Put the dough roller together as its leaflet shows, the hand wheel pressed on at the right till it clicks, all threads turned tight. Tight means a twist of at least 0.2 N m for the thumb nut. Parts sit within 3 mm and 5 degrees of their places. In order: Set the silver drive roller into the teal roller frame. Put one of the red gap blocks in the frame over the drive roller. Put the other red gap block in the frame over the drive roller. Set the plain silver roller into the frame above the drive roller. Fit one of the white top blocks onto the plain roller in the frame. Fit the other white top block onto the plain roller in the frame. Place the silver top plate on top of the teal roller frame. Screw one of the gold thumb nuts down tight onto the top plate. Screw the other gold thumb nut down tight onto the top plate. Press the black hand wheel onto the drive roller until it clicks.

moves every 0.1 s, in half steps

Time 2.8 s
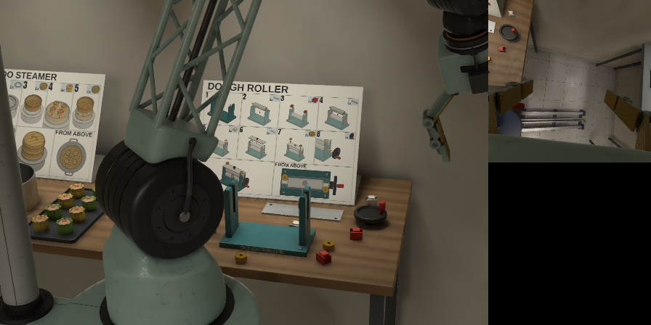C523 R615632572534592520592472472176e524461518

hold
B500503500
B500509500
B500519500
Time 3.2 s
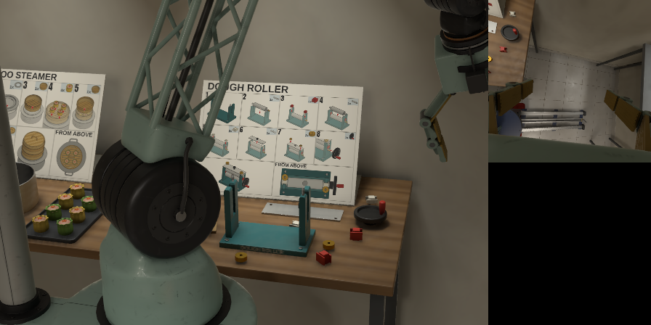C523 R612632572534592521592472472176e523461518

B500529500
B500538500
B500546500
B500553499
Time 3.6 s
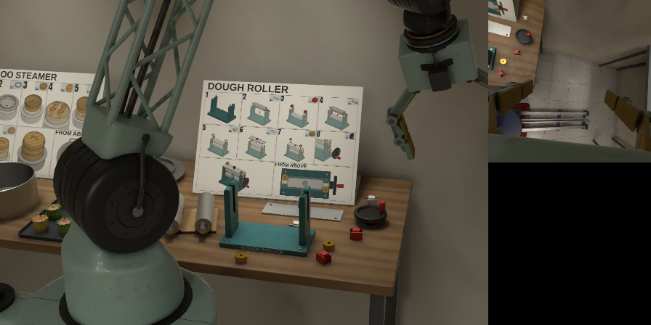C523 R596632577534592520592473472176e508461522

B500558499
B500562500
B500565500
B500567499
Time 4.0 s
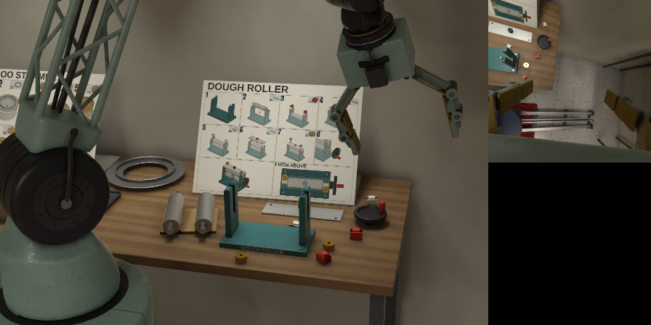C523 R570632584534592520592472472176e483461529

B499566499
B499564500
B500561500
B500557500
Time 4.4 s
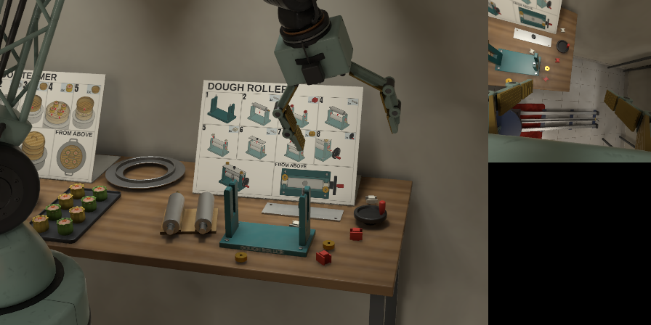C523 R544632591534592520592472472176e457461536

B500551500
B500544499
B500536499
B500528500
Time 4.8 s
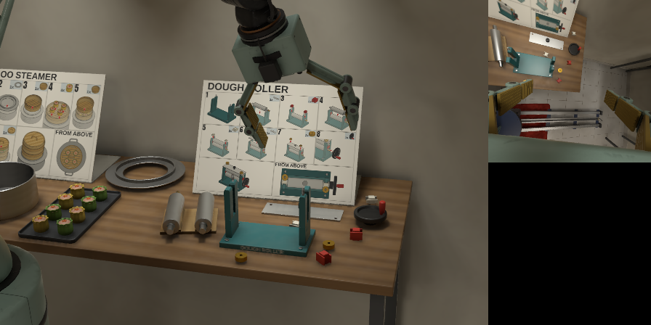C523 R527632596535592520592472471176e438461542

B500518500
B500508500
hold
hold
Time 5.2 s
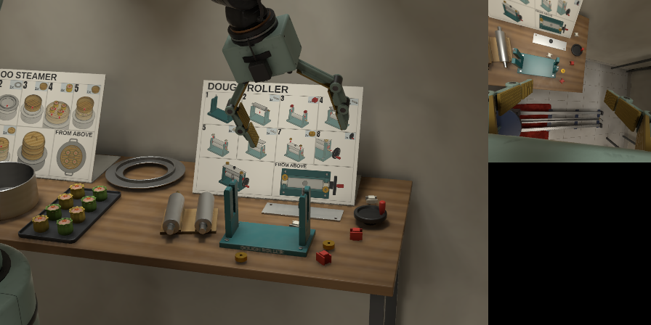C523 R525632597534592520592472471176e434461543

hold
hold
hold
R500506500e500506500
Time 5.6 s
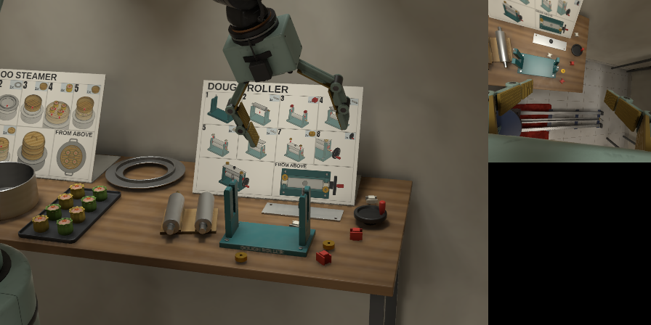C523 R525632597534592520592472471176e434461543

R500520500e500520500
R500536500e500536500
R500548500e503544502
R500554500e507546504
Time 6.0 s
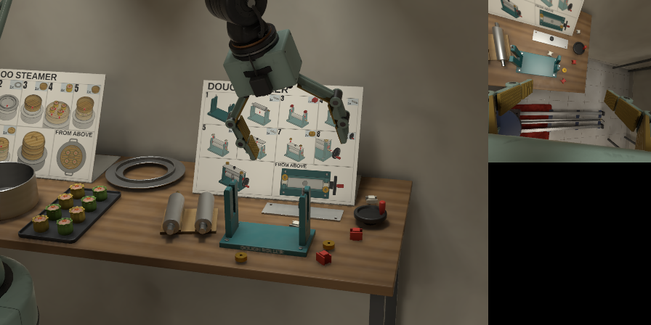C523 R524641597534592520592472471176e434467543

R500548500e503544502
R500542500e500542500
R500540500e500542500
R502542501e500542500
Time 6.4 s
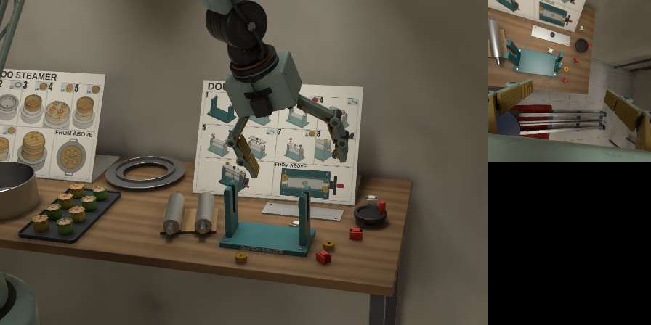C523 R525650597534592520592472471176e435477544

R500542500e498542499
R498536499e495540497
R500528500e490536494
hold
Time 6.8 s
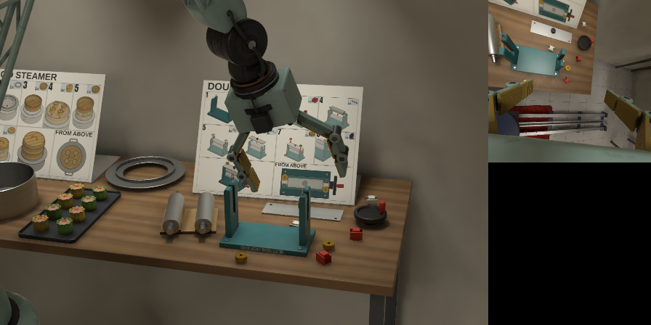C523 R524657597534592520592472471176e434485543

hold
hold
hold
hold
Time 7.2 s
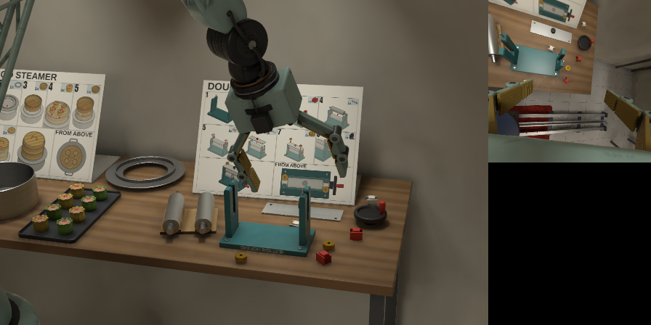C523 R525657597534592520592472471176e434486543

R481500512502498501460
R459498527502494504460
R435492541503490506460
R421490549504488509460
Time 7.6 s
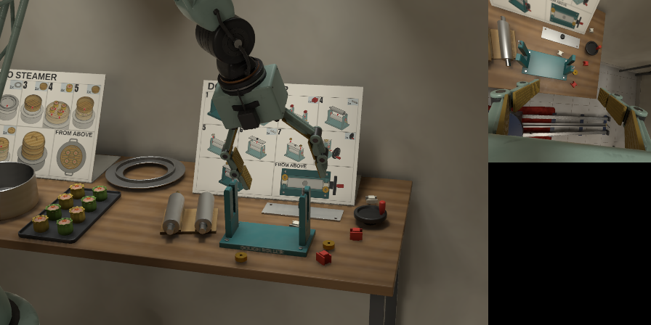C523 R515656603531592523594475475143e430485544

R413490554507488511460
R417492551511488513460
R422496550514488515460
R424500551514488515460
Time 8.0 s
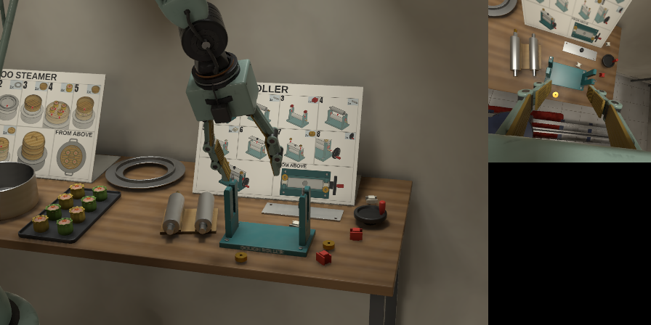C523 R498655614522592531597483481090e423483544

R428504548515488514460
R430506545517488515467
R430512545517490515500
R430518545517490515500
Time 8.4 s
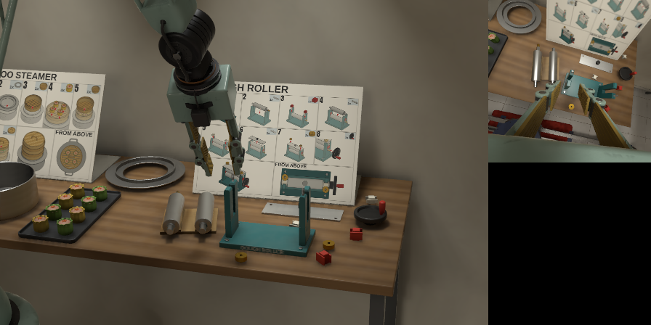C523 R483658623513590541599492486050e422483546

R427524546516490512500
R431530543516492509500
R427536546514492508500
R424544551512490507500
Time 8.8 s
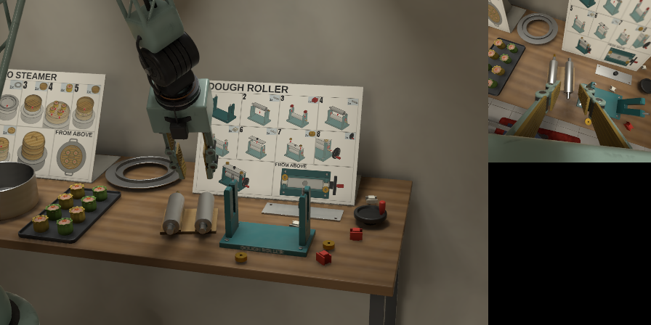C523 R467664633506587550600498491050e424485553

R427546550509488505500
R438546547508488502500
R453544537505490503500
R473538531
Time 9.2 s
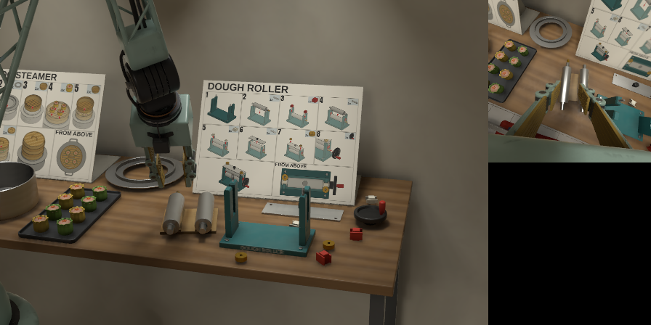C523 R456674642502585552600499498050e427490566

R489528519
R498514508502498501500
hold
hold
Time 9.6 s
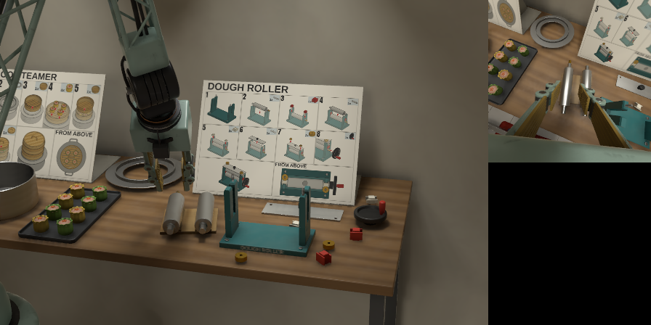C523 R455676644501585553600500499050e429493570

R497512505
R496526511
R494538518
R493542517
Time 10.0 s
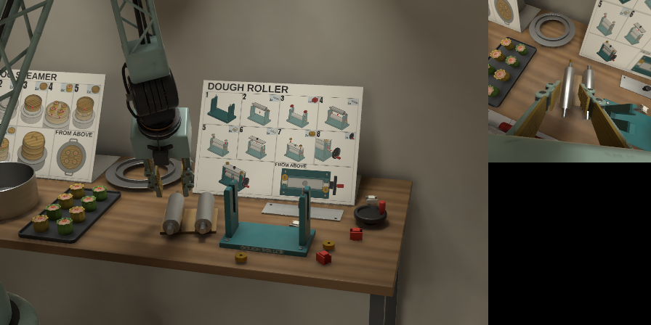C523 R454682647501585553600500499050e432496575

R492542521500498500500
R494542522
R497542521
R499542522
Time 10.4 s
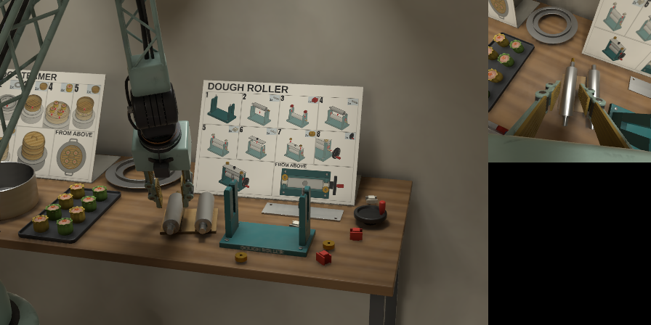C523 R453691651500585553600500500050e437503585

R499536522
R500528521
R501522514
R499516509
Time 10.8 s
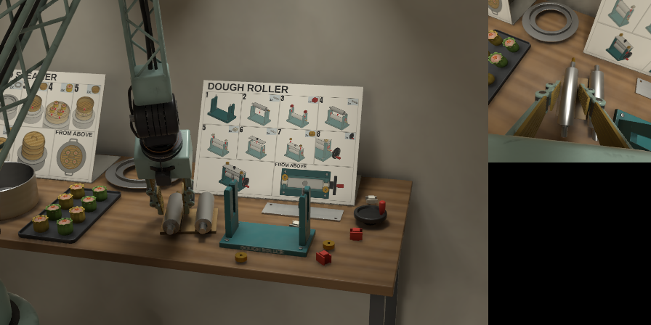C523 R453697655500585553600500500050e440509592

R500508504
hold
hold
R500500500500500500460
R500500500500500500460
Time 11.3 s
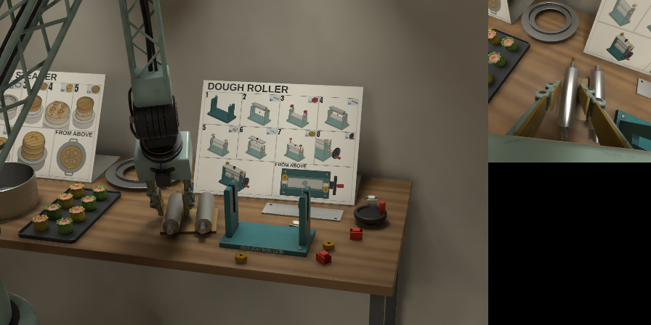C523 R453698656500585553600500500050e440510594

R500500500500500500460
R498500499500500500460
hold
hold
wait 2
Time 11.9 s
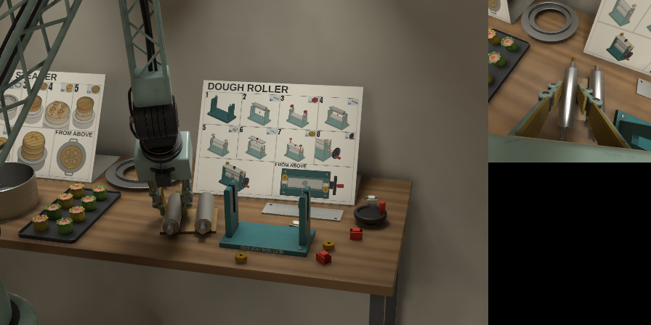C523 R453698656500585553600500500039e440510594

R502480497
R506460494501500503500
R511448493501504510500
R517450494502506517500
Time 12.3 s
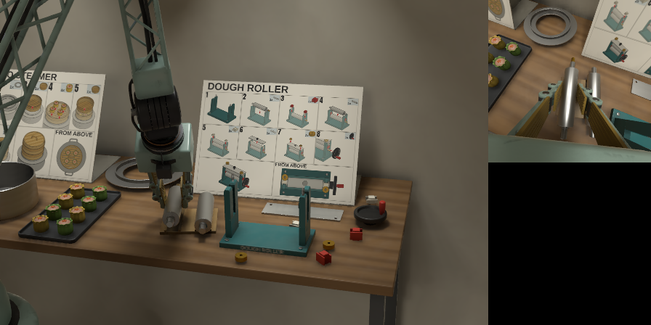C523 R454691655499585553600503498039e438505587

R519456490500506521500
R522458490498506520500
R519464490494506518500
R521464491492506514500
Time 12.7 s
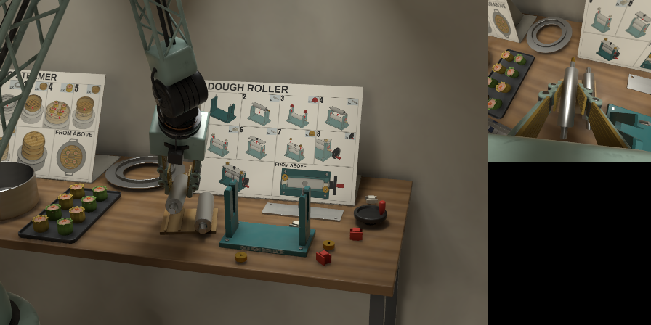C523 R458683653489585552598517494039e439501578

R520466493488506509500
R519468490485506505500
R519466490485506503500
R521464491485508498500
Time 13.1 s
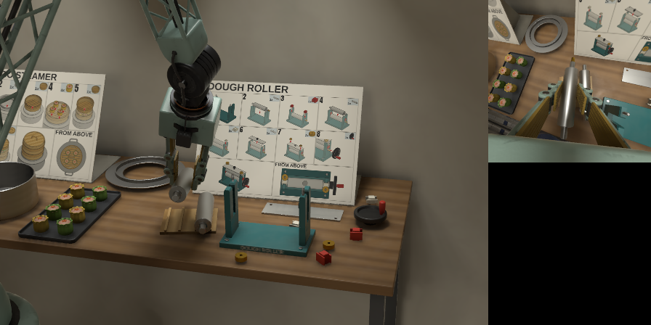C523 R462676651486589544597521488039e436497573

R520466493484510495500
R520466493484514491500
R521464491486516488500
R521462491489518487500
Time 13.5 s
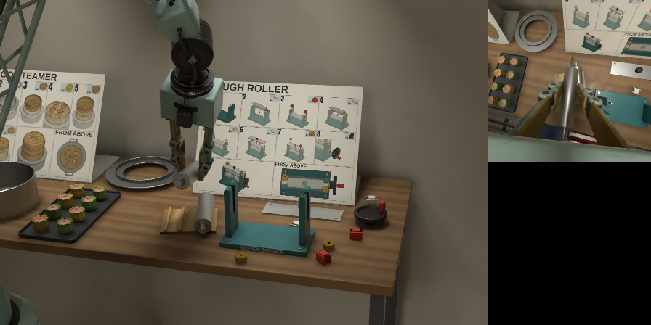C523 R467669649494594534596515477039e429492569

R525460489492524486500
R527458490497528485500
R527458490504532486500
R527462490510534487500
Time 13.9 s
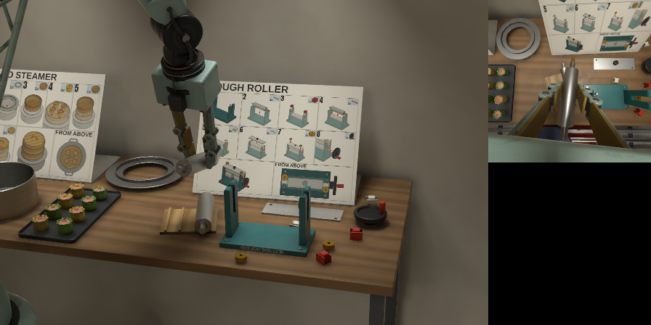C523 R472661646510594532591505458039e420487563

R528464488511534488500
R528468488518532481500
R529472487525532473500
R543474478529538470500
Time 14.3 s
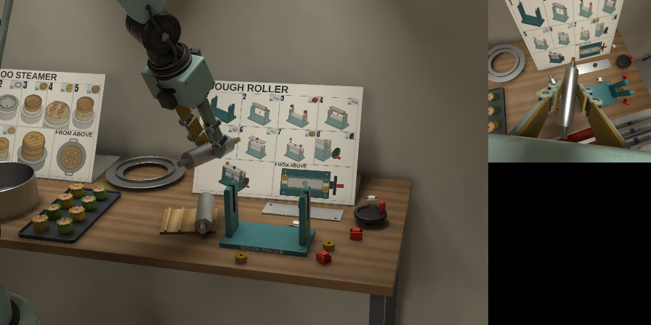C523 R478655645527588539580502440039e413483557

R560480465528544475500
R567488467523550484500
R563498467515556490500
R556510472507554492500
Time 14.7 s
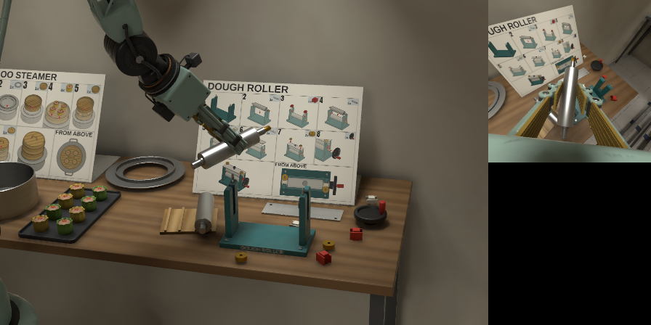C523 R491651639556573540552507415039e413484560

R546514476500546493500
R537518480493542496500
R534520481491540499500
R531520483492538502500
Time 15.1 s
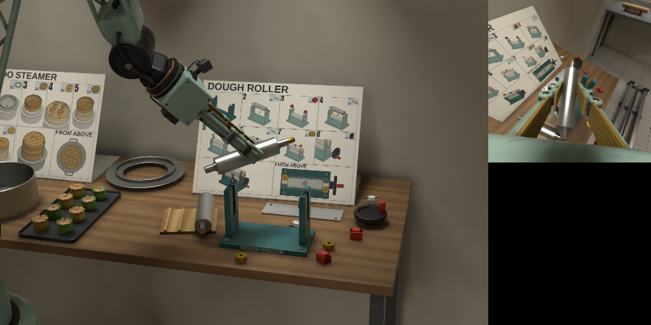C523 R500654634567572519523504403039e415489571

R531518483493538505500
R530520485494538510500
R530524485496540514500
R529528487500538516500
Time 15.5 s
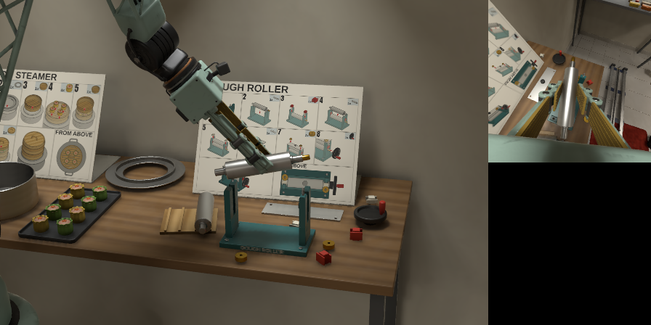C523 R506659630563578497495500400039e420494579

R523528488502534517500
R517526491503526515500
R509524496503516511500
R503520499503508506500
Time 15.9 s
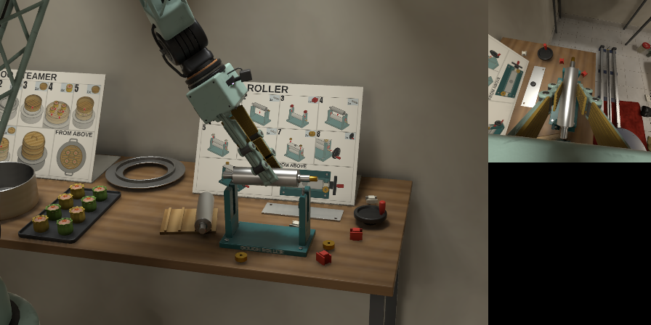C523 R510665628552584486474499403039e427498583

R500510500
hold
hold
R500500500
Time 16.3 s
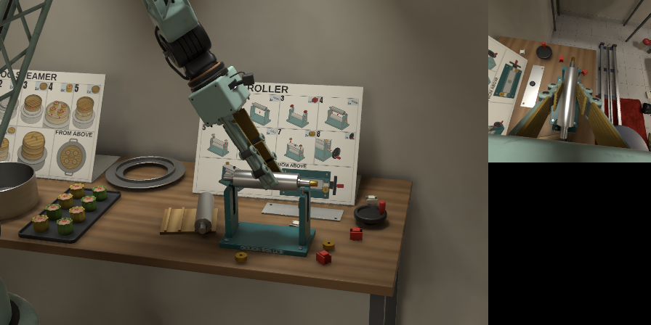C523 R510667628551585486473500404039e428499583

R502502501501500503500
R502506501
R500508500501500503500
R500510500
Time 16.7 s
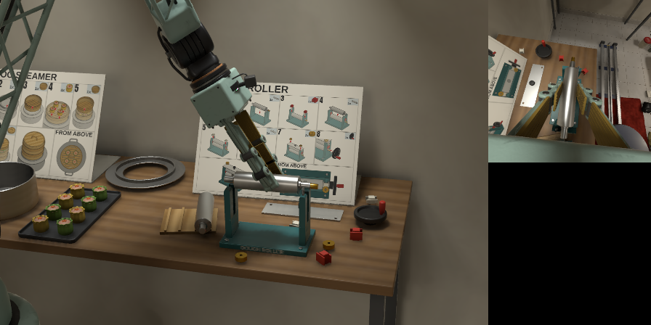C523 R511668628549586486473500404039e430499584

R500508500
R500508500
R498508499
R500510500
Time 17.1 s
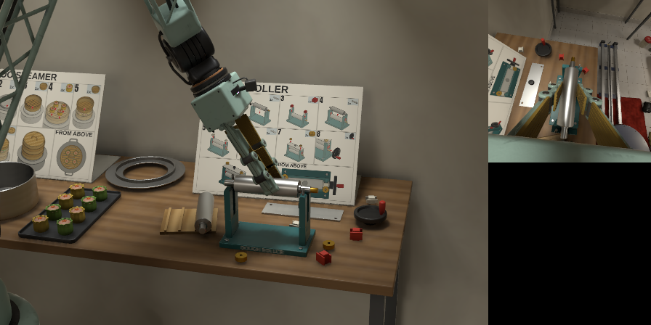C523 R511670628549586486473500404039e431500585

R500510500
R500508500
R498508499
R498508499
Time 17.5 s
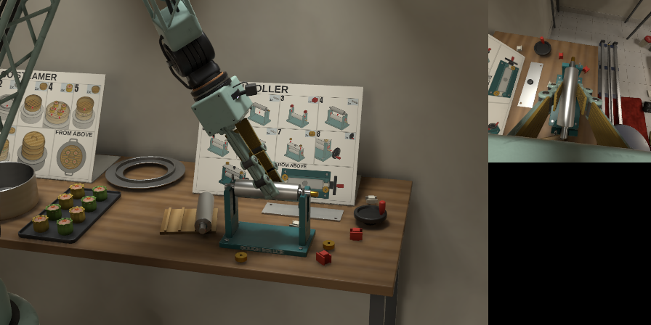C523 R511673628549586486473500404039e432502587

R500510500
R500508500
R500510500
R498508499
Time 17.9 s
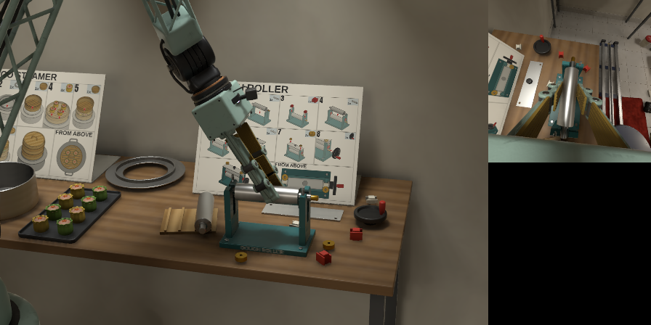C523 R511675628549586486473500404039e433503588

R500510500
R500508500
R499508502
R497508501
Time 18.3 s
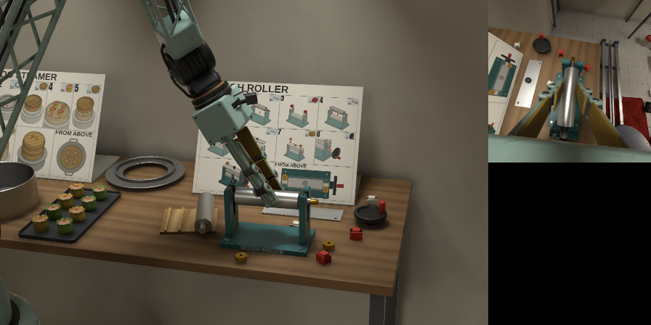C523 R511678628549586486473500404039e434504589

R500508500
R500508500
R500508500
R500510500
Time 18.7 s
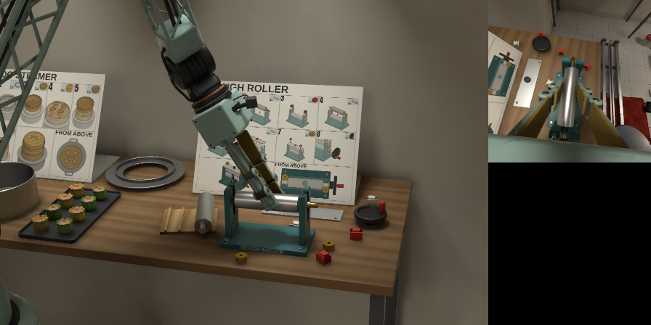C523 R511680628549586486473500404039e435505591

R500510500
R498510499
R500508500
R500508500
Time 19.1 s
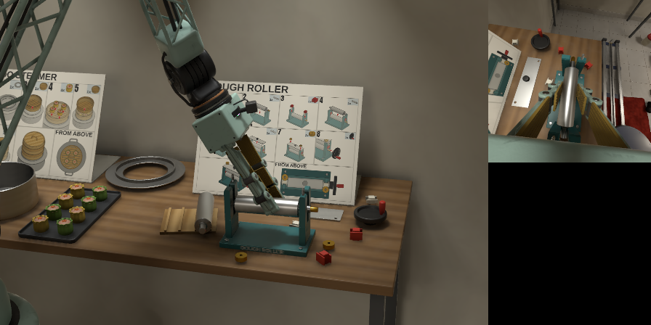C523 R511682628549586486473500404039e436507592

R500508500
R500508500
R500510500
R500510500
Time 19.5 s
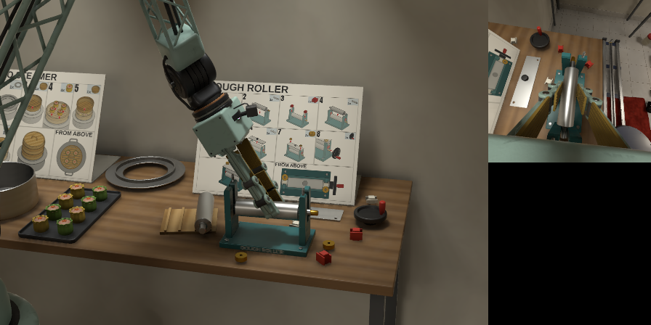C523 R511685628549586486473500404039e437508593

R500510500
R500508500
R500510500
R500508500
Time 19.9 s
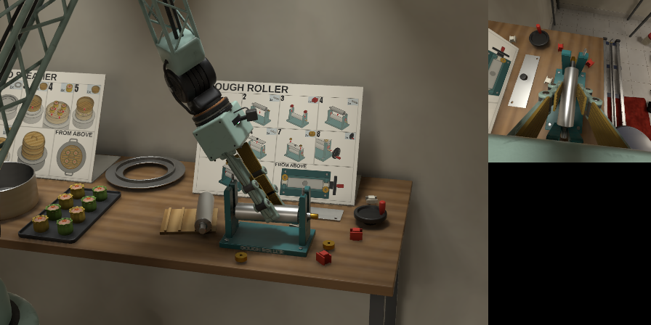C523 R511687628549586486473500404039e438510595

R500504500
R500500500500500500516
hold
R500500500
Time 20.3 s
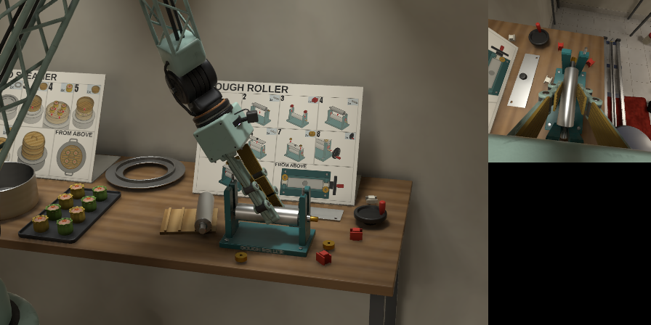C523 R511688628549586486473500404041e438510595

hold
hold
hold
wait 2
R500478500
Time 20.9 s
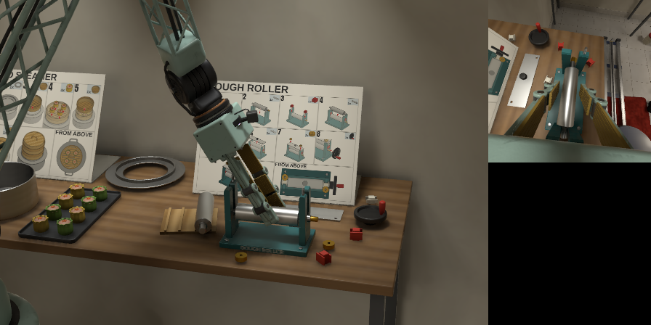C523 R511688628549586486473500404055e438510595

R500450500
R504420500
R515406502501500498485
R534400501505500496500
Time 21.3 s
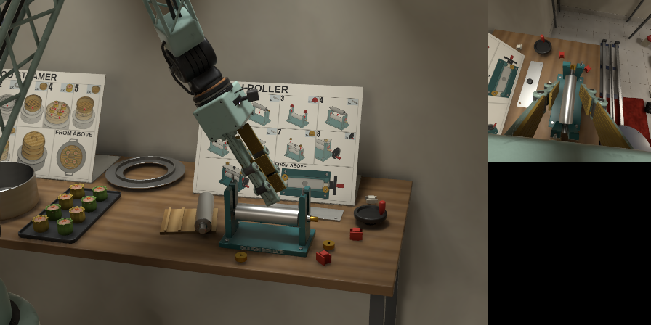C523 R512673629550586487474501404055e432502586

R557408501509498492500
R583438504510496490500
R596470505507494492500
R595520504500492496500
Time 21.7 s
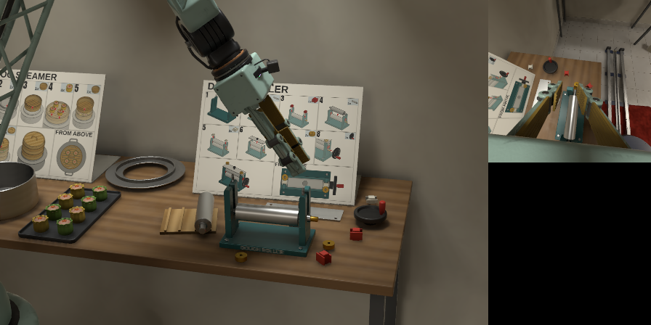C523 R528659629554584494476508403040e434497576

R586560504497492498500
R573590505494490499500
R561596503493488500500
R550590501493490500500
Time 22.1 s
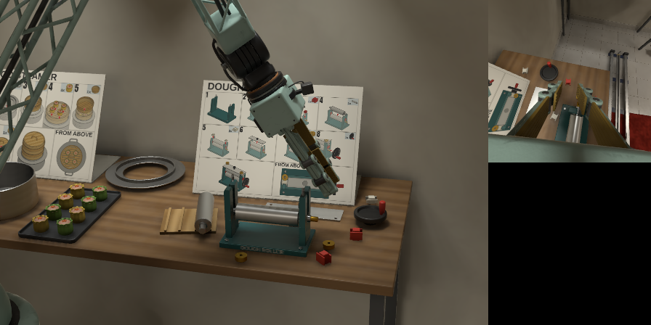C523 R543675629552585493483503402040e449509584

R543580502496492500500
R533562503497494501500
R522544501
R512522500
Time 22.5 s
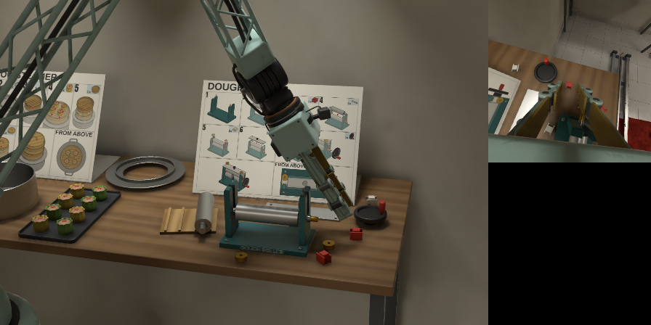C523 R551688630551586492486499401040e459518589

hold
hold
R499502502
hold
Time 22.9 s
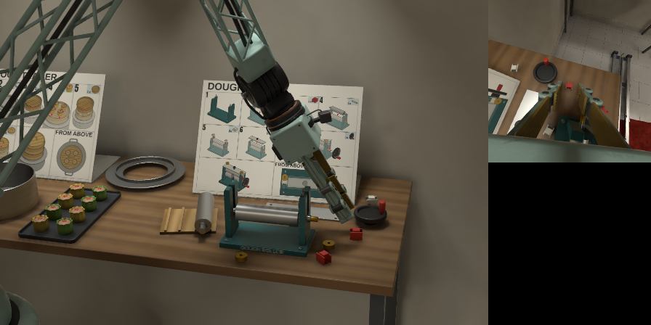C523 R551689630551585493487500401040e460519589

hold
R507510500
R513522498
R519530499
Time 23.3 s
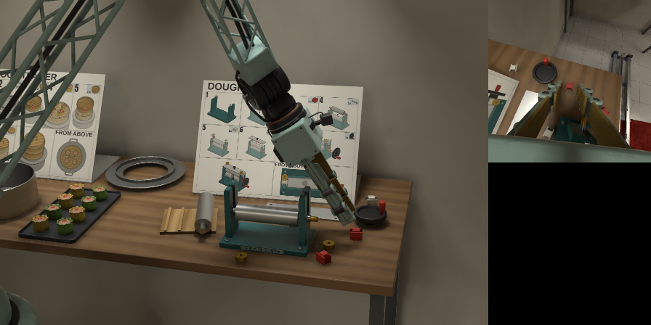C523 R553691630551586493486500401040e462521590

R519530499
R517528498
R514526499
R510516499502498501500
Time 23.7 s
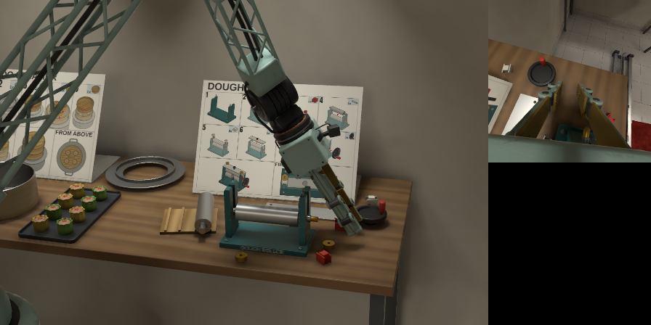C523 R556697629551586493486500401040e466525592

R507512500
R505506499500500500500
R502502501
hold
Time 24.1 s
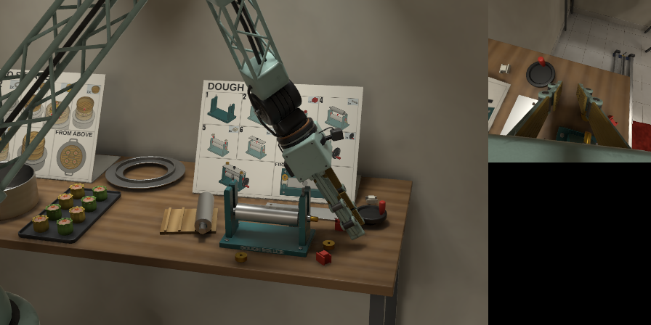C523 R557699629551586493487500401040e468527592

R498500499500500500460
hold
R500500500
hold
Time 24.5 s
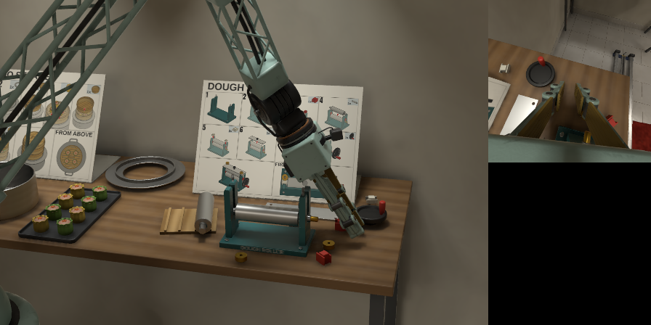C523 R557699629551586493487500401022e468527592

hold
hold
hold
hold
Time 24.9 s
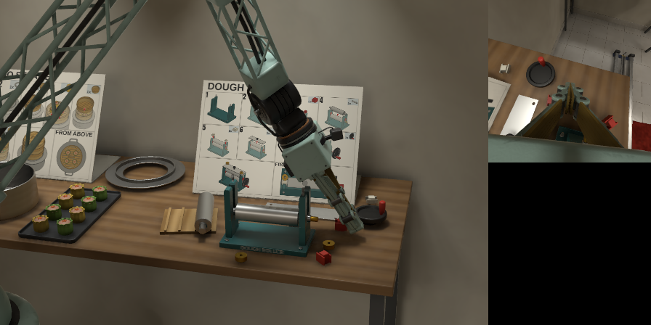C523 R557699629551586493487500401000e467527592

R491484504
R481470510500500500540
R474464522500500504500
R476472533500498512500
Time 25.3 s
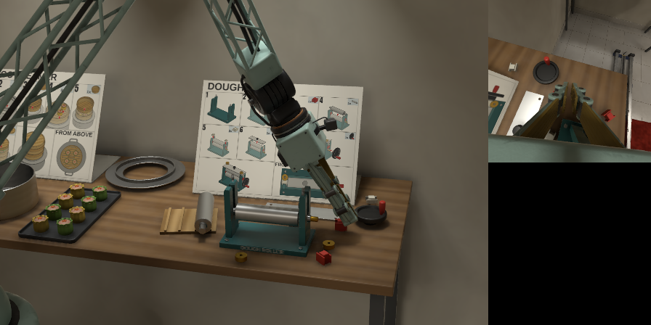C523 R553693632549587493487500401017e464523591

R481480533501498514500
R484486528502498513500
R487492527503498511500
R490494522502498508500
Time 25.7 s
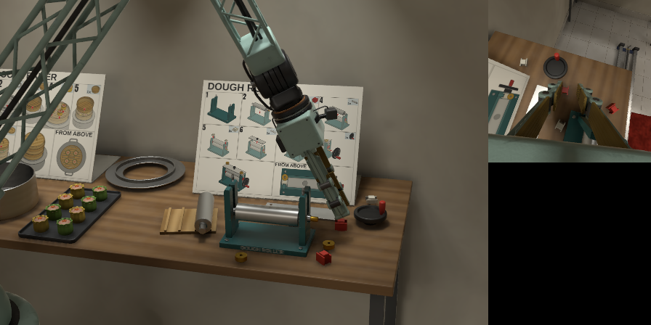C523 R550690638542590495488500401040e462521591

R496496514
hold
R500500500502500501500
hold
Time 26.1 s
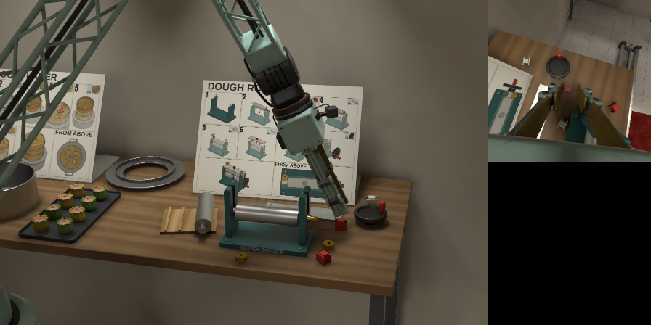C523 R550690640541591495489500401040e461521591

hold
R500514504
R499528509501502503500
R500536507
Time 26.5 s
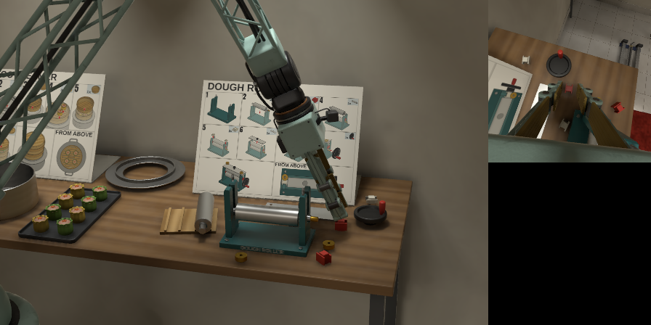C523 R550694641540592495488500401040e463523593

R503532502
R506524501
R504518500
R501510498
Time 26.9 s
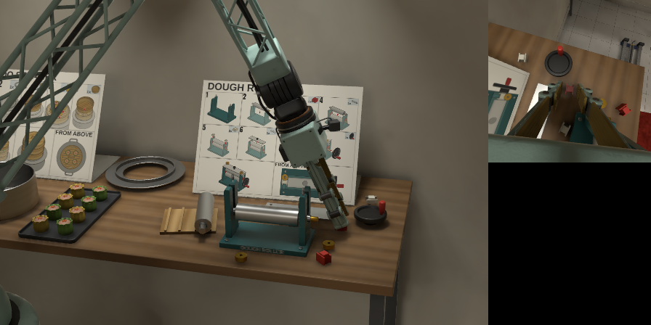C523 R550699641540592495488500401040e465527595

hold
hold
R502498501500500500460
hold
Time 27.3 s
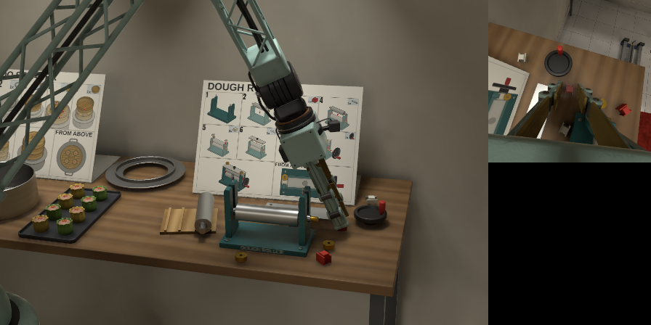C523 R550699641540592495488500401039e466527595

R500500500
hold
hold
hold
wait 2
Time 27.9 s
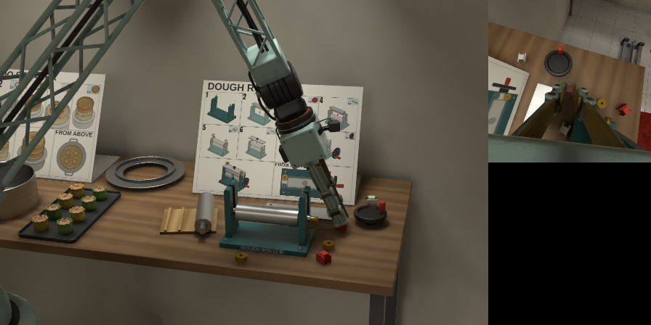C523 R550699641540592495488500401020e466527595

R500478500
R498458499498498499500
R496446495493490492500
R496454495489482482500
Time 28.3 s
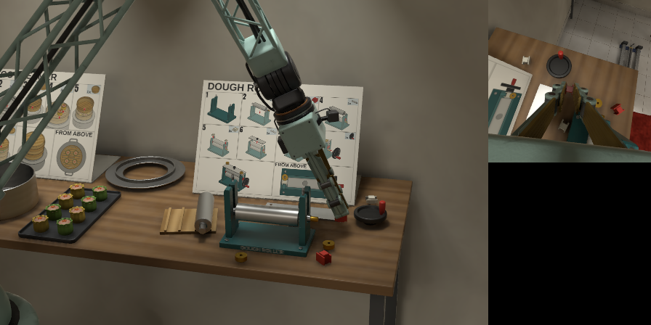C523 R550692640542591495491499400020e462523593

R494458494487474479500
R494460494488472477500
R492464493491470479500
R492466493492470482500
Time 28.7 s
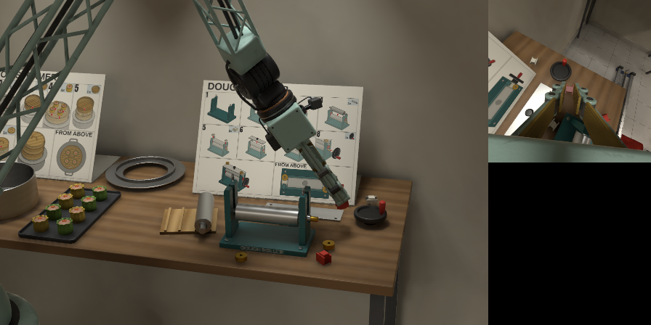C523 R549683639556583499511491401020e455516591

R492466493493468484500
R494468494495468485500
R492466493497468489500
R491466495498466492500
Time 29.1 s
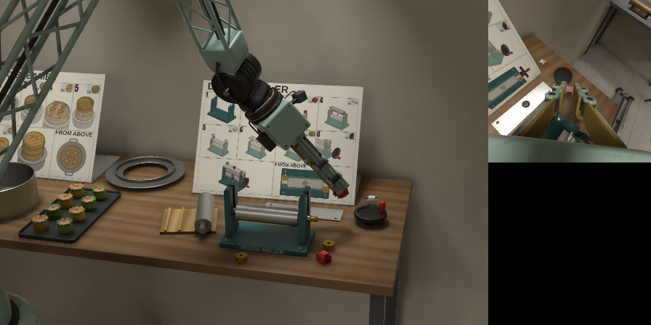C523 R547676638564576510533485407020e451510585

R491464492499464495500
R490464490498462496500
R486458488495460497500
R483452485491456499500
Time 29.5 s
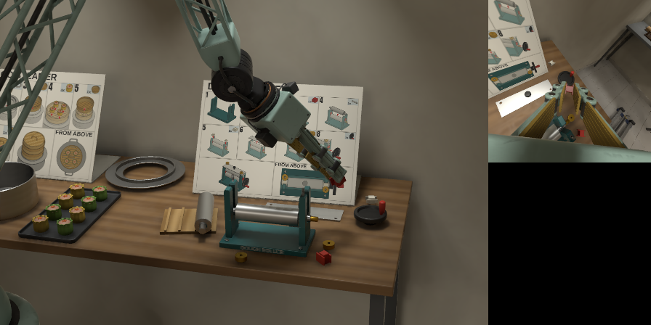C523 R545668636562574525556480419020e448503574

R475442476483450502500
R467434469475444507500
R466448467473452519500
R471470467476464533500
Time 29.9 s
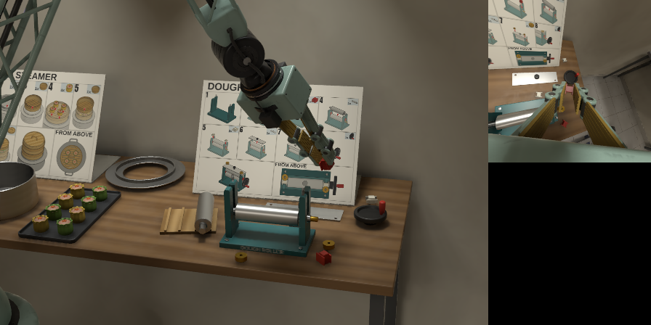C523 R538656630548581533581473448020e441493559

R472496472484472535500
R469508470491474532500
R469516477497476529500
R474524480502482524500
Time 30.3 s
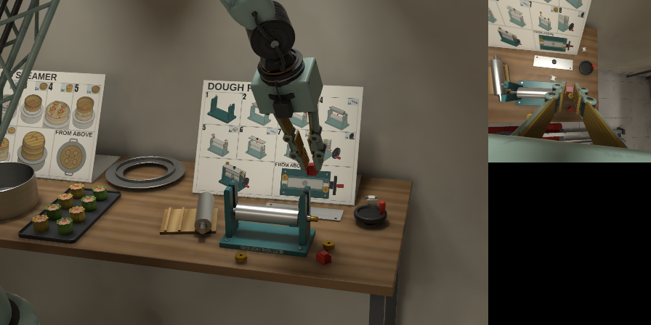C523 R531657624523592533594489467020e445493553

R483528485507488520500
R491532492508492514500
R497526498
R500514500503498502500
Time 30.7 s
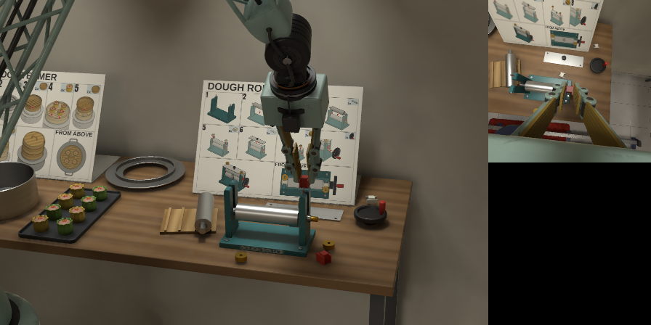C523 R529663621512592537596499473020e452496552

hold
hold
hold
R499502502
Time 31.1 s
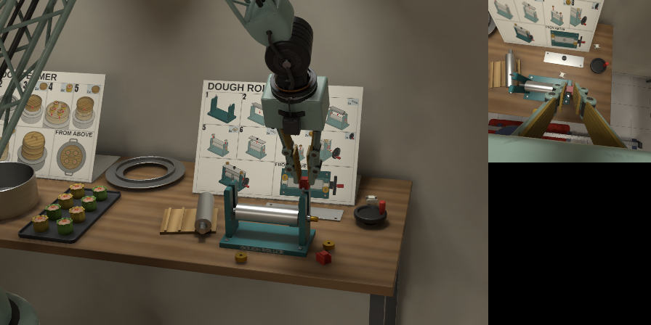C523 R529663621511592538596500473020e452496551

R501504503499502502500
R501508503
R500510500
R500512500
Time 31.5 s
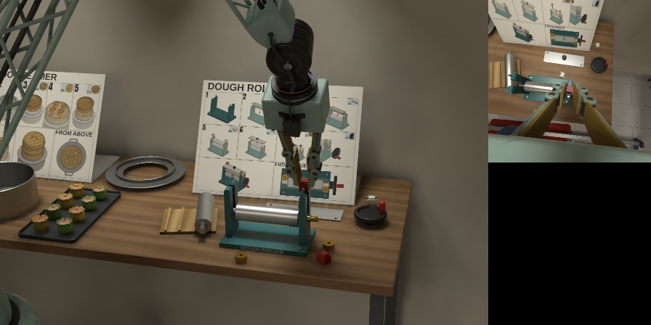C523 R529665622511592538596500472020e453497552

R500510500
R500512500
R500510500
R500510500
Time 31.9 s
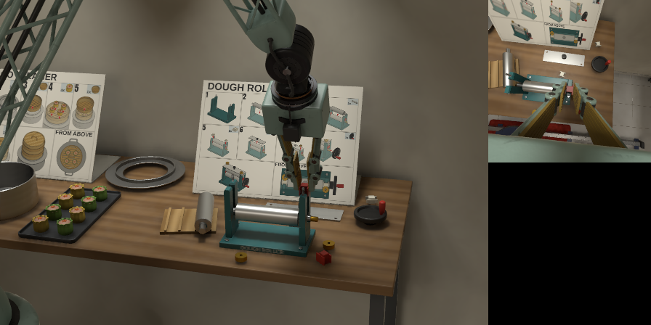C523 R529668622511592538596500472020e455498553

R500510500
R500512500
R500512500
R500510500
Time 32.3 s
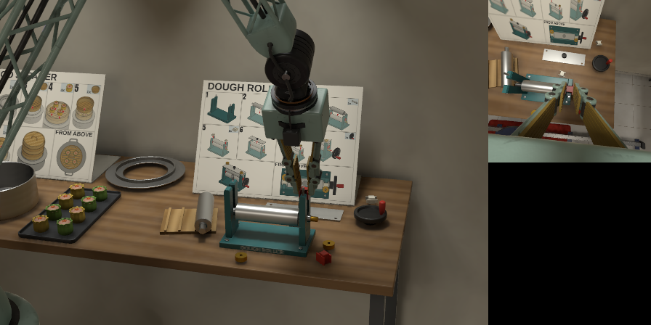C523 R529670622511592538596500472020e456499554

R500510500
R500512500
R500512500
R500512500
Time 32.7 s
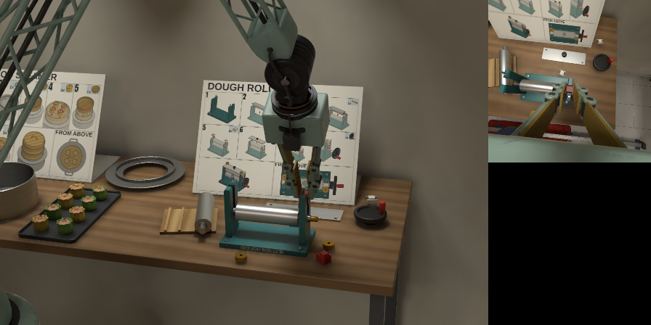C523 R529672622511592538596500472020e458500555

R500510500
R500510500
R500510500
R500512500
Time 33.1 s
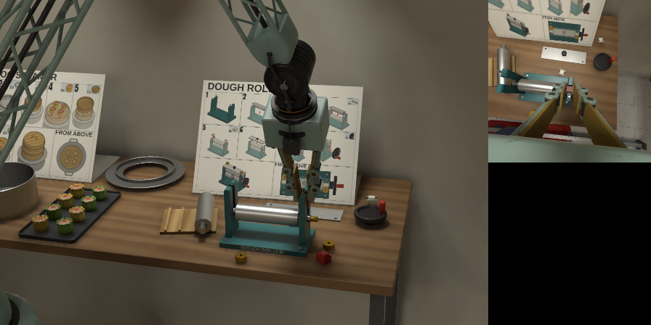C523 R529675622511592538596500472020e459501556

R500512500
R500510500
R500510500
R500512500
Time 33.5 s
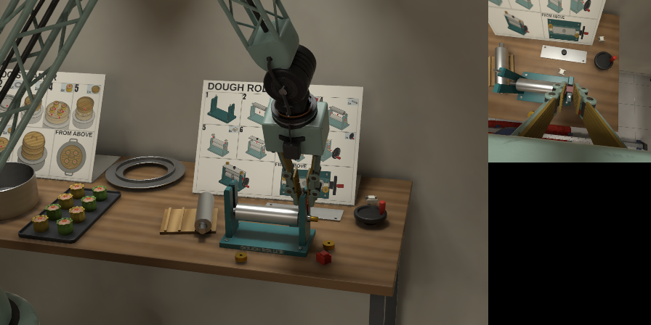C523 R529677622511592538596500472020e460503556

R500512500
R500512500
R500512500
R500510500
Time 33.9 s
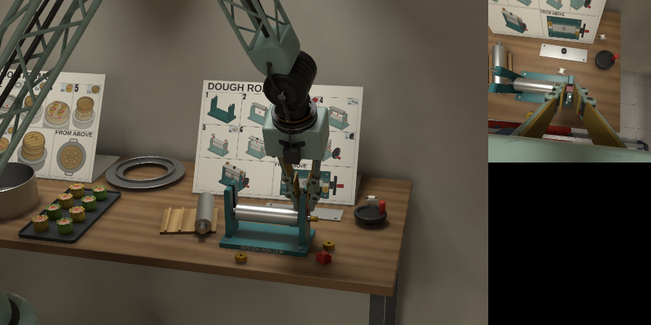C523 R529680622511592538596500472020e462504557

hold
R499502502500500500514
hold
hold
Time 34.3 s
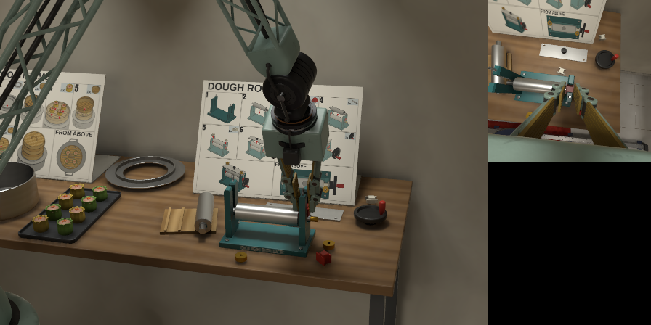C523 R529680622511592538596500472029e462504557

hold
hold
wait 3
R497480494
R496456486
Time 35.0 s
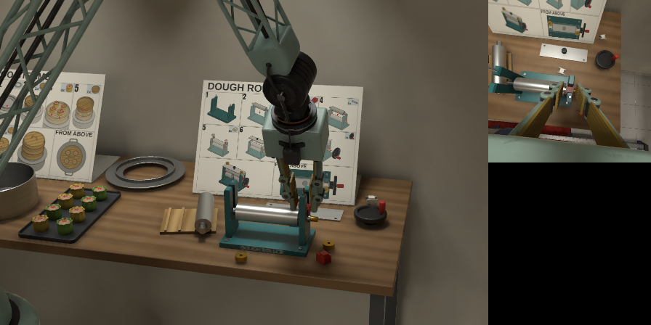C523 R529679622511592538596500472034e461503557

R499430474
R505428464499498502506
R519458444501482503500
R539502428503462506500
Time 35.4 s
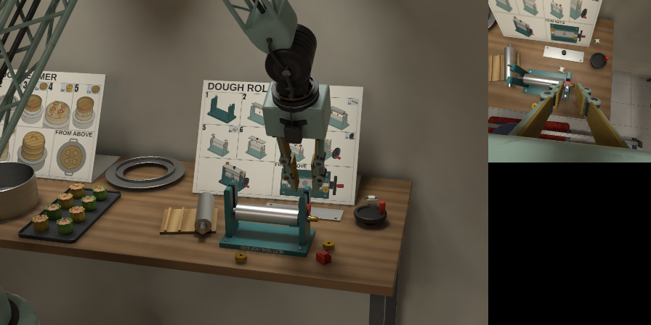C523 R530665614510592539597500477037e455497548

R547540430508448509500
R541552441514440508500
R538558450518438506500
R536562454523440504500
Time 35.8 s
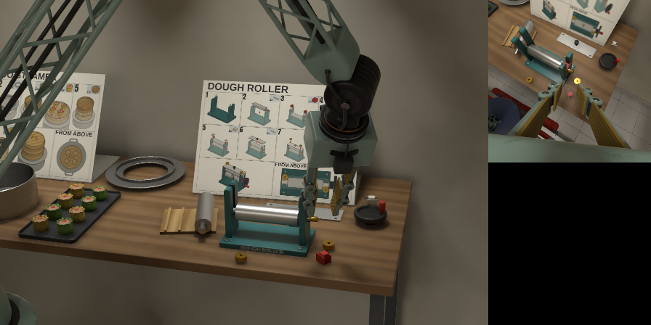C523 R538675601488588546598504518040e477509540

R532564461526446503500
R526564467524456502500
R514556485517470503500
R500542500511484502500
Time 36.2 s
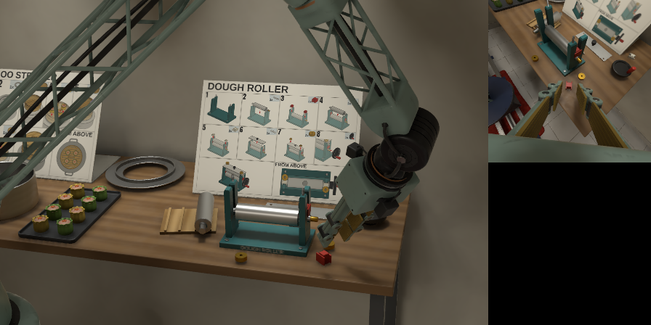C523 R544687594469580552587501550040e498527535

R496522507504494500500
R499508502
hold
hold
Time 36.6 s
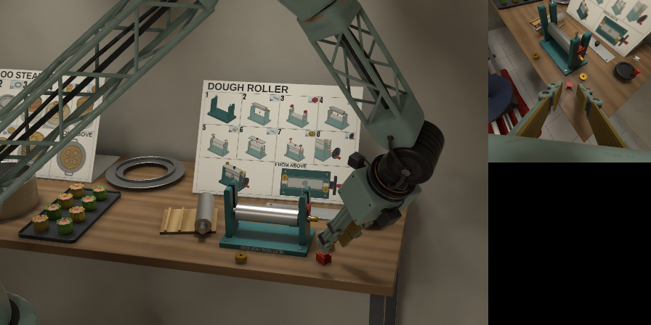C523 R543690595467578553585500552040e500530535

R496508507
R492518514498502499500
R489528519
R488528521
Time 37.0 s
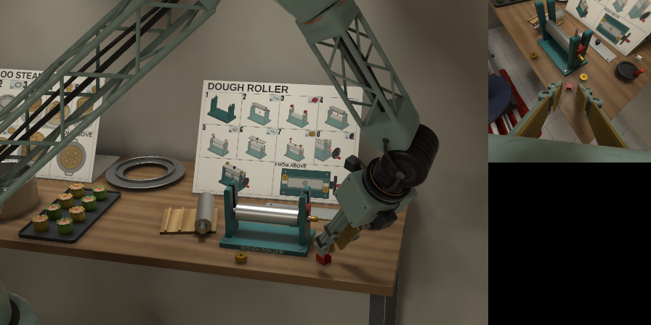C523 R542693597468579552586501552040e501531537

R489526519
R489522515
R492516509
R496512507
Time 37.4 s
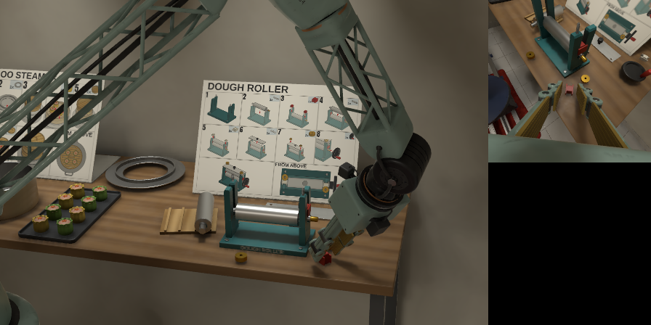C523 R540698600468579552586501552040e502534540

R500506504
hold
R500500500
R500500500501500498460
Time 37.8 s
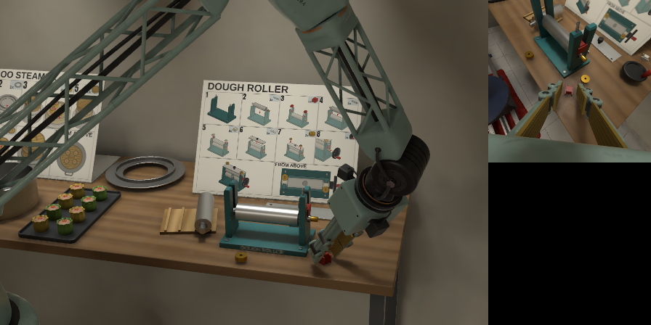C523 R540699601468579552586500551040e502534541

R500500500
hold
hold
hold
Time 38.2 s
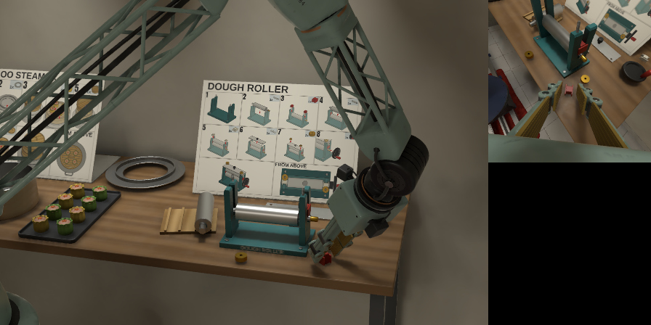C523 R540699601469579553586500551040e502534541

hold
hold
hold
hold
hold
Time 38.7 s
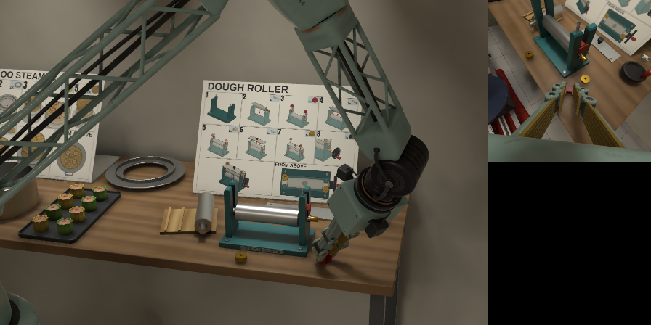C523 R540699601469579553586500551020e502534541

R500478500
R498452499
R498422499
R500404500500502500500
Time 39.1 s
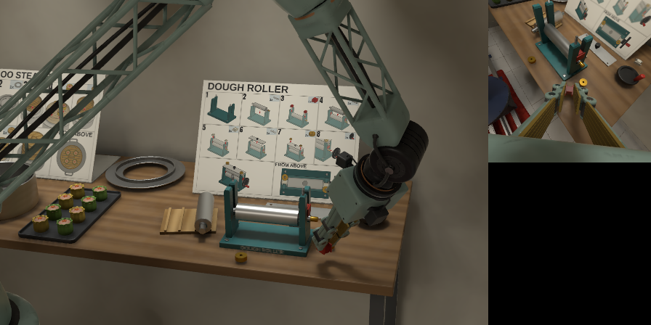C523 R540690601470579553586499551020e497528539

R499392502503508499500
R495390504506516497500
R481394512512528495500
R468400523516538496500
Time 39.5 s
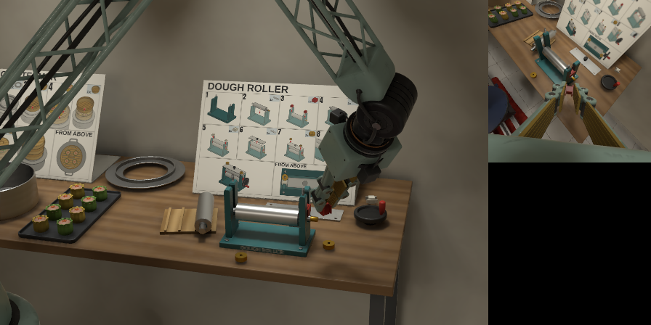C523 R538667602479578559592495540020e481511535

R445420535517544498500
R426446545513544501500
R412474553509544505500
R405492556503542506500
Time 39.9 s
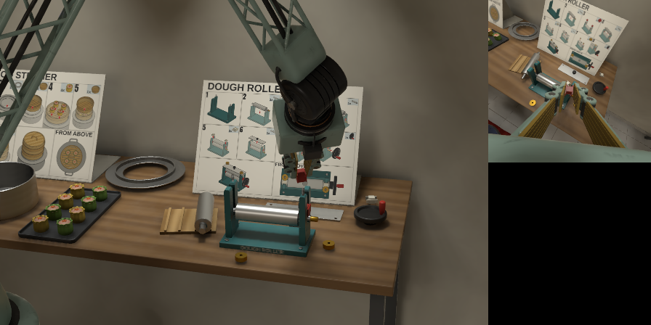C523 R524655611501572569599492507020e459496534

R405506556498538508500
R403508555495532509500
R406510554493526508500
R409512553492520507500
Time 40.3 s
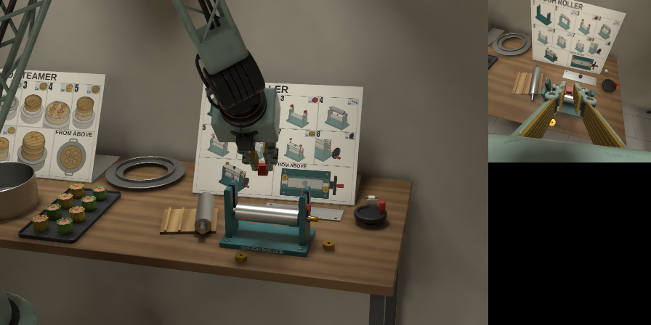C523 R504656623515574565598496481020e442489543

R417518547492514507500
R429522539493508508500
R453528528496504507500
R476534514497502505500
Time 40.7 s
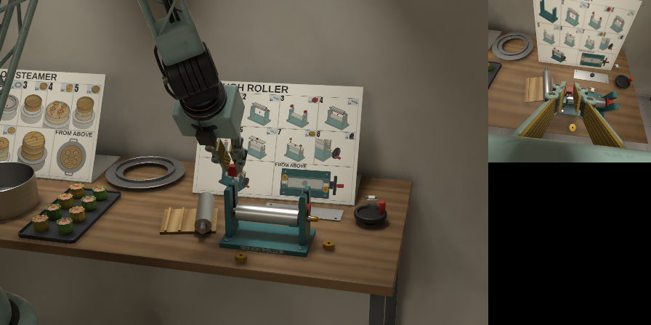C523 R489661632518578559596499472020e433487551

R493524505498500503500
hold
hold
hold
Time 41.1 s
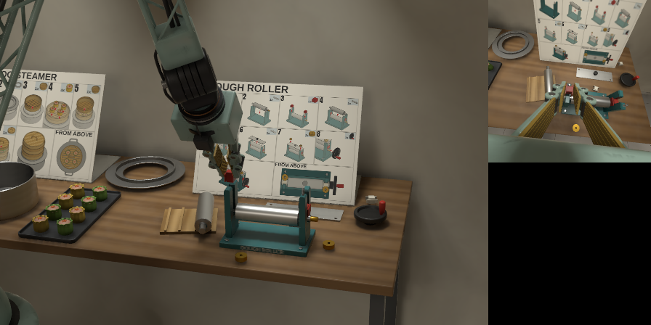C523 R488664632517579559596500472020e435489553

hold
R498502499
R498504499501498498500
R498508499
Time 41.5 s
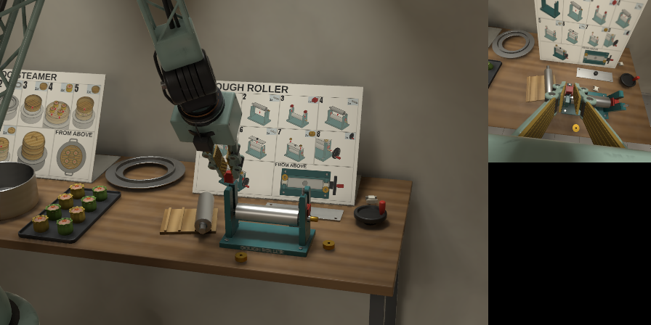C523 R488664632517579559596499473020e435489553

R500510500
R500512500
R501512498
R501512498
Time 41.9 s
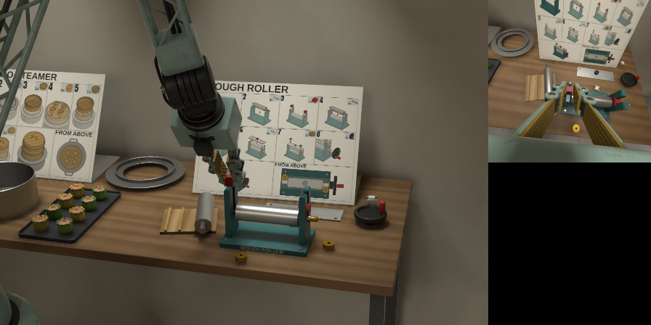C523 R488667632517579559596499473020e437490555

R500510500
R500510500
R500510500
R500512500
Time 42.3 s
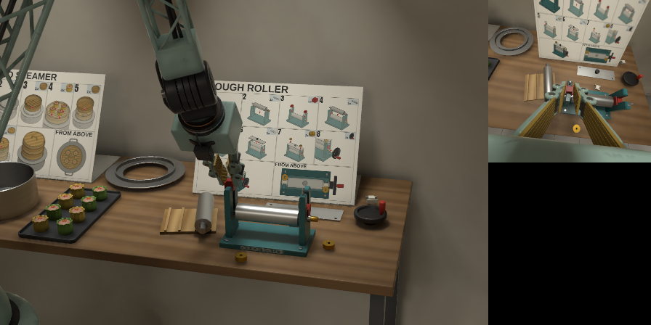C523 R488669632517579559596499473020e439492556

R500512500
R500512500
R500512500
R500510500
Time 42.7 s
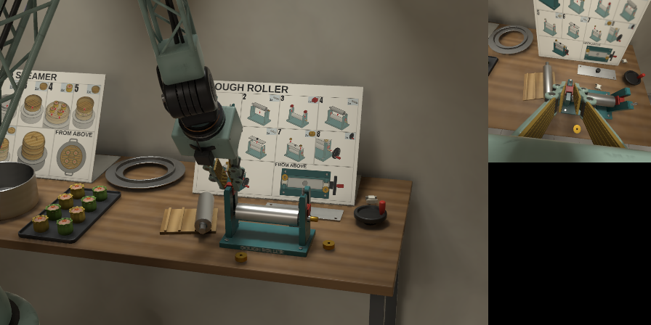C523 R488671632517579559596499473020e442493558

R500510500
R498512499
R500512500
R500512500
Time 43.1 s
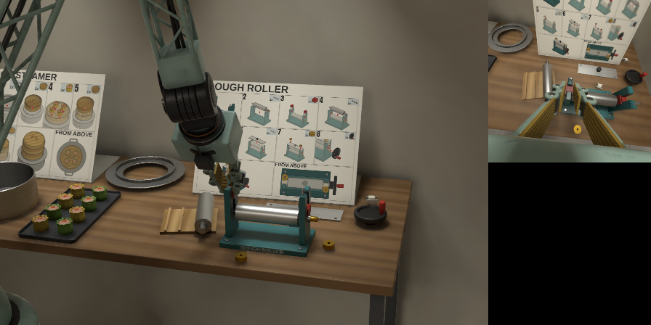C523 R488674632517579559596499473020e444495560

R500510500
R500512500
R500510500
R500512500
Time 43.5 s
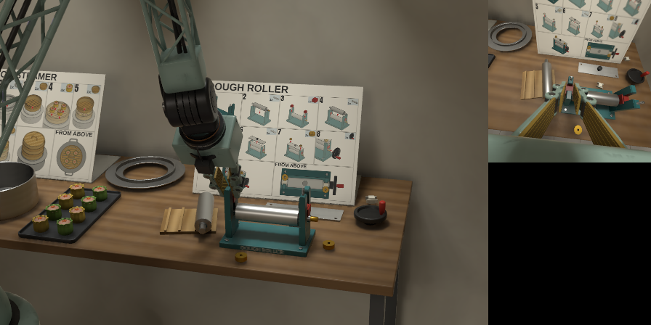C523 R488676632517579559596499473020e446496561

R498512499
R500512500
R500510500
R500510500
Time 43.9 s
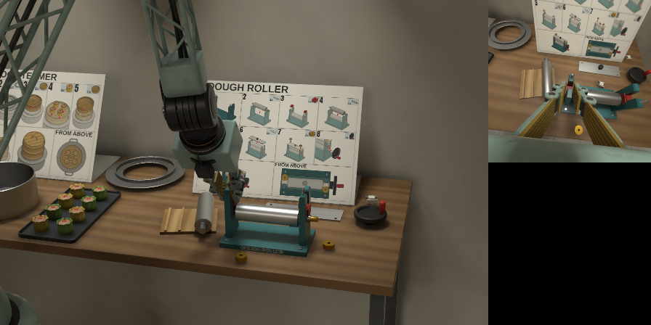C523 R488679632517579559596499473020e448498563

R500510500
R500510500
hold
R500502500500500500514
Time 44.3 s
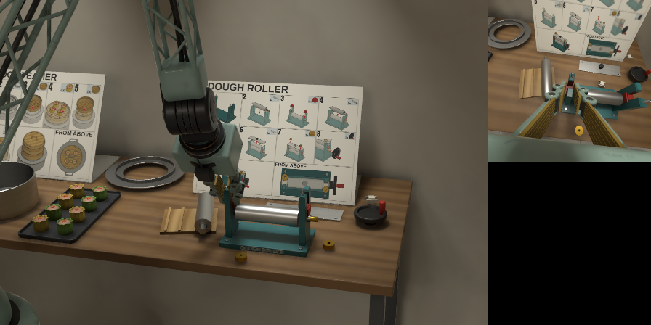C523 R488680632517579559596499473020e450499564

hold
hold
hold
hold
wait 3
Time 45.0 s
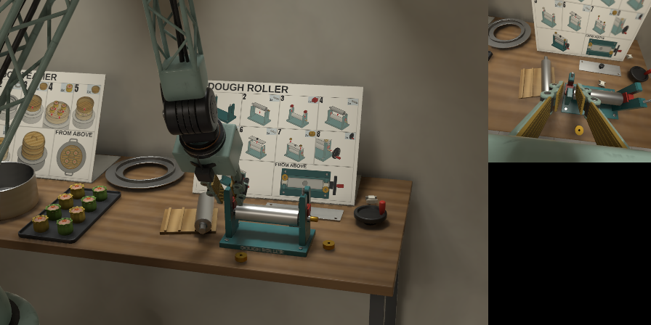C523 R488680632517579559596499473034e450499564

R498482492
R495460485
R485436489
R476428505501496498516
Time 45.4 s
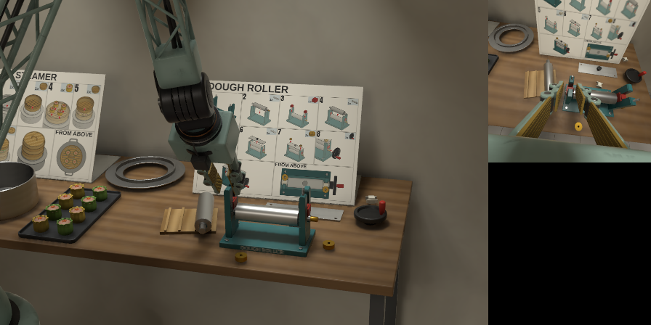C523 R486671630517579559596499473034e443494558

R463438536501488498500
R456456567498480499500
R454486587493474500500
R455508585490474501500
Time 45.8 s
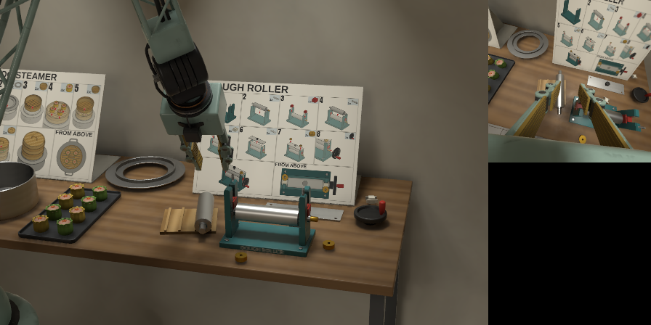C523 R477663644510581558599497488050e431489558

R463544571488478505500
R474574549487482506500
R487580527490488506500
R494572510
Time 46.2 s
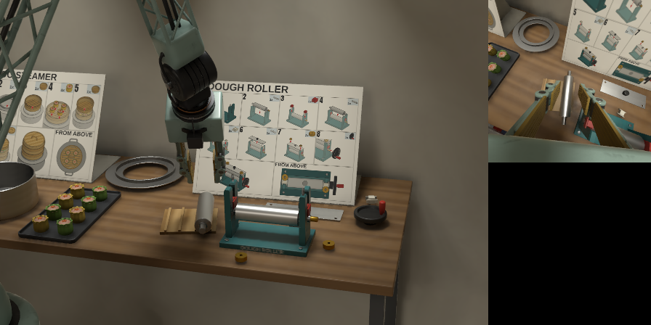C523 R472677653501586551600500498050e436496572

R497556501
R501542498
R501522498500500500500
hold
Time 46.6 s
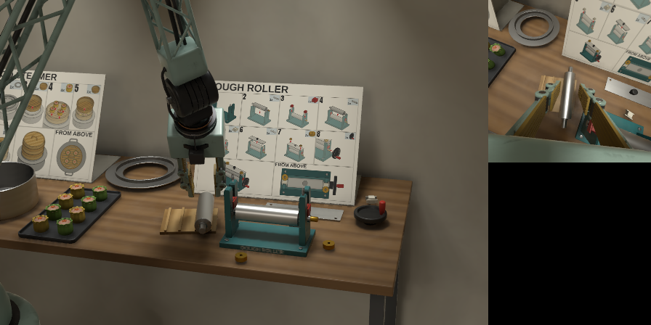C523 R472685653501586551600500499050e442502578

hold
hold
R497514501
R497528501
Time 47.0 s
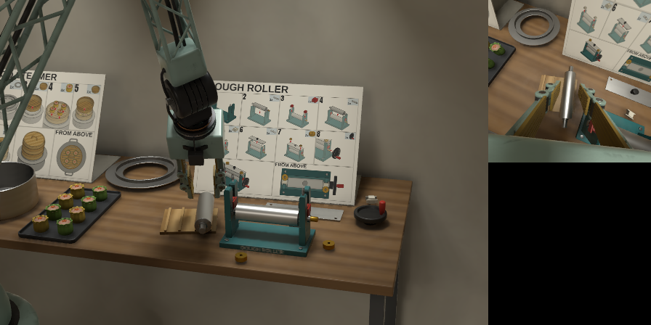C523 R472686653501586551600500499050e443503579

R499540502
R498542499
R498540499
R500534500
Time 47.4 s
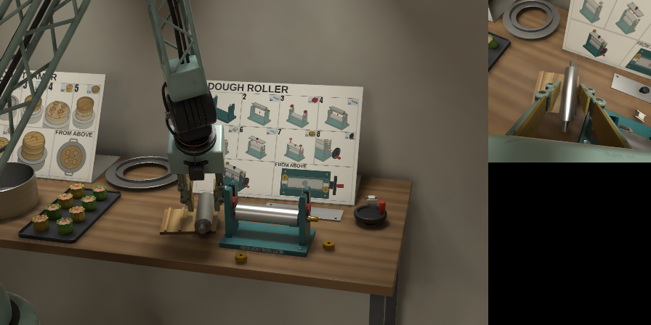C523 R472694653501586551600500499050e448509585

R500524500
R500518500
R500510500
hold
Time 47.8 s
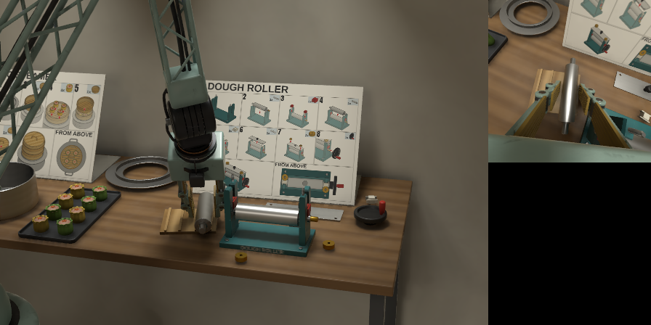C523 R472698653501586551600500499050e450512588

hold
R500500500499500502460
R500500500499498502460
R500500500500498500460
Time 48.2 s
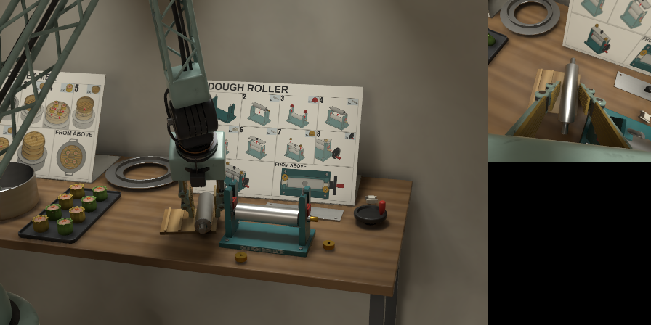C523 R472698653500586551600501499047e451512588

hold
R500500500500502500460
hold
hold
hold
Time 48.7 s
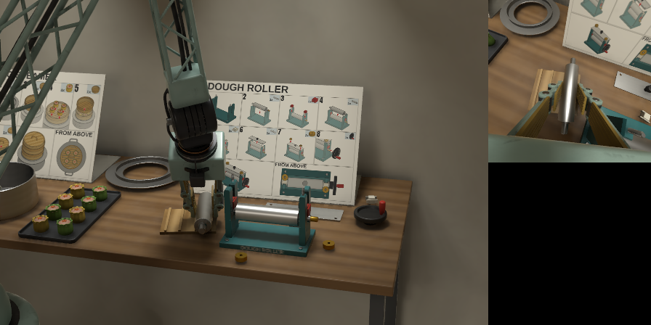C523 R472698653500586551600501499039e450512588

R501478498
R501452498
R498420499
R498400499500498500500
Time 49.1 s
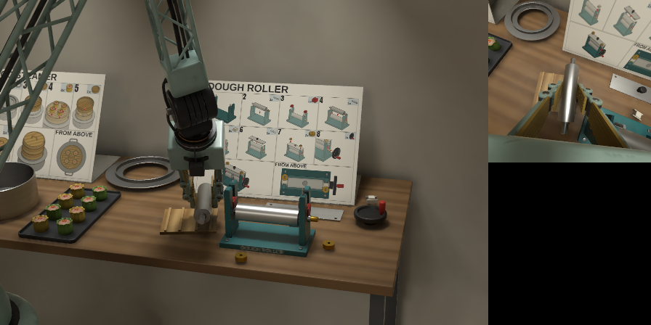C523 R472692653500586551600501499039e445505582

R498388499503494499500
R503386499508488498500
R513390498515472495500
R525394489520456493500
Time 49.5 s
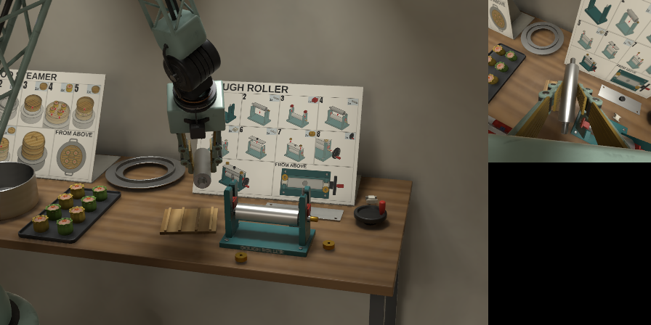C523 R472666653498584554600497509039e433493566

R544410477520446493500
R560432465516440493500
R571458458510436494500
R578478453503434495500
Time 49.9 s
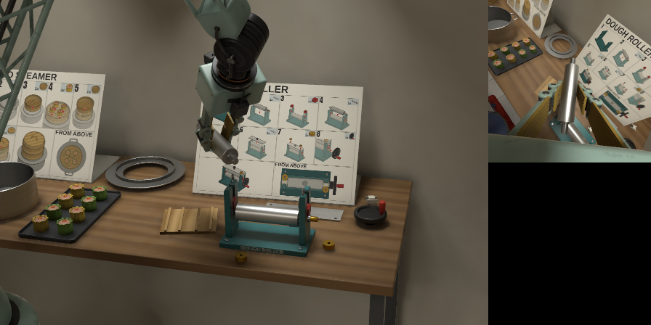C523 R483651646478579557586489549039e442492555

R581496452497434494500
R579506451492434493500
R575518454488438493500
R575532454483442493500
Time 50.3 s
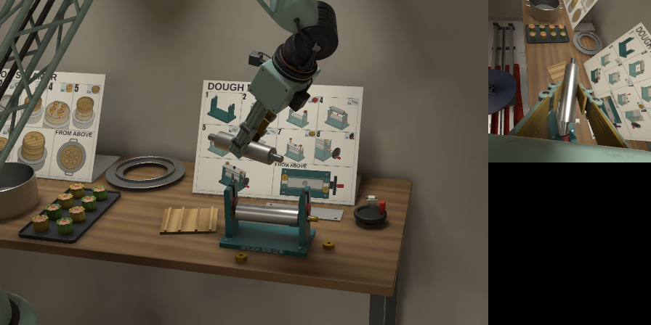C523 R499652635457582537553490584039e460503559

R564546461481450496500
R547560472482462499500
R524560486488478500500
R507548495
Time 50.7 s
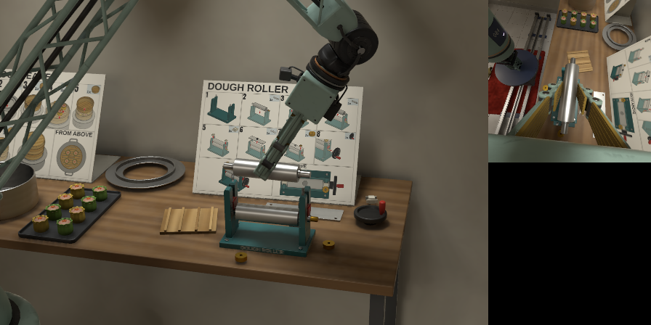C523 R510663629450585514527501596039e473517569

R501528498
hold
hold
hold
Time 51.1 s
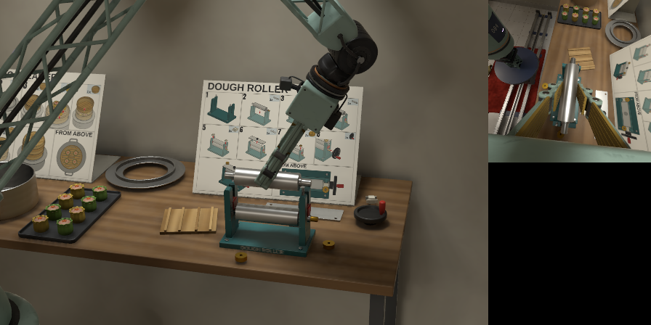C523 R510667629451586514527500596039e474518569

hold
R498500499
R498504499
R498508499
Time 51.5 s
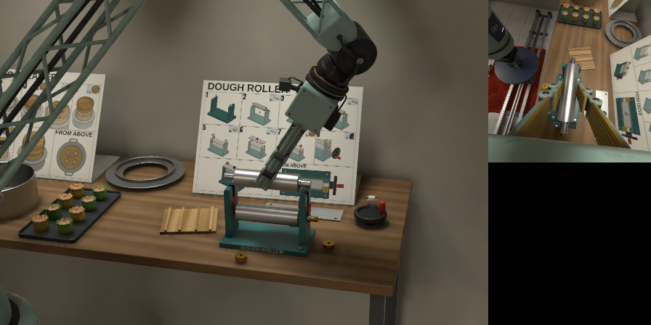C523 R510667629451586514527500596039e475518570

R500508500
R500508500
R500510500
R500510500
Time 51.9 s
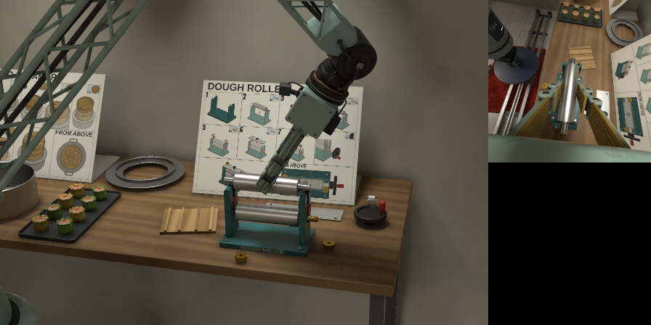C523 R509670629450586514527500596039e476519570

R501508498
R501508498
R500508500499500497500
R500510500
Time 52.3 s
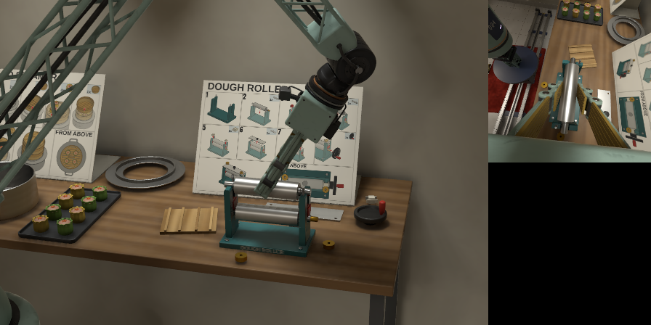C523 R509672629451586513527500596039e476520571

R500508500
R500508500
R500508500
R500508500
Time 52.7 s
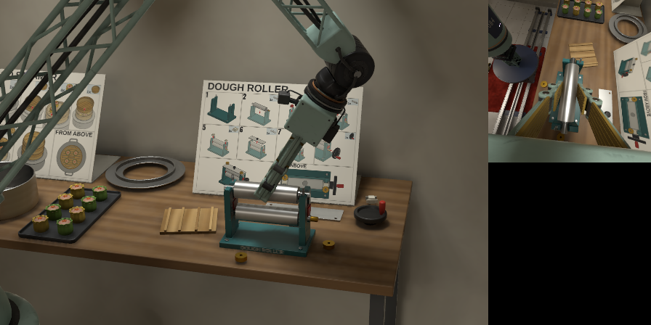C523 R509675629451586513527500596039e477521571

R502508501
R503508499
R501510498
R500510500
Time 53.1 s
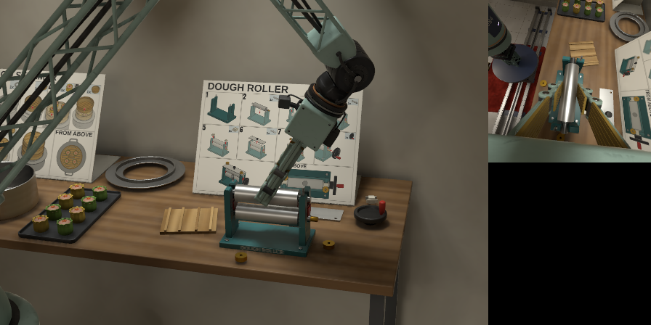C523 R510677629451586513527500596039e478522572

R500508500
R500504500
R498502499500500500516
hold
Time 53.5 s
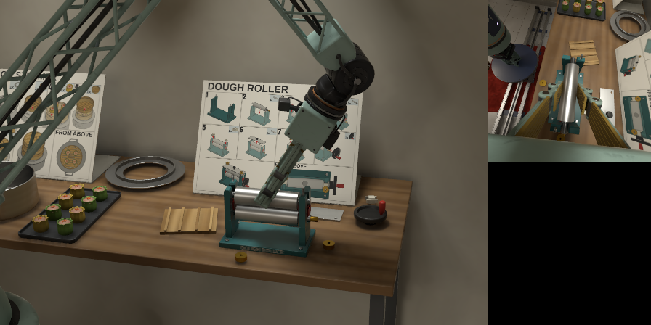C523 R509678629451586513527500596039e478523572

hold
hold
hold
hold
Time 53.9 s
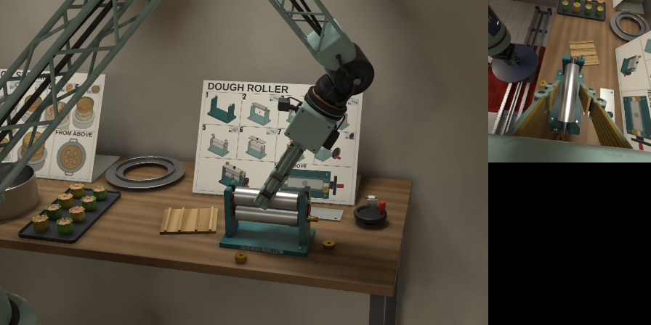C523 R509678629451586513527500596055e478523572

hold
hold
hold
hold
R500480500
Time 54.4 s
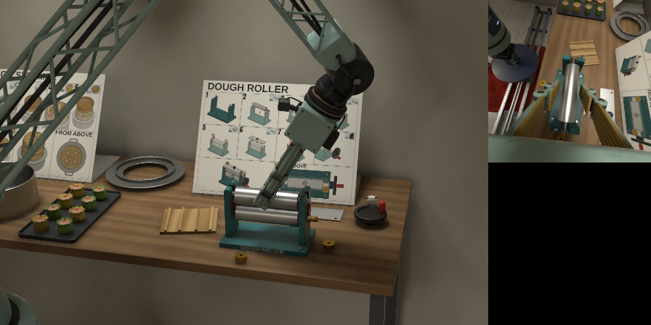C523 R509678629451586513527500596055e478523572

R502458501500498500491
R509438508504490493500
R521434519509480484500
R530442531512464475500
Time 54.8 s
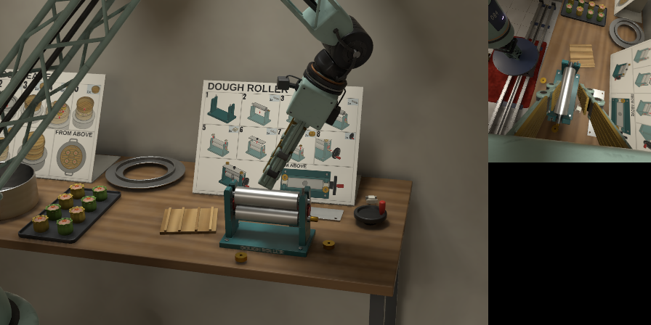C523 R512665631457589513516494598046e473517570

R538464538515452467500
R540484542514446464500
R539496541514442464500
R539508541511440465500
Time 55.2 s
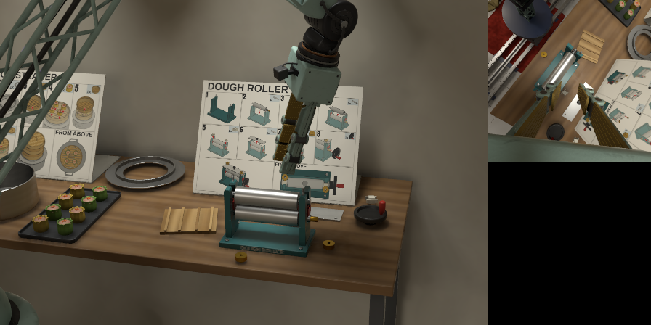C523 R521662640475597508473485595046e465513574

R536520537507438467500
R531536530506436469500
R524552523503434471500
R516566516501434475500
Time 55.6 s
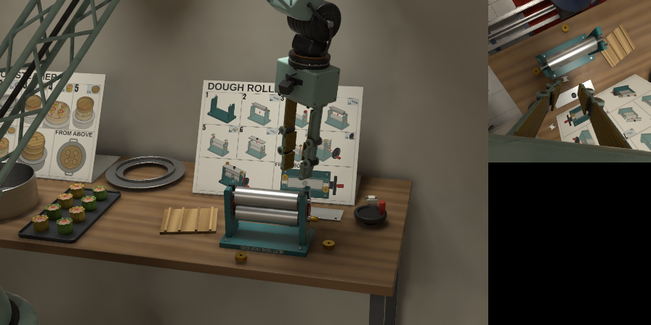C523 R527670645491600503430491571046e462515580

R509576512498436480500
R504578505497454485500
R501574503499474490500
R500560500
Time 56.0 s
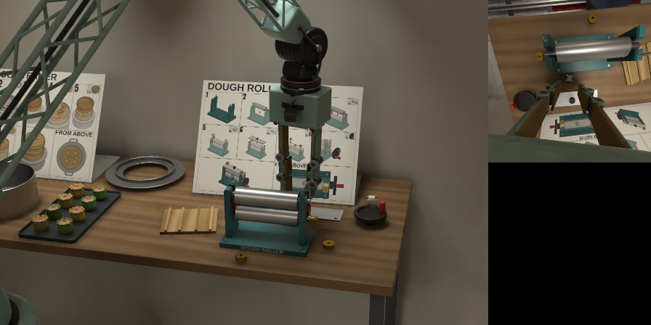C523 R528686647499600500412499547046e464520587

R501546498499498497500
R501520498
R500508500
hold
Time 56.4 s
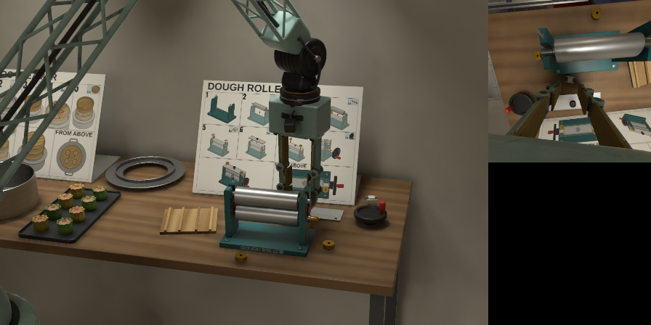C523 R528690646499600500412499547046e466523590

R498500499
R498502499
R500512500
R501526498
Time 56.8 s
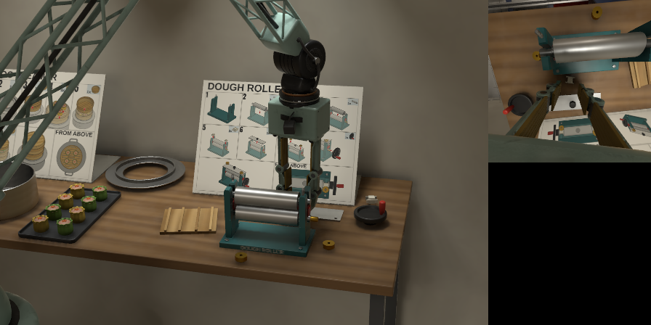C523 R528692646500600500412500547046e466523590

R499536497
R499538497501502498500
R500536500
R500532500
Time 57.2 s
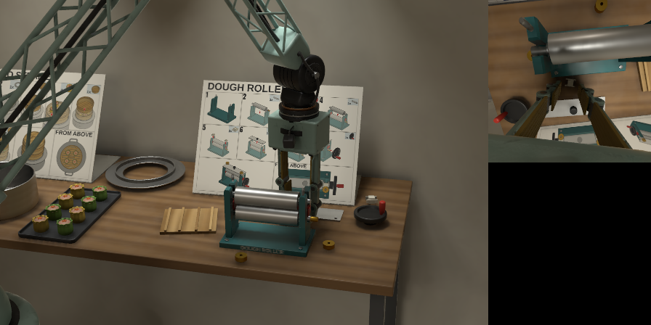C523 R528700646500600500412500548046e468527592

R500522500
R500514500
R500508500
hold
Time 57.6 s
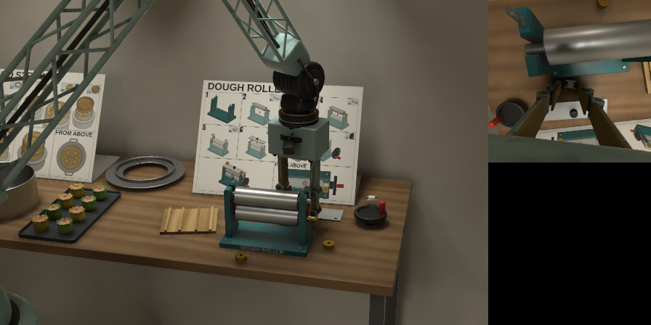C523 R528703646500600500412500548046e470529593

R500500500
R500498500500500500460
R500500500500500500460
R500500500500500500460
R500500500500500500460
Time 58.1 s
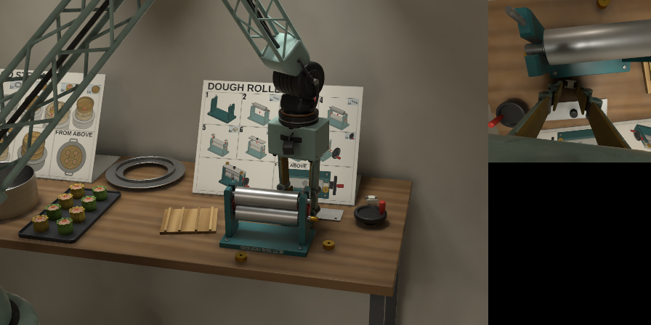C523 R528702646500600500412500548033e470529593

R500500500500500500467
hold
hold
hold
R508480502
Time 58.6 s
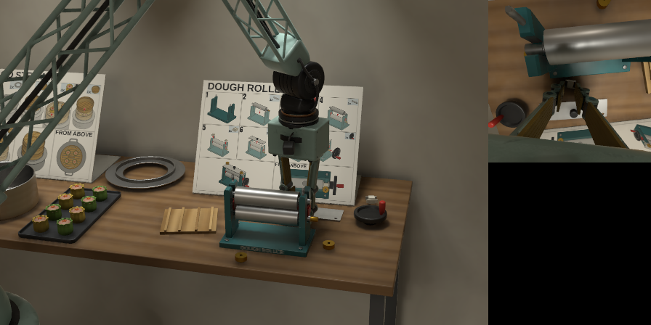C523 R528702646500600500412500548027e470529593

R520462502500504500500
R542452483500524500500
R560460461503546499500
R566470446503564499500
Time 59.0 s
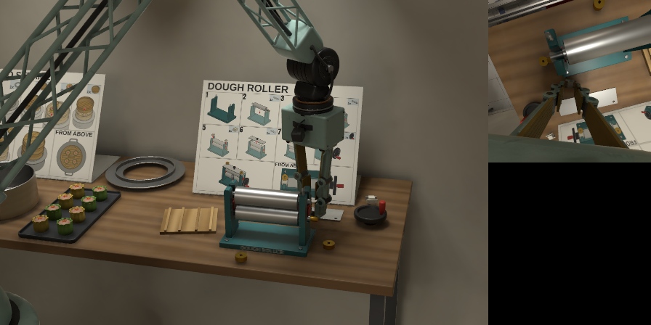C523 R537693641501600501426500567027e471526588

R564480442503572499500
R561494443501576498500
R559500446498576499500
R559508446498576499500
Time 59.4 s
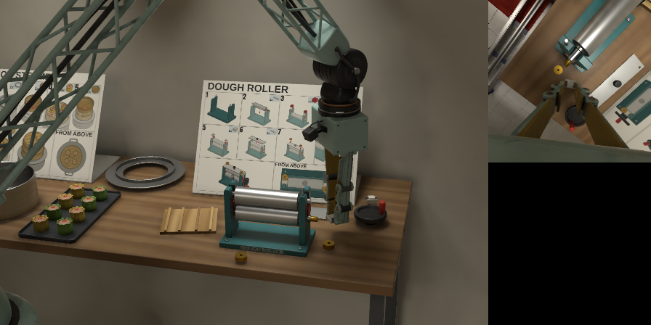C523 R550692629501600502474498596027e477526579

R559516446498574499500
R553526448498566499500
R546534457497554501500
R529538473497534501500
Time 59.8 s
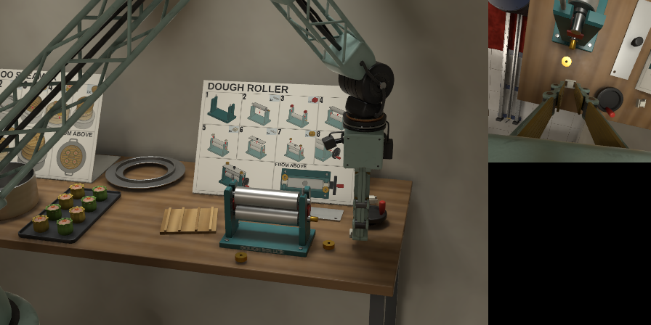C523 R561697619499600501519500598027e486531575

R513538489498516499500
R503526499499506497500
R499514502
hold
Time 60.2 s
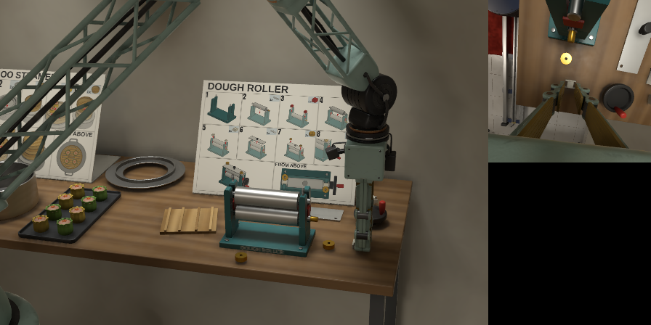C523 R561702618500600500523500597027e489535575

R500500500500500500515
hold
hold
hold
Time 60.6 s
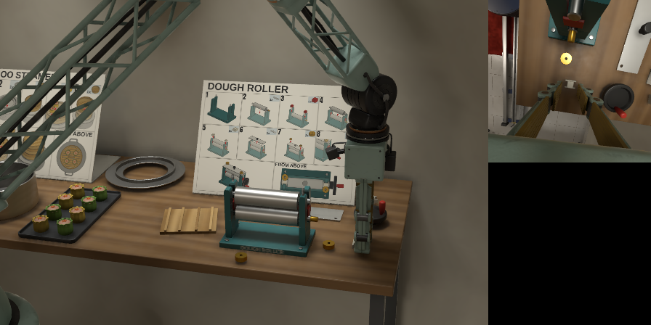C523 R562702618500600500523500597042e489535575

hold
hold
R497480494
R495464488502502501500
R491466483513520510497
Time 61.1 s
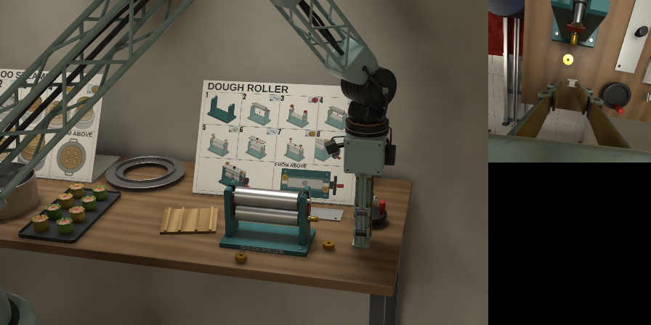C523 R561697617500600502525499597042e487532574

R489484482526538520500
R491492479534548525500
R492492482538550527500
R493496484538552527500
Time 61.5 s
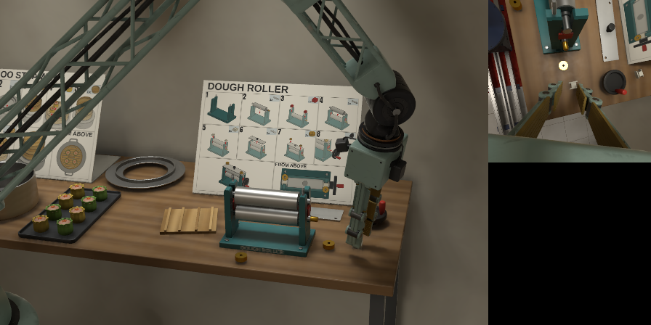C523 R559696613489596526558485580039e491530561

R495496485538554527500
R495496485538554527500
R495498485538554527500
R495496485536556526500
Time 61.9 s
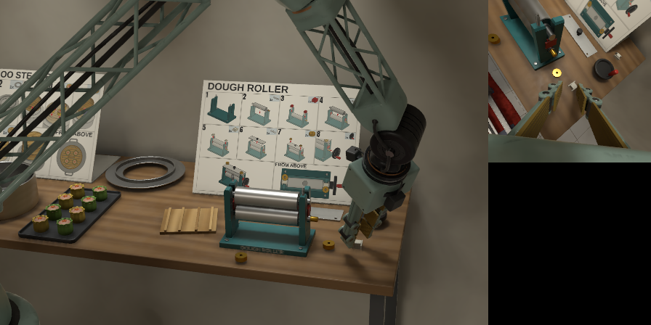C523 R557695611489584553587482546039e497530547

R496496484534558525500
R496496484533558524500
R494498483529558522500
R494498483524554519500
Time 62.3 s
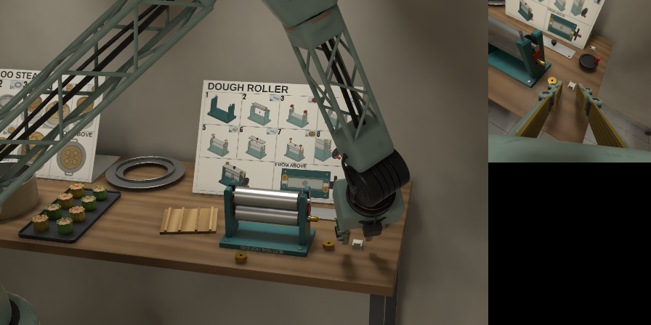C523 R556694607504570571600492503039e499530537

R493498480519546516500
R495500481512536511500
R495498485508526507500
R496500495504514505500
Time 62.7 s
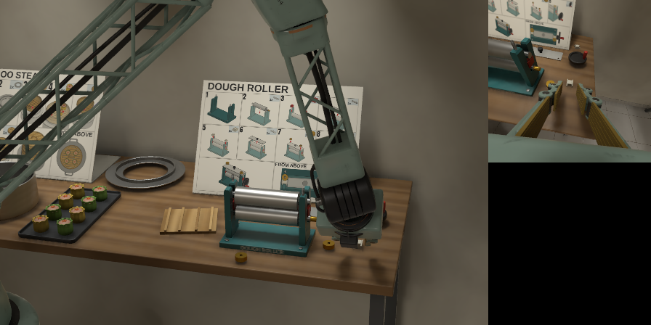C523 R555693604517564574597499478039e499529533

hold
hold
hold
R503506511
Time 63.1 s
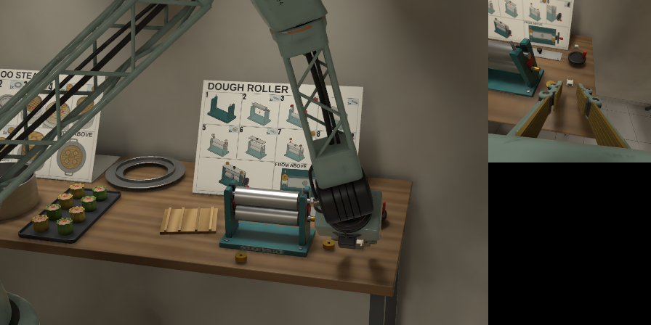C523 R555694604517564575597500477039e499529533

R506514522
R508524530
R506526529
R506524529
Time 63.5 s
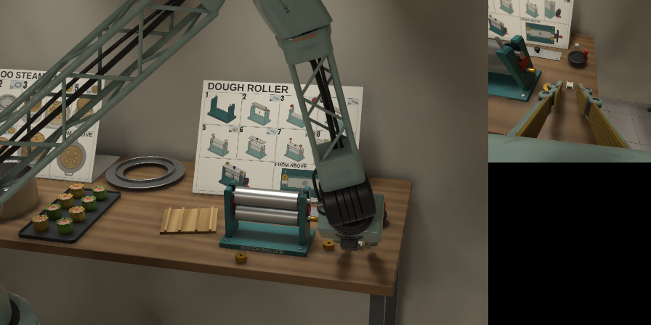C523 R556699610517565574597501478039e501533537

R505520524501502498500
R503516518
R503512511
R501504505
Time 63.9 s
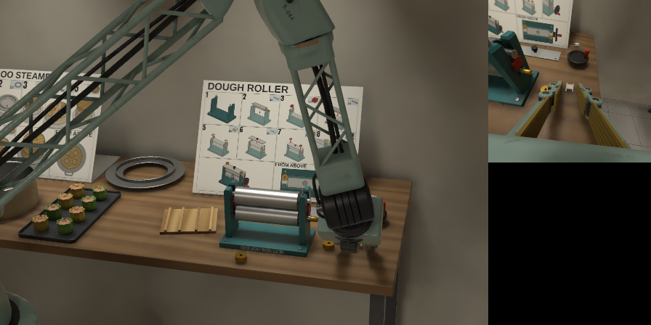C523 R557702614518564575597500477039e503536541

hold
hold
R500500500500500500461
hold
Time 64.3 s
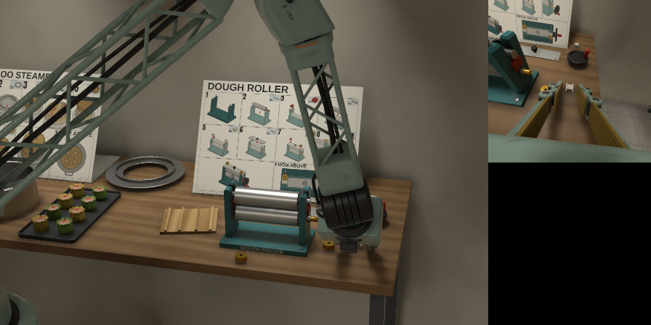C523 R557702614518564575597500477038e503536541

hold
hold
hold
hold
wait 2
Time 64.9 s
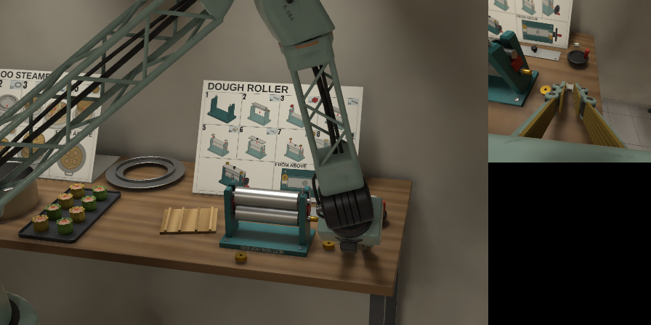C523 R557702614518564575597500477020e503536541

R500478500
R500452500498500499500
R496422500498500499500
R489406503499500497500
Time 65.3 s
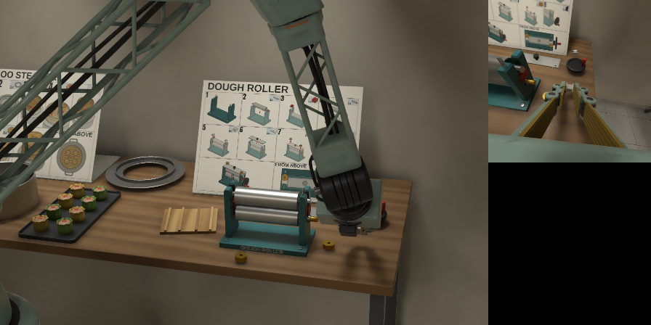C523 R557690614519564574597499476020e498529540

R475398504500500496500
R462398506502502497500
R449402508504502498500
R442404508503502499500
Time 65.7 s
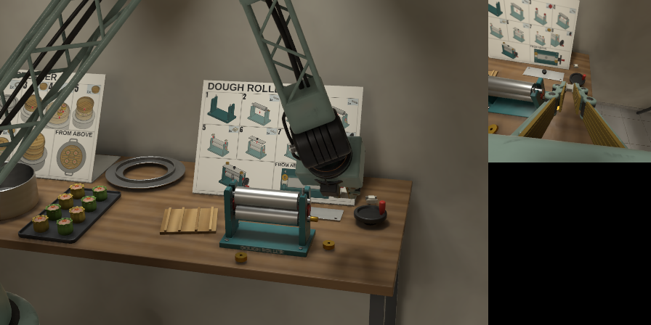C523 R548668615523563574596496474020e480511538

R437410509501500498500
R431418511501500498500
R424444511501500503500
R425478510500498507500
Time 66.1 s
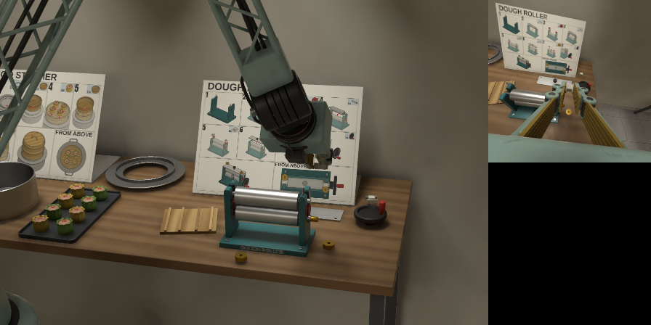C523 R533653617525563573596495472020e460497537

R449528508499496509500
R477564503499496509500
R496568502
R500550500
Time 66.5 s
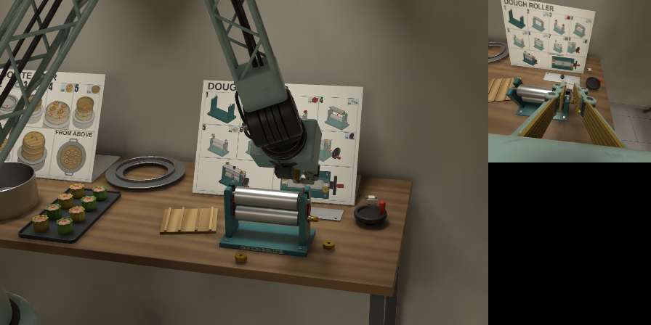C523 R528664618521564574596500473020e465501540

R499526497
hold
hold
hold
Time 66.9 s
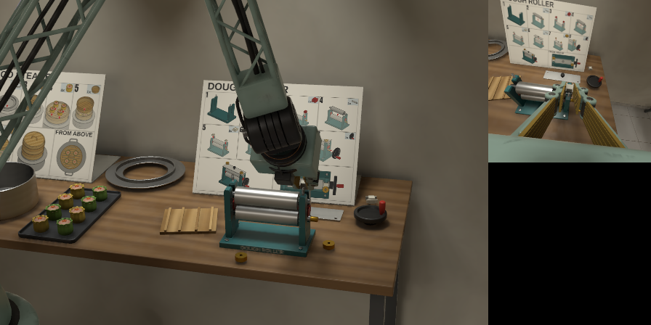C523 R528666617521564574596500473020e468503541

hold
R502504501
R501508503
R501510503502498501500
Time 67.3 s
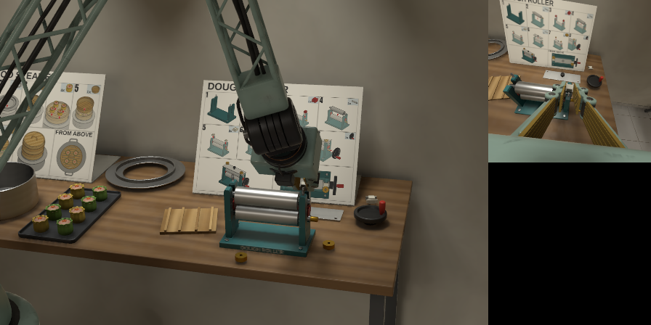C523 R528667618520564574596500474020e468503541

R500508500
R501508498
R500508500
R500510500
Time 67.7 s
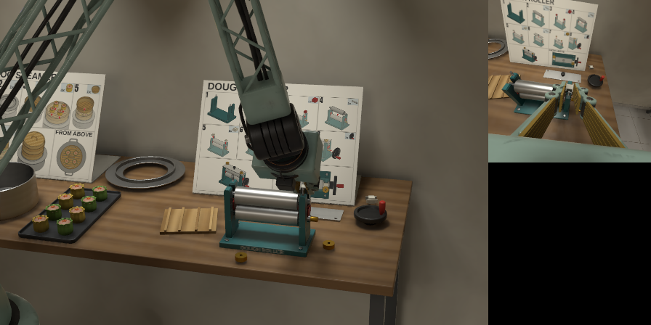C523 R528669618520564574597500474020e470505541

R499510502
R500510500
R500508500
R500506500
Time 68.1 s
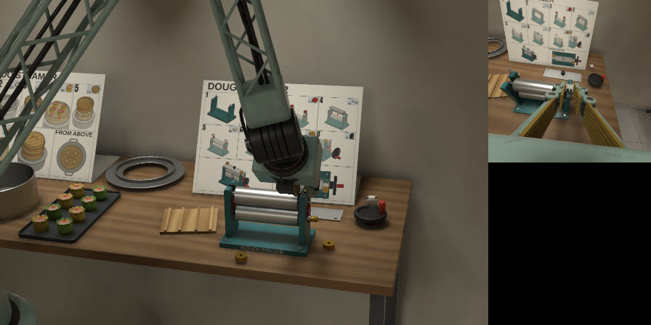C523 R528671618520564574597500474020e472506542

R500502500500500500514
hold
hold
hold
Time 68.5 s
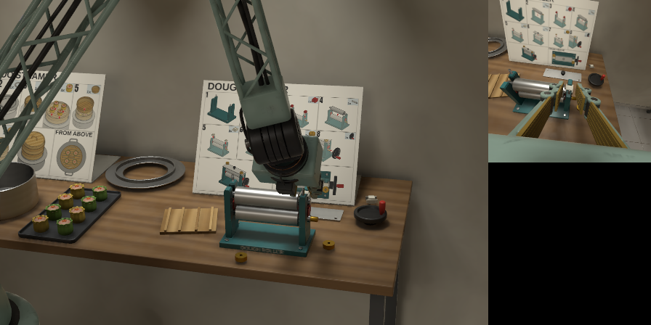C523 R528671618520564574597500474034e472506542

hold
hold
R502482497
R510464499501496498506
R531458527502482492500
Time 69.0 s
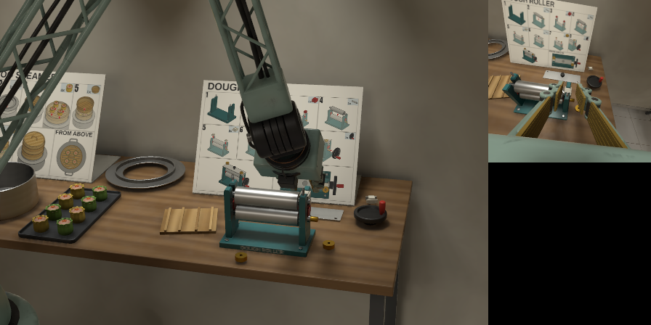C523 R529666618519563575597499476040e470504540

R555468560506466485500
R568480579507452481500
R566486578508444479500
R559494574504442477500
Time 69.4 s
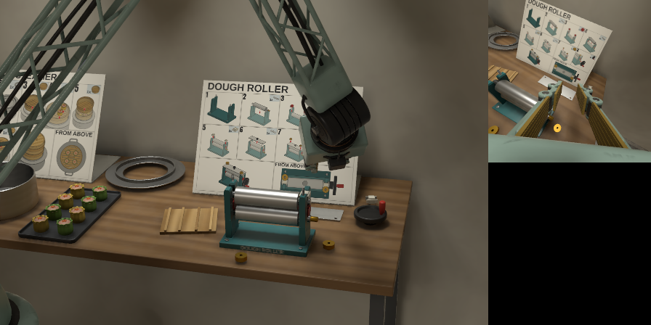C523 R543662633499560580598486512040e479512544

R554498566501444478500
R549502559499446478500
R547508555495448476500
R542510555492450474500
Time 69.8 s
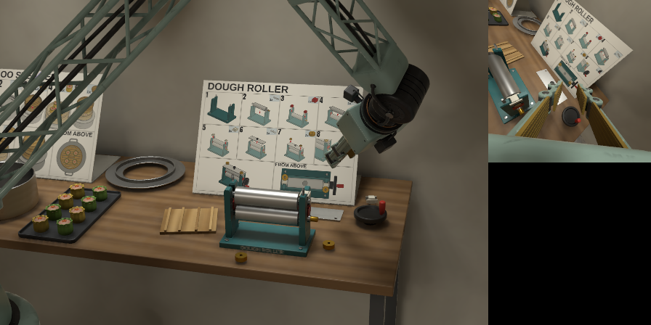C523 R553663645477566571581473552040e491525552

R541512554489452475500
R542518552485454475500
R542522552481454473500
R541522554479456472500
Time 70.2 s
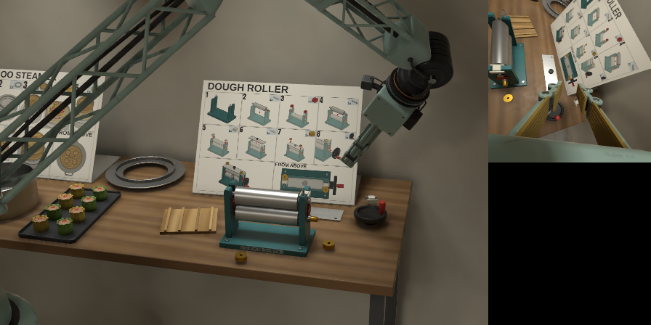C523 R562666656466579551552470580040e497539566

R542526555475458472500
R542532555473462471500
R543538557470464469500
R545548558468466468500
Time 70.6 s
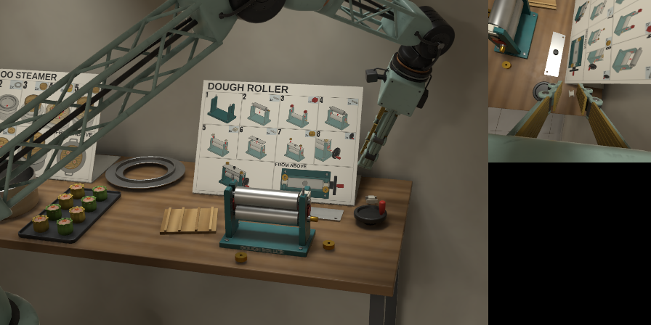C523 R572673667472593523520482596040e500556584

R543558557468470468500
R531570546471476474500
R518574533477484480500
R507568520486492488500
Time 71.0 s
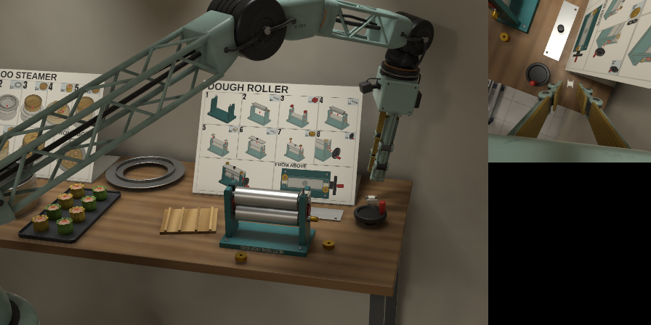C523 R578687675484599500503500600040e499578602

R498550508
R496526502
hold
hold
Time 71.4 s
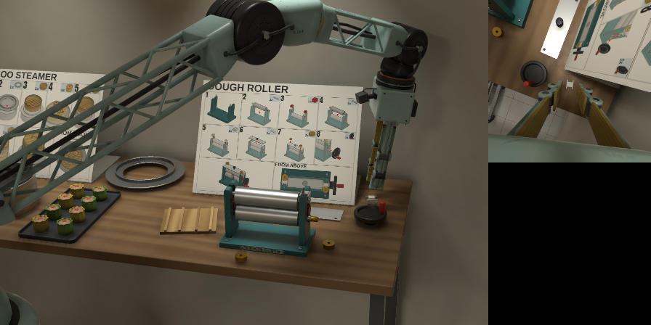C523 R577692675486599500502501600040e499581605

hold
R498516499501500498500
R496530500503500499500
R495538501
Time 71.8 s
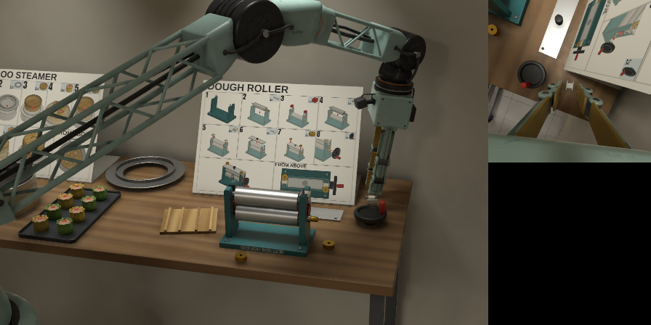C523 R577696675486599500502500600040e499580605

R496536500
R497528501
R497520501501500498500
R497510501
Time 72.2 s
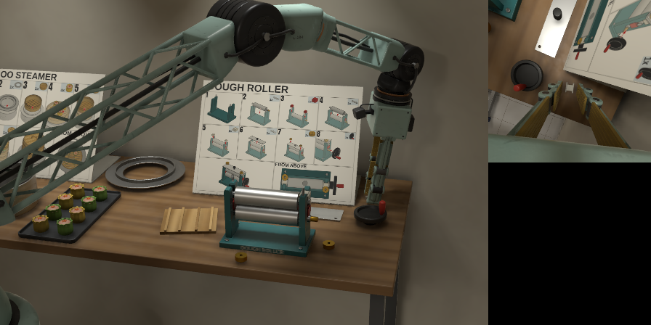C523 R576701675486599501502500600040e499582605

hold
hold
R500500500500500500460
hold
hold
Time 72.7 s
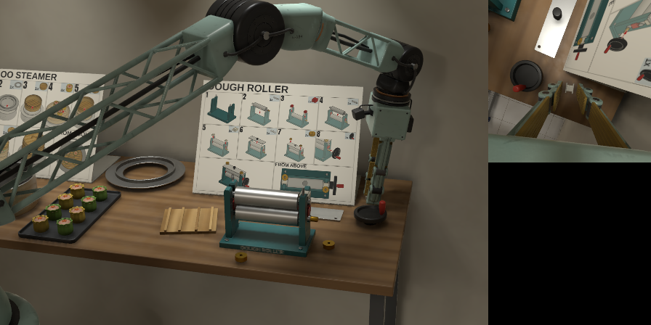C523 R576701675487599501502499600038e499581605

hold
hold
hold
hold
hold
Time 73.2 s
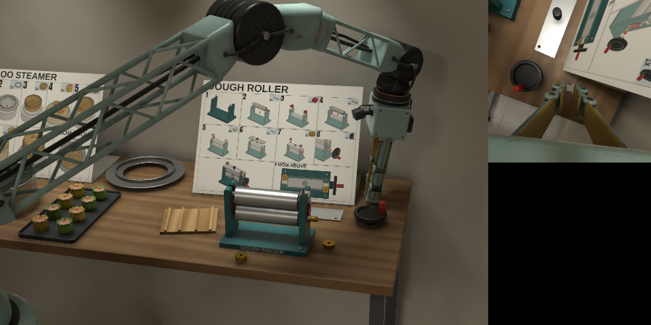C523 R576701675487599501502499600020e499581605

R508480491
R512456479
R508430466500498500500
R498418460500494500500
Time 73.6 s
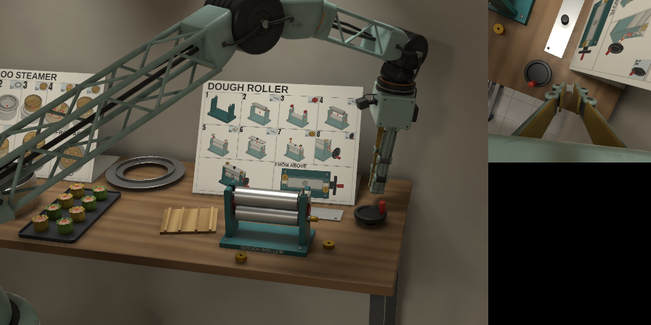C523 R577691670487599501501499600020e498575602

R471416455498486499500
R445422454497480501500
R423434458495474501500
R412444460494468503500
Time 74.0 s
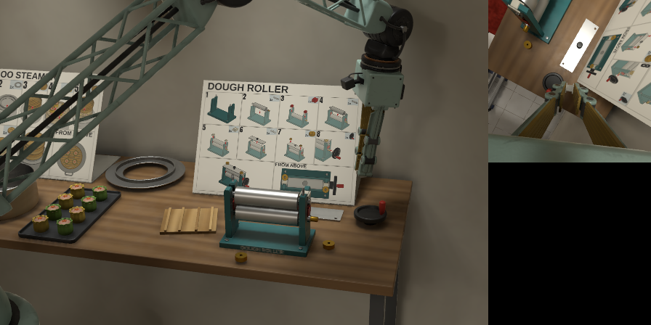C523 R565676661489599500485498599020e489552595

R403450464494462503500
R402454466494460503500
R403456467495458504500
R403456467496456502500
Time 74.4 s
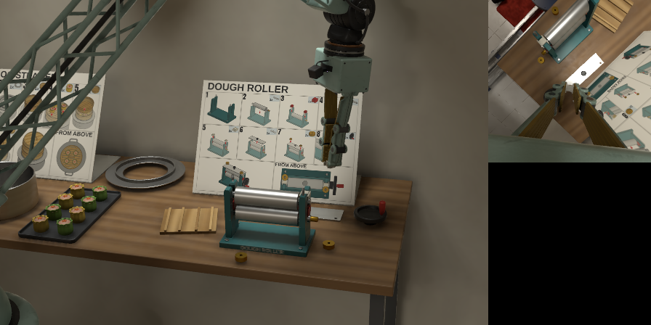C523 R545666654490599495457500590020e474531590

R401456468496456502500
R401454468497456501500
R403456467497454501500
R403456467499454502500
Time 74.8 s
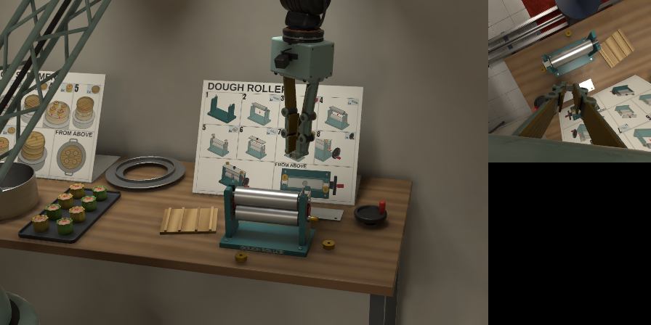C523 R524657647495600493430501571020e457514584

R403456467500454500500
R402456466498456499500
R399460467497458501500
R401472468496460502500
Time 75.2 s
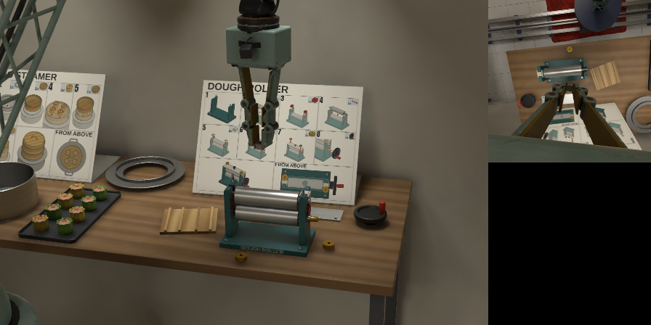C523 R503648640500600493411503546020e439499575

R408506467493464508500
R421540473491470508500
R449568484490480510500
R475574492493490508500
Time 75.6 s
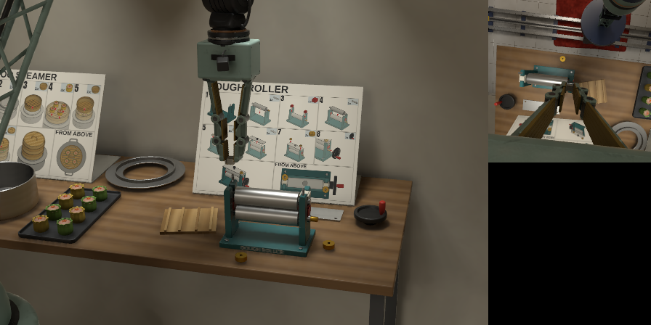C523 R489657635498599488404502528020e432496575

R496566500497496505500
R500548500
R500524500
hold
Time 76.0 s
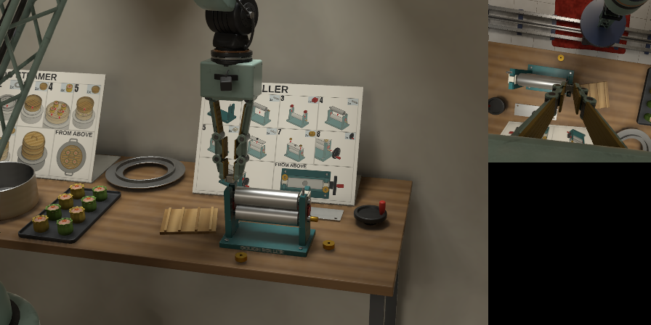C523 R489666635496599486404500527020e437501581

hold
hold
R500502500
R498504499
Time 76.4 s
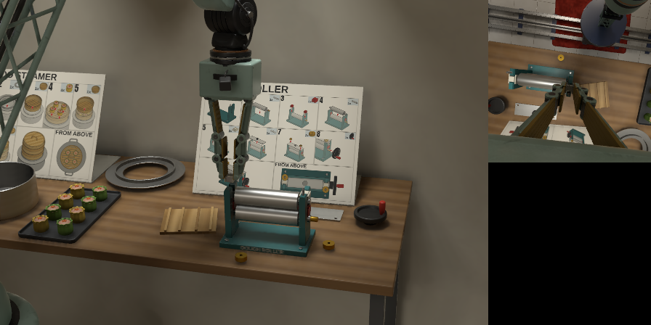C523 R489666635497599487404500527020e437501580

R498506499502500501500
R498508499
R500508500
R500510500
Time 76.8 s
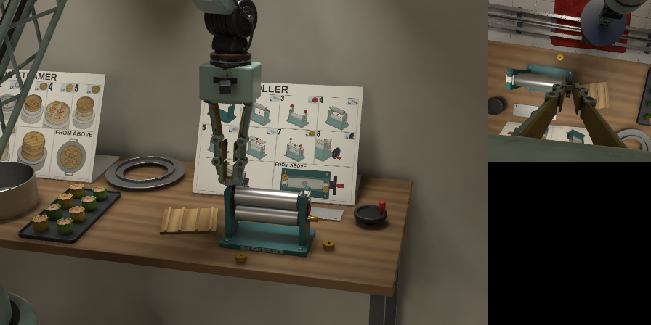C523 R488668635496599488404500527020e437501581

R500508500
R500508500
R500508500
R500510500
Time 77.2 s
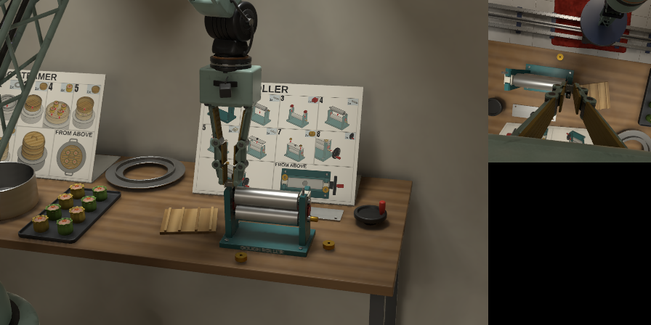C523 R489669635496599488404500527020e438502582

R500510500
hold
R500502500501500498514
hold
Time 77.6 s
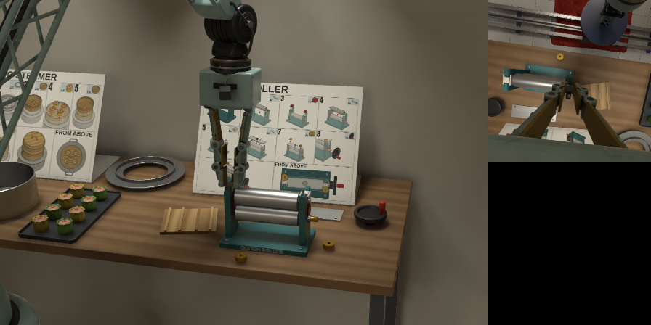C523 R489671635497599488404500527028e438502582

hold
hold
hold
hold
R501480505
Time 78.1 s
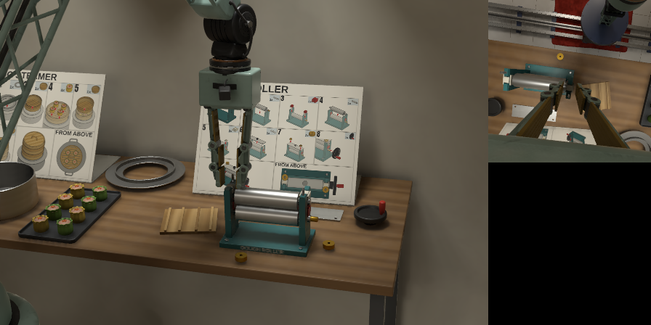C523 R489670635497599488404500527034e438502582

R508458514498496499508
R527450534494480490500
R544462556491460479500
R551480564486448473500
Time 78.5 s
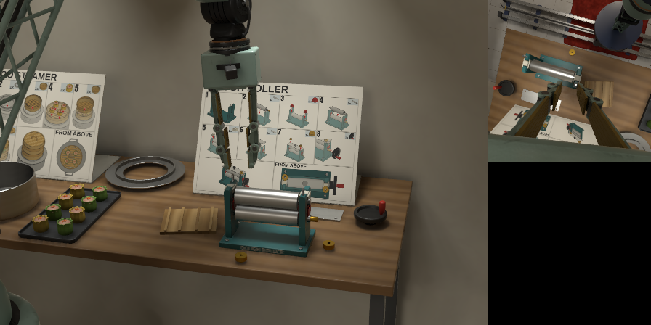C523 R495661643508598484401509508042e435501583

R548496560479442472500
R544518556475440472500
R539532548472440472500
R534540541469440473500
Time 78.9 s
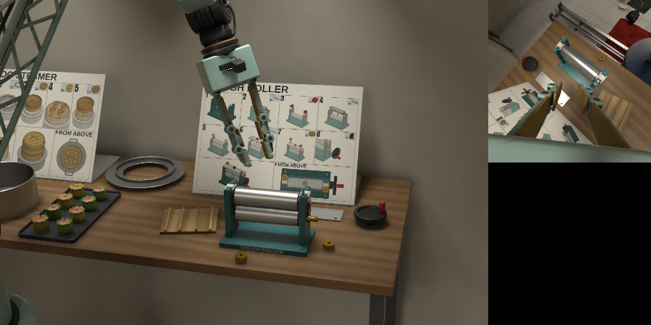C523 R504665654533591475410522463042e432508597

R532546537467440474500
R527552534466442475500
R525556533465442477500
R528560532464440479500
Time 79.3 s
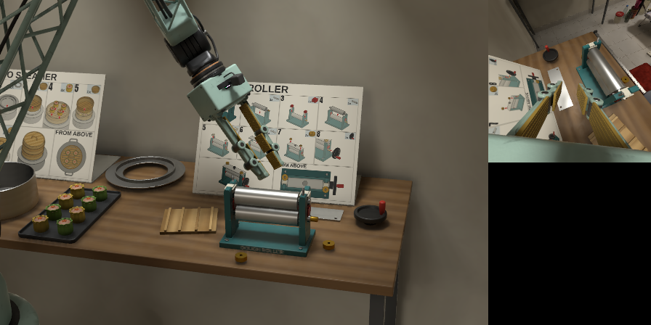C523 R510676661555578472437518424042e429519612

R529564533463440481500
R532566528468448484500
R533562524473456487500
R532548512483470490500
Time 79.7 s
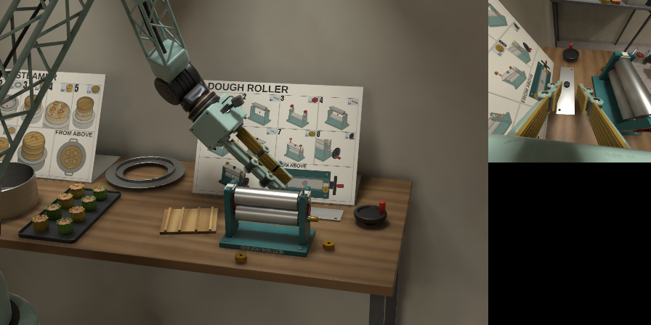C523 R517689666571567477467502405042e430533625

R528536504490482494500
R517520498
hold
R500500500501498498500
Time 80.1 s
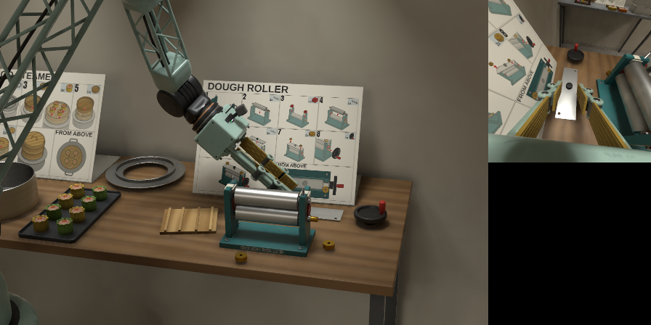C523 R520692666573565478472499404042e432537628

hold
hold
hold
hold
R509508496
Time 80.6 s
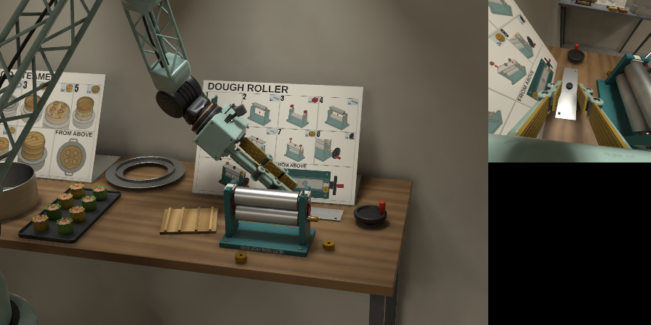C523 R520692666574564479473500404042e432537628

R520516493
R528524491
R528526491
R527524493
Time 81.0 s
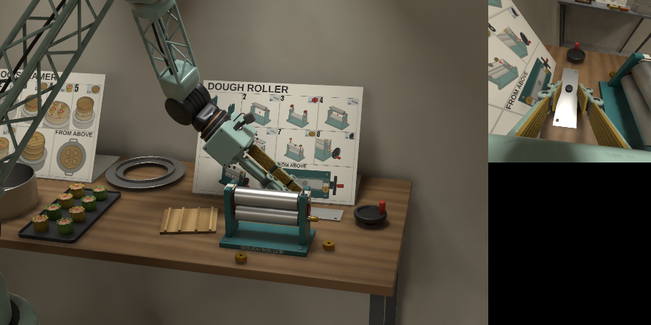C523 R525697665573564478472499404042e437541629

R525518493
R517514494
R511510497
R505506499
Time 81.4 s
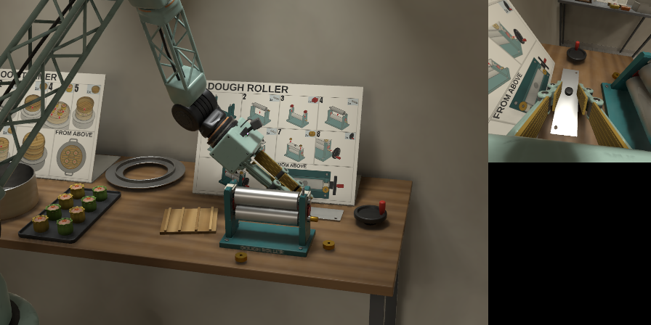C523 R529700663573564479472499404042e440543629

hold
hold
R500498500502500501460
R500500500502500501460
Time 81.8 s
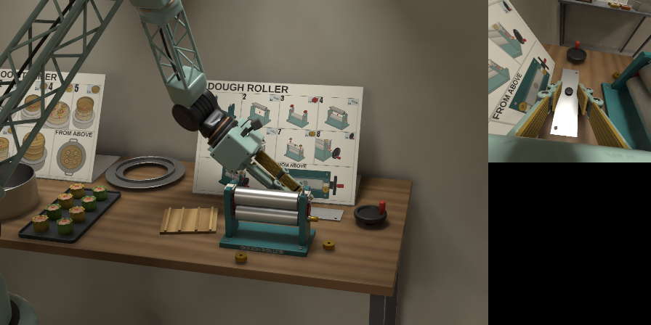C523 R529700663573564479473500404042e440543629

R500500500500500500460
R499502502500500500466
R500500500
R500500500500500500500
hold
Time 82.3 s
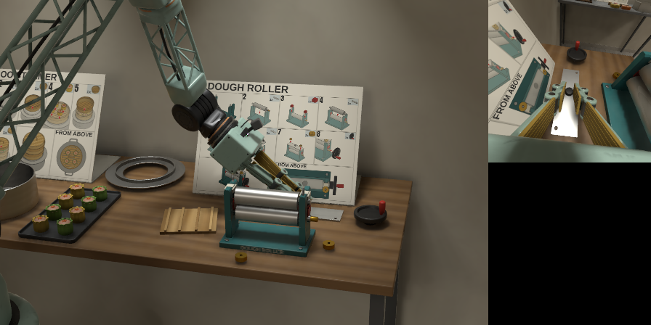C523 R529700663574564479473500404020e440543629

hold
R498478496
R493454492
R486428480503500499500
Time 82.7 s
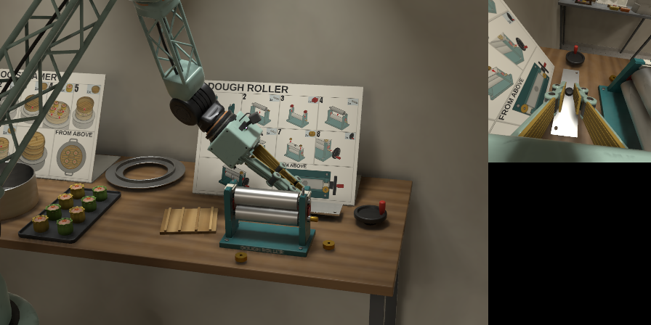C523 R528694662574564480473501404020e439540627

R483412474504500498500
R480400467504502498500
R477398464505504499500
R476398461505504496500
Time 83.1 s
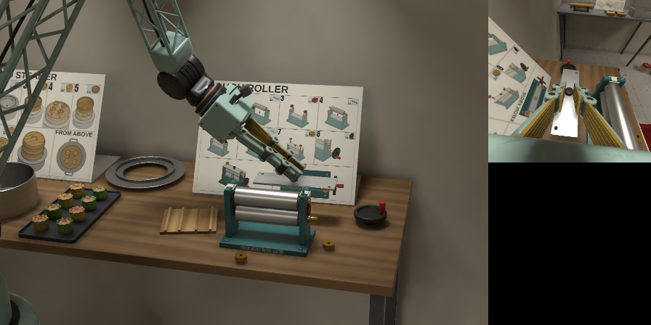C523 R524673655575564483474506404020e432522614

R475400460505502496500
R471406455504504498500
R465416445501504498500
R456442433497502501500
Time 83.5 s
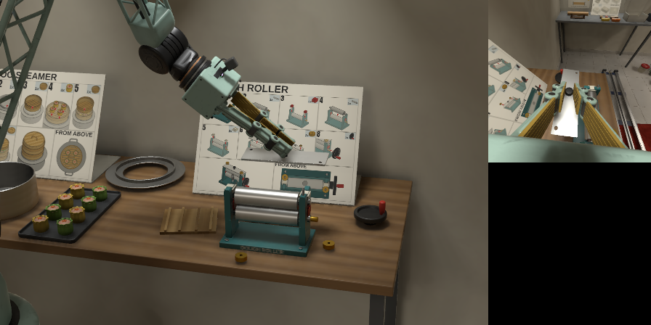C523 R517655645576563486474510404020e423506598

R450472422493502500500
R455504426489502503500
R463528439485504505500
R478540462487504506500
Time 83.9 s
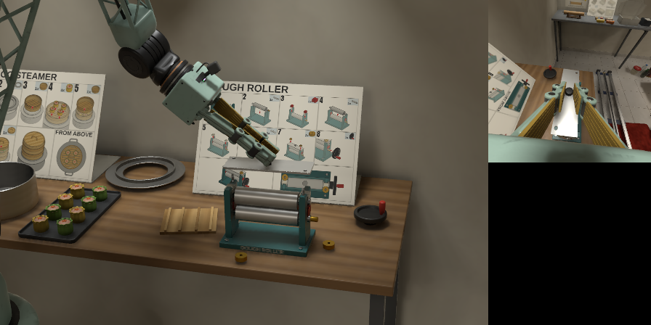C523 R508656631575564482475503403020e418500591

R489540482491504504500
R496524495
hold
hold
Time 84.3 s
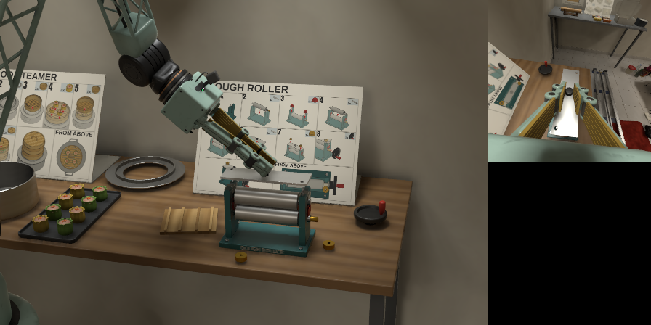C523 R507660630574564479473500404020e419503596

hold
R501500498
hold
hold
R503500499
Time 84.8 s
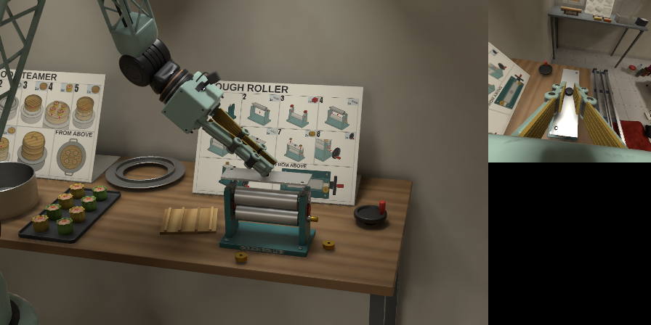C523 R507660629574564480473500404020e419503595

hold
hold
hold
hold
R498502499499500502500
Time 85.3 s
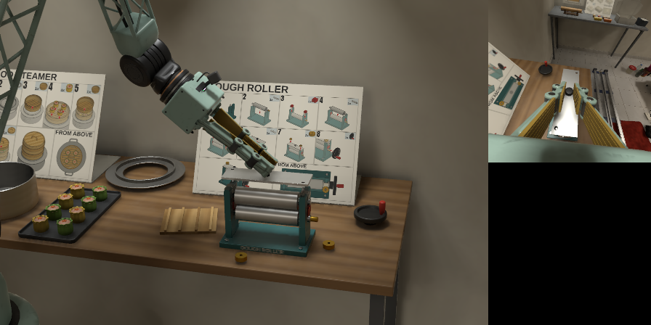C523 R507661629574564480473500404020e420503595

R498506499
R500510500
R499510502
R499510502
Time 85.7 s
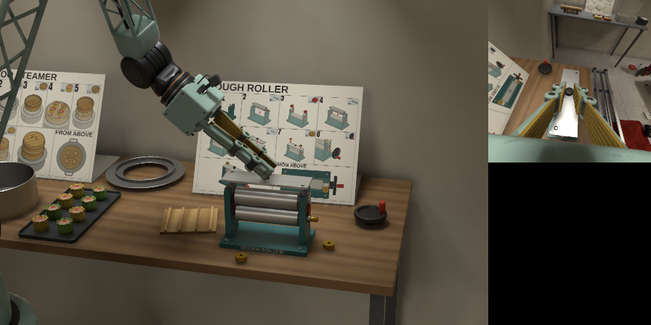C523 R507662629573565479473500404020e420504596

R498508499
R500510500
R500510500
R500510500
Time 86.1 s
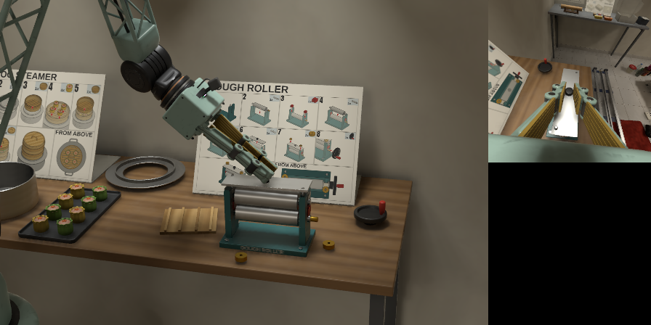C523 R507665629573565479473500404020e421505598

R498510499
R500510500
R500510500
hold
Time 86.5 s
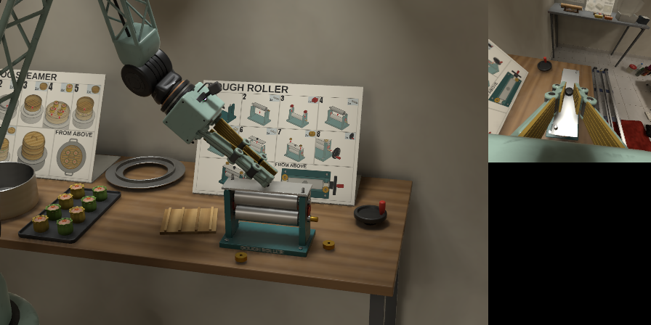C523 R507667629573565479473500404020e422506599

R500502500500500500517
hold
hold
hold
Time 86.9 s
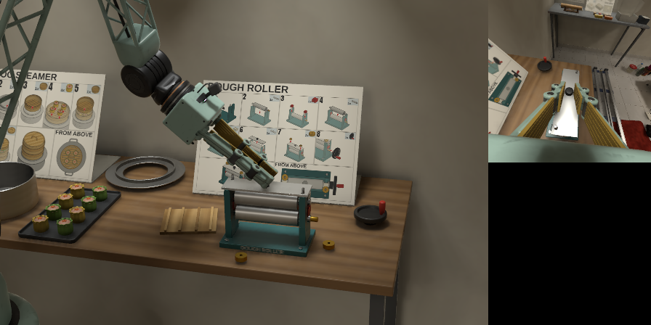C523 R507667629574564479473500404031e422507600

hold
hold
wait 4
R499498502
hold
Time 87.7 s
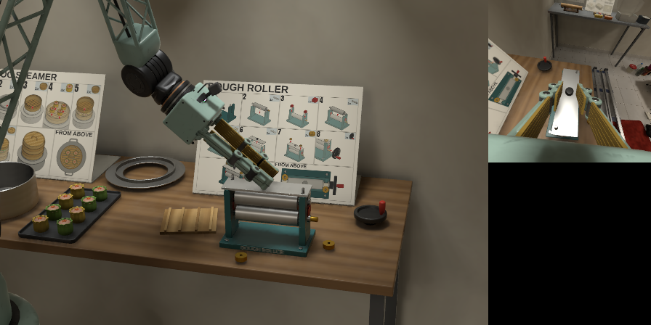C523 R507667629573565479473500404038e422506600

hold
hold
R488484500
R476466498501500503508
R467456476499504513500
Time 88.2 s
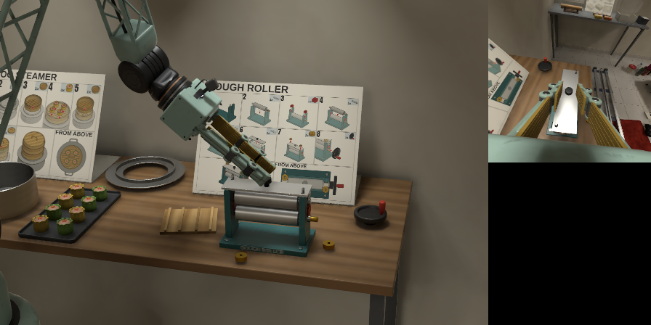C523 R505663629573565479473500404038e419504597

R470460452496508528500
R474476441496508539500
R477494440499508546500
R482514448504508549500
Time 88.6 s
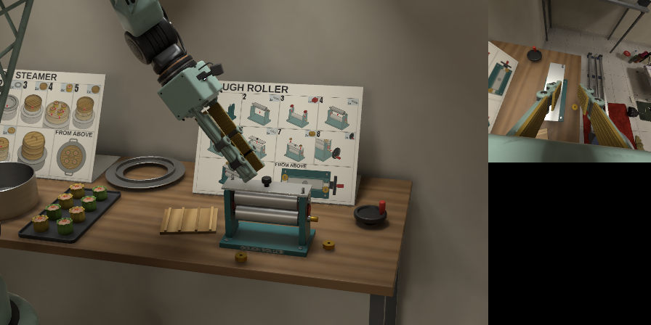C523 R499658618555580475470491405046e418494580

R482526455509506549500
R487534462512504546500
R488540470514502543500
R491548476518502541500
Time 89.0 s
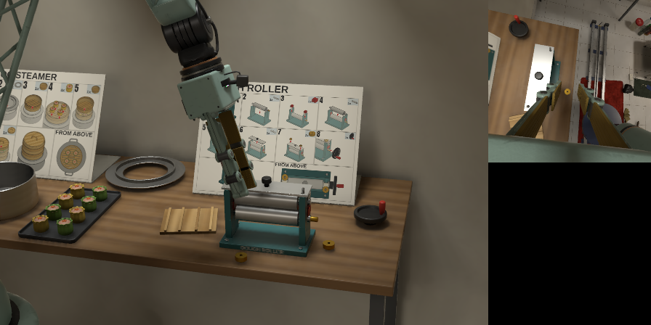C523 R495665610527594481471489405046e426492570

R494556483522500538500
R498564487523500532500
R498568492523500527500
R499572495517500519500
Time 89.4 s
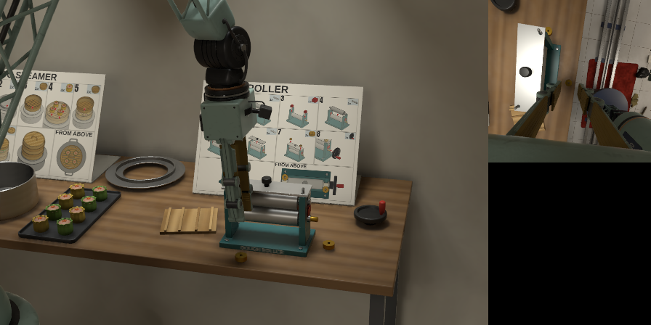C523 R494678607505600495472497404046e440496566

R502572497510500510500
R498560499
R498544499503500502500
R498522499
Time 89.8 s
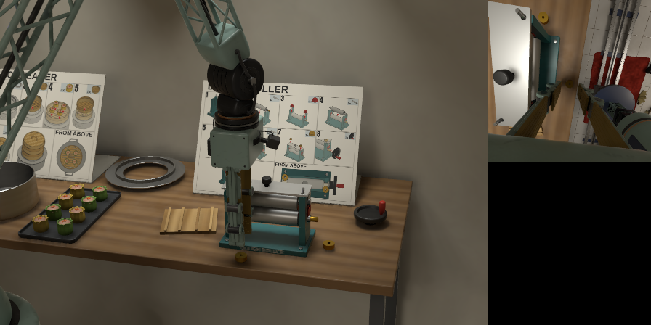C523 R494690607500600500473499404046e450502571

hold
hold
hold
R500512500
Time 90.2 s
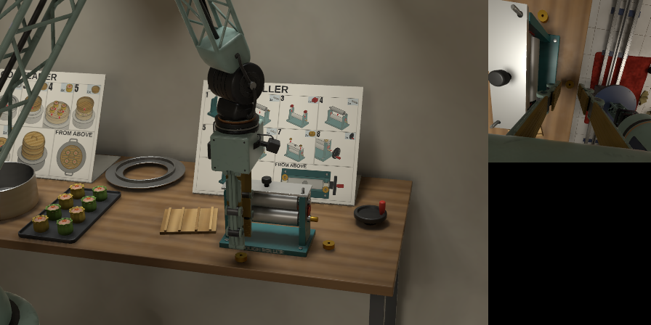C523 R494691607500600500473500404046e451503571

R500524500
R502534501
R502534501499498497500
R500532500
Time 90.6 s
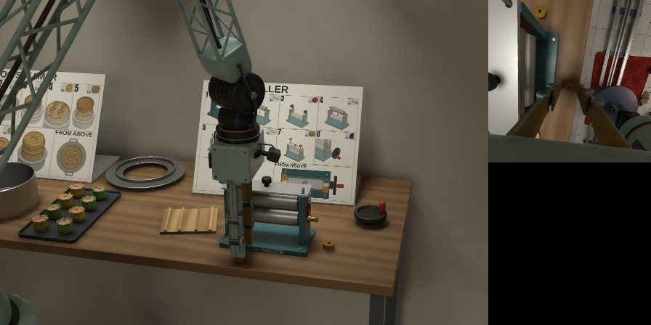C523 R494697607500600500473500404046e454506574

R500528500
R500520500
R500514500
hold
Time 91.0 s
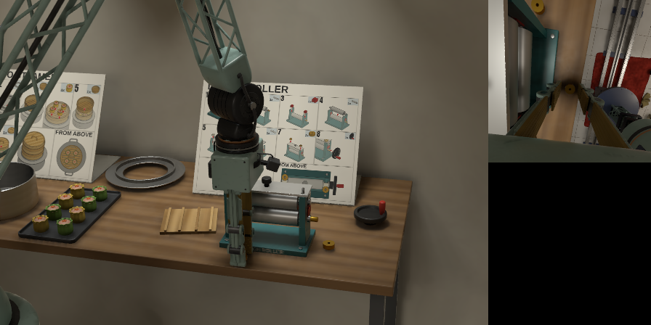C523 R494702607500600500474500404046e457509577

hold
R498500499
R498502499500500500460
R500500500500500500460
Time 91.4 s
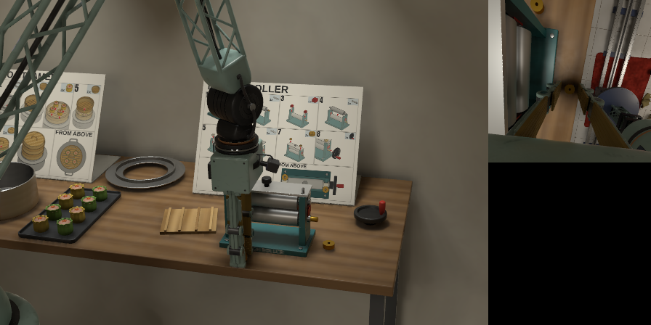C523 R494702607501600500474500404046e457509577

R500500500500500500460
R500500500500500500463
hold
hold
hold
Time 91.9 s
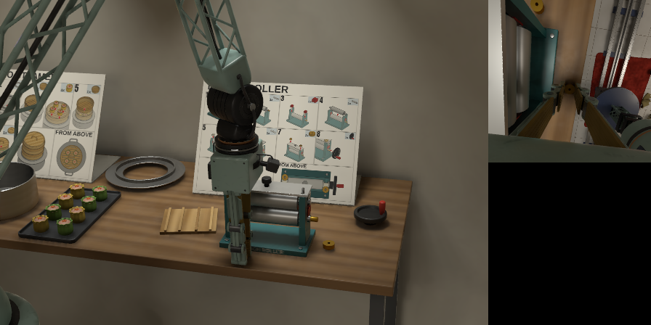C523 R494702607501600500474500404026e457509577

hold
R500480500
R500454500
R498424499
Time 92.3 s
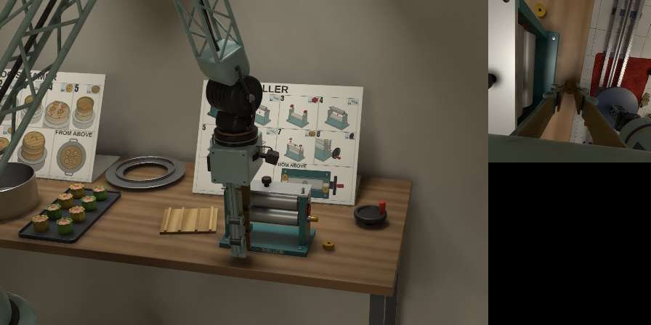C523 R494698607501600500474500404026e454506574

R500408500
R500398500500496500500
R502394504501490498500
R502394513502478497500
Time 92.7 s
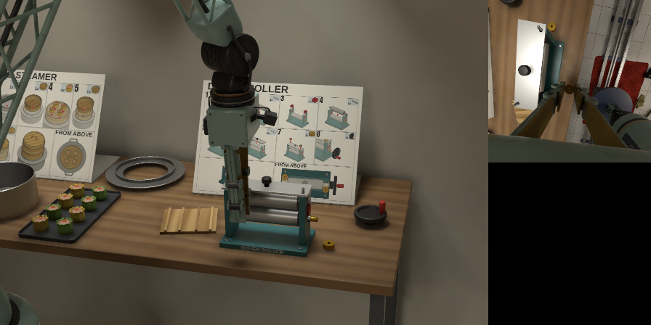C523 R494674607503600502479502402026e441495563

R498398527503464495500
R494414550502452497500
R492432574501444498500
R489464595497440501500
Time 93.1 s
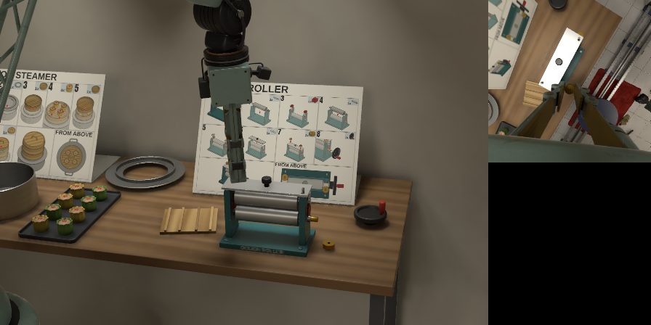C523 R492657619505600504515503401026e429488558

R487490601496442502500
R490510596497450505500
R491520580499462506500
R493528552501476503500
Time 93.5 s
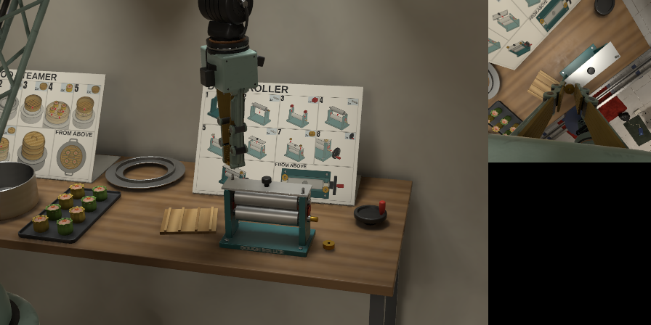C523 R491659637501600500546499411026e432494570

R497532526501488503500
R499522509
R501510503502498501500
hold
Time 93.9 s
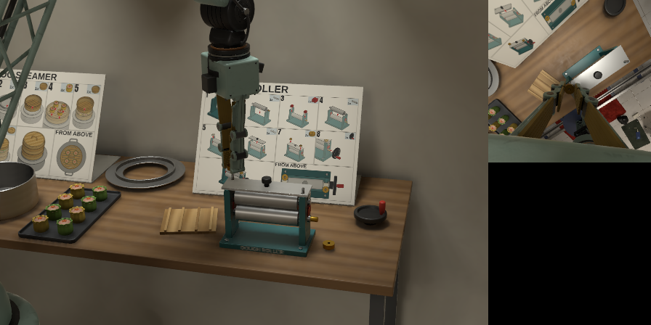C523 R490662639500600500549500413026e434496574

hold
hold
R499504502
R498506503
R499508502
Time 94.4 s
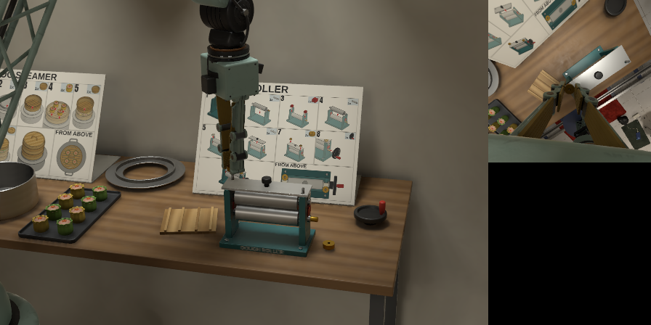C523 R490663639500600500549500413026e434497575

R500508500
R500508500503500499500
R500508500
R500508500
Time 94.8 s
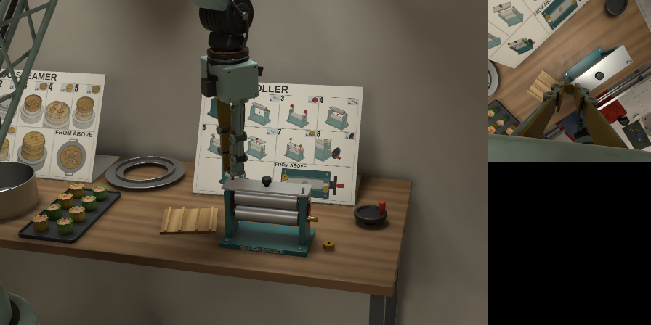C523 R490665639501600501549501413026e435497575

R500510500
R500508500
R500506500
hold
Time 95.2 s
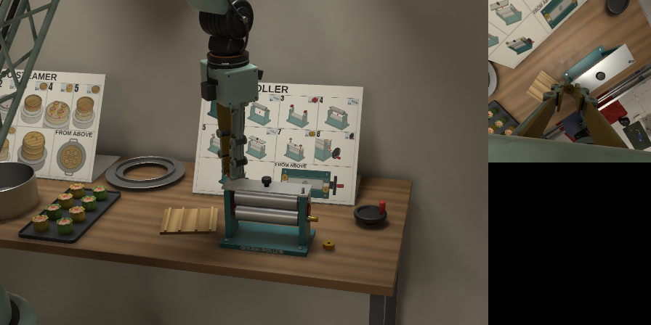C523 R490667639500600501549501413026e435498576

R499502502
hold
hold
R500502500500534500500
R500502500500568500500
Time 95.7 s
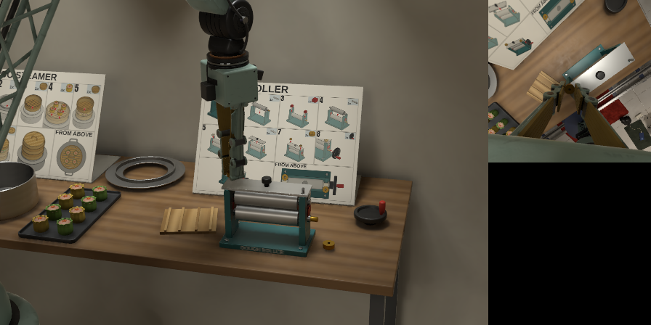C523 R490667639501600501541501409026e435498576

R499502502502582501500
R499502502501582503500
R501502503501582503500
R501502503502582501500
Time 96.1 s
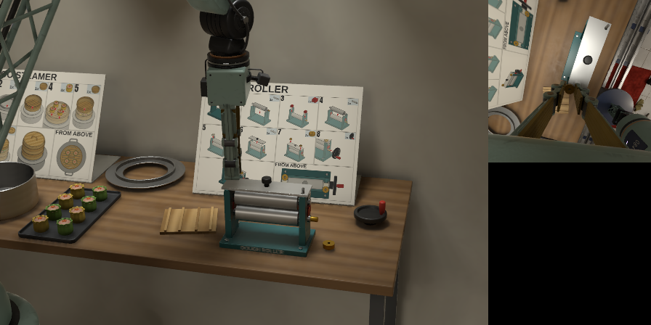C523 R490667639500600500490500401026e436498576

R499502502500582500500
R501502503500582500500
R501502503502584501500
R501502503502584501500
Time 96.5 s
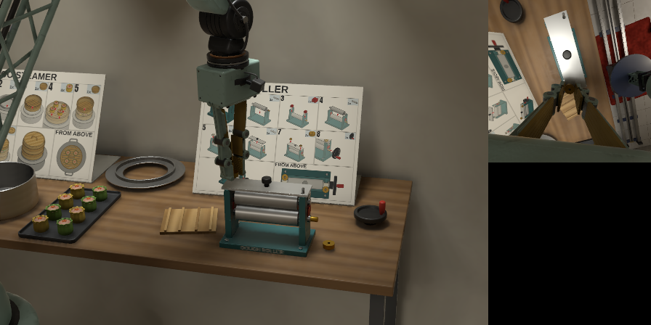C523 R490667639500600500429500430026e435498576

R501502503502582501500
R501502503503582499500
R501502503503582499500
R500502504502582501500
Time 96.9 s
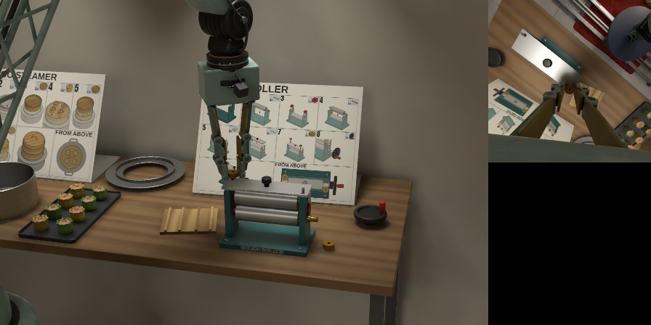C523 R490667639501600501402501483026e435498576

R502502504502582501500
R502502504502582501500
R502502504502582501500
R502502504502584501500
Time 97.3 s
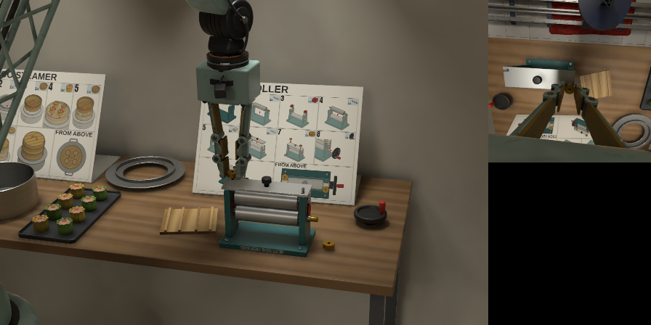C523 R490667639500600500409500542026e435498576

R502502504503584499500
R502502504503582499500
R502502504502582501500
R502502504502582501500
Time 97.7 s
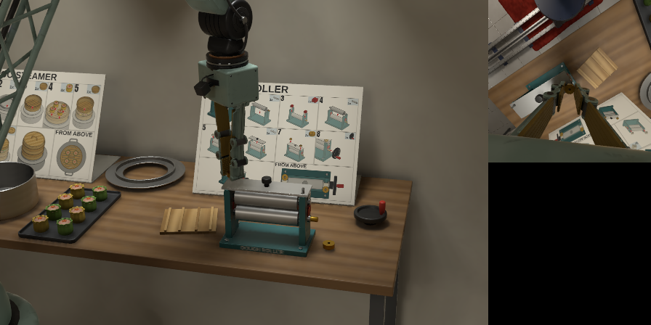C523 R490667639500600500450500586026e435498576

R502502504502584501500
R503502502503582499500
R503502502503582499500
R503502502503582499500
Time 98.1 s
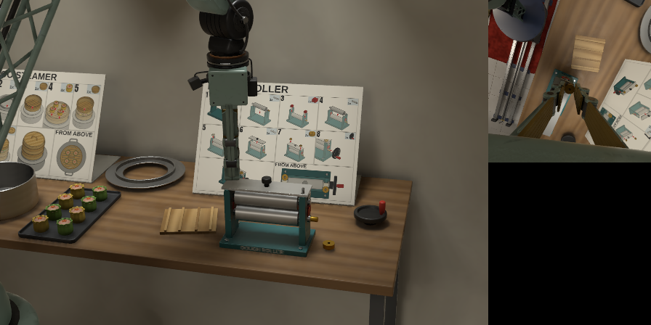C523 R490667639500600500508500600026e435498576

R503502502502582501500
R503502502502582501500
R503502502501584498500
R502502501501584498500
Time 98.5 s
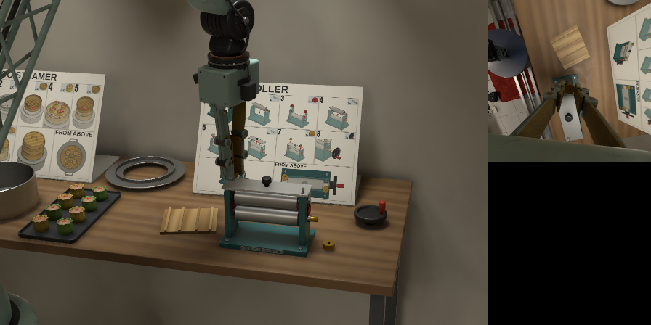C523 R490667639500600501564500577026e436498576

R502502501500582500500
R502502501502582501500
R502502501503582499500
R502502501501582498500
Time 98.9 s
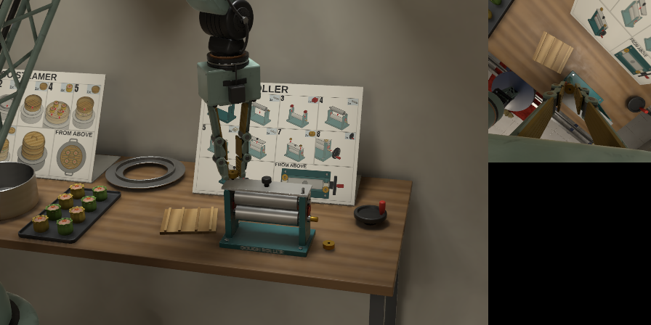C523 R490667639500600501596500527025e435498576

R502502501502582501500
R502502501500582500500
R502502501502582501500
R502502501500572500510
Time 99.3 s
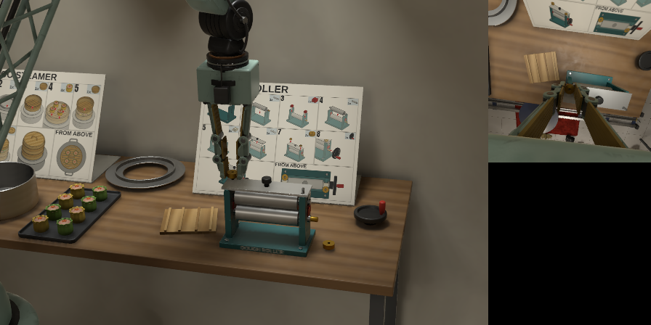C523 R490667639500600501594500467025e435498576

R502502501500542500500
R500502500500514500500
hold
R500500500500490500500
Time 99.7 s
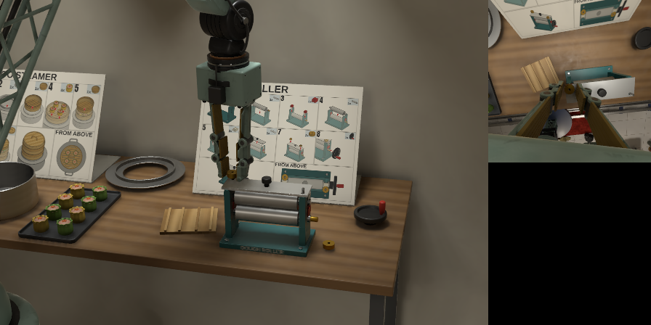C523 R490667639500600500586500450036e436498576

R502500501500460500500
R500500500500432500500
R500500500500420500500
R500500500501418498500
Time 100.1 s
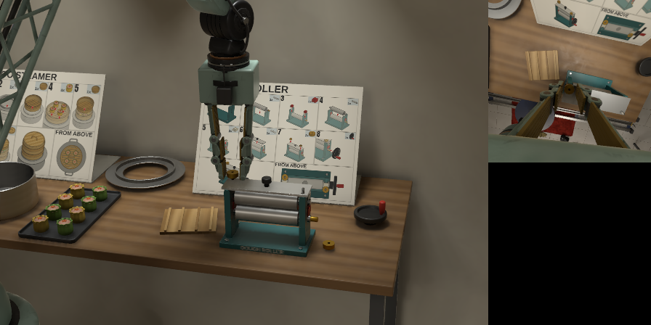C523 R490667639500600500599500490036e436498577

R500500500501418498500
R498498499500420500500
R500500500498420499500
R500500500498420499500
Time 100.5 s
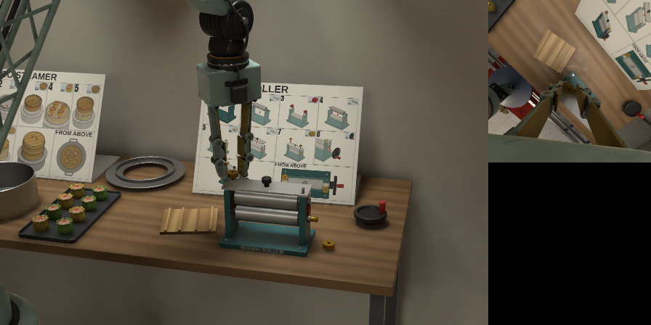C523 R490667639501600501588499548036e435498576

R500500500500420500500
R502500501500420500500
R500500500500420500500
R499500502500420500500
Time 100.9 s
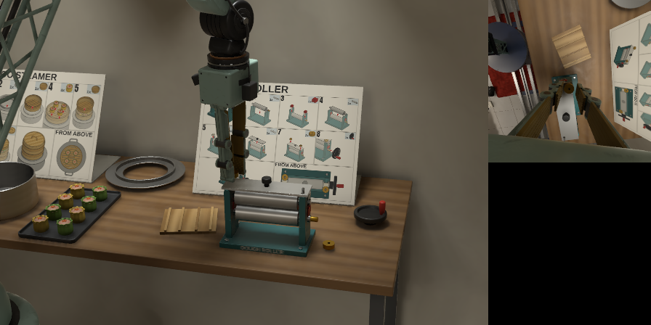C523 R490667639500600501545499589036e436498576

R500500500500420500500
R500500500498420499500
R500500500499418497500
R500500500501418498500
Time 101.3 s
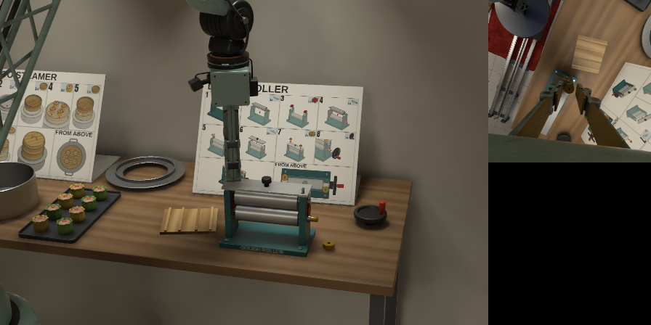C523 R490667639501600501486500599036e435498576

R501500498500420500500
R500500500500420500500
R500500500498420499500
R500498500498420499500
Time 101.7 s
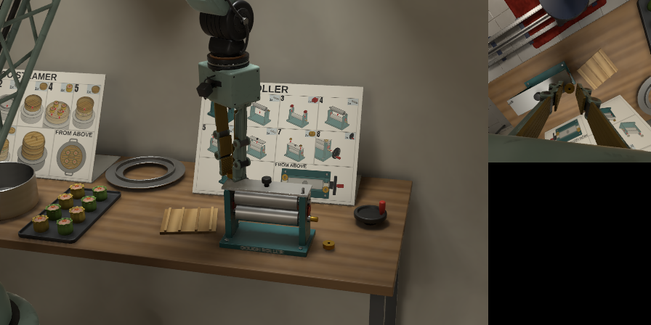C523 R490667639500600501432500574036e436498576

R500500500500420500500
R500500500500420500500
R500500500501420498500
R499500502501420498500
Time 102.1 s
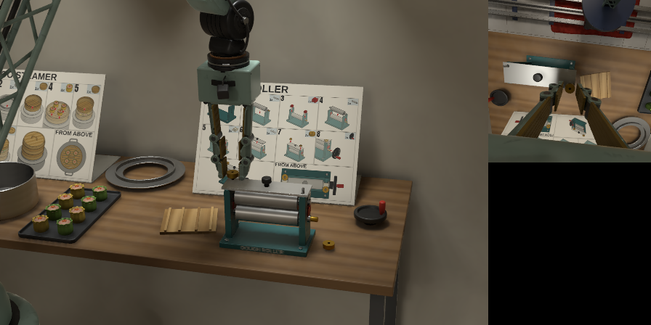C523 R490667639500600501403500522036e436498576

R500500500498420499500
R500500500498420499500
R500500500500420500500
R501498498500420500500
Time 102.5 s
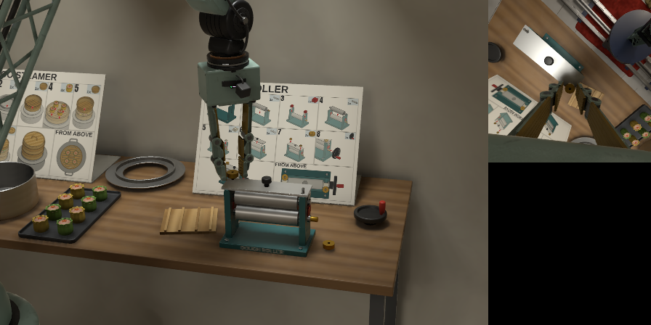C523 R490667639500600501407500463036e436498576

R502500501500420500500
R500500500500420500500
R500500500501418498500
R500500500499420497500
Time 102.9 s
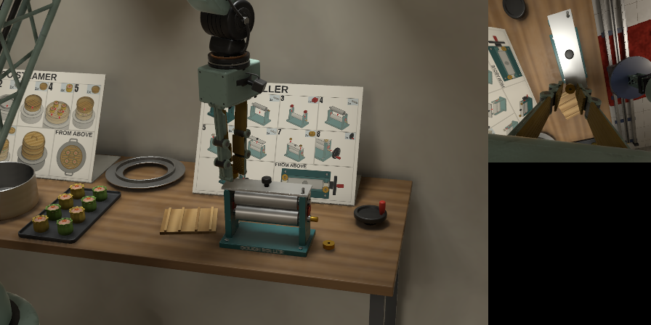C523 R490667639500600501444501417036e436498576

R500500500499420497500
R500500500500420500500
R500500500500420500500
R500500500500420500500
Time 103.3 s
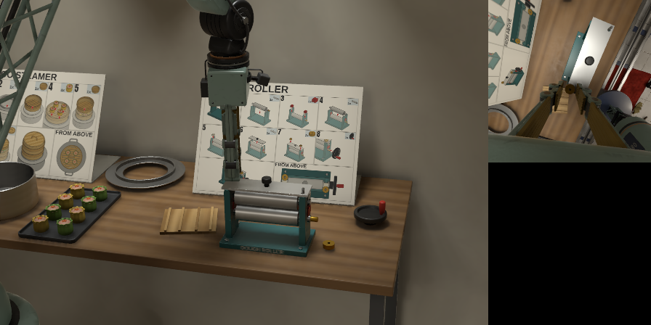C523 R490667639500600501501501400036e436498576

R500500500498420499500
R500500500498420499500
R500500500500428500464
R500500500500458500500
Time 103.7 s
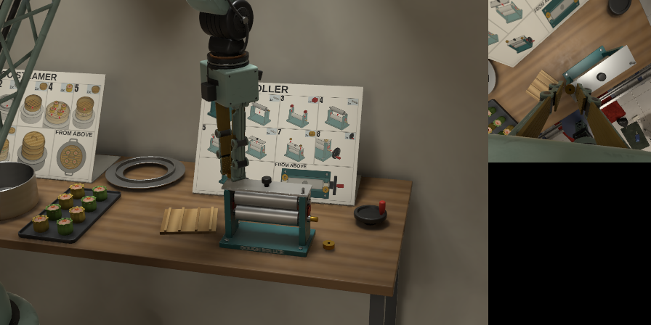C523 R490667639500600500556500417034e436498576

R500500500500486500500
R500500500500498500500
R500500500
hold
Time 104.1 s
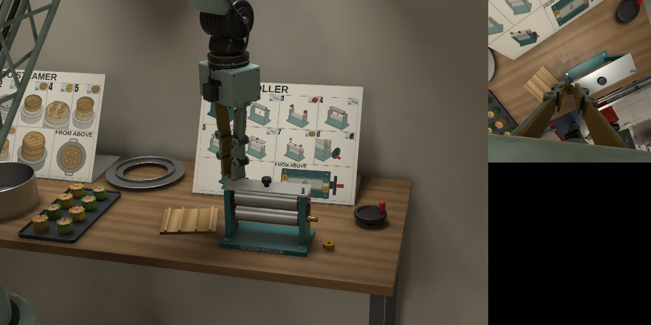C523 R490667639500600500562500421025e436498576

hold
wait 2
R500500500500534500500
R500500500502566501500
R500500500502580501500
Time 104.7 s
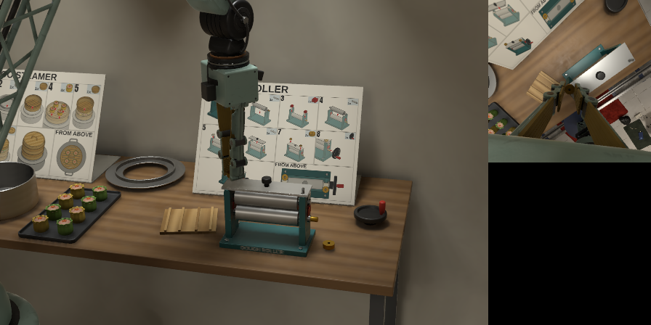C523 R490667639500600501541500409025e436498576

R499500502502582501500
R499500502500582500500
R499500502502580501500
R499500502502580501500
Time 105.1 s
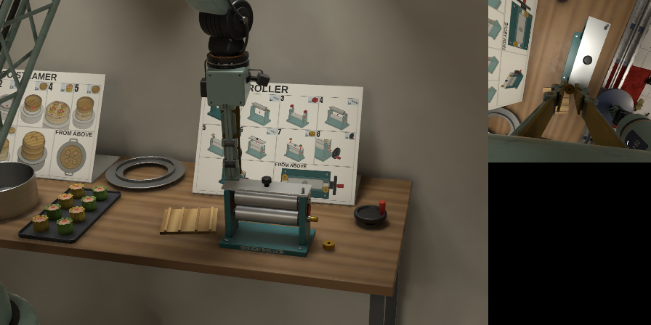C523 R490667639501600500482500402025e435498576

R499500502502580501500
R499500502502580501500
R501500503502582501500
R500500504502582501500
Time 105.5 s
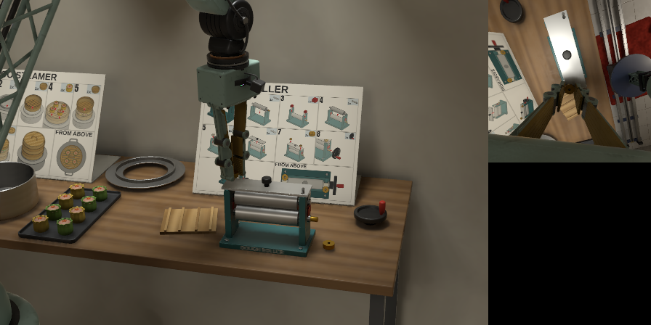C523 R490667639500600500429500430025e435498576

R500500504502580501500
R500500504502580501500
R500500504502580501500
R500500504502580501500
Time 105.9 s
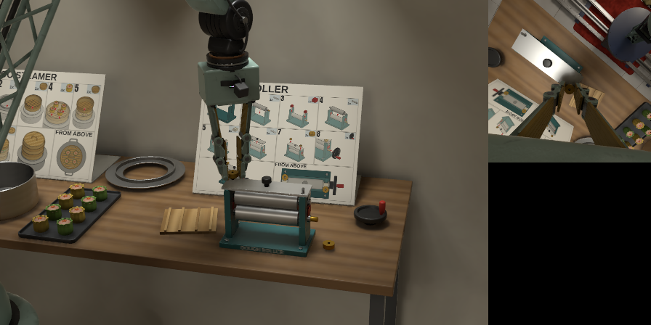C523 R490667639501600500402501482025e435498576

R501500505502582501500
R501500505503582499500
R501500505504580500500
R502500504504580500500
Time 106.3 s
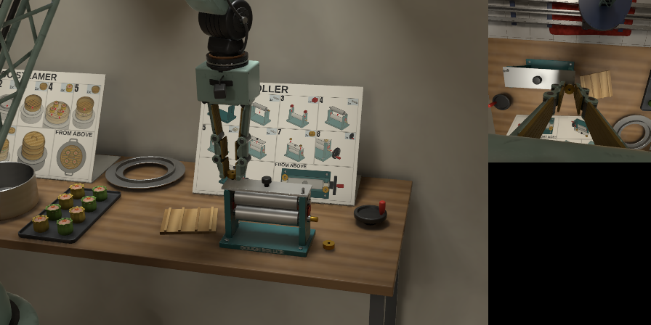C523 R490667639501600500406501535025e435498576

R502500504502580501500
R502500504502582501500
R502500504502582501500
R502500504503580499500
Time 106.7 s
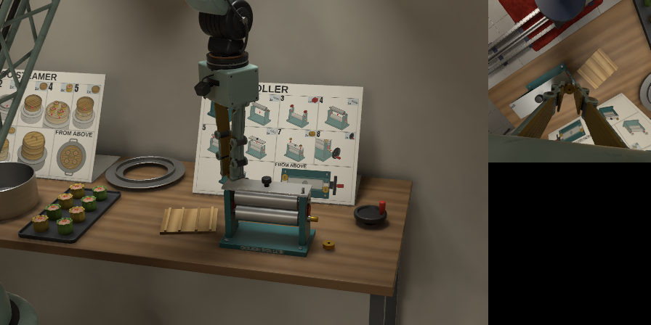C523 R489667639500600500449500586025e435498577

R502500504503580499500
R503500502503580499500
R503500502502580501500
R503500502502582501500
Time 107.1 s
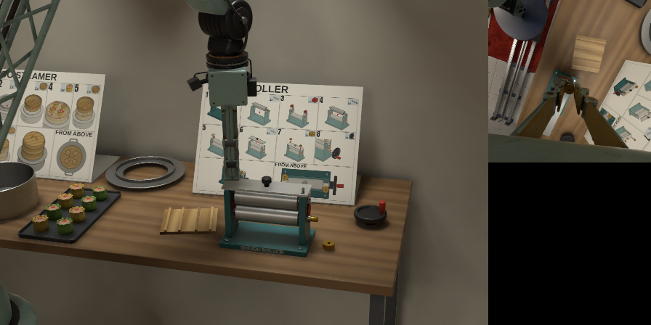C523 R489667639500600500506500600025e435498577

R503500502503582499500
R503500502503580499500
R503500502503580499500
R503500502502582501500
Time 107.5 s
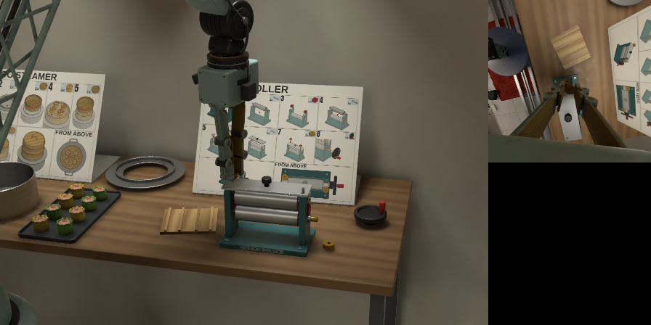C523 R490667639500600500562500578025e436498576

R504500500501582498500
R503500499501580498500
R503500499500580500500
R503500499502580501500
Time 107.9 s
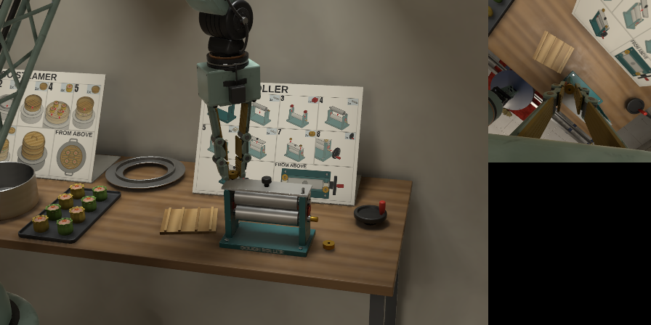C523 R490667639500600500596500529025e436498577

R503500499502580501500
R503500499500582500500
R502500501500582500500
R500500500500576500510
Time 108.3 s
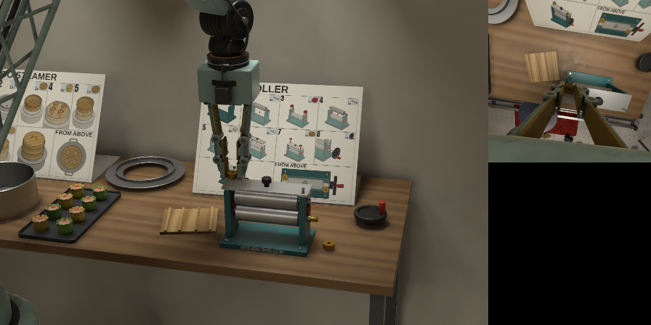C523 R490667639500600500595500469025e436498576

R500500500500546500500
R500500500500516500500
hold
R500500500500494500500
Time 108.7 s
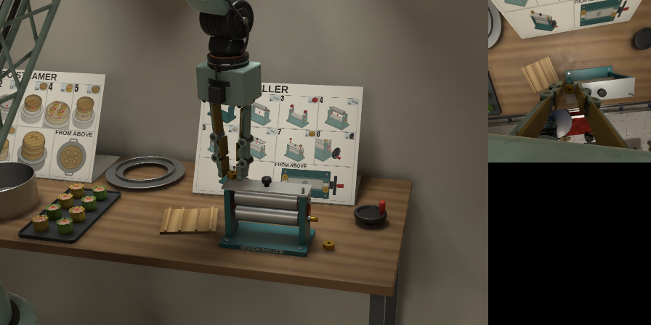C523 R490667639500600500586500450036e436498576

R500500500500466500500
R500500500500436500500
R500500500500420500500
R500500500501418498500
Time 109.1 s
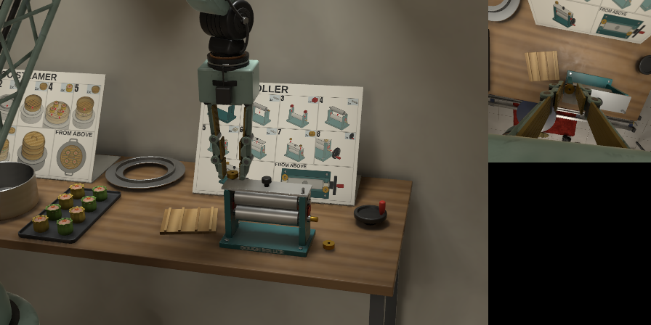C523 R490667639500600500599500487036e436498576

R500500500501420498500
R500500500500420500500
R502502501498420499500
R500500500498420499500
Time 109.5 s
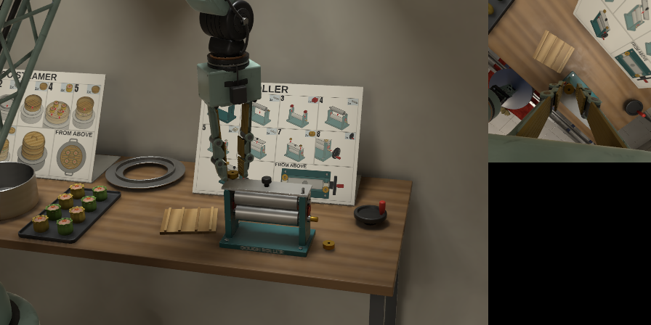C523 R490667639500600501589499545036e436498576

R498498499500420500500
R500500500500420500500
R501502498500420500500
R500500500500418500500
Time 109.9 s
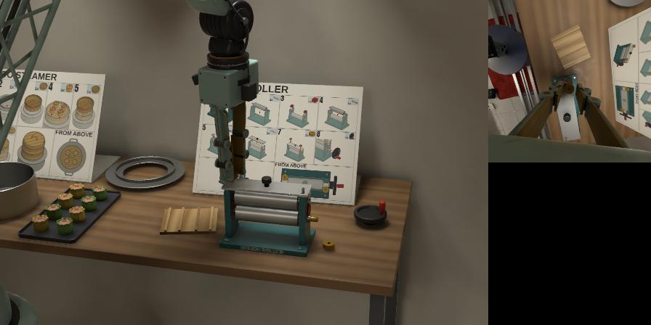C523 R490667639500600501548499588036e436498576

R500500500500418500500
R500500500499420497500
R500500500499420497500
R500498500500420500500
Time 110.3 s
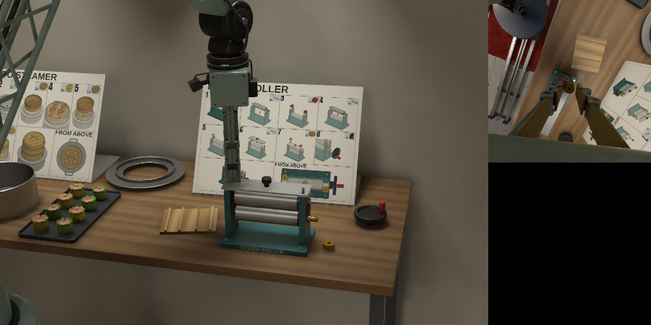C523 R490667639501600501489499599036e435498576

R502500501500420500500
R502502501500420500500
R500500500498420499500
R500500500498420499500
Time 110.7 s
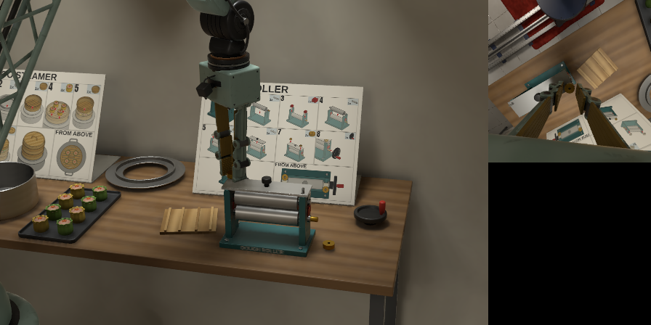C523 R490667639500600501435500576036e436498576

R498500499500420500500
R500500500500420500500
R500500500501420498500
R500500500501420498500
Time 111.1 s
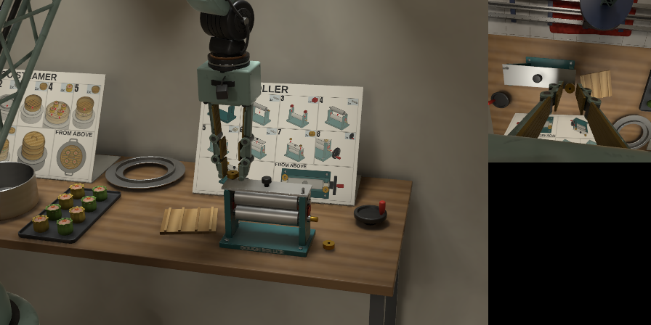C523 R490667639500600501403500526036e436498576

R500500500498418499500
R500500500498420499500
R500500500500420500500
R501498498500420500500
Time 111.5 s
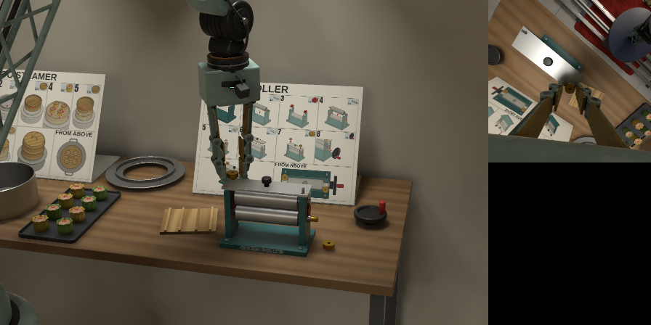C523 R490667639500600501406500466036e436498576

R500500500500420500500
R499502502501420498500
R500500500501420498500
R500500500498420499500
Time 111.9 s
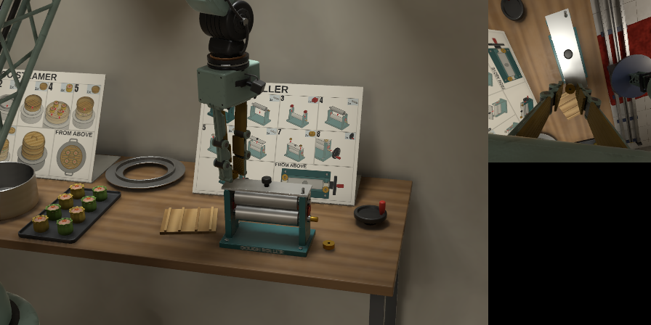C523 R490667639500600501442501419036e436498576

R500500500498420499500
R500500500500420500500
R500498500500420500500
R500500500500420500500
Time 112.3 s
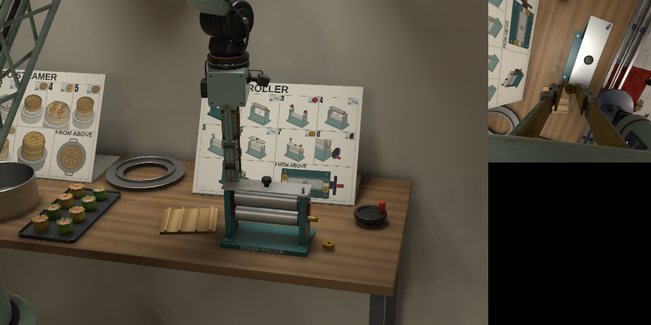C523 R490667639500600501498501400036e436498576

R500500500500418500500
R501500498501420498500
R500500500501426498464
R500500500500452500500
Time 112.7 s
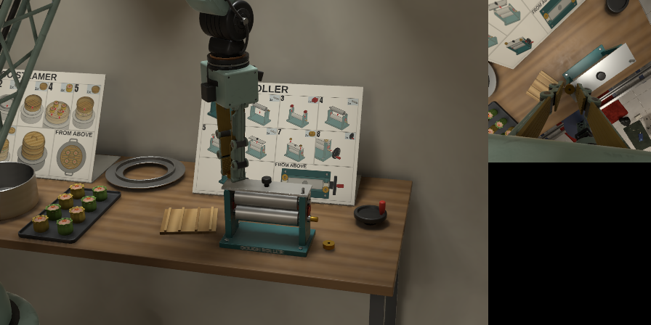C523 R490667639500600501554501416036e436498576

R500500500500480500500
R500500500500496500500
hold
hold
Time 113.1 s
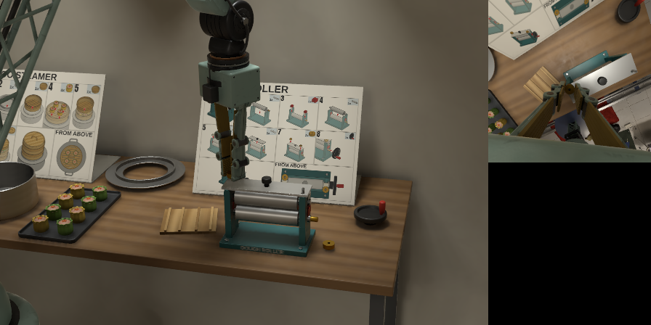C523 R490667639500600501562501421025e436498576

hold
hold
R500500500500534500500
R500500500500566500500
R499500502500580500500
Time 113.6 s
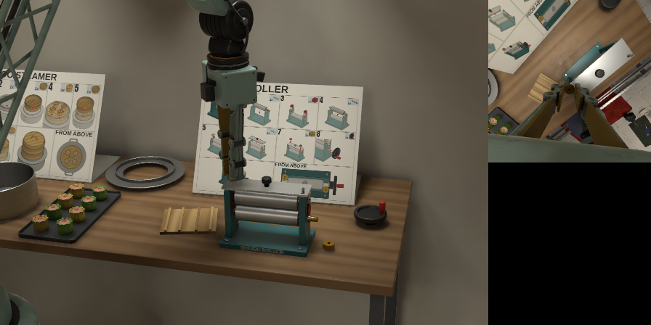C523 R490667639501600501534500406025e436498576

R499500502500582500500
R499500502502582501500
R499500502501580503500
R499500502501580503500
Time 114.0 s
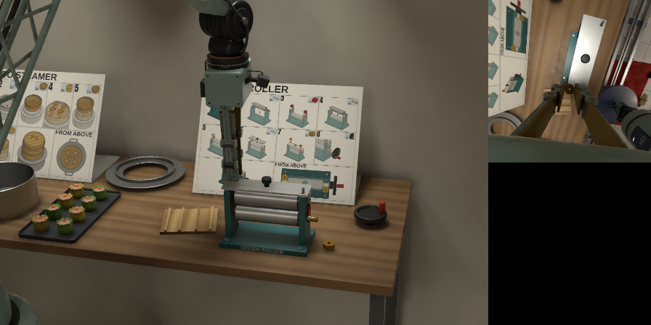C523 R490667639500600500474500403025e436498577

R499500502502580501500
R499500502503580499500
R501500503502582501500
R500500504502582501500
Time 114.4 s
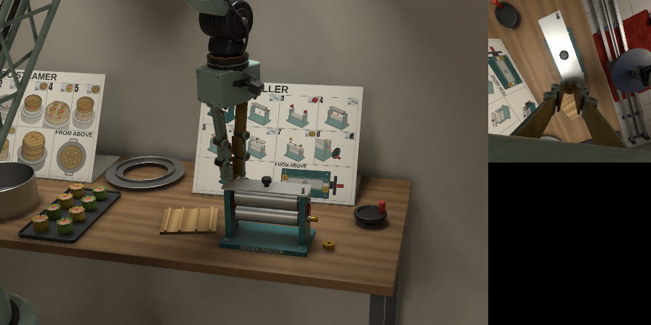C523 R490667639500600500424500435025e436498576

R500500504502580501500
R500500504502580501500
R501500503502580501500
R500500504502582501500
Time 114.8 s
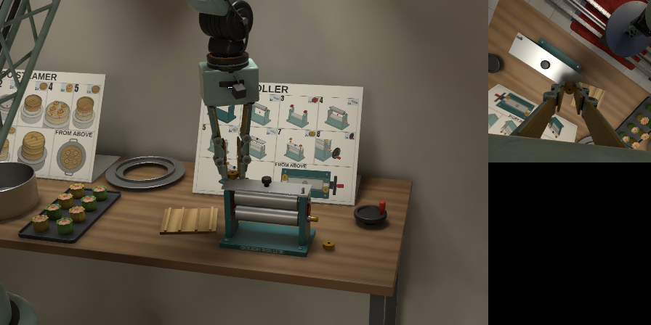C523 R490667639500600500401500490025e436498577

R501500505502582501500
R501500505502580501500
R502500504502580501500
R502500504503580499500
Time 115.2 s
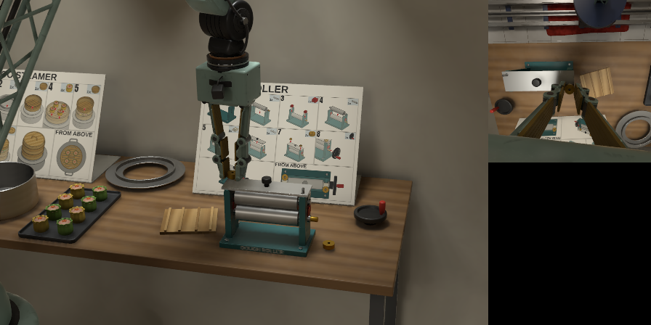C523 R490667639500600500412500548025e436498577

R502500504503582499500
R502500504503582499500
R502500504502580501500
R502500504502580501500
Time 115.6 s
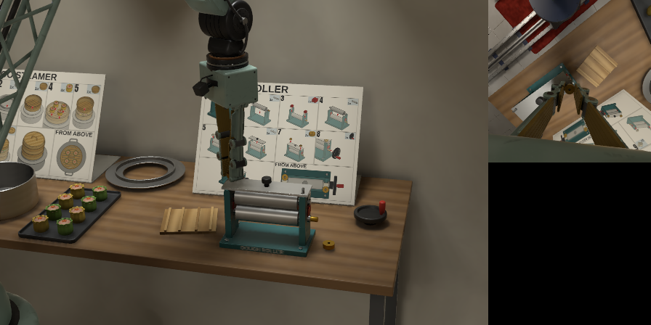C523 R490667639500600500455500589025e436498577

R502500504502582501500
R503500502503582499500
R503500502503580499500
R503500502503580499500
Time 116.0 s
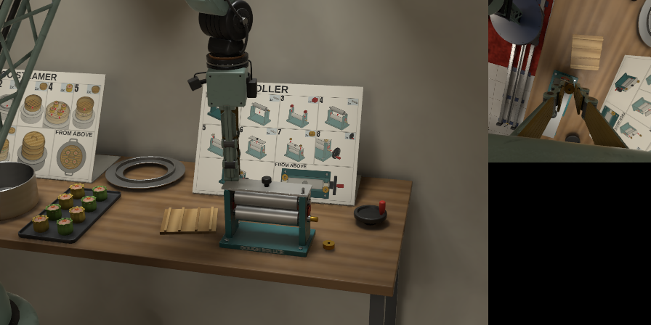C523 R489667639500600500515500599025e436498577

R503500502503580499500
R503500502503582499500
R503500502503582499500
R503500502503580499500
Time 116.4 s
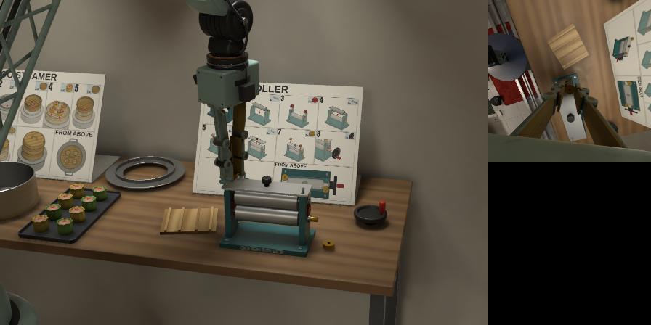C523 R490667639500600500568500573025e436498577

R503500502503580499500
R502500501503582499500
R502502501503582499500
R503502499502580501500
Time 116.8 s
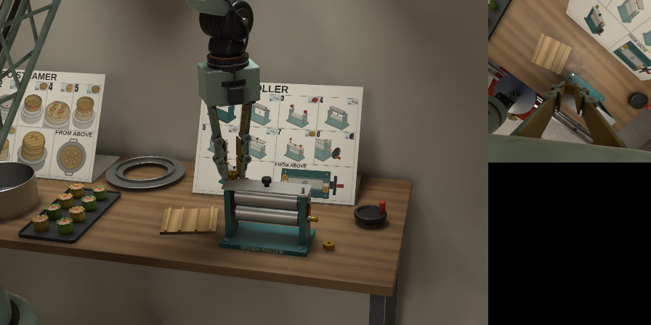C523 R490667639500600500598500521025e436498577

R503502499502580501500
R502502501500580500500
R502502501500580500500
R502502501500576500510
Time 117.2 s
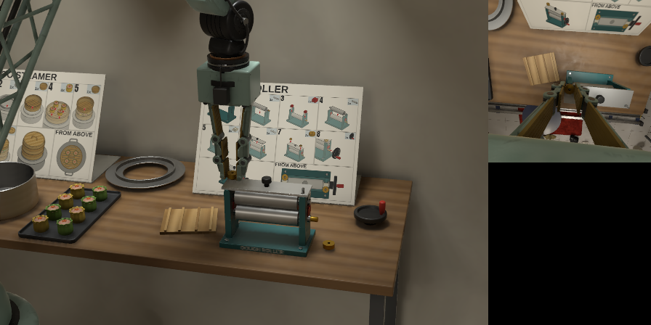C523 R490668639500600500593500462025e436498577

R500502500500548500500
hold
hold
R500500500503494499500
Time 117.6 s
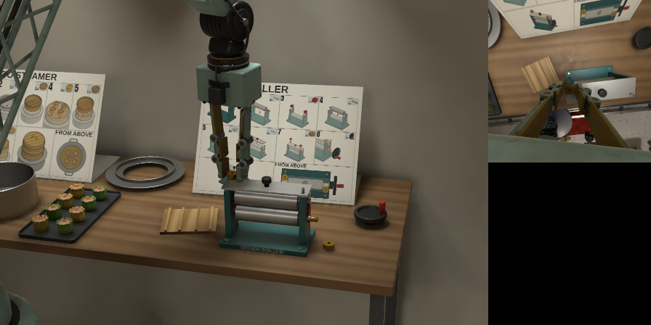C523 R490668639500600500586500450036e436498577

R500498500501466498500
R500498500500436500500
R500500500500420500500
R501500498500418500500
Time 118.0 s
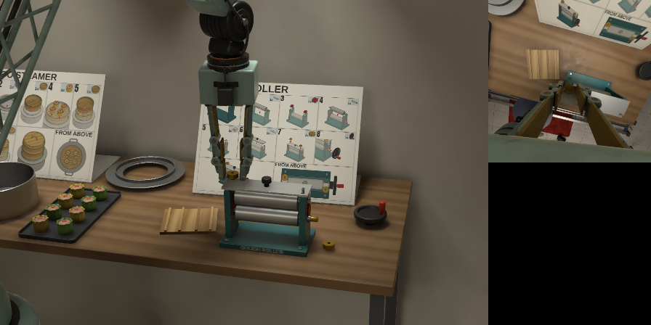C523 R490668639500600501600500494036e436498576

R500500500500420500500
R502500501498420499500
R500500500498420499500
R499500502500420500500
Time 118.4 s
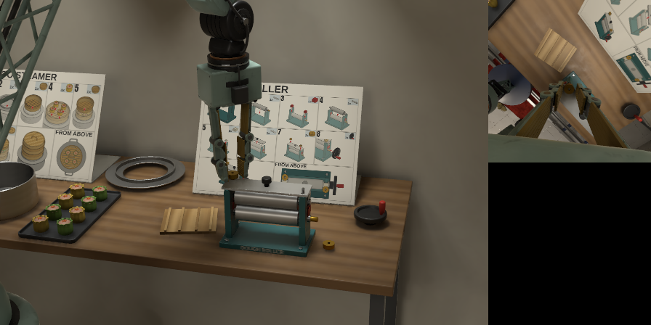C523 R490668639500600500586500551036e436498577

R500500500500420500500
R500500500501418498500
R500500500501420498500
R500500500500420500500
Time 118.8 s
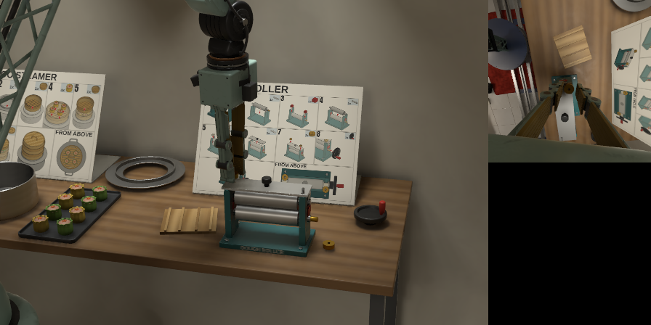C523 R490668639500600501541499591036e436498576

R500500500498420499500
R500498500498420499500
R500500500500420500500
R500500500500420500500
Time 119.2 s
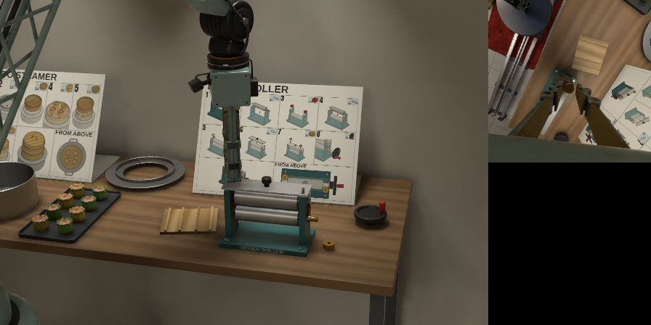C523 R490668639500600501482499598036e436498577

R500500500500420500500
R500500500499420497500
R501500498499420497500
R500500500500418500500
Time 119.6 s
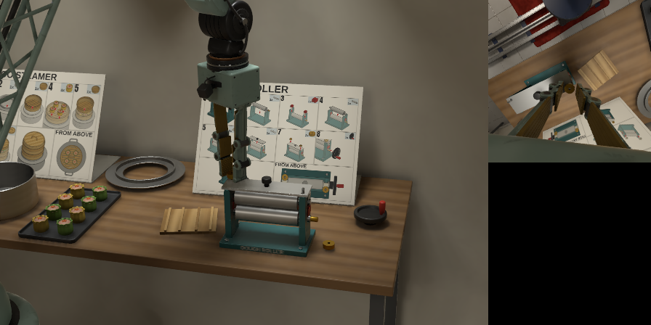C523 R490667639501600501430500571036e436498576

R500500500500420500500
R500500500500420500500
R500498500498420499500
R502500501498420499500
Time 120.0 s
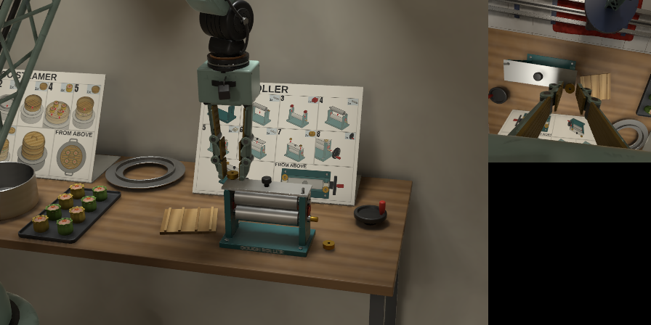C523 R490667639500600500402500519036e436498576

R499502502500420500500
R498500499500420500500
R500498500501420498500
R500500500501418498500
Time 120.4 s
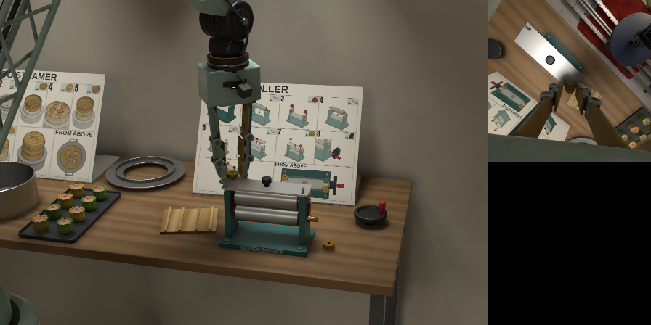C523 R490667639500600501409501460036e436498576

R501500498500420500500
R500500500498420499500
R500500500498420499500
R500500500500420500500
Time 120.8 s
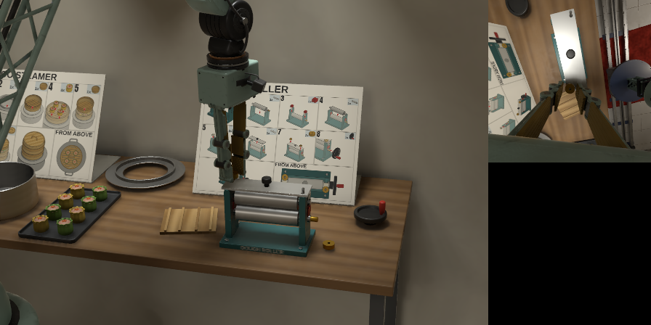C523 R490667639500600500448501415036e436498577

R502500501500420500500
R500498500501420498500
R500500500501420498500
R500500500500420500500
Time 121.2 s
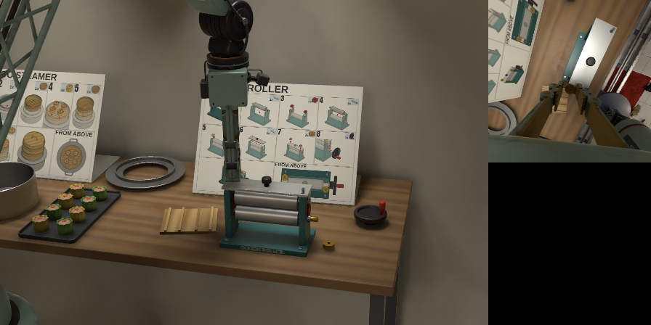C523 R490667639500600501505501400036e436498576

R500500500498420499500
R500500500498420499500
R500500500500424500465
R500500500500450500500
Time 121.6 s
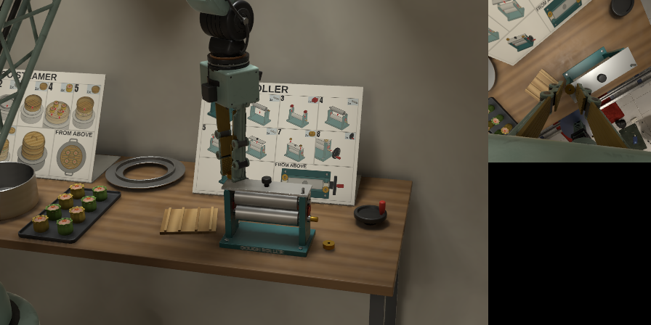C523 R490667639500600501558500419035e436498577

R500500500500480500500
R500500500
hold
hold
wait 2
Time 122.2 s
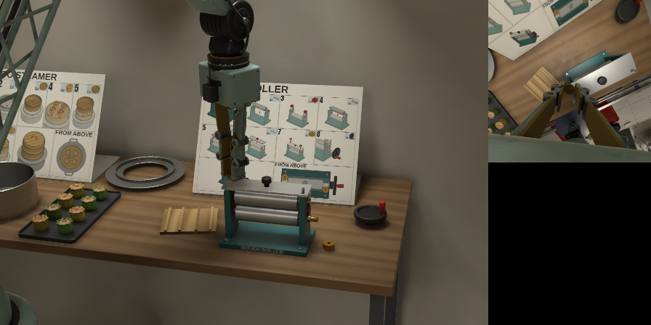C523 R490667639500600500561500421026e436498576

R500500500500534500500
R500500500500566500500
R499500502502580501500
R499500502502580501500
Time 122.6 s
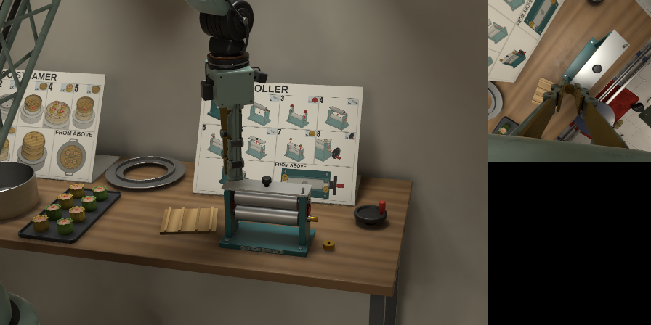C523 R490667639500600500519500402026e436498576

R499500502502580501500
R499500502502582501500
R499500502502582501500
R501500503502580501500
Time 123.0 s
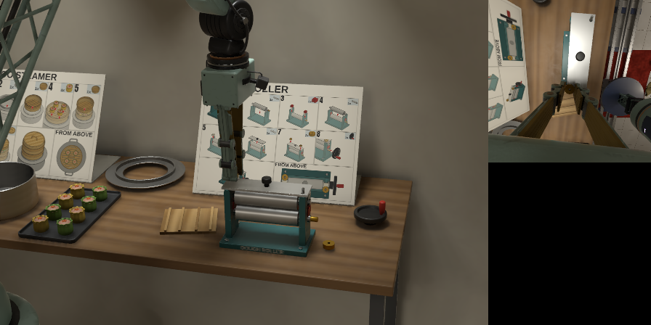C523 R490667639501600500460500409026e436498577

R501500503502580501500
R501500503502582501500
R501500503502580501500
R500500504502580501500
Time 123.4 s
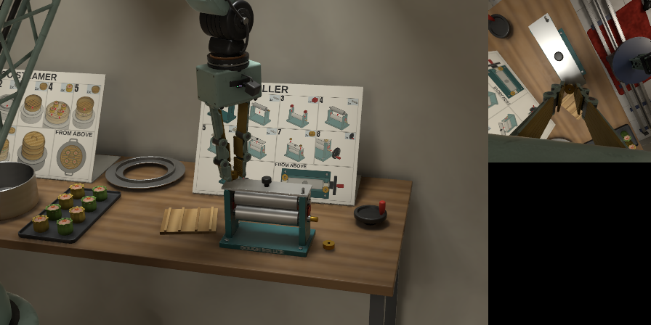C523 R490667639500600500415500447026e436498577

R500500504502580501500
R500500504503582499500
R501500503503582499500
R502500504502580501500
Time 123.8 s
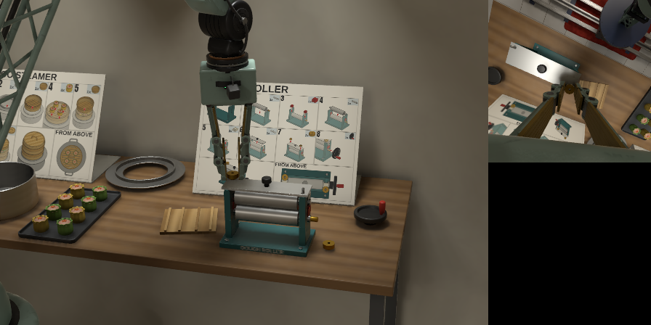C523 R490667639501600500400501506026e435498576

R502500504502580501500
R502500504502580501500
R502500504503580499500
R502500504503580499500
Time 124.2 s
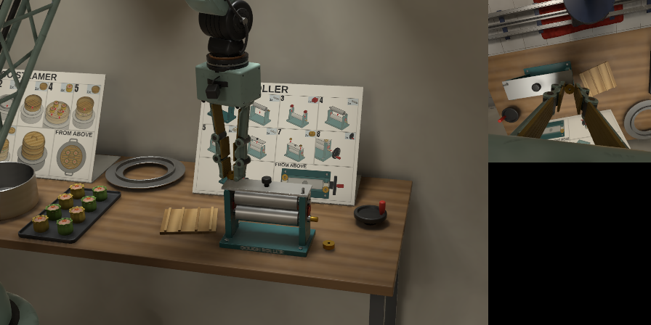C523 R490667639500600500421500561026e435498577

R502500504502582501500
R502500504502582501500
R502500504502580501500
R502500504503580499500
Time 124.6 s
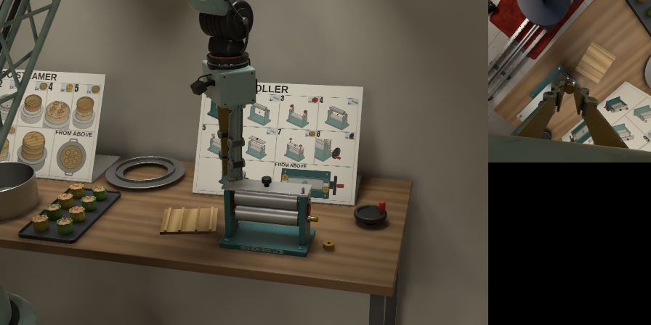C523 R490667639500600500470500595026e436498577

R503500502503580499500
R503500502503580499500
R503500502502582501500
R503500502502582501500
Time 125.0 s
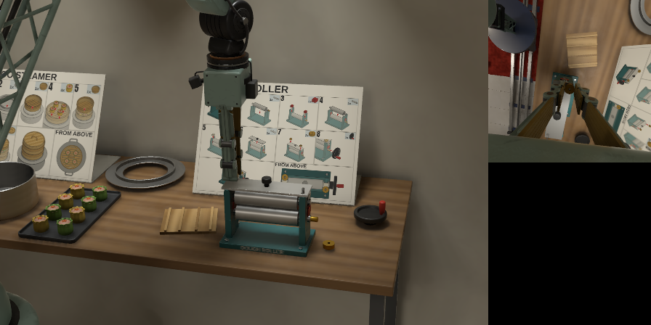C523 R490667639500600500529500596026e436498577

R503500502503580499500
R503502502501580498500
R502502501501580498500
R502502501503580499500
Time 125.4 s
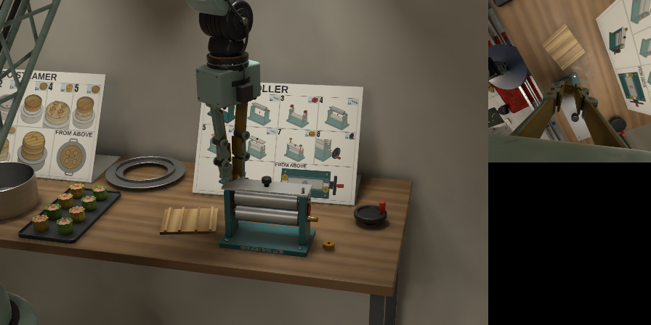C523 R490667639500600500578500562026e436498577

R502502501502580501500
R502502501502580501500
R502502501500582500500
R502502501500582500500
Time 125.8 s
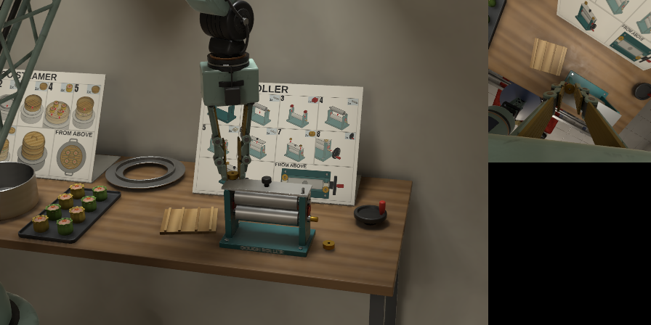C523 R490667639500600500600500506026e436498577

R502502501500580500500
R502502501503580499500
R502502501502574501510
R502502501500548500509
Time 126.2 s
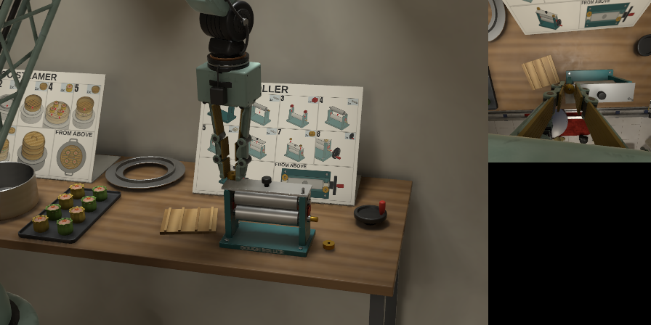C523 R490668639500600501588500453029e436498576

hold
hold
R500498500500494500500
R498500499500464500500
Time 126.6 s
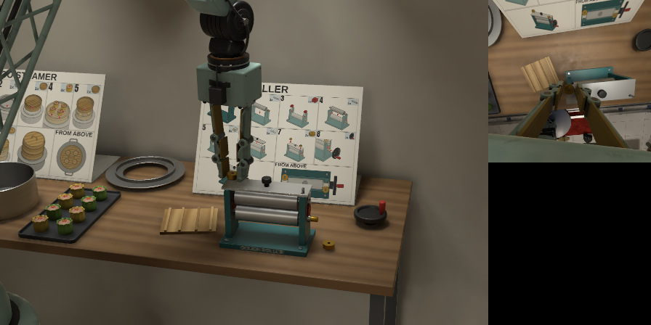C523 R490668639500600500589500454035e436498577

R500500500500434500500
R500500500501418498500
R500500500500416500500
R498498499500416500500
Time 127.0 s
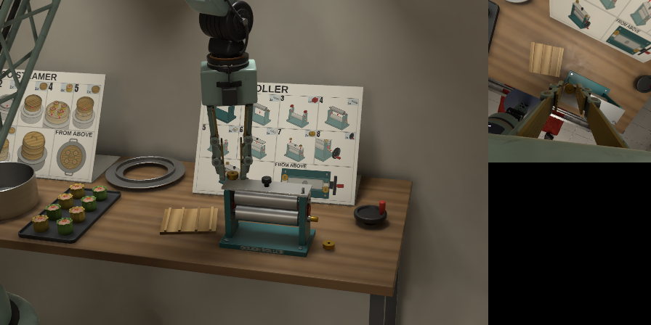C523 R490668639500600501599500512035e436498577

R502500501500416500500
R500500500500416500500
R500500500498418499500
R500500500499418497500
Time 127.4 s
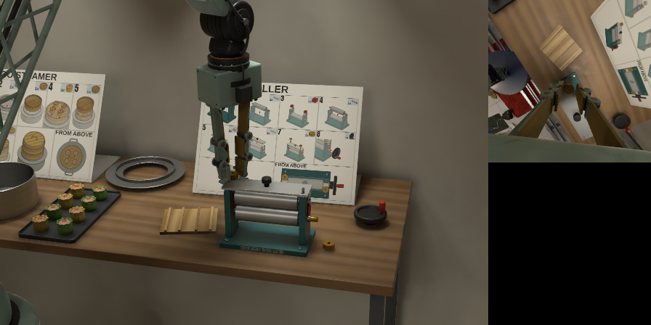C523 R490668639500600500574500567035e436498577

R500500500501416498500
R500500500500416500500
R500500500500418500500
R500500500500418500500
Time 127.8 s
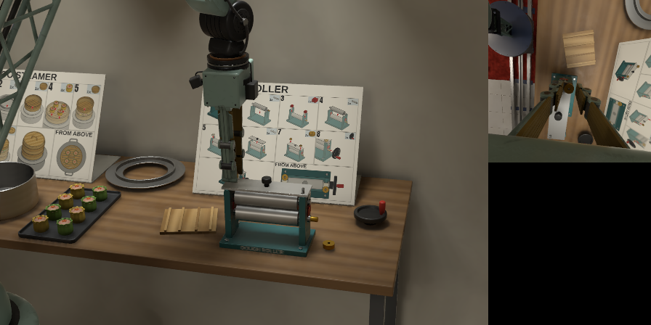C523 R490668639500600501520499598035e436498576

R501500498498416499500
R500500500498416499500
R500500500500418500500
R500500500500418500500
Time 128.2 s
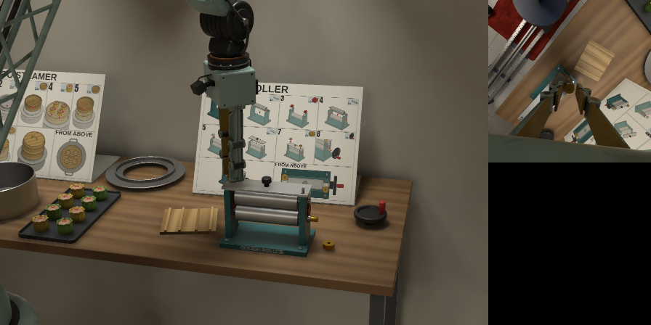C523 R490668639500600501459499591035e436498577

R500500500501416498500
R500500500501416498500
R500500500498418499500
R500500500498418499500
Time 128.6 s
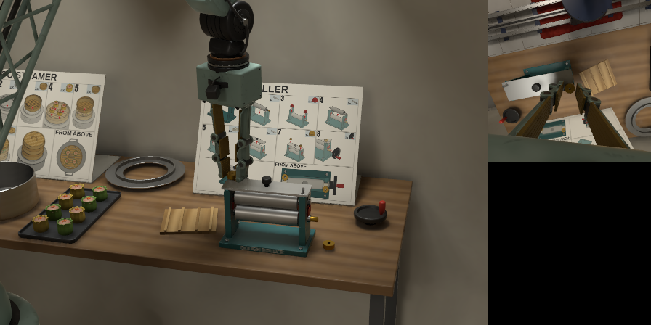C523 R490668639500600501414500550035e436498576

R500500500498416499500
R500500500500416500500
R499502502500418500500
R500500500500418500500
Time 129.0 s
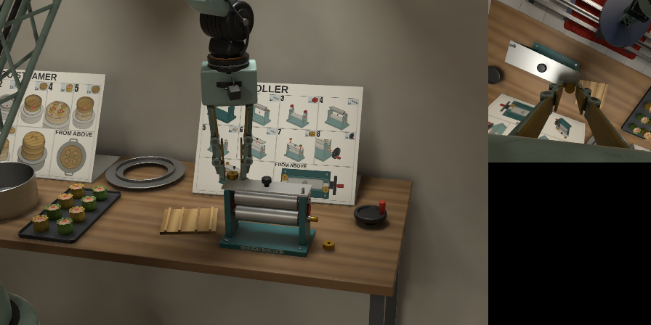C523 R490668639500600501400500490035e436498577

R500498500501422498465
R502500501501450498500
R500500500500480500500
hold
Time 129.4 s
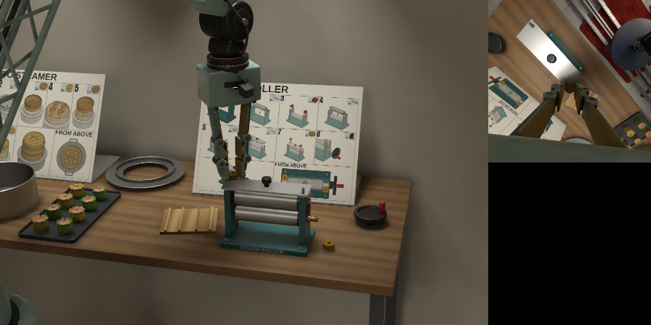C523 R490668639500600501408500460026e436498577

R503500499500500500500
hold
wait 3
R503500499500534500500
R503500499500568500500
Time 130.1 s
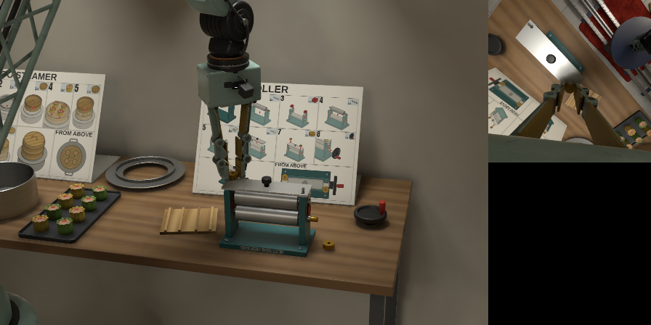C523 R490668639500600501405500468025e436498577

R503500499500584500500
R503500499500584500500
R503500499500584500500
R501500498500584500500
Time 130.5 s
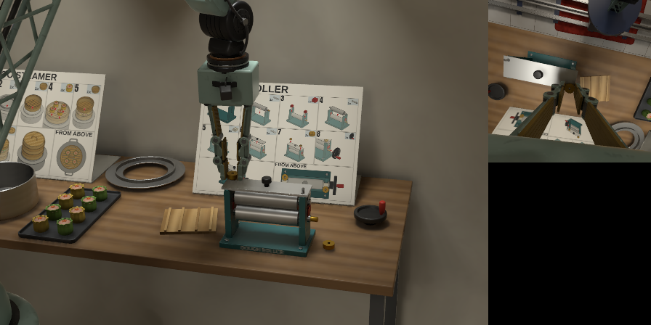C523 R490668639500600501404500528025e436498577

R500500500502584501500
R500500500502584501500
R500500500502582501500
R500500500501582503500
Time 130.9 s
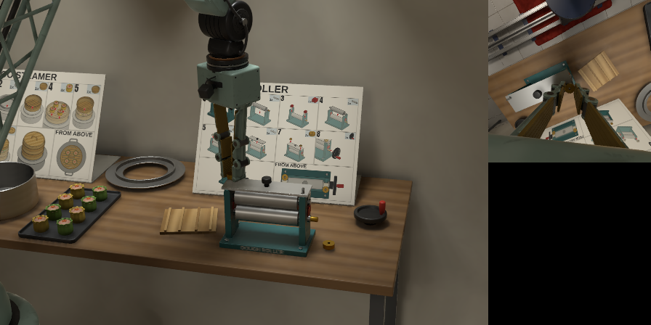C523 R490668639501600501438500578025e435498577

R500500500501582503500
R500500500502582501500
R500500500502582501500
R499500502502580501500
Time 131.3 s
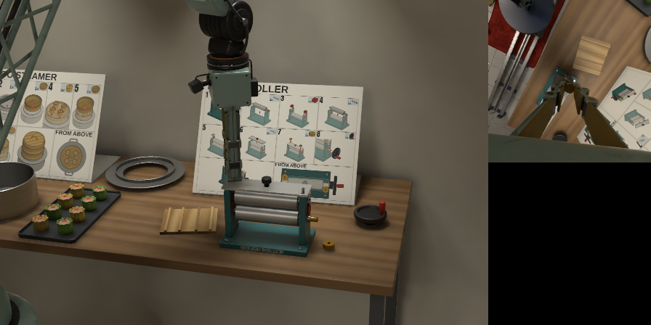C523 R490668639501600500494500600025e436498577

R499500502502580501500
R499500502502582501500
R499500502502582501500
R499500502502584501500
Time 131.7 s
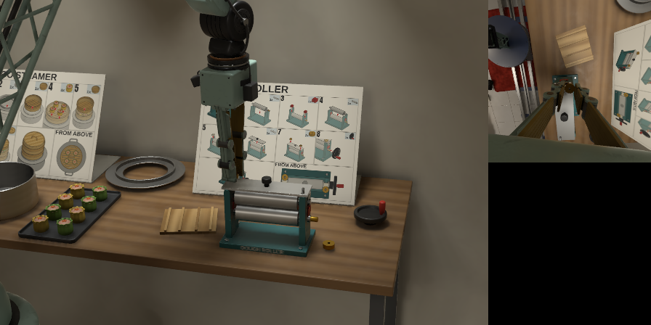C523 R490668639500600500551500586026e436498577

R501500503502584501500
R501500503502584501500
R501500503503582499500
R501500503501582498500
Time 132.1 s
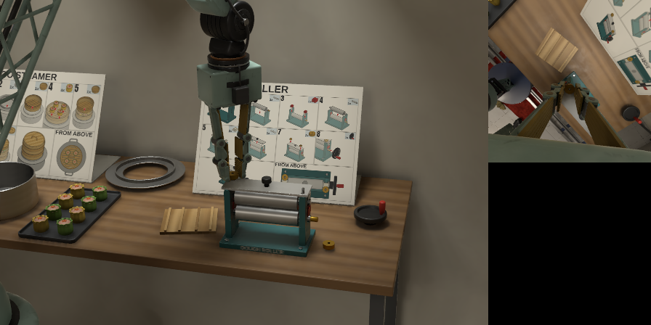C523 R490668639500600501591500541027e436498577

R502500501500584500500
R502500501500584500500
R502500501502576501500
R502500501501550498500
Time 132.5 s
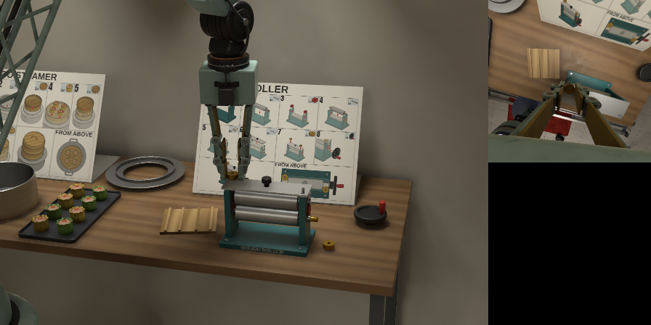C523 R490668639500600501598500483027e436498577

hold
hold
hold
R500498500500500500515
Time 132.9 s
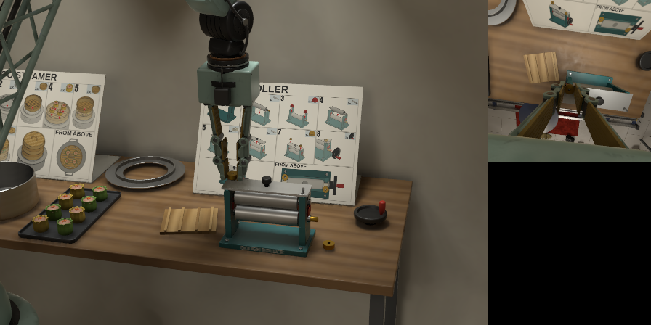C523 R490668639500600500597500474026e436498577

hold
hold
hold
hold
hold
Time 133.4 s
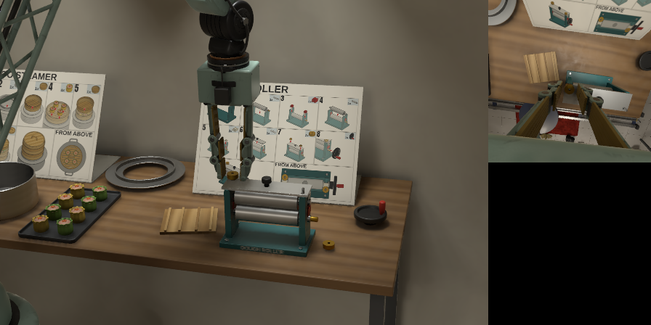C523 R490668639500600500597500474041e436498577

R504480498
R509456496503498499505
R522430490506490494500
R537420484508478491500
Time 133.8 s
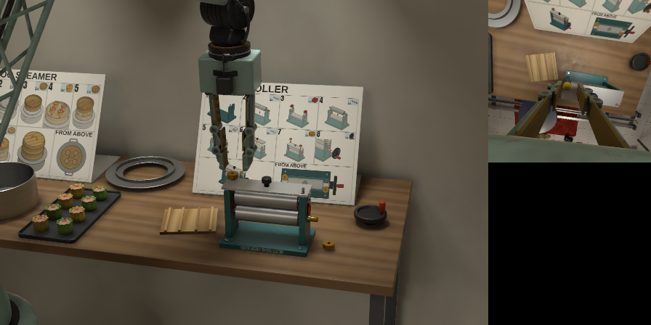C523 R492659638502600503597498477044e433495571

R549410480509470489500
R557408478508464486500
R559410479507460483500
R562416476504456481500
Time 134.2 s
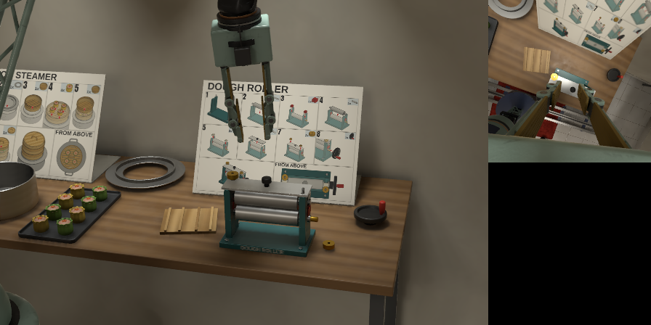C523 R503640634510599511599490503046e427487558

R572432472501454482500
R583456469497452485500
R586504467491450488500
R581550468486448492500
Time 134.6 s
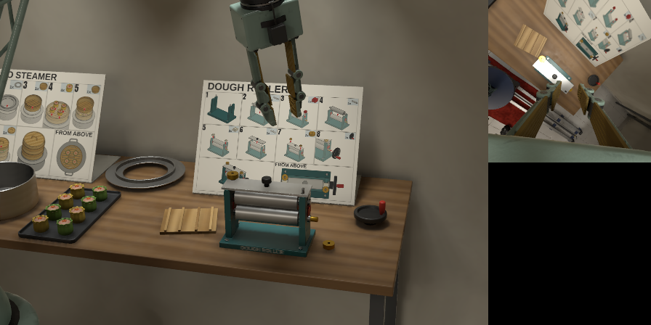C523 R520630627515598515591480538046e429486551

R570582476483446497500
R558592476482446499500
R551598479484448500500
R548600481486448501500
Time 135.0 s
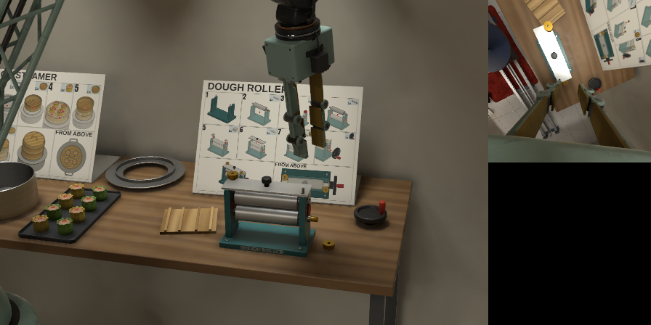C523 R533648622510599508568487572046e447496559

R542602483487450502500
R536606486489454503500
R528608488491458504500
R521606491493464505500
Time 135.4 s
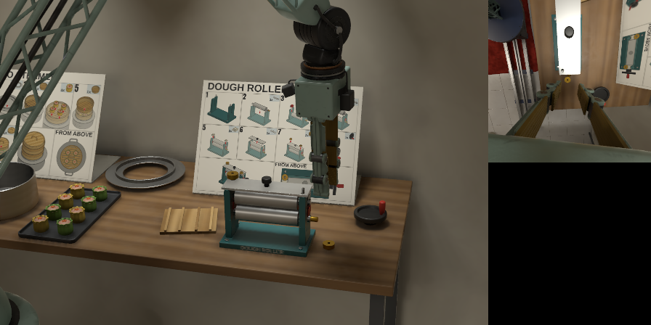C523 R541670619503600503539496592046e463509567

R512598495495476504500
R506584497496488502500
R501564498498496499500
R500546500
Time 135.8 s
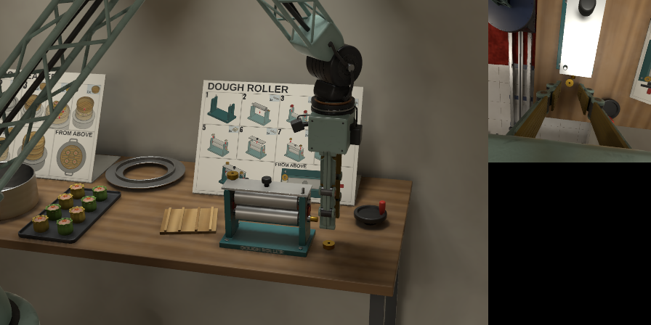C523 R543688618499600500527500596046e474519573

R498524499501500498500
hold
hold
hold
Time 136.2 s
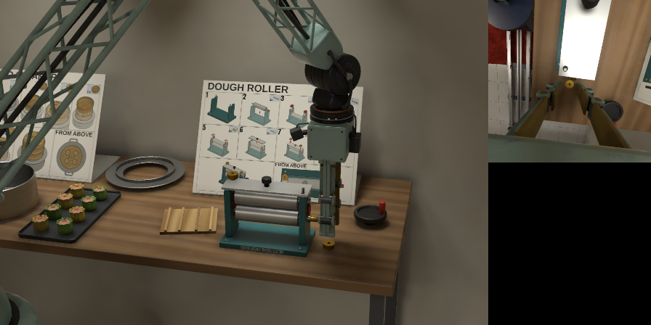C523 R543691618500600500527500596046e475521573

R499512502
R497524501
R498534499
R500534500
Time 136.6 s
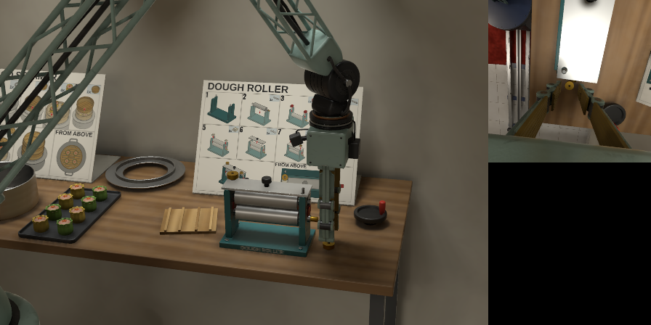C523 R542695618500600500527500596046e477523575

R500532500
R500528500
R500520500
R500516500
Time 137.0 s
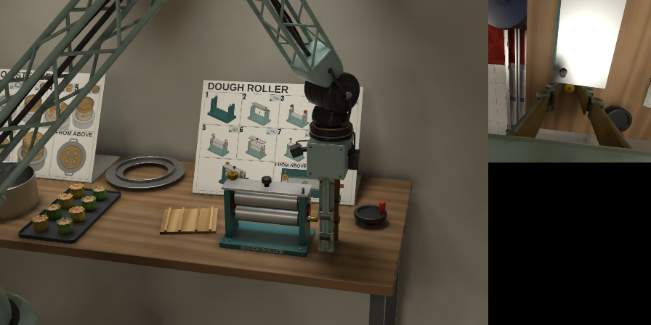C523 R542701618500600500527500596046e479526576

hold
hold
hold
R500500500500500500460
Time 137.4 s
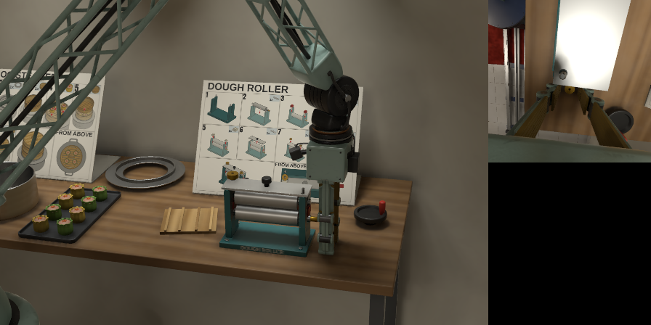C523 R542702618500600500527500596046e479526577

R500500500500500500460
R500500500500500500460
R500500500500500500460
R500500500500500500471
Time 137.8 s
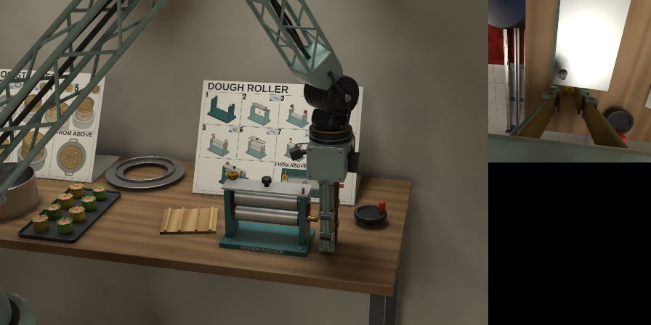C523 R542702618500600500527500596026e479526577

hold
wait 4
R505480491
R512456479
R519428467500496500500
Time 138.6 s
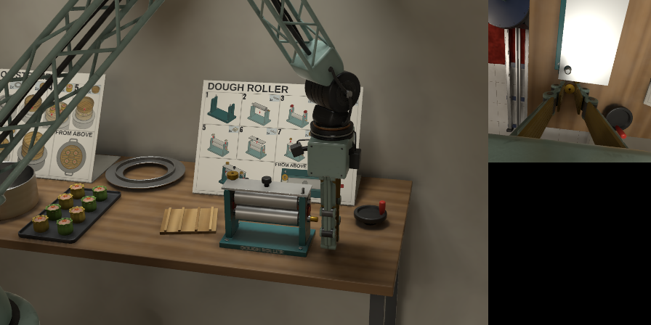C523 R543698616500600500527500596026e478524574

R522418462500490500500
R516426468498466499500
R511444477499438497500
R508460486498424496500
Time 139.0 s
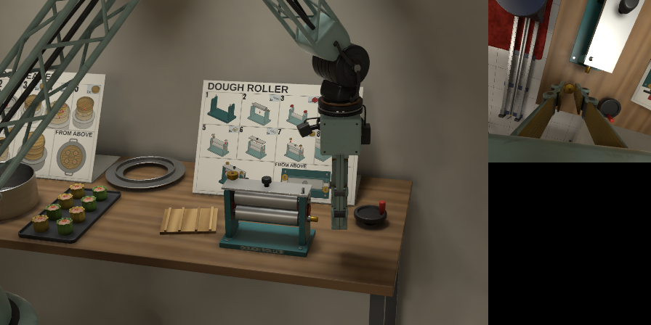C523 R547683609502600502502498600026e473515566

R505462487498422496500
R503466490497422498500
R501466491497422498500
R499470495497422498500
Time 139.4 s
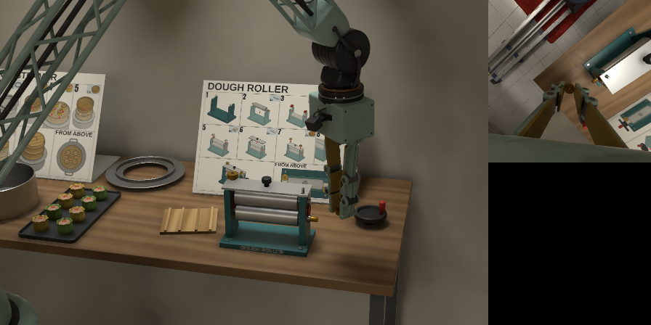C523 R548675607503600501446500584026e469511562

R498470496498422496500
R496470500499422497500
R493472500497422498500
R491474504496420500500
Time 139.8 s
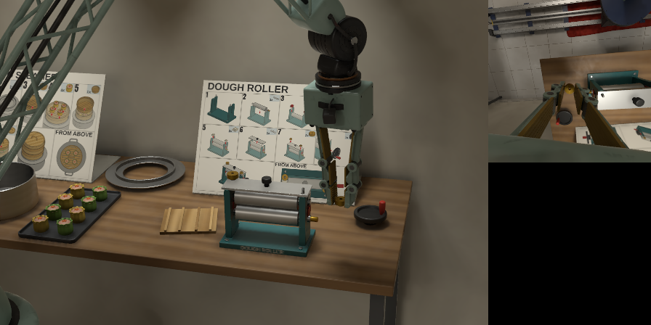C523 R547670607504600502412503547026e465507560

R490474506497420498500
R488476509497420498500
R485478510497420498500
R481482512496420500500
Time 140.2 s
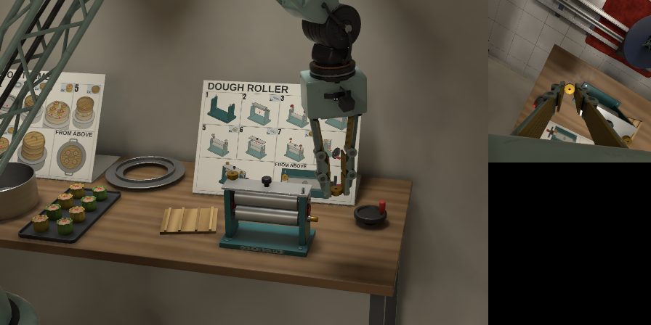C523 R544664608505600502402505482026e461504560

R481482512496418500500
R480486514496418500500
R478488515497418501500
R475492515497420501500
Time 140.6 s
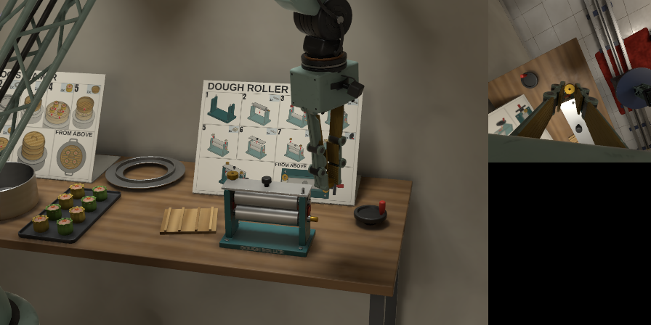C523 R540661611504600502430504428026e458503560

R474494517496420502500
R471500518496420502500
R471504518496420502500
R471508518496426502500
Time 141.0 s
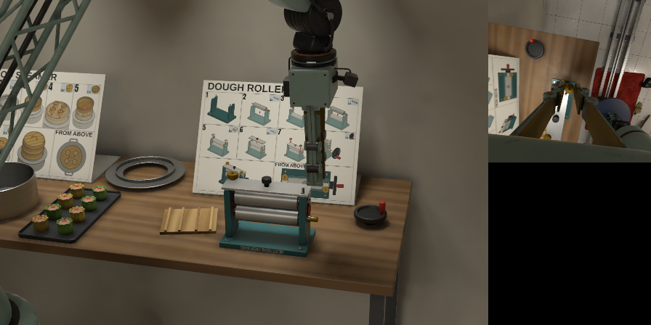C523 R534660615503600501483501401026e455502563

R473510519497436505500
R477510516497450505500
R482508511498464503500
R490504506501482503500
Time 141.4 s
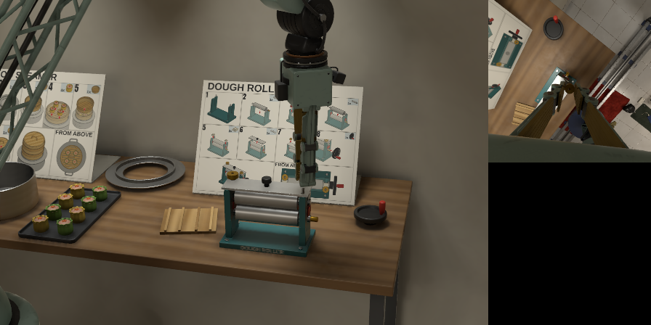C523 R529662618500600499522499402026e455503566

R496500502502494501500
hold
hold
hold
R500504500498500499500
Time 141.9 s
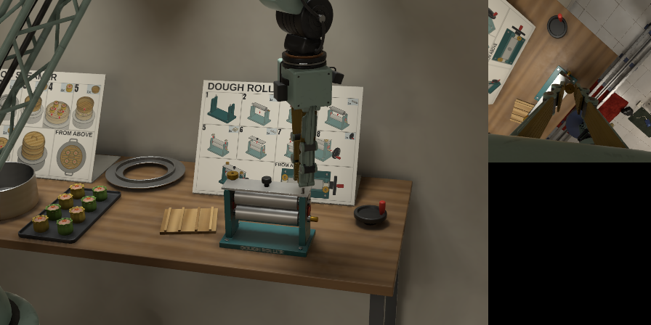C523 R528662619500600500525500403026e455503566

R498508499
R498508499
R498506499
R500508500
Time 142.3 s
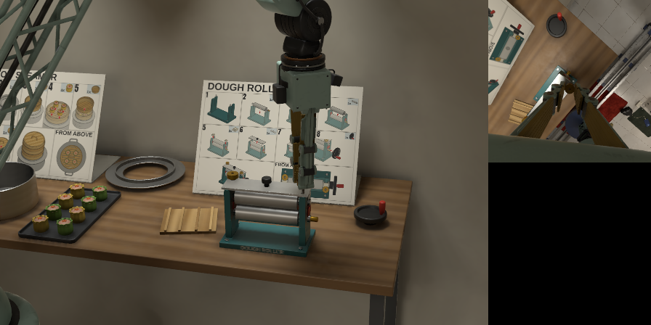C523 R528664619500600499525499403026e455503566

R500510500
R500508500
R500506500
R500506500
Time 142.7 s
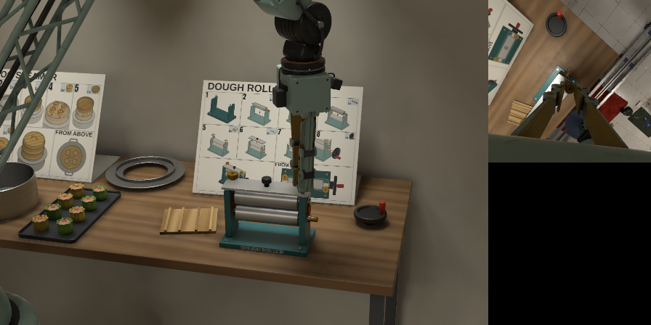C523 R528666619500600499525499403026e456504567

R500506500
R500504500
hold
hold
R500502500501534498500
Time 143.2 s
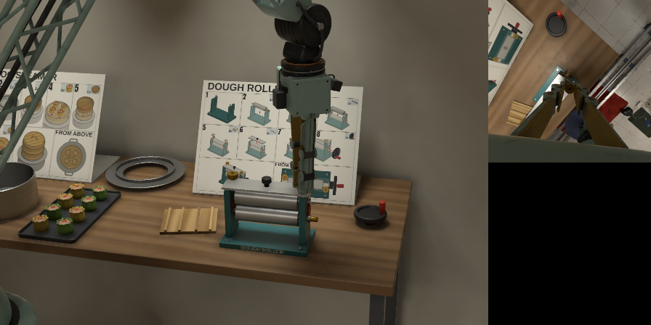C523 R528667618500600499525499403026e456504567

R500502500501570498500
R500502500501584498500
R500502500500584500500
R500502500500584500500
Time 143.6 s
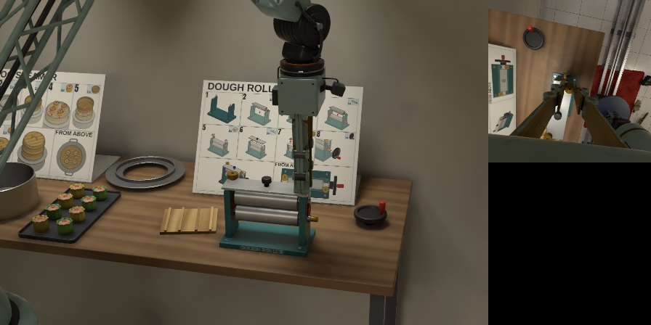C523 R528667618501600499469499405026e456504567

R500502500501584498500
R500502500501584498500
R500502500501584498500
R500502500503582499500
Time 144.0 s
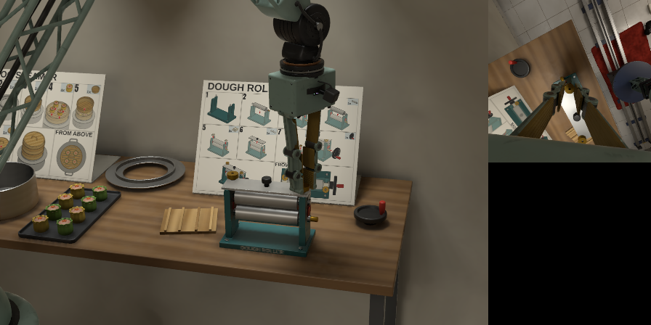C523 R528667618501600498419500441026e456504567

R500502500503584499500
R500502500501584498500
R500502500501584498500
R500502500501584498500
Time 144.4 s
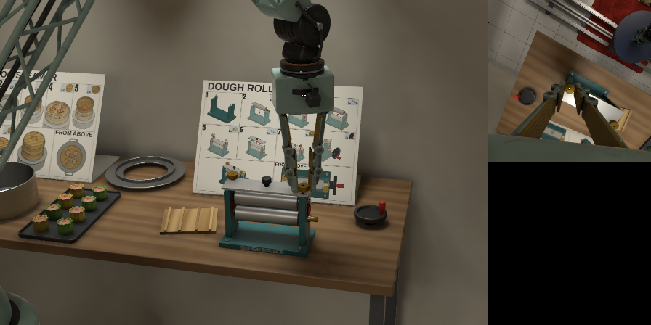C523 R528667619501600498400501499026e456504567

R500502500503584499500
R500502500500582500500
R500502500500582500500
R500502500501584498500
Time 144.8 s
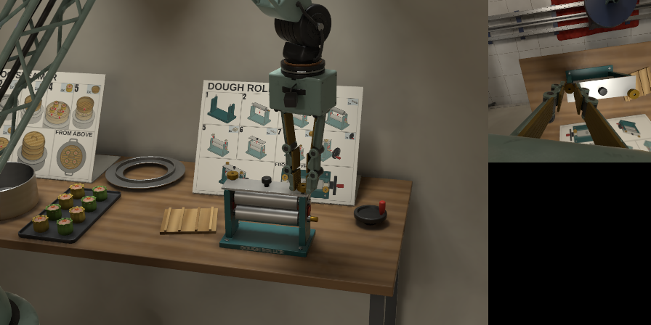C523 R528667619500600498419501558025e456504567

R500502500501584498500
R500502500501584498500
R500502500500584500500
R500502500500582500500
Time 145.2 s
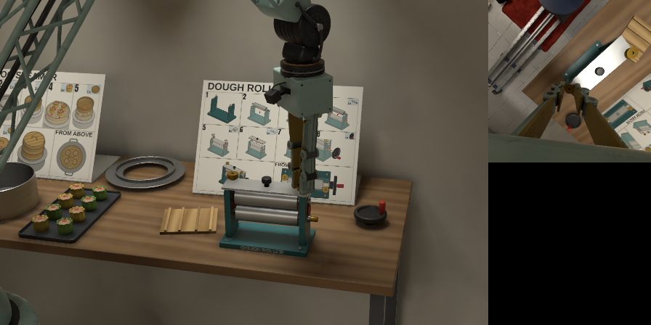C523 R528667618501600499468501595025e456504567

R500502500500582500500
R500502500501584498500
R500502500501584498500
R500502500500584500500
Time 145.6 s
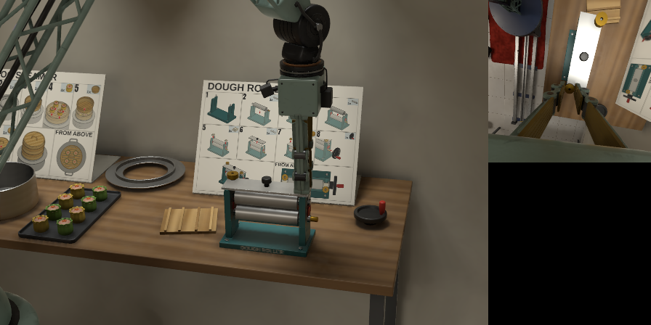C523 R528667618501600499529501596025e456504567

R500502500500584500500
R500502500501584498500
R500502500501584498500
R500502500503584499500
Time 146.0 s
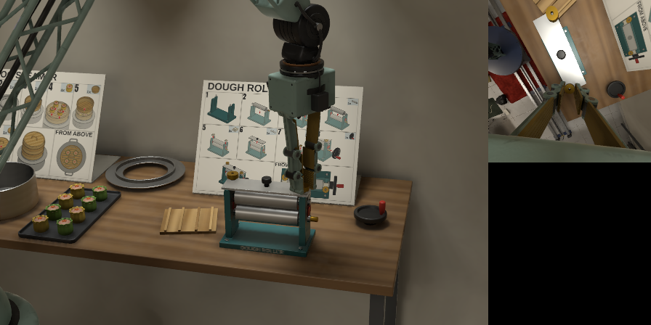C523 R528667618501600498580500560025e456504567

R500502500503584499500
R500502500501582498500
R500502500500582500500
R500502500501584498500
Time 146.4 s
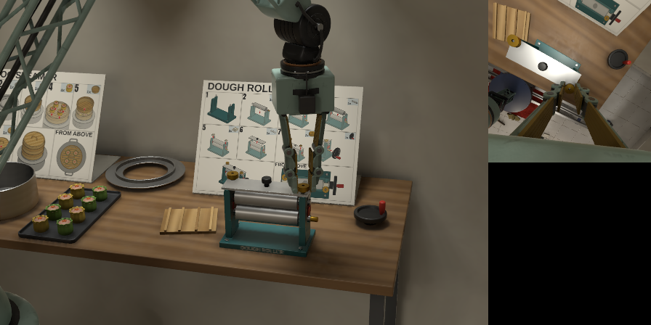C523 R528667619500600498600500502025e456504567

R500502500501584498500
R500502500501584498500
R500502500501582498510
R500504500501562498500
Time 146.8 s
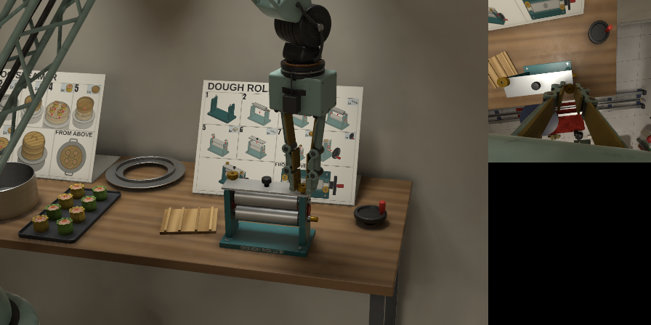C523 R528667618500600499582499443025e456504567

R500502500500528500500
R500502500
hold
R500500500500478500500
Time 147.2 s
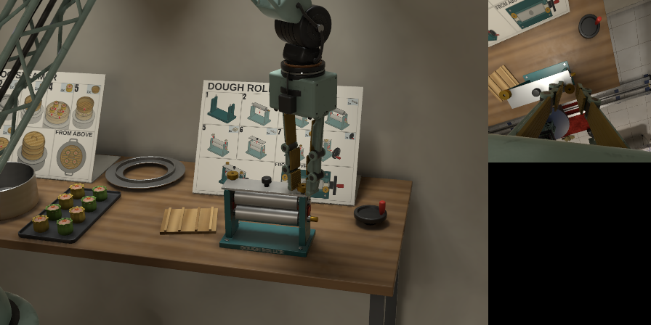C523 R528667618500600499574499433036e456504567

R500500500500446500500
R500500500500426500500
R500500500500420500500
R500500500499418502500
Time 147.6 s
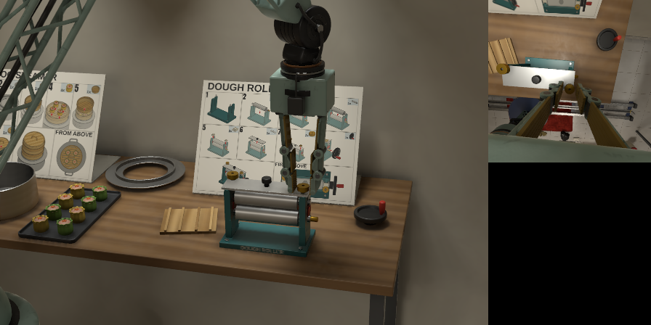C523 R528667619501600499597499475036e456504567

R500500500499418502500
R500500500500420500500
R500498500500420500500
R500498500500420500500
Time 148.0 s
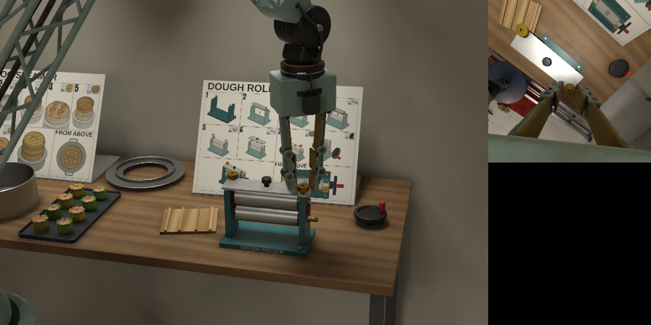C523 R528667618501600499594500535036e456504567

R502500501499420502500
R500500500499420502500
R500500500499418502500
R500500500500418500500
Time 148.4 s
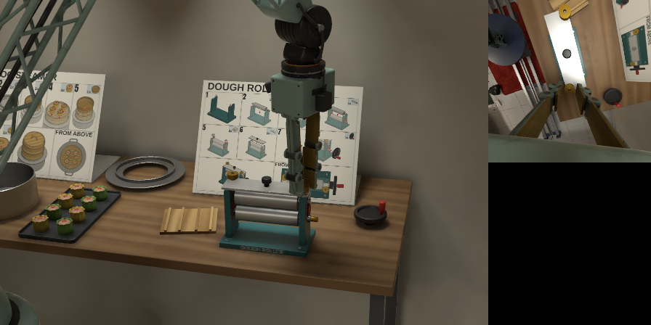C523 R528667618500600499557501582036e456504567

R500500500500420500500
R500500500500420500500
R500500500500420500500
R500500500499420502500
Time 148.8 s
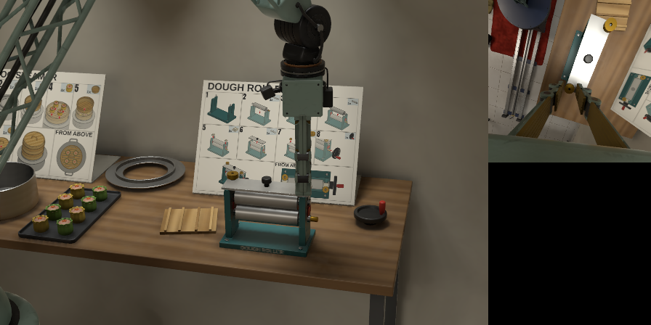C523 R528667619501600499501501600036e456504567

R500500500497420501500
R500500500498420499500
R500500500500420500500
R501500498499420502500
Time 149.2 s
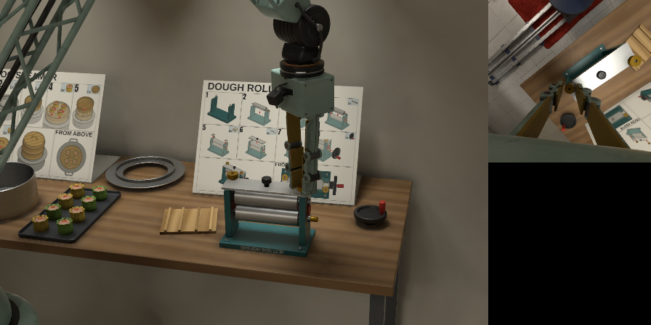C523 R528667619501600499444501583036e456504567

R500500500499420502500
R500500500499420502500
R500500500500420500500
R500500500500420500500
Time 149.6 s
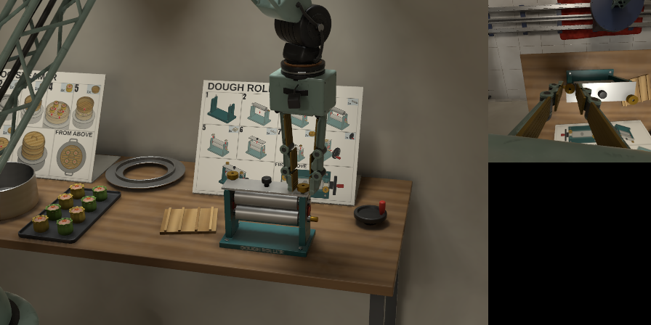C523 R528667619501600499407501536036e456504567

R500498500500420500500
R500500500499420502500
R500500500499420502500
R500500500499420502500
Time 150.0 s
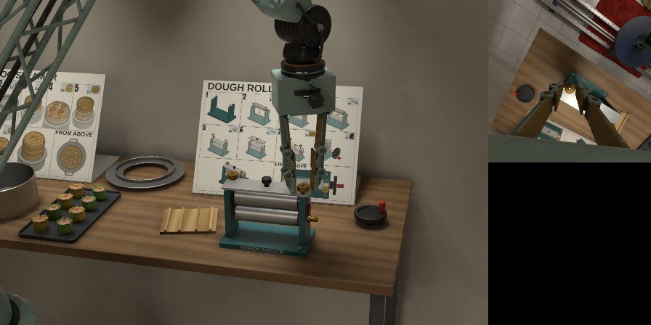C523 R528667619500600499403500477036e456504567

R500500500500418500500
R500500500500420500500
R500500500500420500500
R500500500499420502500
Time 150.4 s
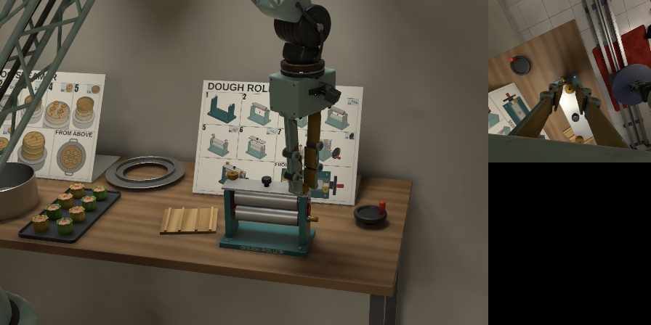C523 R528667619501600499433500426036e456504567

R500500500499420502500
R500500500500420500500
R500500500500420500500
R500500500500420500500
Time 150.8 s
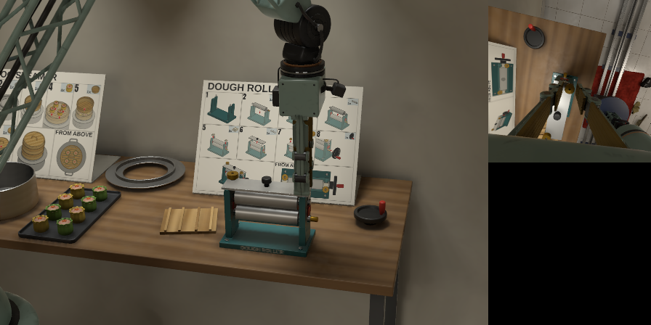C523 R528667619501600499486499401036e456504567

R500500500499420502500
R500498500499420502464
R500500500500438500500
R500500500500470500500
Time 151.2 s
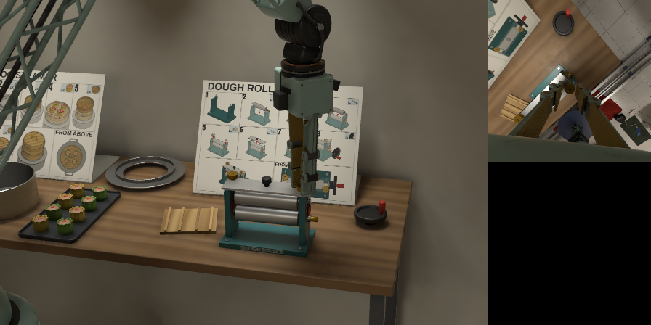C523 R528667619501600499541499409034e456504567

R500500500500492500500
hold
hold
hold
hold
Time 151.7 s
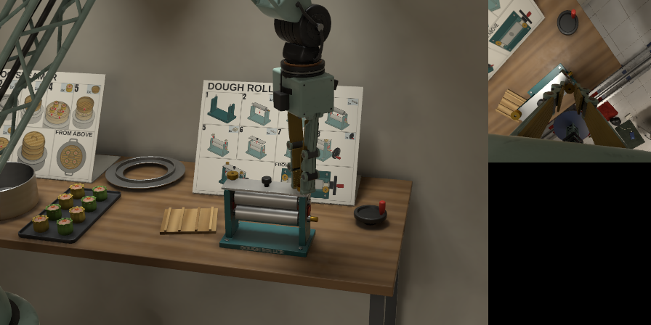C523 R528667618500600499544499410026e456504567

R500500500500534500500
R500500500501568498500
R500500500501580498500
R500500500501580498500
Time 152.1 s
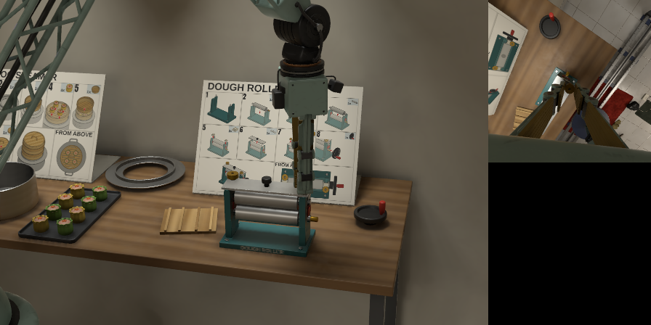C523 R528667618501600499506499400026e456504567

R500500500500580500500
R500500500500580500500
R500500500501582498500
R500500500501582498500
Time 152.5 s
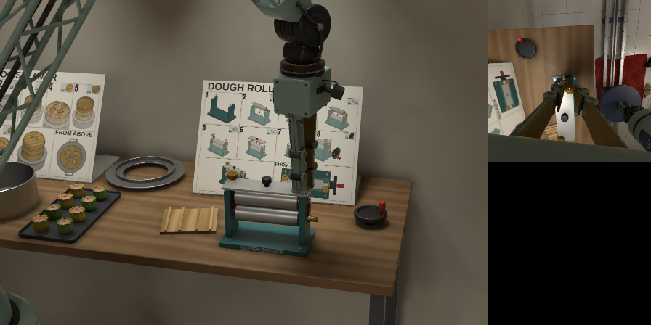C523 R528667618501600498448499414026e456504567

R500500500501580498500
R500500500503580499500
R500500500503580499500
R500500500501580498500
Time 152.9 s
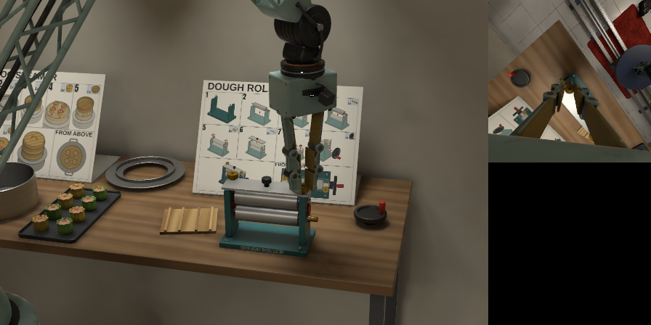C523 R528667618500600499409500459026e456504567

R500500500501582498500
R500500500501582498500
R500500500501580498500
R500500500501580498500
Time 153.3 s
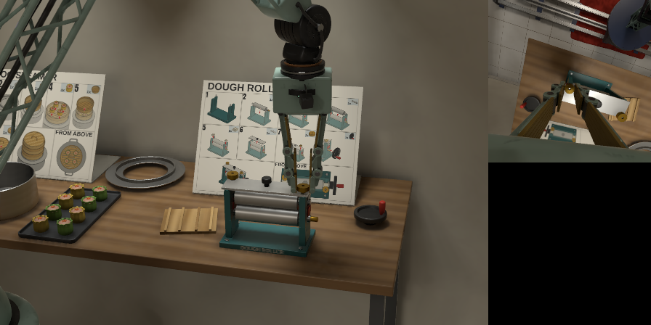C523 R528667618500600499402501518026e456504567

R500500500501580498500
R500500500501580498500
R500500500500582500500
R500500500501582498500
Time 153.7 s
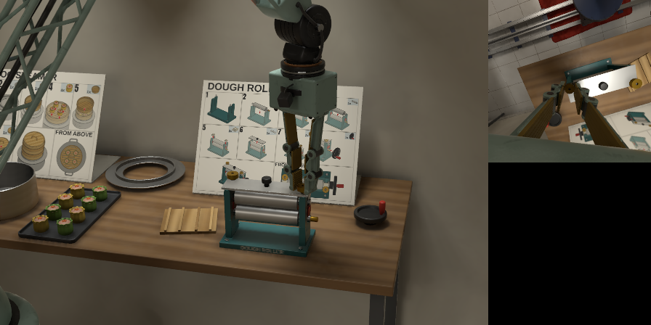C523 R528667618500600499430501571026e456504567

R500500500501580498500
R500500500501580498500
R502502501500580500500
R500502500500580500500
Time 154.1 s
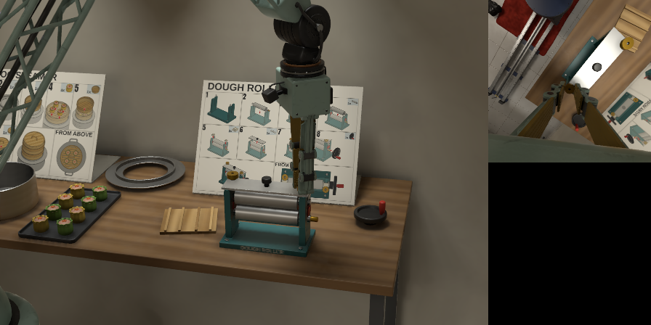C523 R528667618501600499482501598026e456504567

R500502500500580500500
R500502500501582498500
R500502500501582498500
R500502500501580498500
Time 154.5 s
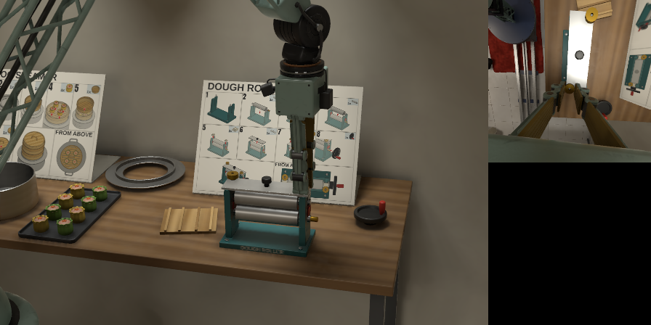C523 R528667618501600499542501591026e456504567

R500502500500580500500
R500502500502582501500
R500502500503582499500
R500502500501580498500
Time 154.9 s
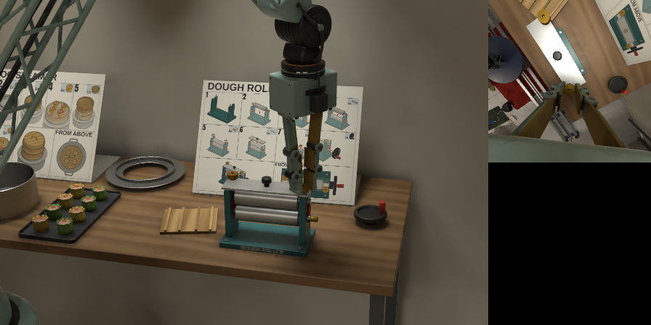C523 R528667618500600499586500551026e456504567

R500502500499580497500
R500502500501580498500
R500502500503580499500
R500502500503582499500
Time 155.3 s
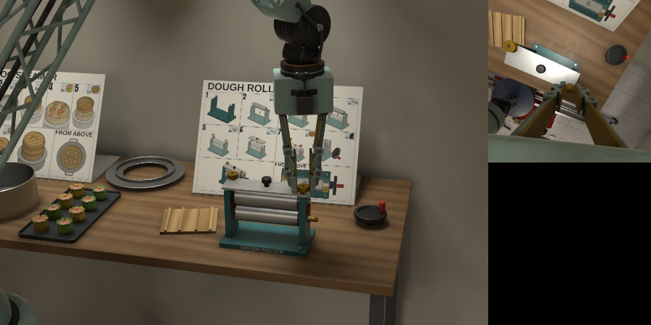C523 R528667619500600499600500493025e456504567

R500502500501582498500
R500502500500580500500
R500502500500574500510
R500500500501548498500
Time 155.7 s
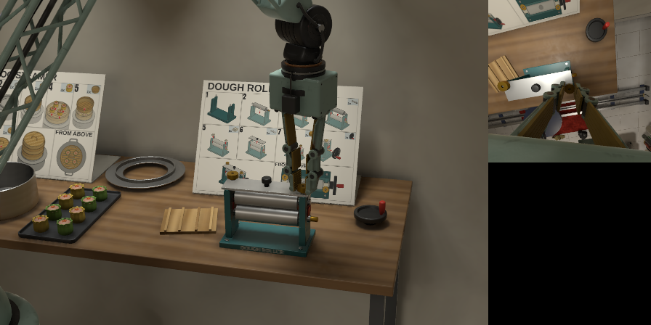C523 R528667619500600499579499439025e456504567

hold
hold
R500500500500492500500
R500500500499466502500
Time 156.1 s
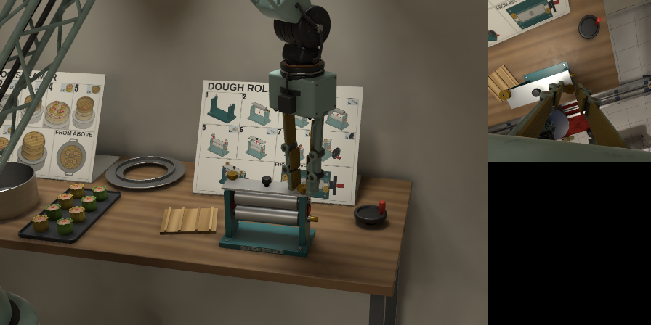C523 R528667618501600499575499434036e456504567

R500500500499436502500
R500502500499422502500
R500500500500418500500
R502500501500418500500
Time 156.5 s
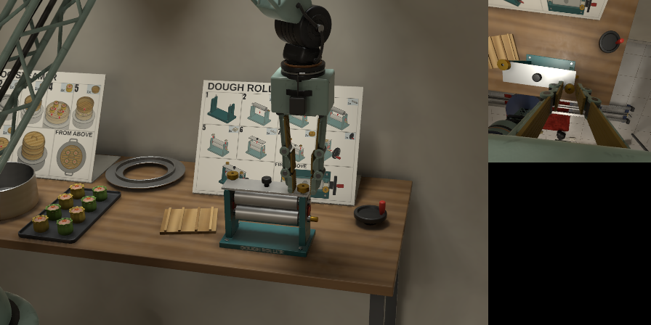C523 R528667619500600499598499481036e456504567

R500500500500420500500
R500500500499420502500
R500500500499420502500
R500500500500420500500
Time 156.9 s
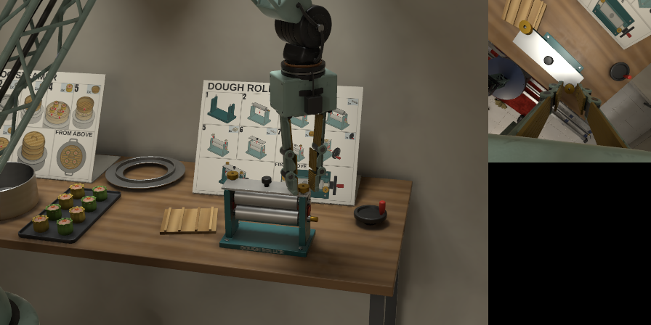C523 R528667619500600499592500540036e456504567

R500500500500420500500
R500500500500420500500
R500500500499420502500
R498500499499420502500
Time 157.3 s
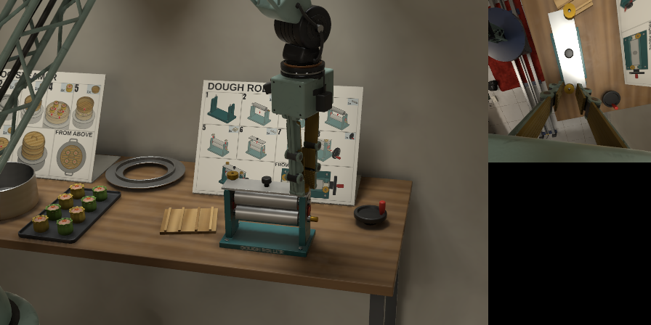C523 R528667619500600499553501585036e456504567

R500500500500418500500
R500500500500418500500
R500500500499420502500
R500500500497420501500
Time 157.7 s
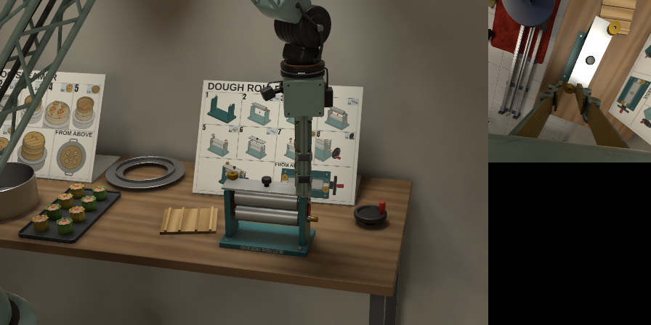C523 R528667619500600499502501600036e456504567

R500500500500420500500
R500500500500420500500
R501500498500420500500
R500500500499420502500
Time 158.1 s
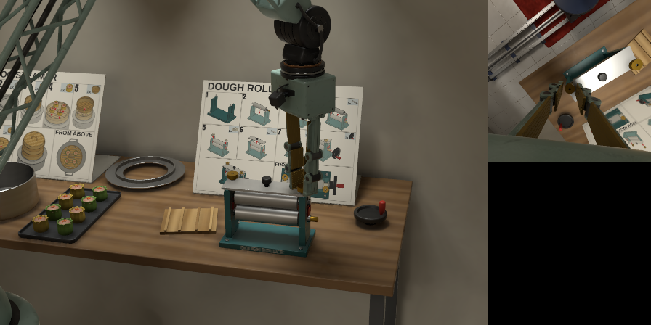C523 R528667619501600499439501579036e456504567

R500498500499420502500
R500500500499420502500
R500500500500420500500
R500500500500420500500
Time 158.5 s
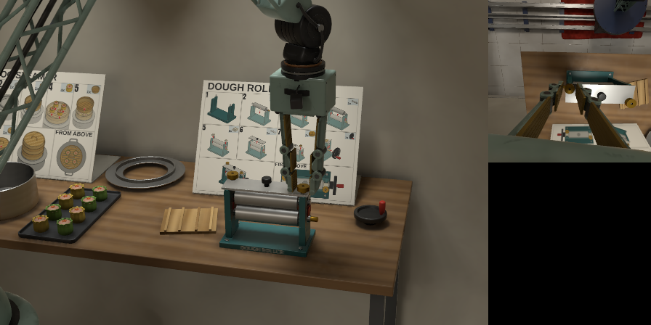C523 R528667618500600499407501538036e456504567

R500500500500420500500
R500500500500420500500
R500500500499420502500
R500500500499420502500
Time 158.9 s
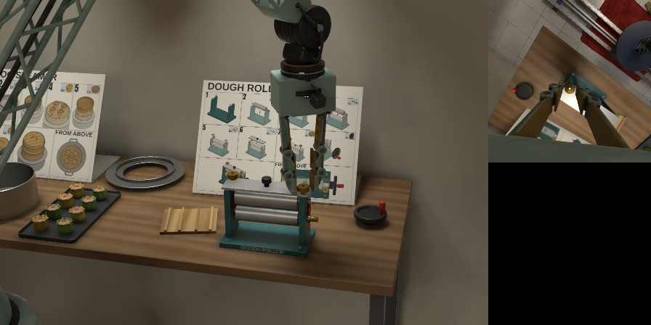C523 R528667618500600499404500471036e456504567

R500500500500420500500
R500500500500420500500
R500500500500420500500
R500502500499420502500
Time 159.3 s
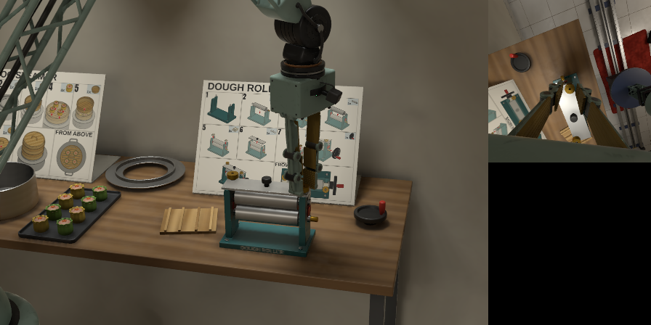C523 R528667619500600499437500422036e456504567

R500500500499420502500
R500500500500420500500
R500500500500418500500
R500500500500420500500
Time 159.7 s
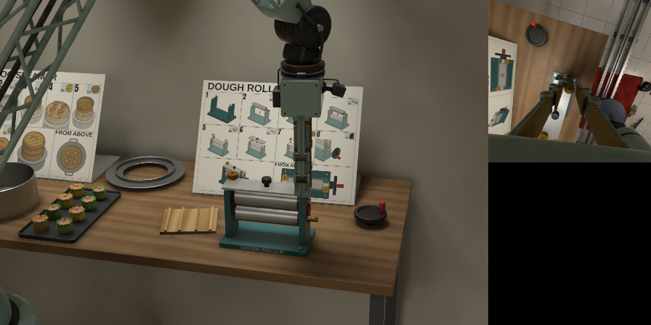C523 R528667618500600499493499400036e456504567

R500500500500420500500
R500498500500424500464
R500500500500452500500
R500502500499480502500
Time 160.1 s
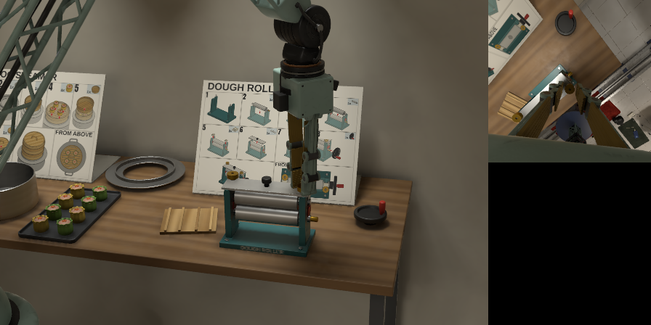C523 R528667619501600499542499409035e456504567

hold
hold
hold
hold
hold
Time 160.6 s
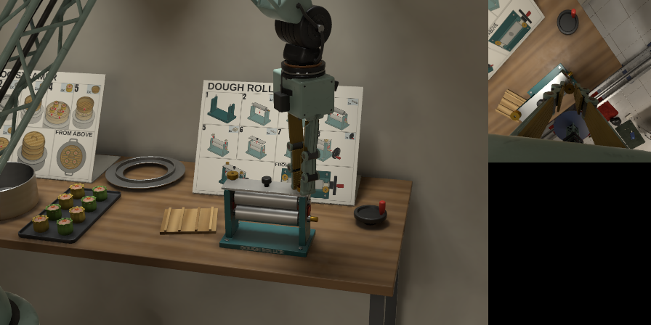C523 R528667618500600499544499410026e457504567

R500498500501534498500
R500498500501568498500
R500498500501580498500
R500498500500580500500
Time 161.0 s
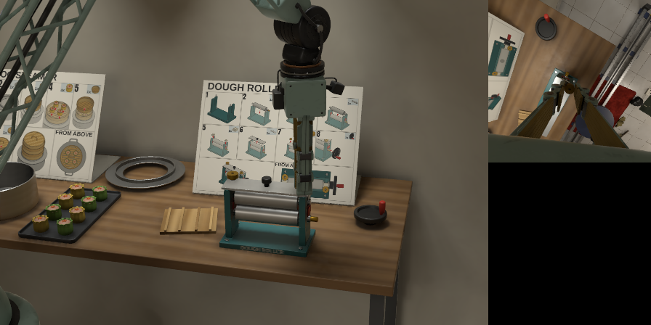C523 R528667618501600499499499400026e456504567

R500500500500582500500
R500500500501582498500
R500500500501580498500
R500500500501580498500
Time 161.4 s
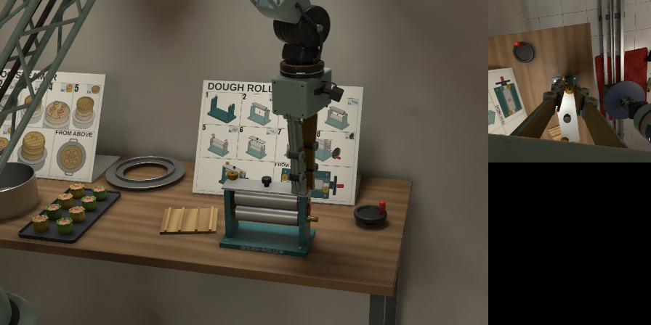C523 R528667618501600498442499419026e456504568

R500500500503580499500
R500500500503580499500
R500500500501582498500
R500500500501582498500
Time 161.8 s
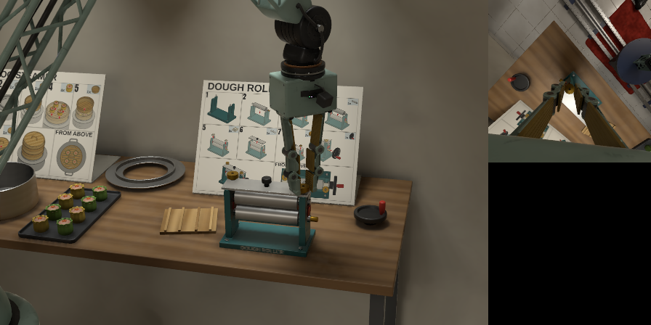C523 R528668618500600498406500467026e456504567

R500500500501580498500
R500500500501580498500
R500498500501580498500
R500500500501580498500
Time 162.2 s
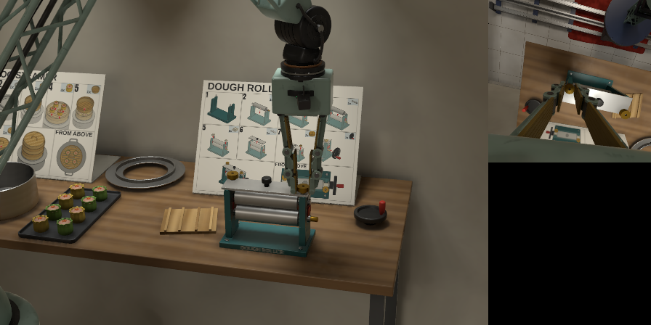C523 R528668618500600499403501526025e456504567

R500498500501582498500
R500498500501582498500
R500500500501580498500
R500500500501580498500
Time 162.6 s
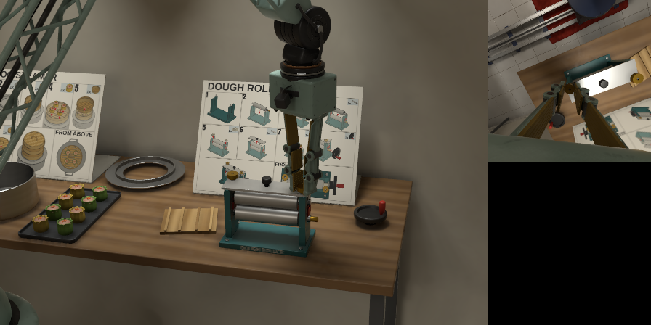C523 R528668618501600499435501576026e456504567

R500500500500580500500
R500500500500580500500
R500500500500582500500
R500500500501582498500
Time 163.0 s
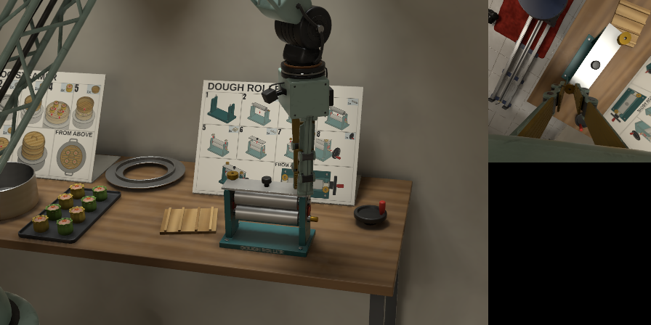C523 R528668618500600499491501600026e457504567

R500500500501580498500
R500500500501580498500
R502500501500582500500
R500500500500582500500
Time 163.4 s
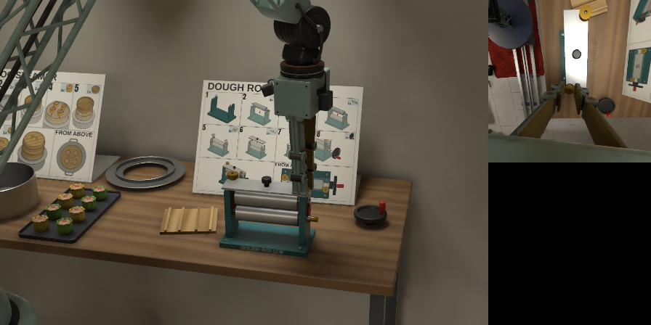C523 R528668619501600498549501587025e456504568

R500500500501580498500
R500500500501580498500
R500500500501580498500
R500500500503582499500
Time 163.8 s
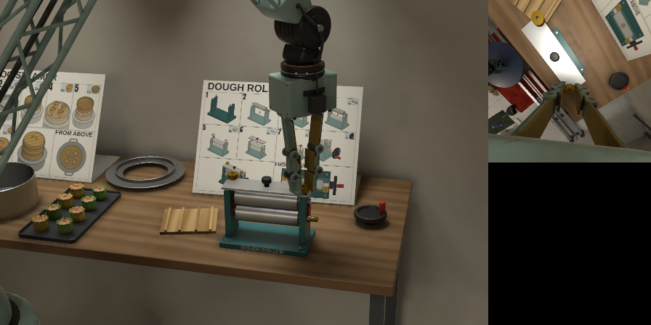C523 R528668619500600498590501544025e456505568

R500500500503582499500
R501500498501580498500
R500500500499580497500
R500500500499580497500
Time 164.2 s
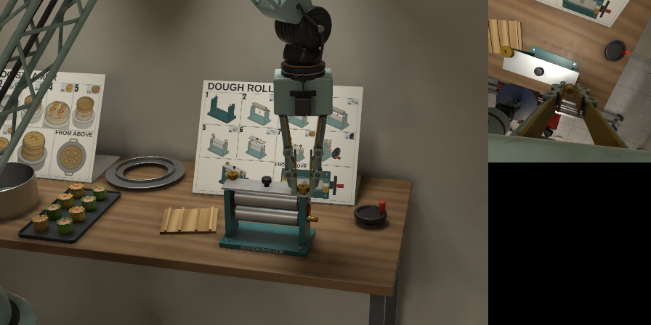C523 R528668619500600498599500485025e457505568

R500500500501580498500
R500498500501582498500
R500498500501576498510
R500498500501546498500
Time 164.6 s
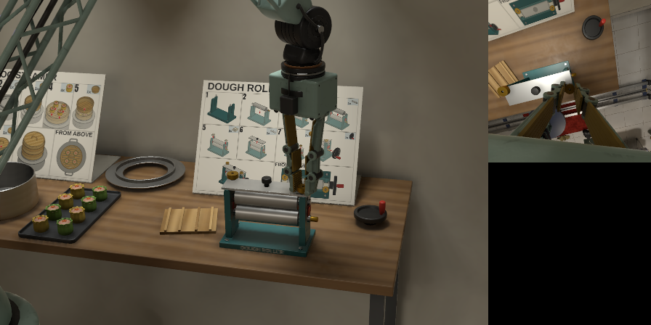C523 R528668619500600499576499435025e457505567

R500498500501516498500
hold
R500500500500494500500
R500502500499466502500
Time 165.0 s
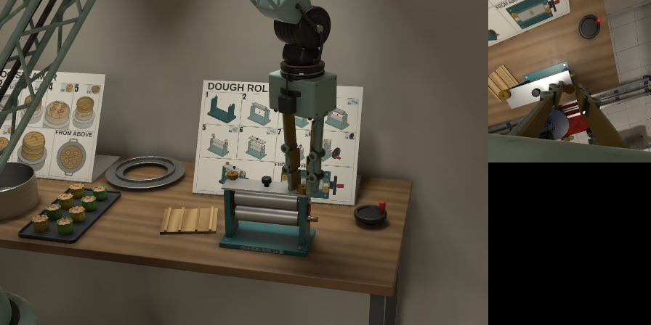C523 R528668619501600499576499436036e456504567

R500500500499436502500
R500500500500420500500
R500500500500418500500
R500500500499420502500
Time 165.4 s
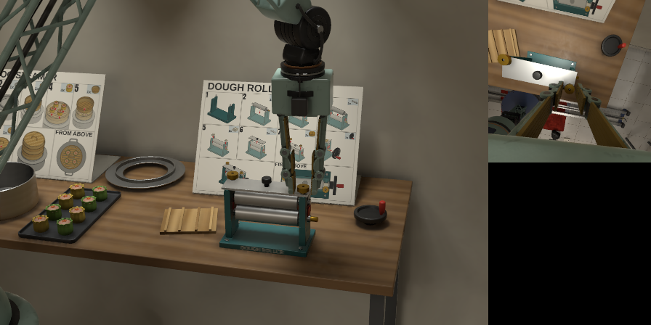C523 R528668619500600499599499488036e456504567

R500500500499420502500
R500500500500420500500
R500500500500420500500
R500500500500420500500
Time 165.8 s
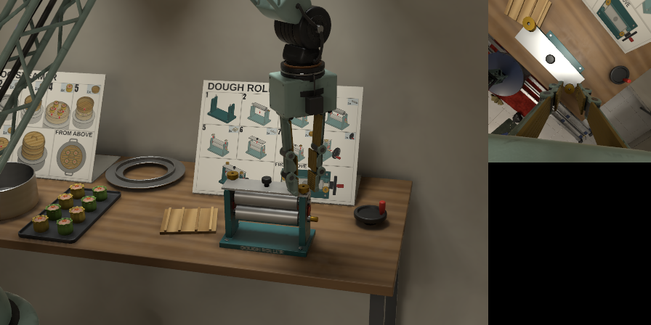C523 R528668619501600499589500546036e456504567

R500500500499418502500
R500498500499418502500
R500500500500420500500
R500500500500420500500
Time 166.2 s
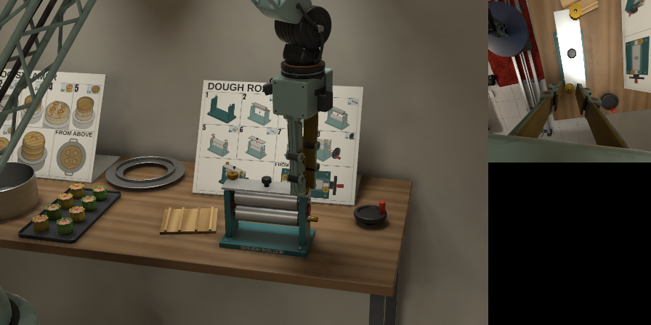C523 R528668619501600499546500589036e456504567

R500500500500420500500
R500500500497420501500
R499500497497420501500
R500500500499420502500
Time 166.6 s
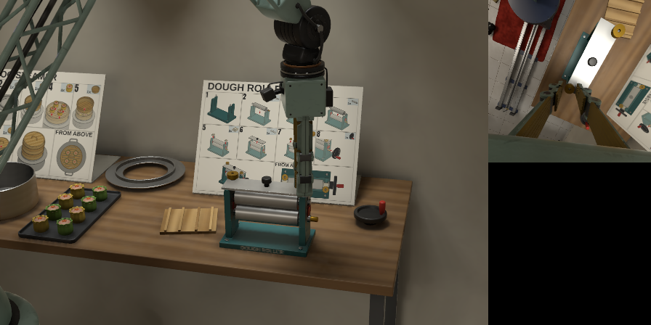C523 R528668618501600498488502599036e456504567

R500500500500420500500
R500500500500420500500
R500500500499420502500
R500498500499420502500
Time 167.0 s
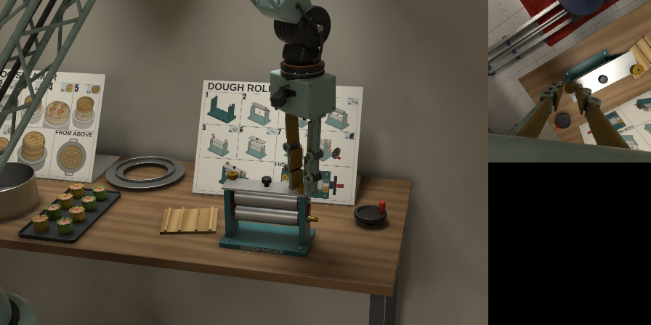C523 R528668618500600499434501575036e456504567

R500500500499420502500
R500500500500420500500
R502500501500420500500
R500498500499418502500
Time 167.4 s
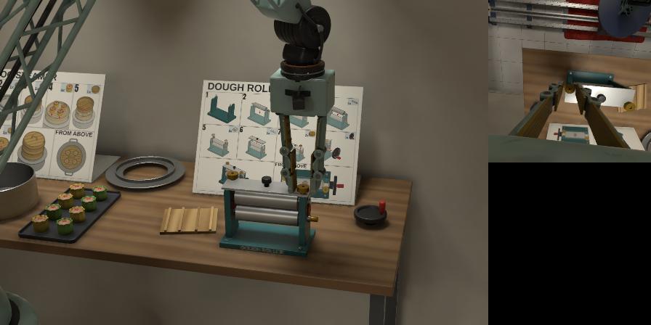C523 R528667619501600499403501524036e456504567

R500500500499418502500
R500502500500420500500
R500500500500420500500
R500498500500420500500
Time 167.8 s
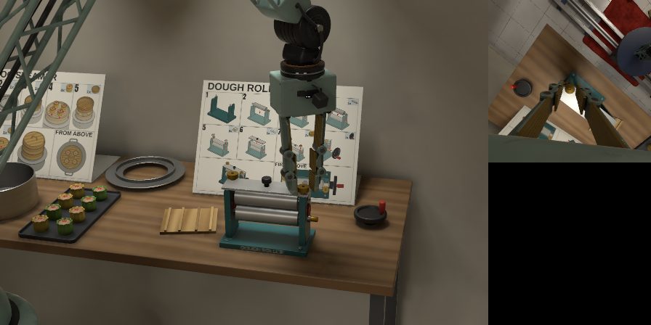C523 R528667619501600499406500465036e456504567

R500500500499420502500
R498500499499420502500
R500500500500420500500
R500500500500420500500
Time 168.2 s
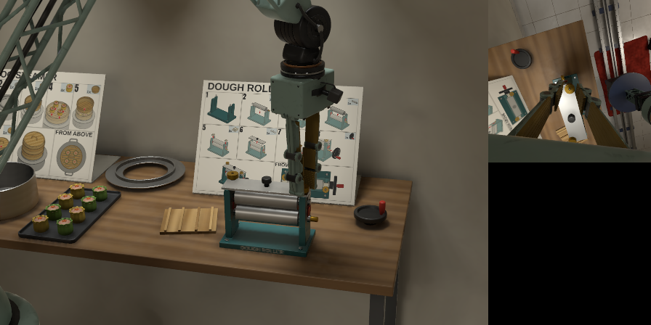C523 R528667618501600499443500418036e456504567

R500500500499420502500
R500500500499420502500
R500500500500420500500
R500498500500420500500
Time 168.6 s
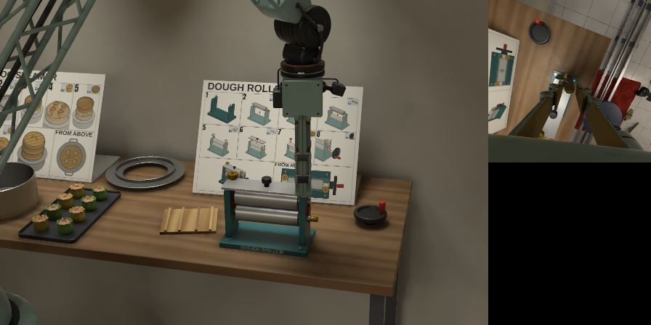C523 R528667619501600499499499400036e456504567

R500500500499420502500
R500500500499424502464
R500500500500450500500
R500500500500480500500
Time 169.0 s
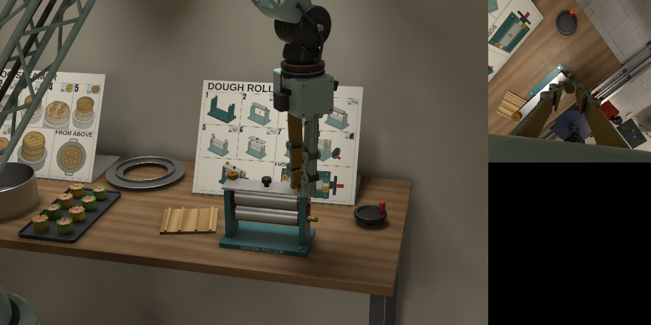C523 R528667619501600499543499410030e456504567

hold
hold
hold
hold
R500500500500534500500
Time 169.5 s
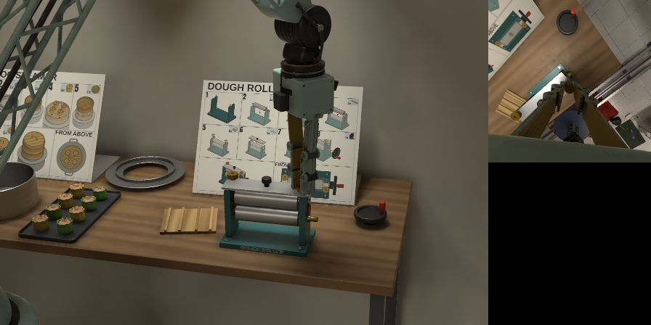C523 R528667618500600499541499409026e456504567

R500500500501568498500
R500500500501580498500
R500500500501580498500
R500500500500582500500
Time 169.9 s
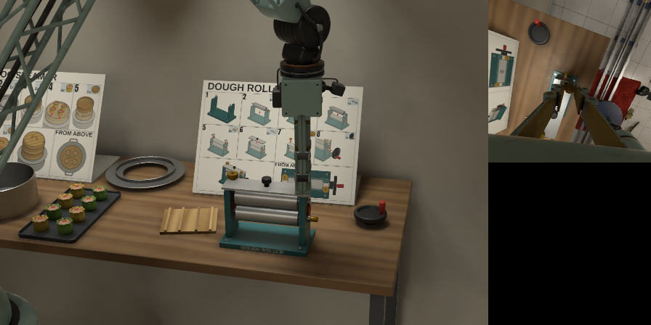C523 R528667618501600499483499401026e456504567

R500500500500582500500
R500500500501580498500
R500500500501580498500
R500500500501580498500
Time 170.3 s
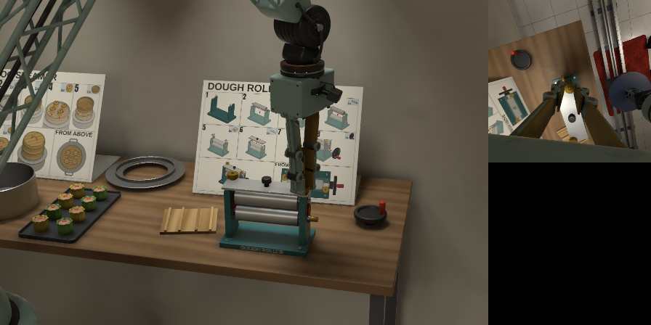C523 R528667619501600498430499429026e456504568

R500500500503580499500
R500500500503582499500
R500500500501582498500
R500500500499580497500
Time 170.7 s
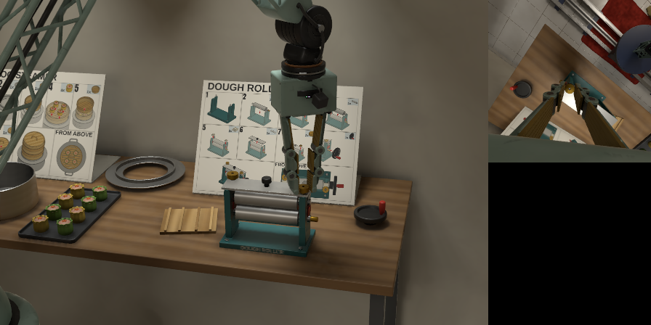C523 R528667619500600499402500482026e457504567

R500500500499580497500
R500500500501580498500
R500500500503580499500
R500500500501580498500
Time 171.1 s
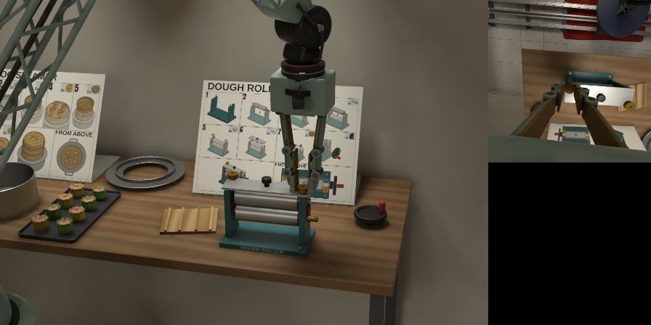C523 R528667618500600499408501540026e456504567

R500500500501582498500
R500500500500582500500
R500500500501580498500
R500500500499580497500
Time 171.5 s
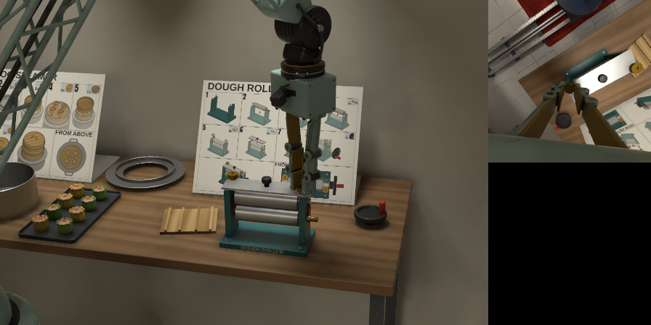C523 R528667618500600499442501581026e456504567

R500500500501580498500
R500502500500580500500
R500502500500580500500
R500502500500582500500
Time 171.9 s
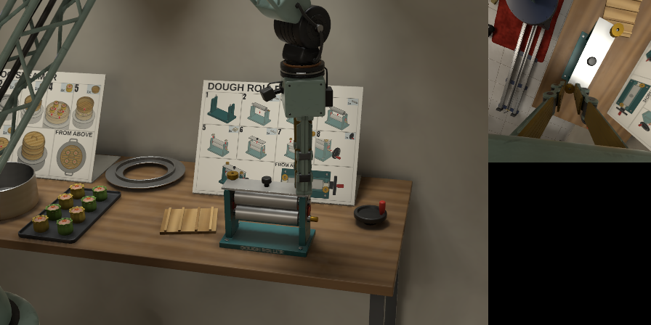C523 R528667618501600499505501600026e456504567

R500502500500582500500
R500502500501580498500
R500502500501580498500
R500502500501580498500
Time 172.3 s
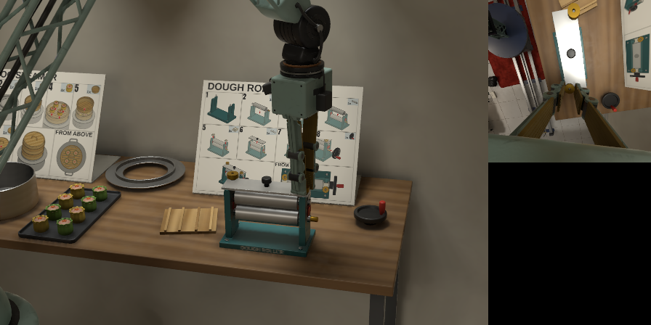C523 R528667619501600498561501579026e456504568

R500502500503582499500
R500502500503582499500
R500502500501580498500
R500502500501580498500
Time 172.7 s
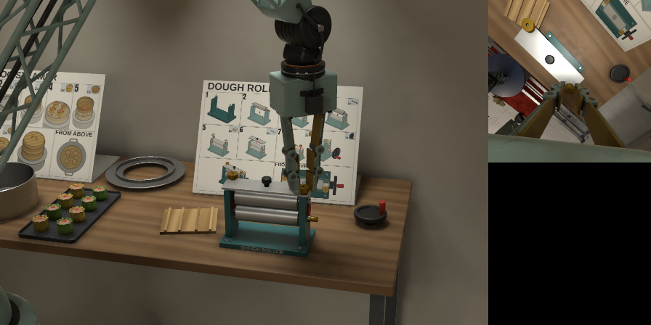C523 R528667618500600498595500530026e457504567

R500502500501580498500
R500502500501580498500
R500502500501580498500
R500502500501582498500
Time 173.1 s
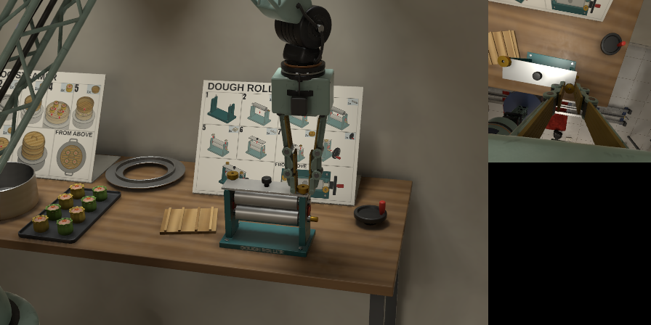C523 R528667618500600499596500471026e457504567

R500502500501582498500
R500502500498576499510
R500502500498546499509
R500502500501516498500
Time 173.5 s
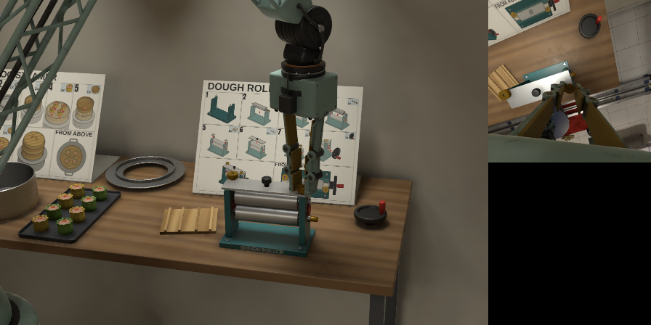C523 R528668618500600499574499433034e457505567

hold
R500498500500494500500
R500498500498466499500
R500500500500434500500
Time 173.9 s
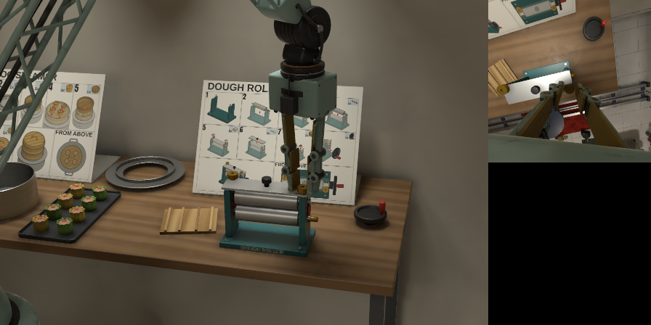C523 R528668618501600499584499446035e456504567

R500500500499420502500
R501500498499418502500
R500500500499418502500
R500500500500418500500
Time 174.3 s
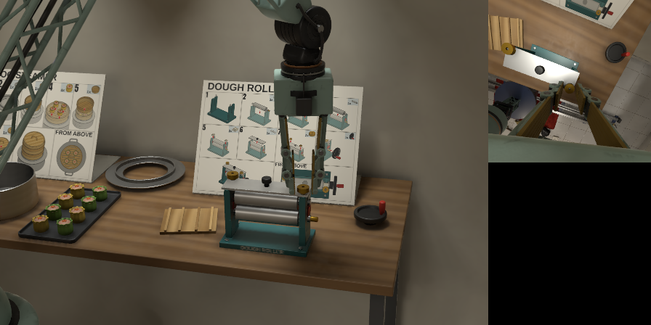C523 R528668618500600499600500504035e457504567

R501500503500418500500
R500500500499420502500
R500500500499420502500
R500500500500420500500
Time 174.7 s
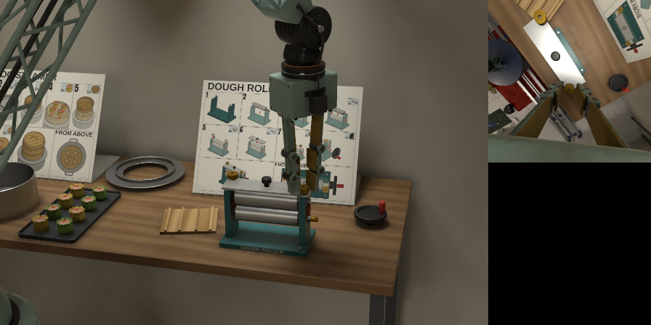C523 R528668619500600499584500554035e457505567

R500500500500418500500
R500500500499418502500
R500500500499420502500
R500500500500420500500
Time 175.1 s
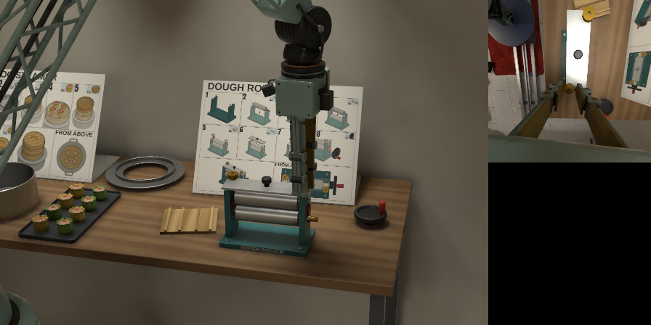C523 R528668619500600499531501595035e457505567

R500500500500420500500
R500500500499418502500
R500500500499418502500
R500500500500420500500
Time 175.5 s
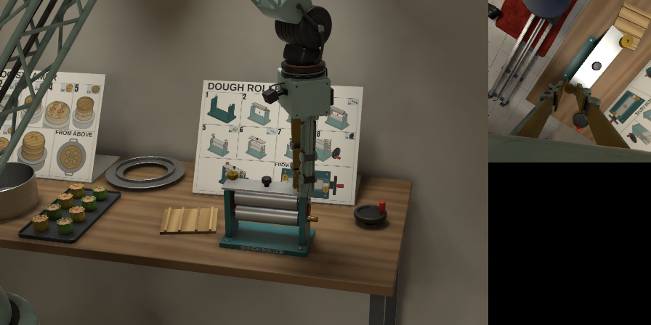C523 R528668619500600499471501596035e457505567

R500500500500420500500
R500500500500418500500
R500500500499418502500
R498500499497420501500
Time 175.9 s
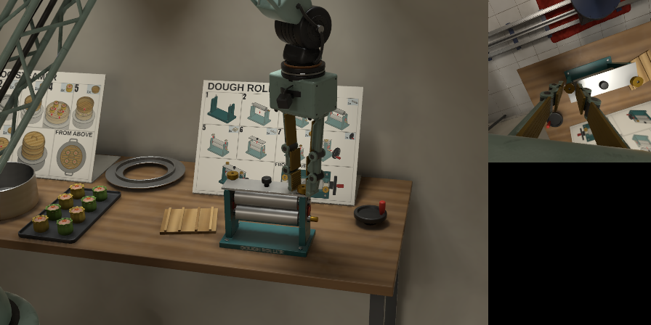C523 R528668618500600499421501562035e457504567

R500500500500420500500
R500500500500418500500
R501500498500420500500
R500500500499420502500
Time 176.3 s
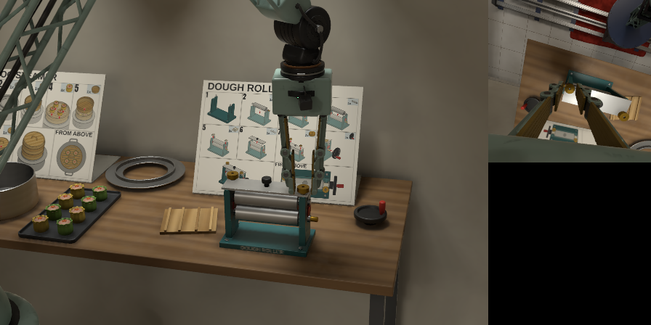C523 R528668619501600499401501514035e456504567

R500500500499424502465
R500500500500450500500
R500500500500480500500
hold
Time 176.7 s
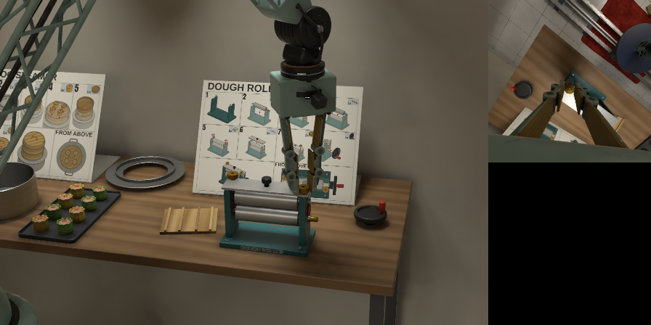C523 R528668618500600499403500476026e457504567

hold
hold
hold
R500500500500534500500
R500500500501568498500
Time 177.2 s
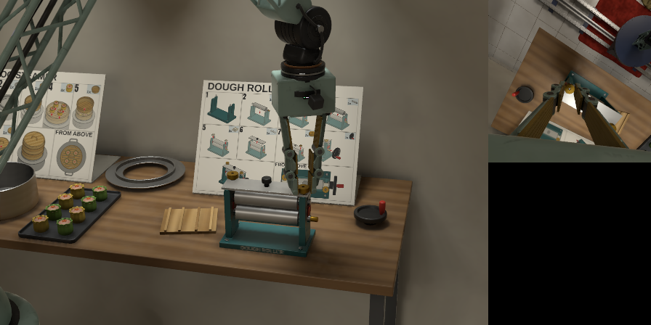C523 R528668618500600499400500493026e457505567

R500500500501582498500
R500500500501582498500
R500500500501582498500
R500500500501582498500
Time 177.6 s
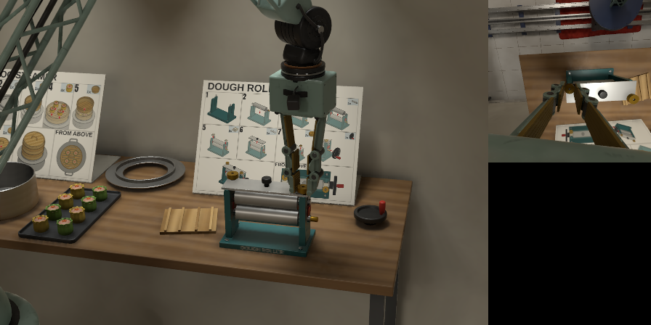C523 R528668618500600499414501552026e457504567

R500500500499582497500
R500500500498582499500
R500500500500584500500
R500500500501584498500
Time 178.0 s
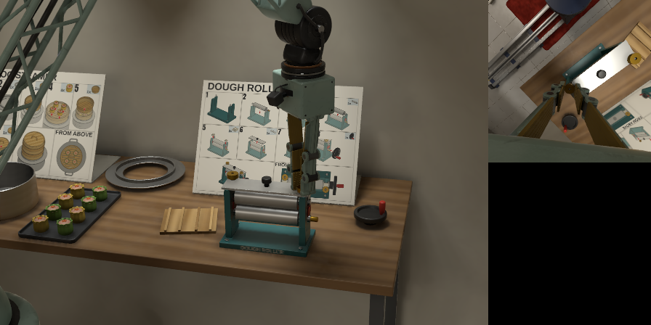C523 R528668618500600499461501592026e457505567

R500500500501582498500
R500500500501582498500
R502500501500582500500
R500500500500582500500
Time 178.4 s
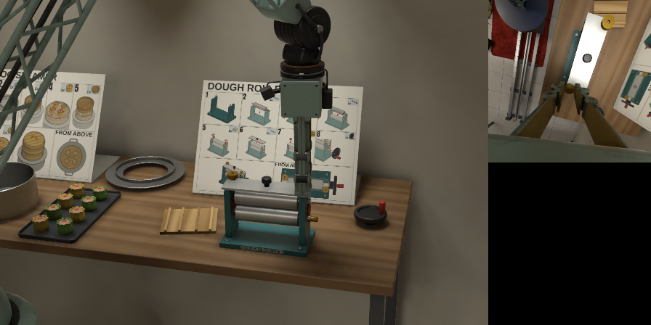C523 R528668619500600499520501598026e456505568

R500500500501582498500
R500500500501584498500
R500500500501584498500
R500498500501584498500
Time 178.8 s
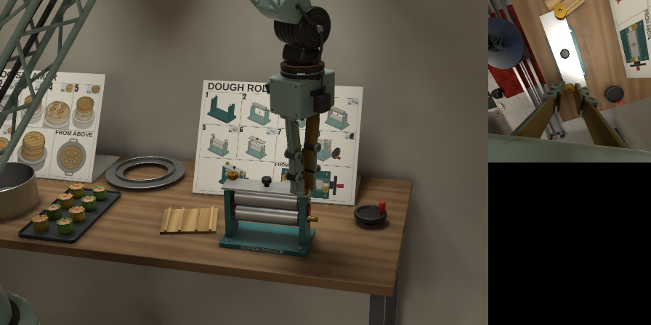C523 R528668618501600499573500568026e456504568

R500498500501582498500
R500500500503584499500
R500500500502586501500
R500500500500584500500
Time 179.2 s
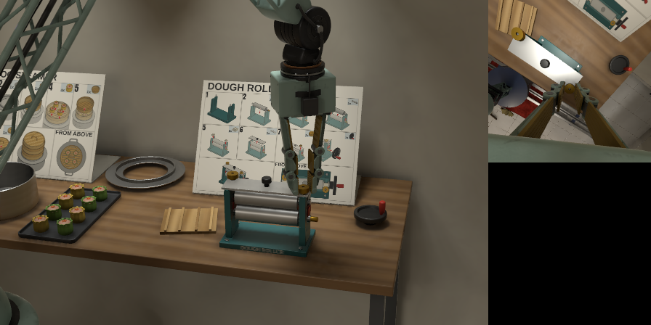C523 R528668618500600499599500513026e456504567

R500500500500584500500
R500500500501584498500
R500500500501578498500
R500500500500550500500
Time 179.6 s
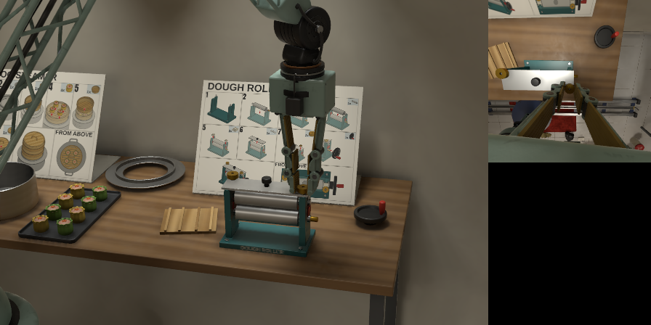C523 R528668618501600499590499457026e456504567

hold
hold
hold
R500500500501502498515
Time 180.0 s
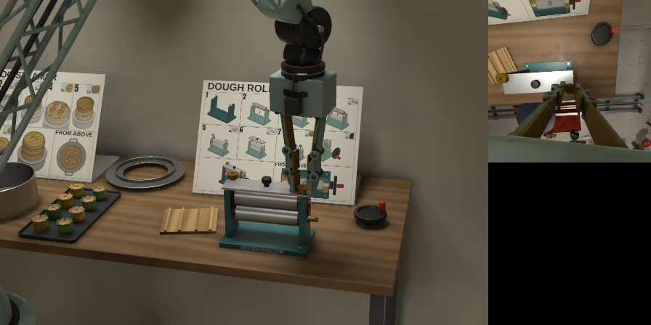C523 R528668618500600499589499455025e457505567

hold
hold
hold
hold
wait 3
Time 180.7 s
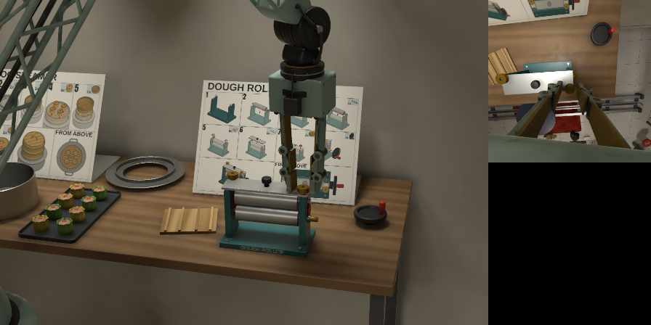C523 R528668618501600499589499454041e456504567

R506480501
R517462503502498501540
R541456505514494504540
R567466509525490508540
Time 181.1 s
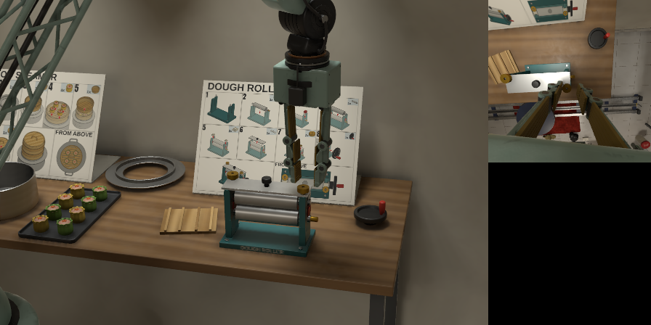C523 R532661619500600503590501456041e456503564

R578482506533486510540
R576498509539484509540
R569514508541482505532
R563526507542484504500
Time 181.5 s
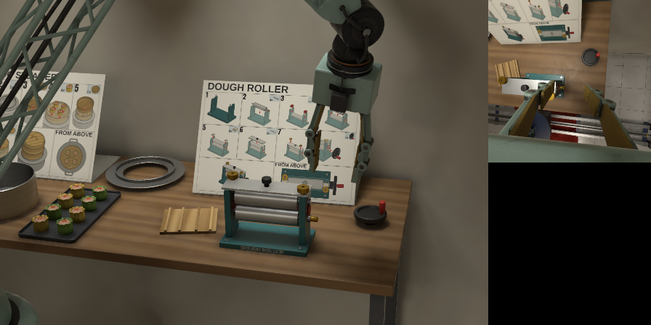C523 R547660621492596526594516469081e469508556

R554534506542484499500
R550540506543486497500
R545544506543488493500
R544548505541490489500
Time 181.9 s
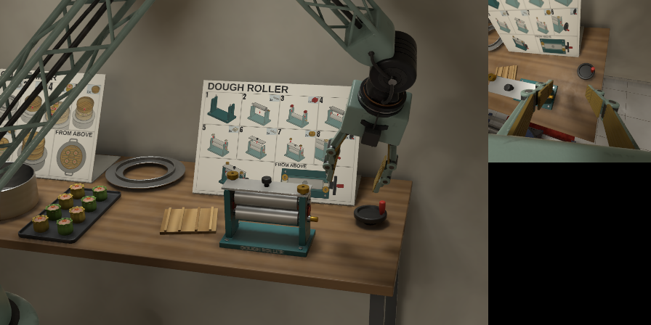C523 R558668622488586550596522485097e484518549

R540550507539492485500
R540554511538494483500
R538558518535496479500
R536560526532496477500
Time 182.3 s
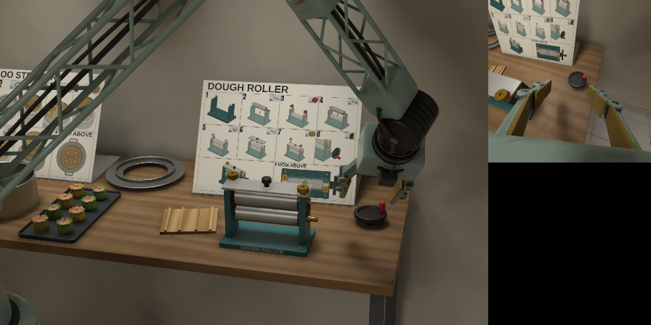C523 R566679625494572570599513496098e497529545

R527562537525498477500
R519558543518500481500
R507544539511500488500
R504530530
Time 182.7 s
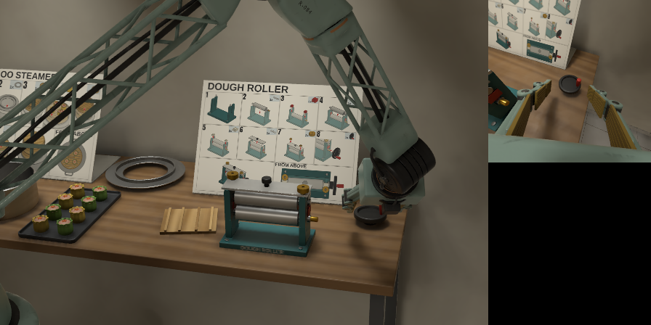C523 R570690633499562578600501500098e505541548

R502516517
hold
R500502500
hold
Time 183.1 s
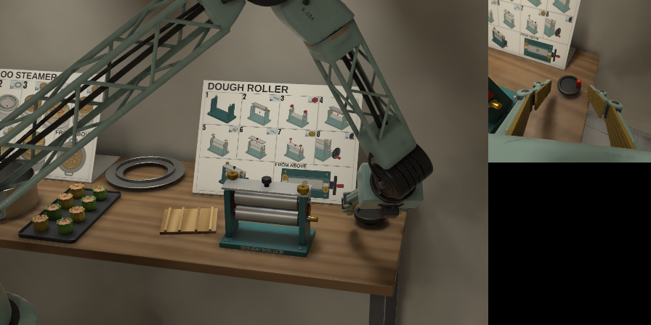C523 R570692635500562579600500499098e506542549

R501502503
R500508512
R500516521
R499524530500502500500
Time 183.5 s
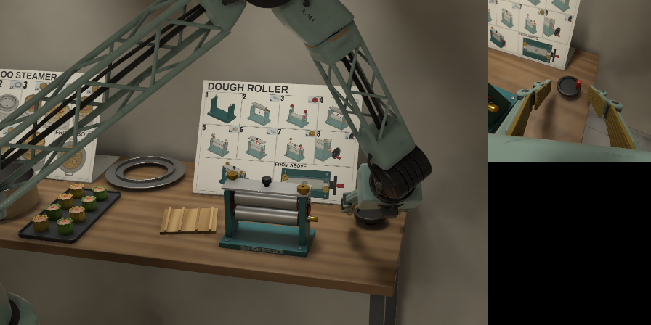C523 R570694638500562579600500499098e506544551

R499526534
R499526534
R500522528
R501516519
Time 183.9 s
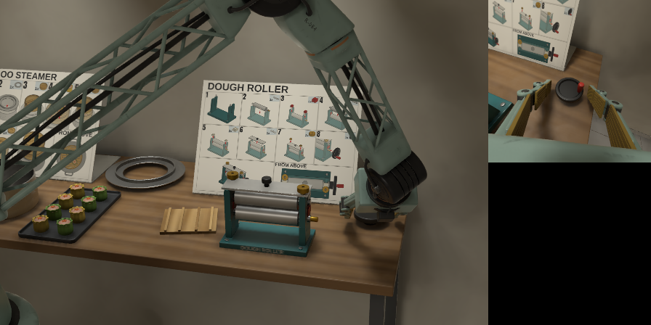C523 R570699644501562579600501499099e508548556

R501510514
R499504509
hold
R500500500
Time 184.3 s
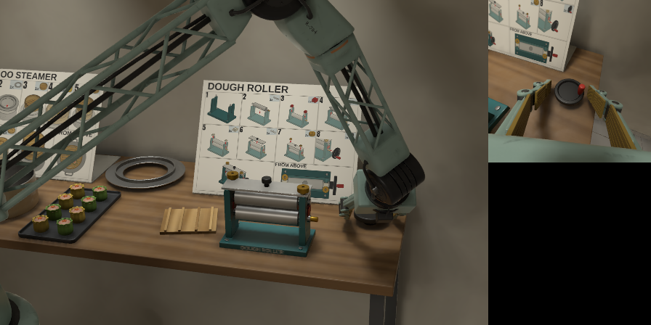C523 R570700646501562579600500498098e508549558

R501500498500500500460
R501500498500500500460
R500500500500500500460
R500500500500500500460
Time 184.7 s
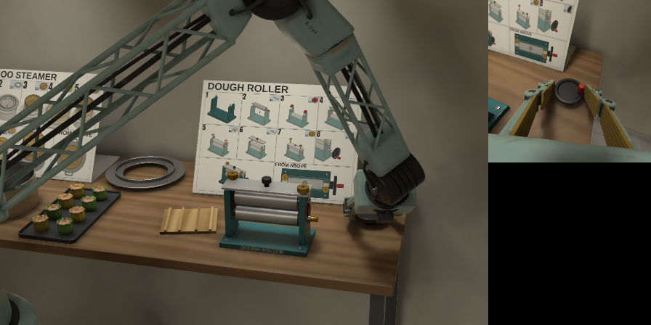C523 R570700646501562579600500498080e508549557

R500502500500500500460
R500502500500500500490
R500502500498500499490
R500502500498500499490
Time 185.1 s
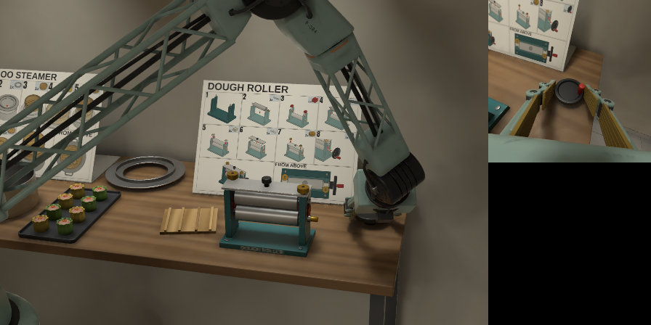C523 R570700646501562578600500498076e508549558

hold
R500502500
R500502500500500500500
hold
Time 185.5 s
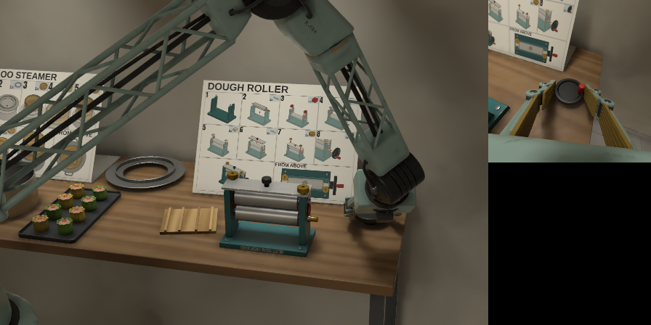C523 R570700646501562579600500498076e508549558

hold
R495484493501502503500
R491466483501506510500
R483456469502514529500
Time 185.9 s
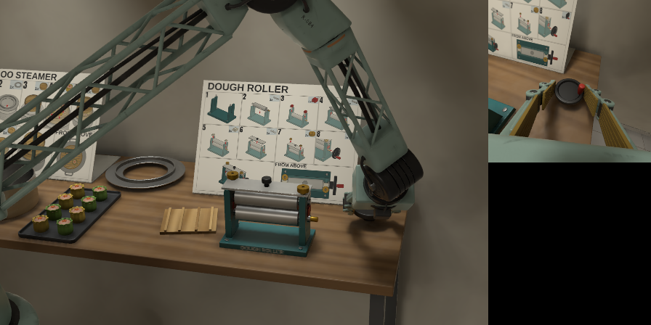C523 R569697645502561579600503495076e507546556

R478462462501520549500
R477468459503524559500
R480474458501524563500
R481482461498524563500
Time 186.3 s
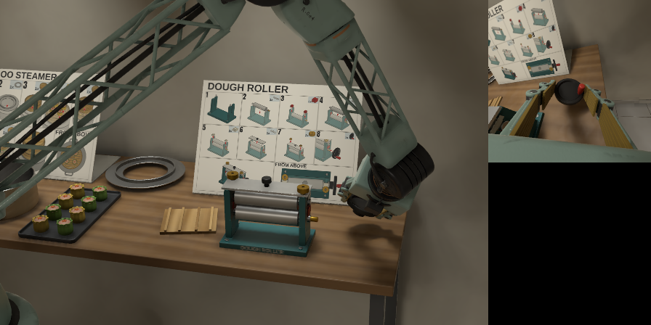C523 R564689635492559580586545476076e506542549

R481488461497524565500
R478492462494524566500
R478496462490522566500
R479500460487522566500
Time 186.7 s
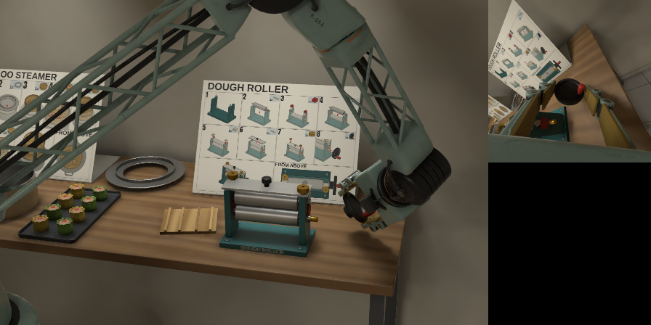C523 R560687627479557580550576459076e509544544

R479506460485522565500
R477512459481520565500
R473514459479518564500
R468514463478516559500
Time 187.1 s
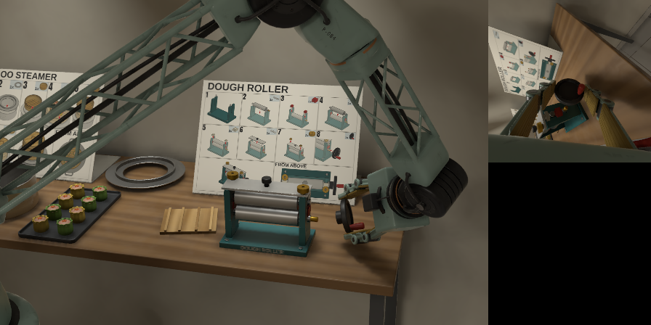C523 R554690619466555576504582443076e513549540

R465510473480512551500
R464506486483508537500
R467506497489502523500
R478504501495500513500
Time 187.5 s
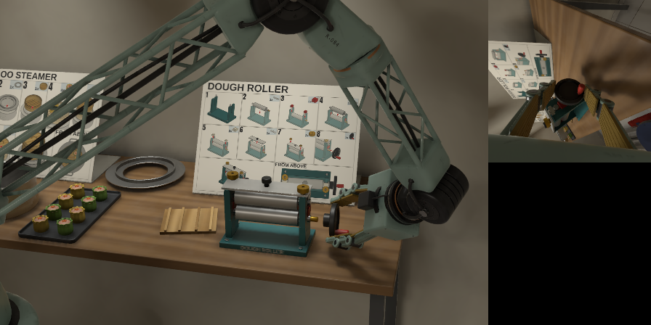C523 R547691617457553573482574436076e514551539

hold
hold
hold
R499498502
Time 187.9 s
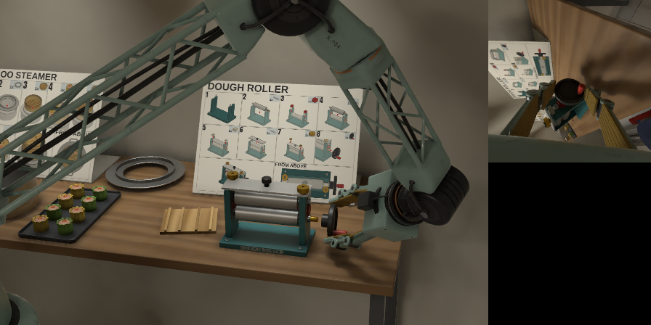C523 R547691616456553573482574436076e515552540

R496498502
R493498500
R490498501
R489498503
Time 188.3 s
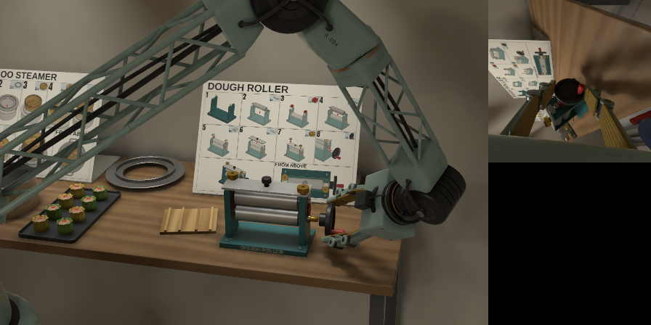C523 R545691617457553573481574436076e514551540

R489500503
R489500503
R489500503
R488500505
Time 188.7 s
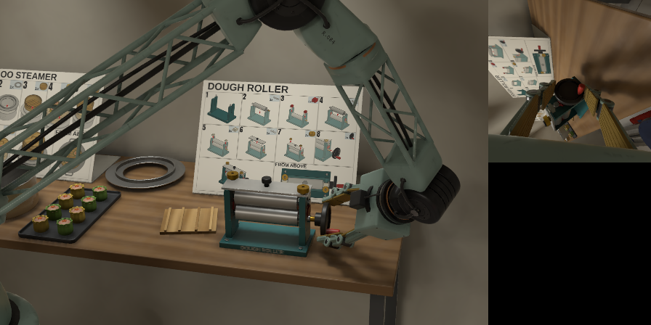C523 R543691618457553573482574436076e513550541

R489500503
R489498503
R489498503
R489500503
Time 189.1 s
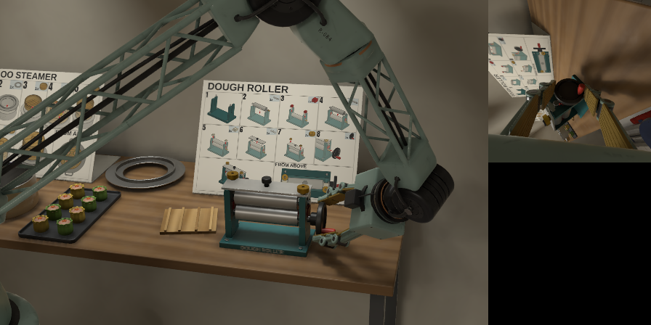C523 R541691618457553573482574435076e512548541

R489500503
R489498503
R489498503
hold
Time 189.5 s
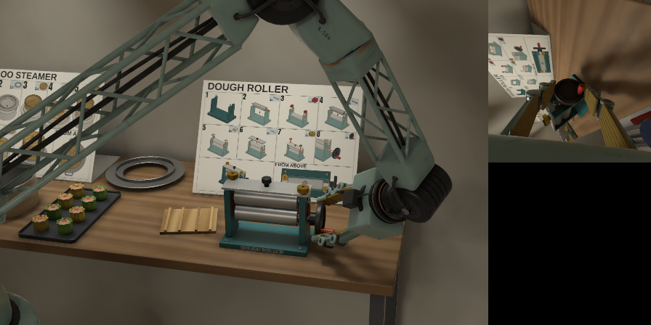C523 R540691618458553573481574436076e512548541

R489500503
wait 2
R492500502
R496500502
R499500502
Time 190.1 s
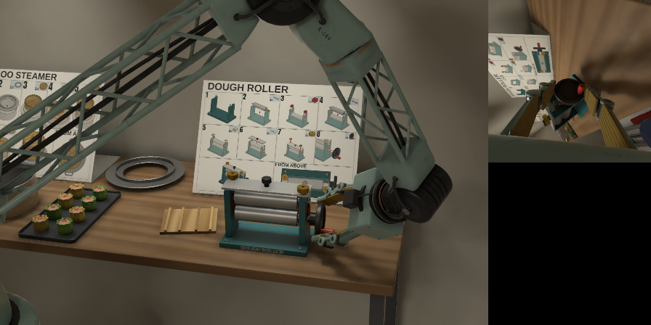C523 R540691618457553573482574435076e512548541

R502498501
R504498500
R507498500
hold
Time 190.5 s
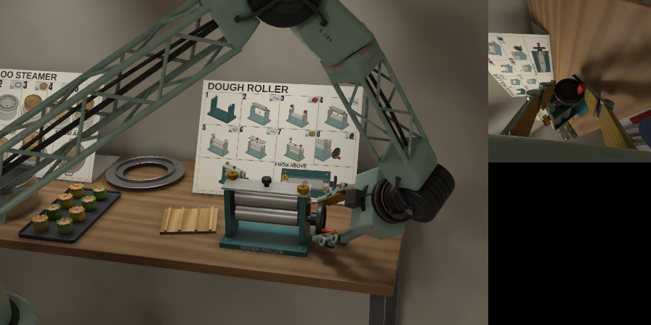C523 R541691618456553573482574435076e512549542

R505498499
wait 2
R500498500
R497498501500500500520
hold
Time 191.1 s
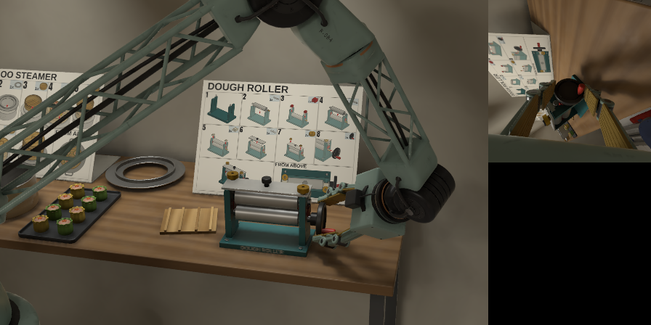C523 R541691618456553573482574435076e513549542

hold
hold
R500502500
hold
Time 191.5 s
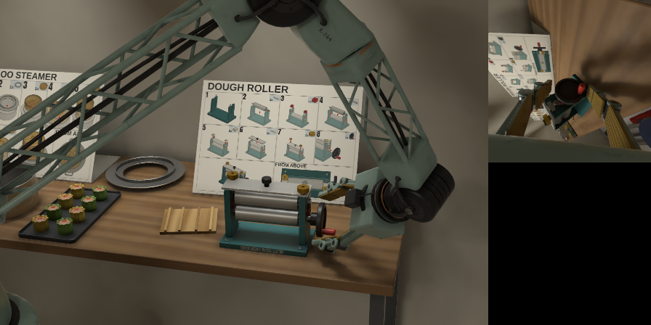C523 R541691618456553573482574435096e512549542

R501498498
R509488484
R519476467
R527462453
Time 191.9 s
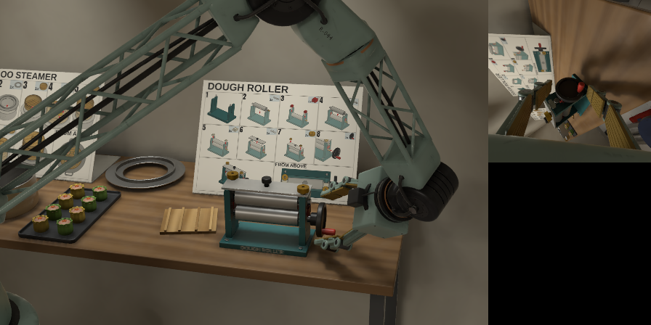C523 R543688615456553573482574435096e512547539

R530450448500500500500
R532440449
R529434454
R524432463
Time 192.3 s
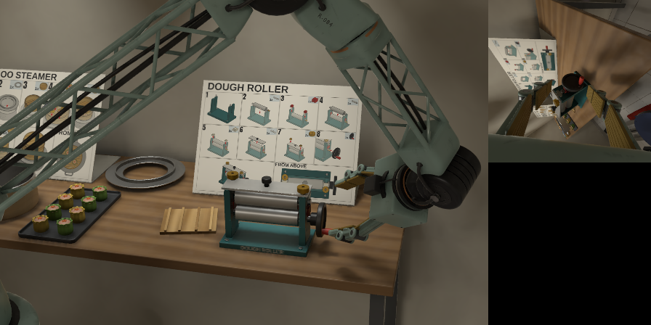C523 R549676604457553573482574435096e509541531

R519434467
R514446476
R510462483
R505482491
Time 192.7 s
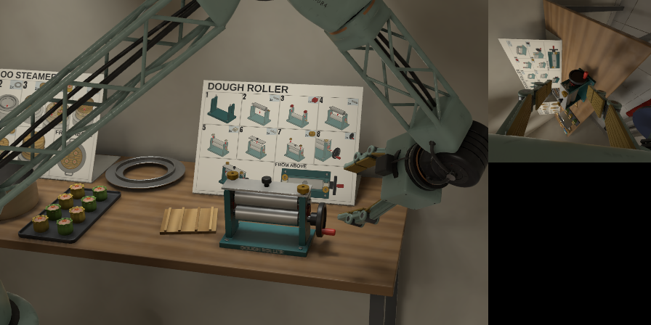C523 R552664599457553573482574435096e506535526

hold
hold
hold
R500498500
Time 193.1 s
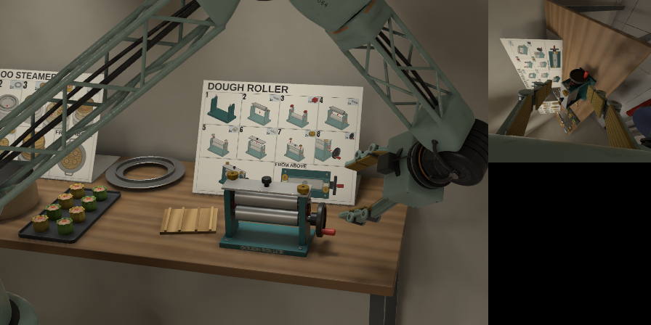C523 R552664598456553573482574435096e506536526

hold
hold
hold
hold
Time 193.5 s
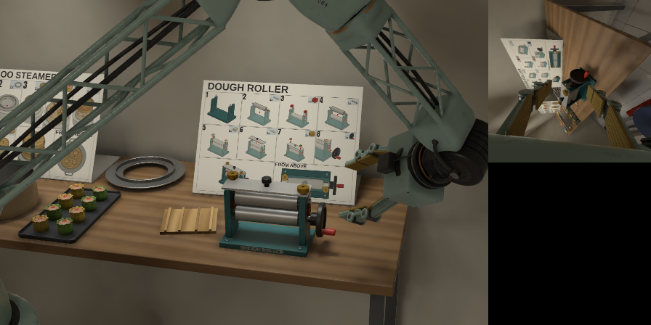C523 R552664598456553573482574435096e506536526

hold
hold
hold
hold
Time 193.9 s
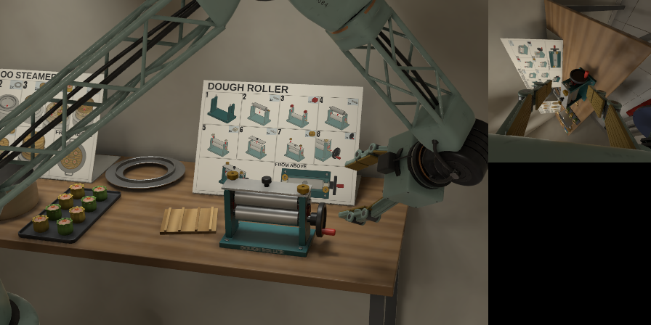C523 R552664598456553573482574435096e506536526

done
